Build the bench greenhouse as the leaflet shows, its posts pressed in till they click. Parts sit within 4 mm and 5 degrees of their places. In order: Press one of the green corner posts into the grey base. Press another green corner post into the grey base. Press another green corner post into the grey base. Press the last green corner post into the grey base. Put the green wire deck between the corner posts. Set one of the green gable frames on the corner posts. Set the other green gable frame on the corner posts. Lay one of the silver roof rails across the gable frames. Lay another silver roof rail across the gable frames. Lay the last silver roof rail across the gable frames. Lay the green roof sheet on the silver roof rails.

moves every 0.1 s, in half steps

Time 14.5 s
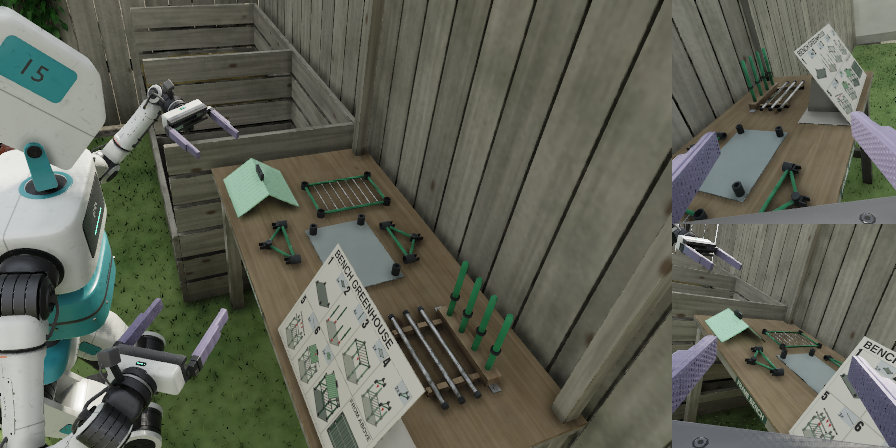C540 R445692408525507597596487476128e378743350 L429690559575521438435509425128e330729579

hold
R500494500 L500494500
R500480500e500482500 L500480500e500482500
R500468500e499466502 L500468500e499466497
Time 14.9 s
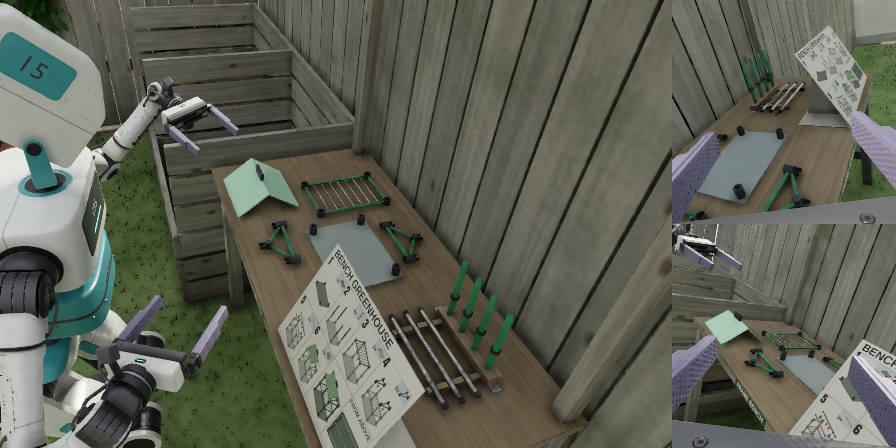C540 R445689408525507597596487476128e378741350 L429687559575521438435509425128e330728580

R500466500e496462502 L500466500e499464497
R500476500e497472501 L500476500e498474499
R500488500e499488502 L500488500
hold
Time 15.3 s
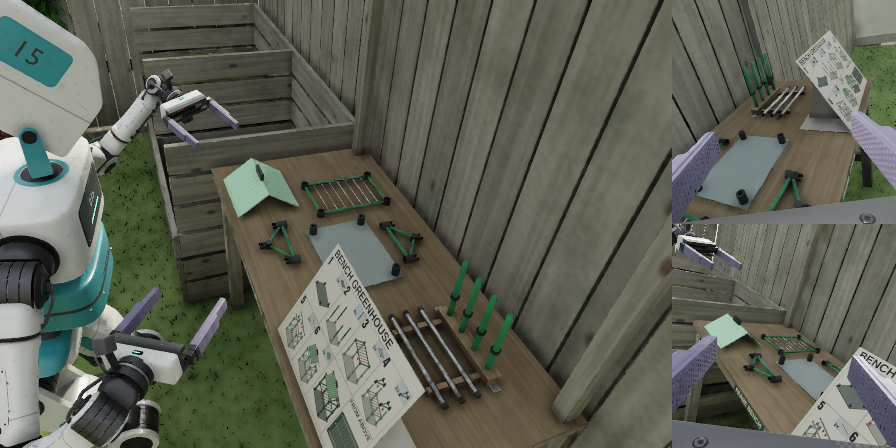C540 R445685408525507597596487476128e378735350 L429683559575522438435509425128e330722579

hold
B501500501
B507500504
B517500509
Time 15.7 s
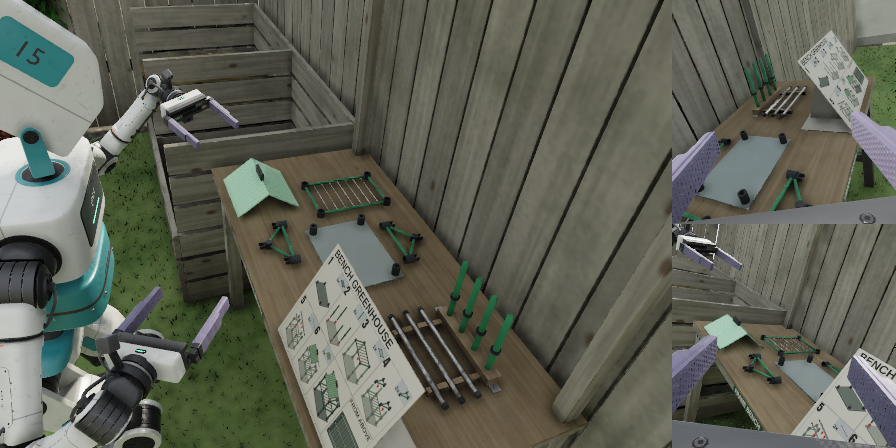C540 R446684409524507597596487477128e379735351 L430683560576521438436509424128e330722580

B529500515
B540501521
L502502501 B549501526
B556502530
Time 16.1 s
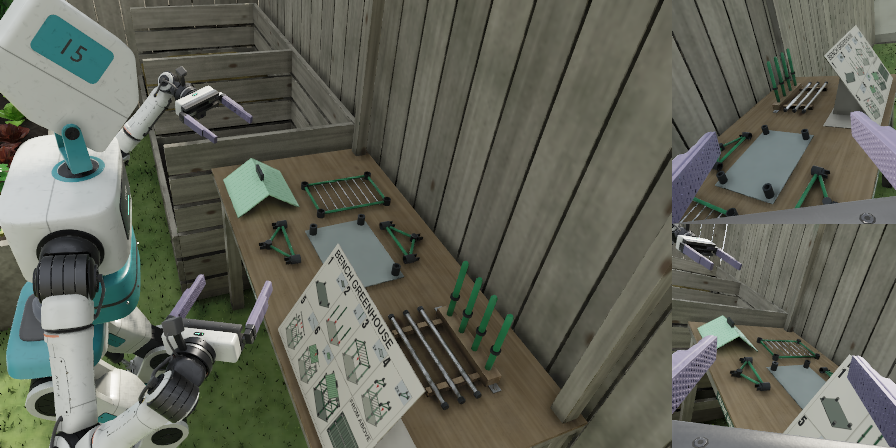C540 R468684421517507598598487484128e401735357 L440683570580521444441509420128e339722583

B561502533
R502500501 B564502535
B564502535
B563502534
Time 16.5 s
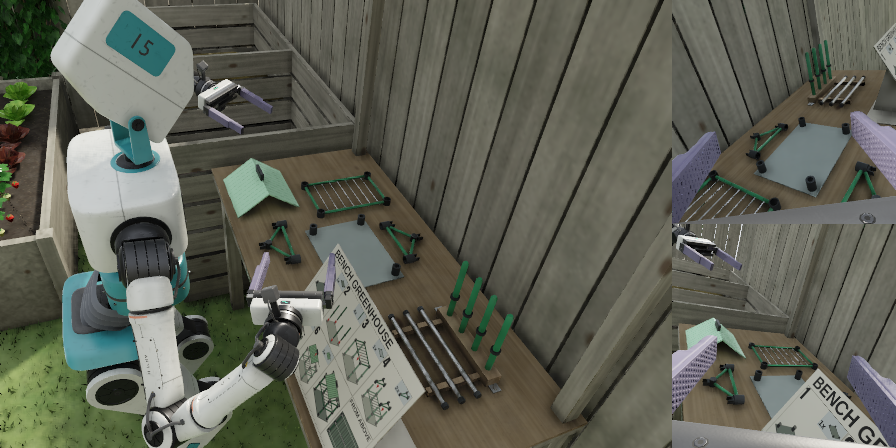C540 R498684443507507600599487494128e438735372 L455683588585522452450509414128e352722590

R499500501 B559502532
B553502529
B546501525
B537500520
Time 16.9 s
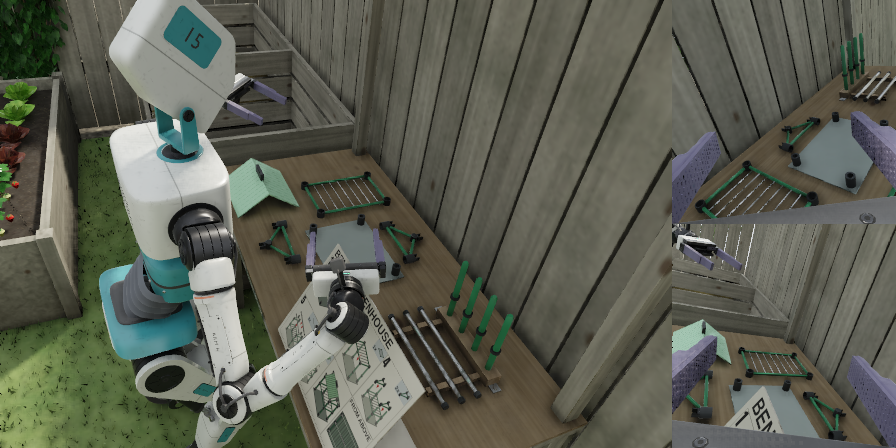C540 R518685461499507600599487502128e468735388 L464683602589521459457509410128e363722597

B526500514
R497498497 B515500508
R497498497 B505500501
B500500490
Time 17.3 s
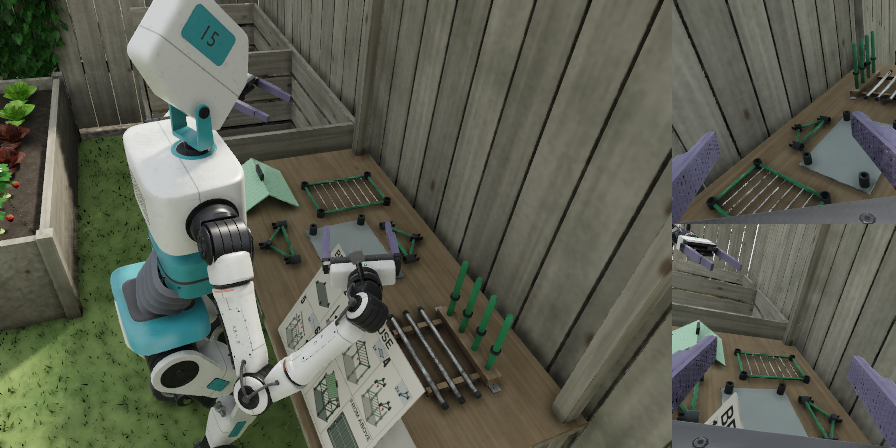C540 R525684467497507600599487504128e478735393 L468683607590521461459509409128e367722599

B499500476
L502500499 B499500462
R500500497 L504500499 B500500450
B501500440
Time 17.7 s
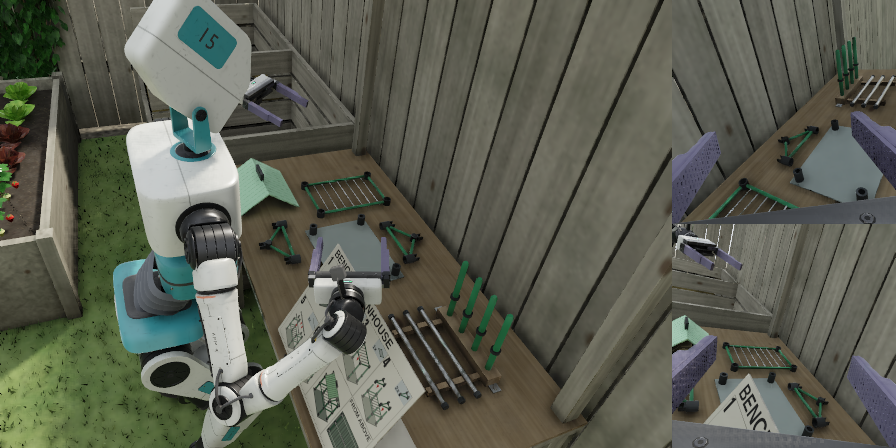C540 R521684452509507599599487492128e467735387 L483683599584521450447509415128e379722603

L501500499 B501500433
B500500429
B500500427
L500500500 B500500429
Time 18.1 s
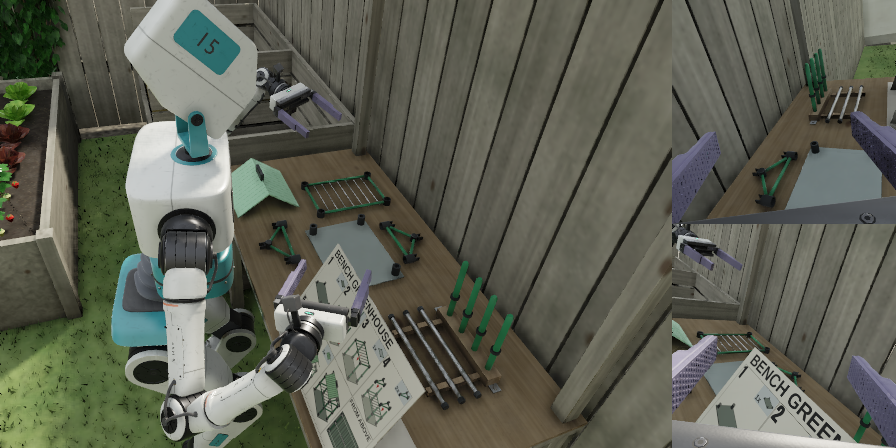C540 R512684430531507595595487470128e445735378 L506683581571522433430509429128e405722608

B500500434
B500500441
B500500450
L499500502 B500500462
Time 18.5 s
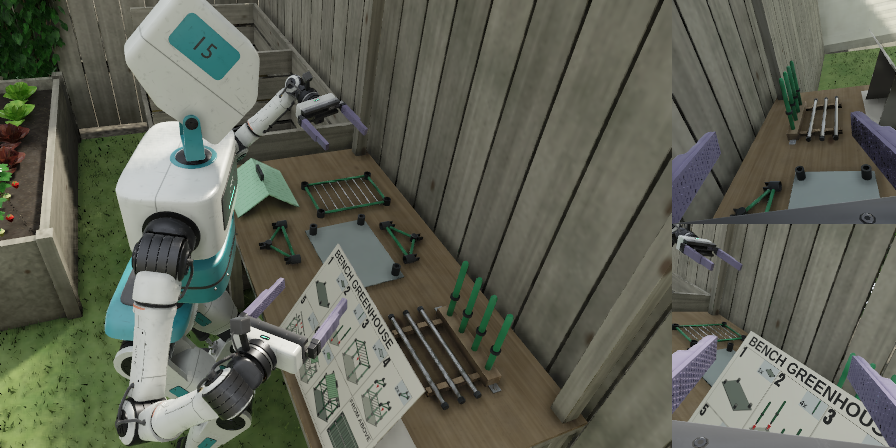C540 R501684414547507588588487454128e425735374 L522683564559522422419509442128e428722608

B500500476
R501500503 B500500490
L499500504
hold
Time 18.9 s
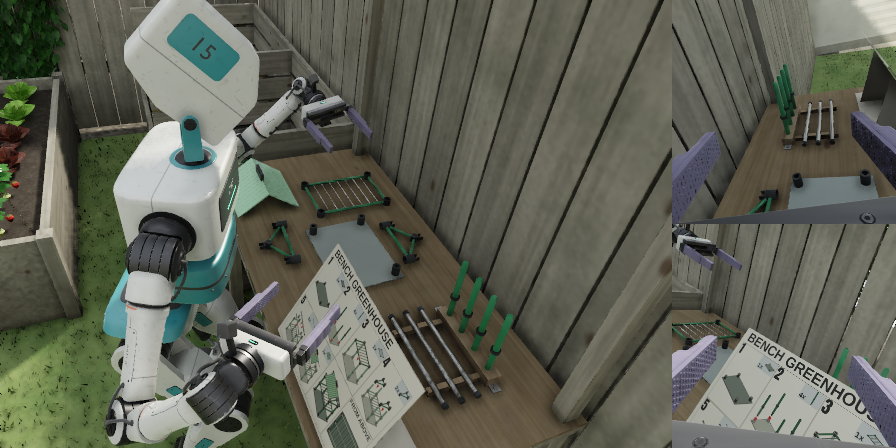C540 R499684412549507587587487452128e420735374 L524683562556522420418509444128e434722607

hold
hold
L511506485501498503460
L525514468503496503460
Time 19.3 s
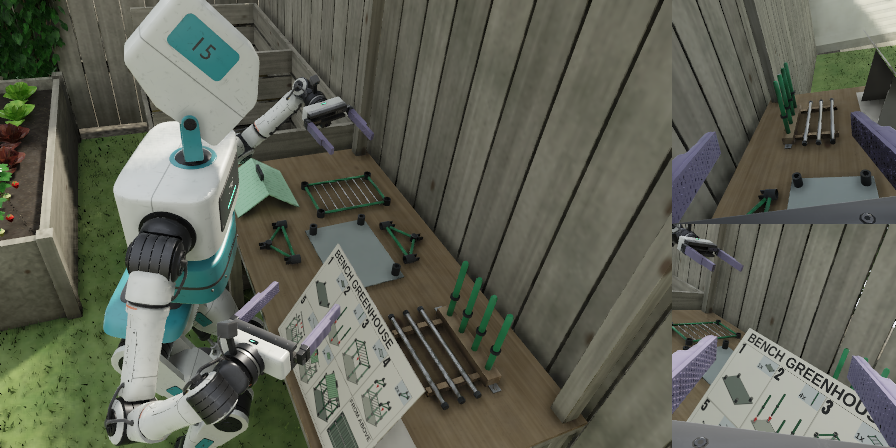C540 R499684412549507587587487452128e420735374 L524683560557522421418508444128e434722607

L543522447504494506460
L555530430504492508500
L562536422506492508500
L563540420506490508500
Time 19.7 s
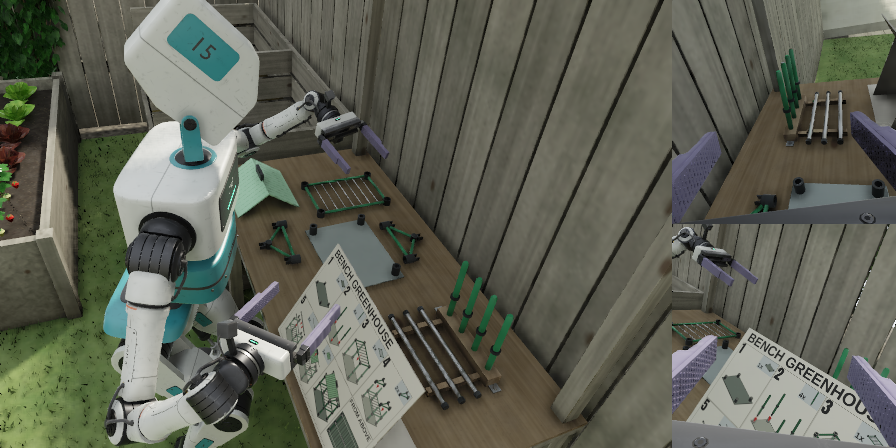C540 R499684412549507587587487452128e420735374 L538691544559529425421506440116e438717610

L562540422506490508500e551474505
L562542422506490508460e565488490
L564542422506490508460e575502477
L562544422506490508475e581514460
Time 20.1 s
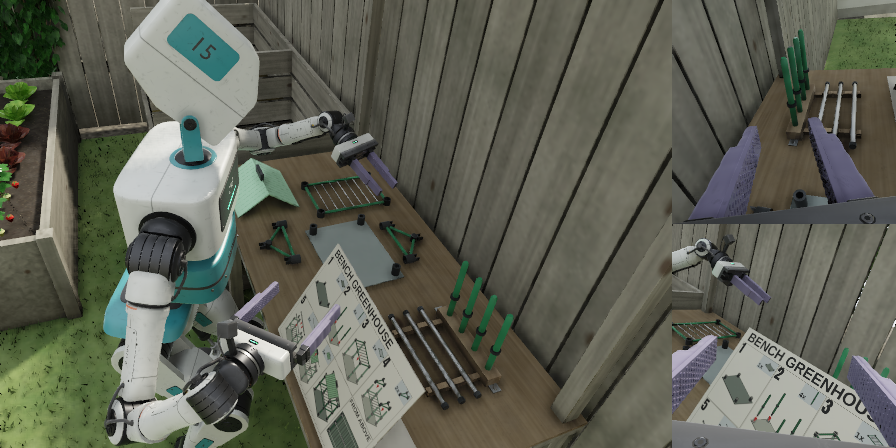C540 R499685412549507587587487452128e420735374 L551700527562537431425503434042e452713608

L562544422506490508500e582524445
L563544420506490508500
L563544420506490508500
L562544422508490509500
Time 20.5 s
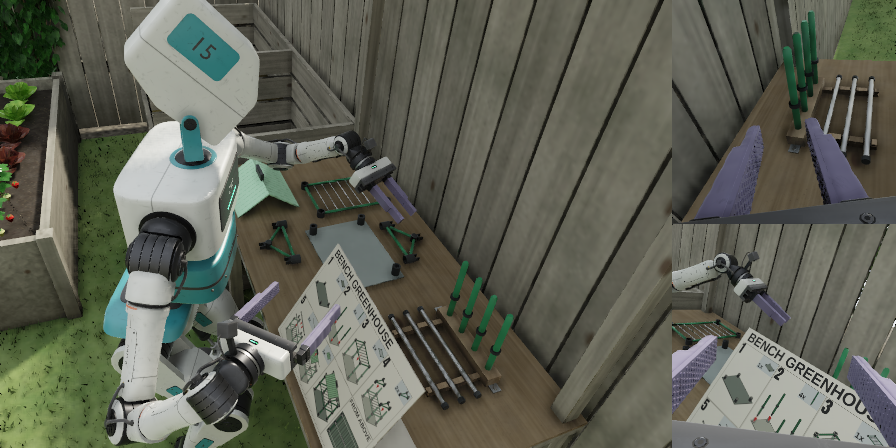C540 R499684412549507587587487452128e420735374 L565710509564544437429502429042e470718595

L562546422508490509500
L562546422506490508500
L562546422506490508500
L562546424506490508500
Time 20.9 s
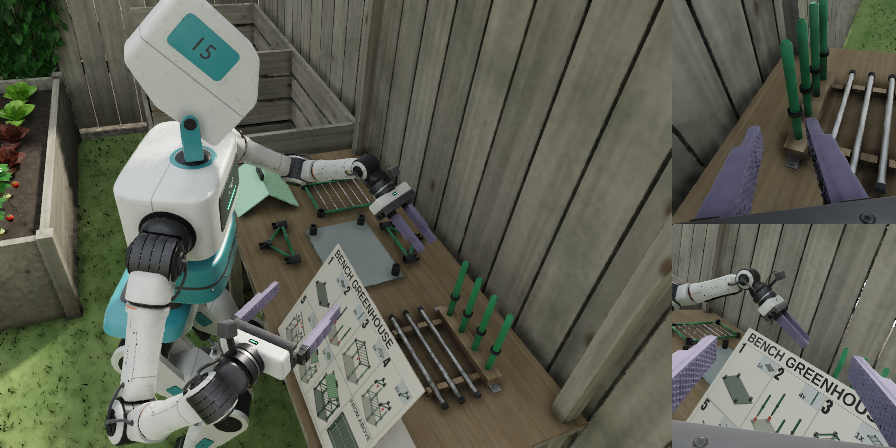C540 R499684412549507587587487452128e420735374 L578720492565551443434501425042e483720577

L562548424506490508500
L558548427506492508500
L544536443506494506500
L529524463505494504500
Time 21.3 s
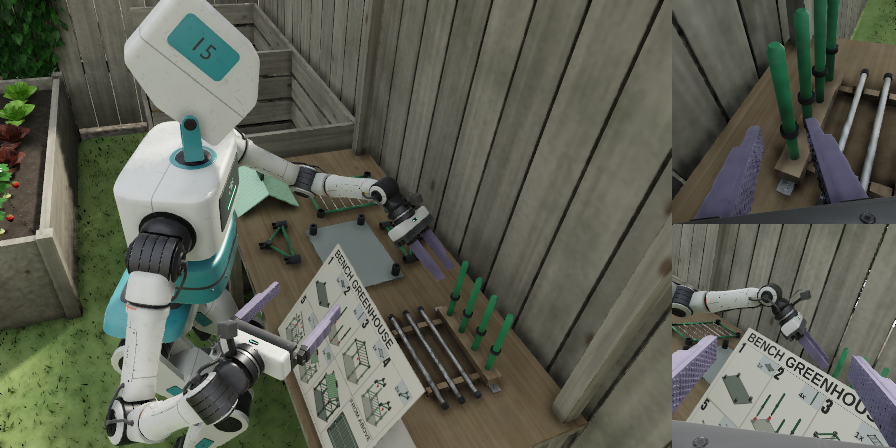C540 R500684412549507587587487452128e420735374 L589728479565557449438500422042e492718560

L515512482
hold
hold
hold
L511506493
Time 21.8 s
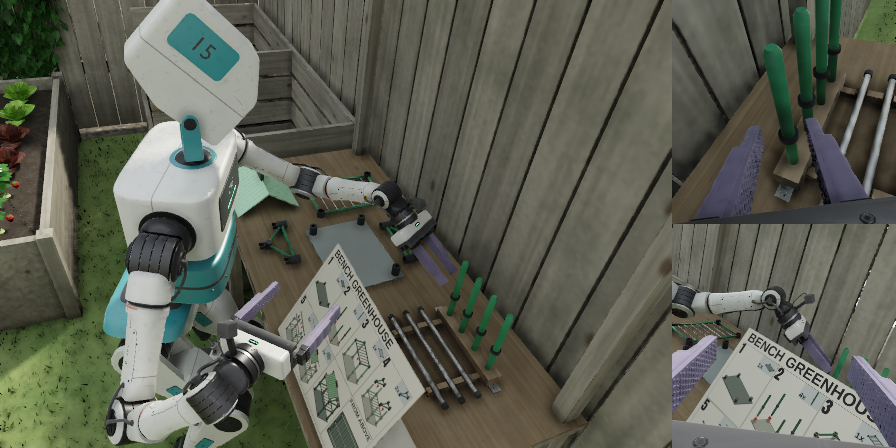C540 R499684412549507587587487452128e420735374 L590729477565557450439501421042e493717557

L520516486
L529524476497500501500
L537528472
L534528474
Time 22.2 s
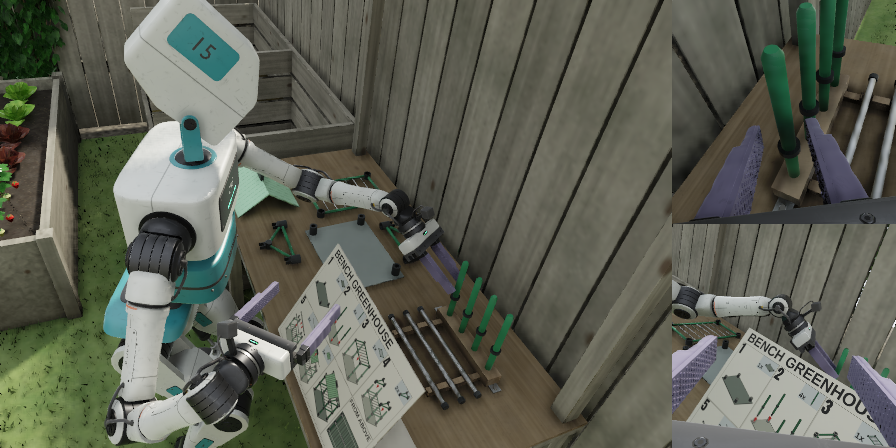C540 R499684412549507587587487452128e420735374 L596734472564557449439499421042e495715550

L529524478
L522518484
L515514488
L508508494
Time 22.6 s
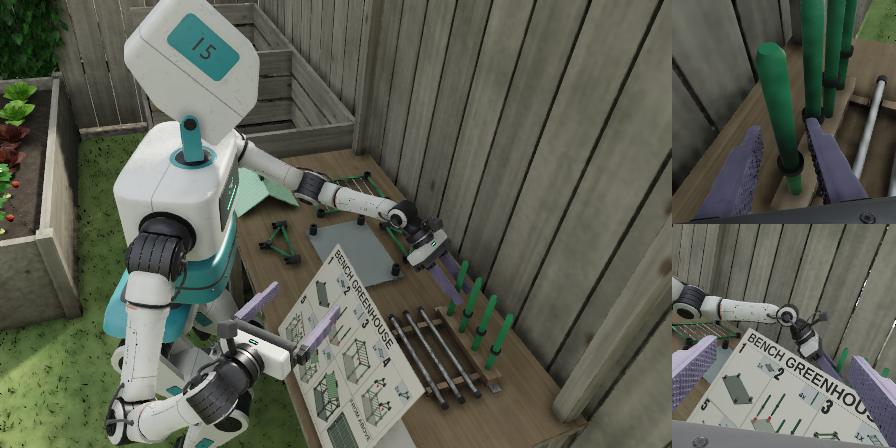C540 R499684412549507587587487452128e420735374 L601738469564557449439499421042e497713544

hold
L500500500
hold
L500500500500500500460
L500500500500500500460
L500500500500500500460
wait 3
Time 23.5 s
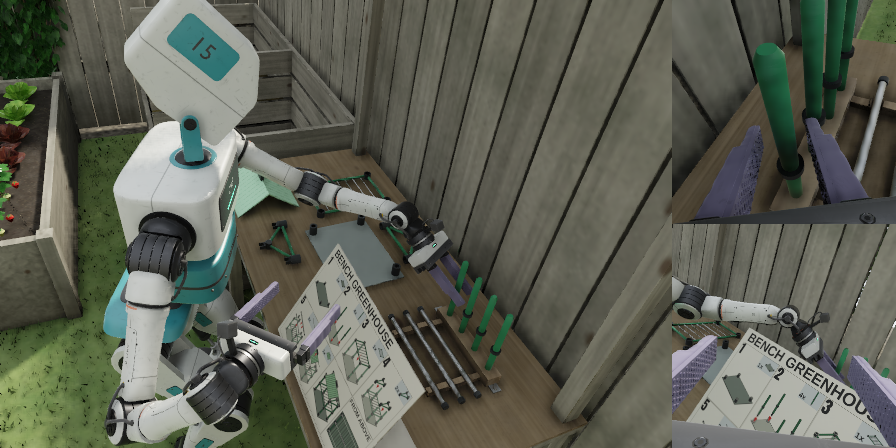C540 R499684412549507587587487452128e420735374 L602739468565557449439499421033e497713544

hold
L500500500500500500478
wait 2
L500498500
L500486500
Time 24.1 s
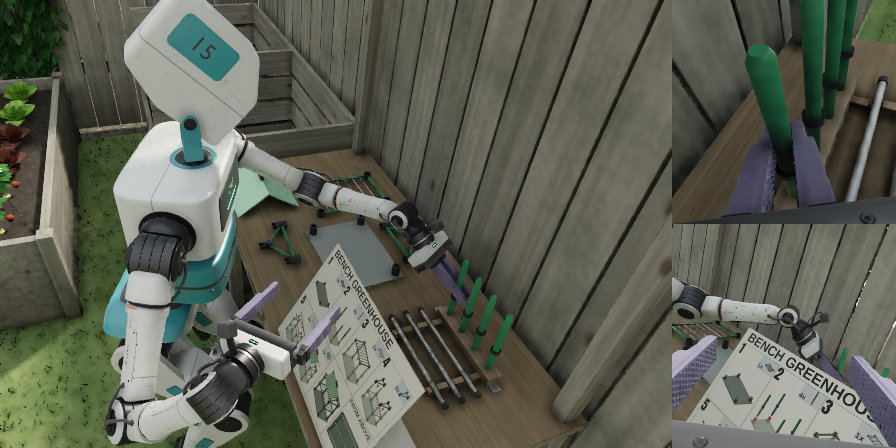C540 R499684412549507587587487452128e420735374 L602739468565557449439499421015e497713544

L499468502
L498452506
L491442514500498500500
L478436539502496501500
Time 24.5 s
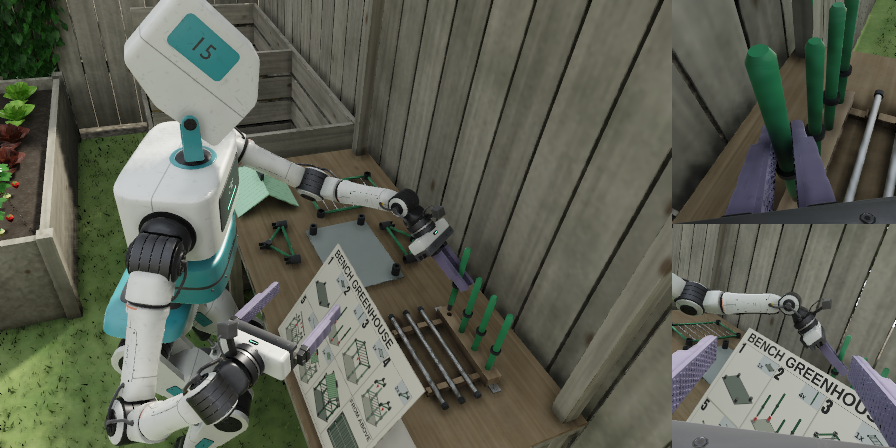C540 R499684412549507587587487452128e420735374 L600728471565557450440500420015e498710546

L466432562500494500500
L459438577500494500500e486510567
L455448584500494500500
L452458587499494502500
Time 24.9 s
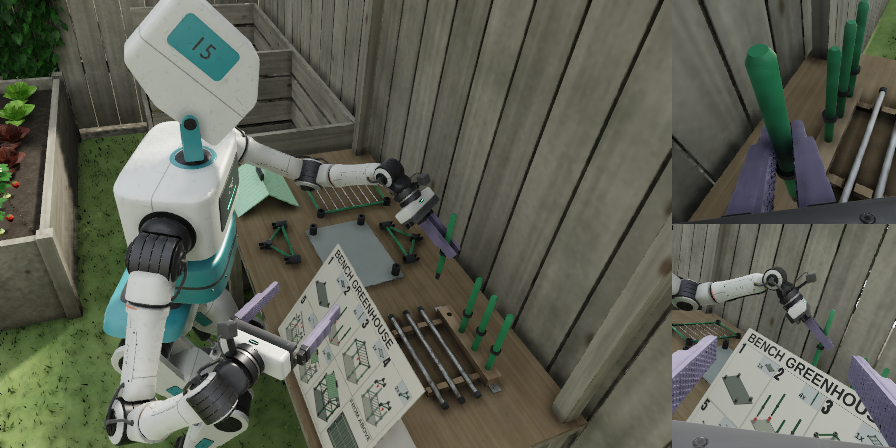C540 R499684412549507587587487452128e420735374 L591715488568557454444500417015e495712560

L451466589499494502500
L448474592502494501500
L447480594502494501500
L447486596499494502500
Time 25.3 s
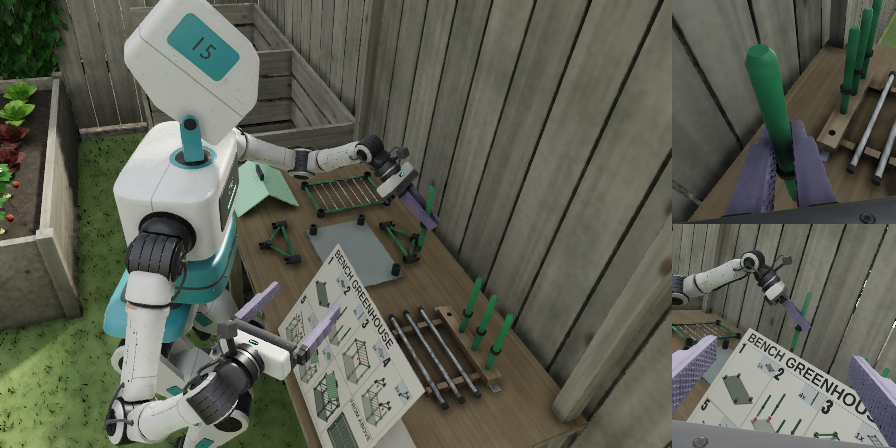C540 R499684412549507587587487452128e420735374 L580709508571557457448500415015e488713577

L447490596499494502500
L447496596500494500500e443506569
L447502596499494502500
L448508597501494503500
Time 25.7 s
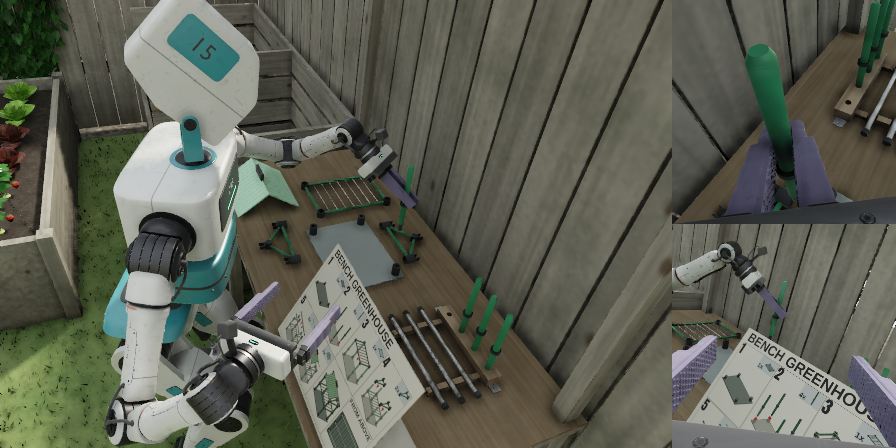C540 R499684412549507587587487452128e420735373 L568708529572557461452500412015e475715593

L448512597502492501500
L447518596500492500500
L447524594499494502500
L450534591499494502500e394480553
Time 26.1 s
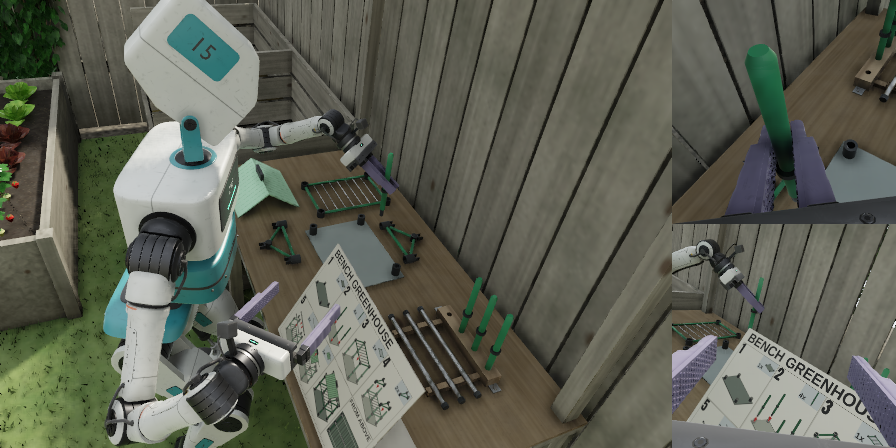C540 R499684412549507587587487452128e420735373 L558712548574557464457500410015e455711609

L454540588500494500500e396496533
L456550580502494501500e403514514
L461558573502492501500
L471550556
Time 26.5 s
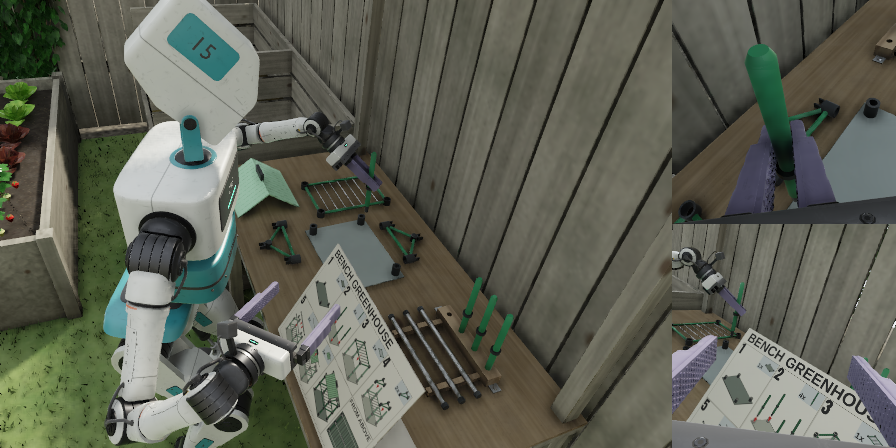C540 R499684412549507587587487452128e420735374 L547724567576557468461500408015e433713612

L482534536502496501500
L492518518
hold
hold
hold
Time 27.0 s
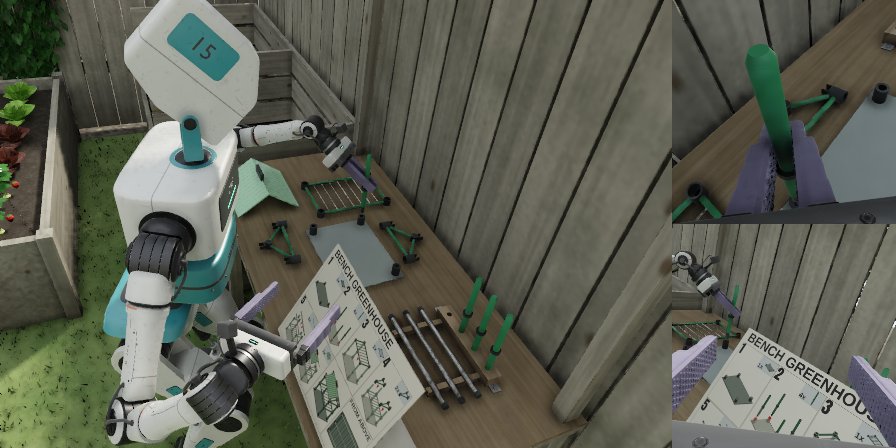C540 R499684412549507587587487452128e420735374 L546727570576557470462501407015e427716611

L501508498500498500500
L499516497
L499520497
L498520499
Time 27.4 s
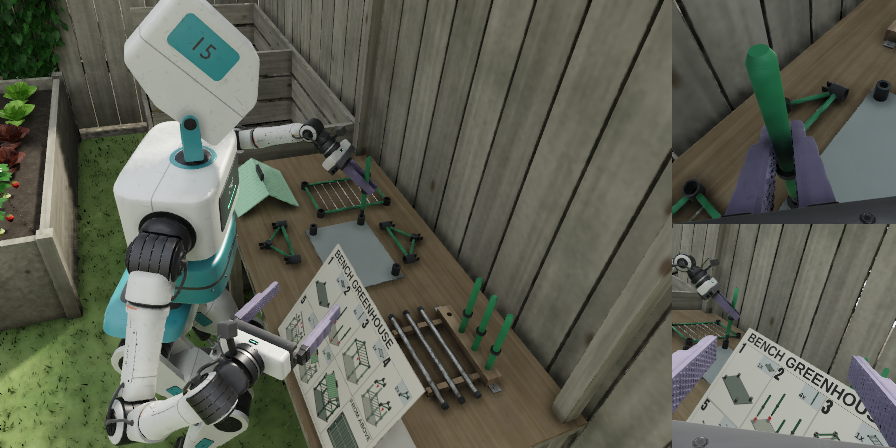C540 R499684412549507587587487452128e420735374 L546730570576557470463501407015e427717610

L500522500
L500524500
L500530500
L500532500
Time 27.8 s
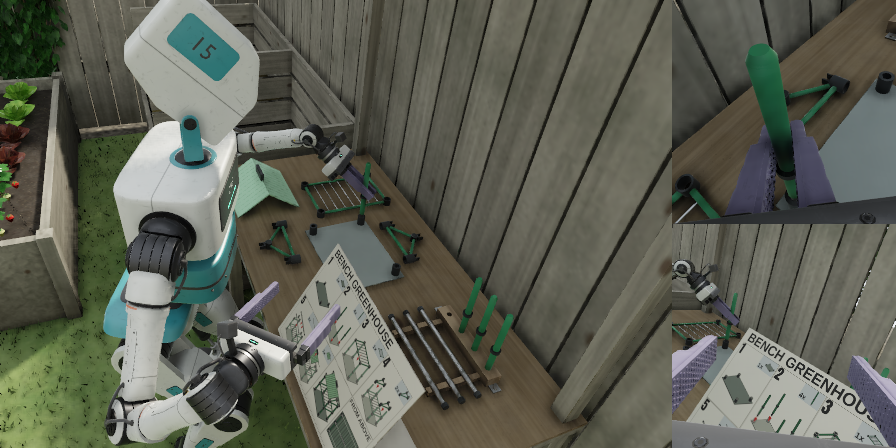C540 R499684412549507587587487452128e420735374 L545735570576557470463501407015e425720609

L500534500
L500532500
L497544501499500502500
L497550501
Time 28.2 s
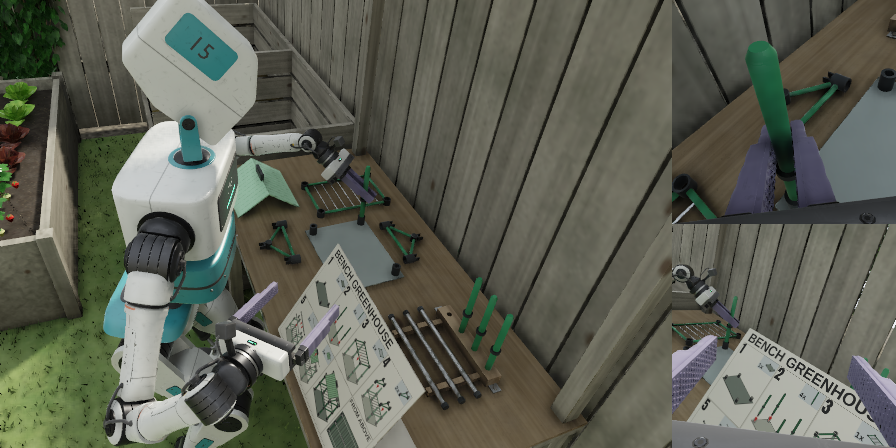C540 R499684411549507587587487452128e420735374 L546737570578555470463502407015e423721607

L497552501
hold
hold
hold
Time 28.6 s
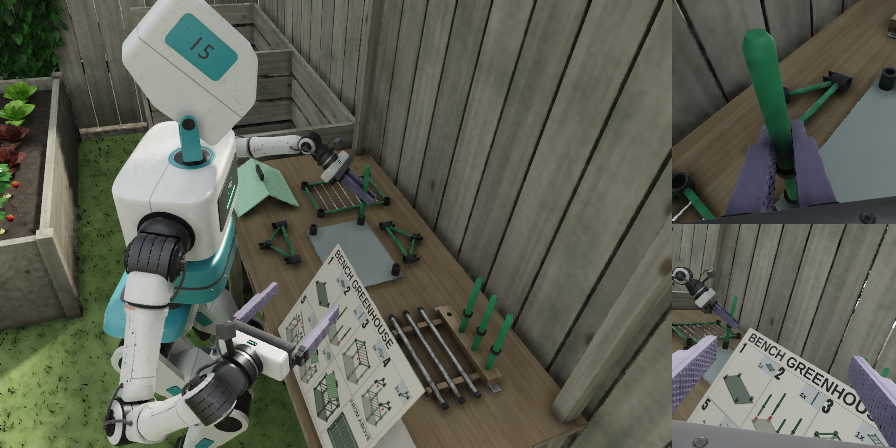C540 R499684411549507587587487452128e420735374 L546738570578554470463501407015e423722607

L497530501
L497518501
L497508501
L498498499
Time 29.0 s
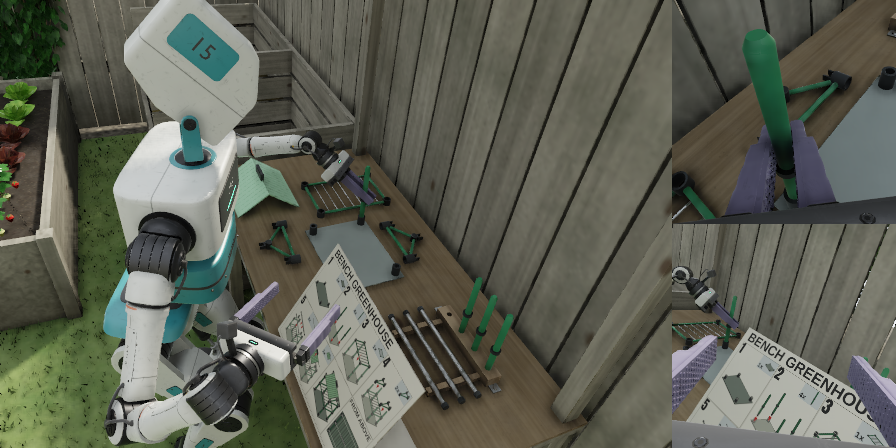C540 R499685412549507587587487452128e420735374 L546739570578555470463501407015e423722607

L498496499
hold
hold
L500498500500500500500
hold
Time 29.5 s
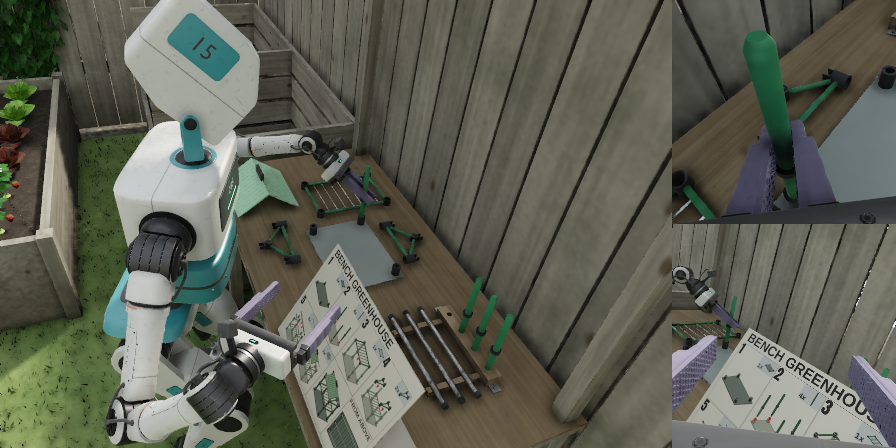C540 R499684412549507587587487452128e420735373 L546739570577556470463500407015e423722607

hold
hold
L500500500500500500500
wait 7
R509488505504500506460 L500500500500500500527
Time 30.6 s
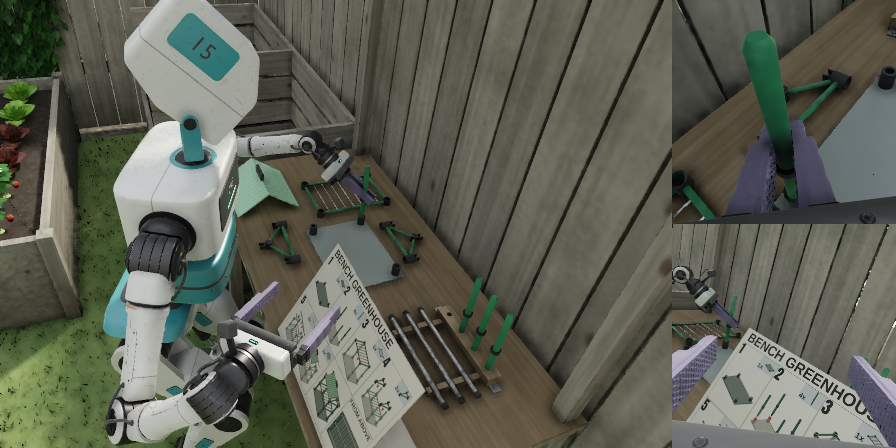C540 R500684412549507587587488452128e420735374 L546739570577555470463500407015e423722607

R519474513511498512460 L497498501
R529458520516496520460 L489490502501500503500
R540444526521494526500 L477476507503500505500
R545446534522494529460 L461458514
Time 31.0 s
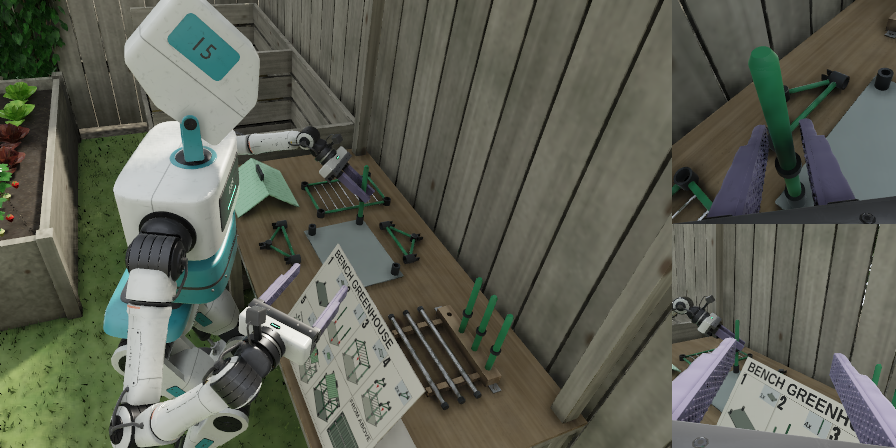C540 R507674417544504589589509455088e426728366 L542735571577557470463501407041e422721608

R552456541521496530460 L452456518
R559466551519494532460 L458448518
R562476561516492533460 L466434514
R564488566512494534466 L480418510
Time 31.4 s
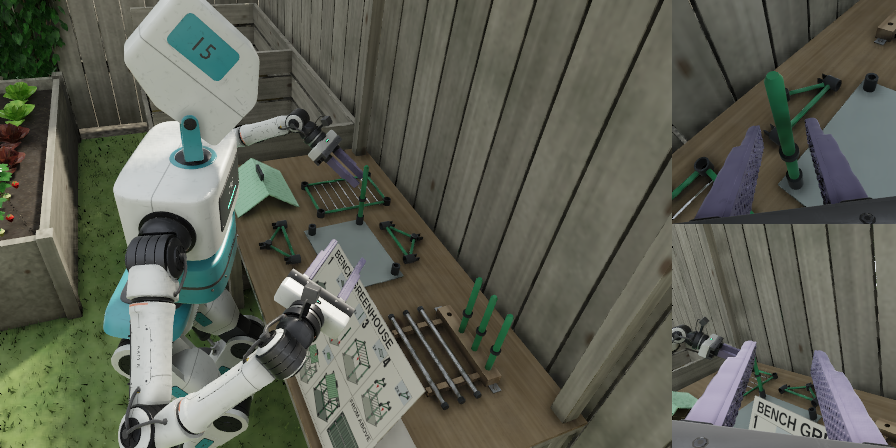C540 R520668429538503592586536463048e436716358 L534722575576557470463501407042e417718609

R565496570510494533500 L490404505
R567506577504494533500e582460502 L494400504500498500500
R569516582499496534500e595472519 L497400508500494500500
R569524584493498533500 L499404510500484500500
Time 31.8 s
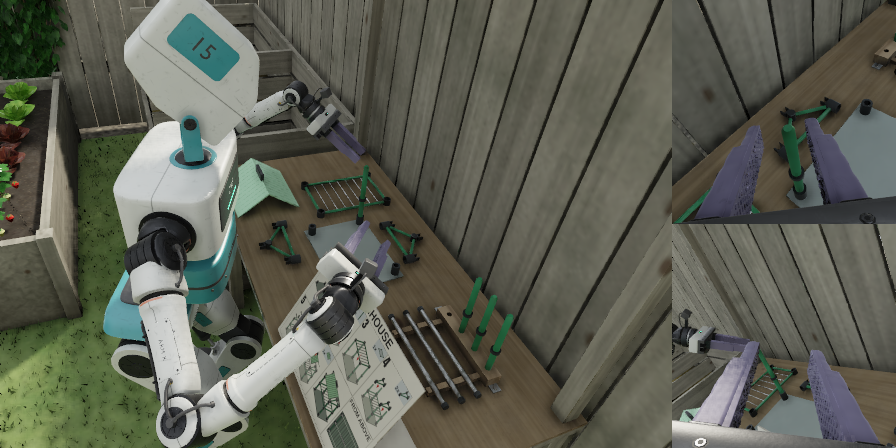C540 R535670446533510594575558467048e453707358 L532700576577557473467501406042e424708615

R564532585488500534500 L499408515499474502500
R561538582483504532500 L499410516499468502500
R560542577478508528500 L499412521499466502500
R559546570475512525500 L499414523497466501500
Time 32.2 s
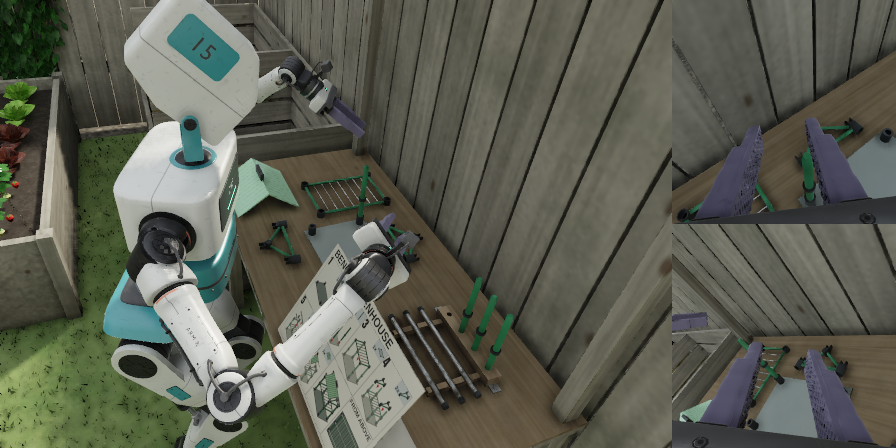C540 R548678463531530590559568457042e473700367 L532680580581559493491500400042e431690621

R555548563473514523500 L500414525498464499540
R554548552471518518500 L501414530500464500540
R553548543470520513500 L503416535499464502540
R551548536470522509500 L504420544499464502540
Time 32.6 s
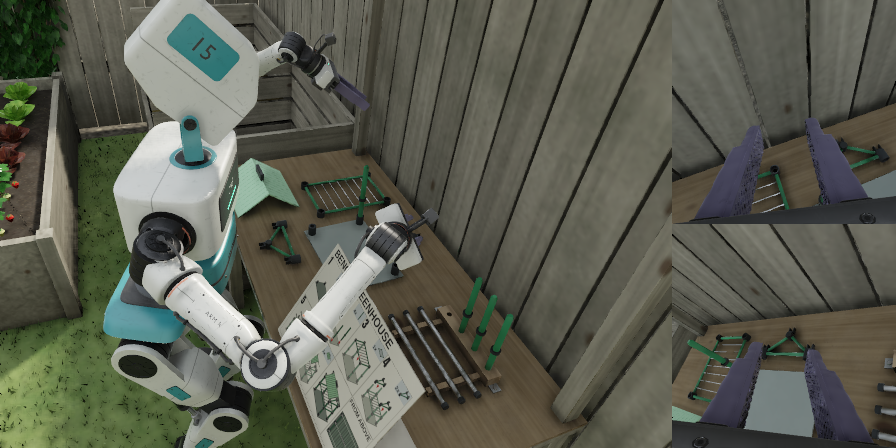C540 R560689473537553577543564436042e485692377 L532661587579560514518499402050e434666621

R549548529470524507500 L506426551499464502540
R548544520472524503500 L507434561500464500539e513432481
R548542514470526501500 L509444568500464500500e515448482
R550540508472526497500 L512464576499464502500
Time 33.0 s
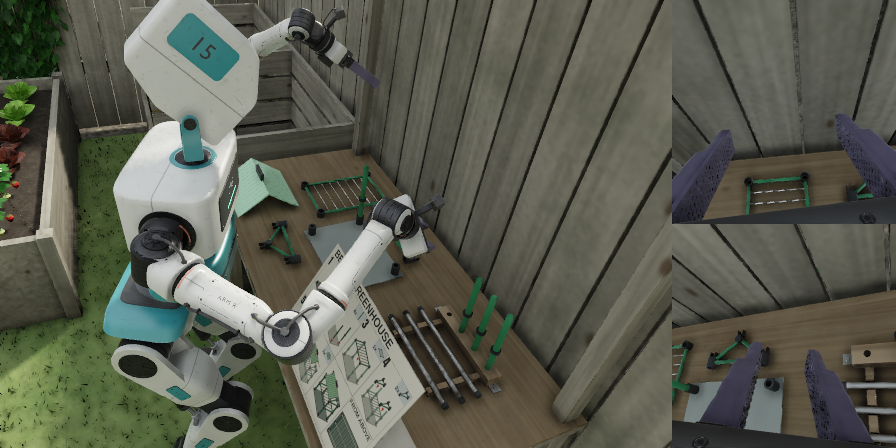C540 R571698478548568555528548417042e493684387 L534647601572561534544499410100e437650617

R550538502473526493500 L516482579501466503500
R551536494475526492500 L514506577502466501500
R548534489474526489500 L511522567502466501500
R544530481475526487500 L507526549500474500500
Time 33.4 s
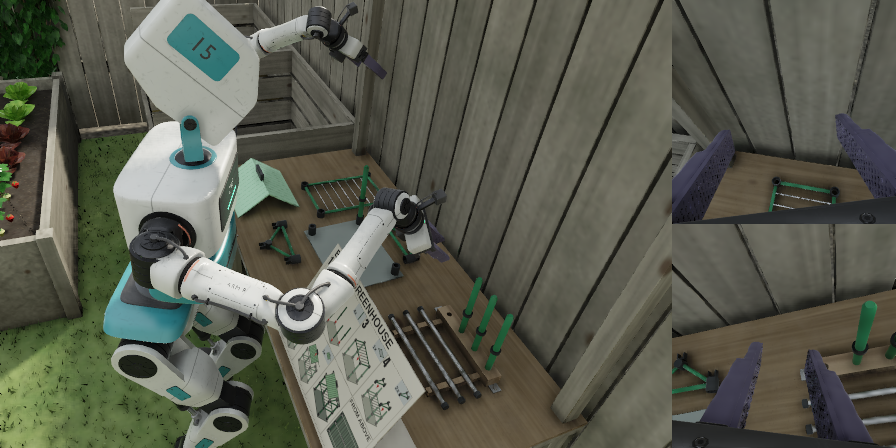C540 R582706476561573530513529405042e498681397 L537649616560562551565500424100e439645614

R541528474476526483500 L505520529500484500500
R537524464477524482500 L501510515
R536522457477522480500
R531522451477522480500
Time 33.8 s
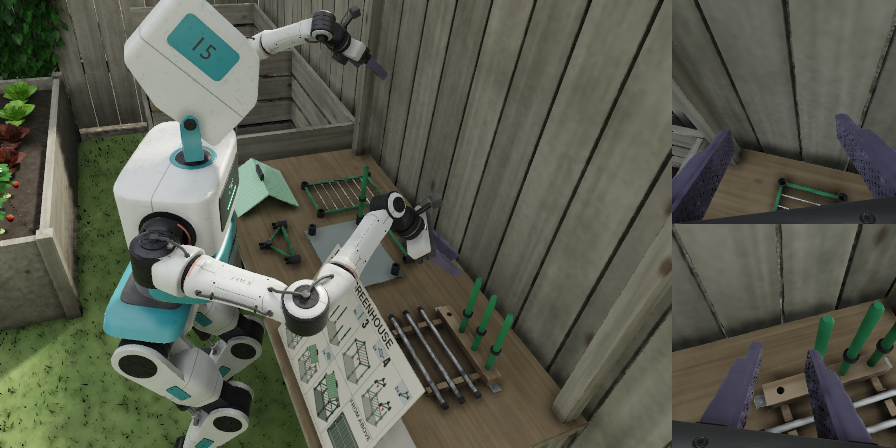C540 R590712467574567506498511401042e500680401 L537651619557562554569500427100e440645614

R527520450479522480500
R522514459483518482500
R516510472487512487500
R509506486494506494500
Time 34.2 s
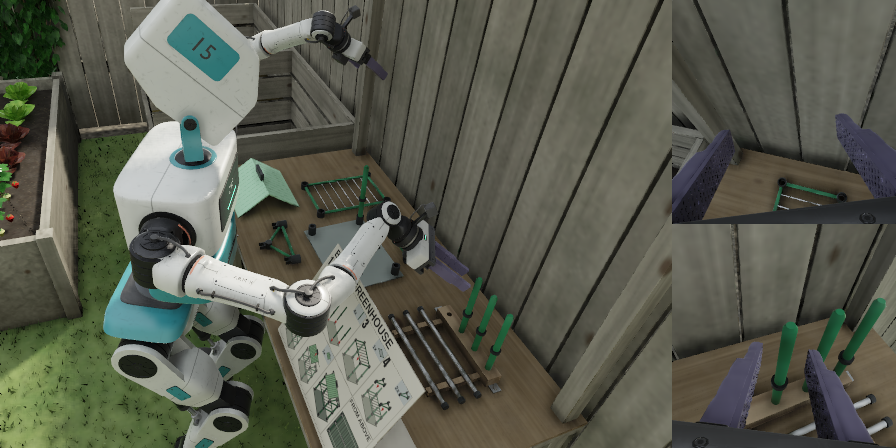C540 R594714459581557489487500401042e500682403 L537651619557562554569500427100e440645614

hold
hold
hold
R509508499
R522516497
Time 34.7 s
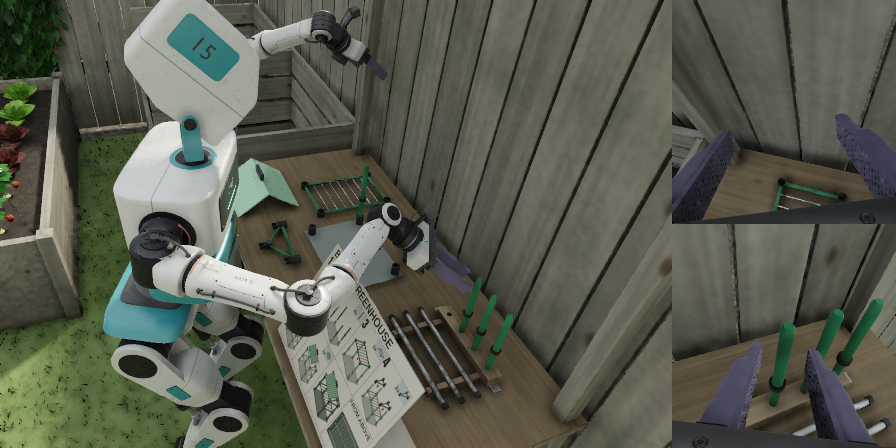C540 R595715459581557489486500401042e500683404 L537651619557562554569500427100e440645614

R535526495
R544532494
R542530495
R534524494
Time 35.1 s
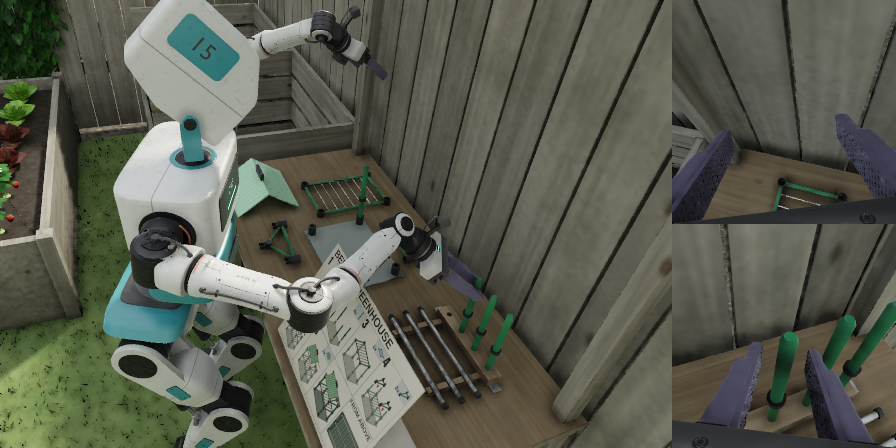C540 R604721458581557489486500401042e501685408 L537651619557562554569500427100e440645614

R525518496
R518514498
R509506499
hold
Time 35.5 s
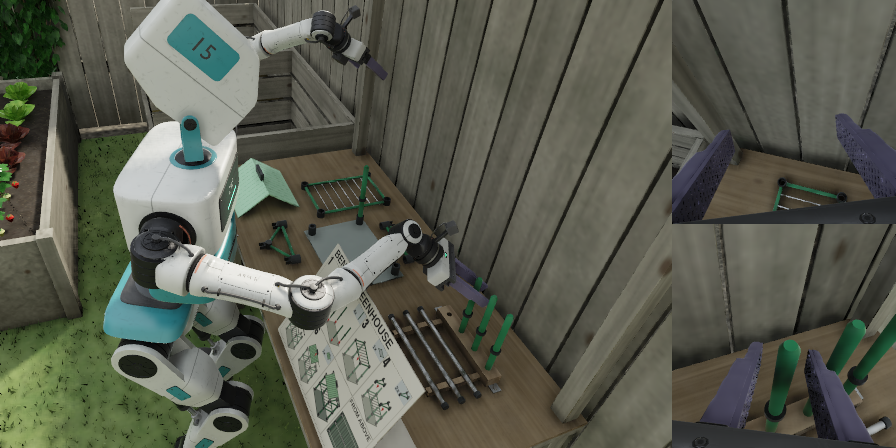C540 R608725457581557489486500401042e501687411 L537651619557562554569500427100e440645614

R501500498
hold
R500500500500500500460
R500500500500500500460
R500500500500500500460
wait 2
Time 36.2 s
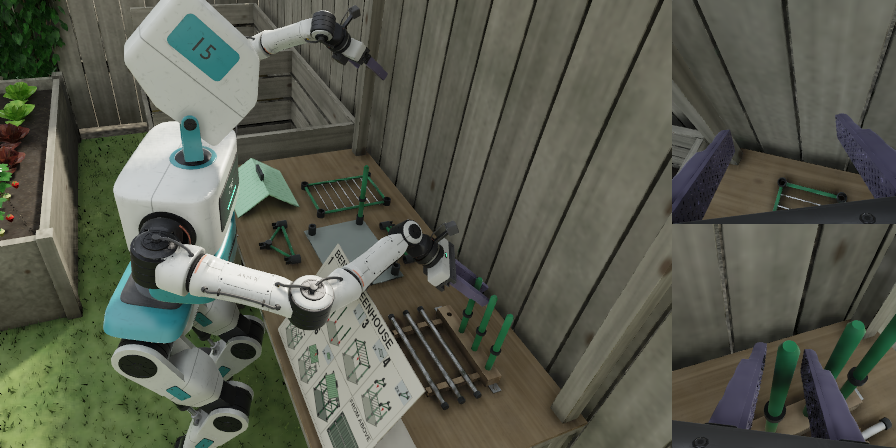C540 R608725457581557489486500401024e501687410 L537651619557562554569500427100e440645614

R500500500500500500476
hold
hold
R500498500
R500484500
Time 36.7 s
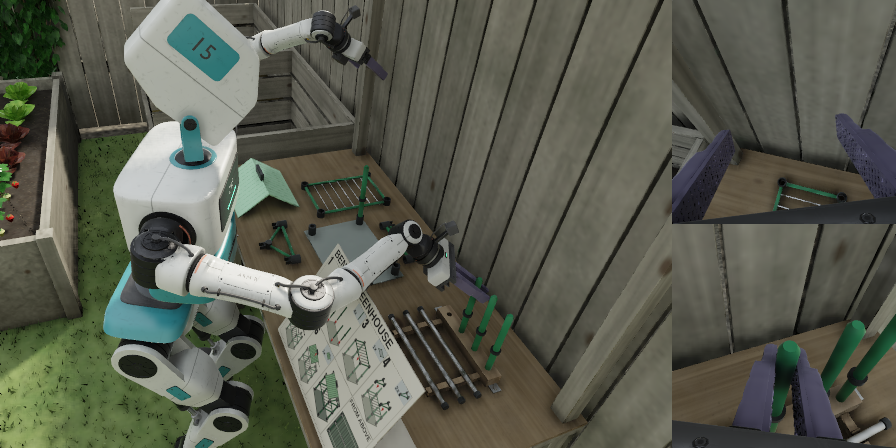C540 R608724457581557489486500401015e501687410 L537651619557562554569500427100e440645614

R501468503
R506460508
R514460522
R523468552503502497500
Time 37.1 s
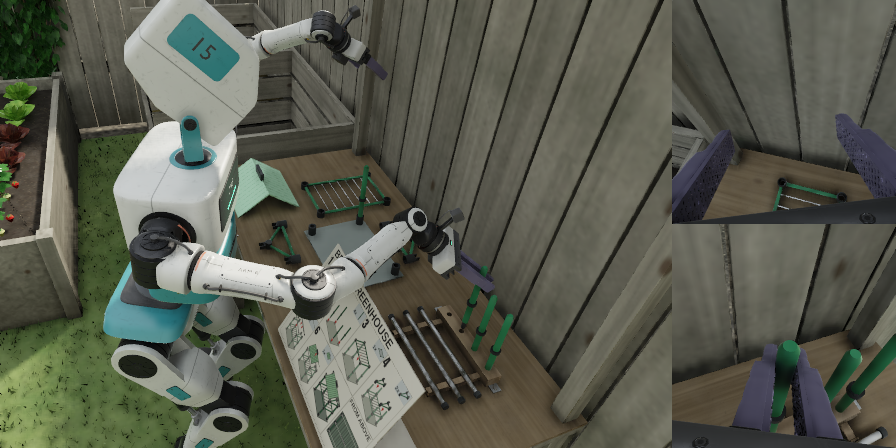C540 R610716461581557489486501401015e502683414 L537651619557562554569500427100e440645614

R524482578506504494500 L500500500
R507486585511508487500e501488572
R484480579517512480500e500482544
R470476570523514476500e500478525
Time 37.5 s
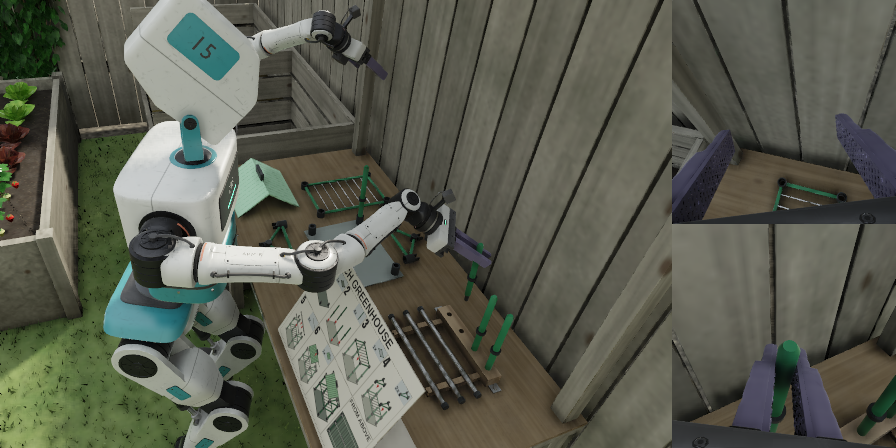C540 R610712478586549489480513403015e503679428 L537651619557562554569500427100e440644614

R464480564523514476500e501476523
R454480569522510478500e499470529
R439480574519508481500e495462534
R428484575508498488500e494452532
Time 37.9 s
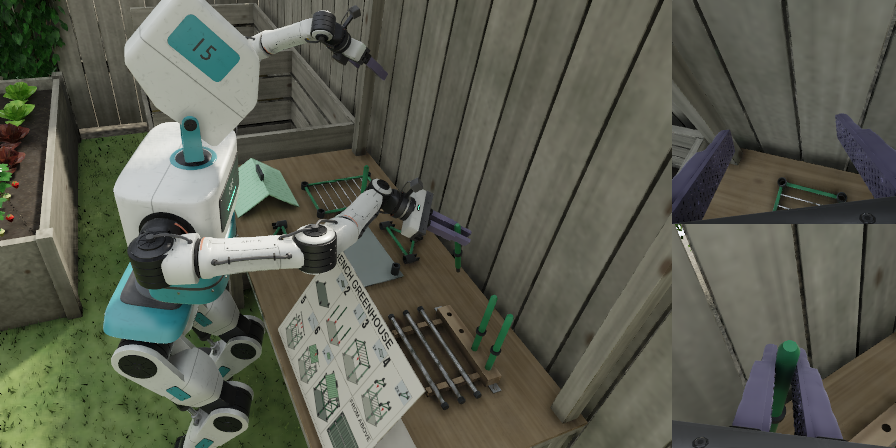C540 R598707494593536489478530407015e502673434 L537651619557562554569500427100e440645614

R423492573497488497500e494460523
R426502564489482507500e495472509
R435506556483476513500e497476503
R442508546480474516500
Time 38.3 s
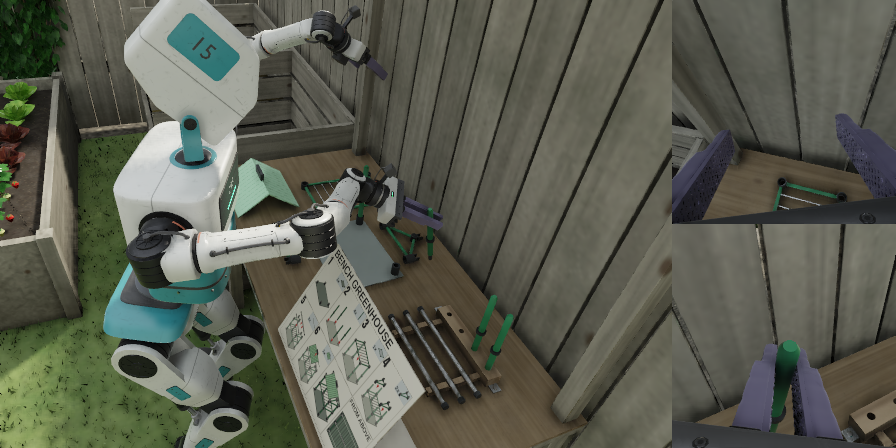C540 R583708507591540500491520402015e501665437 L537651619557562554569500427100e440645614

R449512540479474518500
R453516533479474518500
R456516530479474518500
R463514523484478516500
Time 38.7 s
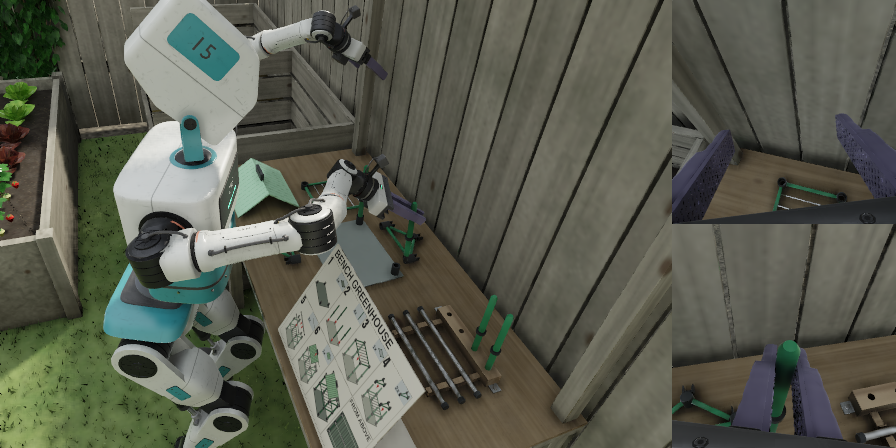C540 R573711515584553509508504400015e501662436 L537651619557562554569500427100e440645614

R473510516487484513500
R487506508
hold
R500500500500500500500
hold
R500500500
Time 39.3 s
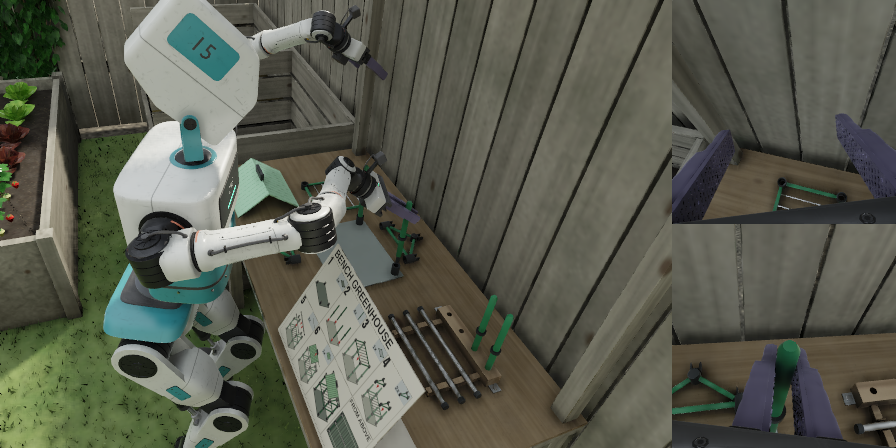C540 R570712516581557511514500401015e500661436 L537651619557562554569500427100e440645614

R500508500500498500500
R497516501
R497518501
R499518502
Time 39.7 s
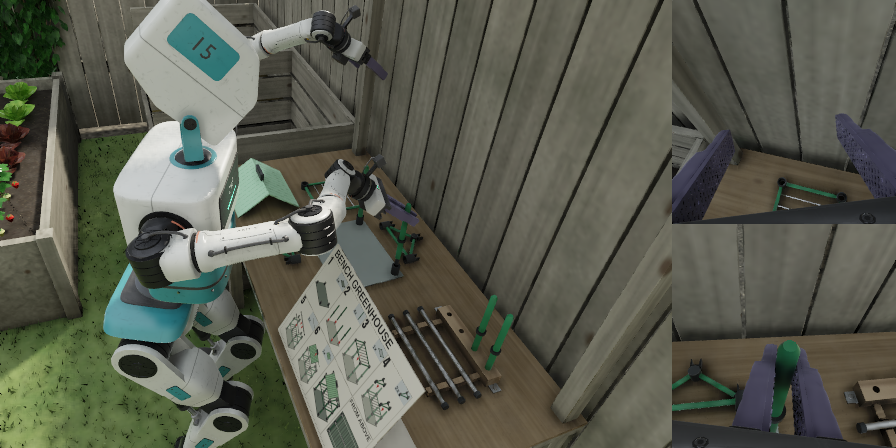C540 R570715516581557512514500401015e501662436 L537651619557562554569500427100e440645614

R500522500
R501526498
R500528500
R500532500
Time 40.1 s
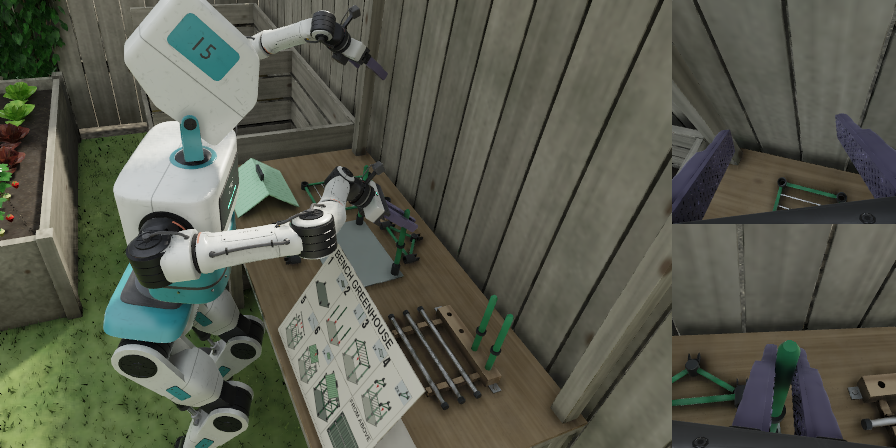C540 R570720516581557512514500401015e501665436 L537651619557562554569500427100e440645614

R500534500
R500532500
R500540500
R500548500e501516504
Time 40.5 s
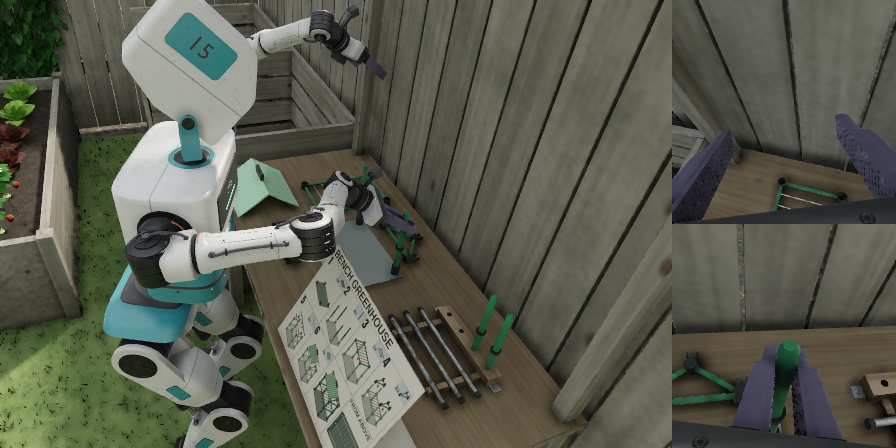C540 R570722516583555512514500401015e501667437 L536651619558561554569499427100e440645614

R500550500e501516504
Re501514504
R498538499
hold
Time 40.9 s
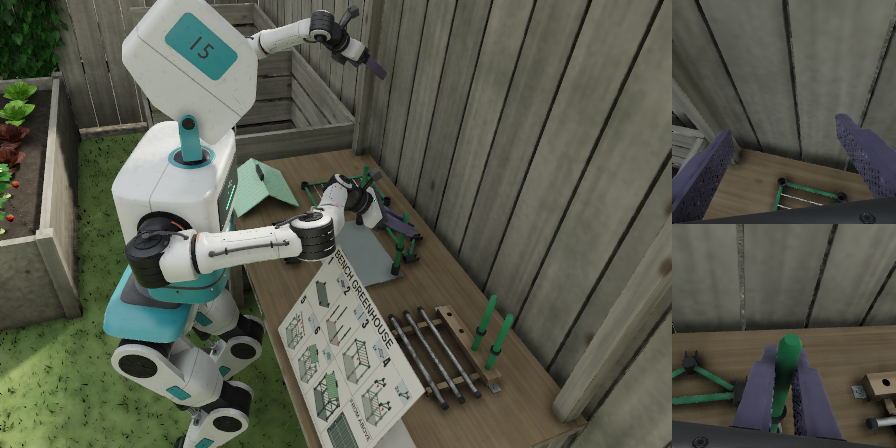C540 R570724516583555512514500401015e501667437 L536651619558562554569499427100e440645614

R498534499
R498518499
R498500499
R498496499
hold
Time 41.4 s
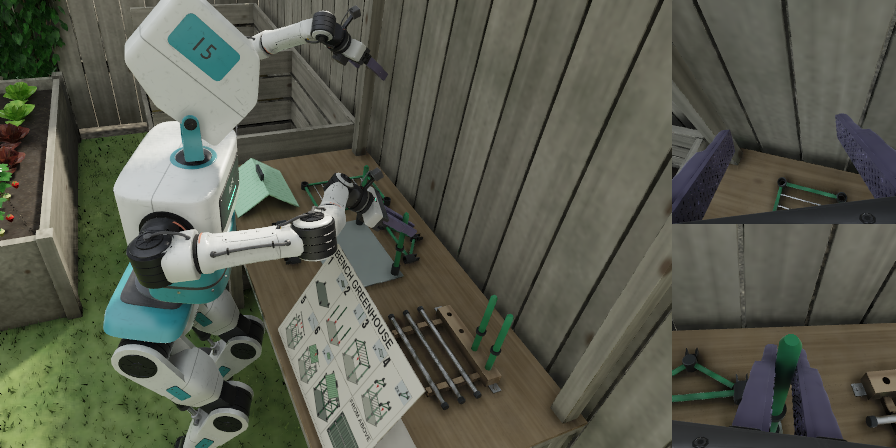C540 R570724516582556512514500401015e501667437 L537651619557562554569500427100e440645614

R500494500
hold
R500500500
hold
hold
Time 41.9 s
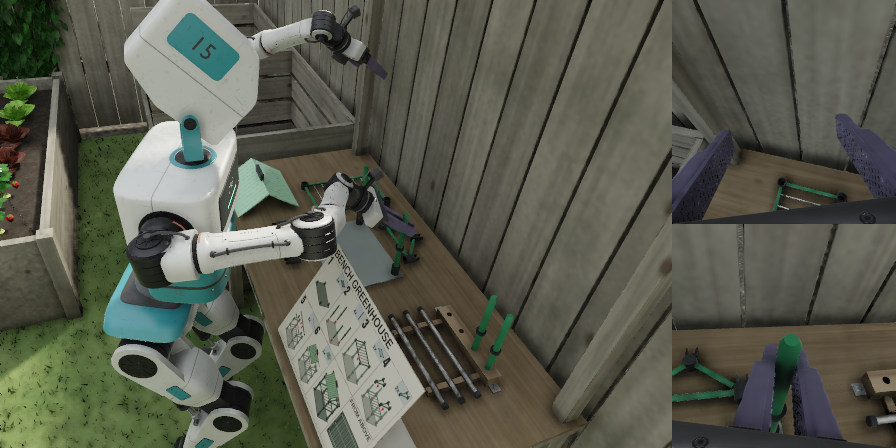C540 R570724516582557512514500401015e501667437 L537651619557562554569500427100e440644614

hold
hold
hold
hold
hold
R500500500500500500527
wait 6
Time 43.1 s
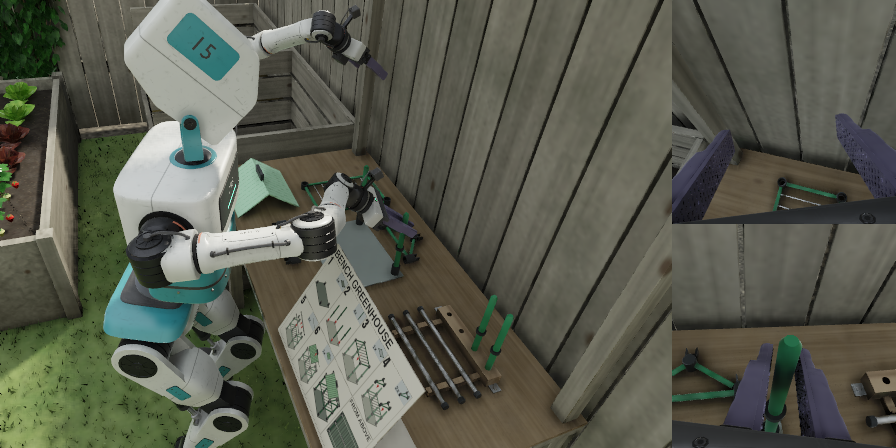C540 R570724516582556512514500401033e501667437 L537651619557562554569500427100e440645614

hold
hold
R492494499
R482482496
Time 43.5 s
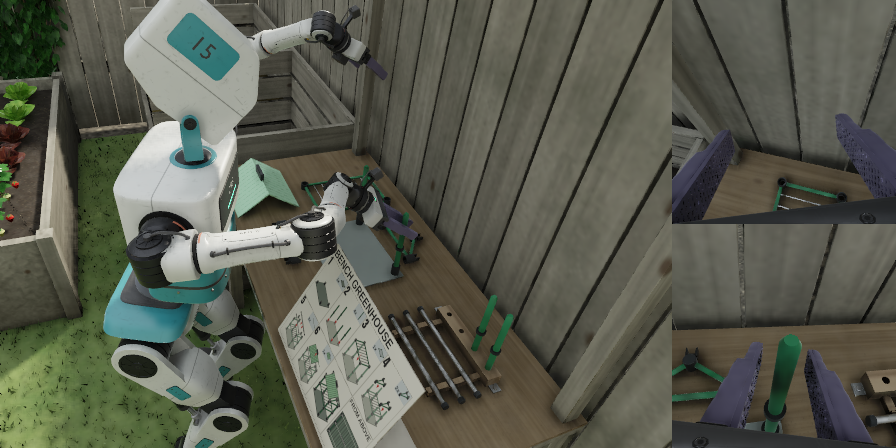C540 R570724516582557512514500401042e501666437 L537651619557562554569500427100e440645614

R470470494
R456460494
R454454487
R460448474
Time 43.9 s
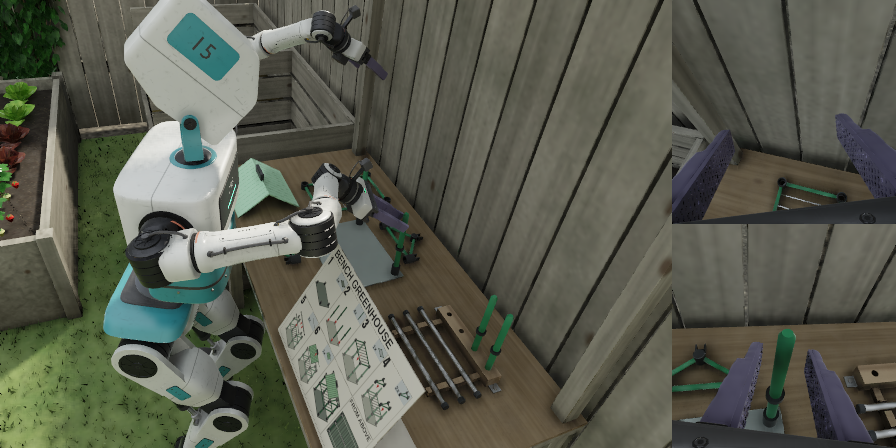C540 R561715515582556512515500401042e501661433 L537651619557562554569500427100e440645614

R480448453
R500448432
R519460418e491472419
R534472412e488482416
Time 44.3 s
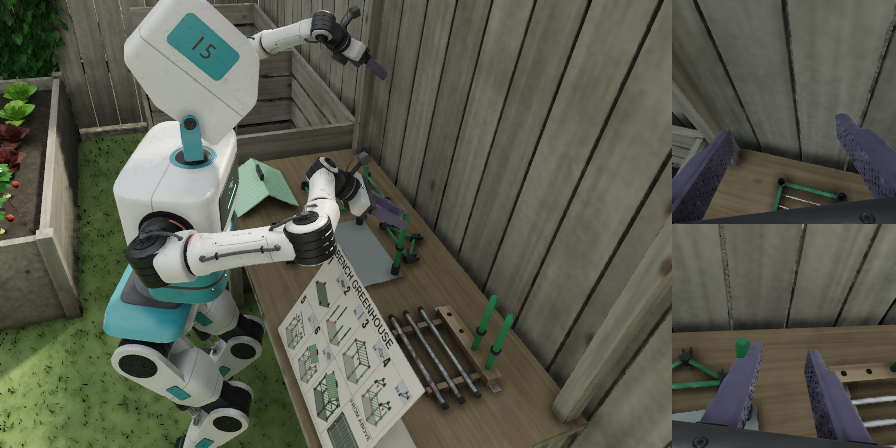C540 R560704501582556512515500401042e500654419 L537651619557562554569500427100e440645614

R545488410e488498418
R552496410499502502500e486504423
R553504412e484508429
R554508415e484514435
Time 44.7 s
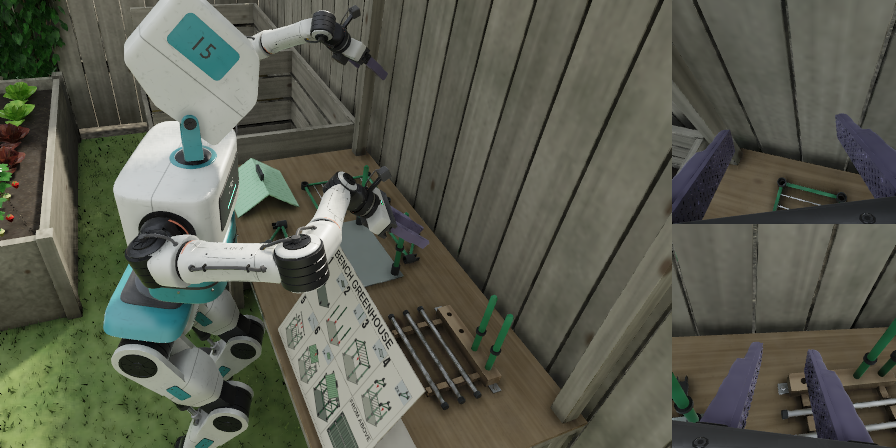C540 R570703481581557512514500401042e496654402 L537651619557562554569500427100e440645614

R558514416e484518442
R560516417e484520448
R559520419500502500500e485520457
R560522421e487520464
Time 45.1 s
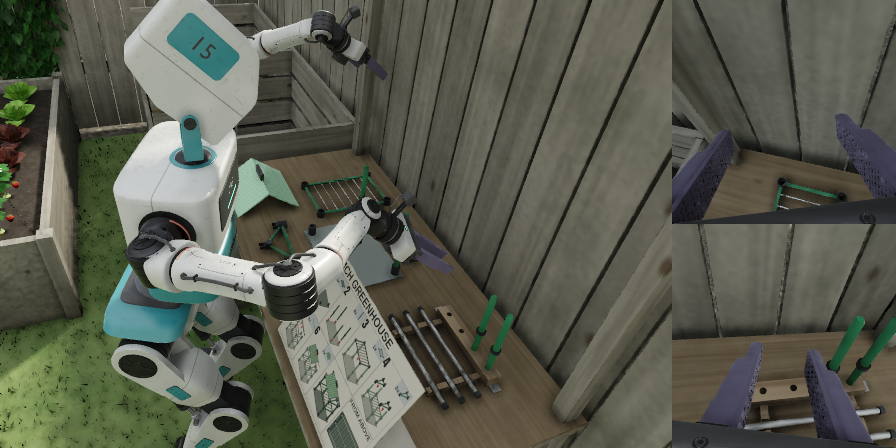C540 R583707463581557511513500401042e493658390 L537651619557562554569500427100e440645614

R562524424e489518471
R564528424
R555526436
R544520451
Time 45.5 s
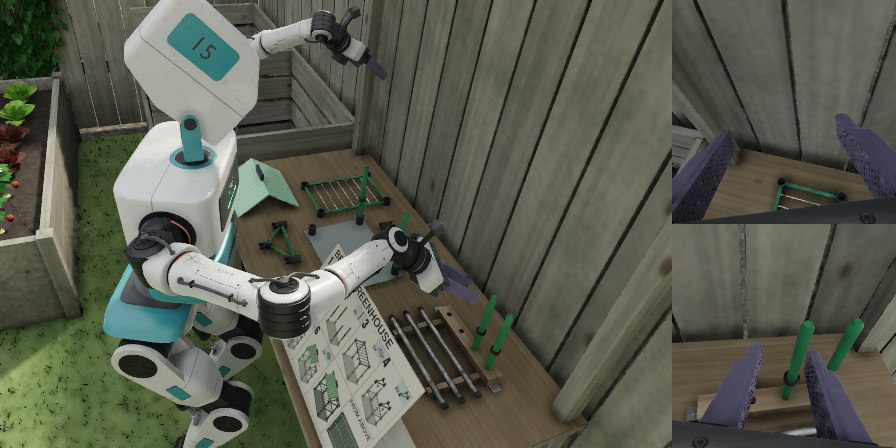C540 R596712447581557511513500401042e491663385 L537651619557562554569500427100e440645614

R527514471
hold
hold
hold
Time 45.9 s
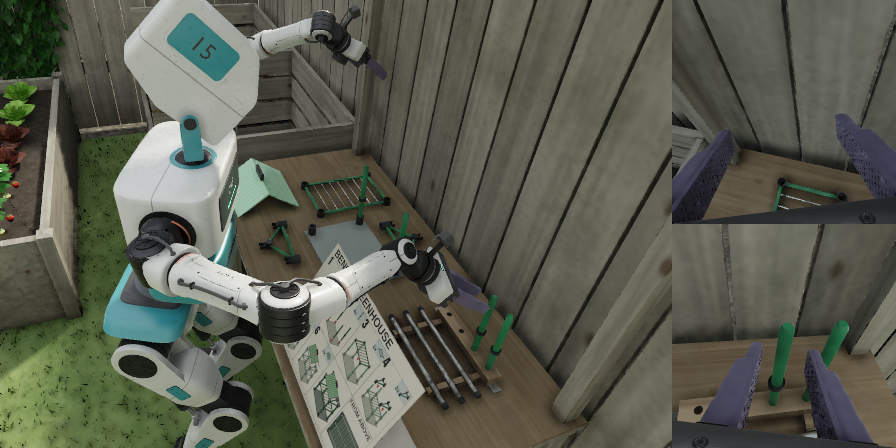C540 R600714443581557511513500401042e491664385 L537651619557562554569500427100e440645614

hold
R510506501500502500500
R520516504
R528524505
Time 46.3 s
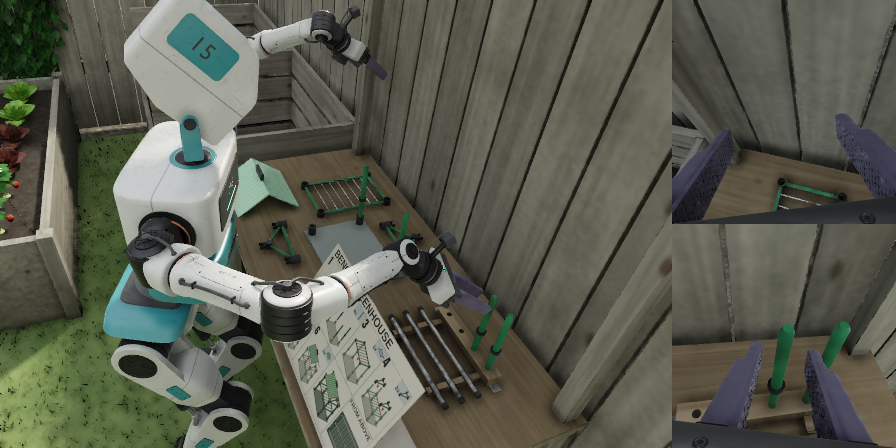C540 R602716444581557510512500401042e493665386 L537651619557562554569500427100e440645614

R532526505
R532524505
R530520504
R527518503
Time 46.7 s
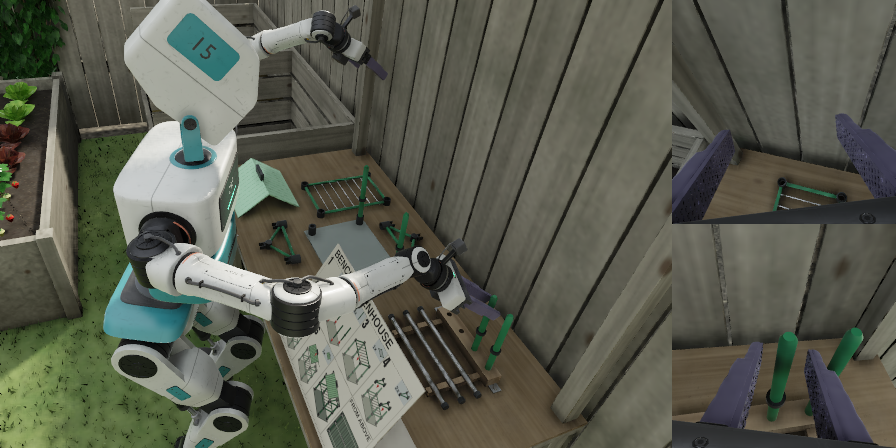C540 R609721444581557510512500401042e496669392 L537651619557562554569500427100e440645614

R524518504
R520514503
R516510503
R508504501
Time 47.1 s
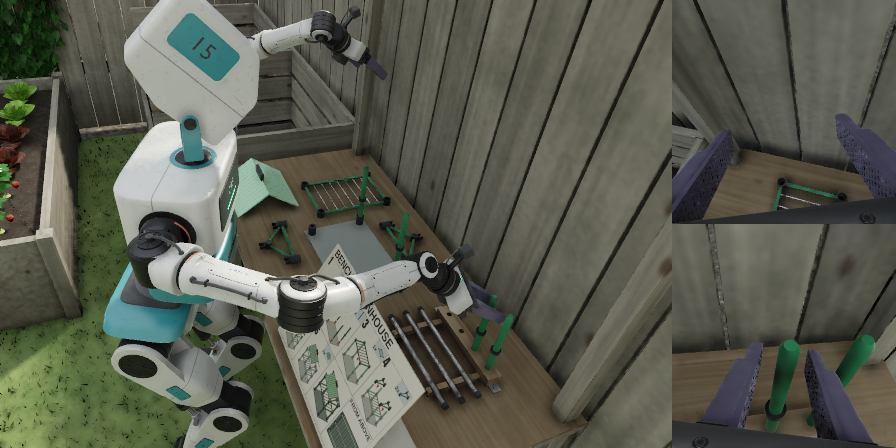C540 R613724445581557510512500401042e498672396 L537651619557562554569500427100e440645614

R502502501
hold
hold
R500500500500502500460
R500500500500502500460e499494502
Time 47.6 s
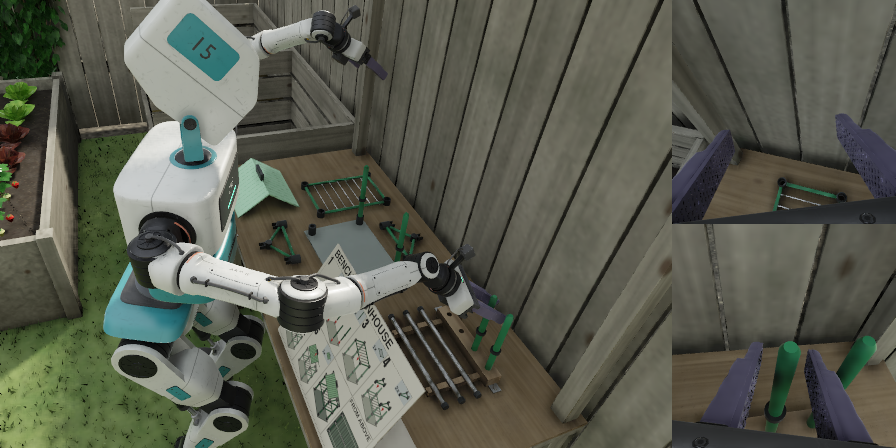C540 R614724445581557510512500401042e498672397 L537651619557562554569500427100e440645614

R500500500500500500460e501494503
Re500496500
R500500500500500500474
hold
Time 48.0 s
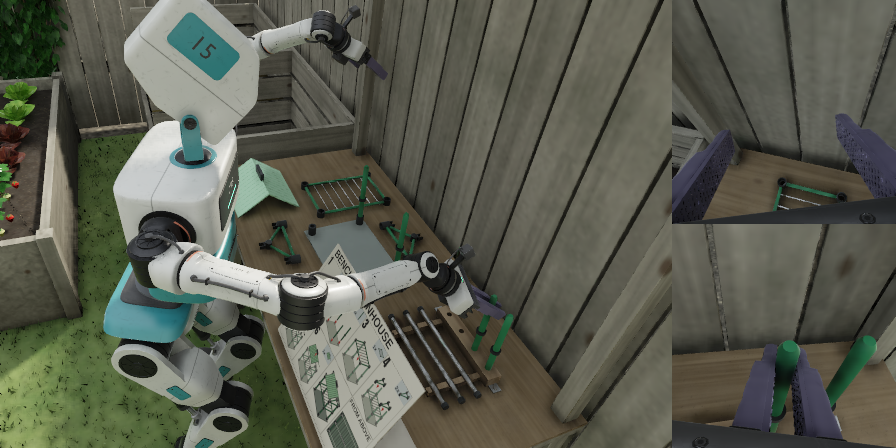C540 R614724445581557510512500401015e498671397 L537651619557562554569500427100e440644614

R500492500
R500478500
R499464502
R494456506500498500500
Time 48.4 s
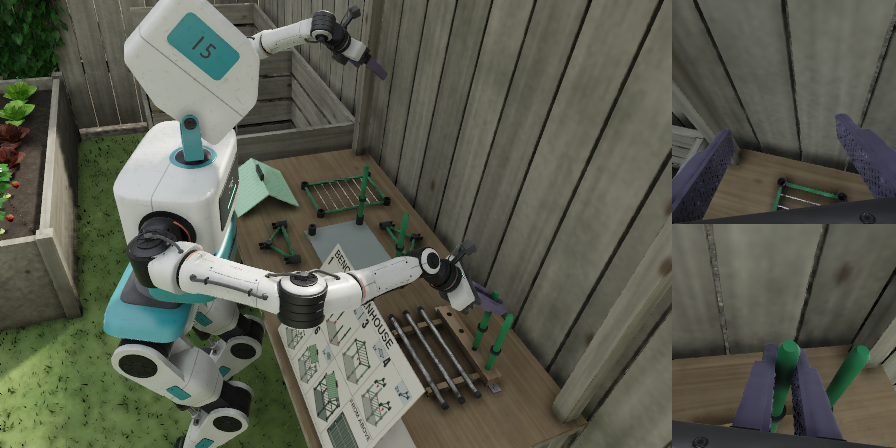C540 R614720445581557510512500401015e498669397 L537651619557562554569500427100e440644614

R477460526500490500500
R449474557500482500500
R430486576500476500500
R424490582500474500500e489482482
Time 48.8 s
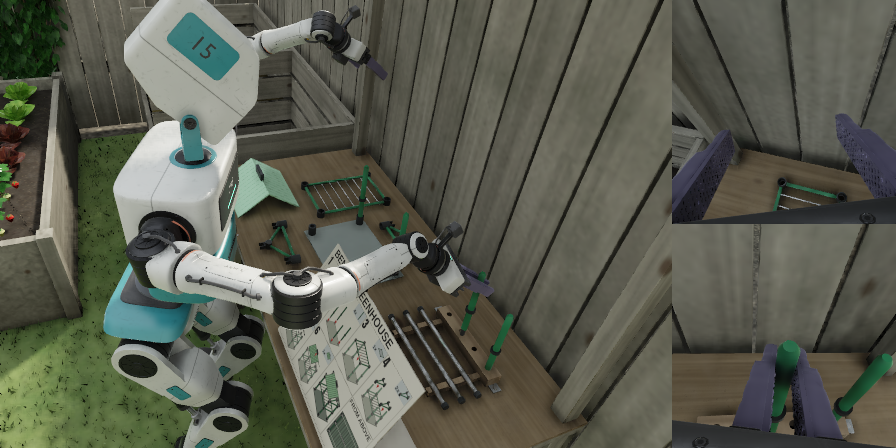C540 R604714456580557519523500403015e496665392 L537651619557562554569500427100e440644614

R424492582502472501500e492484487
R423494584502472501500e494488492
R423496584500474500500
R424496582500474500500
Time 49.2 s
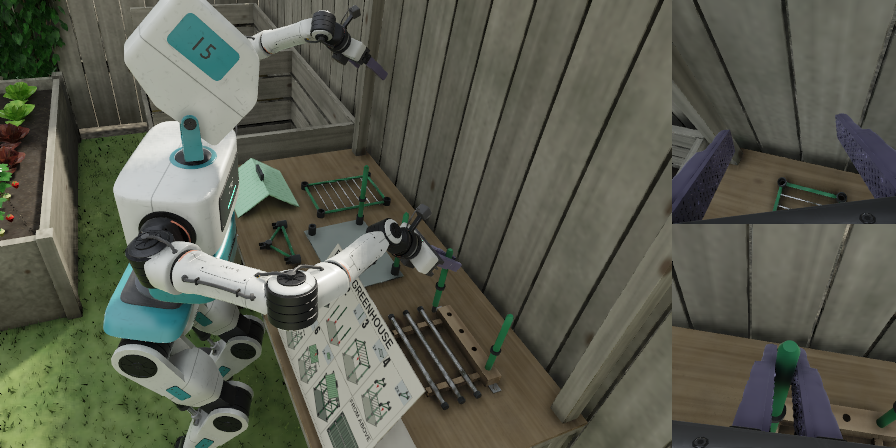C540 R587712474575557535542500409015e494663390 L537651619557562554569500427100e440645614

R424496582499472502500
R424496582499472502500e503492509
R424496582500474500500e504492512
R422498581502474501500e506494515
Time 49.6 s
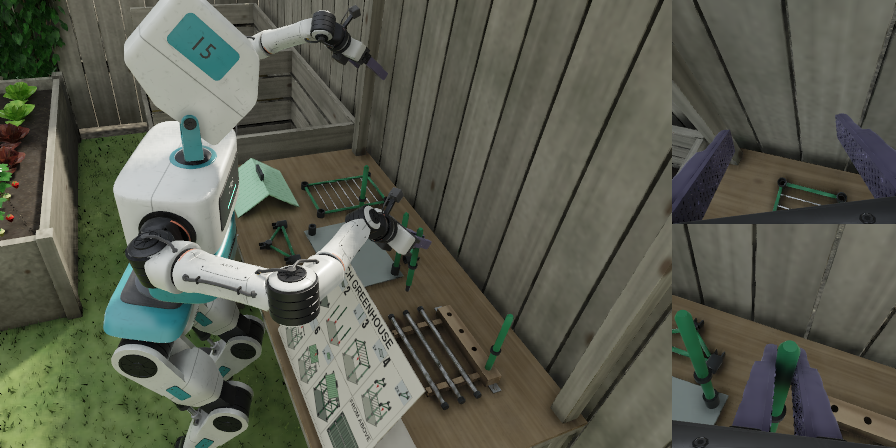C540 R570711492566557549559500420015e495661392 L537651619557562554569500427100e440644614

R422498581502474501500e508492522
R422498581500472500500
R422498581500472500500
R423498579500474500500
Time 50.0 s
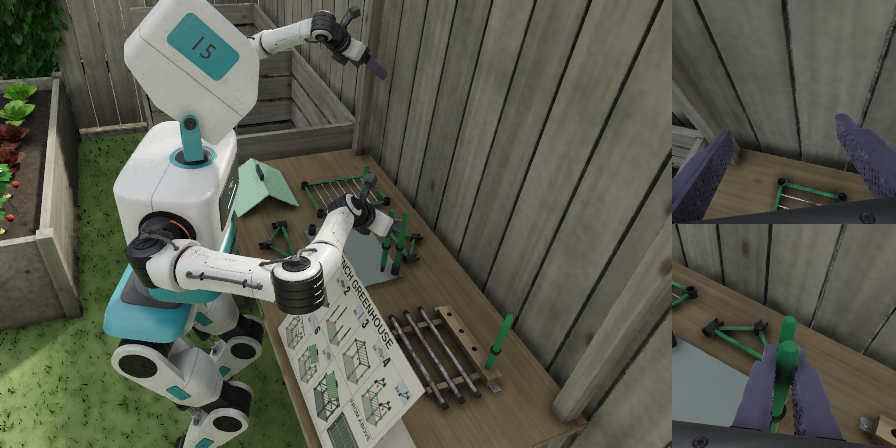C540 R553711510555557561575500433015e497660397 L537651619557562554569500427100e440645614

R423500579500474500500e511490537
R423500579500474500500
R421498579500474500500
R421500579500472500500
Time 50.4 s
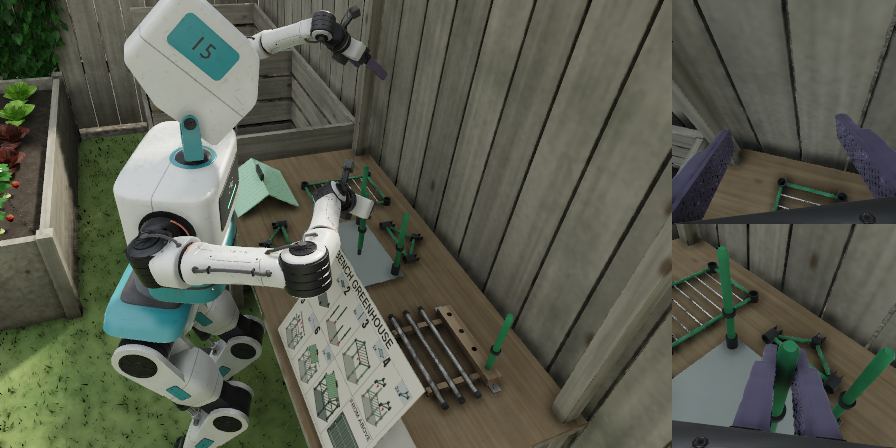C540 R536711528542557571586500449015e499659406 L537651619557562554569500427100e440645614

R421500579500472500500e508492551
R421500579501474503500e506490557
R421502579502474501500e505492561
R421504577500474500500e503496560
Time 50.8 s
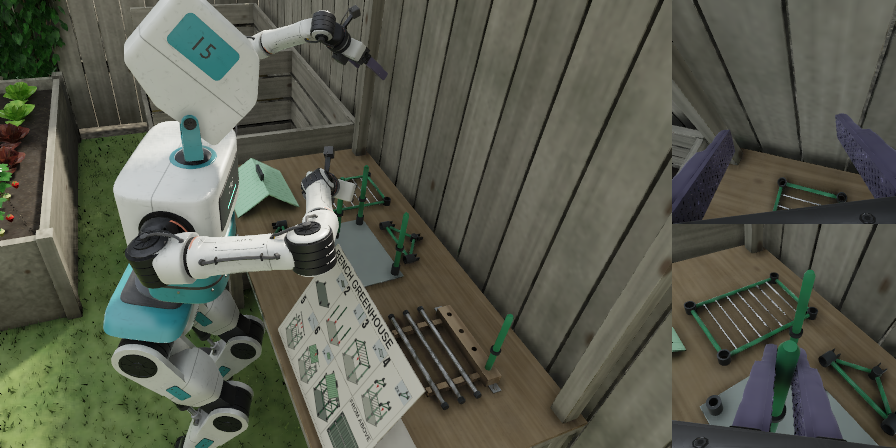C540 R518711545526557578595500468015e501657419 L537651619557562554569500427100e440644614

R423504573500474500500e500498563
R428504571500476500500e497500565
R441504556500482500500e496500556
R460502537502486501500e497500535
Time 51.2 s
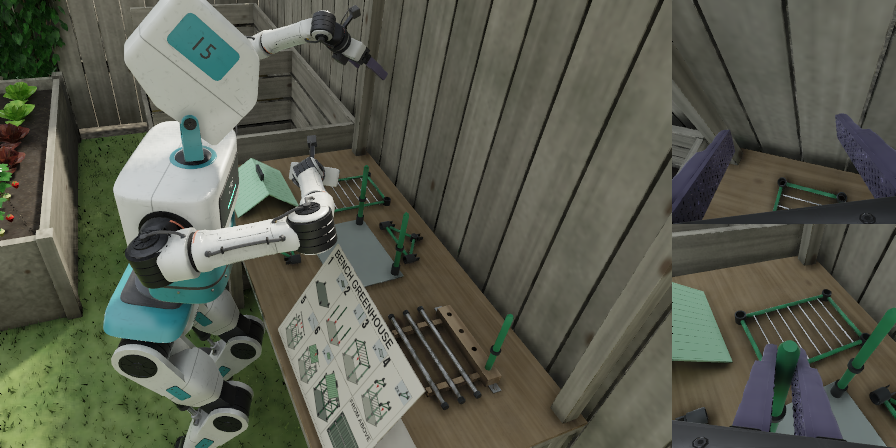C540 R503712560513557581599500484015e500657432 L537651619557562554569500427100e440644614

R478502520
R493500508500498500500
R497500501
hold
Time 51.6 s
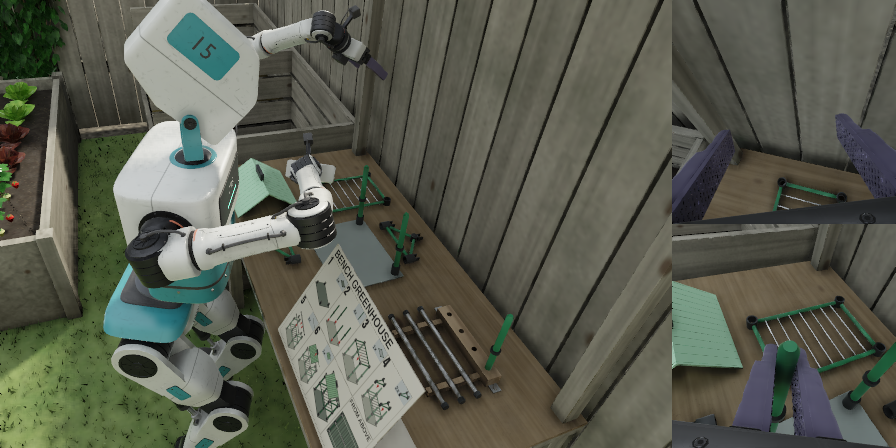C540 R500712563510557581599500488015e500657435 L537651619557562554569500427100e440644614

hold
R499508497500498500500
R499516497
R499520497
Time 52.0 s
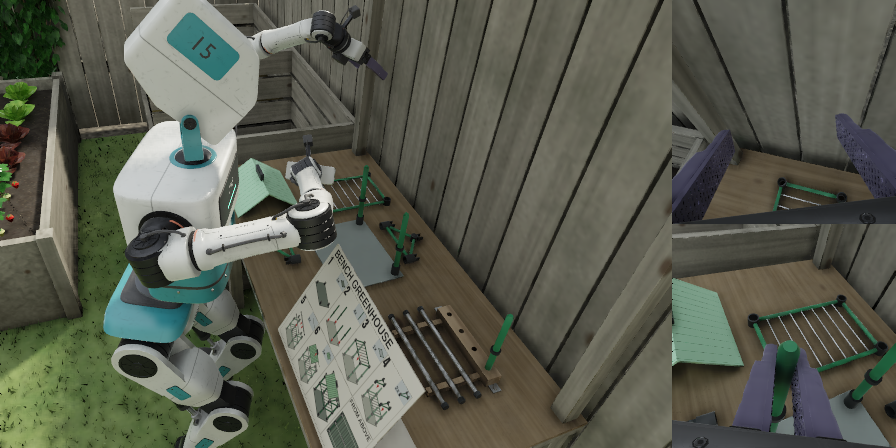C540 R500714563509557582599500489015e500658435 L537651619557562554569500427100e440645614

R499520497
R501522498
R500524500
R500528500
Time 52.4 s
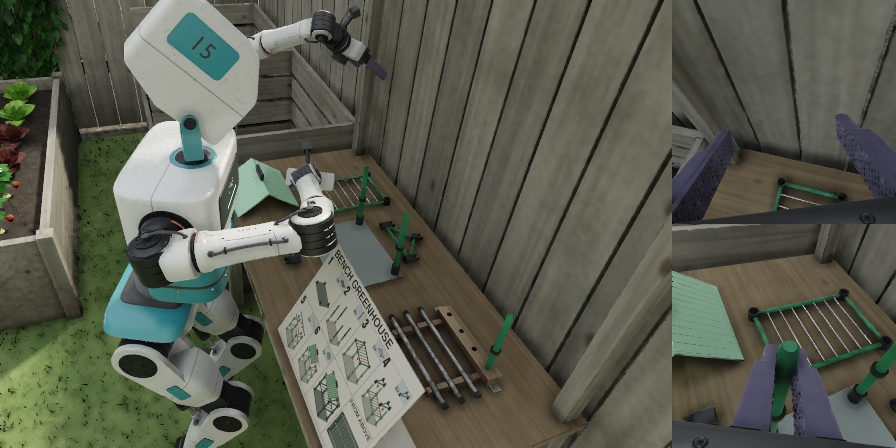C540 R500719562509557582599500489015e501662435 L537651619557562554569500427100e440645614

R500532500
R500534500
R500534500e502518501
R501544498497500501500e501520503
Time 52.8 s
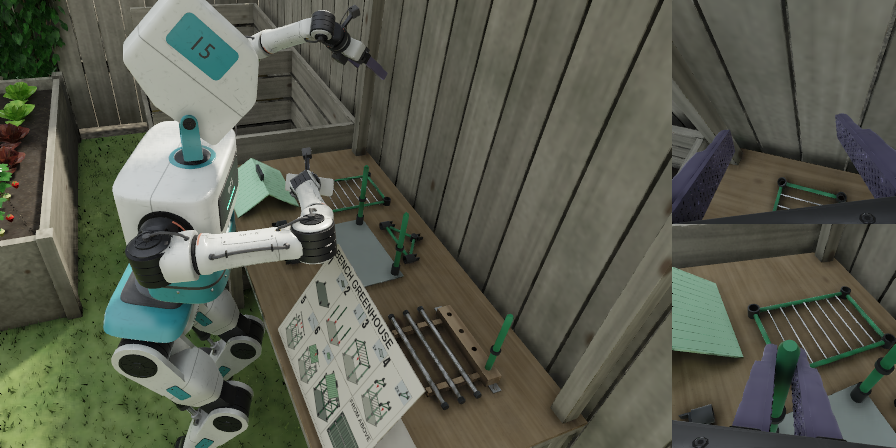C540 R499722563509556583599500489015e502666435 L537651619558562554569500427100e440645614

R501550498
R501548498
hold
hold
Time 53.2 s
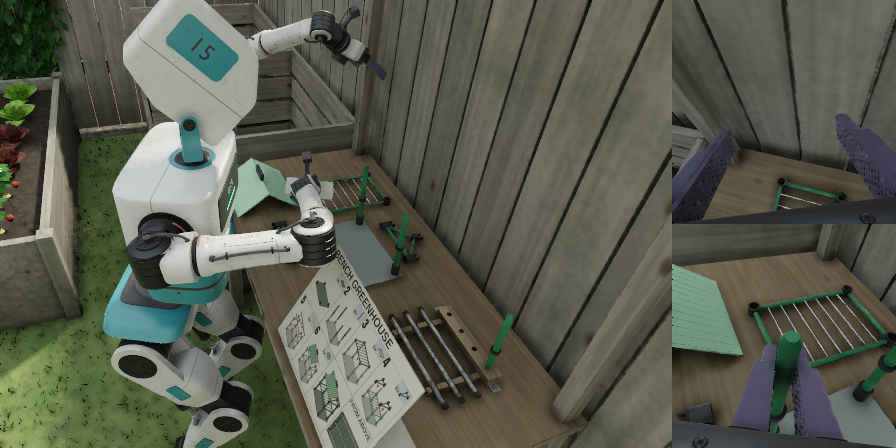C540 R499725563509555583599500489015e502668435 L537651619558562554569500427100e440645614

hold
R501516498
R501500498
R501496498
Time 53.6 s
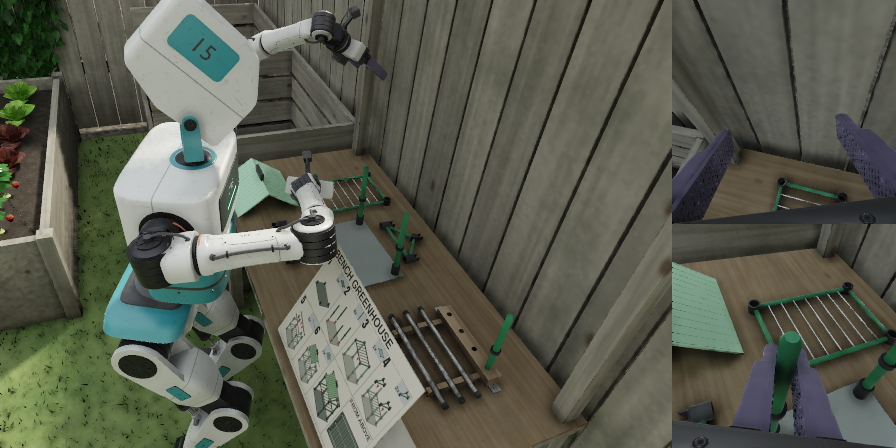C540 R500725562509557582599500489015e502667435 L537651619557562554569500427100e440645614

hold
hold
hold
R500500500
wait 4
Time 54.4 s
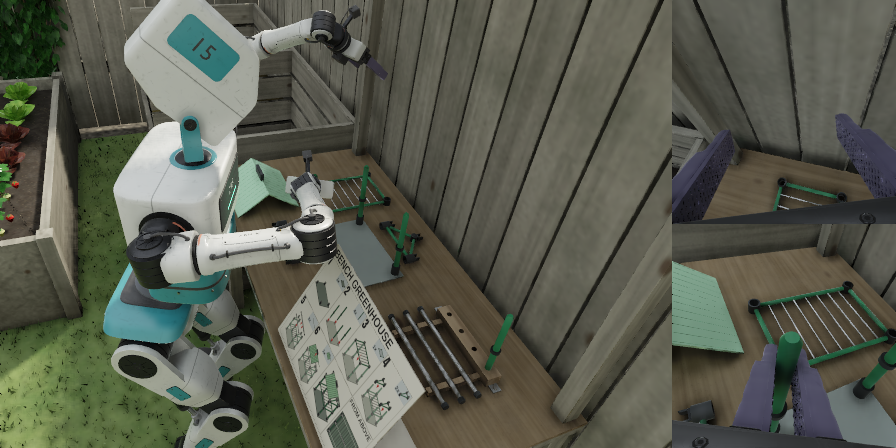C540 R500725562509557582599500489015e502667435 L537651619557562554569500427100e440645614

hold
hold
hold
R500500500500500500528
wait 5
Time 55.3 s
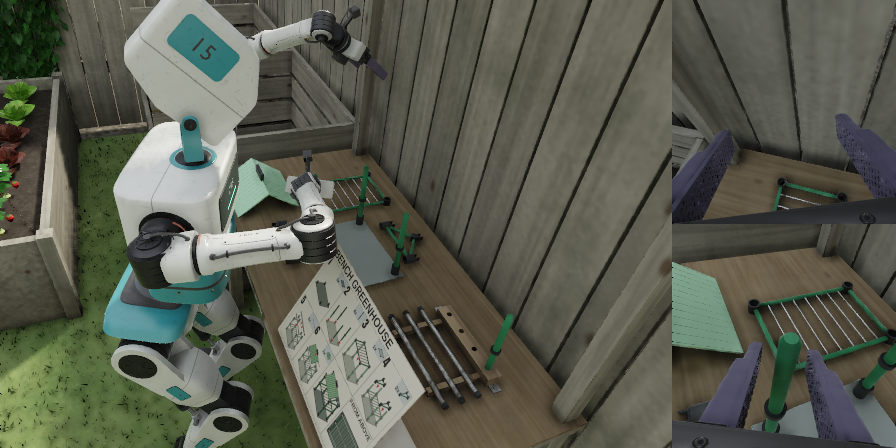C540 R500725562509557582599500489043e502667435 L537651619557562554569500427100e440645614

hold
R498494493
R498480480
R498466463
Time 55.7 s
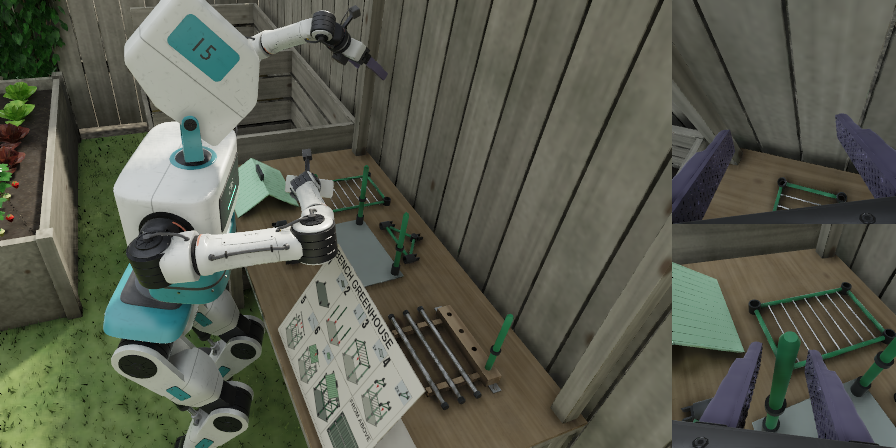C540 R499723561509557582599500489043e502666433 L537651619557562554569500427100e440645614

R496458450
R506458439500504500500e494460443
R521462431499510502500
R543470424497516501500
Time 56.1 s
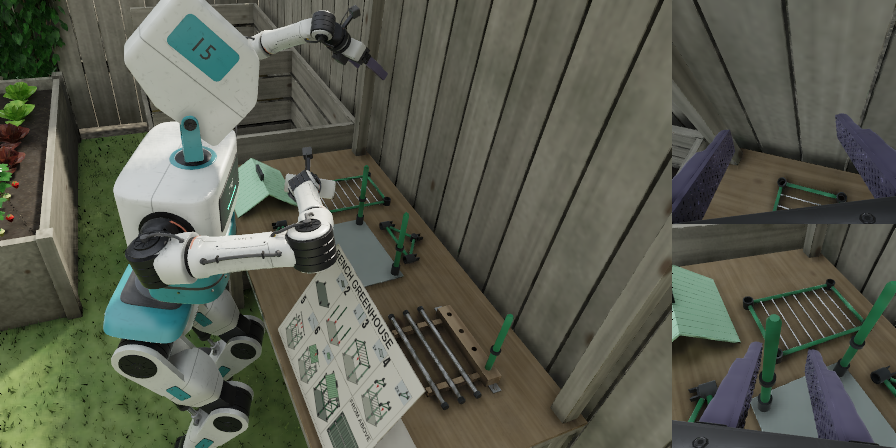C540 R501714548512557581599501485043e501658420 L537651619557562554569500427100e440645614

R560476417497522501500
R570484412497526501500e483488425
R574490411497528501500e480488428
R576494414499528502500e478494434
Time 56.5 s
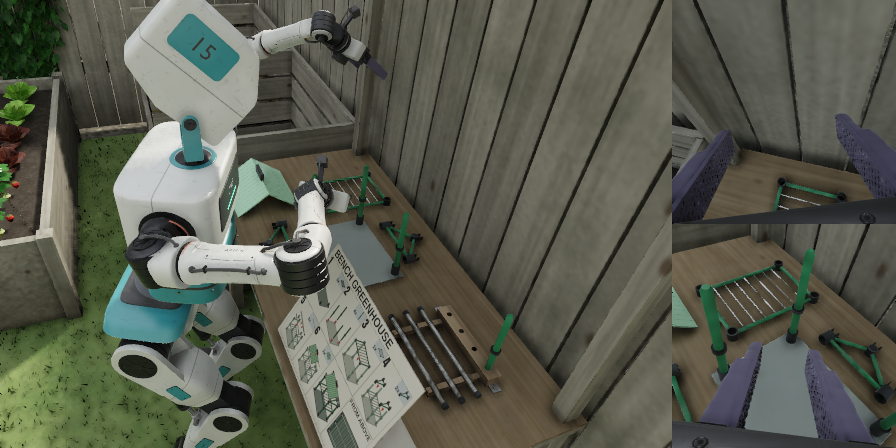C540 R518709526528558576593501464043e497655403 L537651619558562554569500427100e440645614

R577496414499528502500
R577496414497526501500
R578498412497526501500
R578498412497528501500e475498454
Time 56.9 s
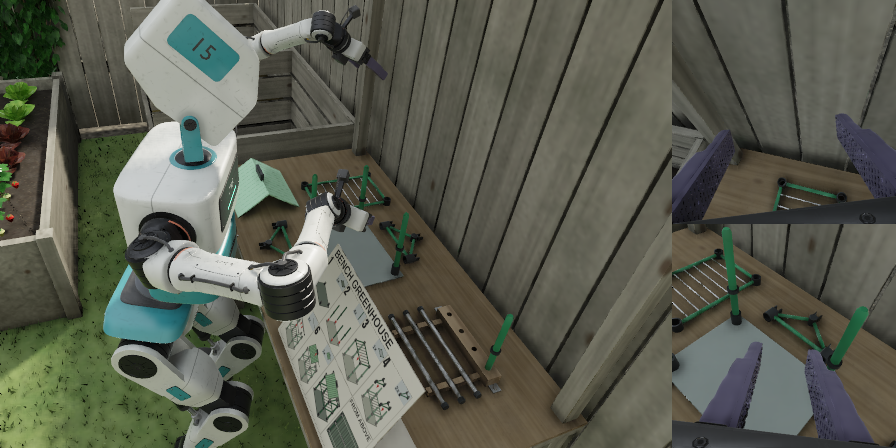C540 R535709507542559568584502446043e492656389 L537651619557562554569500427100e440645614

R578500412497528501500e475494460
R577500414497528501500e478498465
R578502412497528501500e480502470
R580500413497528501500e482506471
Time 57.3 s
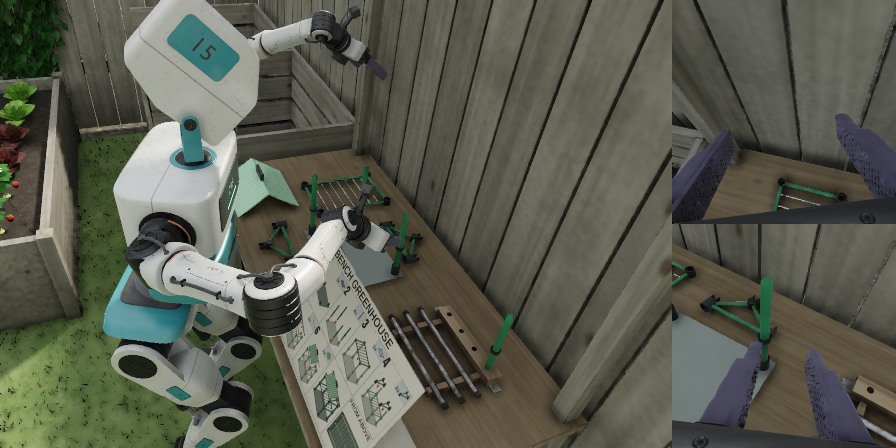C540 R550709490554561559573502432043e487656381 L537651619557562554569500427100e440645614

R578502412497528501500e485506476
R576504412497528501500e489504484
R577504414497526501500e490502486
R577506414497526501500e494504492
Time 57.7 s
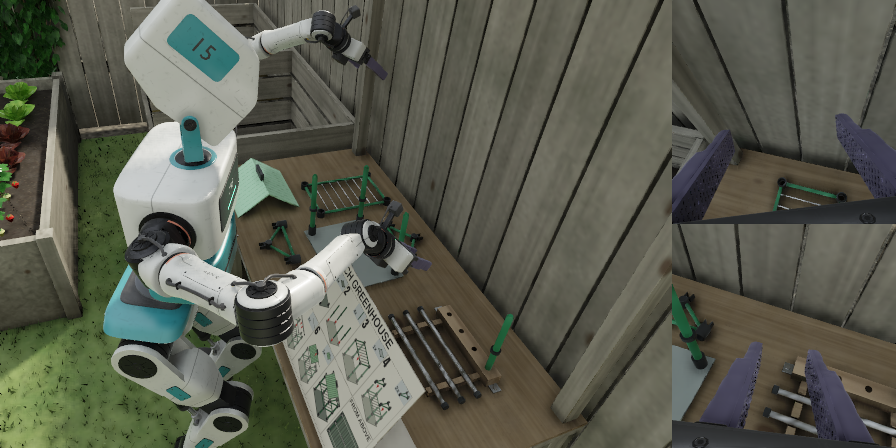C540 R569710468564562544556502417043e484657377 L537651619557562554569500427100e440645614

R578508412498528499500e497504495
R578510412498528499500
R577510414499528502500
R577516416499528502500
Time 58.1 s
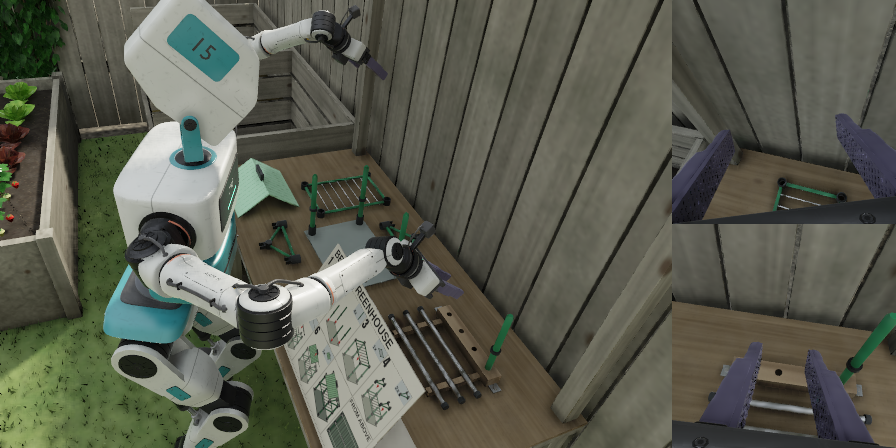C540 R586712449571564529537502407043e484659377 L537651619557562554569500427100e440645614

R577522421497528501500
R576528424498528499500
R572536429498526499500e524516529
R557532443498522499500
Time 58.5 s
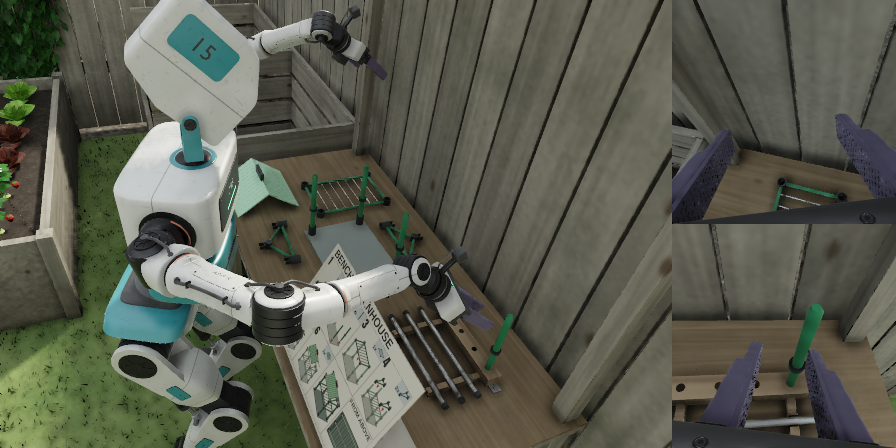C540 R602719433575564514518501402043e489662382 L537651619557562554569500427100e440645614

R539522465498516499500
R521512482
hold
hold
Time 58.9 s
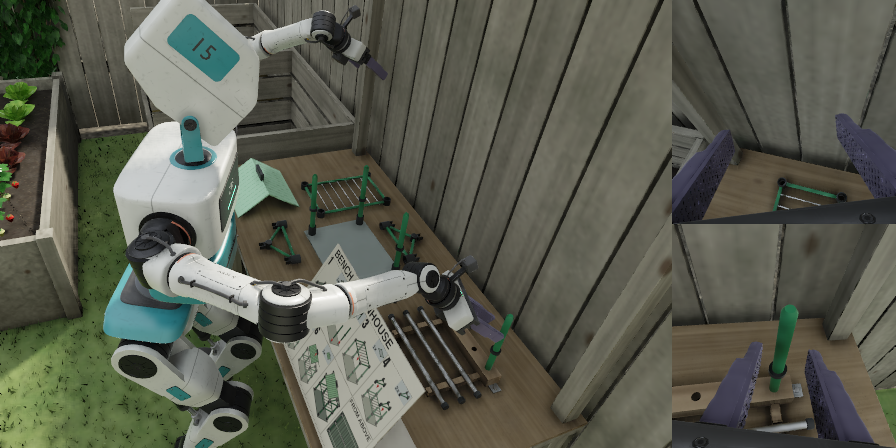C540 R606721429576564510513500401043e491664385 L537651619557562554569500427100e440645614

R499500502500502500500
hold
R500500500500500500500
hold
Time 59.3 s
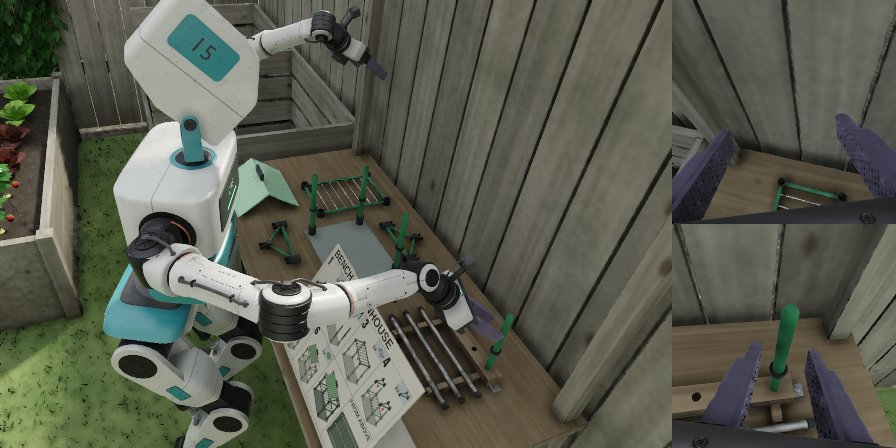C540 R606721429576564509512500401043e491664385 L537651619557562554569500427100e440645614

hold
R506504502
R516514503
R528526505
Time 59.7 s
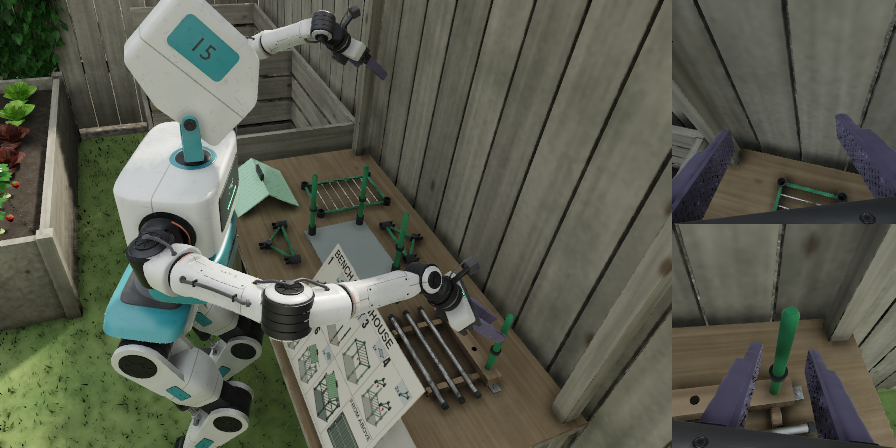C540 R608723430576564509512500401043e492665386 L537651619557562554569500427100e440645614

R540536507
R542536508
R534532505501500498500
R527524503
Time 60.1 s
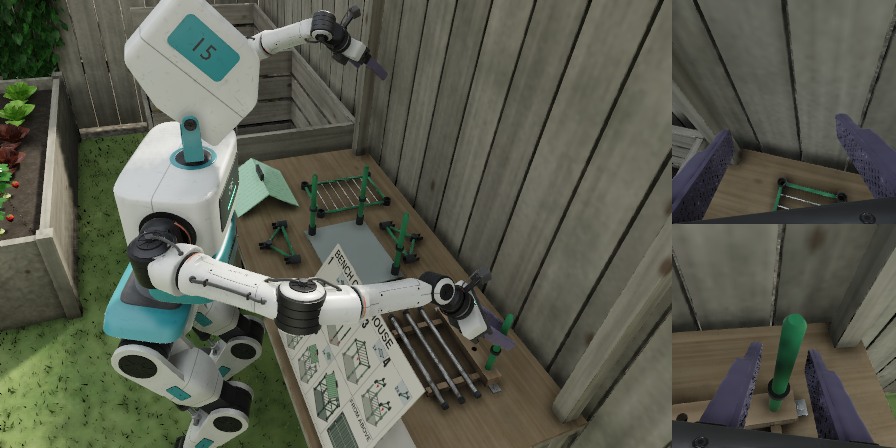C540 R616730431576564510512500401043e497672395 L537651619557562554569500427100e440645614

R521518501
R514510503
hold
hold
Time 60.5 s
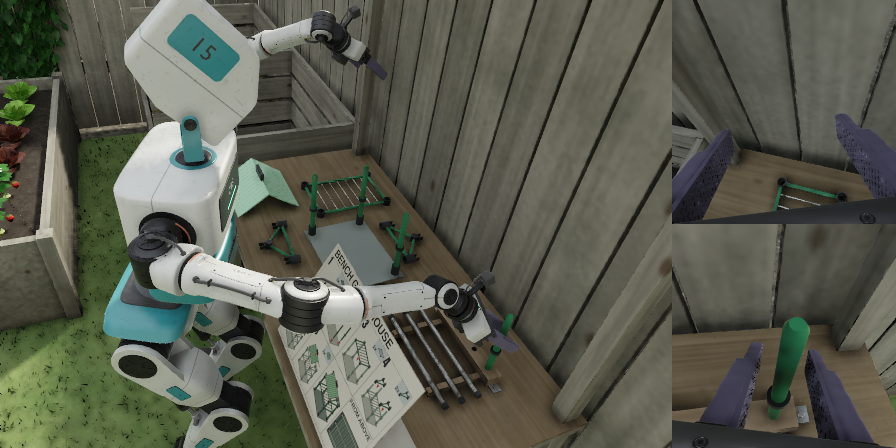C540 R619732431576564510512500401043e499675398 L537651619557562554569500427100e440645614

R501500498500500500460
R501500498500500500460
R500500500500500500460
hold
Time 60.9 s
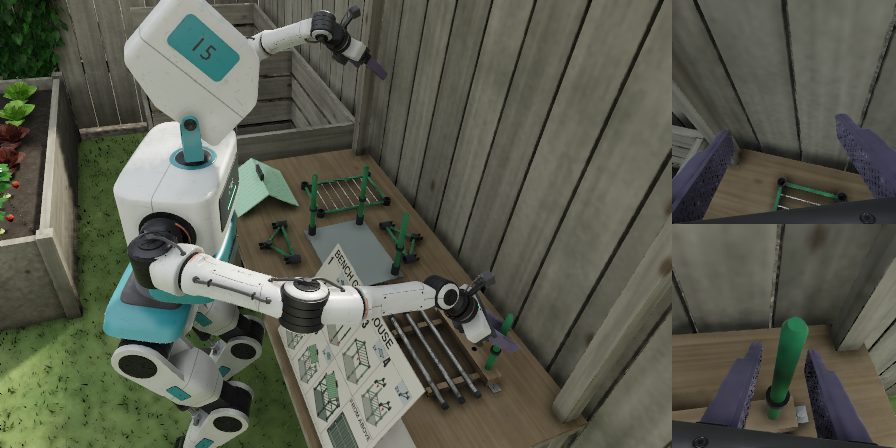C540 R619732431576564510512500401031e499675398 L537651619557562554569500427100e440645614

hold
R500500500500500500480
hold
R500490500
R500476500
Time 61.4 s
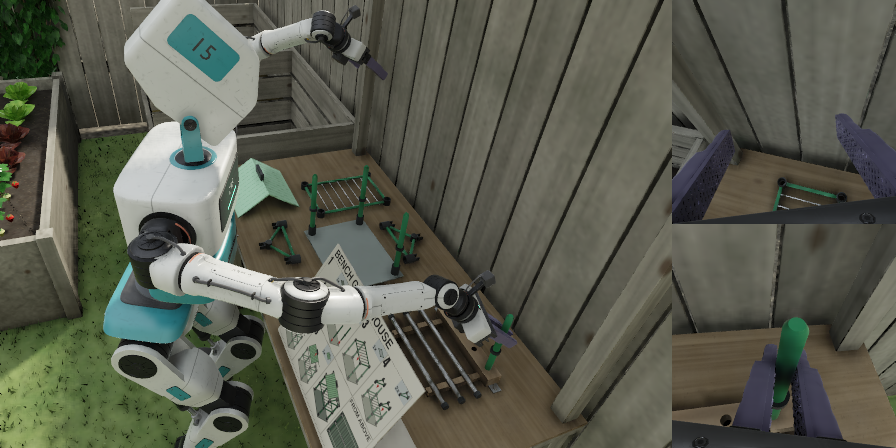C540 R619732431576564510512500401015e499675398 L537651619557562554569500427100e440645614

R498460506
R493450515
R478454541
R459464571498500499500
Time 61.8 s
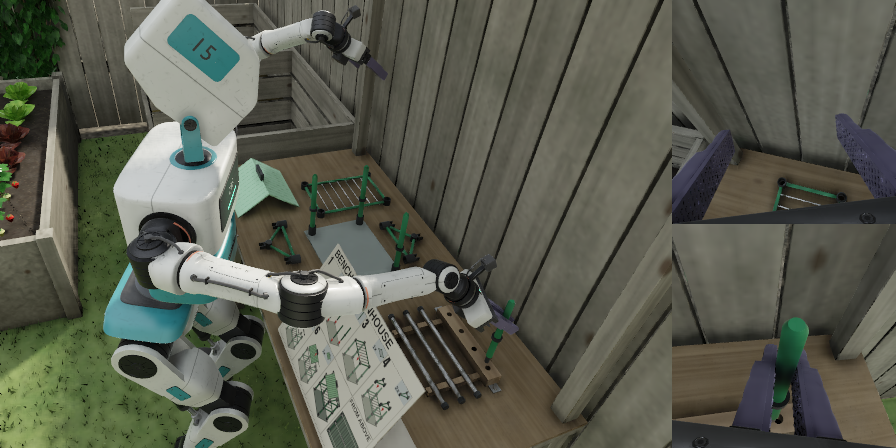C540 R617722436576564510513500401015e498669397 L537651619557562554569500427100e440645614

R446476585495496496500
R437484586492494493500e495462503
R430494582490494492500e496466507
R428500583488494492500
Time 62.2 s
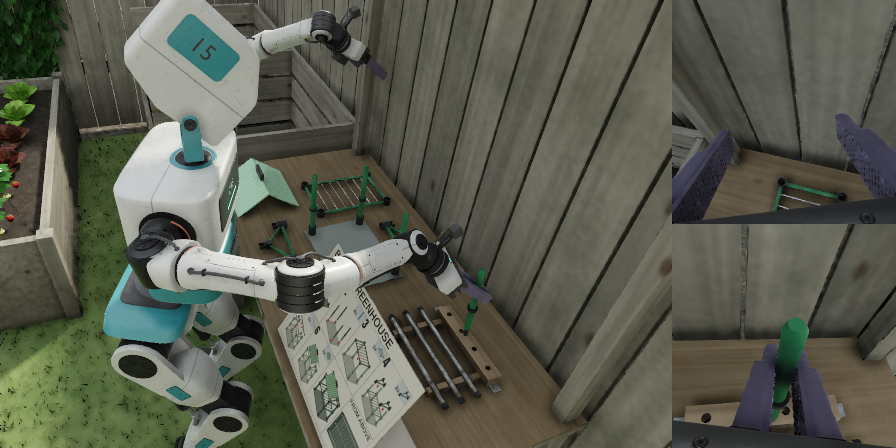C540 R603718454579561509516494401015e497661398 L537651619557562554569500427100e440645614

R426502581490494492500
R423504578492498493500
R420506574495502496500
R420506574499504497500e510488546
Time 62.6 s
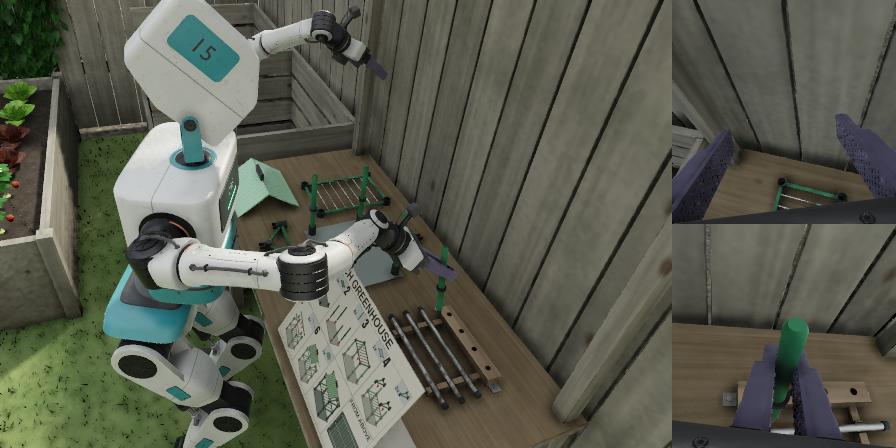C540 R586719471582557506517486402015e498659403 L537651619557562554569500427100e440645614

R419508572502508501500
R416508569503514503500
R412508565507518504500
R410506560510520508500e507500568
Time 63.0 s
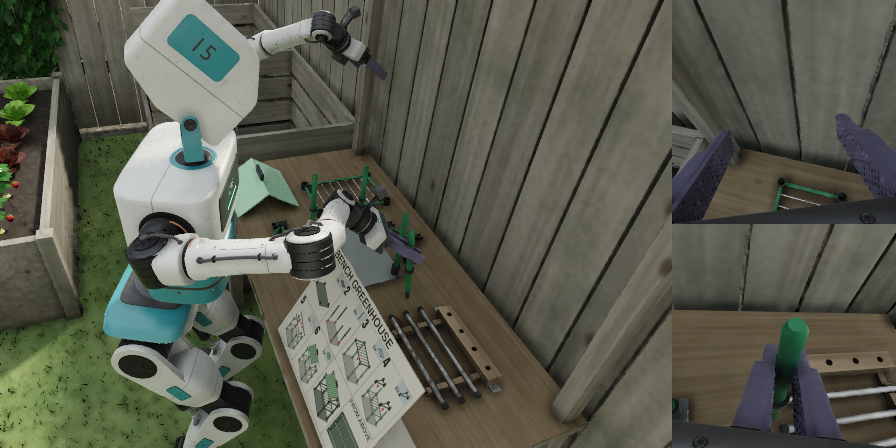C540 R568721486582557500508489401015e500658416 L537651619557562554569500427100e440645614

R404506552514522509500e503498566
R399504544513524511500
R394502532509520510500
R394496521506512506500
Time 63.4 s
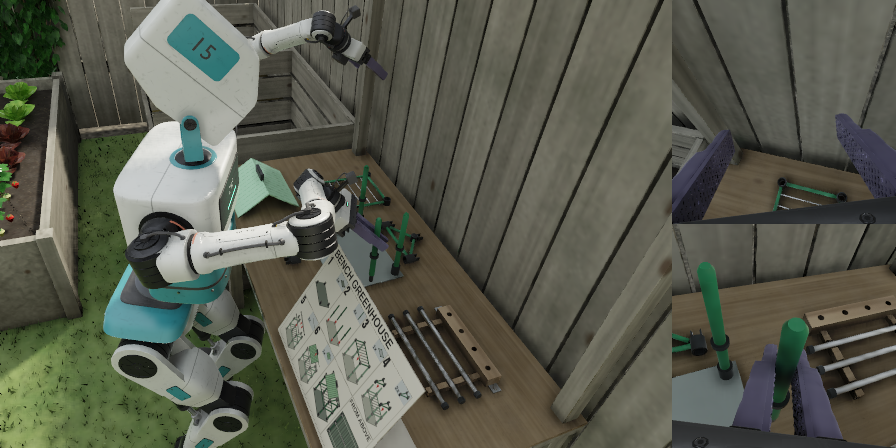C540 R545721496577563493492499400015e501658429 L537651619557562554569500427100e440645614

R410494510503506503500
R436496502
R464498501500502500500
hold
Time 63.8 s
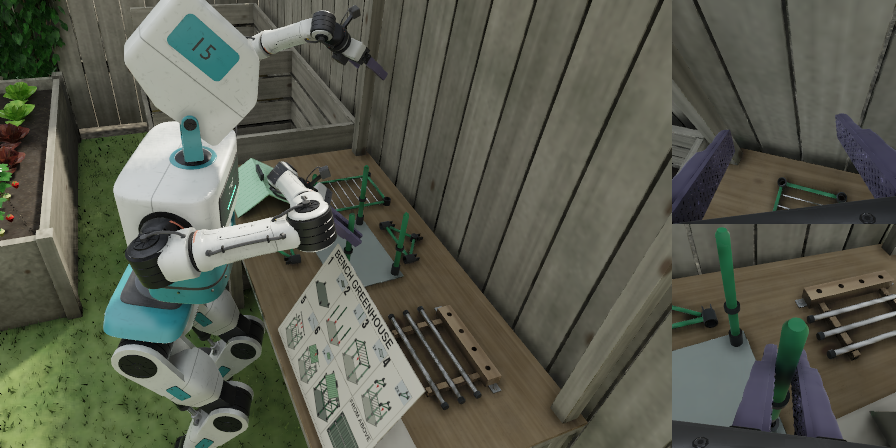C540 R531720498576564492489500401015e500657434 L537651619557562554569500427100e440645614

hold
hold
hold
R499508502
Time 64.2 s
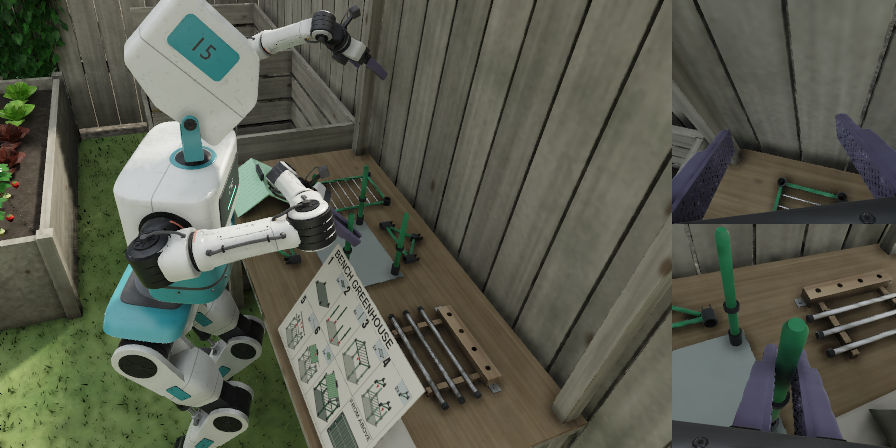C540 R530720498576564491489500401015e500657434 L537651619557562554569500427100e440645614

R499516502
R499520502
R500520500
R500522500
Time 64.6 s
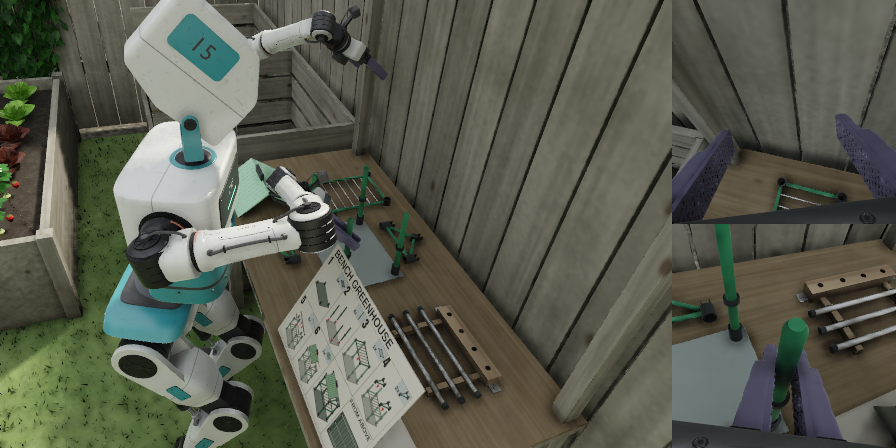C540 R530725498576564491489500401015e500660435 L537651619557562554569500427100e440645614

R500524500
R500528500e501506504
R500530500
R500532500
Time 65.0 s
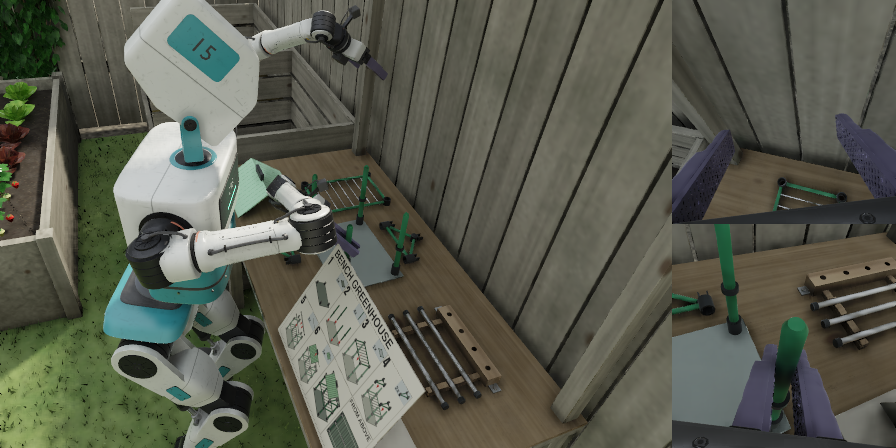C540 R530730498577563491488500401015e501662436 L537651619557562554569500427100e440645614

R498534499
R498544499501498503500
R497548501
R499540502
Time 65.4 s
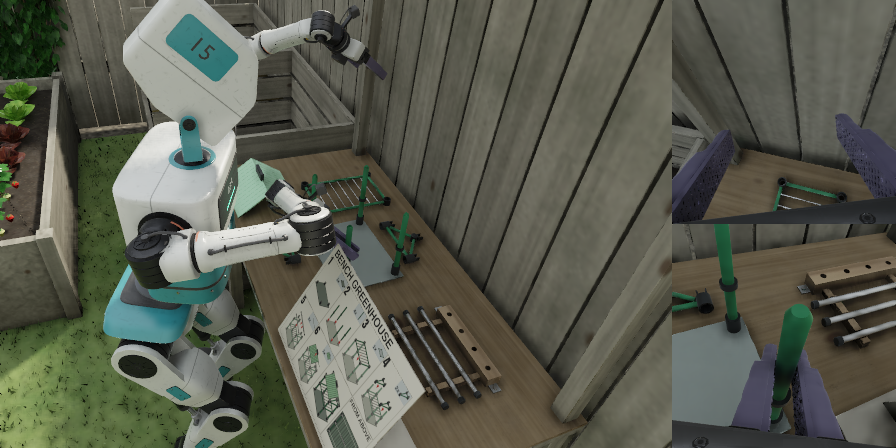C540 R530733498578562491489500401015e501664437 L537651619558562554569500427100e440645614

hold
hold
hold
R499512502
R499498502
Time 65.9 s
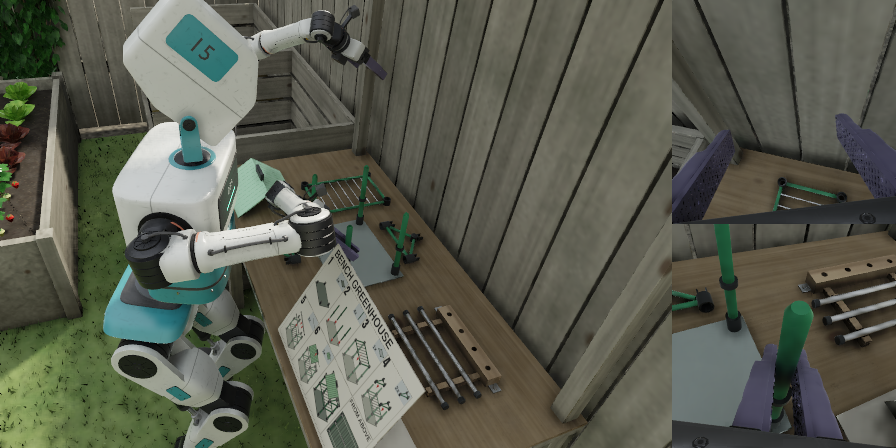C540 R530733498577563492489500401015e501664437 L537651619558562554569500427100e440645614

R499496502
R499494502
hold
hold
R500500500500500500500
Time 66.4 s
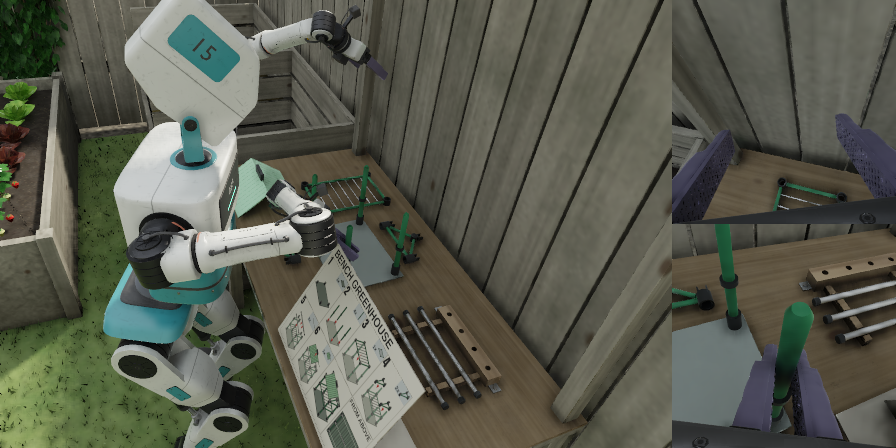C540 R530734498577564492489500401015e501664437 L537651619557562554569500427100e440645614

hold
hold
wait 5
R500500500500500500527 L500502500500500500481
L500514500500508500500
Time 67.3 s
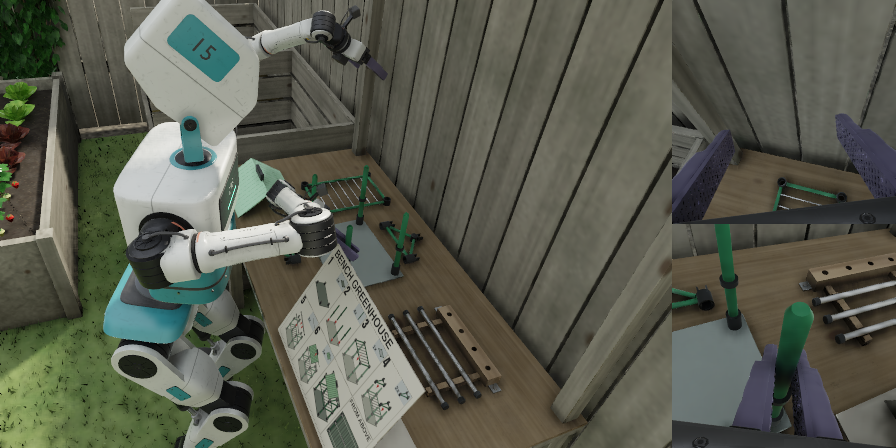C540 R530734498577564492489500401015e501664437 L537652619558562553568500427100e440645614

R498498499 L500530500502516501500
R489486502 L497548501501526503500
R475472504 L496558501501534504500
R462460506 L496564501499536504500
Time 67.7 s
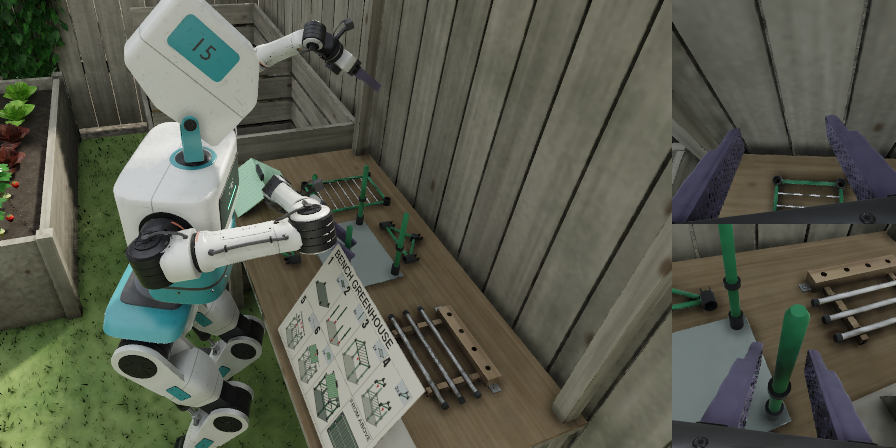C540 R527729498577564492489500401042e501662437 L536662619567563541551502414081e436659620

R454452506501500503500e490462509 L496566499499536502500
R453456507501496509500e486448504 L497564497501536503500
R458464511501492515500e491458490 L494564498501536504500
R468474514504488525500 L494564498501536504500
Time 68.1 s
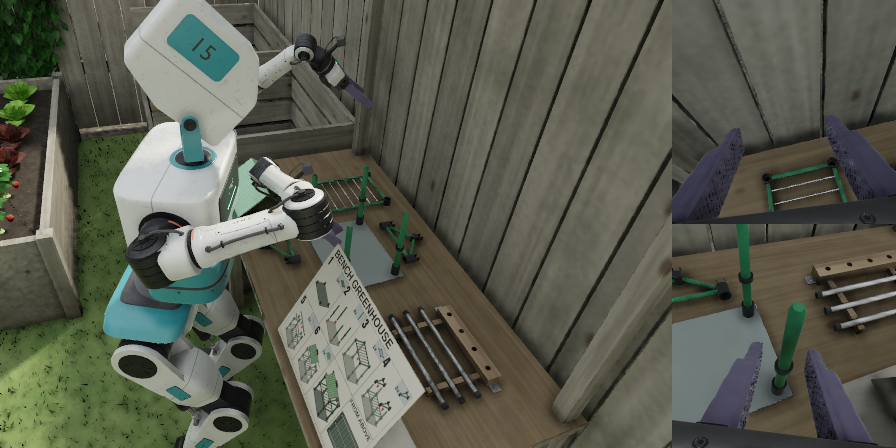C540 R517720500571570496494501400042e498654437 L535677619574564521525503403081e433681622

R475480517507484530500 L494564498501536503500
R480480514509482530500 L494564498501536503500
R484476511509480530500 L494564500501536504500e486558487
R492472506511480529500 L492566497501536504500
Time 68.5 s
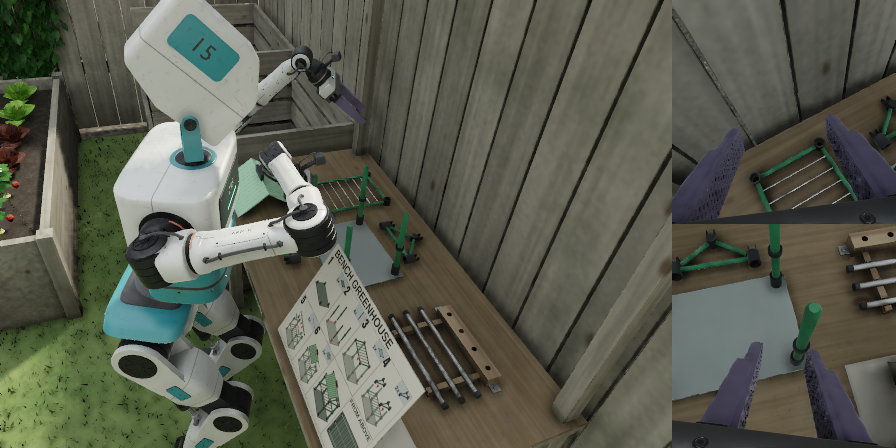C540 R513715503553584510507508401042e500654427 L534691618575566501498503400081e431699619

R499468497514478526500 L492564497501536504500
R506466487518476523500 L492564497503536505500
R517464476519476519500 L492564497503536503500
R525462464522476516500 L490564499501536503500
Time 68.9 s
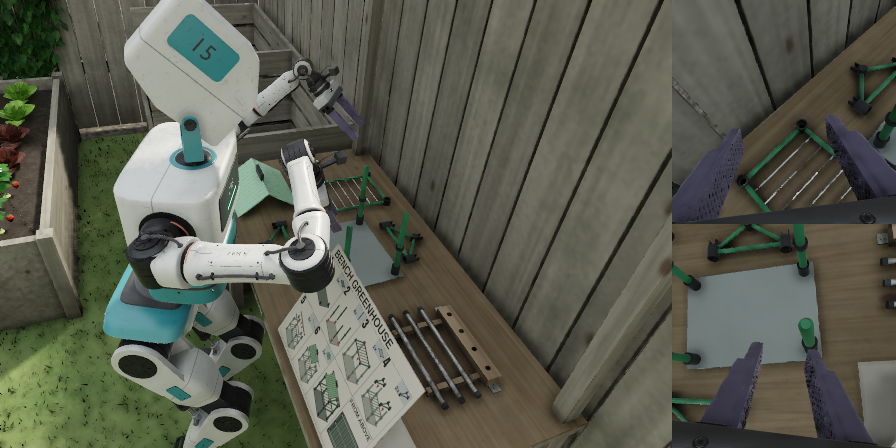C540 R515707500535589530522523405042e499659408 L532705618571567481470504405081e429707616

R533462452523476512500 L490564499501536504500
R541464436523476506500 L490564499501536504500
R545468422523480499540 L490564499501536504500
R542472413521482494540 L487564500503536503500
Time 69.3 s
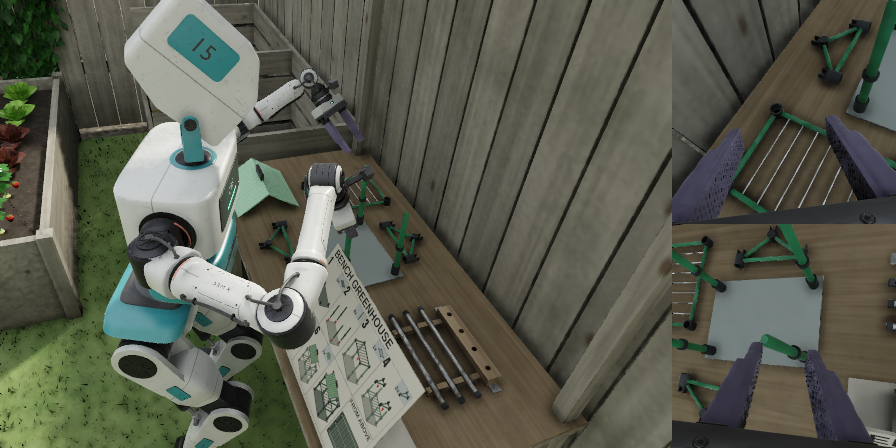C540 R524699485525582551536541416042e492669385 L530720617561570462445503417081e429709615

R540478408516486491540 L487564500503536503500
R537482403513488486540 L487564500501536503500
R534486400512490483540 L489564501501536504500
R528490398508492482538 L490564499503536505500
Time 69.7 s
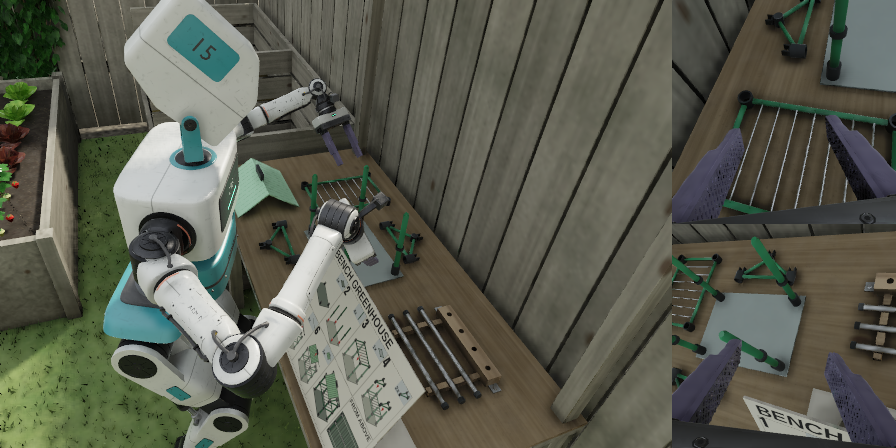C540 R532695463529573561548544424082e477677366 L528734617546571447424502435081e433706616

R524492396505494479500 L487564500503536503500
R519490394501494477500 L487564502501536503500
R513490393498494476500 L487560502501534503500
R507490391494496475500 L491546501503526503500
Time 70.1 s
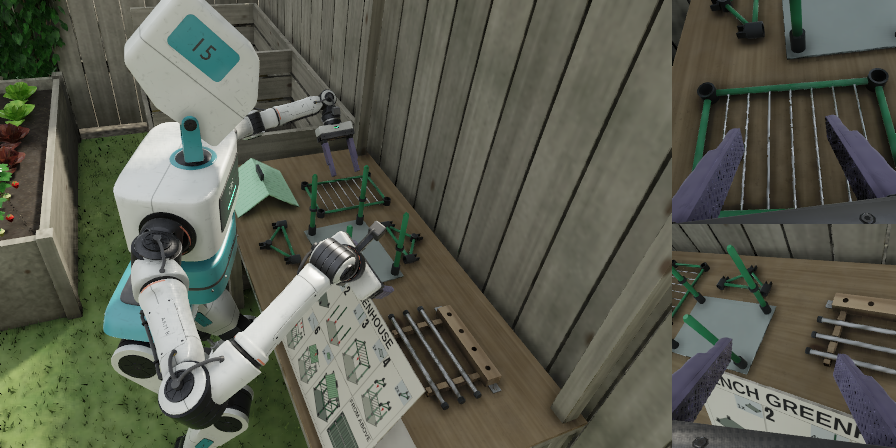C540 R535693439539567563558535427100e459680354 L525747617530572438410500457081e442703616

R503490391493496472500 L494532500503516503500
R496488393489496471500 L497516501502508501500
R491488396484496471500
R488486403482494473500 L500500500
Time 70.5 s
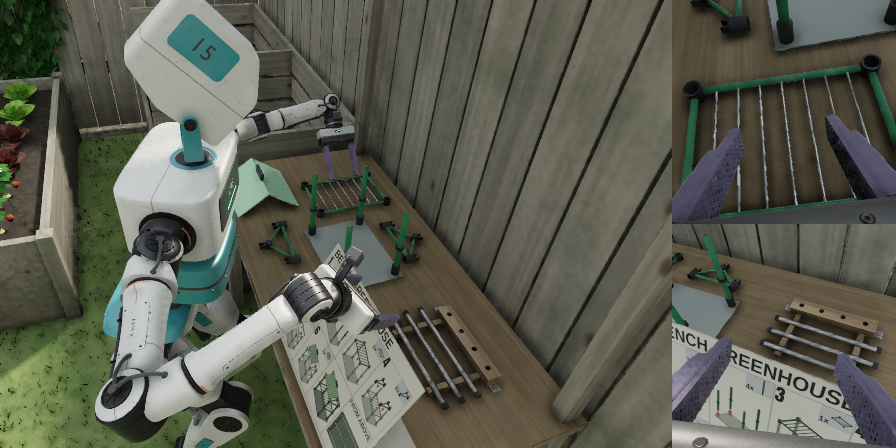C540 R534691416551563559566515426100e439678347 L524750617526573436407500463081e447704615

R488488416483494475500
R491490440487496481500
R493494464491498489500
R499498485
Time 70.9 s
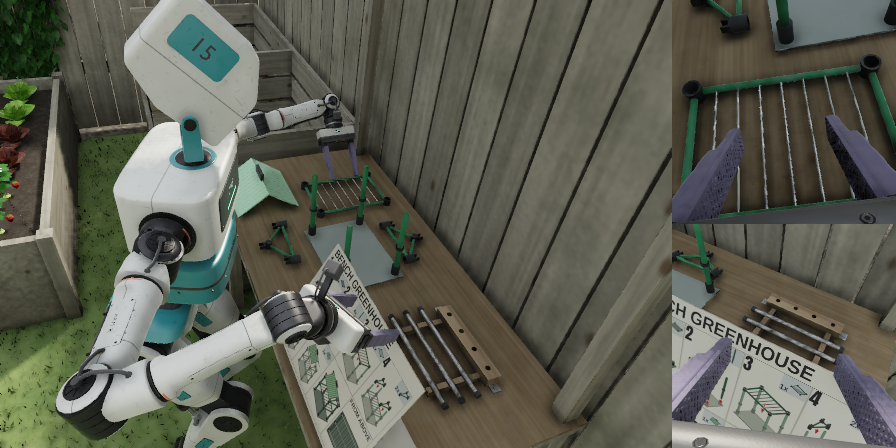C540 R532688404557561555569500428100e427674346 L524750617526573437407500462081e447704615

R499500496
hold
R500500500
L500502500
L501510496
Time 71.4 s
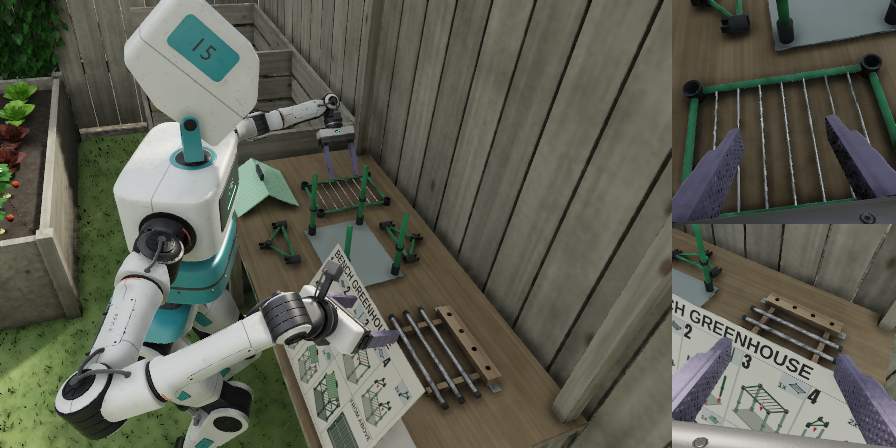C540 R532689404557561555569500428100e426674346 L524750617526573437407500462081e447704615

L503522491
L506538483
L507548479
L509544480
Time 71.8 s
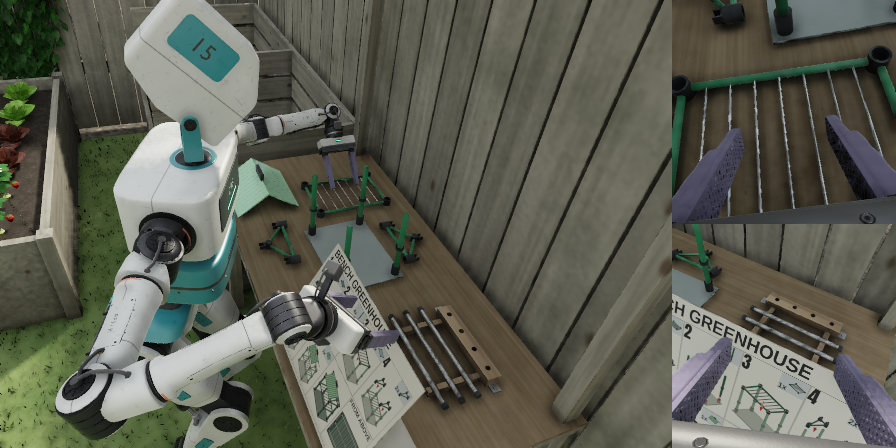C540 R532689404557561555569500428100e426674346 L526759613526573437407500462081e446707613

L508536484
L504528487
L503520492
L501510496
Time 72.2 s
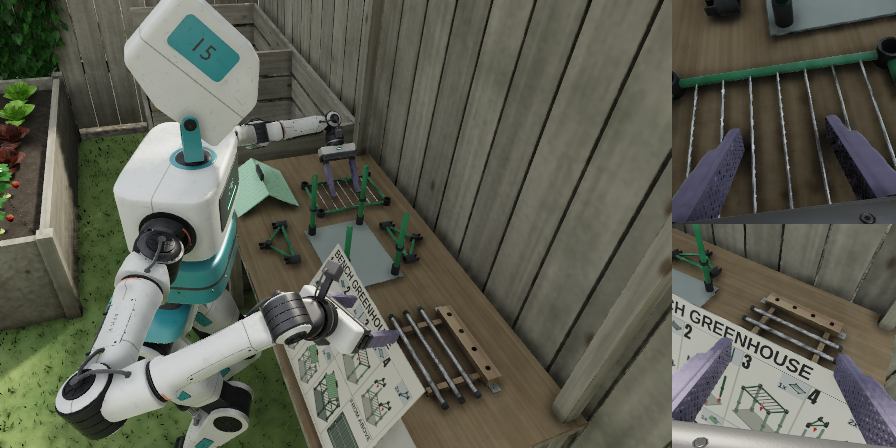C540 R532689404557561555569500428100e426674346 L527764611526573437407500462081e447710612

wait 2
L500500500500500500460
L500500500500500500460
L500500500500500500460
hold
L500500500500500500460
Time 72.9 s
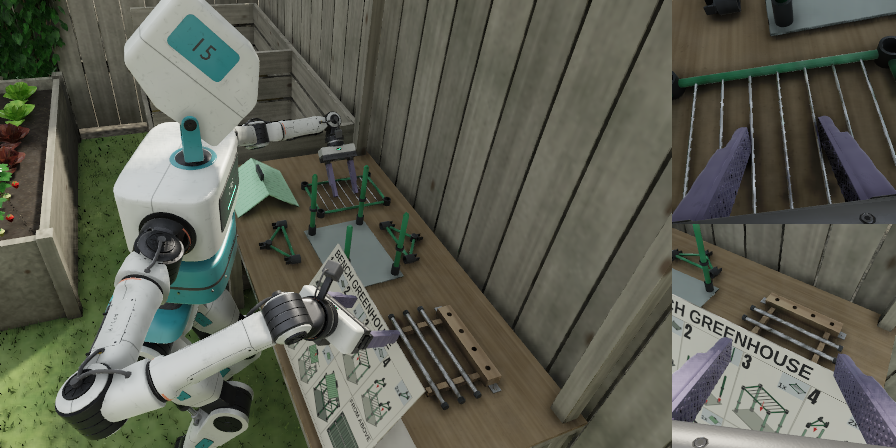C540 R532689404557561555569500428100e426674346 L527764611526573437407500462065e447710612

L500500500500500500490
L500498500500500500490
L500486500500500500490
L500468500
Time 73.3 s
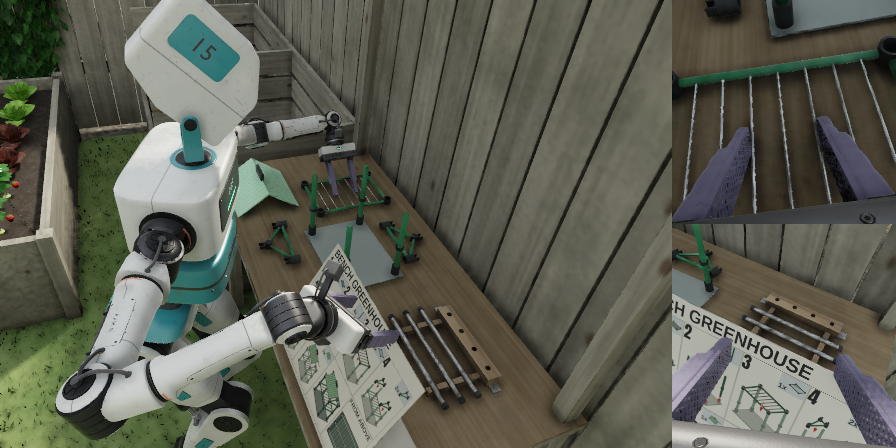C540 R532689404557561555569500428100e426674346 L527763611526573437407500462065e446710612

L503448499499498502500
L503432499499496504500e496484507
L507412498497490503500
L509398497494482506500
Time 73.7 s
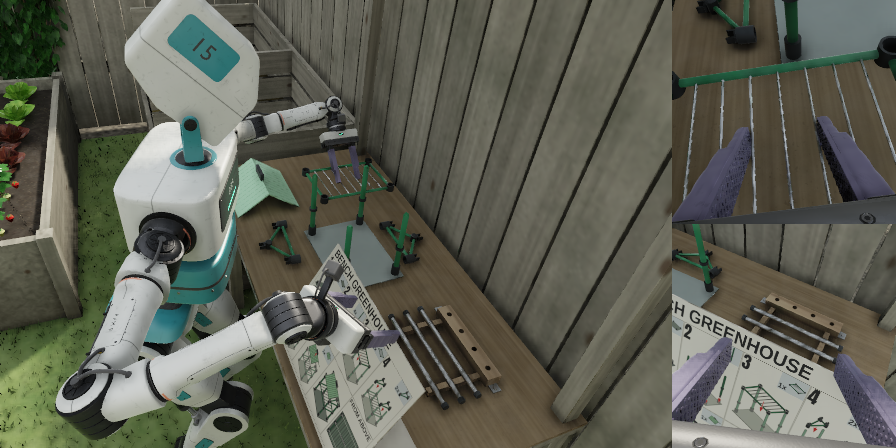C540 R532689404557561555569500428100e426674346 L528749611527573437409498458065e445706614

L511392493493480508500
L512392489494480506500
L513394486496478507500
L512394483496478507500
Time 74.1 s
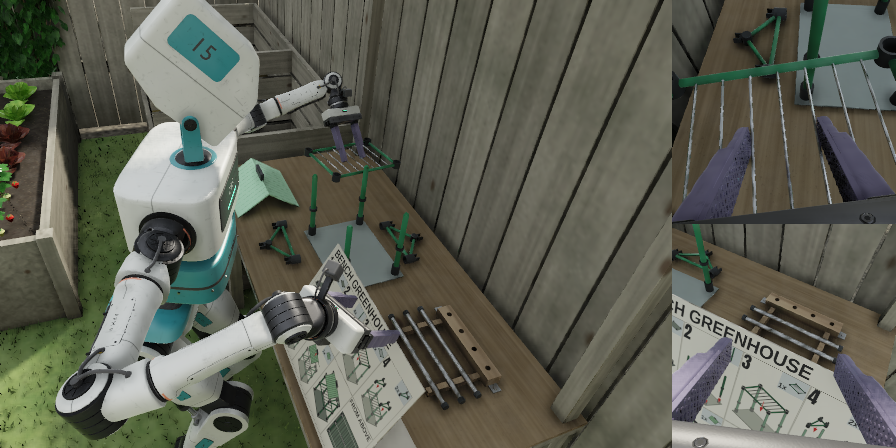C540 R532689404557561555569500428100e426674346 L530723608533573440419490442065e443698618

L512396477496478507500e504468508
L512398470497476508500e511470506
L515402463497476508500
L513404456498476506500
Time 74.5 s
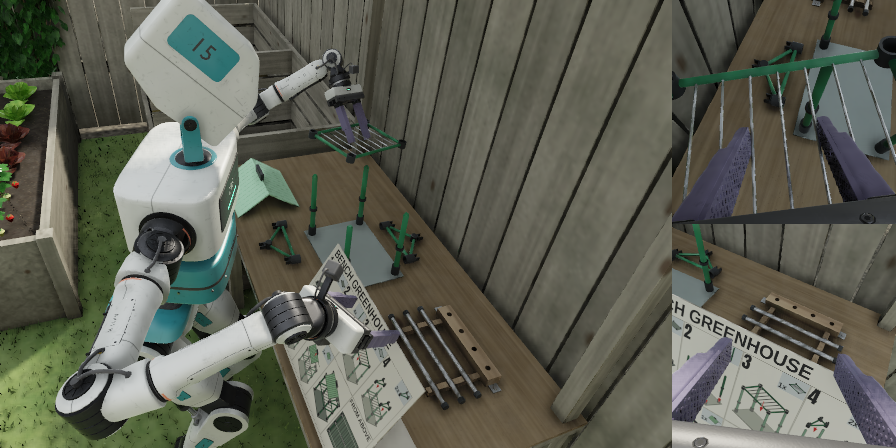C540 R532689404557561555569500428100e426674346 L533701601539575446431484429065e445691619

L513410449501474504500
L513416441501474504500
L512422432501474504500
L512428426501474503500e546480488
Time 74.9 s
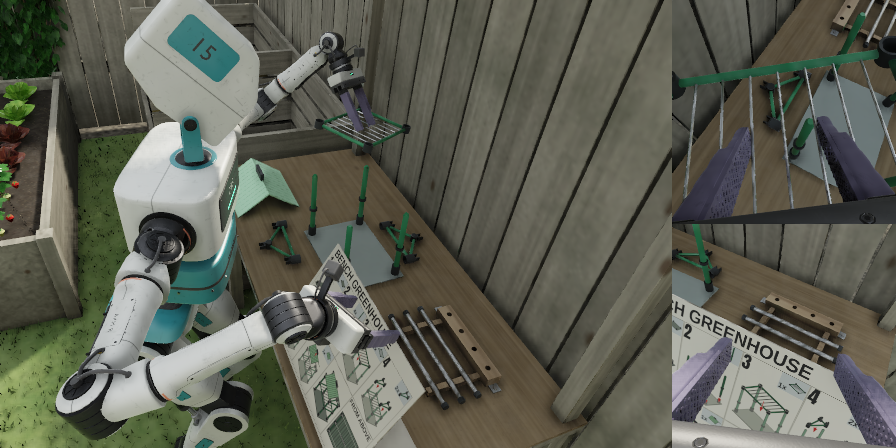C540 R532689404557561555569500428100e426674346 L536683587546577457448484416065e451686618

L513438418502472501500e542480487
L510448413502470501500e546478484
L508462408504470501500e551472479
L507474403504470499500e549462481
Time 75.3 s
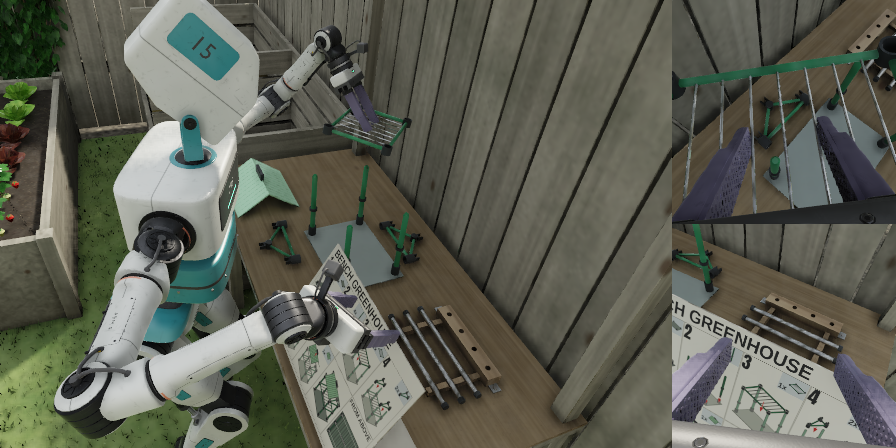C540 R532689404557561555569500428100e426673346 L538673568554579472470487406065e462680614

Re502506501 L505486403504470499500e544458477
L503496404505468497500e551458469
L500512405505468497500e546458469
L498528411506468496500e544454464
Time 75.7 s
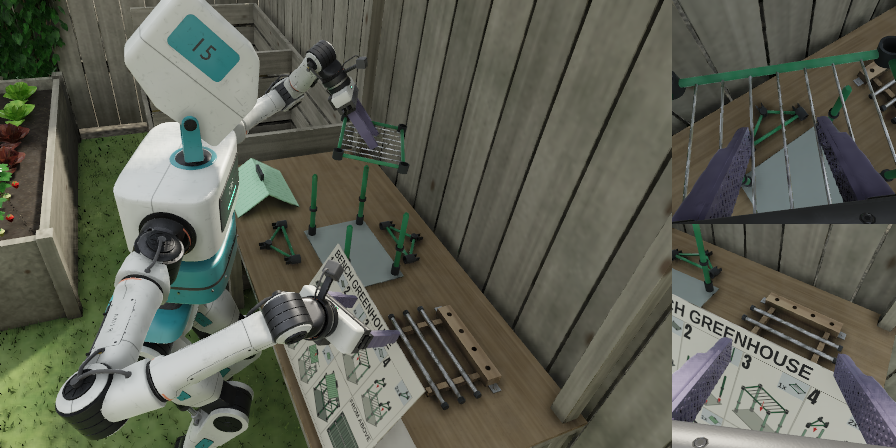C540 R532689404557561555569500428100e426674346 L539675547561579491494493400065e473670607

L495542420506466496500e540452463
L491556434506466496500e535448459
L486568455504466495500e524454466
L482576479504466495500e517460470
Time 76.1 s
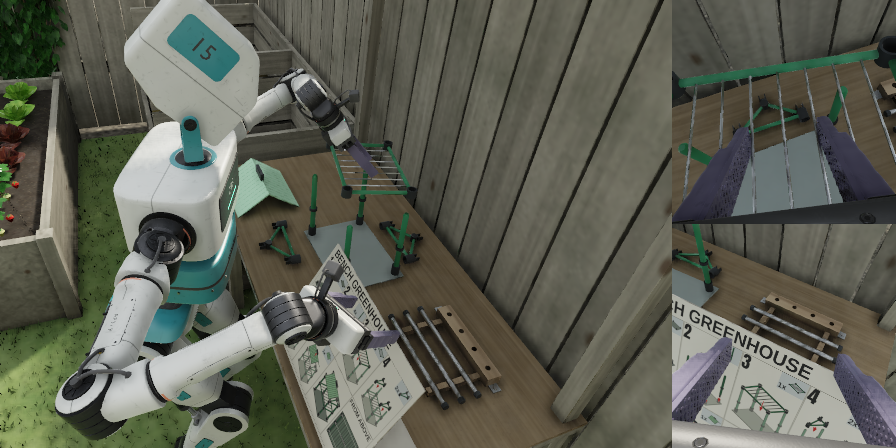C540 R532689404557561555569500428100e426674346 L537688534564576511521497402065e481660599

L481578500506468496500e512468477
L482572511506472496500e511478479
L485554512503480497500e508486484
L489532507501488498500e504488489
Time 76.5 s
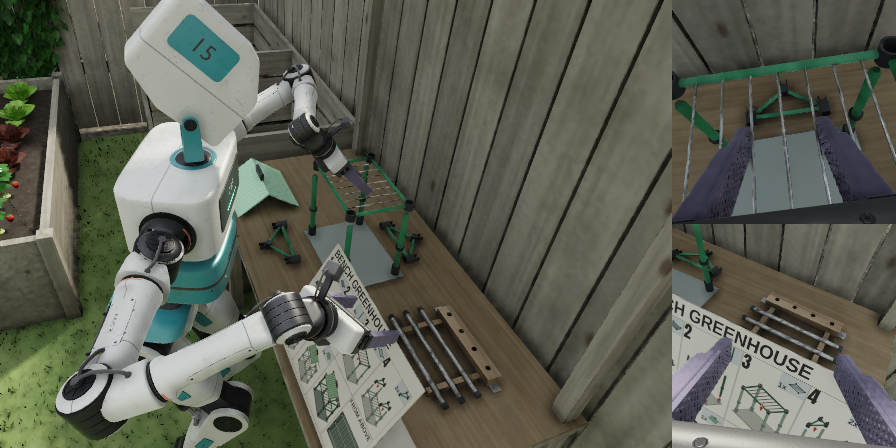C540 R532689404557561555569500428100e426674346 L533702536563573526538500408065e484654594

L494514504500494500500
hold
hold
hold
L499506497
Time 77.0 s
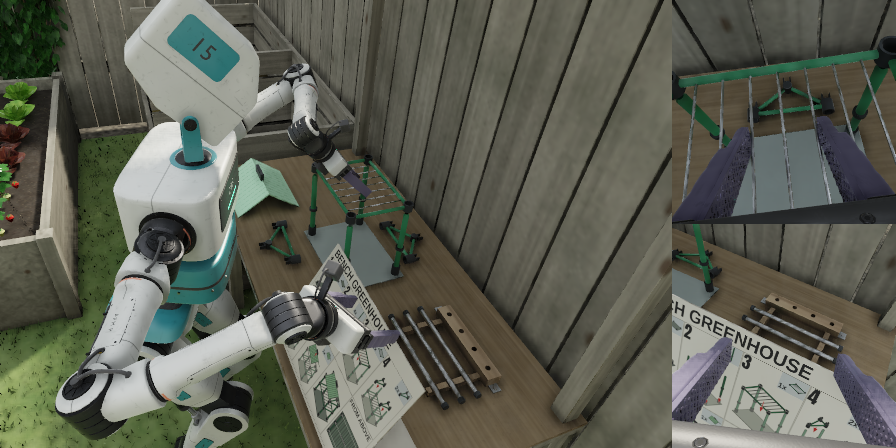C540 R532689404557561555569500428100e426674346 L533703536563573527540500408065e484654593

L499516497501498498500e503492491
L499522497e503490491
L499524497e502496494
L500538500e505510497
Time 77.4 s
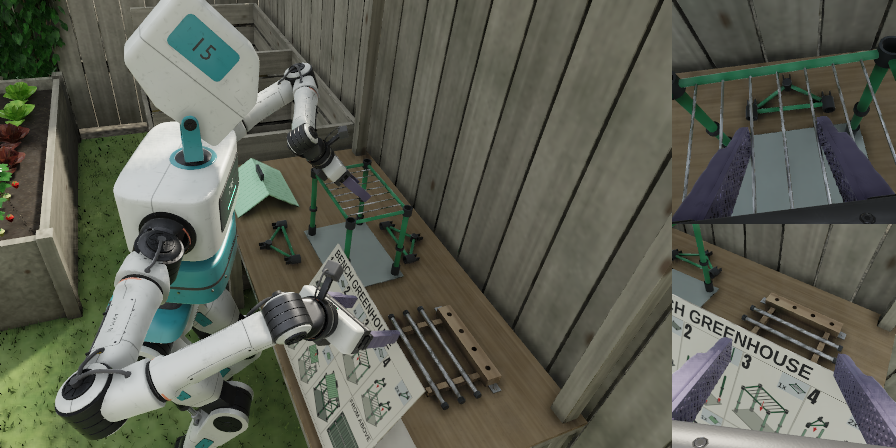C540 R532689404557561555569500428100e426674346 L533707536563573528541500409065e485653592

L499552502e509522499
L499562502e513528494
L498564499
L498566499
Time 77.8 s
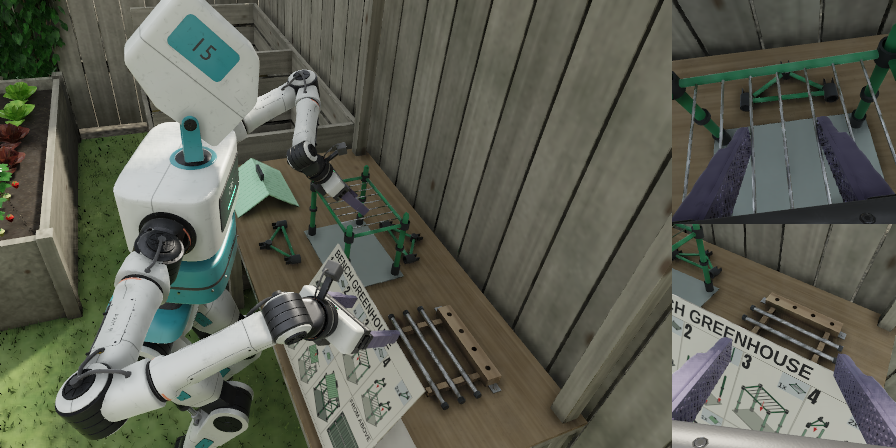C540 R532689404557561555569500428100e426674346 L533720536563573528541500409065e487658592

L500564500502500501500
L500556500
L498544499
L498532499
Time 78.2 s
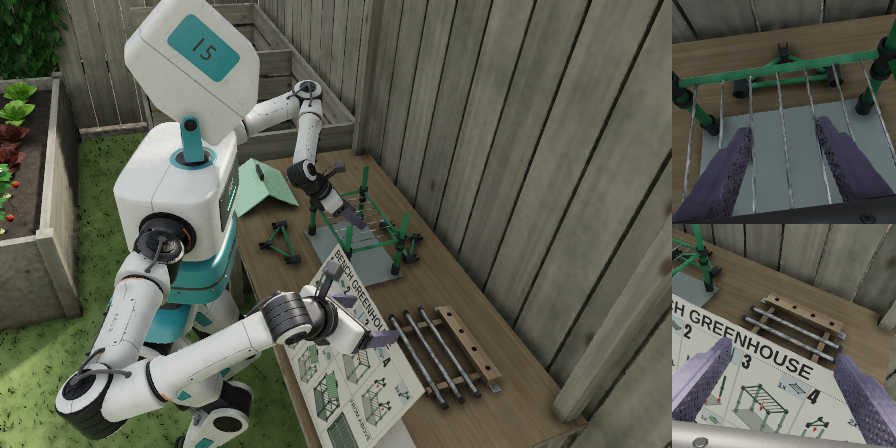C540 R532689404557561555569500428100e426674346 L533733536563573528541500409065e490665590

L500520500
L500510500
hold
hold
L499500502500500500516
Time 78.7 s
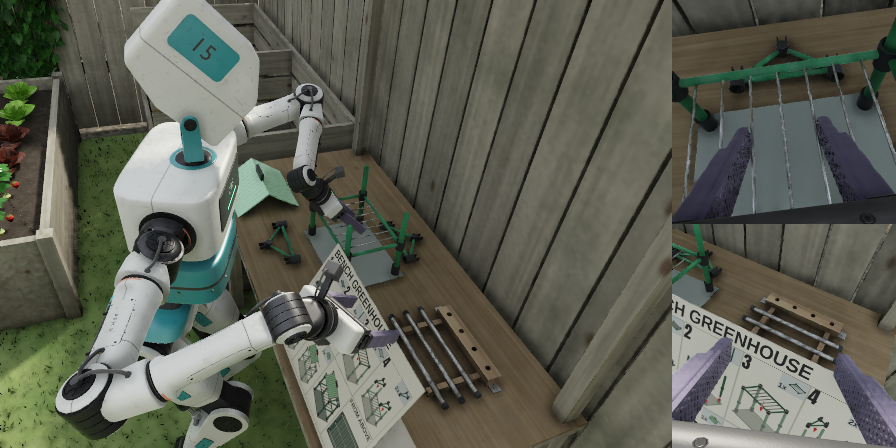C540 R532689404557561555569500428100e426674346 L533736536563573528541500409065e491667590

hold
hold
hold
hold
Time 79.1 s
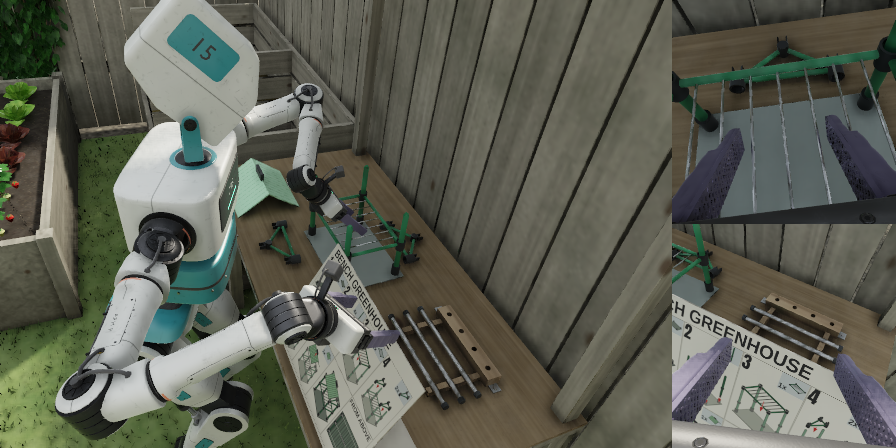C540 R532689404557561555569500428100e426674346 L533736536563573528541500409081e490667590

hold
L498498499
L495486496e501486498
L487472494500500500460e499478496
L480456491500500500460
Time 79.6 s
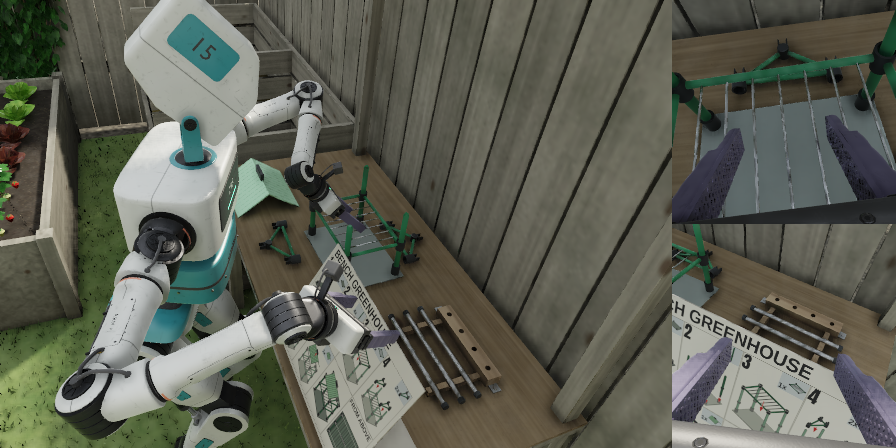C540 R532689404557561555569500428100e426674346 L531732535563573528541500409081e490665590

L482446492499500502460
L515452505497500508460
L552470520496500513480
L580488531492500516500
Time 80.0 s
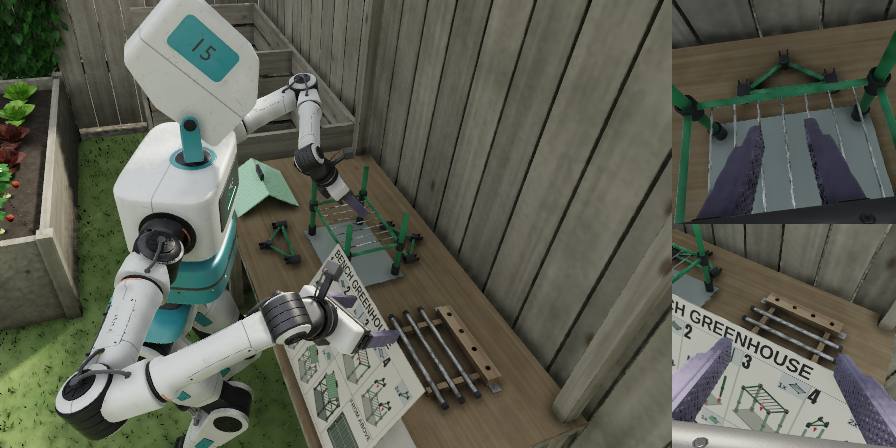C540 R532689404557561555569500428100e426674346 L537723537558578526541501409041e487660593

L591498537492502516500e479502525
L593508538492502516500e489502515
L593516538492502518500
L593526538492502518500
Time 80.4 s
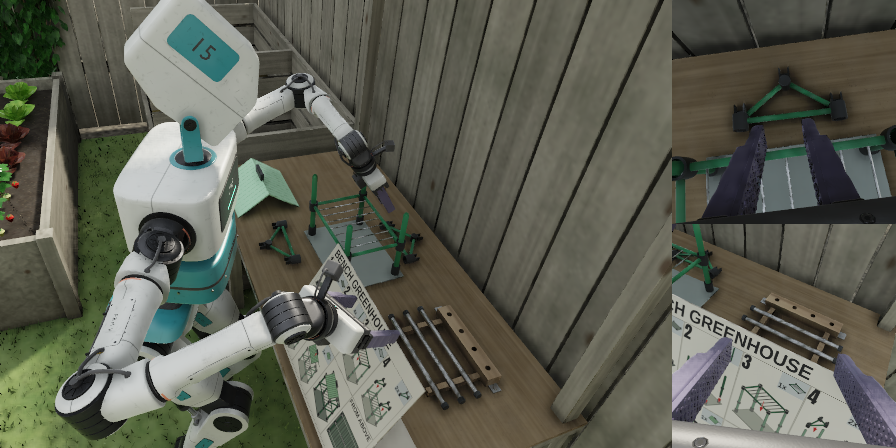C540 R532689404557561555569500428100e426674346 L557725546546587520539501408036e485662595

L591532537492502516500
L587542536492502516500
L584552533492502516500
L576564530492502516500
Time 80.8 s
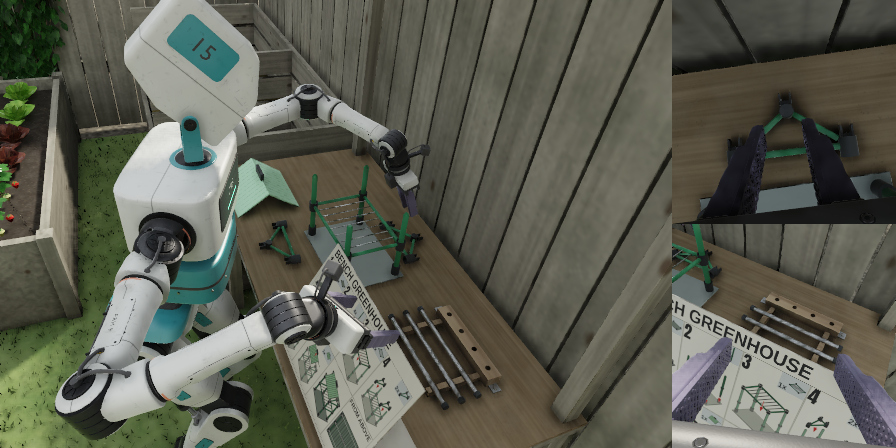C540 R532689404557561555569500428100e426674346 L576735553533593514538500408036e491667589

L565572526493502515500
L551570519494500513500
L533558513497500509500
L517534506499502504500
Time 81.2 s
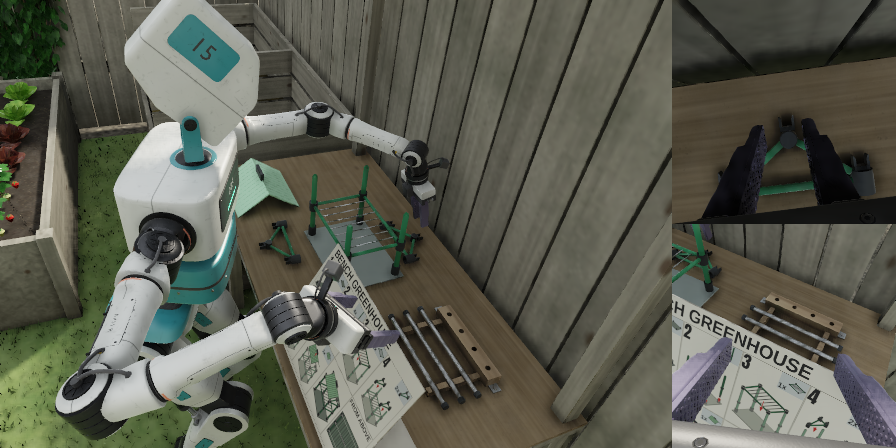C540 R532689404557561555569500428100e426674346 L585748557524597510538500407036e498675578

hold
hold
hold
L502514501
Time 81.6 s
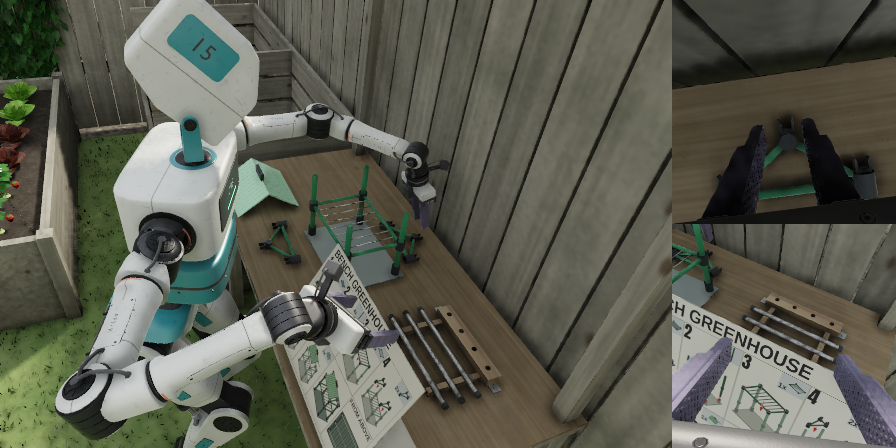C540 R532689404557561555569500428100e426674346 L585749557525596510537500407036e499676577

L504528501
L506544500
L508554501
L508552501
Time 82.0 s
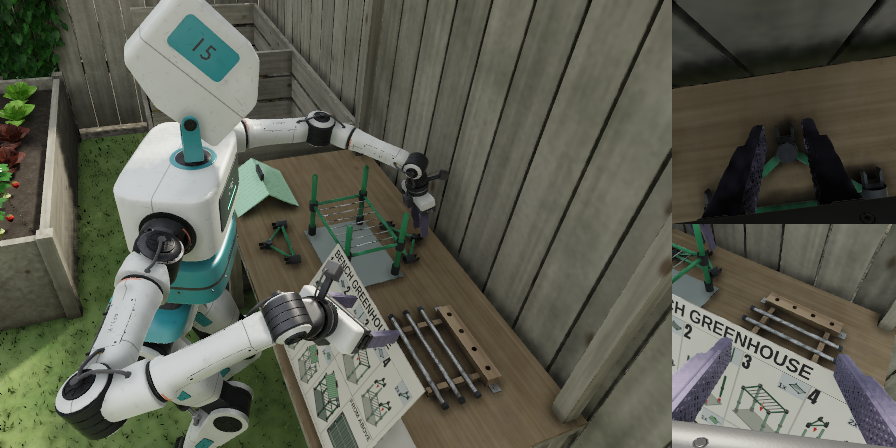C540 R532689404557561555569500428100e426674346 L587759557524597510537500407036e500681574

L506542502
L504530501
L503522503
L502514501
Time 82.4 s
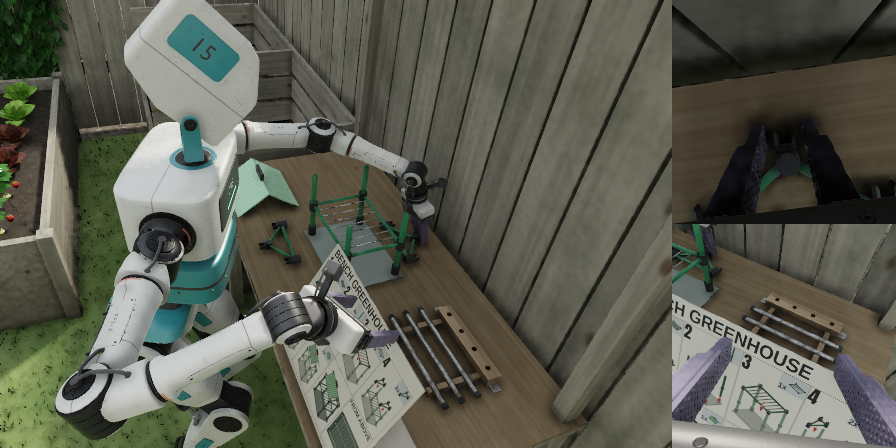C540 R532689404557561555569500428100e426674346 L588765558524597510537500407036e500685572

L502504501
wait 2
L500500500500498500465
L500500500
hold
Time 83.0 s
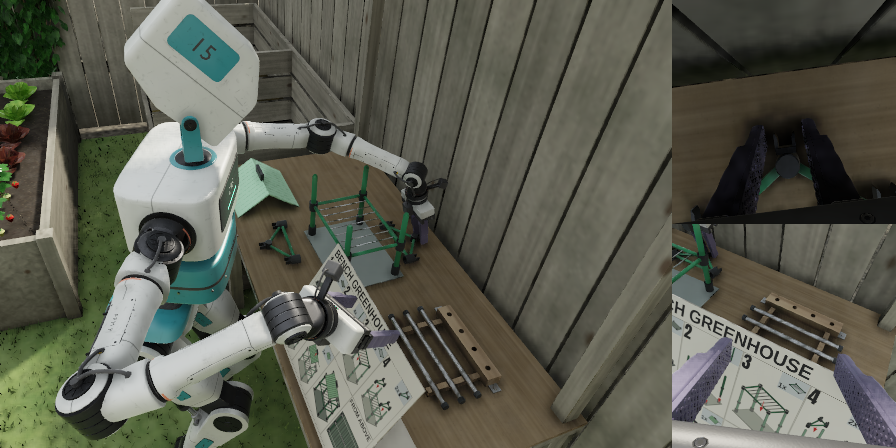C540 R532689404557561555569500428100e426674346 L588765558524596510538500408036e501685571

hold
hold
hold
L500496500
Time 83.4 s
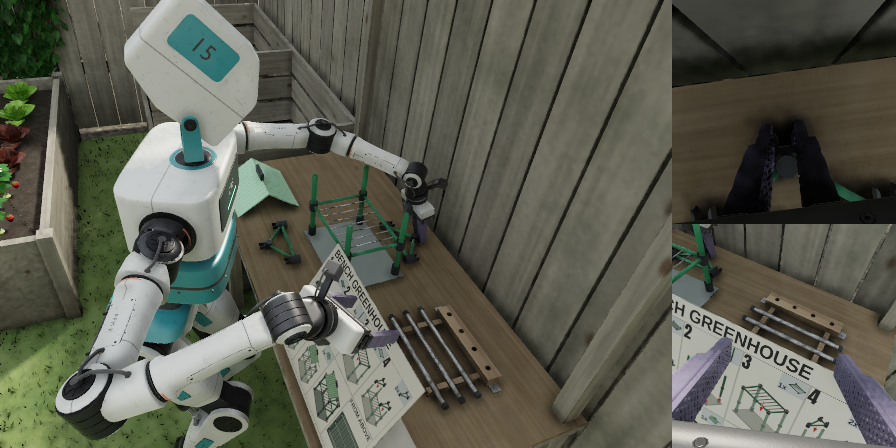C540 R532689404557561555569500428100e426674346 L588765558524596510538500408019e501685571

L500484500
L500468500
L500454500500502500500
L501442503499506497500
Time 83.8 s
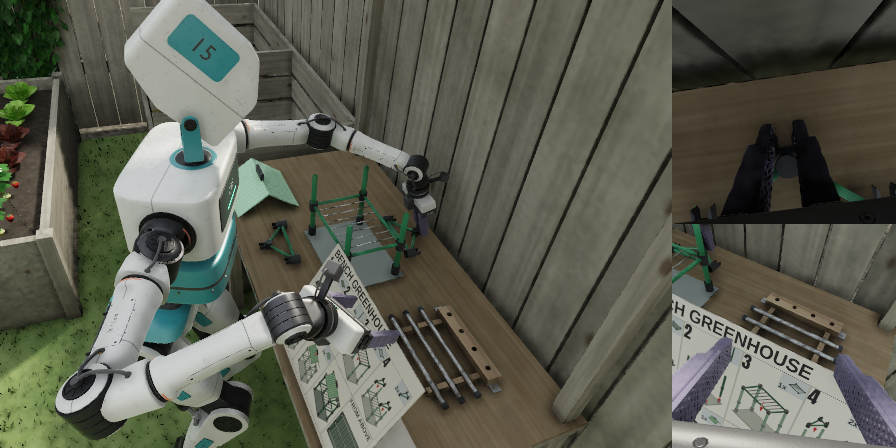C540 R532689404557561555569500428100e426674346 L588758558525596510537500407019e500682573

L504432506495512490500
L508428507489520482500
L508428507489524477500
L504428506487524475500e455478571
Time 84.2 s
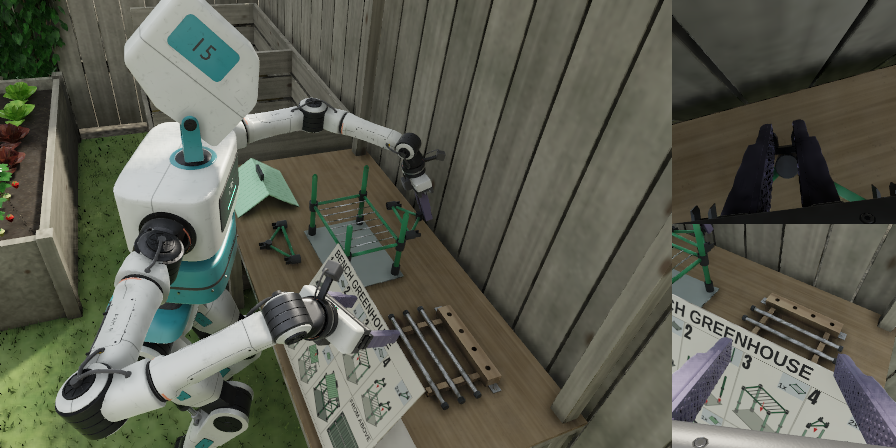C540 R532689404557561555569500428100e426674346 L589742559540592499522489403019e494676586

Re498500499 L502430501487526475500e453482564
L499430497487526477500
L494434494487526477500
L491434490486524474500
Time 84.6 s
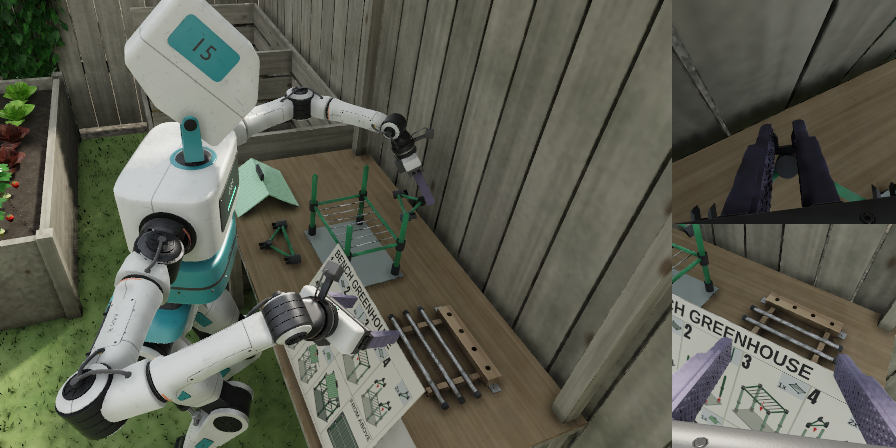C540 R532689404557561555569500428100e426674346 L589728559553583483502479402019e484673599

L484436486486524474500
L481436481486524474500
L478436478485524476500
L475440475485524476500
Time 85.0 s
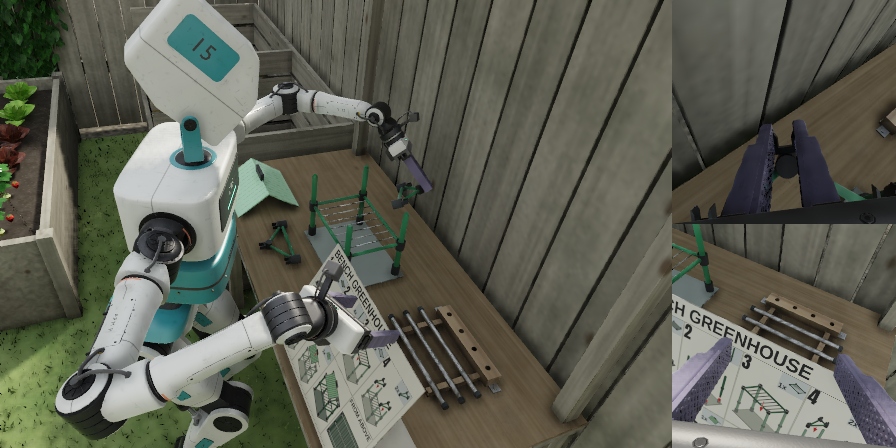C540 R532689404557561555569500428100e426674346 L584712555564567462477470407019e473675608

L470442471486524474500
L467444468486522474500
L465448467484522473500
L462450464484522473500
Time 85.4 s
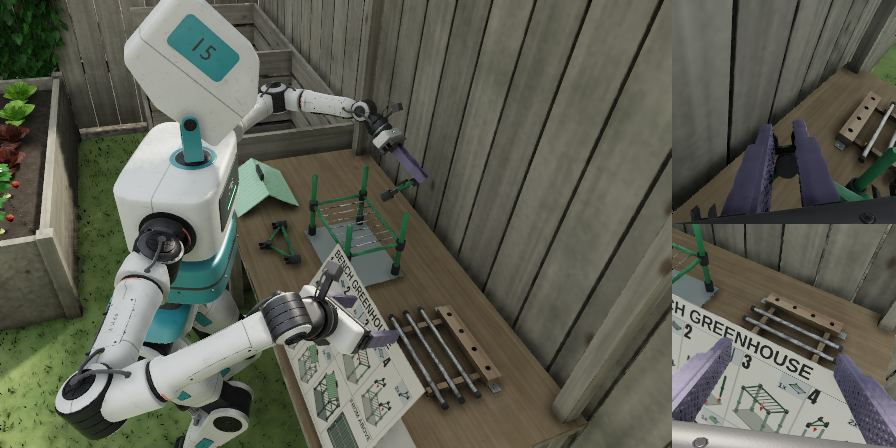C540 R532689404557561555569500428100e426674346 L577701547568547444455467417019e463678614

L458452461484522473500
L458454456484522471500
L456458456484520471500
L454460455484520471500
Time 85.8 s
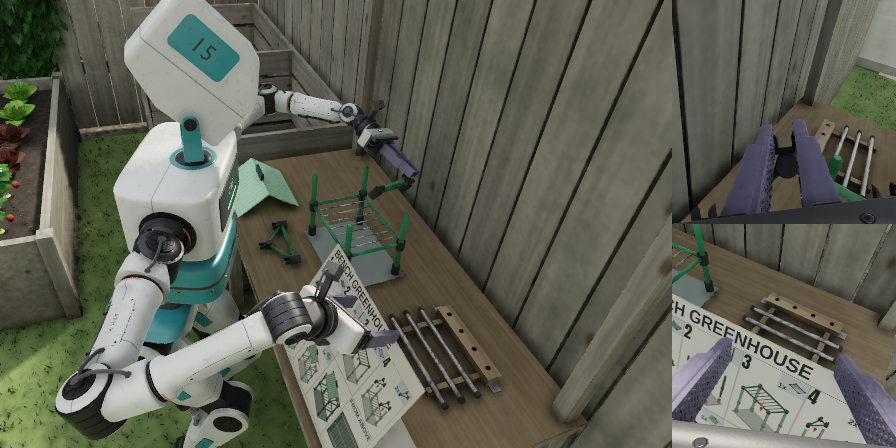C540 R532689404557561555569500428100e426674346 L567691538566525430436469429019e455681617

L452464454484520471500
L453466452485518470500
L453468451485518470500
L451470450485518470500
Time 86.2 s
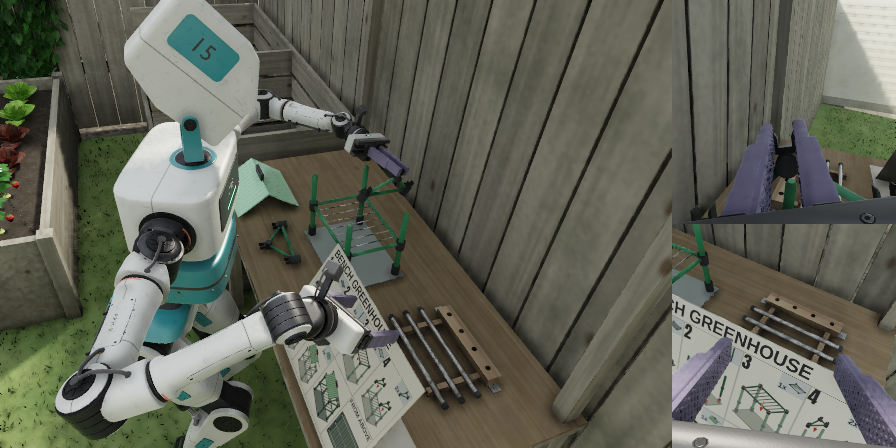C540 R532689404557561555569500428100e426674346 L557684528559503419422478442019e451687618

L450472447485518470500
L453476446486518468500e504550489
L457480441486518468500e515558480
L461484434487516470500e523570470
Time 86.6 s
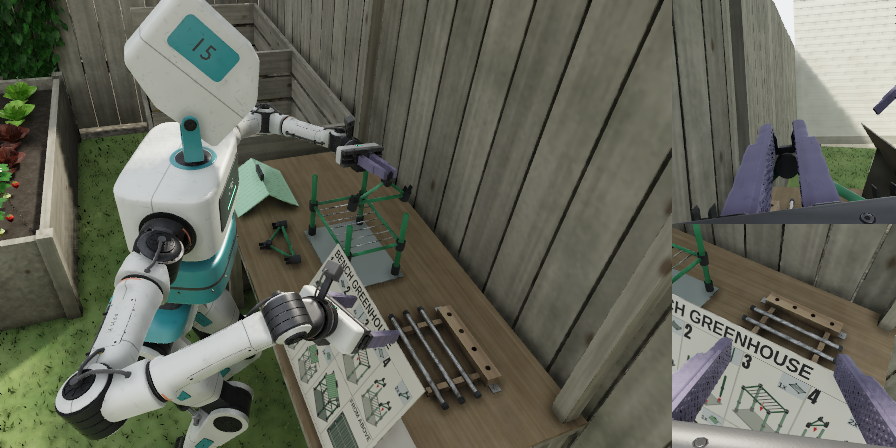C540 R532689404557561555569500428100e426674346 L547679515546481413411492454019e452698615

L474494434491512478500
L488500441493508483500
L498502463
L498502487499502497500
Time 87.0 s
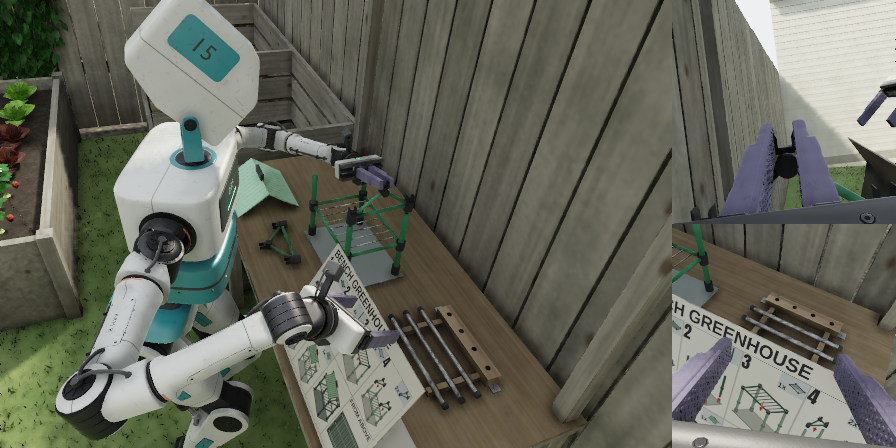C540 R532689404557561555569500428100e426674346 L544678505540472412409499459019e457709608

hold
hold
L501508503
L499516502500502500500
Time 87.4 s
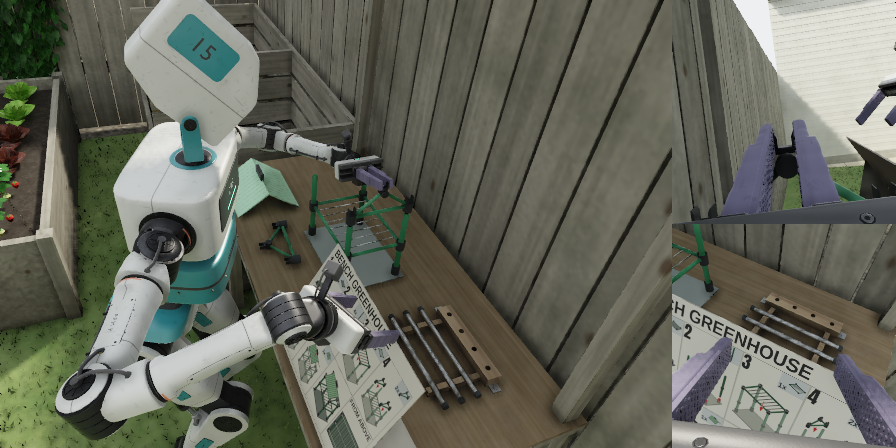C540 R532689404557561555569500428100e426674346 L544679505539472412409500459019e457710608

L499520502
L500522500
L501522498
L500524500
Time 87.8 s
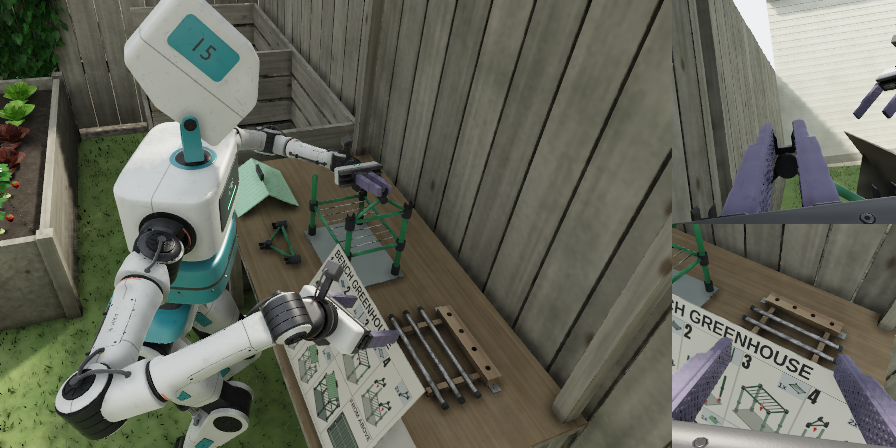C540 R532689404557561555569500428100e426674346 L544685505538472412408499460019e457712607

L500522500
L500518500
L500510500
hold
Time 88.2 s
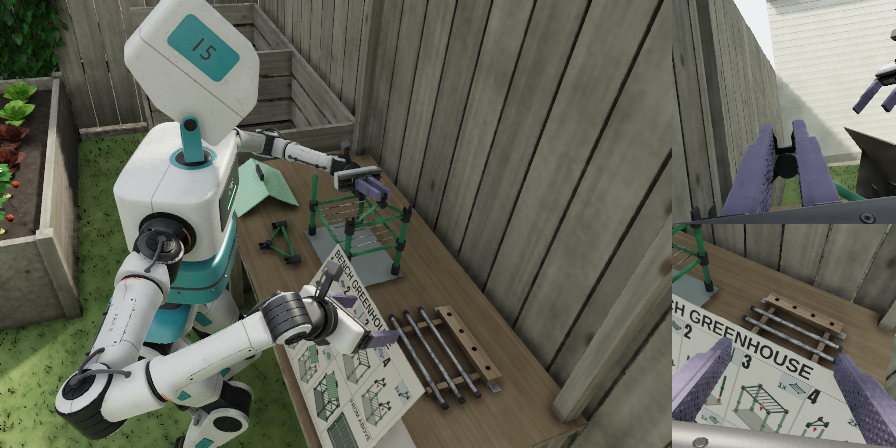C540 R532689404557561555569500428100e426674346 L544688505538472412408500460019e456715606

hold
R501478477500508500500 L500502500500500500517
R501456452500516500500 L499502502
R502440433501520498500 L494504513
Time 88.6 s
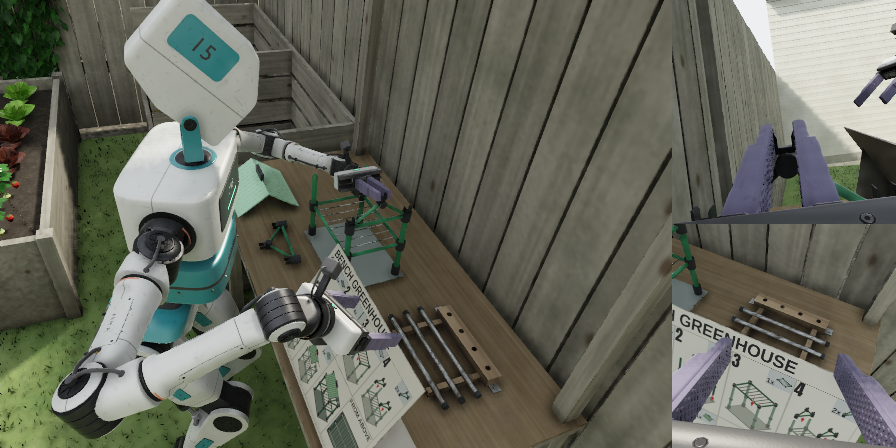C540 R532684399560561551565500424100e425674346 L544688506538472412408500460019e456715606

R502436420501524498500 L489510528
R502432414500526500500 L480514548
R503434410500526500500 L473514561502500501500
R503436410500526500500 L472496564507500504500
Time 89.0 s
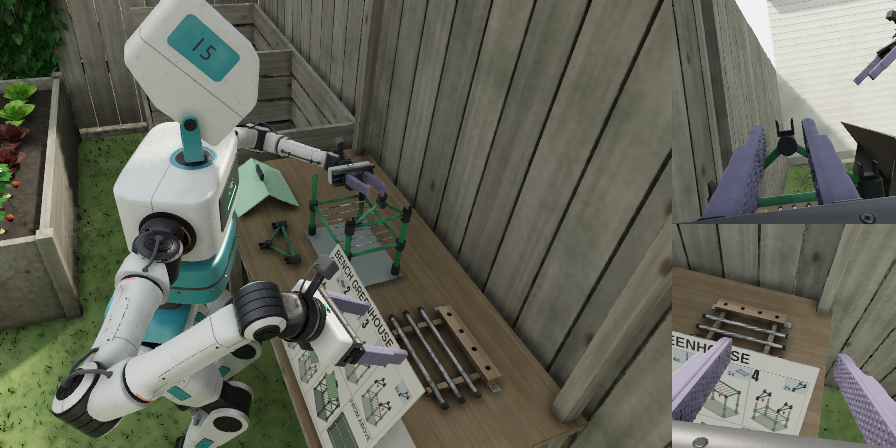C540 R533668378570560538547500412100e426673346 L539691517539474412408499460036e448712611

R501438410500526500500 L471470560513502511500
R500442407498526499500 L472448545522502516500
R500446407498526499500e536494506 L473434529529500520500
R501454416500522500500e534492505 L474432514531498521500
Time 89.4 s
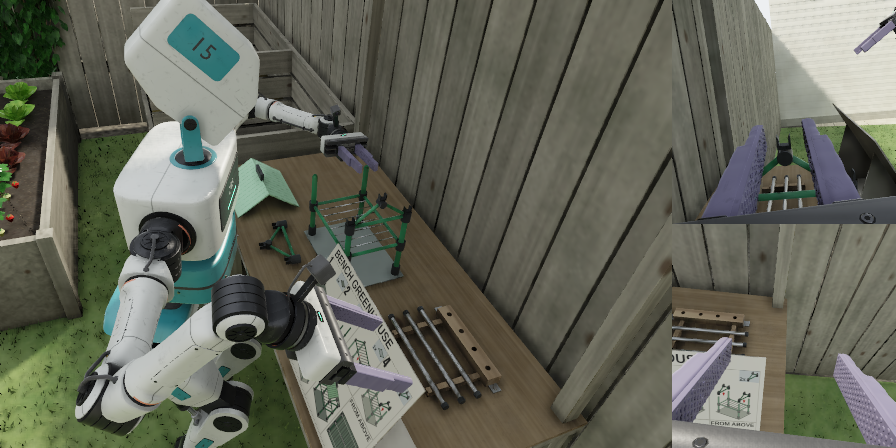C540 R532655358576560524530501405100e433673347 L533679526541495409409495460036e439688621

R502466431500518500500 L473438506529498520500
R503484461498512499500 L473446497527496520500
L475450492528494518500
L474454483528492518500
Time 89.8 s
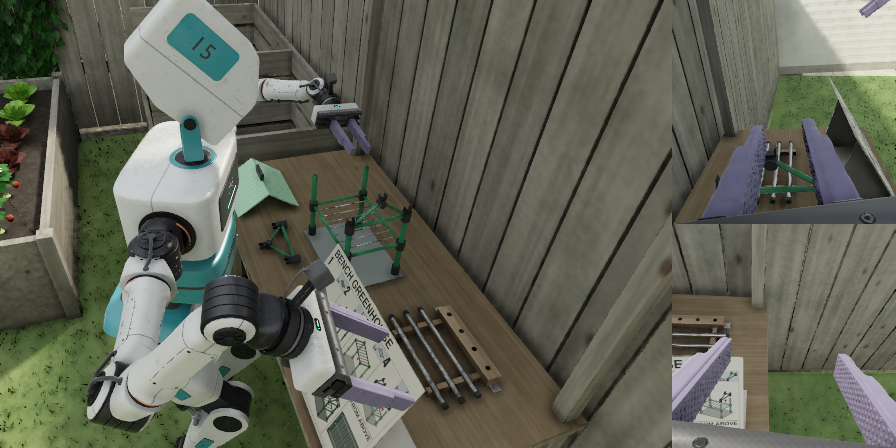C540 R533652351578560519523500403100e437672347 L527667525543521412411492455036e437677622

L477458480527488520500
L479460476528484518500
R500500500 L476460471528482516500
L472460463529482514500
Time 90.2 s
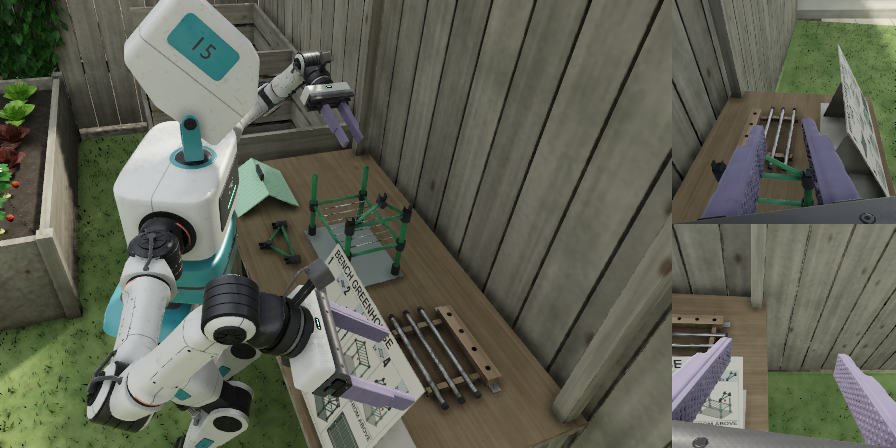C540 R533652351578560518523500403100e437672347 L522659520548542423417492444036e456681617

L470462458530480512500
L470470458527480509500
L470478463521484505500
L480488478512490502500
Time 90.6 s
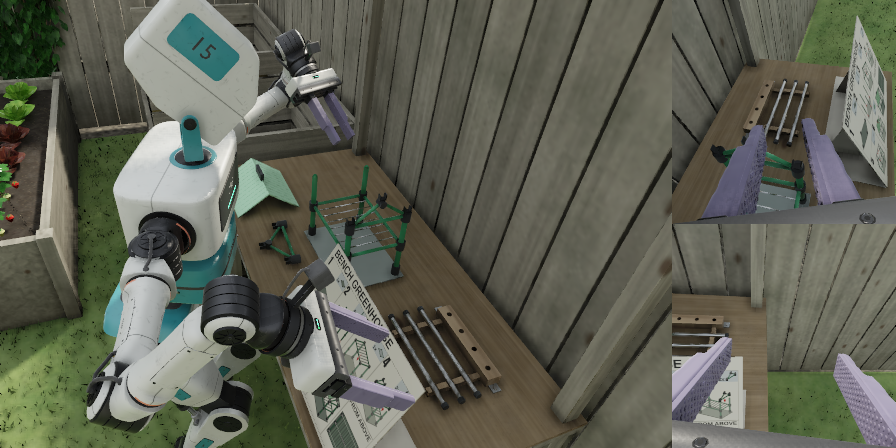C540 R533652351578560518523500403100e437672347 L515652510555560441427500432036e476666604

L492496493
L498500499500500500500
hold
hold
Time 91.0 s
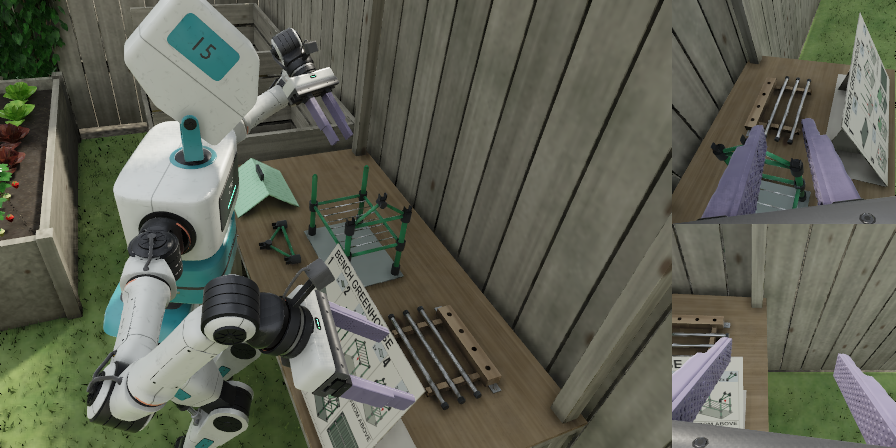C540 R533652351578560519523500403100e437672347 L515652510555560442428500431036e478664603

B496500500
B486500500
B473500500
B461500500
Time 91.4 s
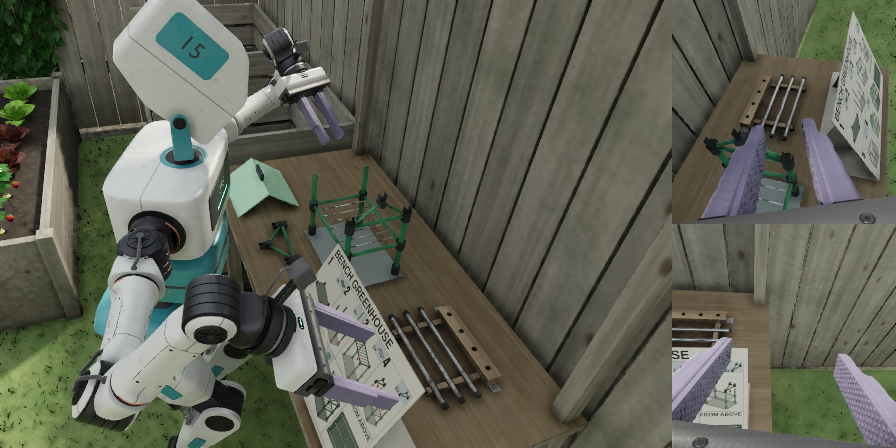C540 R525652351578560519523500403100e431672347 L507652510555561442427500431036e472664603

B451500500
B444500500
B439500500
B437500500
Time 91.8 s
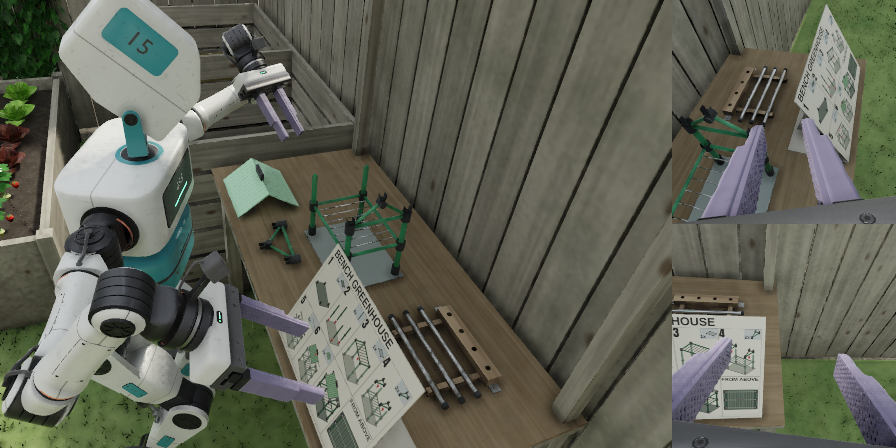C540 R500652352578560519523500403100e407672348 L481652511555560442428500431036e448664604

B438500500
B442500500
L502500501 B448500500
B456500500
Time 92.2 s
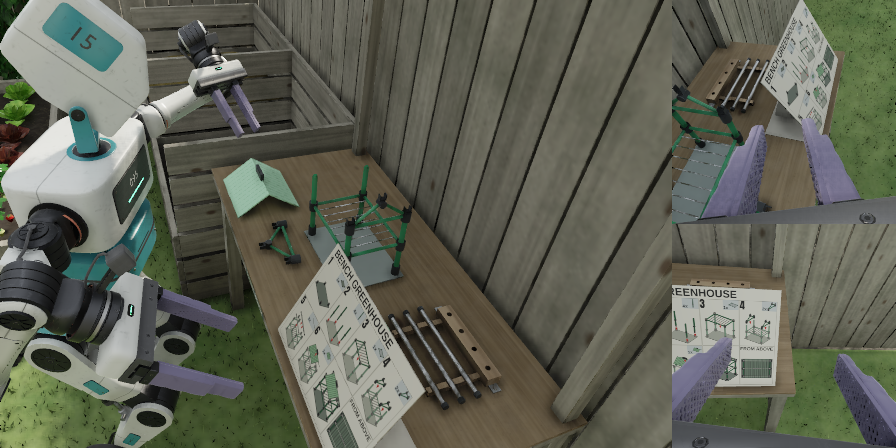C540 R474652352578560519523500403100e381672348 L456652511555560442428500431036e422664604

B467500500
B479500500
B491500500
B499500495
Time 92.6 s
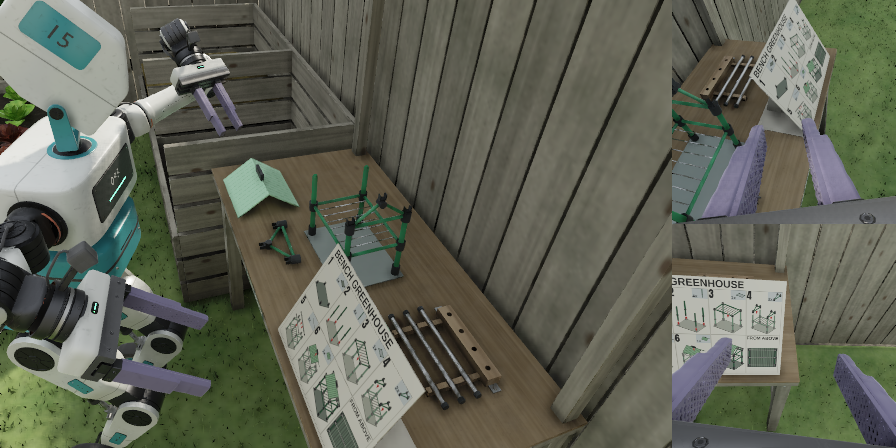C540 R466652352578560518523500403100e371672349 L448652511555560442428500431036e412664605

B501500485
B501500473
R497498497 B500500461
R497500497 L499500498 B499500451
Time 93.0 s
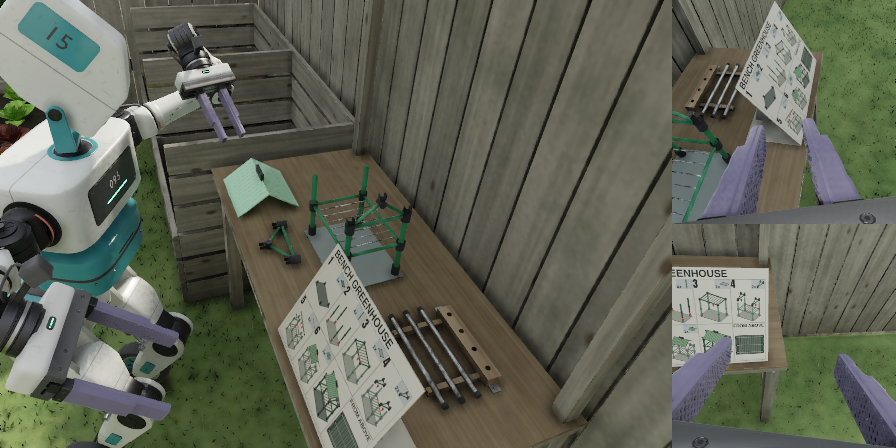C540 R454652342579560511514500401100e361672347 L451652502549560437421500438036e421664599

B499500442
B500500435
R498500500 L500500498 B500500429
B500500426
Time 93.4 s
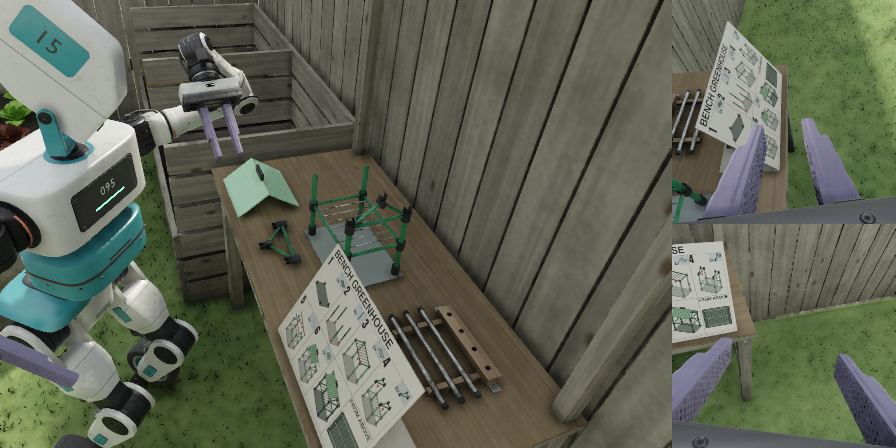C540 R422652323580560495493500400100e333672348 L452652480535560429410500456036e442664583

B500500424
B500500424
B500500425
B500500429
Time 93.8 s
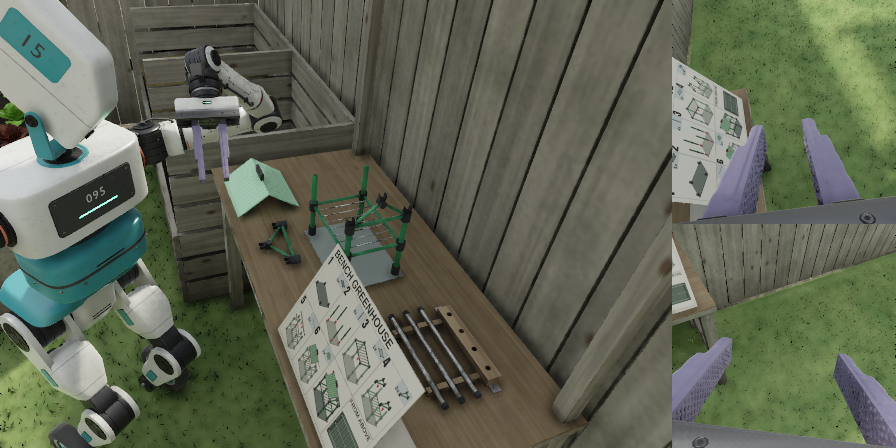C540 R387652312577560479473500404100e301672355 L449652459520560423403500475036e462664559

B500500435
B500500442
R502500499 B500500451
B500500461
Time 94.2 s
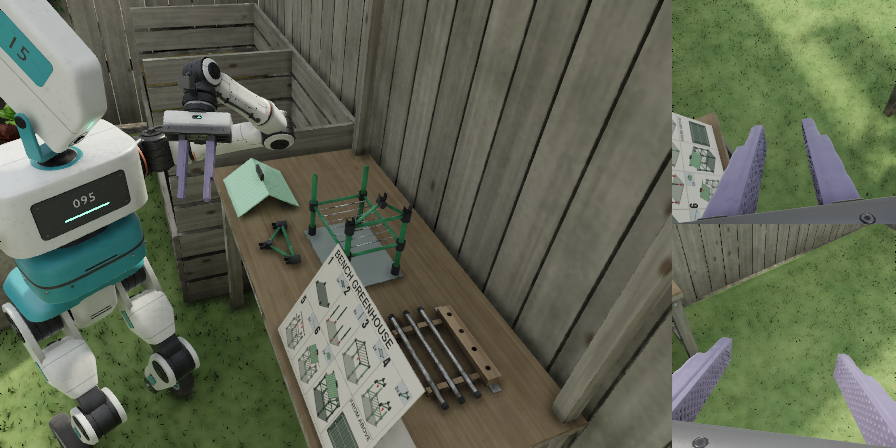C540 R352652307572560464455500411100e278672366 L441652440505560420400500494036e473664537

R503500501 L501500502 B500500472
B500500483
R504500500 L503500503 B501500494
L503500501 B506500500
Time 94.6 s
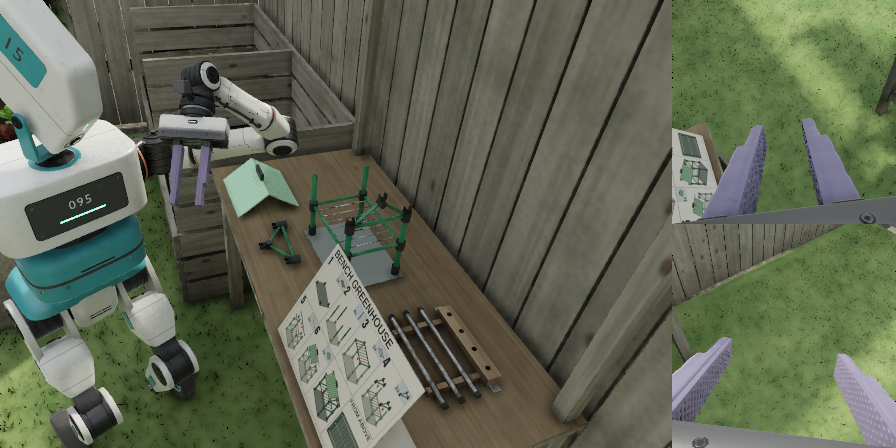C540 R345652307570560461451500413100e272672370 L440652437501560420400500498036e476664530

B514500501
B524500500
B533500499
B542500499
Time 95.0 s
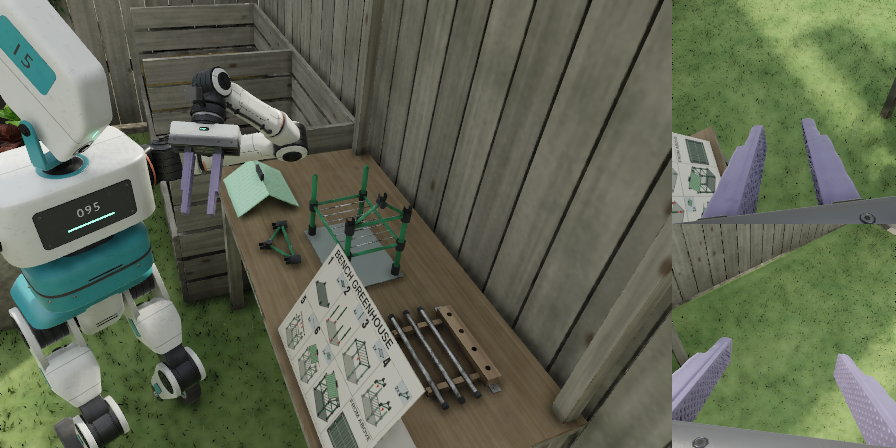C540 R354652299570560461451500413100e279672363 L448652428501560420400500498036e483664523

B549500500
B554500500
B559500499
L500500500 B564500499
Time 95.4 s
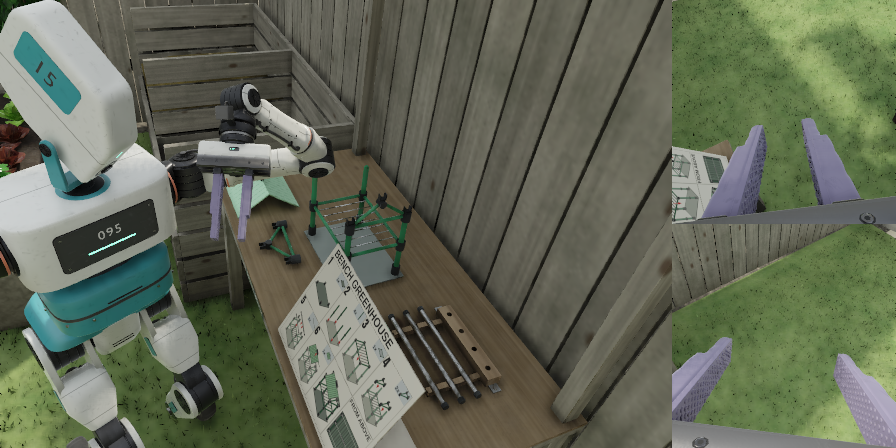C540 R371652282570560461451500413100e296672347 L466652411501560420400500499036e499664507

B567500499
B568500499
B568500499
B567500500
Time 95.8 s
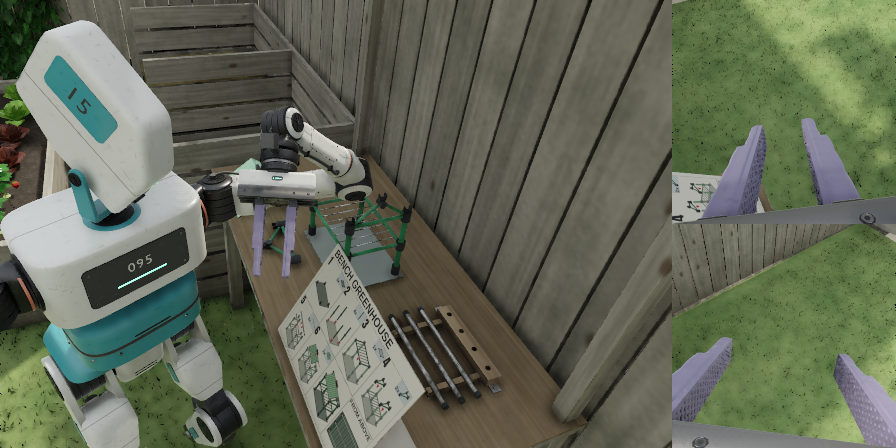C540 R392652261570560460451500413100e317672326 L487652390501560420400500499036e521664486

B565499500
B562499499
B558500499
B552501499
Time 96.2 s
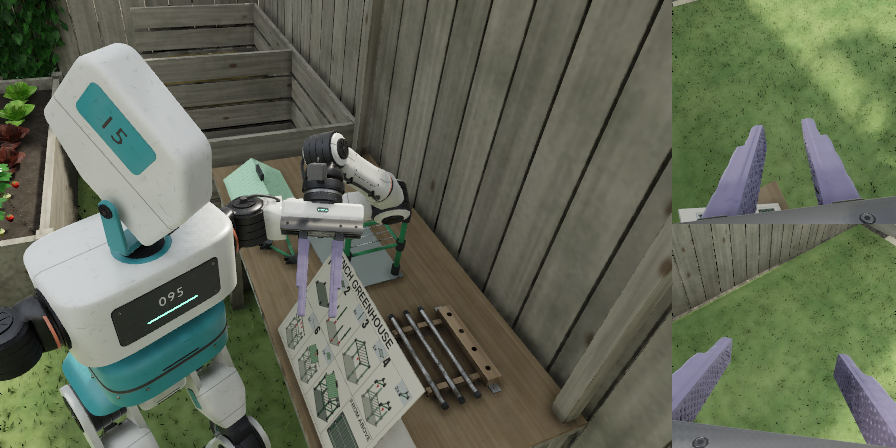C540 R411652242570560460451500413100e336672307 L507652371501560420400500499036e541664466

B545500500
B538500500
B530500500
B521500500
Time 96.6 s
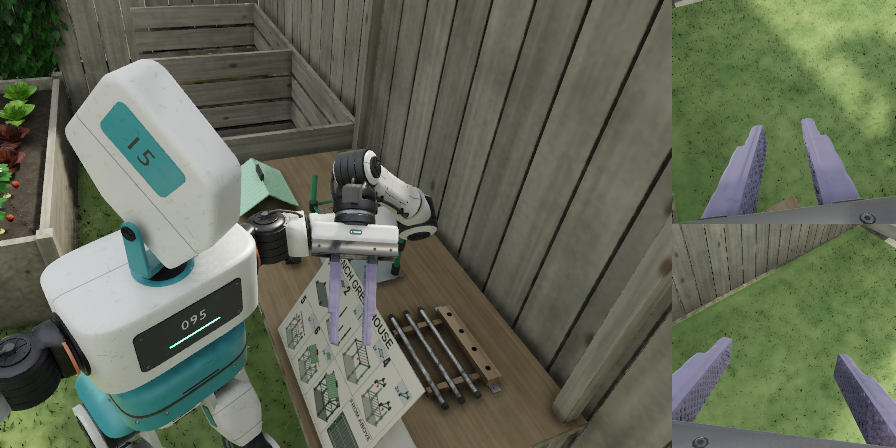C540 R423652231570560460451500413100e349672295 L518652360501561420400500499036e553664454

B512500500
hold
B499500504
B499500510
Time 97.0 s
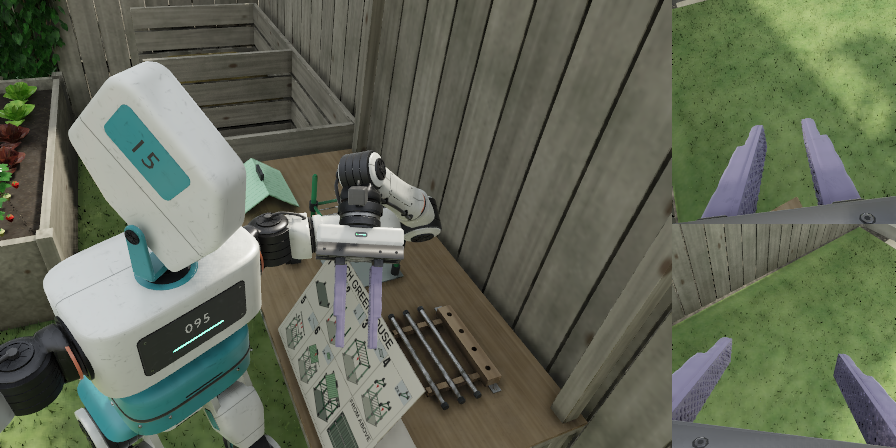C540 R425652230570560461451500413100e351672293 L519652359501560420400500498036e555664452

B500500517
R502500499 B501500523
R503500501 B501500529
L501500502 B500500535
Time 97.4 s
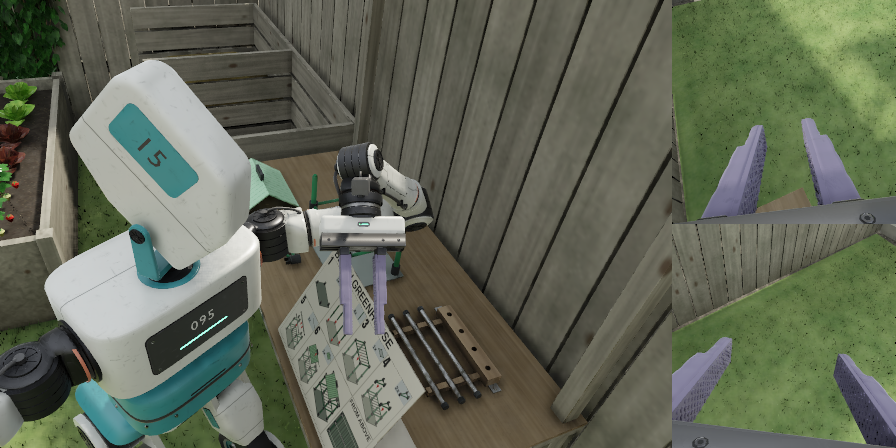C540 R439652231573560466458500409100e359672288 L523652366508560421400500491036e552664461

R502500499 L501500502 B500500540
B500500545
R502500499 B500500551
B500500556
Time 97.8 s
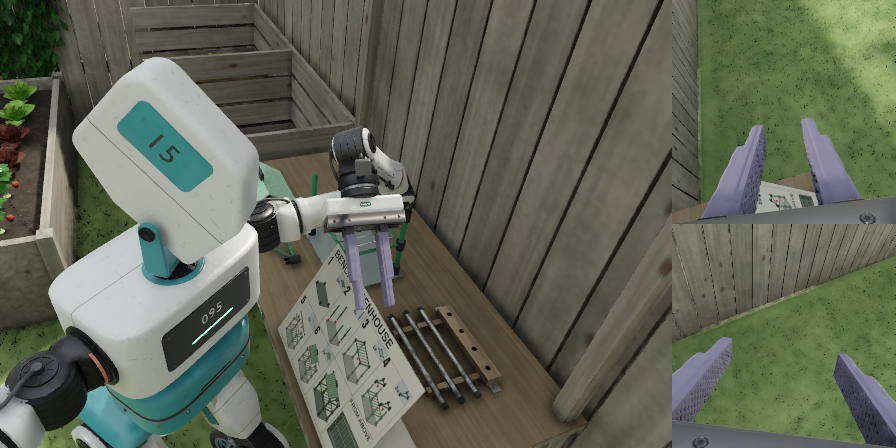C540 R461652233576560476470500405100e377672279 L527652379517560422402500478036e544664478

B500500560
B500500564
B500500568
L500500502 B500500571
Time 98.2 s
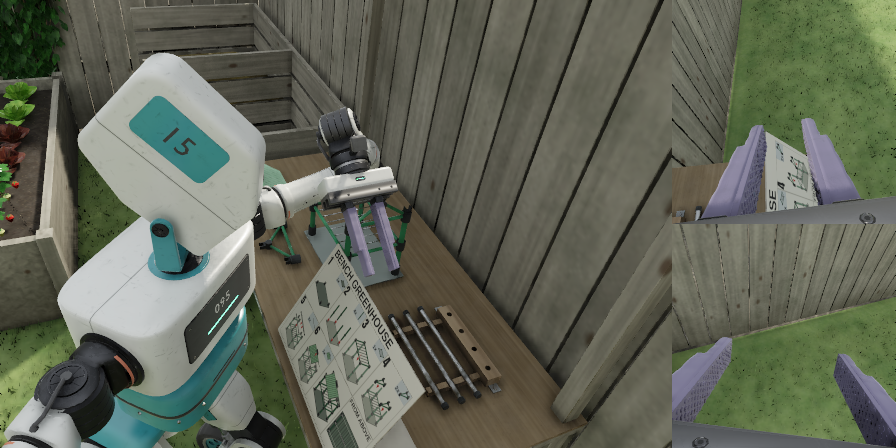C540 R499652245580560493492500400100e403672272 L531652401534560428410500457036e528664499

B500500574
L500500500500498500500 B500500577
R502500502500498500500 L500500500 B500500580
B500500582
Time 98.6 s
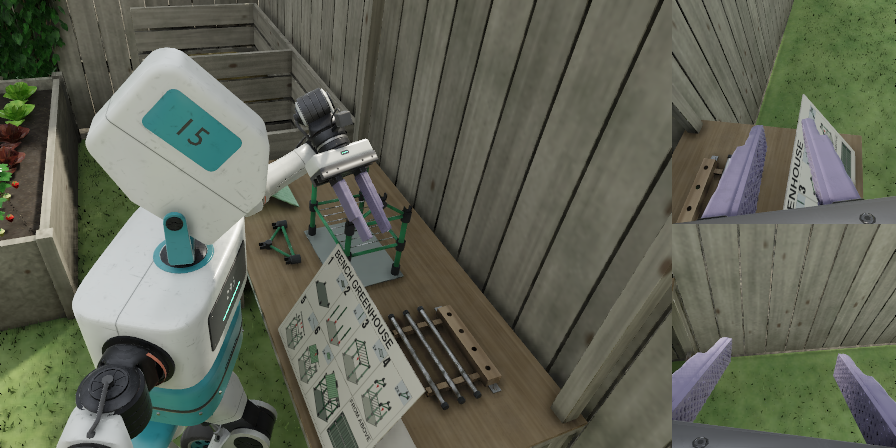C540 R537652267579560513517500401100e436672270 L530652426551560439423500436036e504664520

R500498500500500500500 B500500583
B500500583
R500500500 B500500584
B500500584
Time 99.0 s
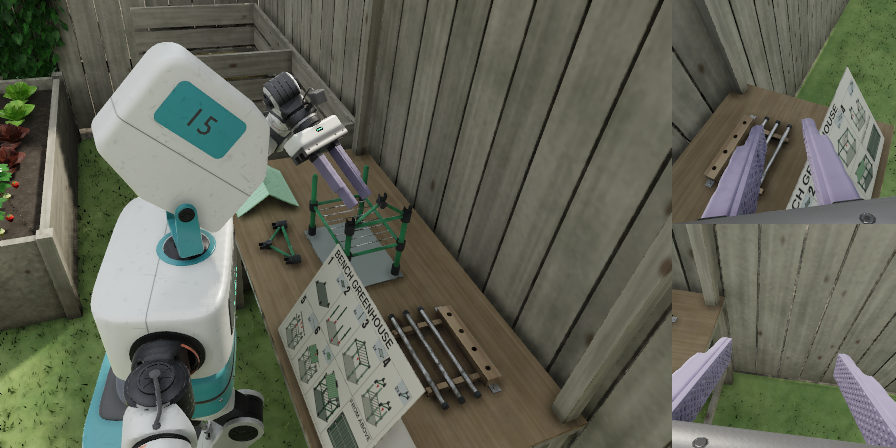C540 R569652299573560533541500409100e472672276 L522652452565560454442500419036e473664535

B500500584
B500500583
B500500582
B500500580
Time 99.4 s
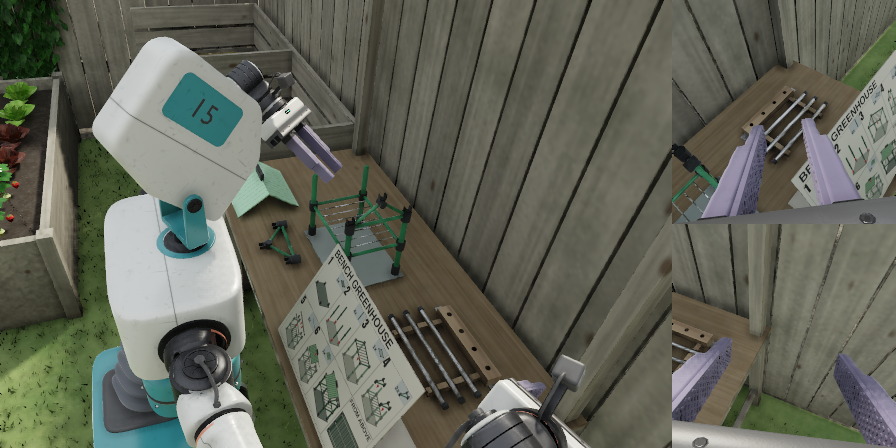C540 R592652338562560550563500422100e504672292 L508652474575560471464500407036e440664543

B500500578
B500500575
B500500572
R499500498 B500500568
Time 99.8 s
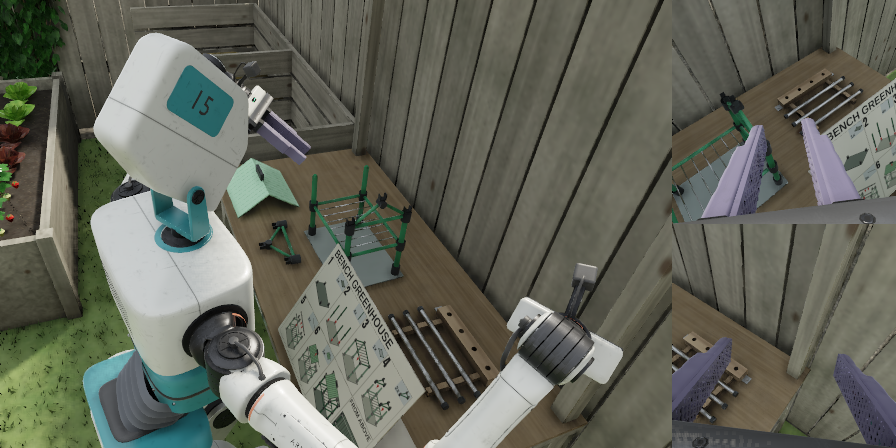C540 R604652377549560563579500438100e529672312 L491652491579560489486500401036e408664542

B500500564
B500500561
B500500557
B500500551
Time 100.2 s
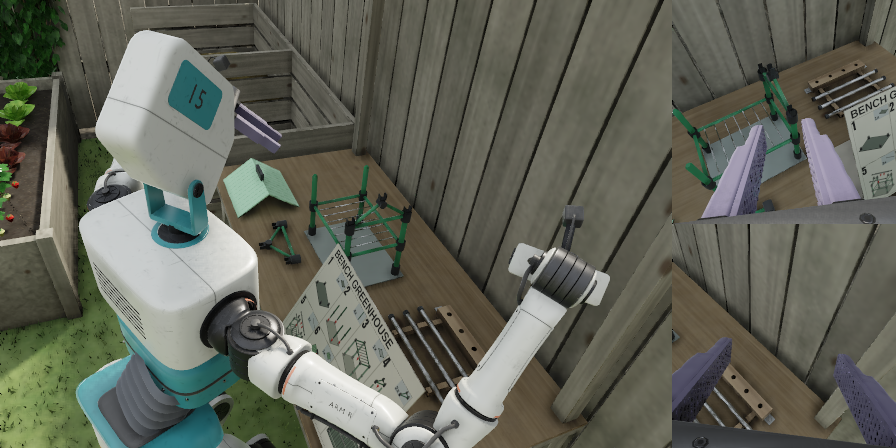C540 R607652406538560570588500452100e545672333 L477652500580560502503500400036e384664535

B500500546
R501500497 L502500499 B500500541
B500500535
B500500529
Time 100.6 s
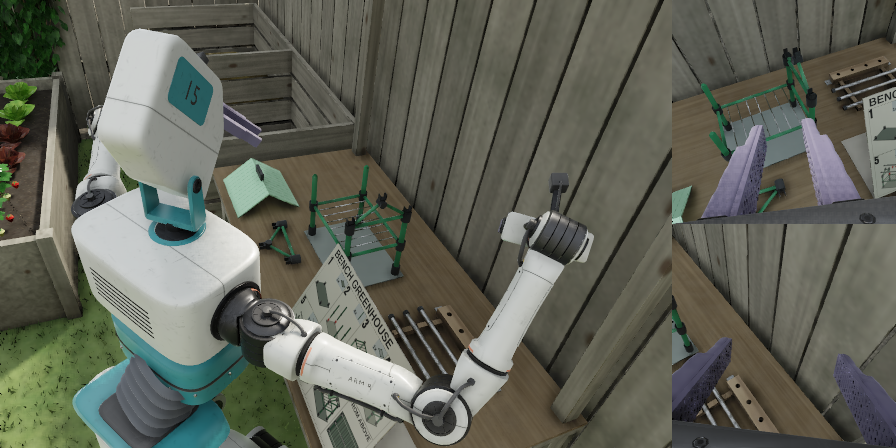C540 R605652431528560575593500465100e554672348 L464652506579560513516500401036e368664529

R499500498 L502500499500502500500 B500500524
B500500518
R501498496 B500500512
hold
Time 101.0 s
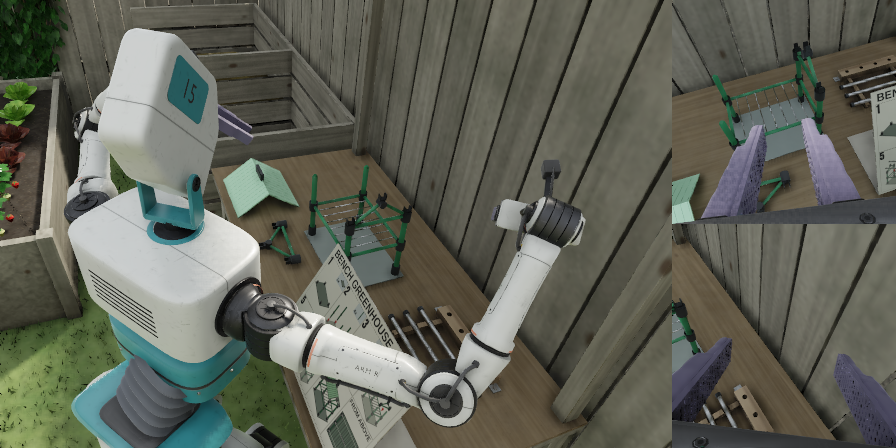C540 R604652439525560576595500469100e557672356 L459652507578560516520500402036e361664525

hold
hold
hold
hold
B502500499
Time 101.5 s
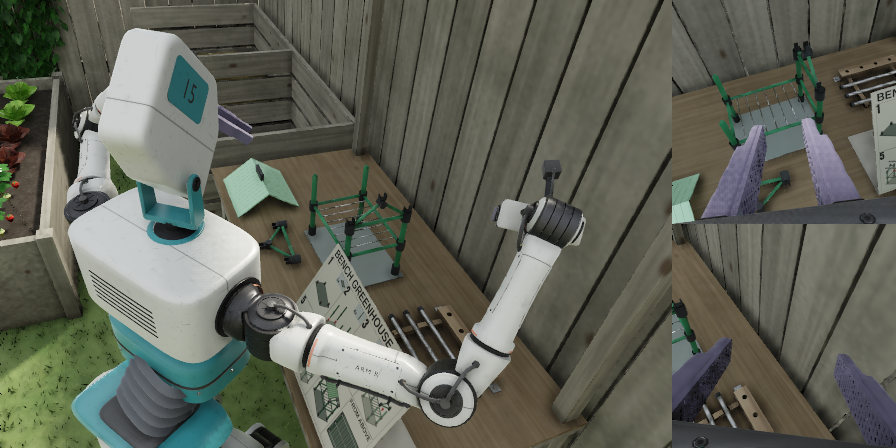C540 R604652439525560576595500469100e557672356 L460652507578560516520500402036e361664525

B512500496
B525500493
B533500491
B528500492
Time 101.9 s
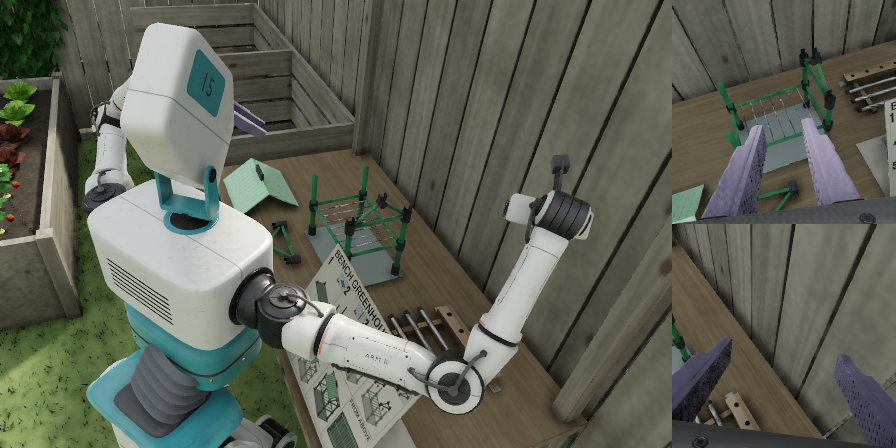C540 R611652444526560575594500467100e561672361 L468652516578560514518500402036e368664534

B514500495
hold
hold
hold
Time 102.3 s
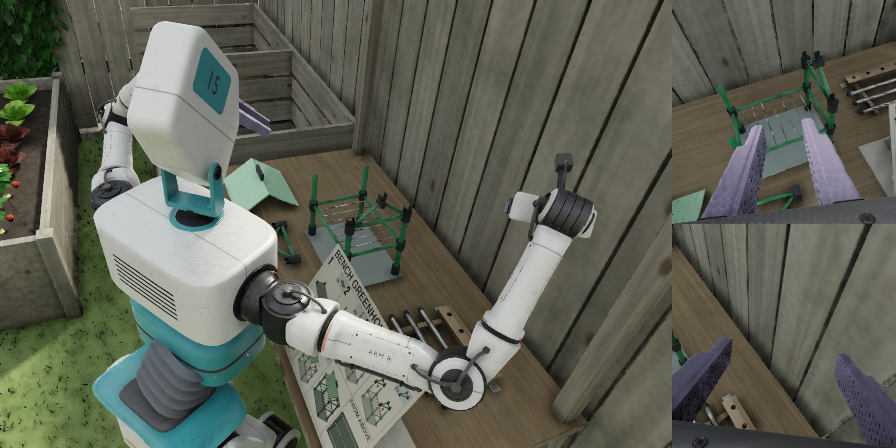C540 R612651444527560575594500466100e562672363 L469652517579560514518500402036e371664537

hold
hold
hold
L500520508500506500487
L501544518499512498500
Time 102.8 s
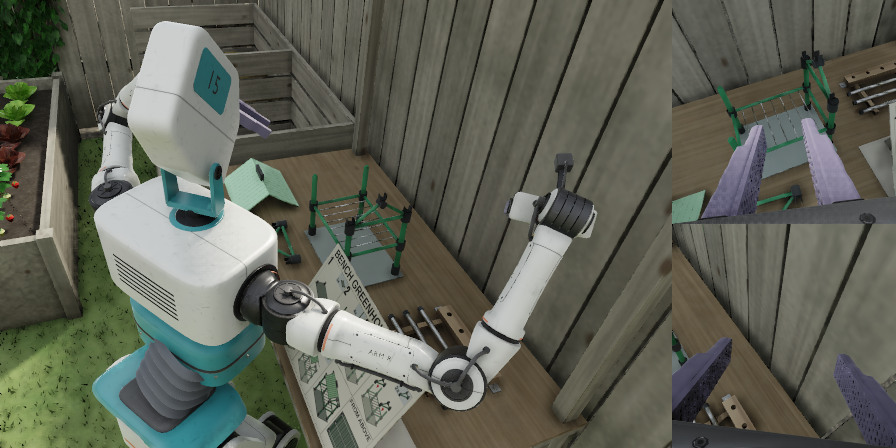C540 R612652444527560575594500466100e562672363 L469654517579560513516500401036e370666537

L501568527499518498500
L499586529499522498500
L500598525499524498500
L499600521499522498500
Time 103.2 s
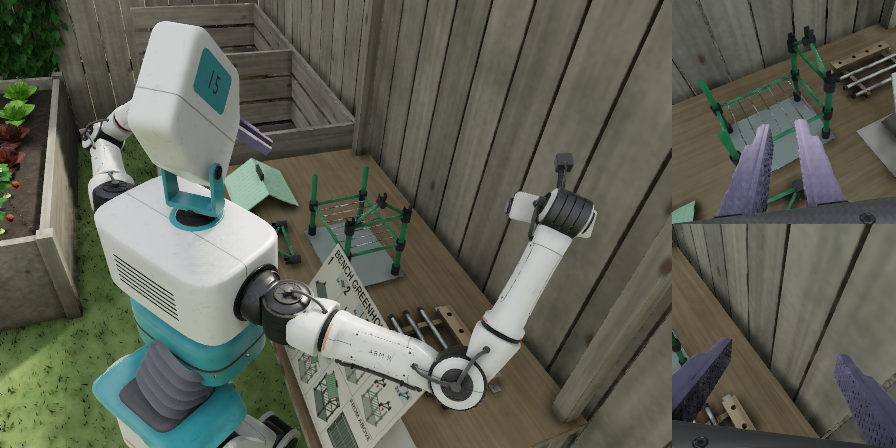C540 R612652444527560575594500467100e562672363 L470672523581559500500499400023e358680533

L501600518501522498500
L500600516501522498500
L498602517499522498500
L500602515500522500500
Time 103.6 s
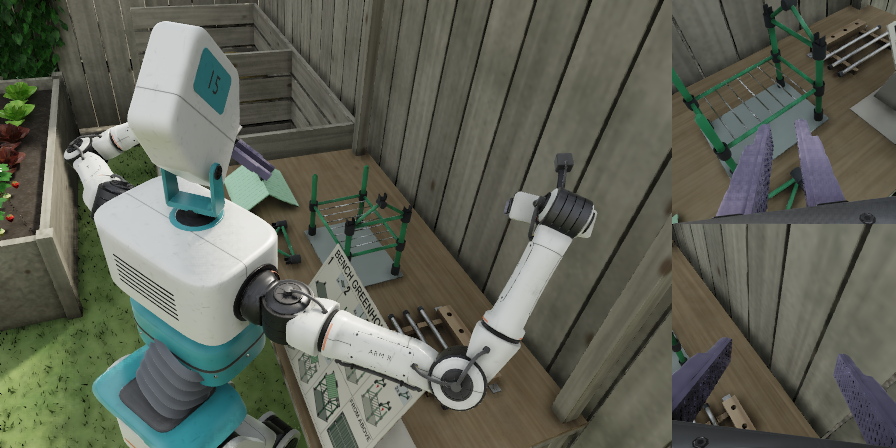C540 R612652444527560575594500467100e562672363 L470694527581557486483500401023e348688526

L500602515502522499500
L500600515501522498500
L500600515501522498500
L502602514500522500500
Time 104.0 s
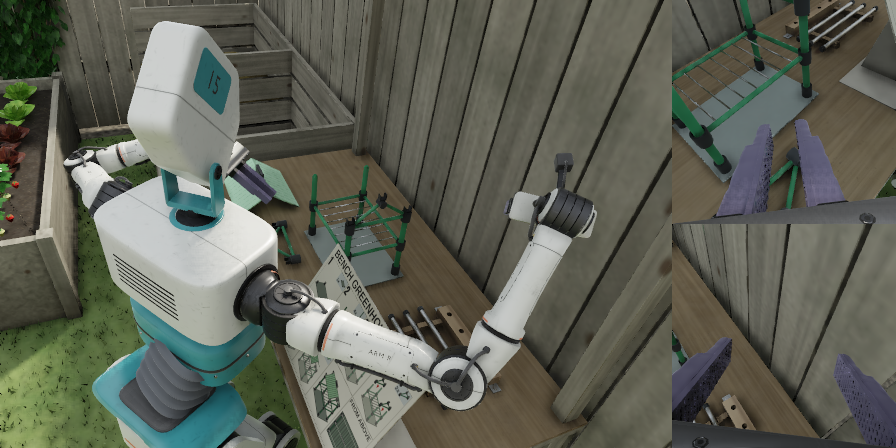C540 R612652444527560575594500466100e562672363 L470716530578556473467500406023e348696524

L501602512500522500500e523540502
L501602512501522498500
L501602510501522498500
L502598508502522499500
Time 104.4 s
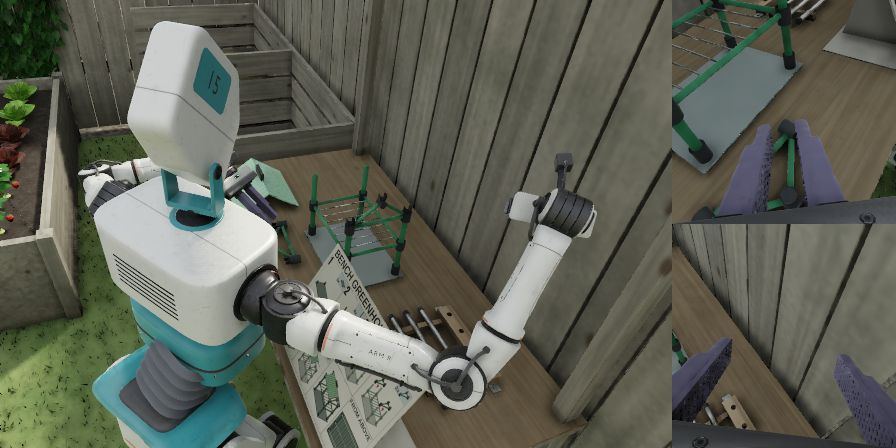C540 R612652444527560575594500466100e562672363 L470739533573555459451501413023e355706524

L502578506502518499500
L502552506502512499500
L501526504
hold
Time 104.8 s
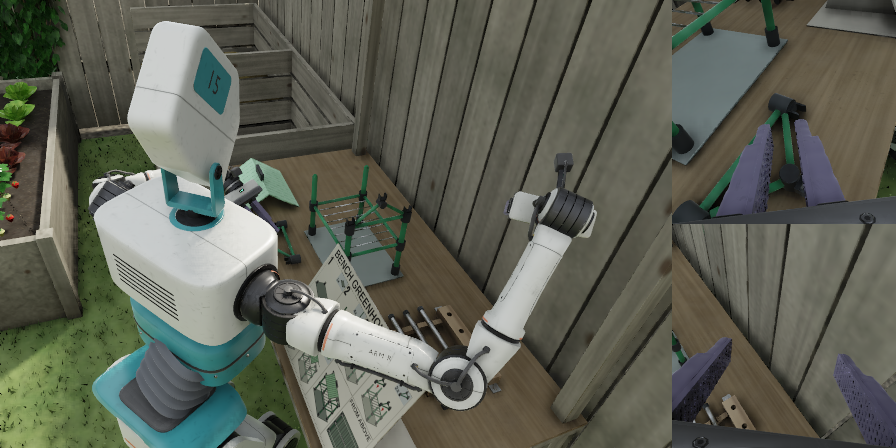C540 R612652444527560575594500466100e562672363 L470751534569555452442501418023e361712525

hold
hold
hold
hold
L505508497
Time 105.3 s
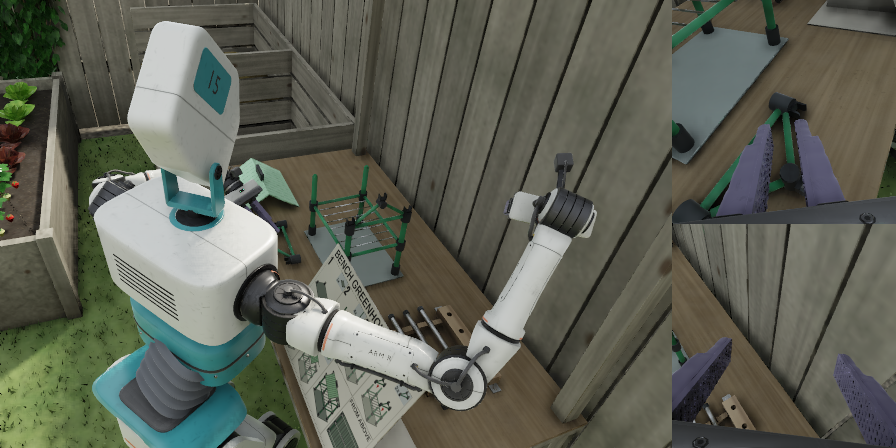C540 R612652444527560575594500466100e562672363 L470751534569555453443501418023e361712525

L510520491
L517532487
L523540484
L521540486
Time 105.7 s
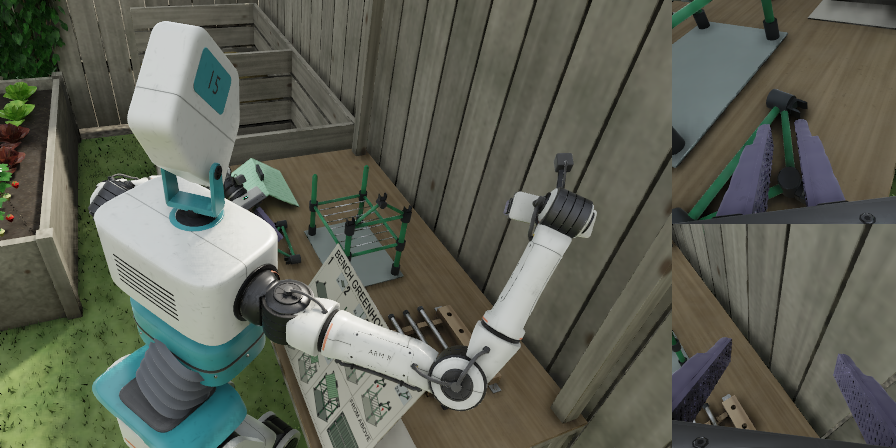C540 R612652444527560575594500466100e562672363 L473756532569555453443502418023e363715524

L517534487
L514524490
L509516494501500502500
L503508497
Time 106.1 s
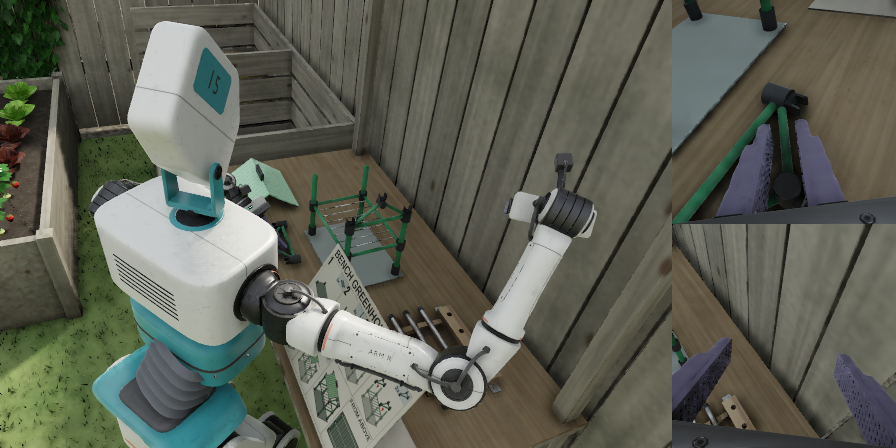C540 R612652444527560575594500466100e562672363 L477763529569555453443501418023e366718523

L502502499
hold
hold
L500500500500500500477
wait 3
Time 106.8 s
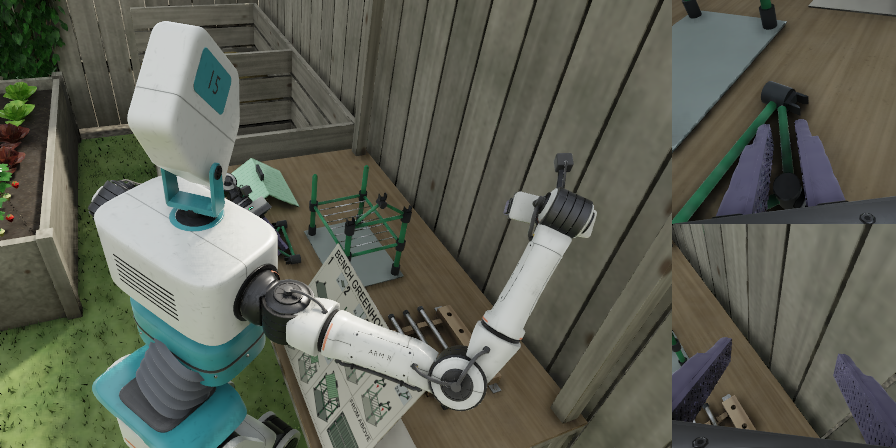C540 R612652444527560575594500466100e562672363 L477763529569556453443501418023e366718523

hold
hold
L500498500
L500484500
L500468500
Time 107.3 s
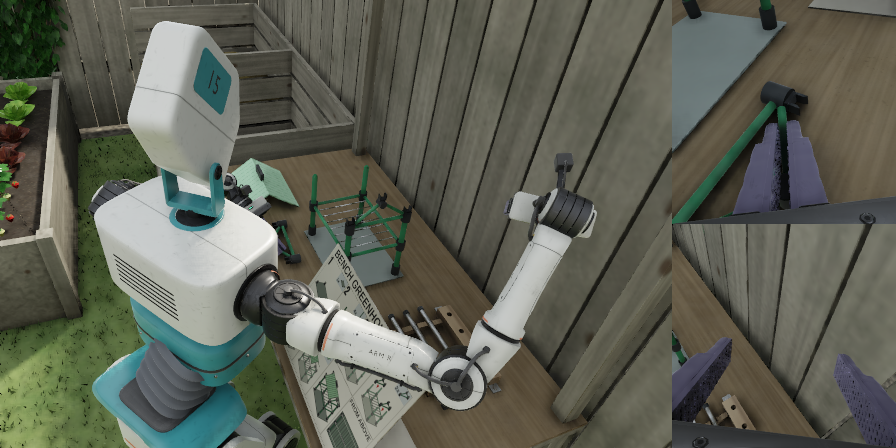C540 R612652444527560575594500466100e562672363 L477762529569555453443501418008e366718523

L502454499
L506442500496496501500
L515434500486488504500
L527428499479482508500
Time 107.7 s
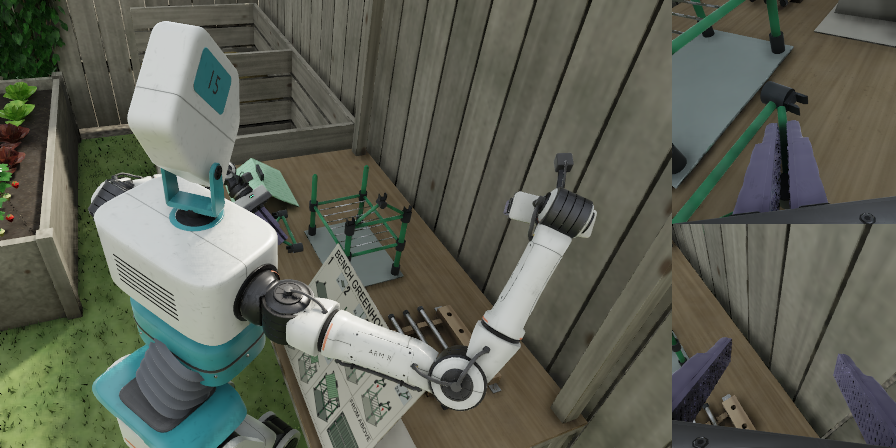C540 R612652444527560575594500466100e562672363 L479750529570555453446496416008e365714526

L531432500474478511500
L529438501472478510500
L527444501473478509500
L526446504474476511500
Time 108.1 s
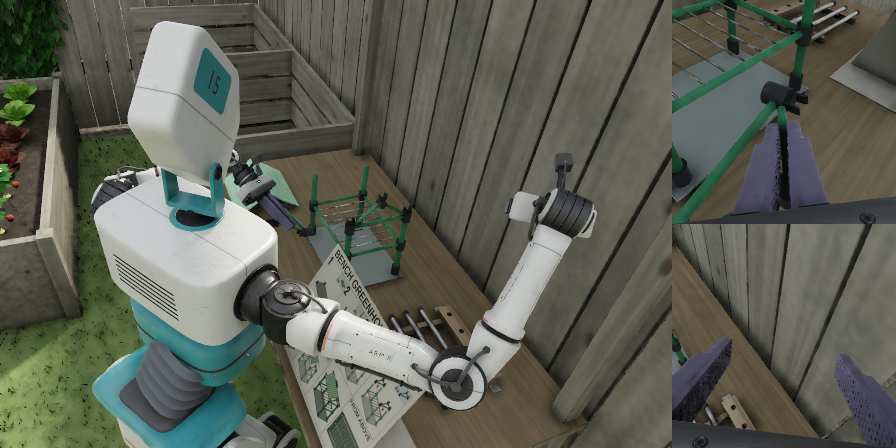C540 R612652444527560575594500466100e562672363 L484738529573551454460478411008e368711529

L526450505472476512500
L524452506472476510500
L524452506472476510500
L525452508473476509500
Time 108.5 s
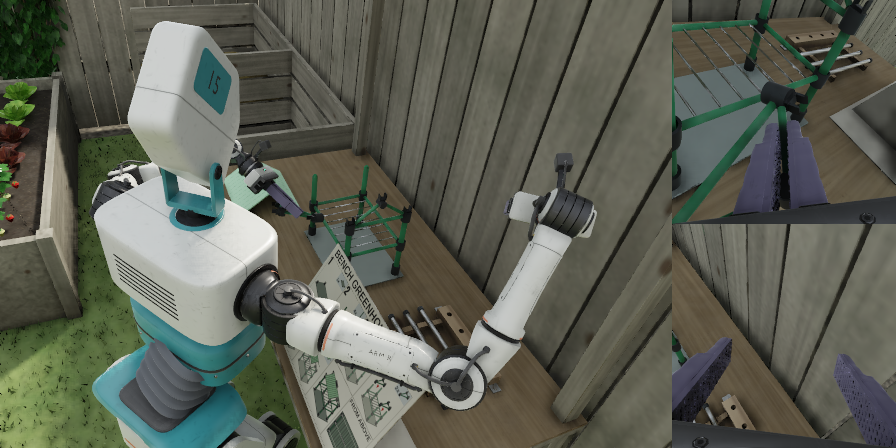C540 R612652444527560575594500466100e562672363 L490727530576548457479456413008e370708531

L527454509473478509500
L528456511472478512500
L526456514472476512500
L527458516472476512500
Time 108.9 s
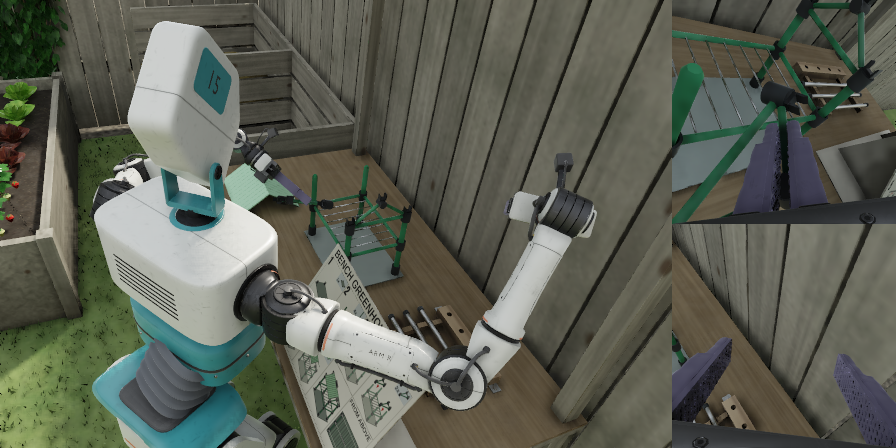C540 R612652444527560575594500466100e562672363 L497716533580546462500436423008e374704534

L527458518472478510500
L528460520472478510500
L528462520472478512500
L528462521472478512500
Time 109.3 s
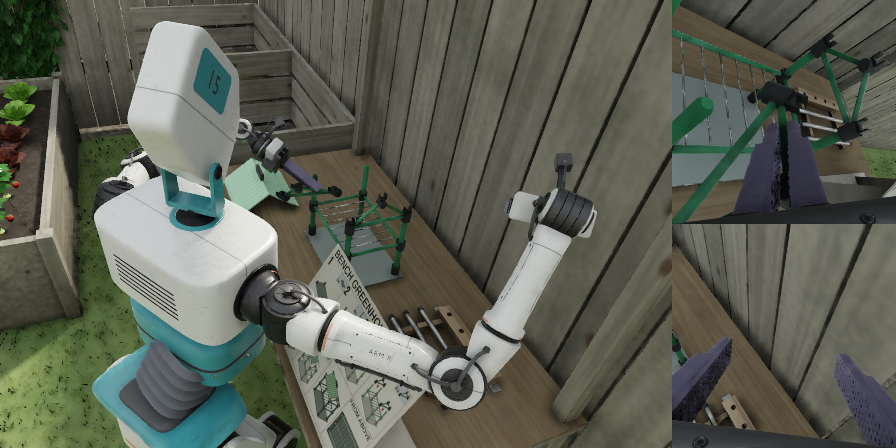C540 R612652444527560575594500466100e562672363 L503707537582545465518421441008e380700537

L529464525472478512500
L530468527472478512500
L530470527472478512500
L529472530472478510500
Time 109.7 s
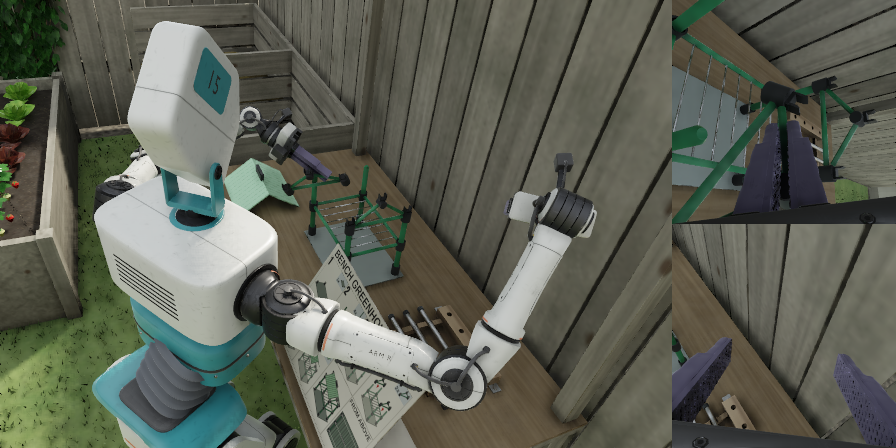C540 R612652444527560575594500466100e562672363 L509699543584545469533413463008e387695539

L529474532472478510500
L530478535470478512500
L530480535470478512500
L528482536472480512500
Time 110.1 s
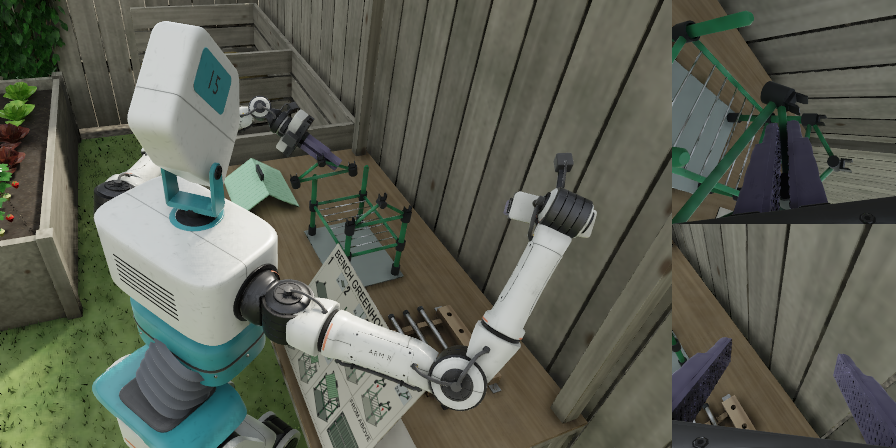C540 R612652444527560575594500466100e562672363 L516694550584546472545411490008e394690540

L527484538473480513500
L530488542473478513500
L536494550476480511500
L539500560481484507500
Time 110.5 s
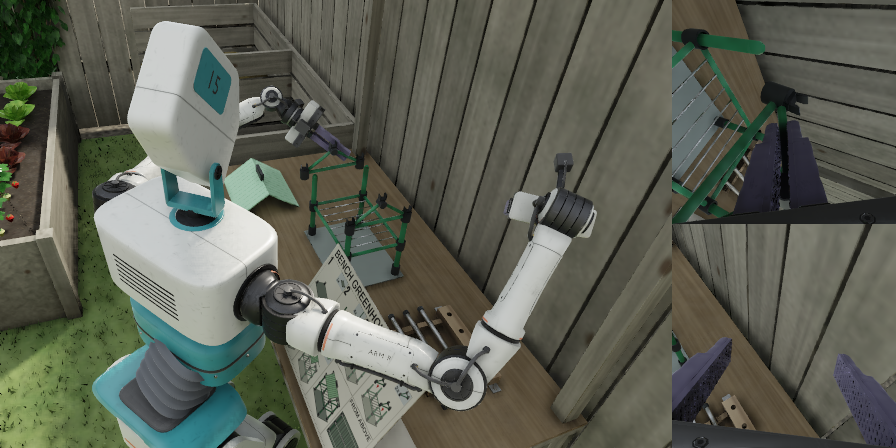C540 R612652444527560575594500466100e562672363 L523692559584548475553416515008e405684540

L536506557489490505500
L529508548495494503500
L518504528
L504500509500498500500
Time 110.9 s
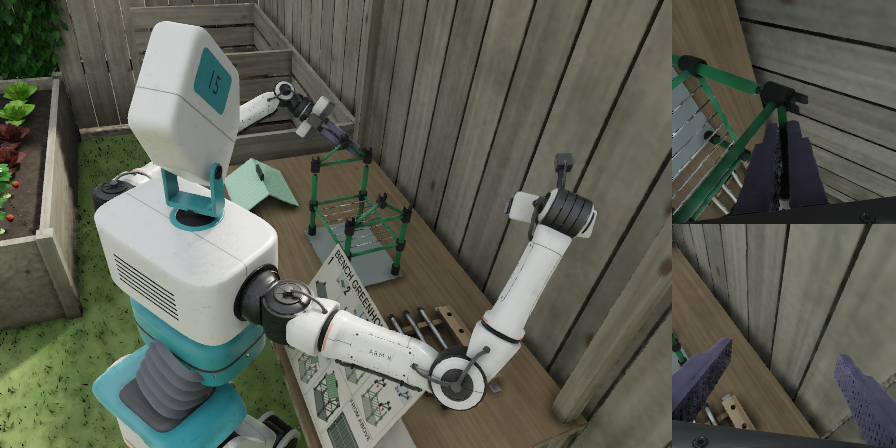C540 R612652444527560575594500466100e562672363 L529693569584549475554419523008e418679537

hold
hold
L499510498498500501500
L499518496496502501500
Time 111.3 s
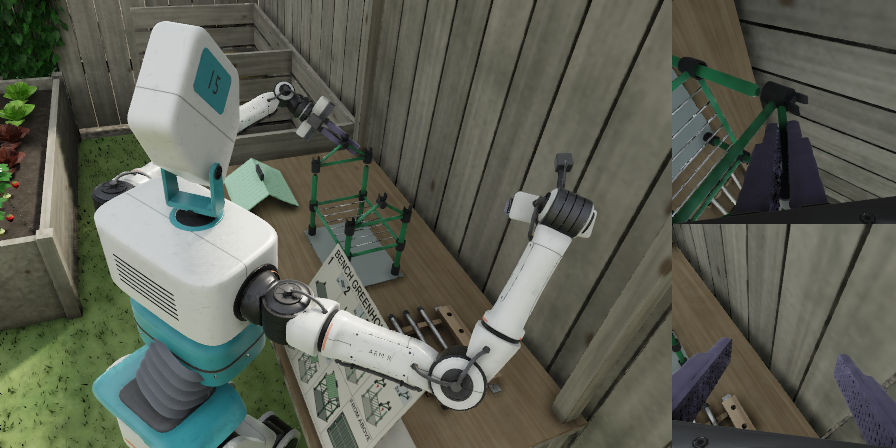C540 R612652444527560575594500466100e562672363 L529694569584549476554419524008e417680537

L497522497
L499522498
L500522500
L500522500
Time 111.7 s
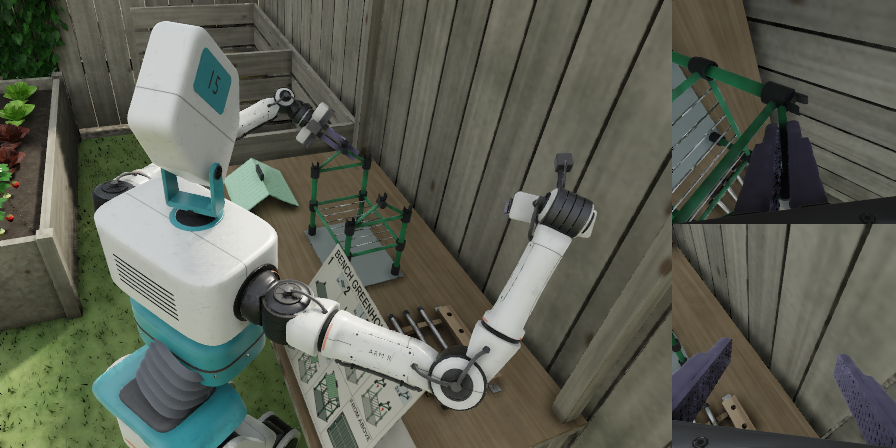C540 R612652444527560575594500466100e562672363 L529699569583549475554420524008e417682537

L500522500
L500520500
L500512500
hold
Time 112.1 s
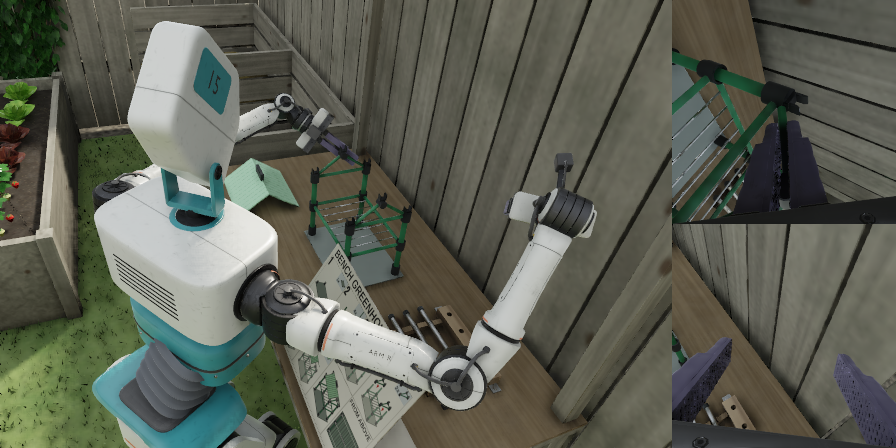C540 R612652444527560575594500466100e562672363 L529703569584549475554420524008e417684537

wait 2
E498499
E481492
E452479
E422465
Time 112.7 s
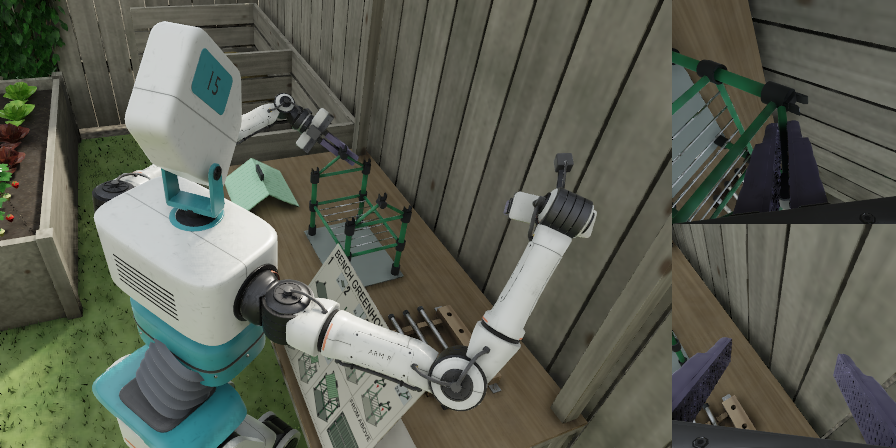C540 R612652444527560575594500466100e562672363 L529703569584549475554420524008e417684537

E404457
E406458
E429468
hold
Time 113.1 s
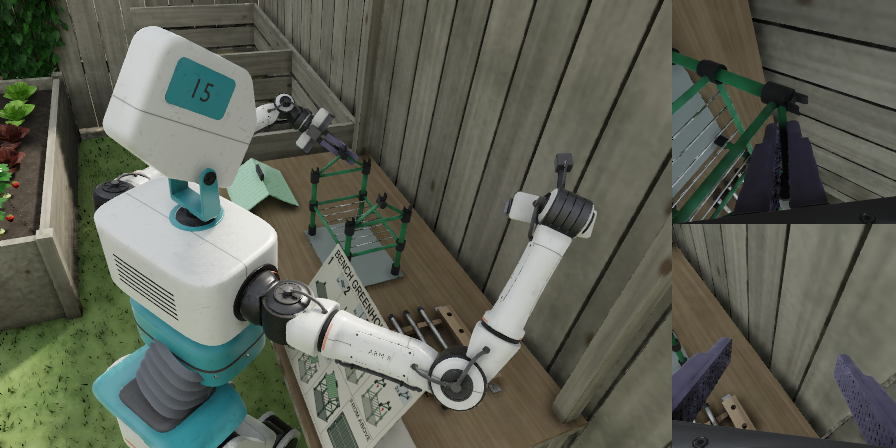C540 R612652444527560575594500466100e562672363 L529703569584549475554420524008e417684537

hold
hold
hold
hold
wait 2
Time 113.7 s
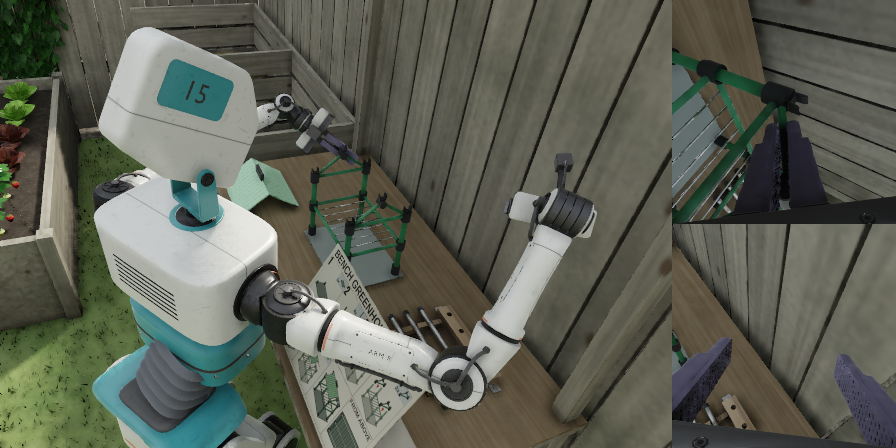C540 R612652444527560575594500466100e562672363 L529703569584549475554420524008e417684537

R499532482500500500460 L499502499500500500515
R496566465500500500460 L497502500
R485586459500500500460 L486496503
R475596466e413482395 L473488507
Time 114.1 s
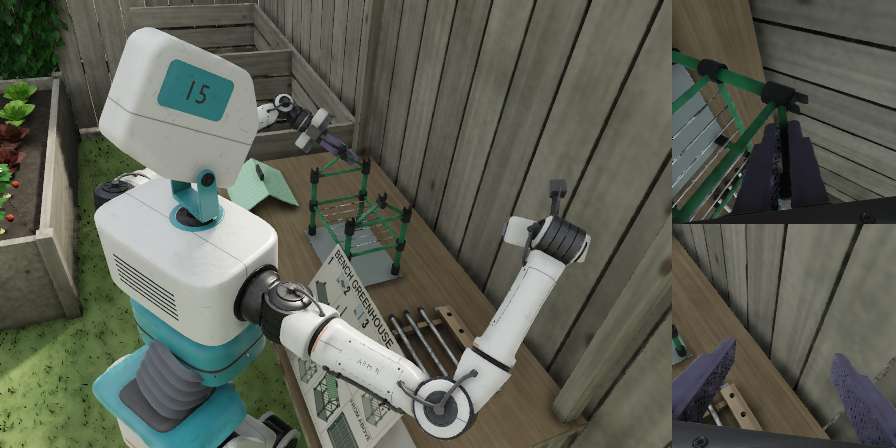C540 R611664438527560575594500466082e552671346 L528703569583549475554420524020e416685537

R468602470500500500460e417490416 L455472514
R468602470501498501463 L442466518501500501500
R468602473 L431470518508500506500
R465604476499494501500 L419478518517498509500
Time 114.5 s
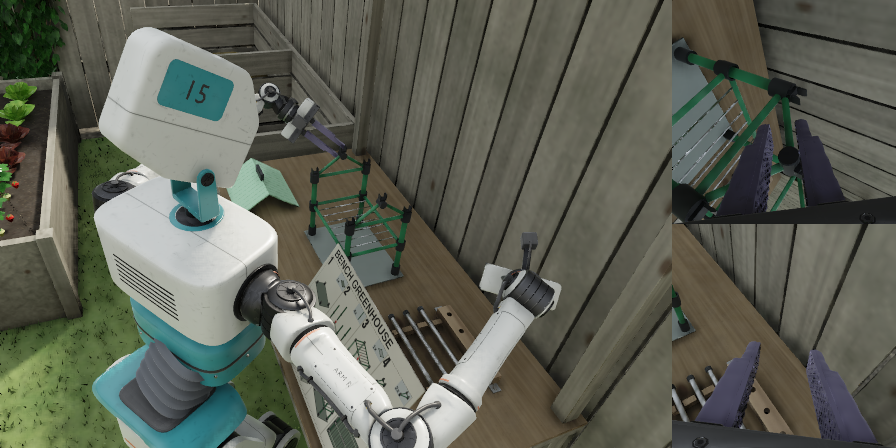C540 R604686432527559576594500467035e535670331 L516697572583551477556420522023e405683540

R462602479499486504500 L408486518524498513500
R459600481500478506500 L402490518528498517500
R459602484500470508500e494530494 L402492518531498520500
R456602487501464510500e508532503 L401496516531500520500
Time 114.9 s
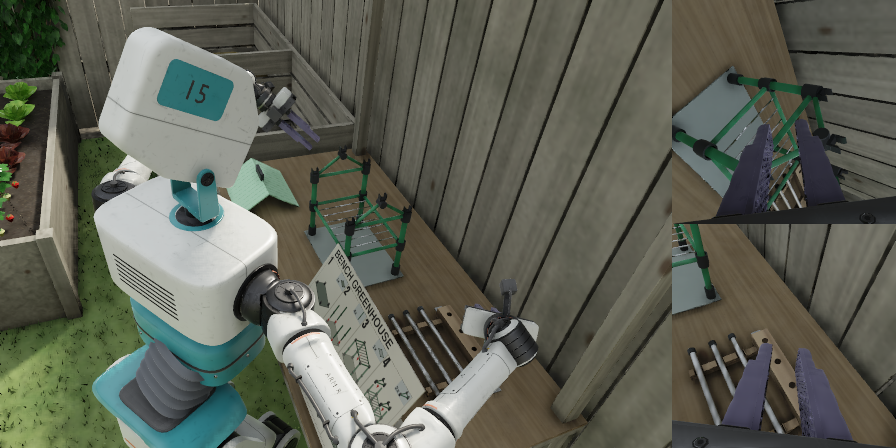C540 R595709428513560579598504481024e529674327 L495694576576564491564424507023e387679541

R453602493501462510500e520526511 L399496518531500520500e460492497
R453602496500462508500e527520516 L399496521531498520500e424480485
R452600500500462508500e538514524 L401494519531498517500
R449598505500462508500 L398494516531498517500
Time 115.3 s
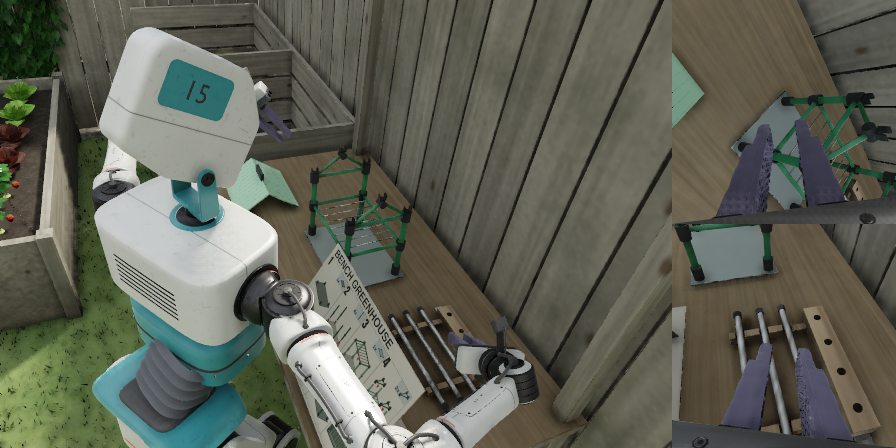C540 R584731427485558580599511510024e534679330 L472692581567574509575434491023e370675538

R449598514500464508500 L399498518531498520500
R452590522499468507500 L399494521532498519540
R463570520499474504500 L399494521532498519540
R474546514500484503500 L399496521531498520540e437490464
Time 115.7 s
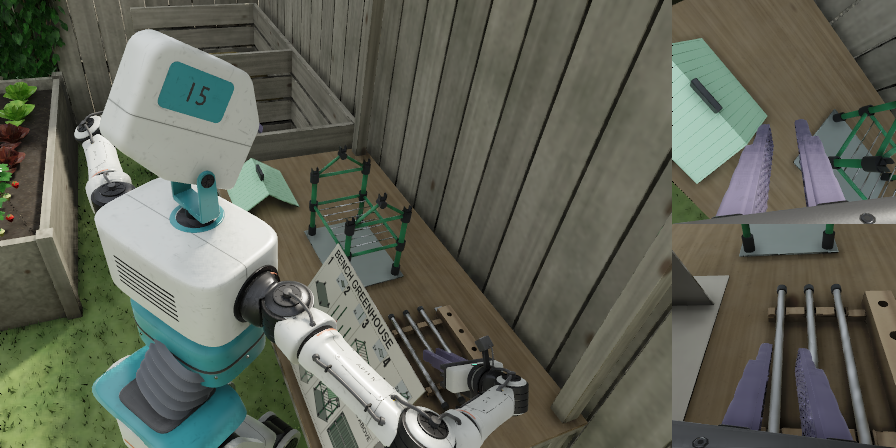C540 R574750431463557574593517534024e546680339 L450692585556578529583449478031e355674531

R487522507500492503500e514504517 L398494519531498520540
Re504504504 L398494519530498519540
R501500501499500499500 L398494519530498519529
R500500500 L398494519532498519500
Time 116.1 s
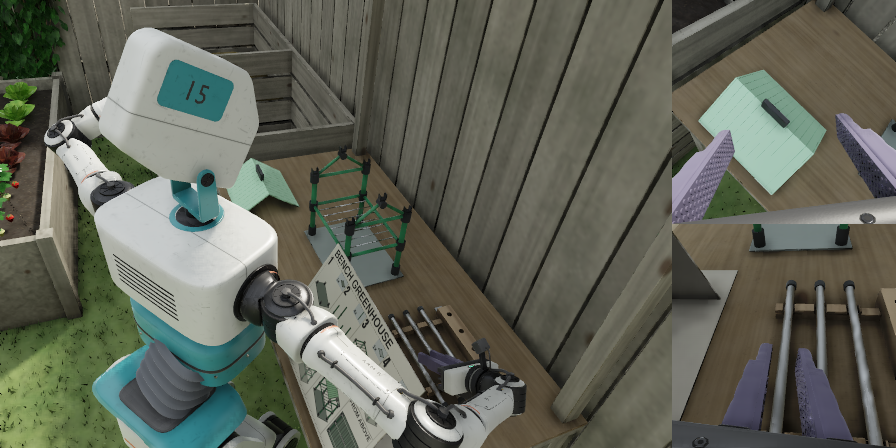C540 R573753432460556572591518537024e548680341 L427690589544576549590468469100e341674521

L399496518532496519500
L399496518532496519500
L401498519530498519500
L407498517528498517500
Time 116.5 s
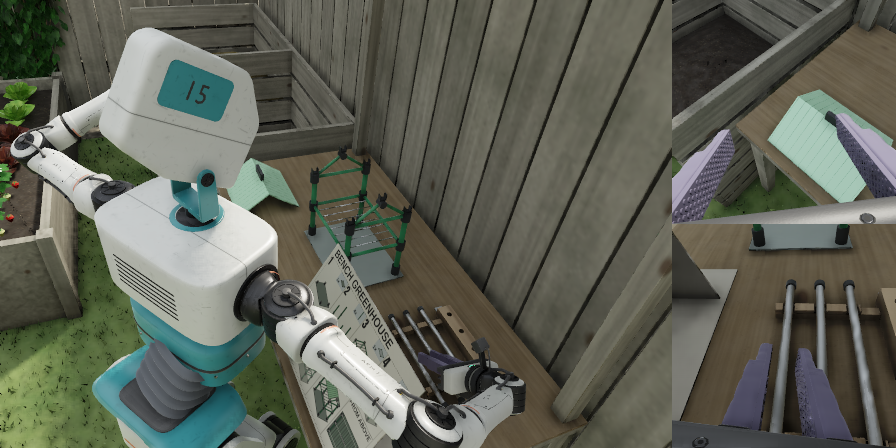C540 R573752432460556572591517537024e548680341 L405689593532567567593489466100e328674506

L431500512521498513500
L455500508514498509500
L479500504
L493500501501500501500
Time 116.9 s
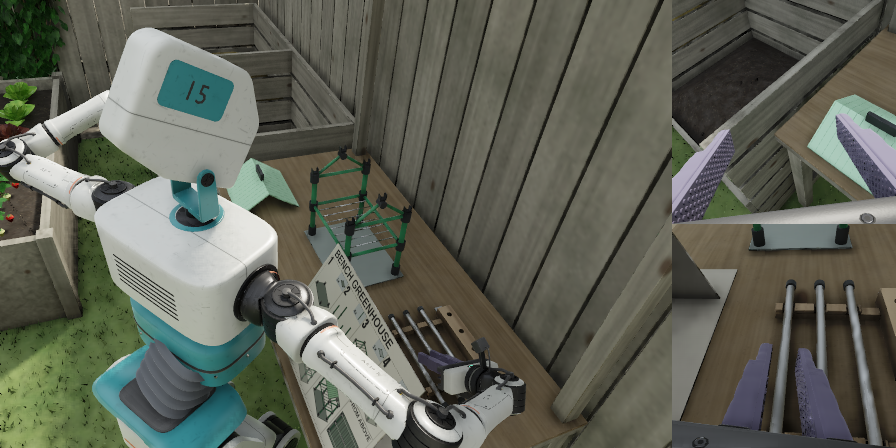C540 R573752432460556572591517537024e548680341 L394689595527560575594500466100e323674497

L500500500
hold
R499502501
R497508506
R493514513
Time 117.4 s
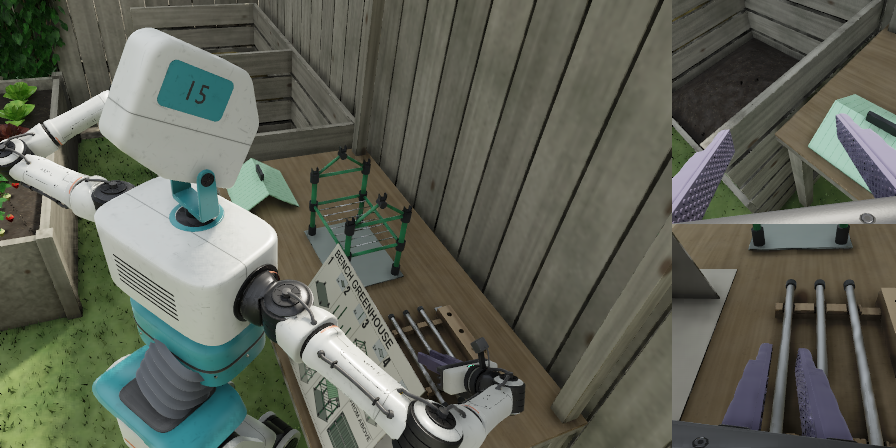C540 R572753432460556572591517537024e548680342 L394689595527560575594500466100e323674497

R489524520
R484532524
R484532524
R487528521
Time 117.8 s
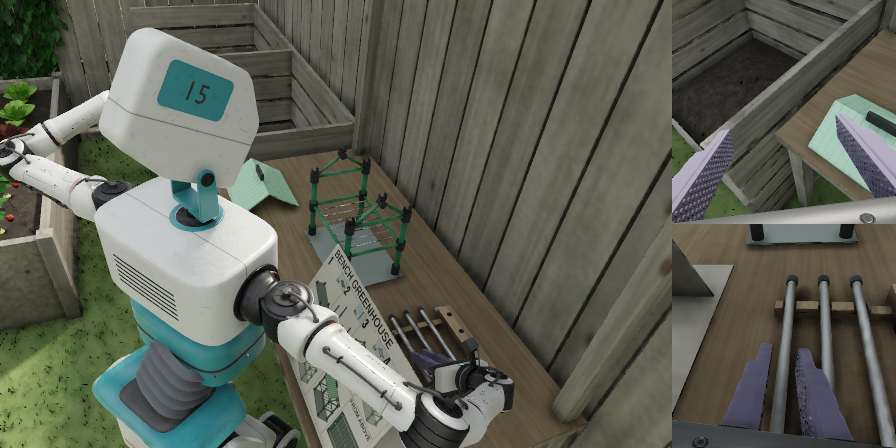C540 R570759437460556572591517537024e551680345 L394689595527560575594500466100e323674497

R493520516e517494517
R496514510e514494514
R497506506
hold
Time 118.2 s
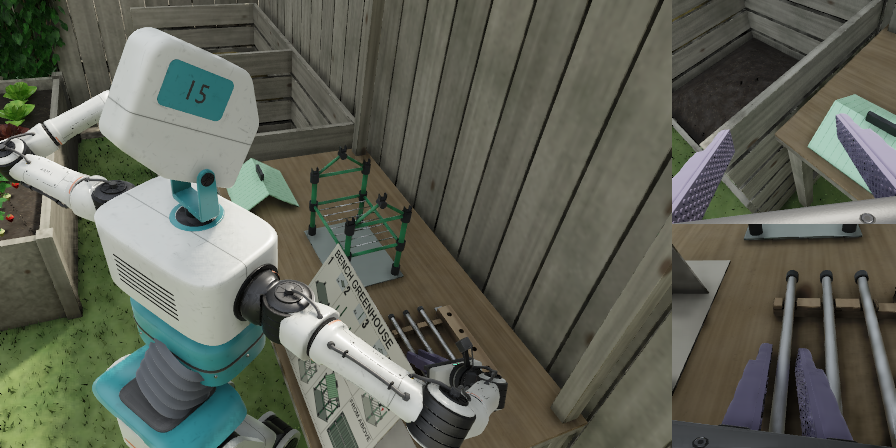C540 R568762440460556572591518537024e554679348 L394689595527560575594500466100e323673497

R500500500
hold
R500500500501500501476
hold
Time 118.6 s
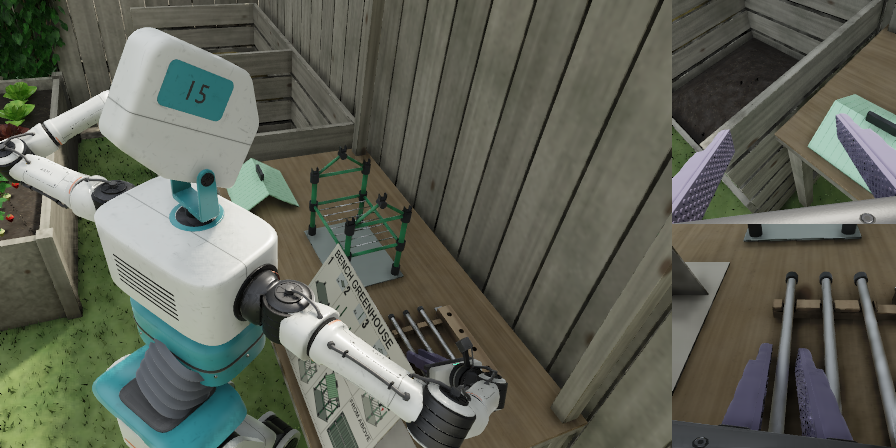C540 R568762440460556573591517537024e554679348 L394689595527560575594500466100e323673497

hold
hold
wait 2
R500498500
R500486500
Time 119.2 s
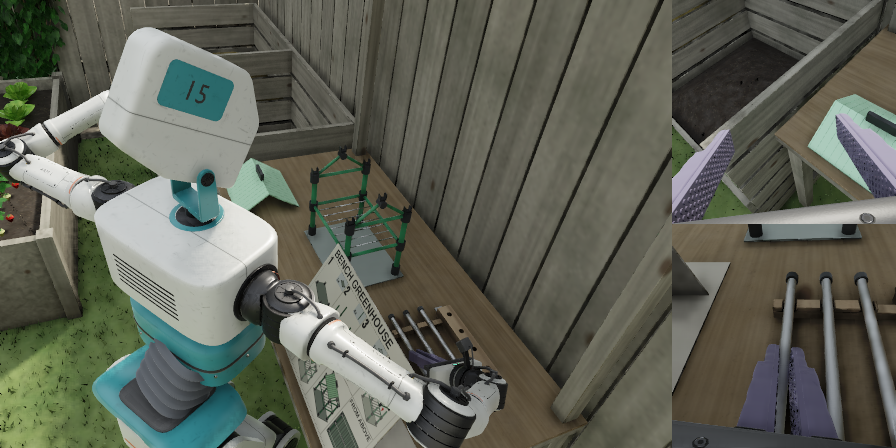C540 R568762440460556573591518537011e554679348 L394689595527560575594500466100e323673497

R500468500
R499446499
R497426500
R497408503
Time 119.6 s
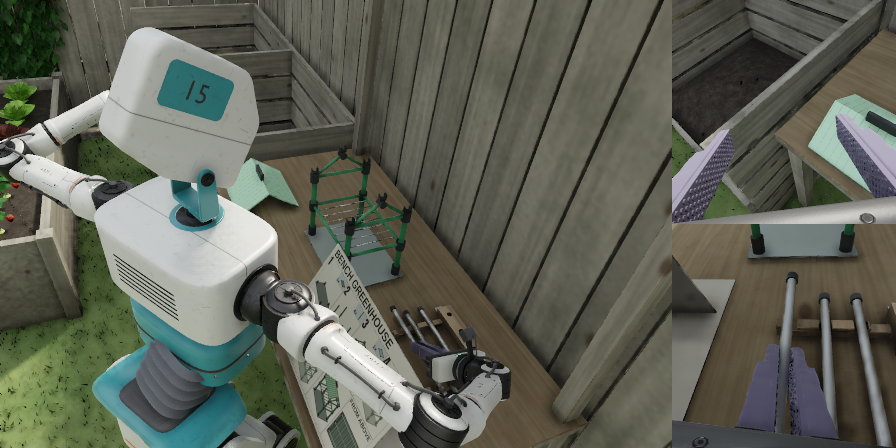C540 R568751440460556573591517537011e549678343 L394689595527560575594500466100e323673497

R496398504
R493394510499504501500
R491394520500506503500
R489398531501508504500e489504491
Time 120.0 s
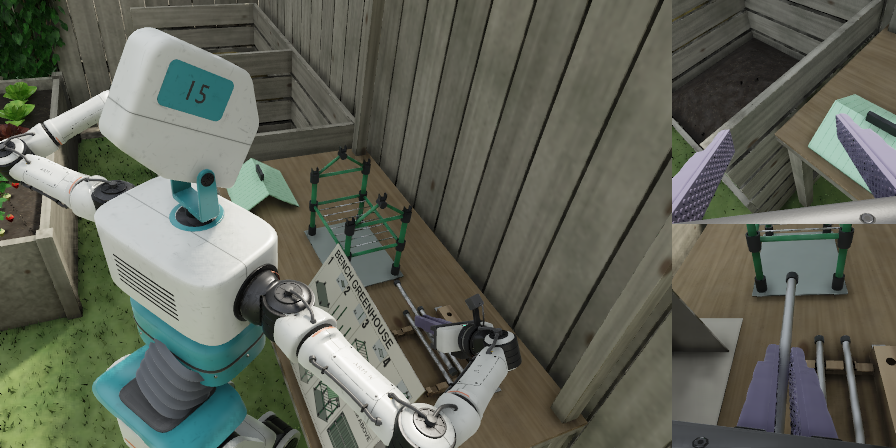C540 R567728442462557573592518534011e544676337 L394689595527560575594500466100e323673497

R487402541501510504500
R488406551500512503500
R487412561499512504500
R484420572500512506500
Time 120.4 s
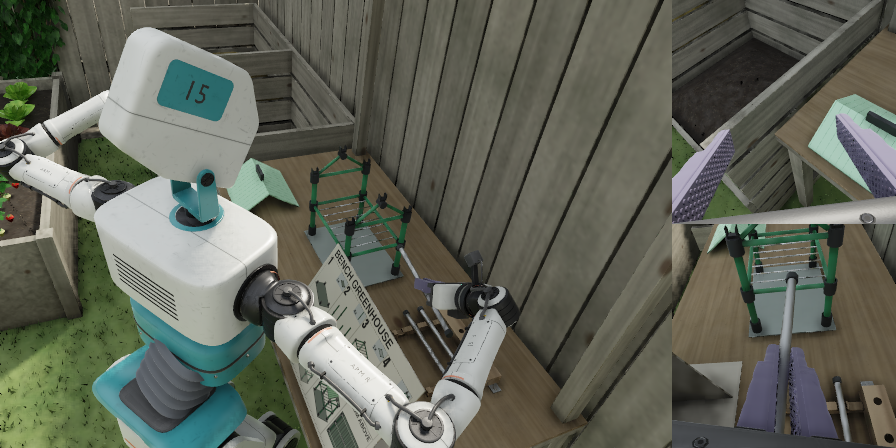C540 R564708453467557575594520526011e546676339 L394689595527560575594500466100e323673497

R483426579501512504500
R481434583501510504500
R480440588501508504500
R481448592500508506500
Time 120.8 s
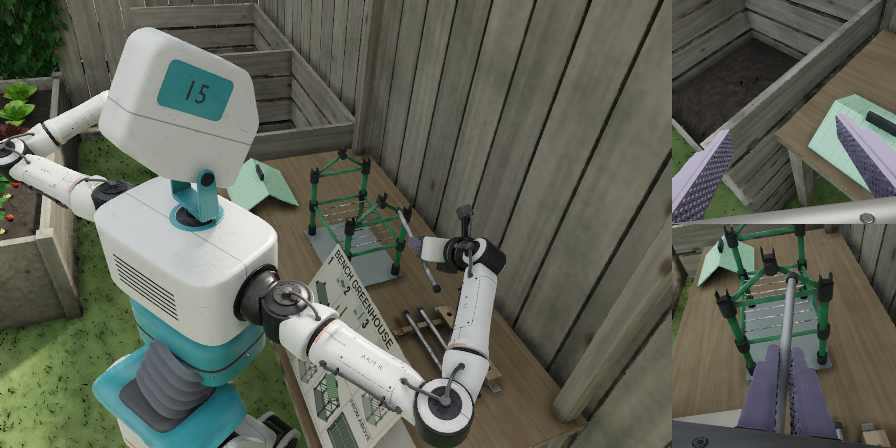C540 R560693471471556578595523519010e555675350 L394689595527560575594500466100e323673497

R481452595
R480458599500502503500
R478466600501502504500e536482594
R480472602501500504500e529478595
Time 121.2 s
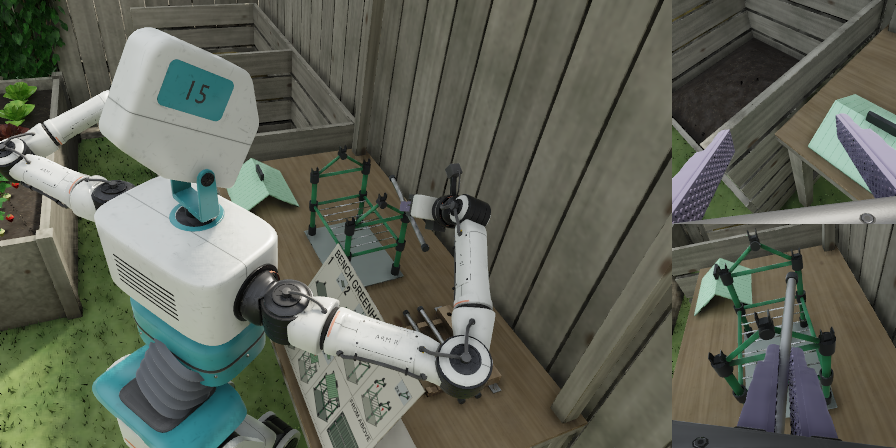C540 R555684493470555578595527517010e565672371 L394689595527560575594500466100e323673497

R480476602501496504500
R480486605500494503500
R481492606500492503500
R482500605500490503500
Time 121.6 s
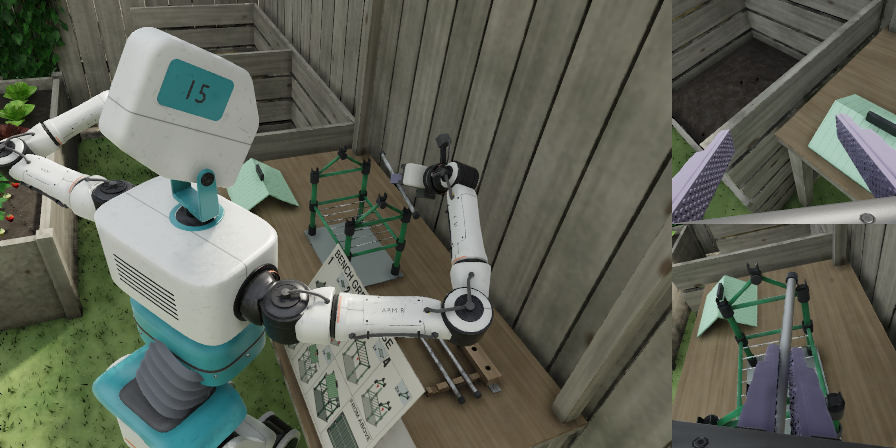C540 R551680516465555576593530522010e569669394 L394689595527560575594500466100e323673497

R485512602501490504500
R490530595501488504500
R497544585500486503500
R504560572500486503500
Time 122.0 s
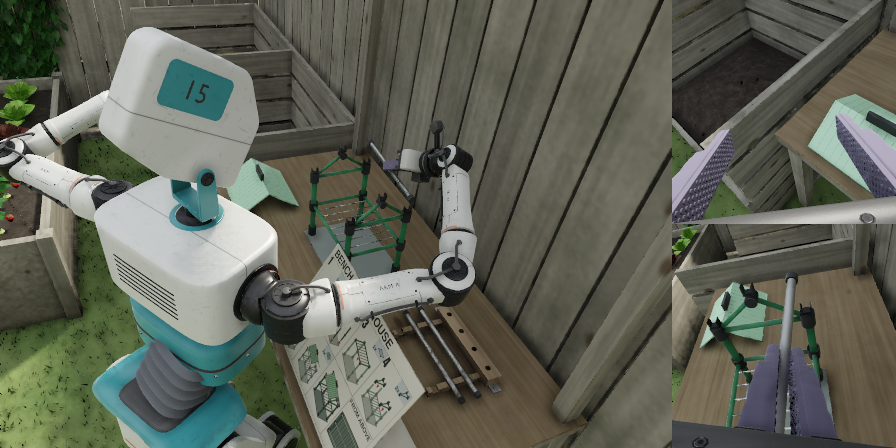C540 R548685537456554571589532531010e566671418 L394689595527560575594500466100e323673497

R505568557500488503500
R505556540500490503500
R504534524
R501516510500498500500
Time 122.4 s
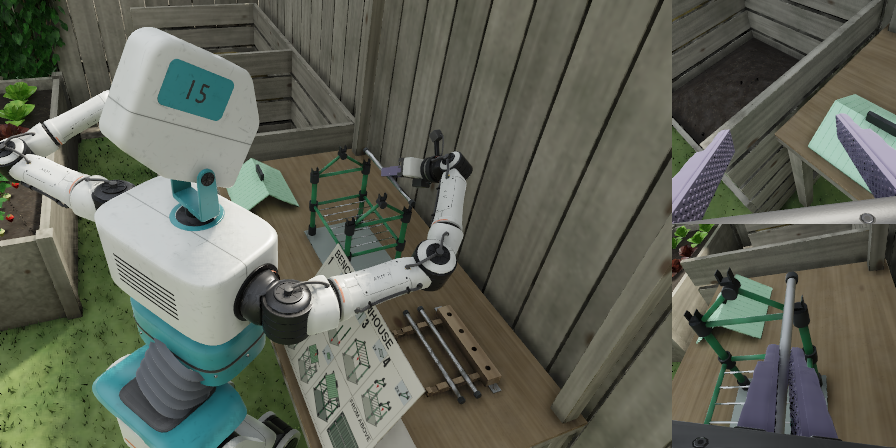C540 R549697546449553568586535538010e561676430 L394689595527560575594500466100e323673497

hold
hold
hold
R500508500
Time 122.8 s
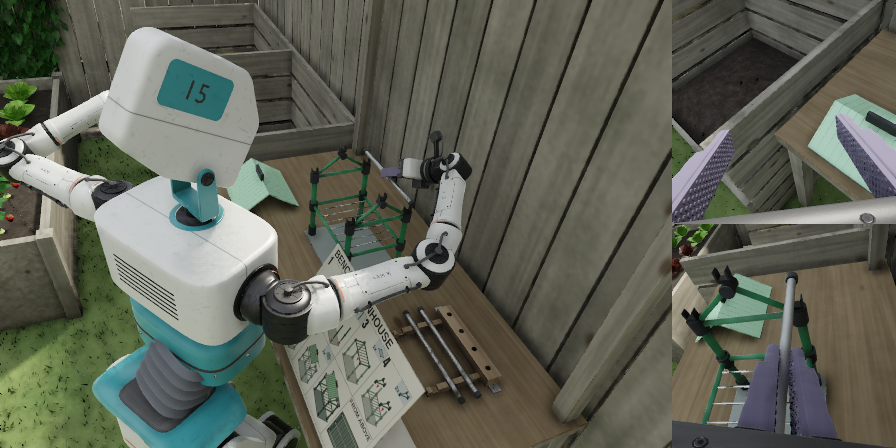C540 R549698547449553567586534538010e561676431 L394689595527560575594500466100e323673497

R501516501499500499500
R501522501
R500522500
R499522499
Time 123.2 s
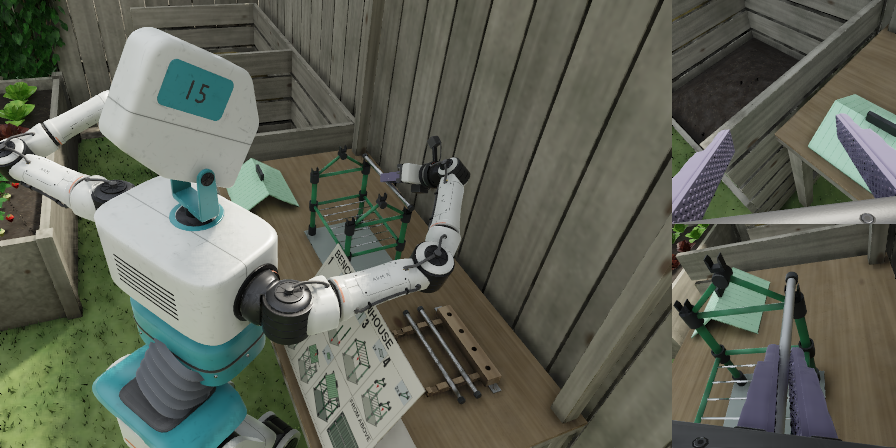C540 R549703547449554567586534538010e561678431 L394689595527560575594500466100e323673497

R500518500
R500510500
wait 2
R500500500500500500514
hold
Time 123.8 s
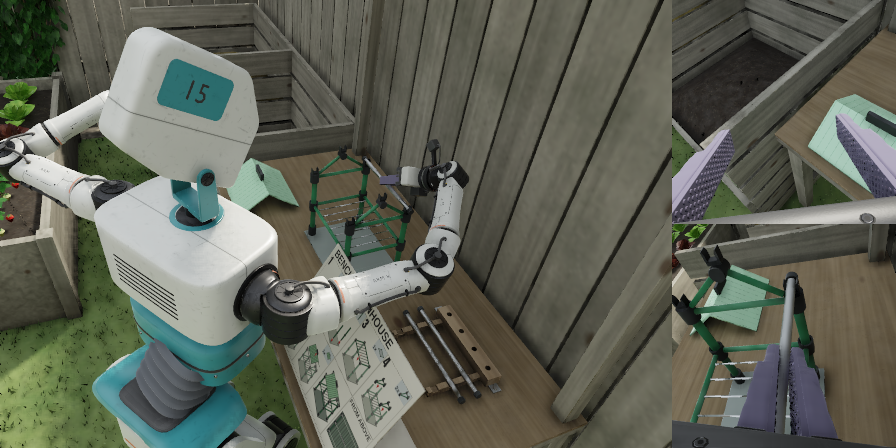C540 R549704547449554567586534538010e561679431 L394689595527560575594500466100e323673497

hold
hold
R501498499
R507492490
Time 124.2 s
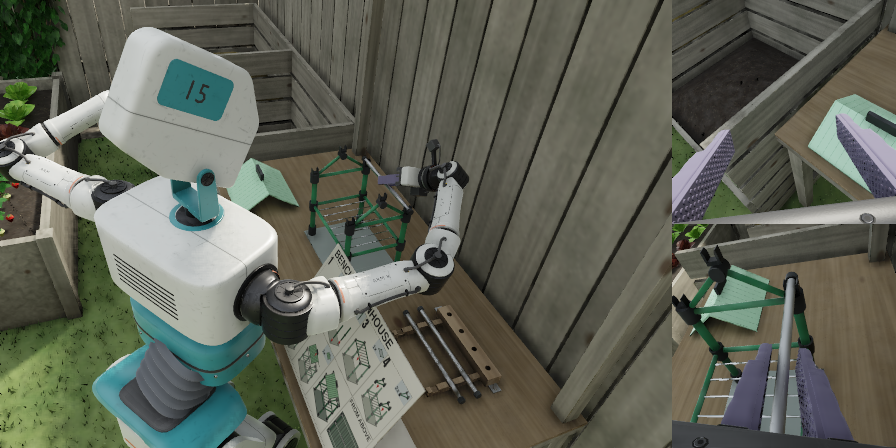C540 R549704547449554567586534538024e561679431 L394689595527560575594500466100e323673497

R516484479
R524474462
R527466448501500499500
R523464427501500496500e530482425
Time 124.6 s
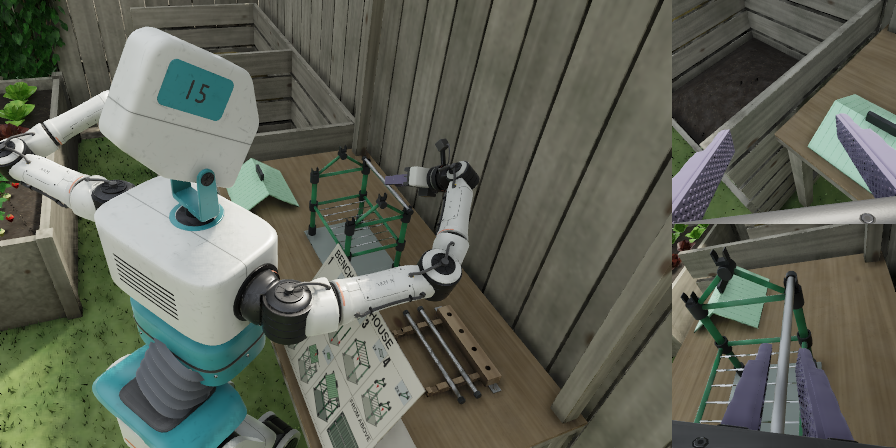C540 R554699539450554568586534538024e564677424 L394689595527560575594500466100e323673497

R513468408500500494500 Le500506503
R512478398501500493500
R512488398501500493500
R515500398501500493500
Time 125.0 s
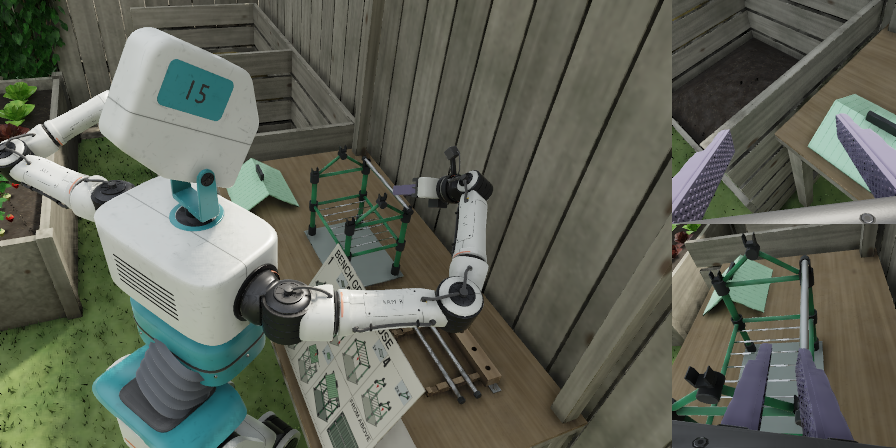C540 R557694518453555569588528537024e569676401 L394689595527560575594500466100e323674497

R515512398501498493500
R516522400501498493500
R517530401501500493500
R517538404501500493500
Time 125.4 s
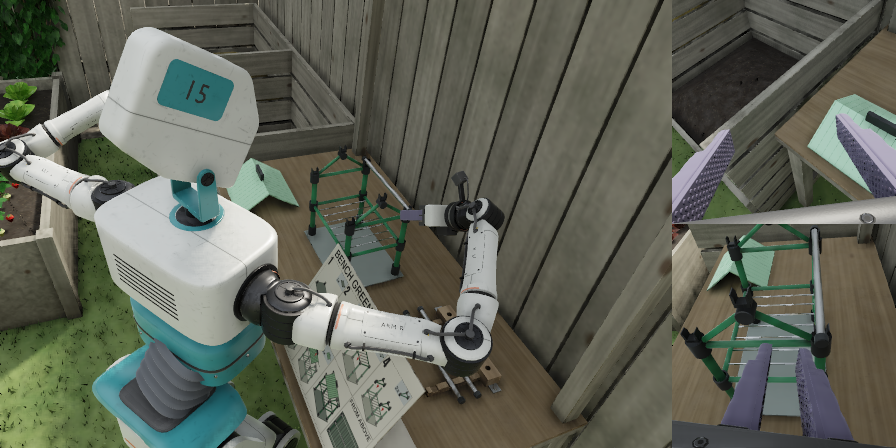C540 R560698496457557570590522537024e568677379 L394689595527560575594500466100e323674497

R519544405501498493500
R520550410501498493500
R520554412503500494500
R520558415503500494500
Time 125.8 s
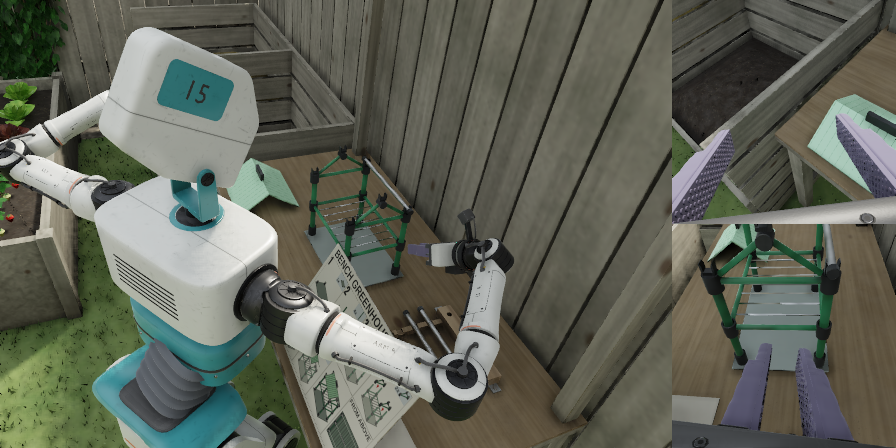C540 R565709476460558571591517537024e561677359 L394689595527560575594500466100e323674497

R522560417501500493500
R522564419501500493500
R523566424504500493500
R524570425504498493500e472492463
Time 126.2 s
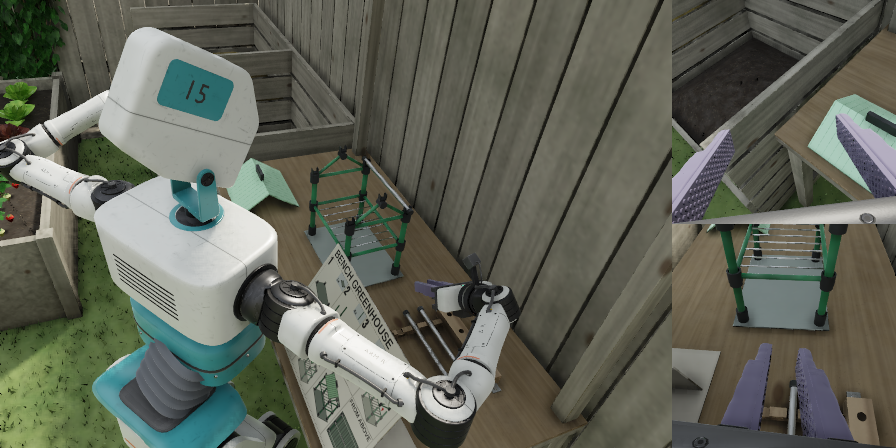C540 R569722458464558573592511537024e553673347 L394689595527560575594500466100e323674497

R527572428503500492500e478500472
R529574435503500492500e485502482
R530576439503500492500e494498494
R534580446503500494500e507502507
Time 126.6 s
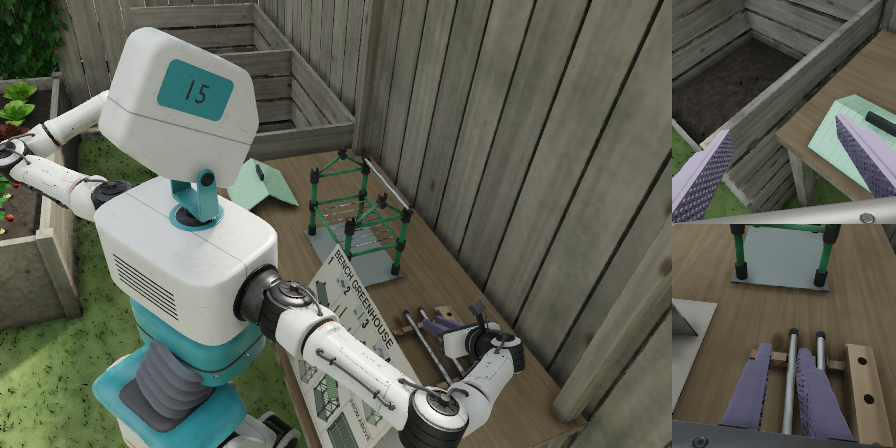C540 R576739443467557575593504538024e549673342 L394689595527560575594500466100e323674497

R536578456503500494500e514510514
R530560470
R518538482501500496500
R509518492
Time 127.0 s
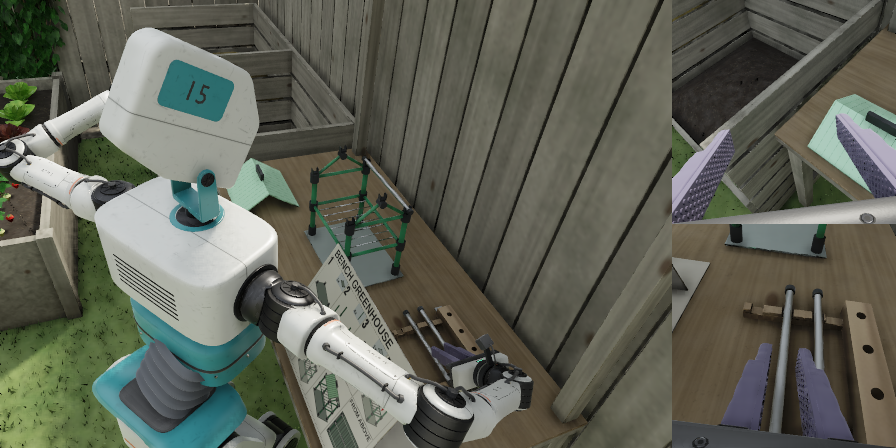C540 R582752436469556576593501538024e552675345 L394689595527560575594500466100e323674497

R503506497
hold
hold
R499506507
R494516514
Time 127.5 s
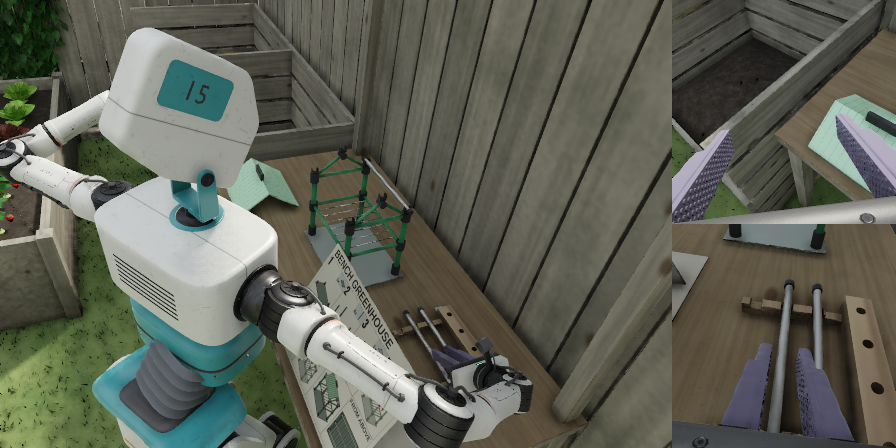C540 R582753436469557576593500537024e552675346 L394689595527560575594500466100e323674497

R490526521497500500500
R489532528
R489532528
R491526523
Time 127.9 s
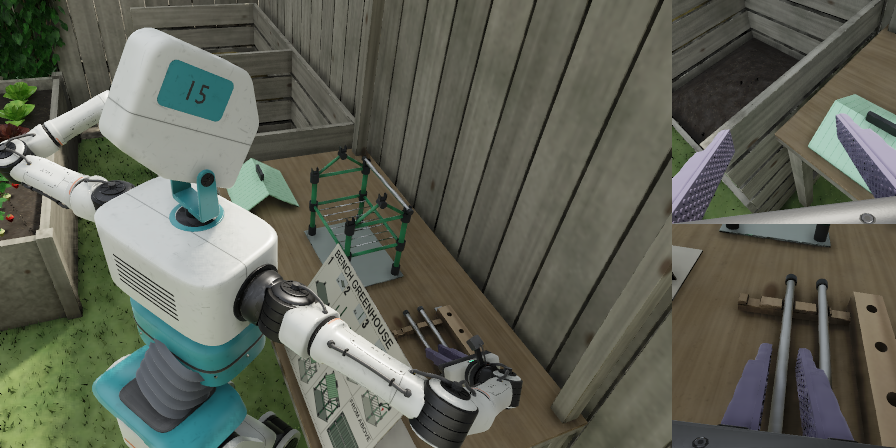C540 R580759442469558576593501538024e555677350 L394689595527560575594500466100e323674497

R493518516
R494514511
hold
hold
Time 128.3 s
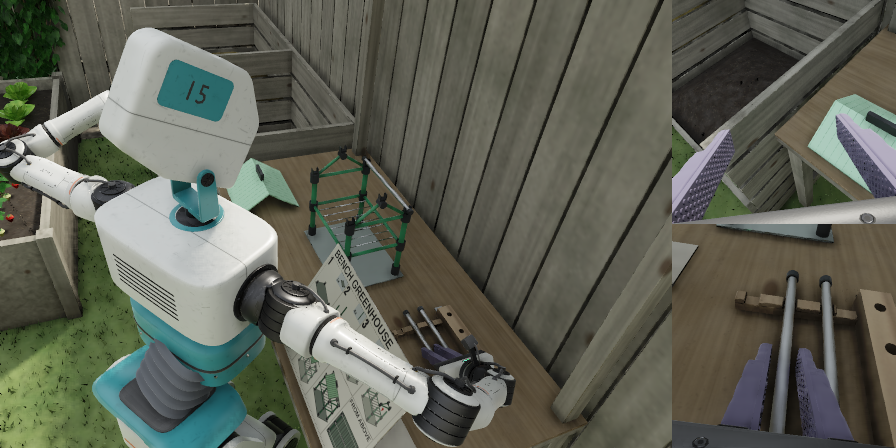C540 R579763444469558576593501538024e556678352 L394689595527560575594500466100e323674497

hold
hold
R499500501500500500476
hold
R500500500
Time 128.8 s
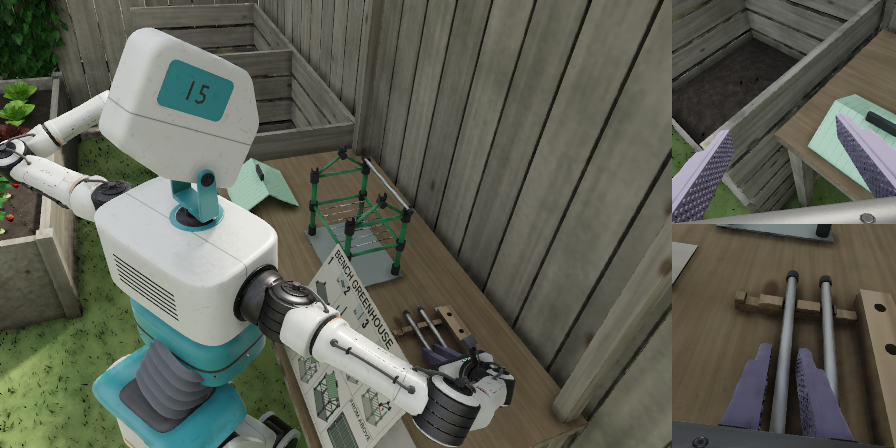C540 R579762444469558576593501537024e556678352 L394689595527560575594500466100e323674497

hold
hold
hold
R500498500
R500486500
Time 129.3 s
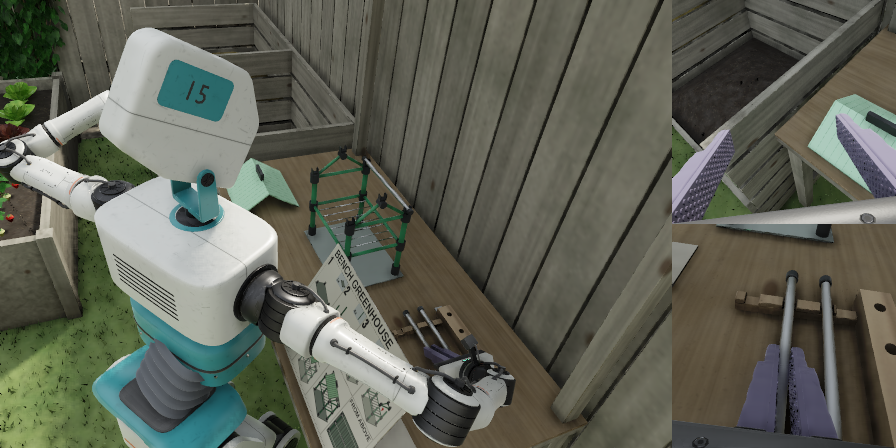C540 R579762444469558576593501537010e556678352 L394689595527560575594500466100e323674497

R501468501
R501448501
R501430501501498499500
R504410504
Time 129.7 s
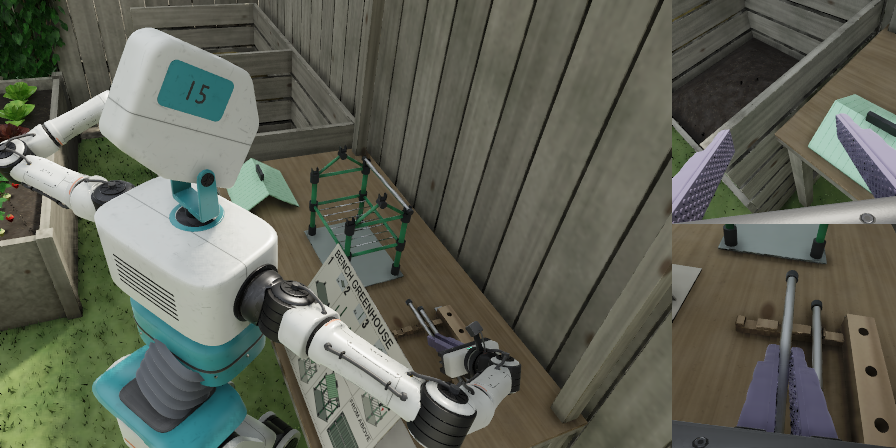C540 R579749444469558576593500538010e553676347 L394689595527560575594500466100e323674497

R506398509503496497500
R504394510501496496500
R503394514503496497500
R500394520503496497500
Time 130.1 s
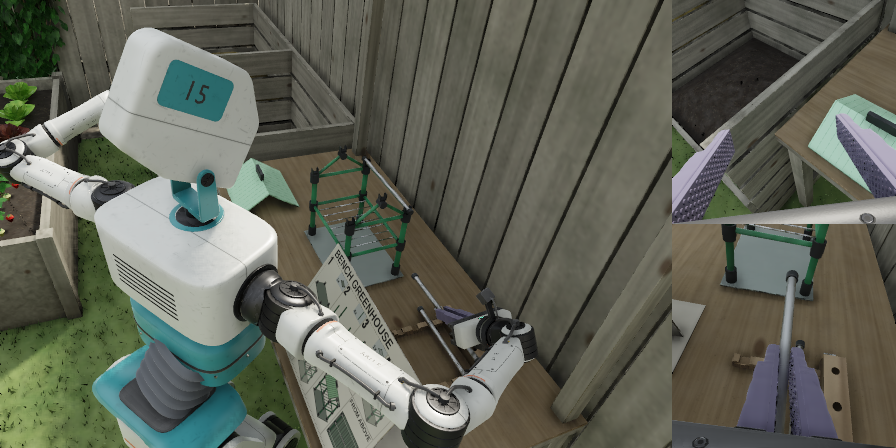C540 R580726447469558576592497540010e550673343 L394689595527560575594500466100e323674497

R494396525e501506499
R490400532503498497500
R486402540503498497500
R479410547503498497500
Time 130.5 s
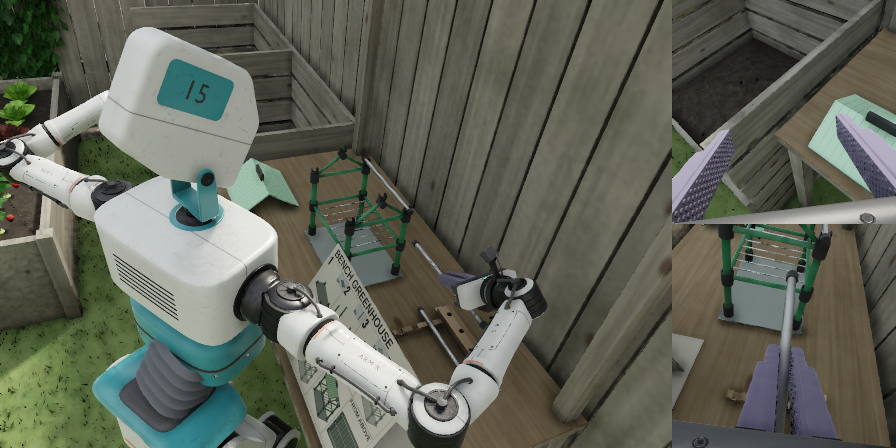C540 R577704454469558576591494542010e551674345 L394689595527560575594500466100e323674497

R476414555503498497500
R469422562503498497500
R463432571503498497500
R457442576503500497500
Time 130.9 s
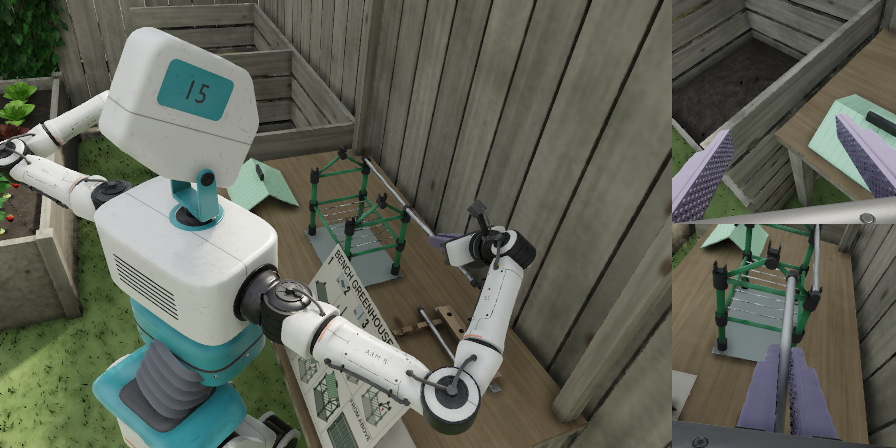C540 R570688469469558576590491543010e557674353 L394689595527560575594500466100e323674497

R454448582503500497500
R451456585504500496500
R449466587
R446474587503502497500
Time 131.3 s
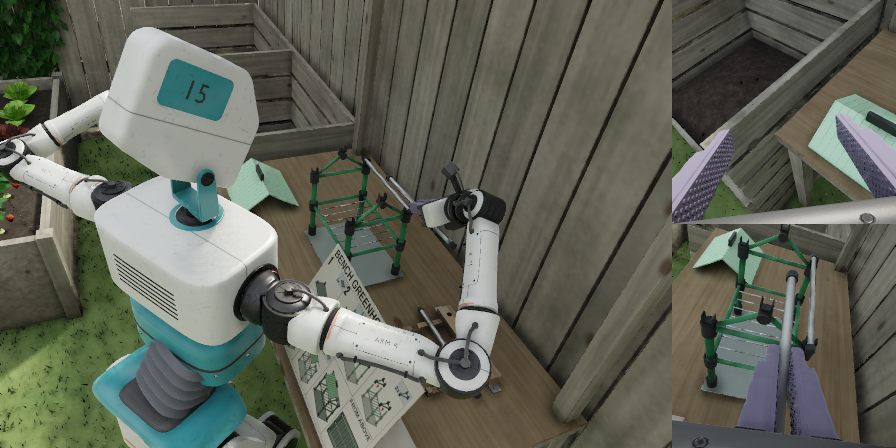C540 R559679488471557577590489543010e565674368 L394689595527560575594500466100e323674497

R447478589504502496500e521488575
R446482590e518486578
R444488589503502497500e514486582
R446494590501502496500e508482585
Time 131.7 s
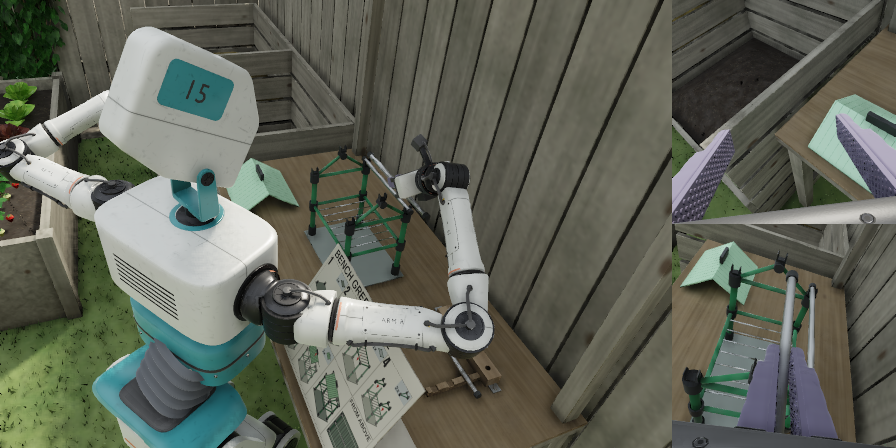C540 R549676505473557578590486541010e569672386 L394689595527560575594500466100e323674497

R446496590501502496500e504486583
R446504590503502497500e498488583
R449514587503502497500
R454524585
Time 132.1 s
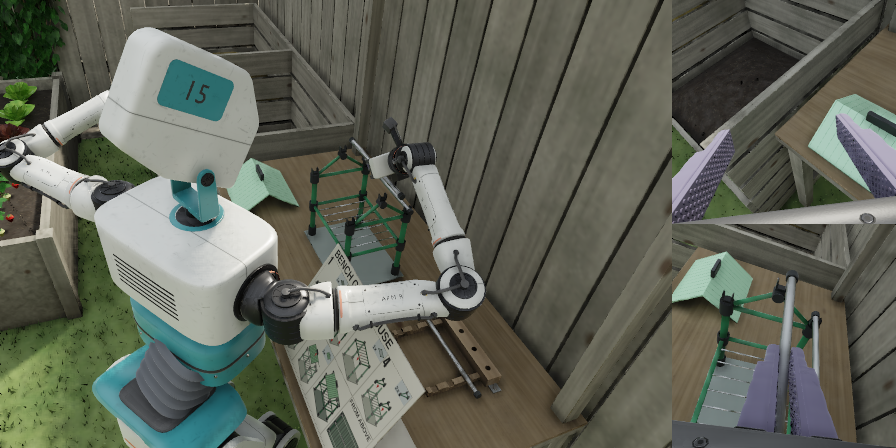C540 R535678527476557579590483540010e568669405 L394689595527560575594500466100e323674497

R459530578
R471526556
R483518534
R493508516
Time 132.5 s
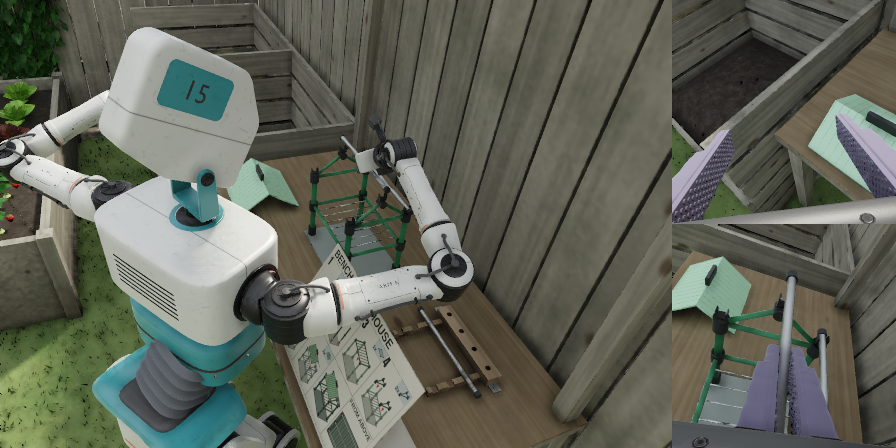C540 R529682538476557579590483540010e566669417 L394689595527560575594500466100e323674497

hold
R501502499
hold
hold
hold
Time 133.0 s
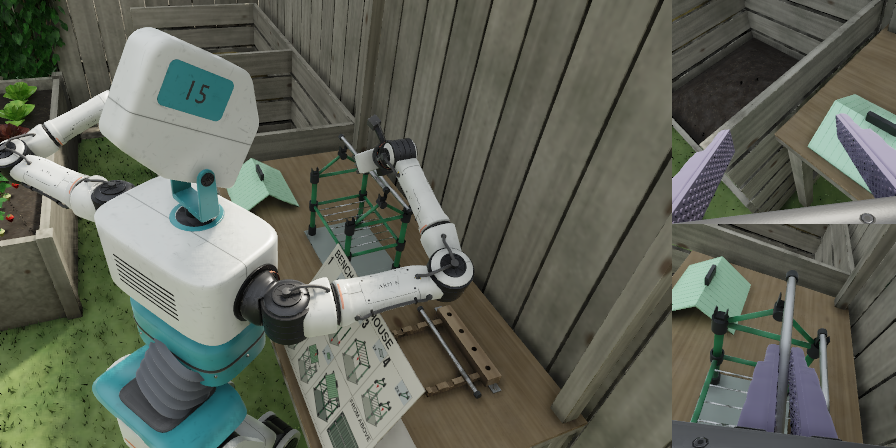C540 R529683538476557579590483540010e566669417 L394689595527560575594500466100e323674497

R500508500
R501518499
R501522499
R500522500
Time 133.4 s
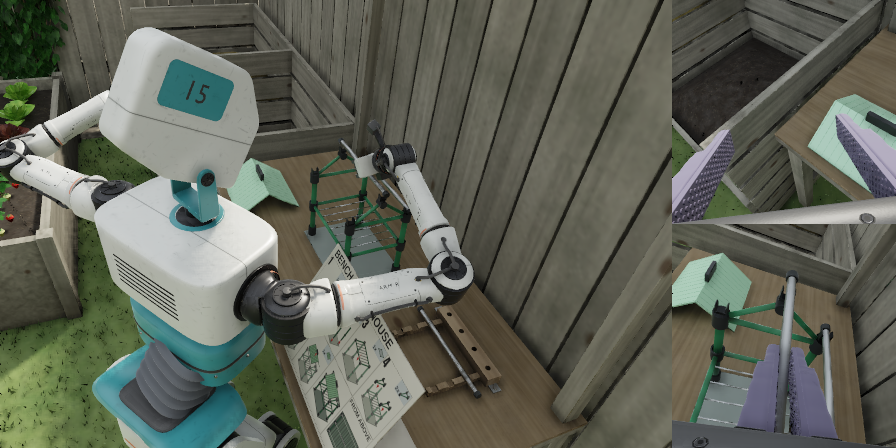C540 R529686538476556579590483540010e566671417 L394689595527560575594500466100e323674497

R500522500
R500520500
R500510500
hold
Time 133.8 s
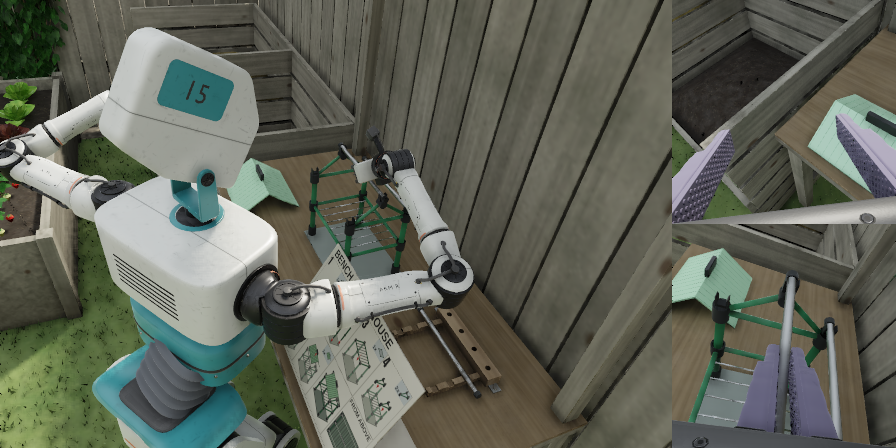C540 R530690538476557579590483540010e566673416 L394689595527560575594500466100e323674497

hold
R500500500500502500514
hold
hold
hold
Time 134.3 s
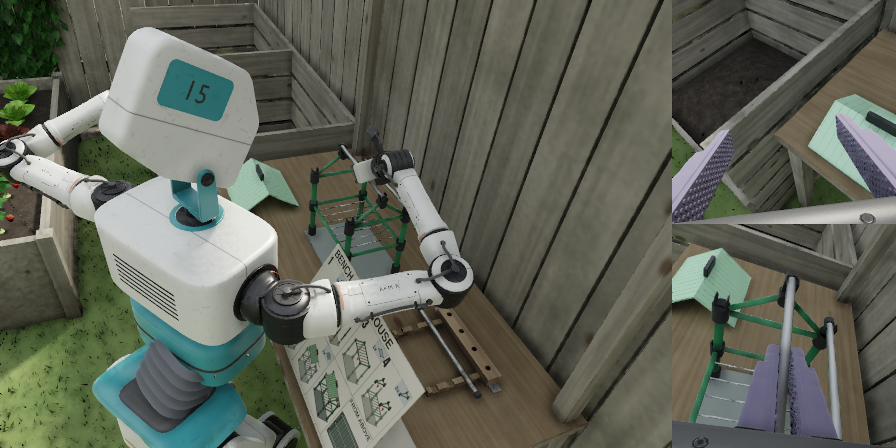C540 R529690538477557579590483539013e566673416 L394689595527560575594500466100e323674497

hold
hold
R500496494
R504488484
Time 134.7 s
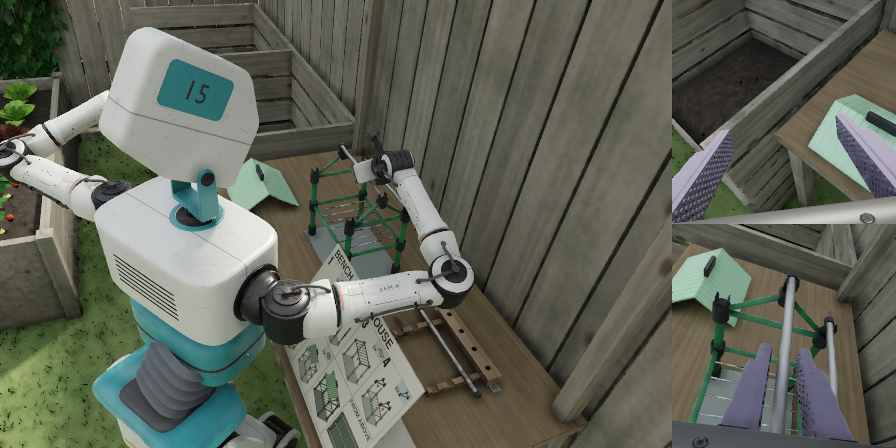C540 R530689537477557579590483539024e567672416 L394689595527560575594500466100e323674497

R510476468
R514466449
R520462432499500499500
R523462418496500499500
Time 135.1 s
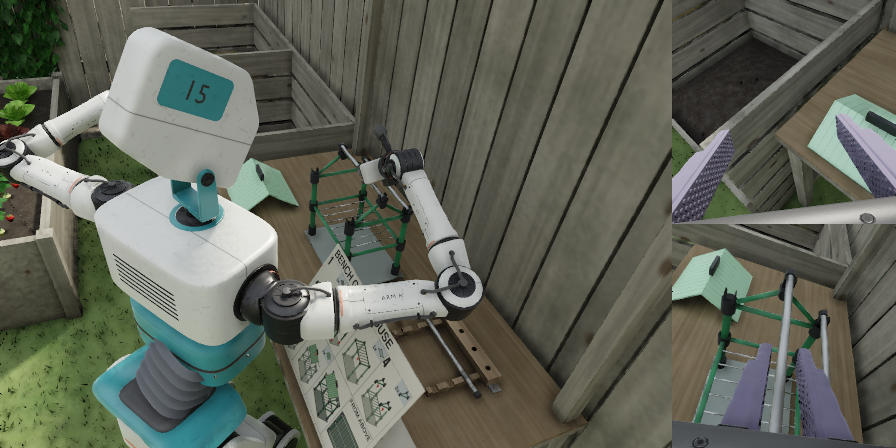C540 R533682525477557579590482539024e568671407 L394689595527560575594500466100e323674497

R525470408
R527478405496500499500
R532490404
R537504404494500500500
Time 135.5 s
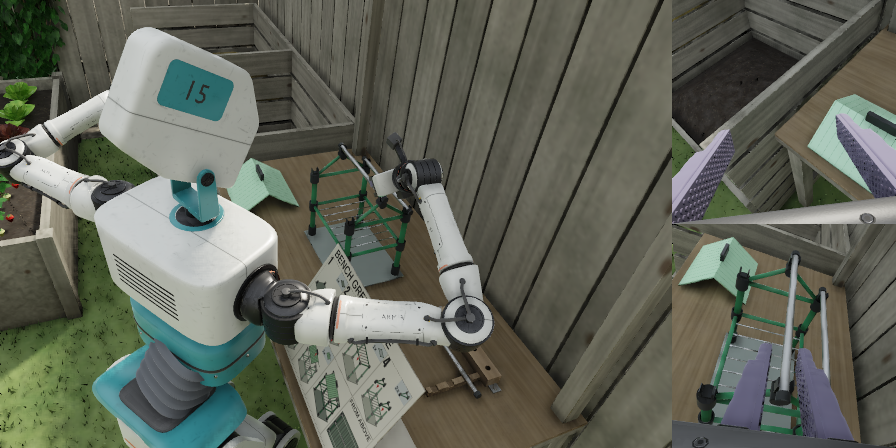C540 R540678504478559578590482539024e569670388 L394689595527560575594500466100e323674497

R541520405494502500500
R541530408496502499500
R541540414496500499500
R544548420496500499500
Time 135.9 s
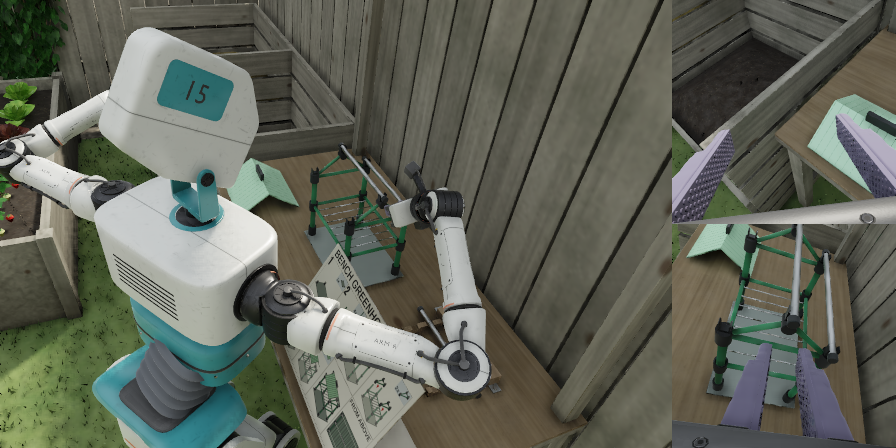C540 R549685484480561576591482538024e564674367 L394689595527560575594500466100e323674497

R546556424496500499500
R546562427494500500500
R544566431494502500500
R546568435496502499500
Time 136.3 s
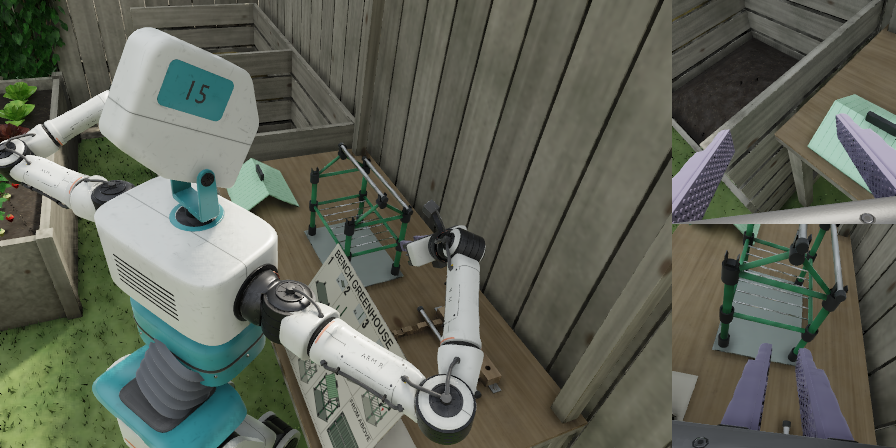C540 R559699469481564575591483538024e555674349 L394689595527560575594500466100e323674497

R546572438496500499500e465500453
R547576442496500499500e469502463
R547576445496502499500e475502472
R547580448494502497500
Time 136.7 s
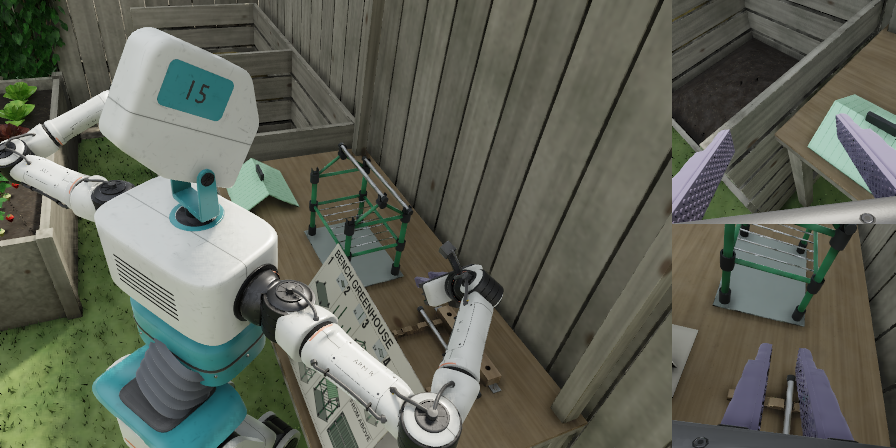C540 R569715456482565573591483537024e547674341 L394689595527560575594500466100e323674497

R547580451
R548582455496502499500
R551584458496502499500
R550586462494502497500
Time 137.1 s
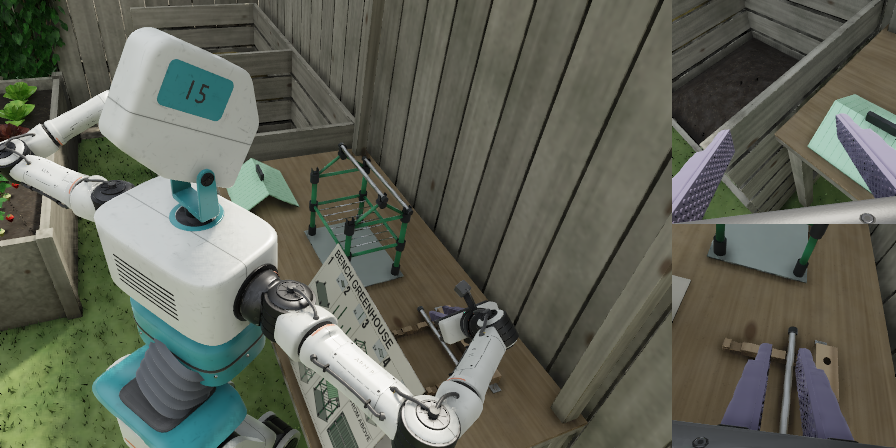C540 R580733446483567572591483537024e546674339 L394689595527560575594500466100e323674497

R550584468
R550580473497502497500
R543568478
R530546485496500499500
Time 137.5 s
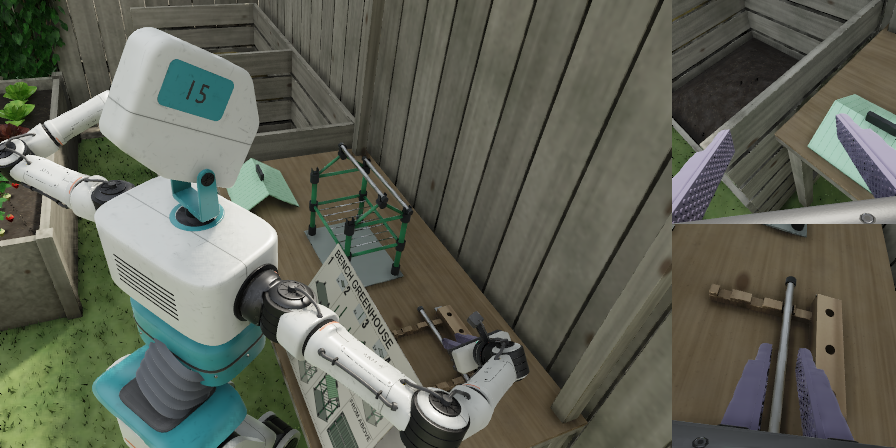C540 R590749441485569571591483537024e550675343 L394689595527560575594500466100e323674497

R516524493
R506510497
hold
hold
hold
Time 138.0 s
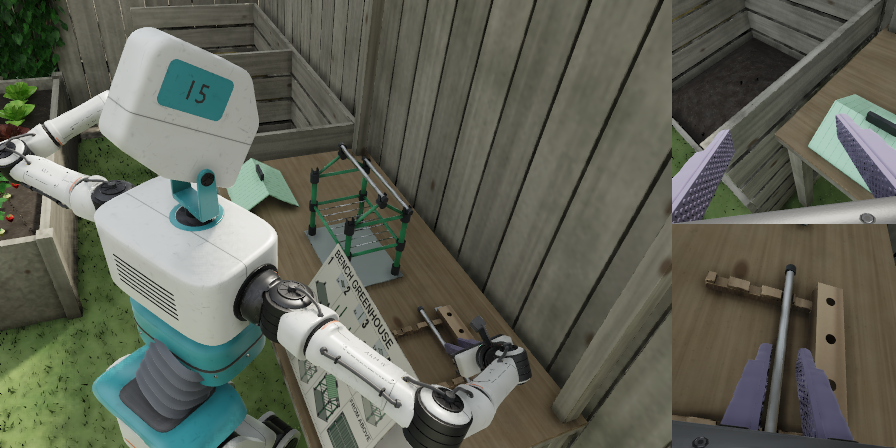C540 R591751440485570570591483537024e551675345 L394689595527560575594500466100e323674497

R499508504
R497518511
R494528520
R494536525501500499500
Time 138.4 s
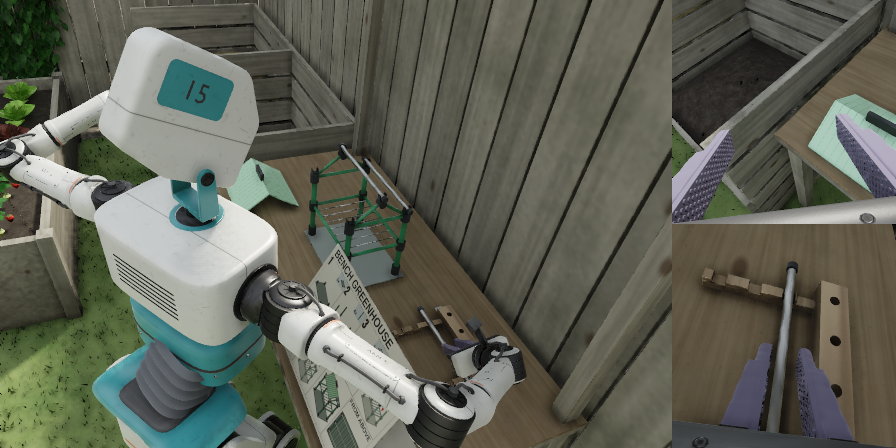C540 R590756443485570570591483537024e553676347 L394689595527560575594500466100e323674497

R496536524
R497530520
R497522514
R497514511
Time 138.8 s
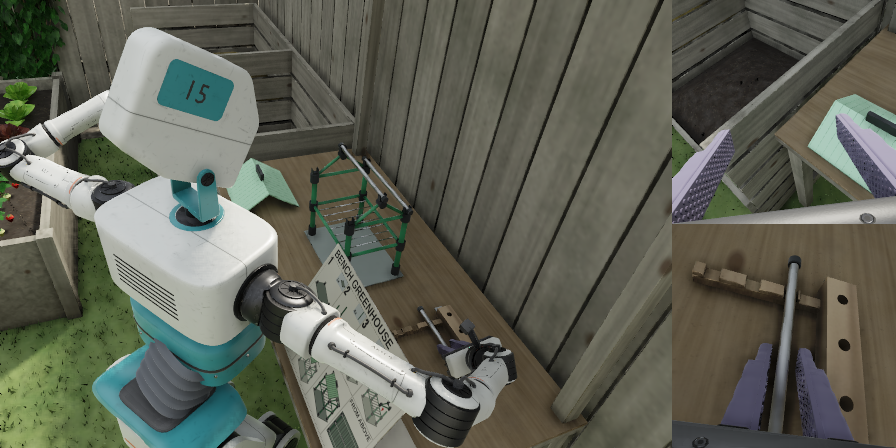C540 R589762447485570570591482537024e556678351 L394689595527560575594500466100e323674497

R499508504
hold
R500500500
hold
R500500500500500500476
hold
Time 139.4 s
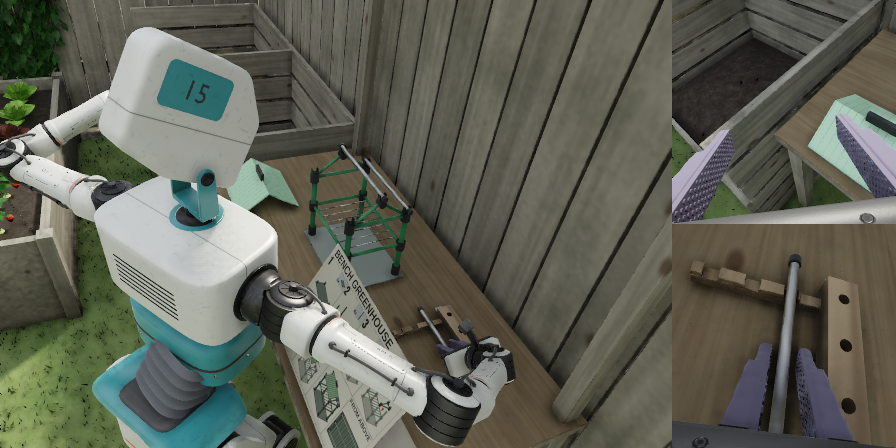C540 R589763448485570570591482537024e556678352 L394689595527560575594500466100e323674497

R500500500
hold
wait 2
R500498500
R500484500
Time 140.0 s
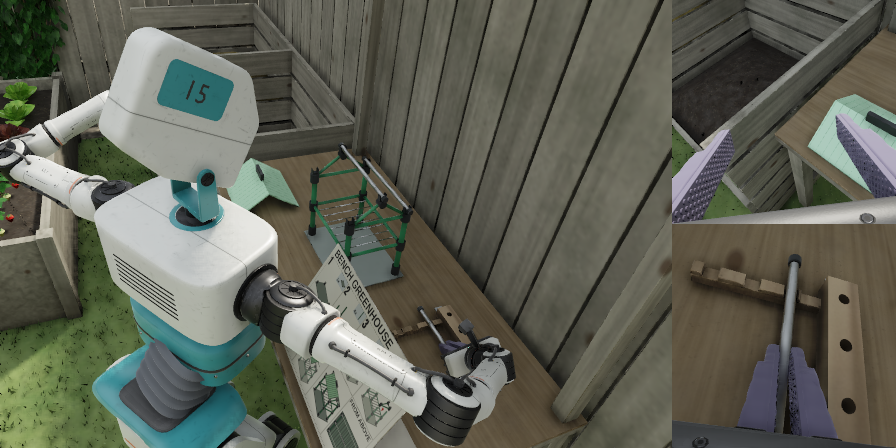C540 R589763448485570570591482537010e556678352 L394689595527560575594500466100e323674497

R500466500
R497444500501502501500
R494424503
R489406506504502501500e475492466
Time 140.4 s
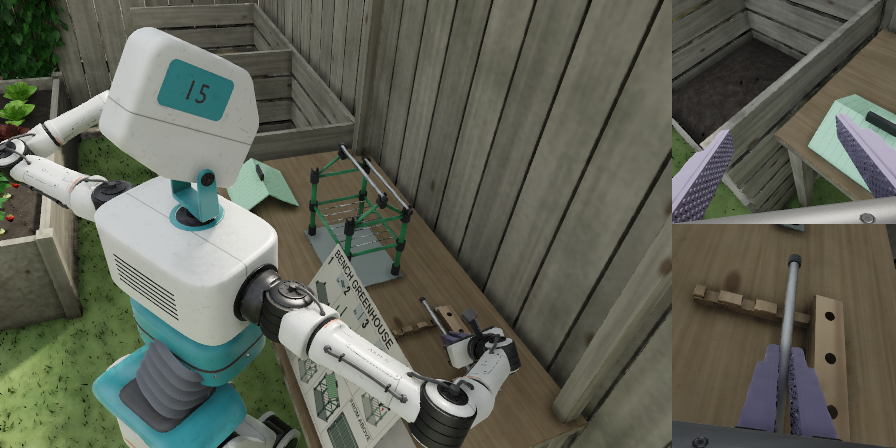C540 R589751448486569571592483536010e553676347 L394689595527560575594500466100e323674497

R484396507507504501500e473496465
R479392513508506503500e472498469
R476392518510508504500
R472394525511510506500
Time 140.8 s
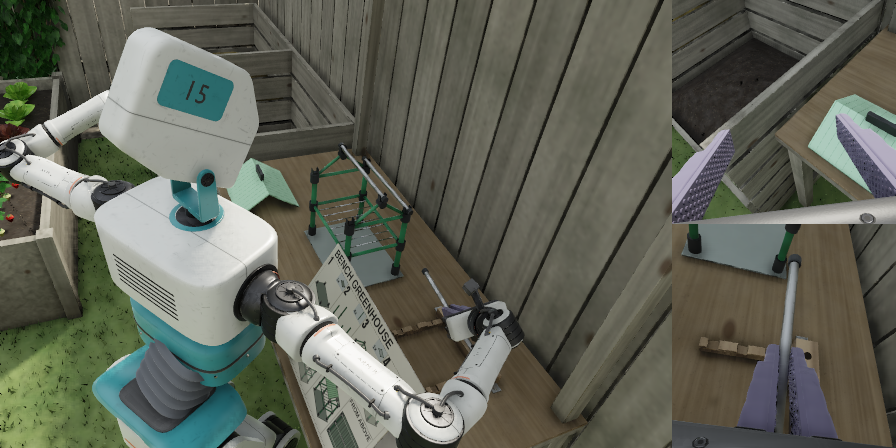C540 R585728450488565575594482530010e547675340 L394689595527560575594500466100e323674497

R466396531513510504500
R462402538513510504500
R456406544513508504500
R450414549510506504500
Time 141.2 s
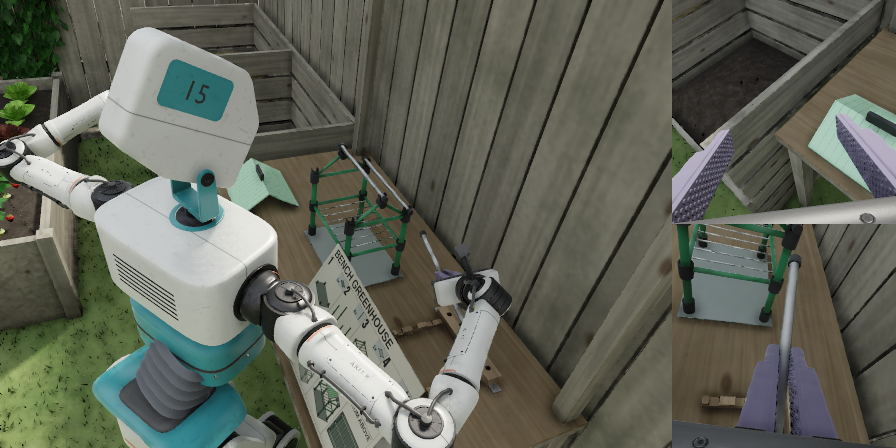C540 R576706458493558581596483521010e545674338 L394689595527560575594500466100e323674497

R447420555508506503500
R445426561508506503500
R439432566507504501500
R436442569504502501500
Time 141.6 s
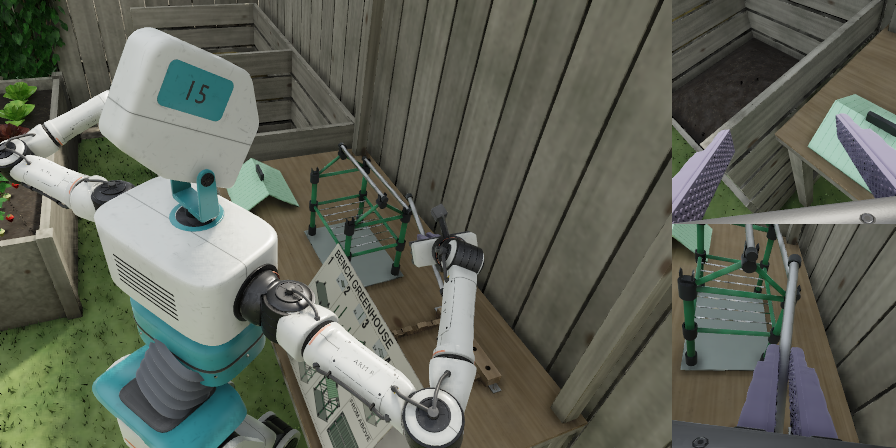C540 R564689471495554584597483516010e550673344 L394689595527560575594500466100e323674497

R433450572
R430458575
R430464577500498500500e552498598
R429474579497496500500e546488606
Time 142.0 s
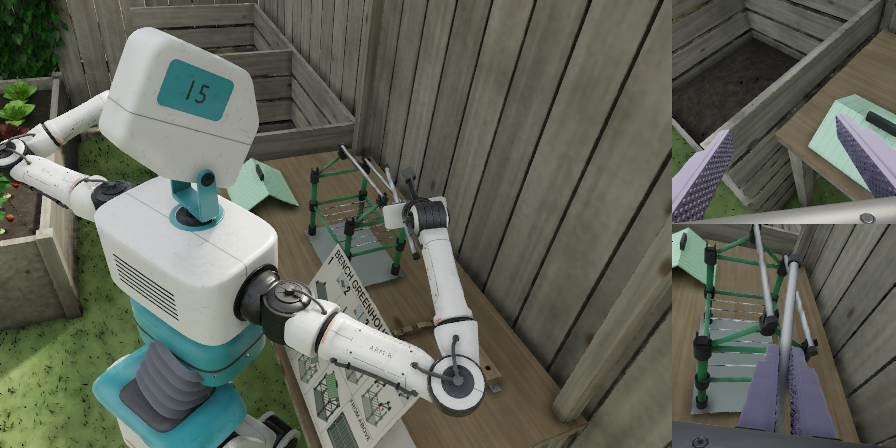C540 R549680488495554584597483517010e562674363 L394689595527560575594500466100e323674497

R427482580497496500500
R427492580496494499500
R426502579493492499500
R426512579492490497500
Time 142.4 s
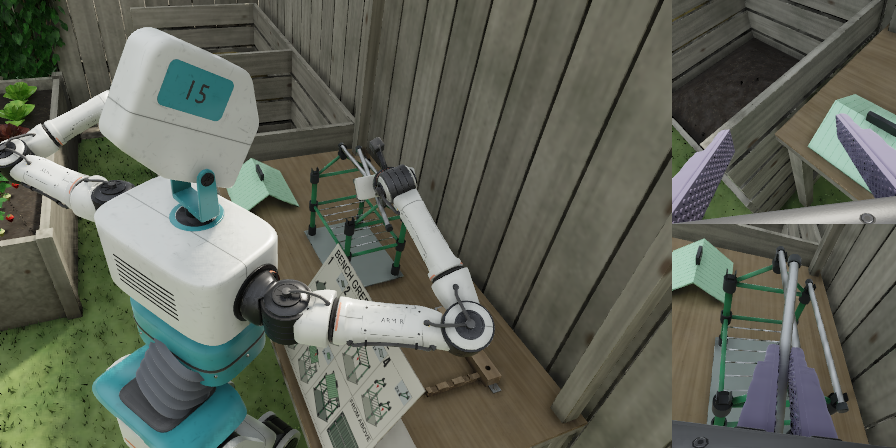C540 R533678505492557581596483522010e569670389 L394689595527560575594500466100e323674497

R427522577492490497500
R432536573490488496500e490488600
R439550566490488496500
R447562555489488497500
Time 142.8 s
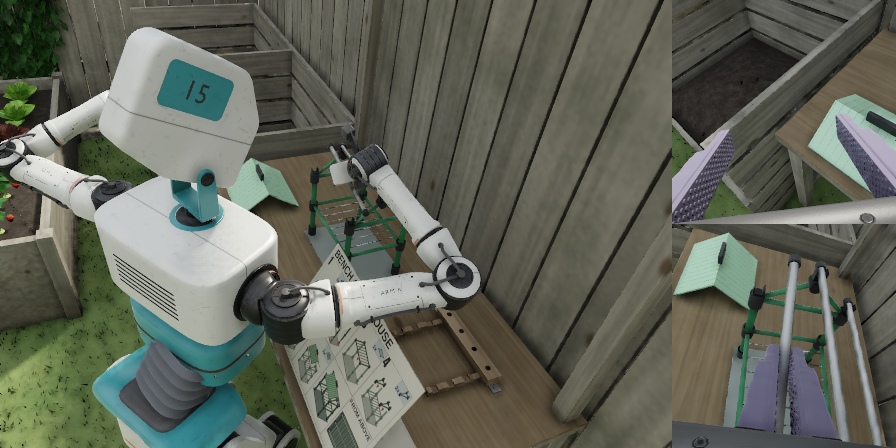C540 R519684520487563576594482530010e567668413 L394689595527560575594500466100e323674497

R456570544489488497500
R470556532492490497500
R482534518496494499500
R493516507
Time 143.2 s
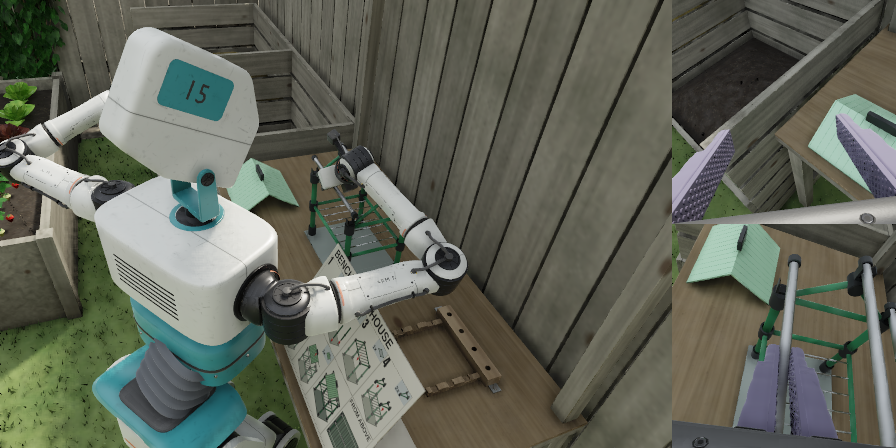C540 R511697529483569570590483539010e564671423 L394689595527560575594500466100e323674497

hold
hold
hold
hold
R499508499
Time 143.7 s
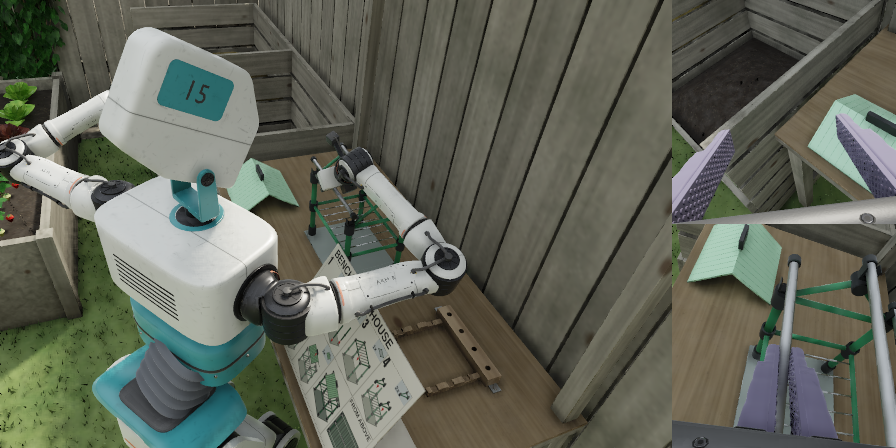C540 R510698529483569570590483539010e564671423 L394689595527560575594500466100e323674497

R499516499499500499500
R500522500
R500522500
R500520500
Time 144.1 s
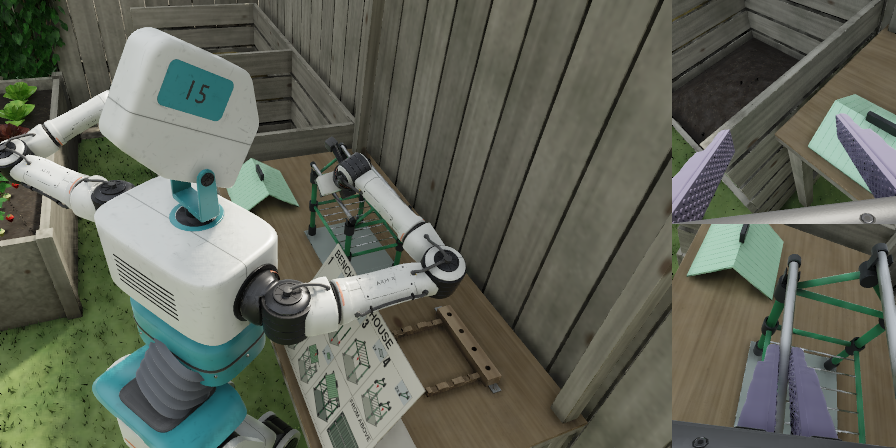C540 R510703529483570570590483539010e564673423 L394689595527560575594500466100e323674497

R500518500
hold
R500504500
hold
hold
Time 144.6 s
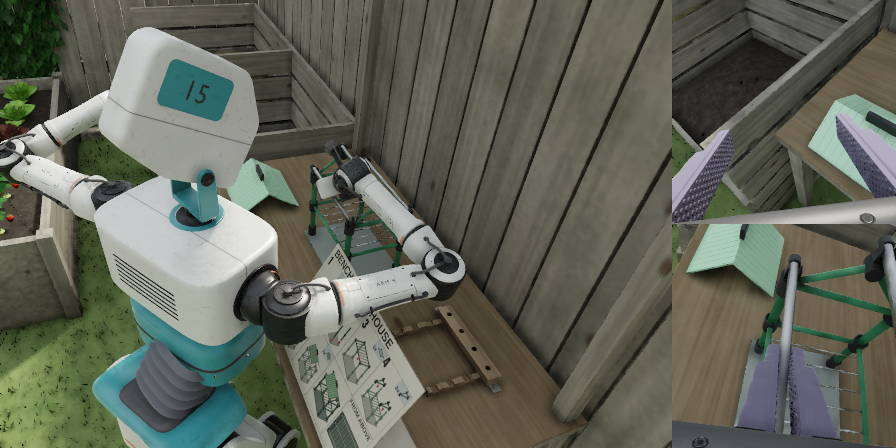C540 R510705529483570570590483539010e564675423 L394689595527560575594500466100e323674497

R500500500500500500514 L523514506500508500487
R500498497 L545532512501518499500
R503490492 L564550516501528499500
R506478480 L573558517501534499500
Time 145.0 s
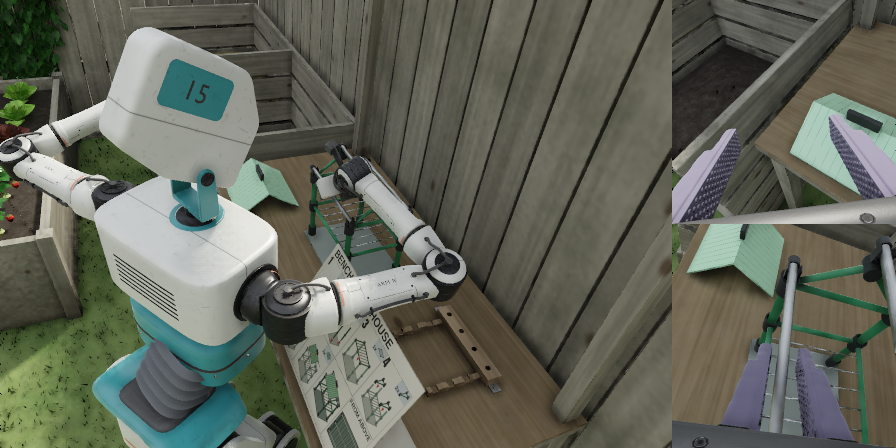C540 R511703528483570570590483539024e565674422 L405697598539560570587500451087e324674500

R511466466500502500500 L578562516501534499500
R520456455500506500500 L578564516501534499500
R537450446503516503500 L575566516501534499500
R555450442504528504500e513474434 L572568516501534499500
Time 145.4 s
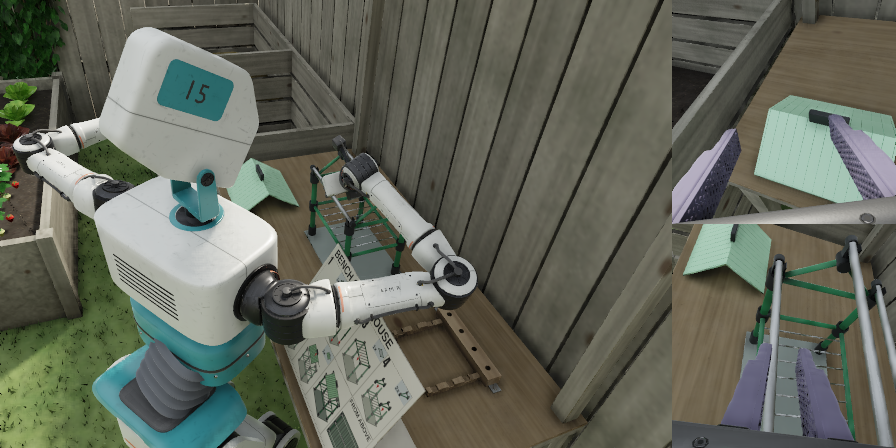C540 R517693517489568572594483531024e567671413 L422712602557559558572499430087e329675508

R567452440504532504500 L572568516501536499500
R571454441504534504500 L572568516503536500500
R575458442504536504500 L571568514503534500500
R577460441504534504500 L568566512503534497500
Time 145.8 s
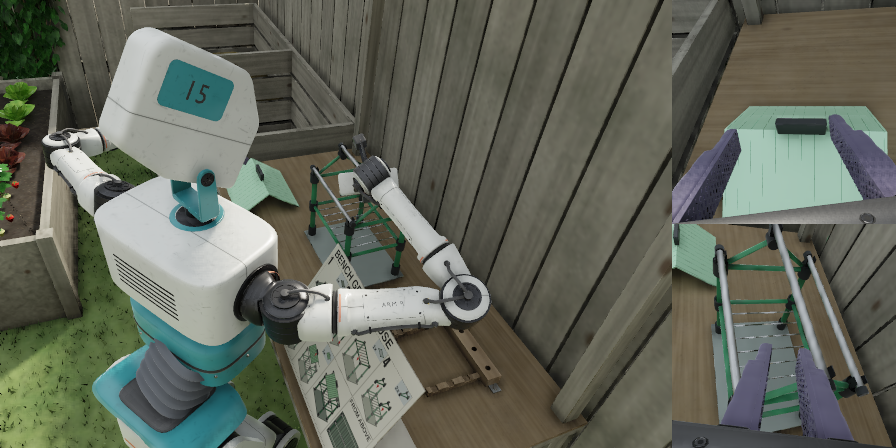C540 R533683504506565576599486504024e569667398 L438727605570558541551500414087e339679520

R578464440504534504500 L555558510501530499500
R580468438503536503500 L542544509503522500500
R581468440503536503500 L525524503503512500500
R581470440504534504540e490496442
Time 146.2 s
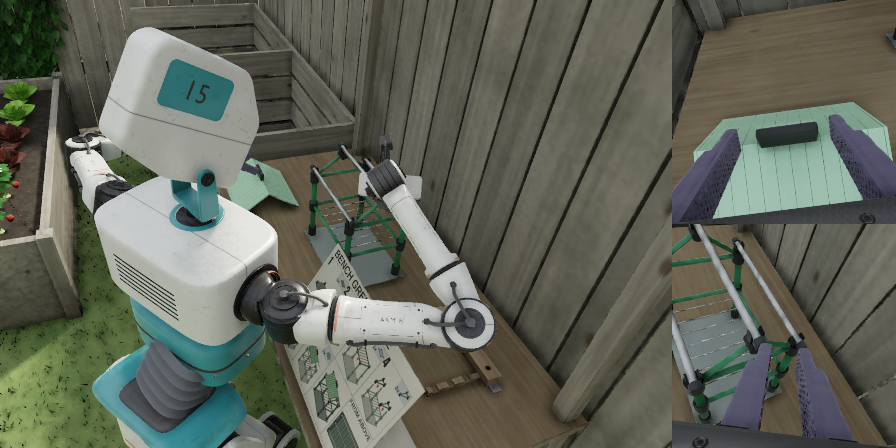C540 R550676491524563574597489478024e568667384 L446735606576557531538500407087e348685527

R582472438506534503540e488496439
R582476435506534503540e486502449
R582480435504536504540
R584482437504536504540
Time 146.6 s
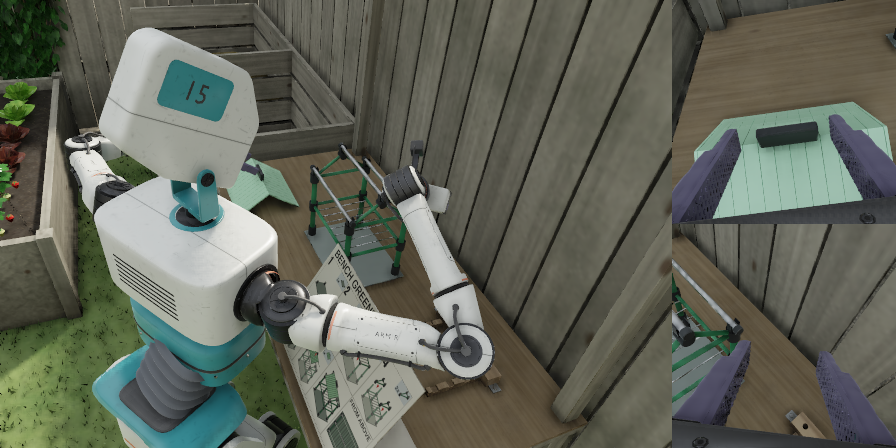C540 R569671477541561568588493453064e565667372 L446735606576557532538500408087e348685527

R584486437504534504535
R584492437504534504500
R582502435506536503500
R577508438506534503500
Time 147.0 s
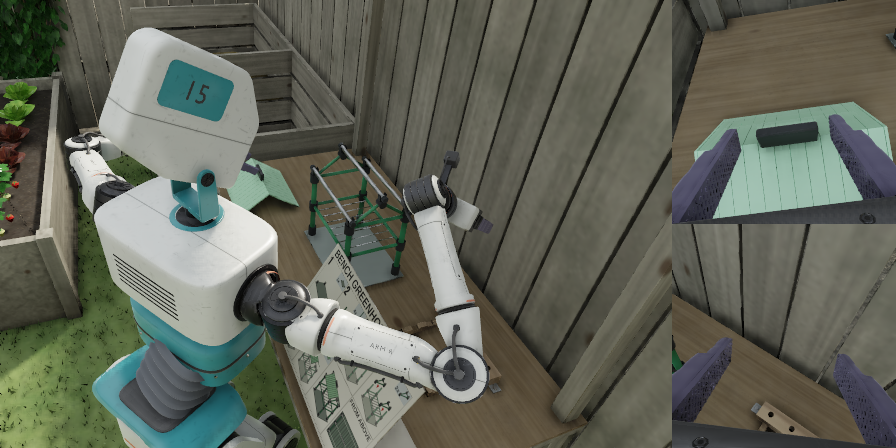C540 R587670462555560558573499432100e562670363 L446735606576557532538500408087e348685527

R561510451503526503500
R541510468501518501500
R518506485500510500500
hold
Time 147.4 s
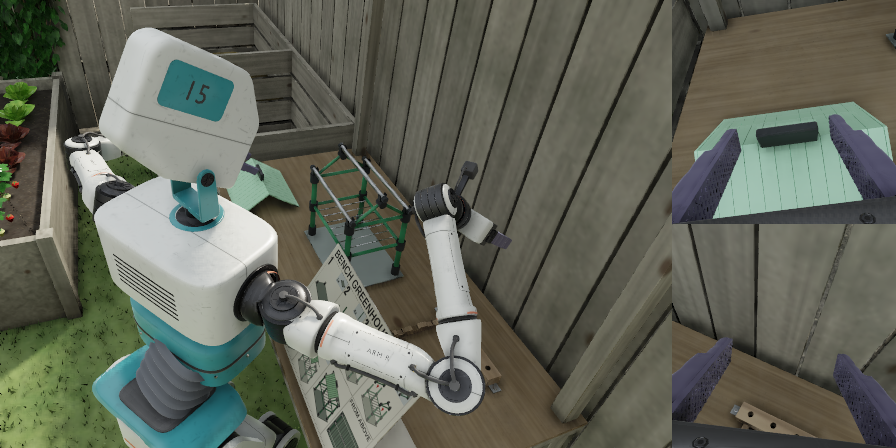C540 R594672456561560552565500424100e560672359 L446735606576557532538500408087e348685527

R500500500
hold
L501502501
L506508503
L514516506
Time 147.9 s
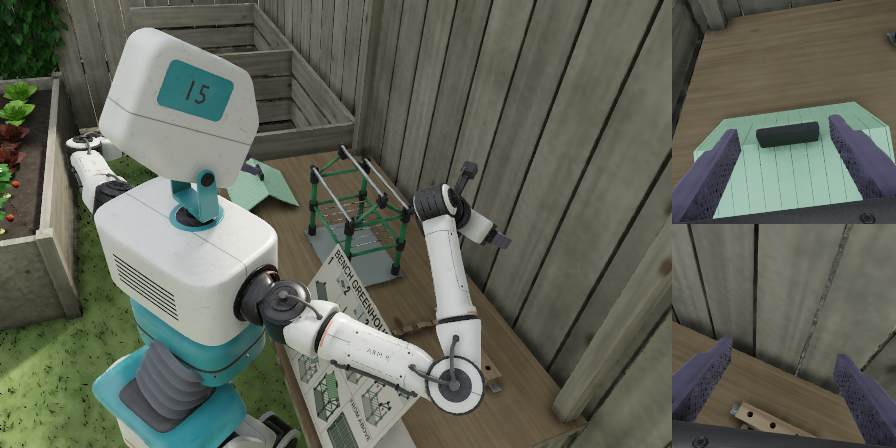C540 R594672456561560552565500424100e560672359 L446736607576557532538500408087e349685527

L524526507
L531534509
L530534510
L524526510500500500500
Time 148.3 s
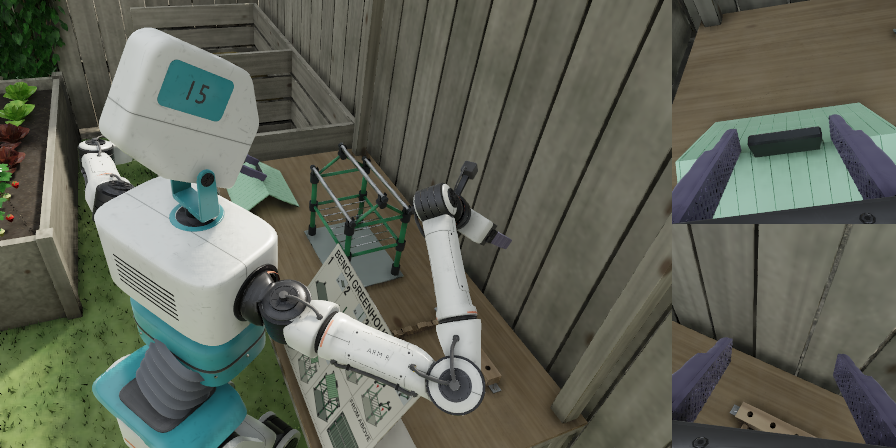C540 R594672456561560552565500424100e560672359 L453743609576557531538500407087e354689530

L517520509
L511514506
L506506503
hold
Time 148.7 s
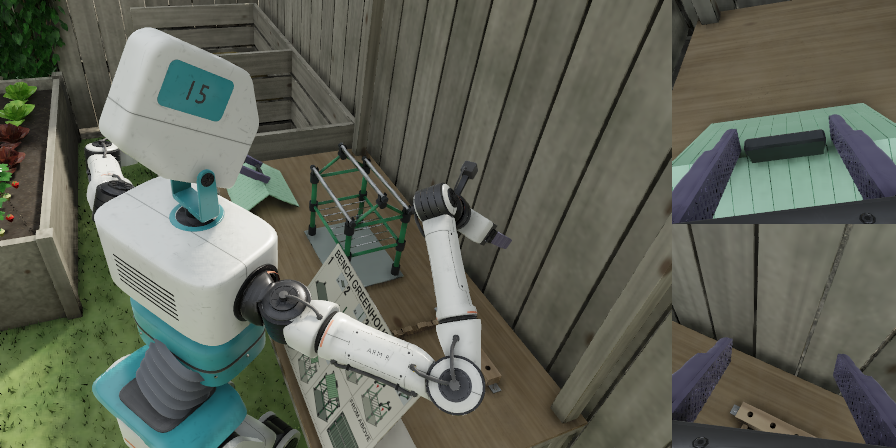C540 R594672456561560552565500424100e560672359 L455745610576557531538500407087e357691531

L500500500
hold
L500500500499500501460
L500500500500500500460
L500500500500500500460
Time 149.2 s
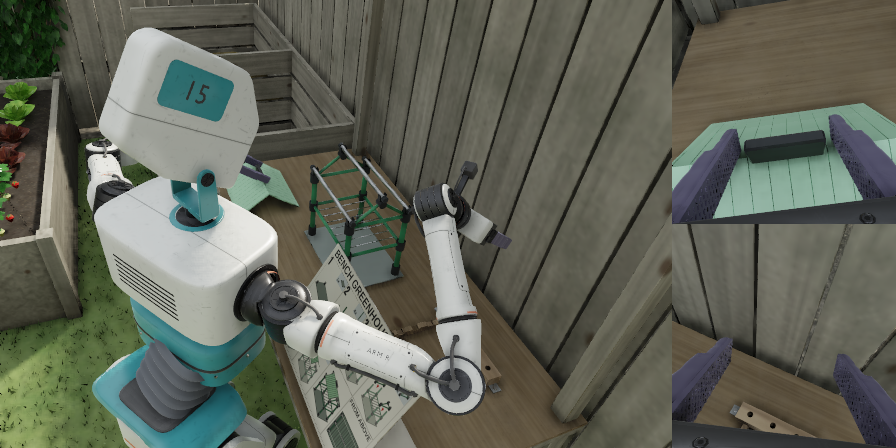C540 R594672456561560552565500424100e560672359 L455745610576557531538500407087e357691531

hold
hold
L500500500500500500460
L500498500500500500490
L500486500500500500490
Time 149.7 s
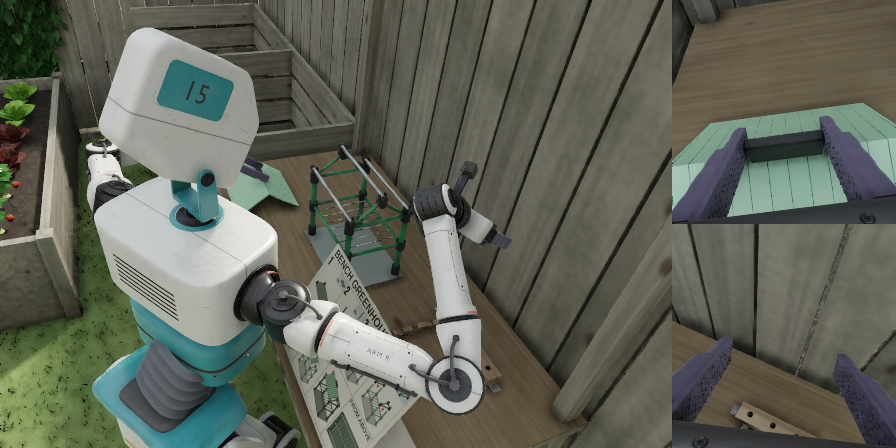C540 R594672456561560552565500424100e560672359 L455745610576557531538500407069e357691531

L500466500500500500490e493482499
L499442496501502499500e487470499
R500500500 L497422492500502497500
L493406484500502494500
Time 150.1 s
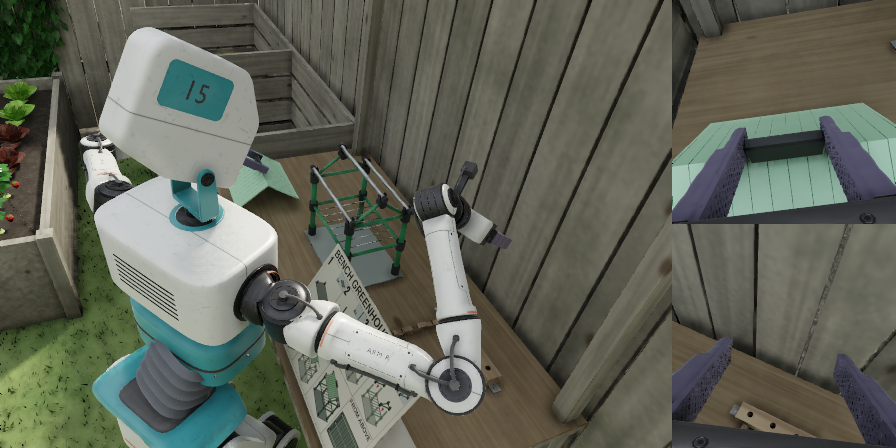C540 R594672456561560552565500424100e560672359 L454736609576557531537500407069e355685531

L493396479501504493500
L496390476501504493500
L500388475501504490500
L503392472501506490500
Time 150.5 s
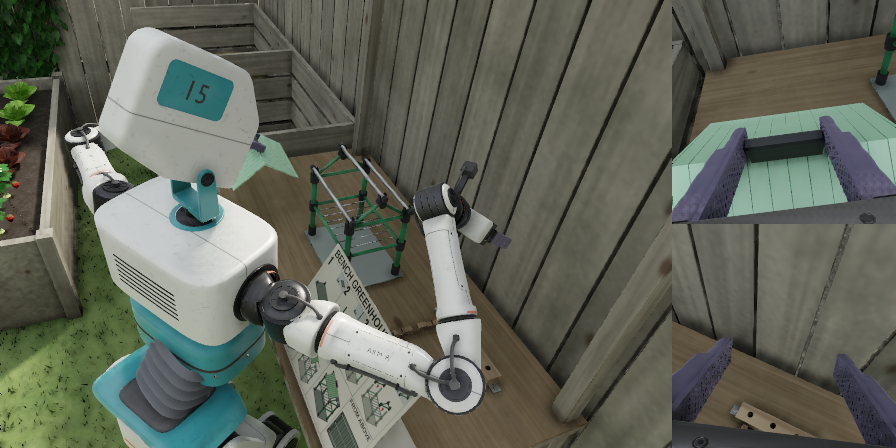C540 R594672456561560552565500424100e560672359 L453710604580552530535499406069e349679528

L509392469501506490500
L514394466501504490500
L521398462500504492500
L531402458501504493500
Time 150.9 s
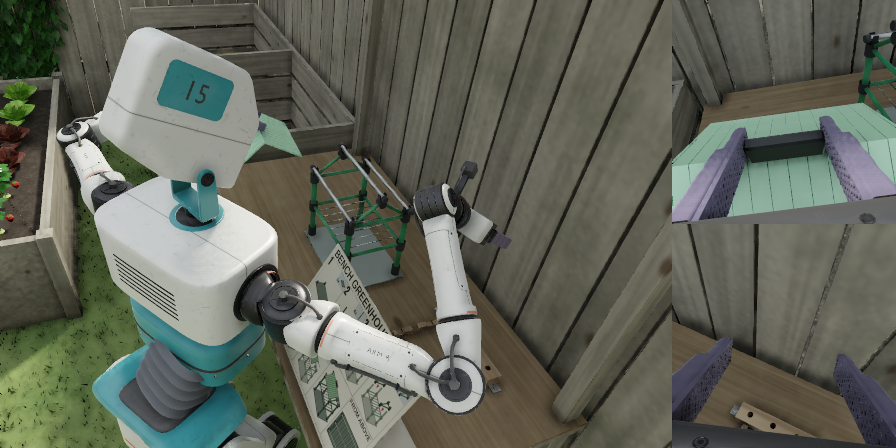C540 R594672456561560552565500424100e560672359 L456687596584546527532497405069e347676527

L544410454501504493500e513476507
L554420449
L564430445501502496500
L572444442
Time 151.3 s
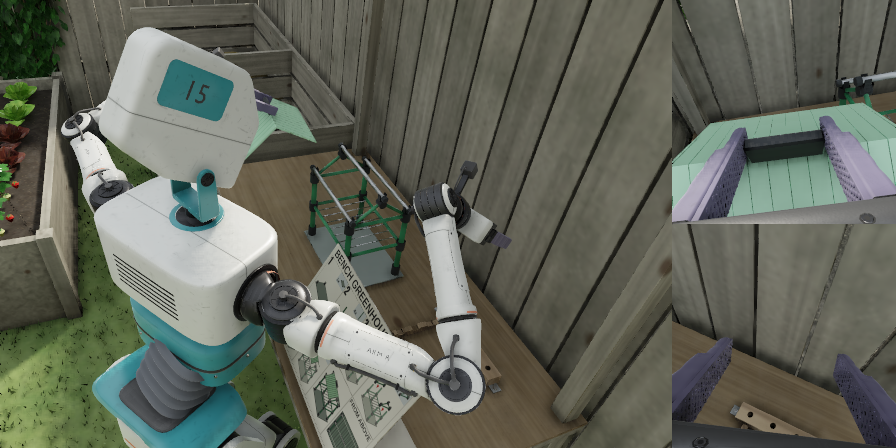C540 R594672456561560552565500424100e560672359 L467669585586543526530497405069e352670529

L578456442
L585470441
L589480440499500501500e555468521
L591490441499498501500
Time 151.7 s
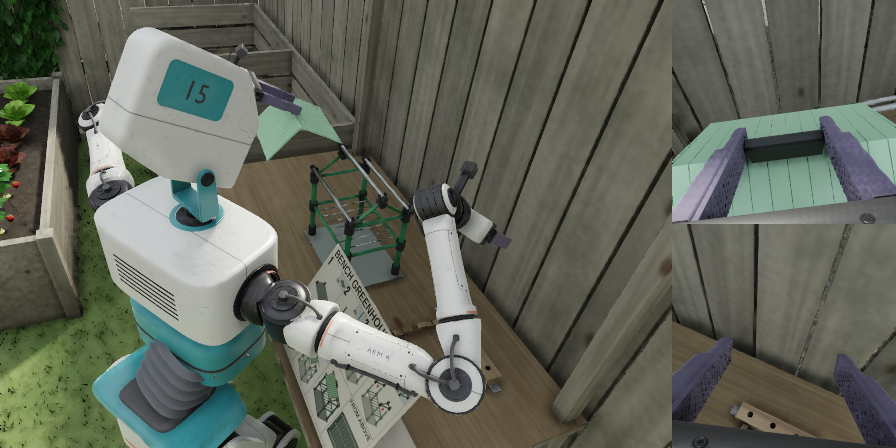C540 R594672456561560552565500424100e560672359 L486662572586543526530497405069e362665534

L591498444500496503500
L592508442499496504500
L591512444497496506500
L591518444499496507500
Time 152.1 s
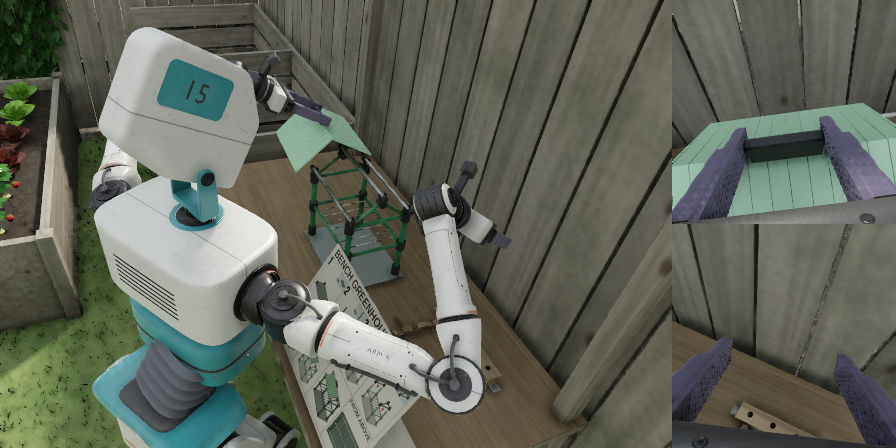C540 R594672456561560552565500424100e560672359 L506663560584547528533497406069e379658538

L588522444499496507500e589470502
L584532442499496510500e591470495
L579538441499494510500e589478491
L570542440499494510500e584484488
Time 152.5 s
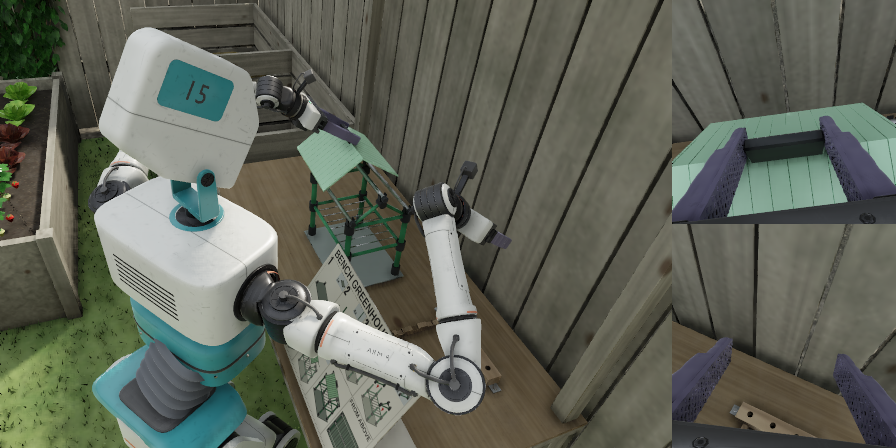C540 R594672456561560552565500424100e560672359 L525670547579553531537499407069e399653537

L557544444499494507500
L540534458500496506500
L524522476499498504500
L510510490
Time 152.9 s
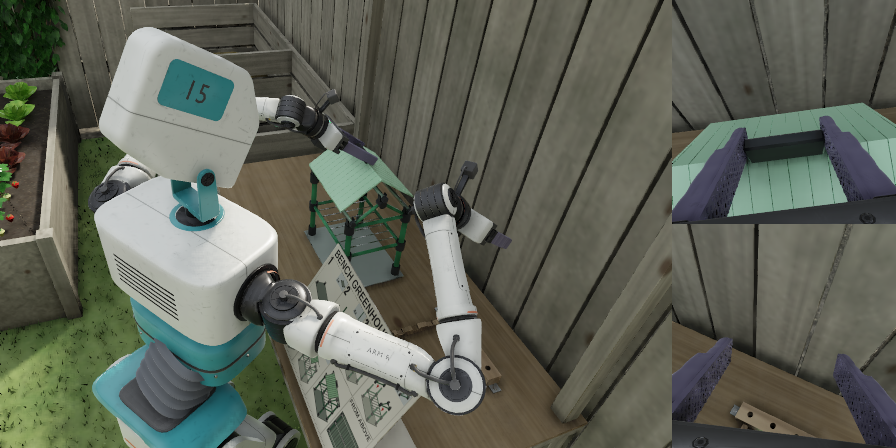C540 R594672456561560552565500424100e560672359 L535677538575557533540500408069e412651535

hold
hold
hold
L501508499
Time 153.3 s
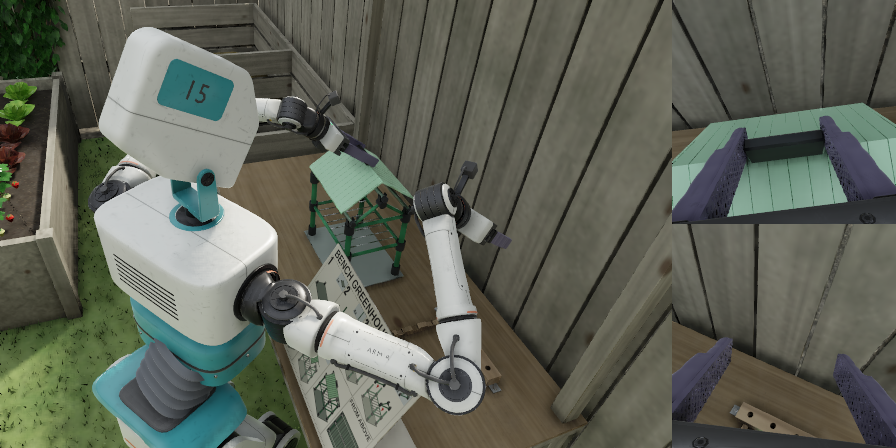C540 R594672456561560552565500424100e560672359 L535678537575557533540500408069e412652535

L501516499500498500500
L501522499
L500522500
L500522500
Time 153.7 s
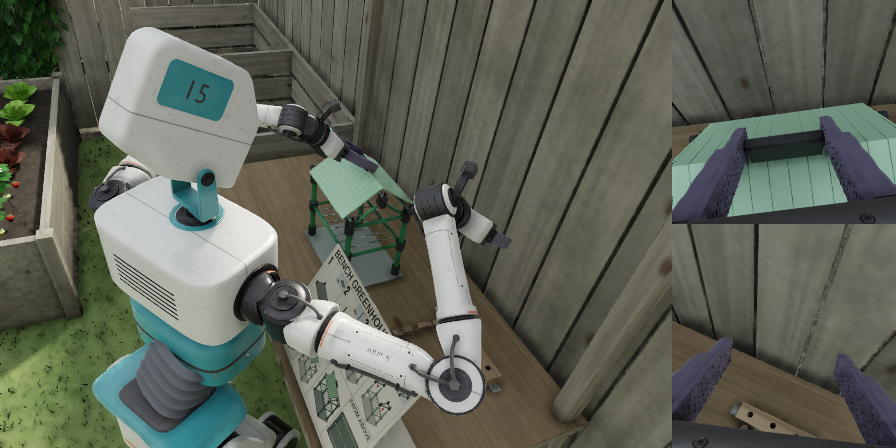C540 R594672456561560552565500424100e560672359 L535683537575557533541500409069e413653535

L500518500
L499510499
hold
hold
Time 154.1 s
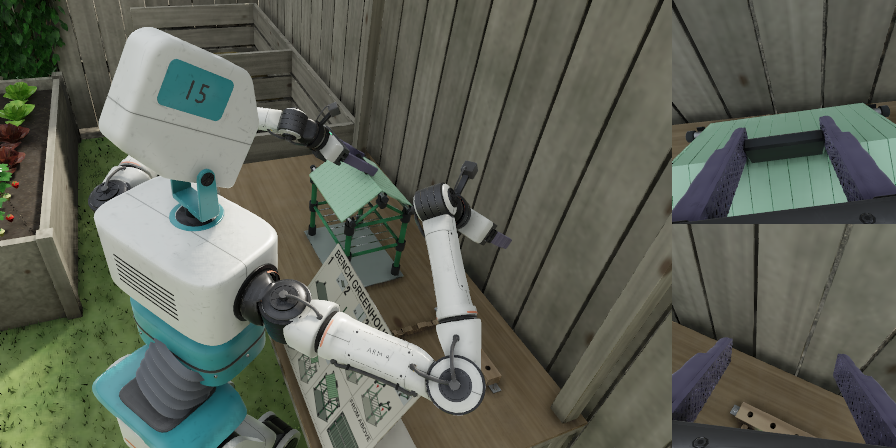C540 R594672456561560552565500424100e560672359 L535685537575557533541500409069e413655536

hold
L500500500500500500517
hold
hold
hold
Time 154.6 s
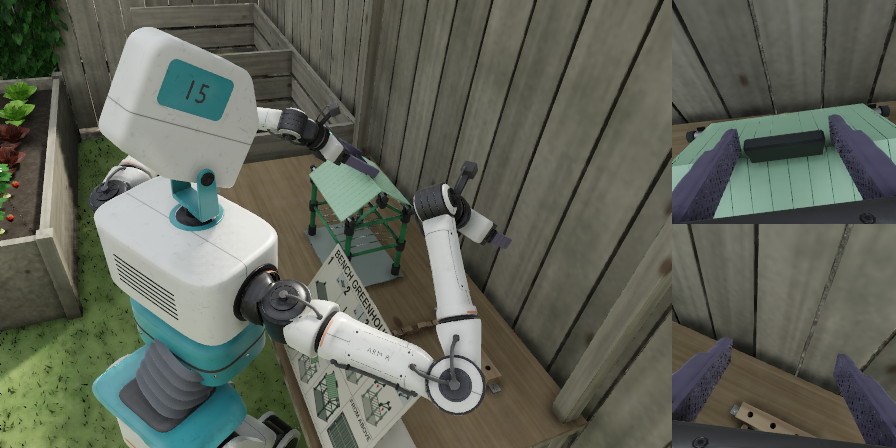C540 R594672456561560552565500424100e560672359 L535685537575557533541500409086e413655536

L496496499
L489486497
L477472491
L468460484
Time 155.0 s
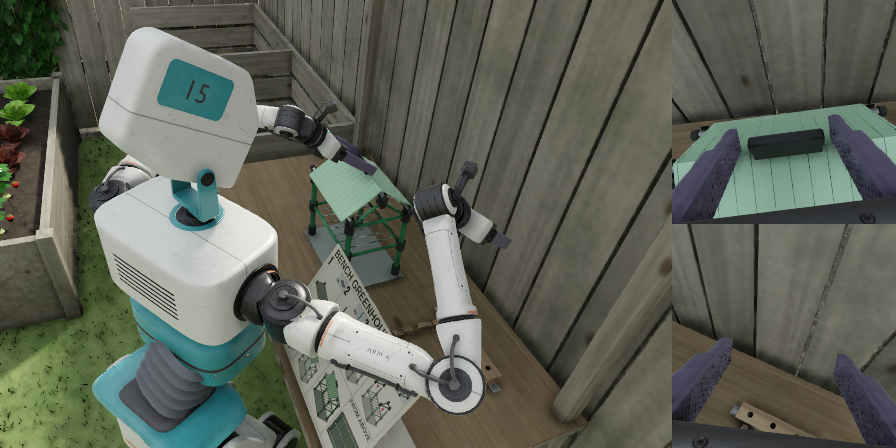C540 R594672456561560552565500424100e560672359 L533683537575557533541500409086e410653536

L458452480500500500514e467468496
L449446477
L442444470
L434446464
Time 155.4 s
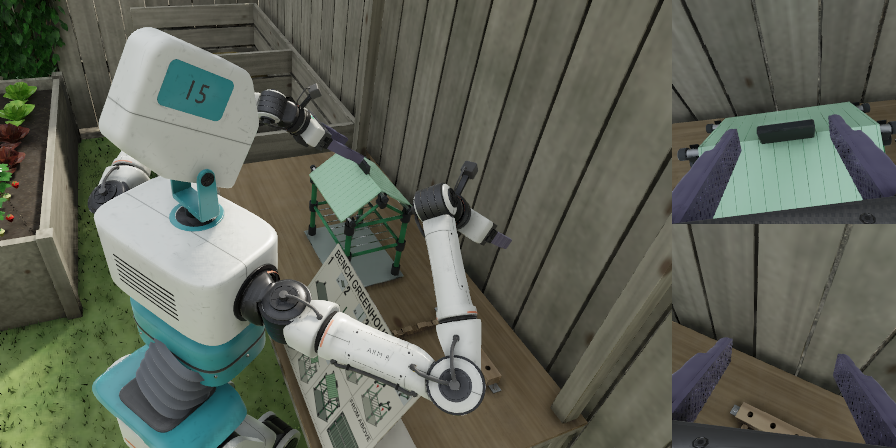C540 R594672456561560552565500424100e560672359 L523672532575557534541500409086e402647535

L429454463
L429466463
L446482471
L476494487
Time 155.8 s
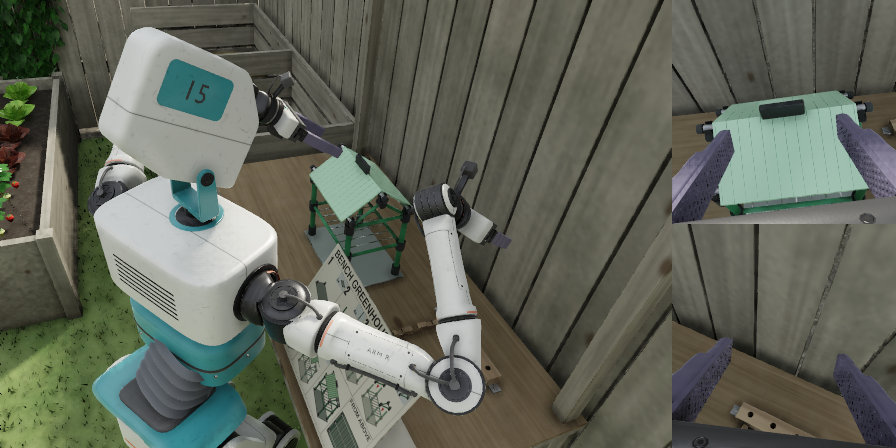C540 R594672456561560552565500424100e560672359 L507662523575557534541500409100e392643534

hold
hold
hold
L500500500
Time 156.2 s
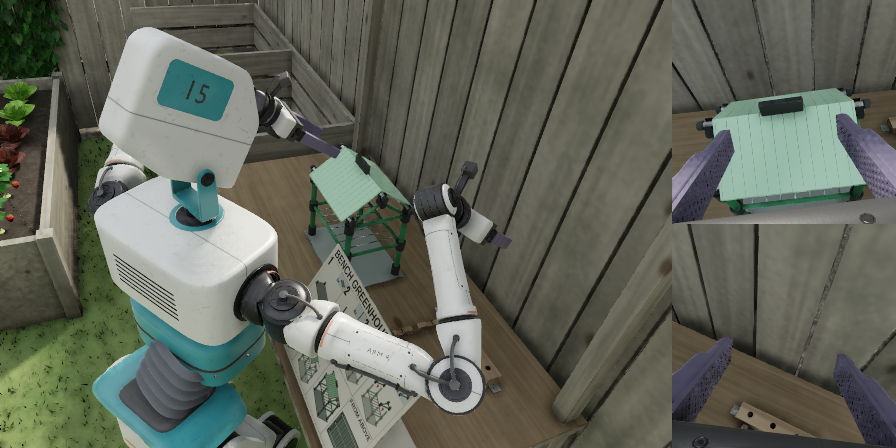C540 R594672456561560552565500424100e560672359 L507662523575557534541500409100e391643534

hold
hold
hold
hold
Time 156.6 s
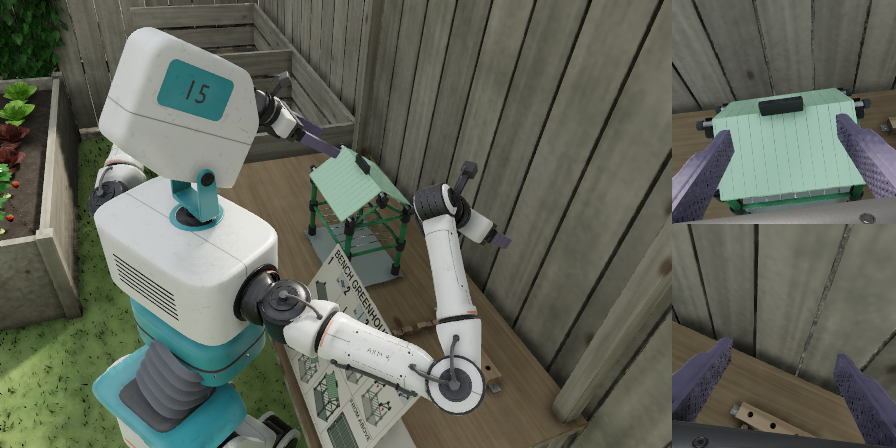C540 R594672456561560552565500424100e560672359 L507662523575557533541500409100e391643534

hold
hold
hold
hold
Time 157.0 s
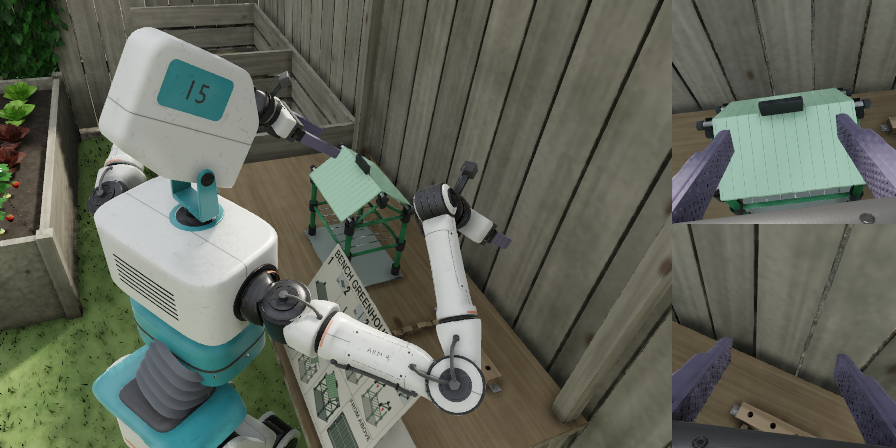C540 R594672456561560552565500424100e560672359 L507662523575557533541500409100e391643534

done
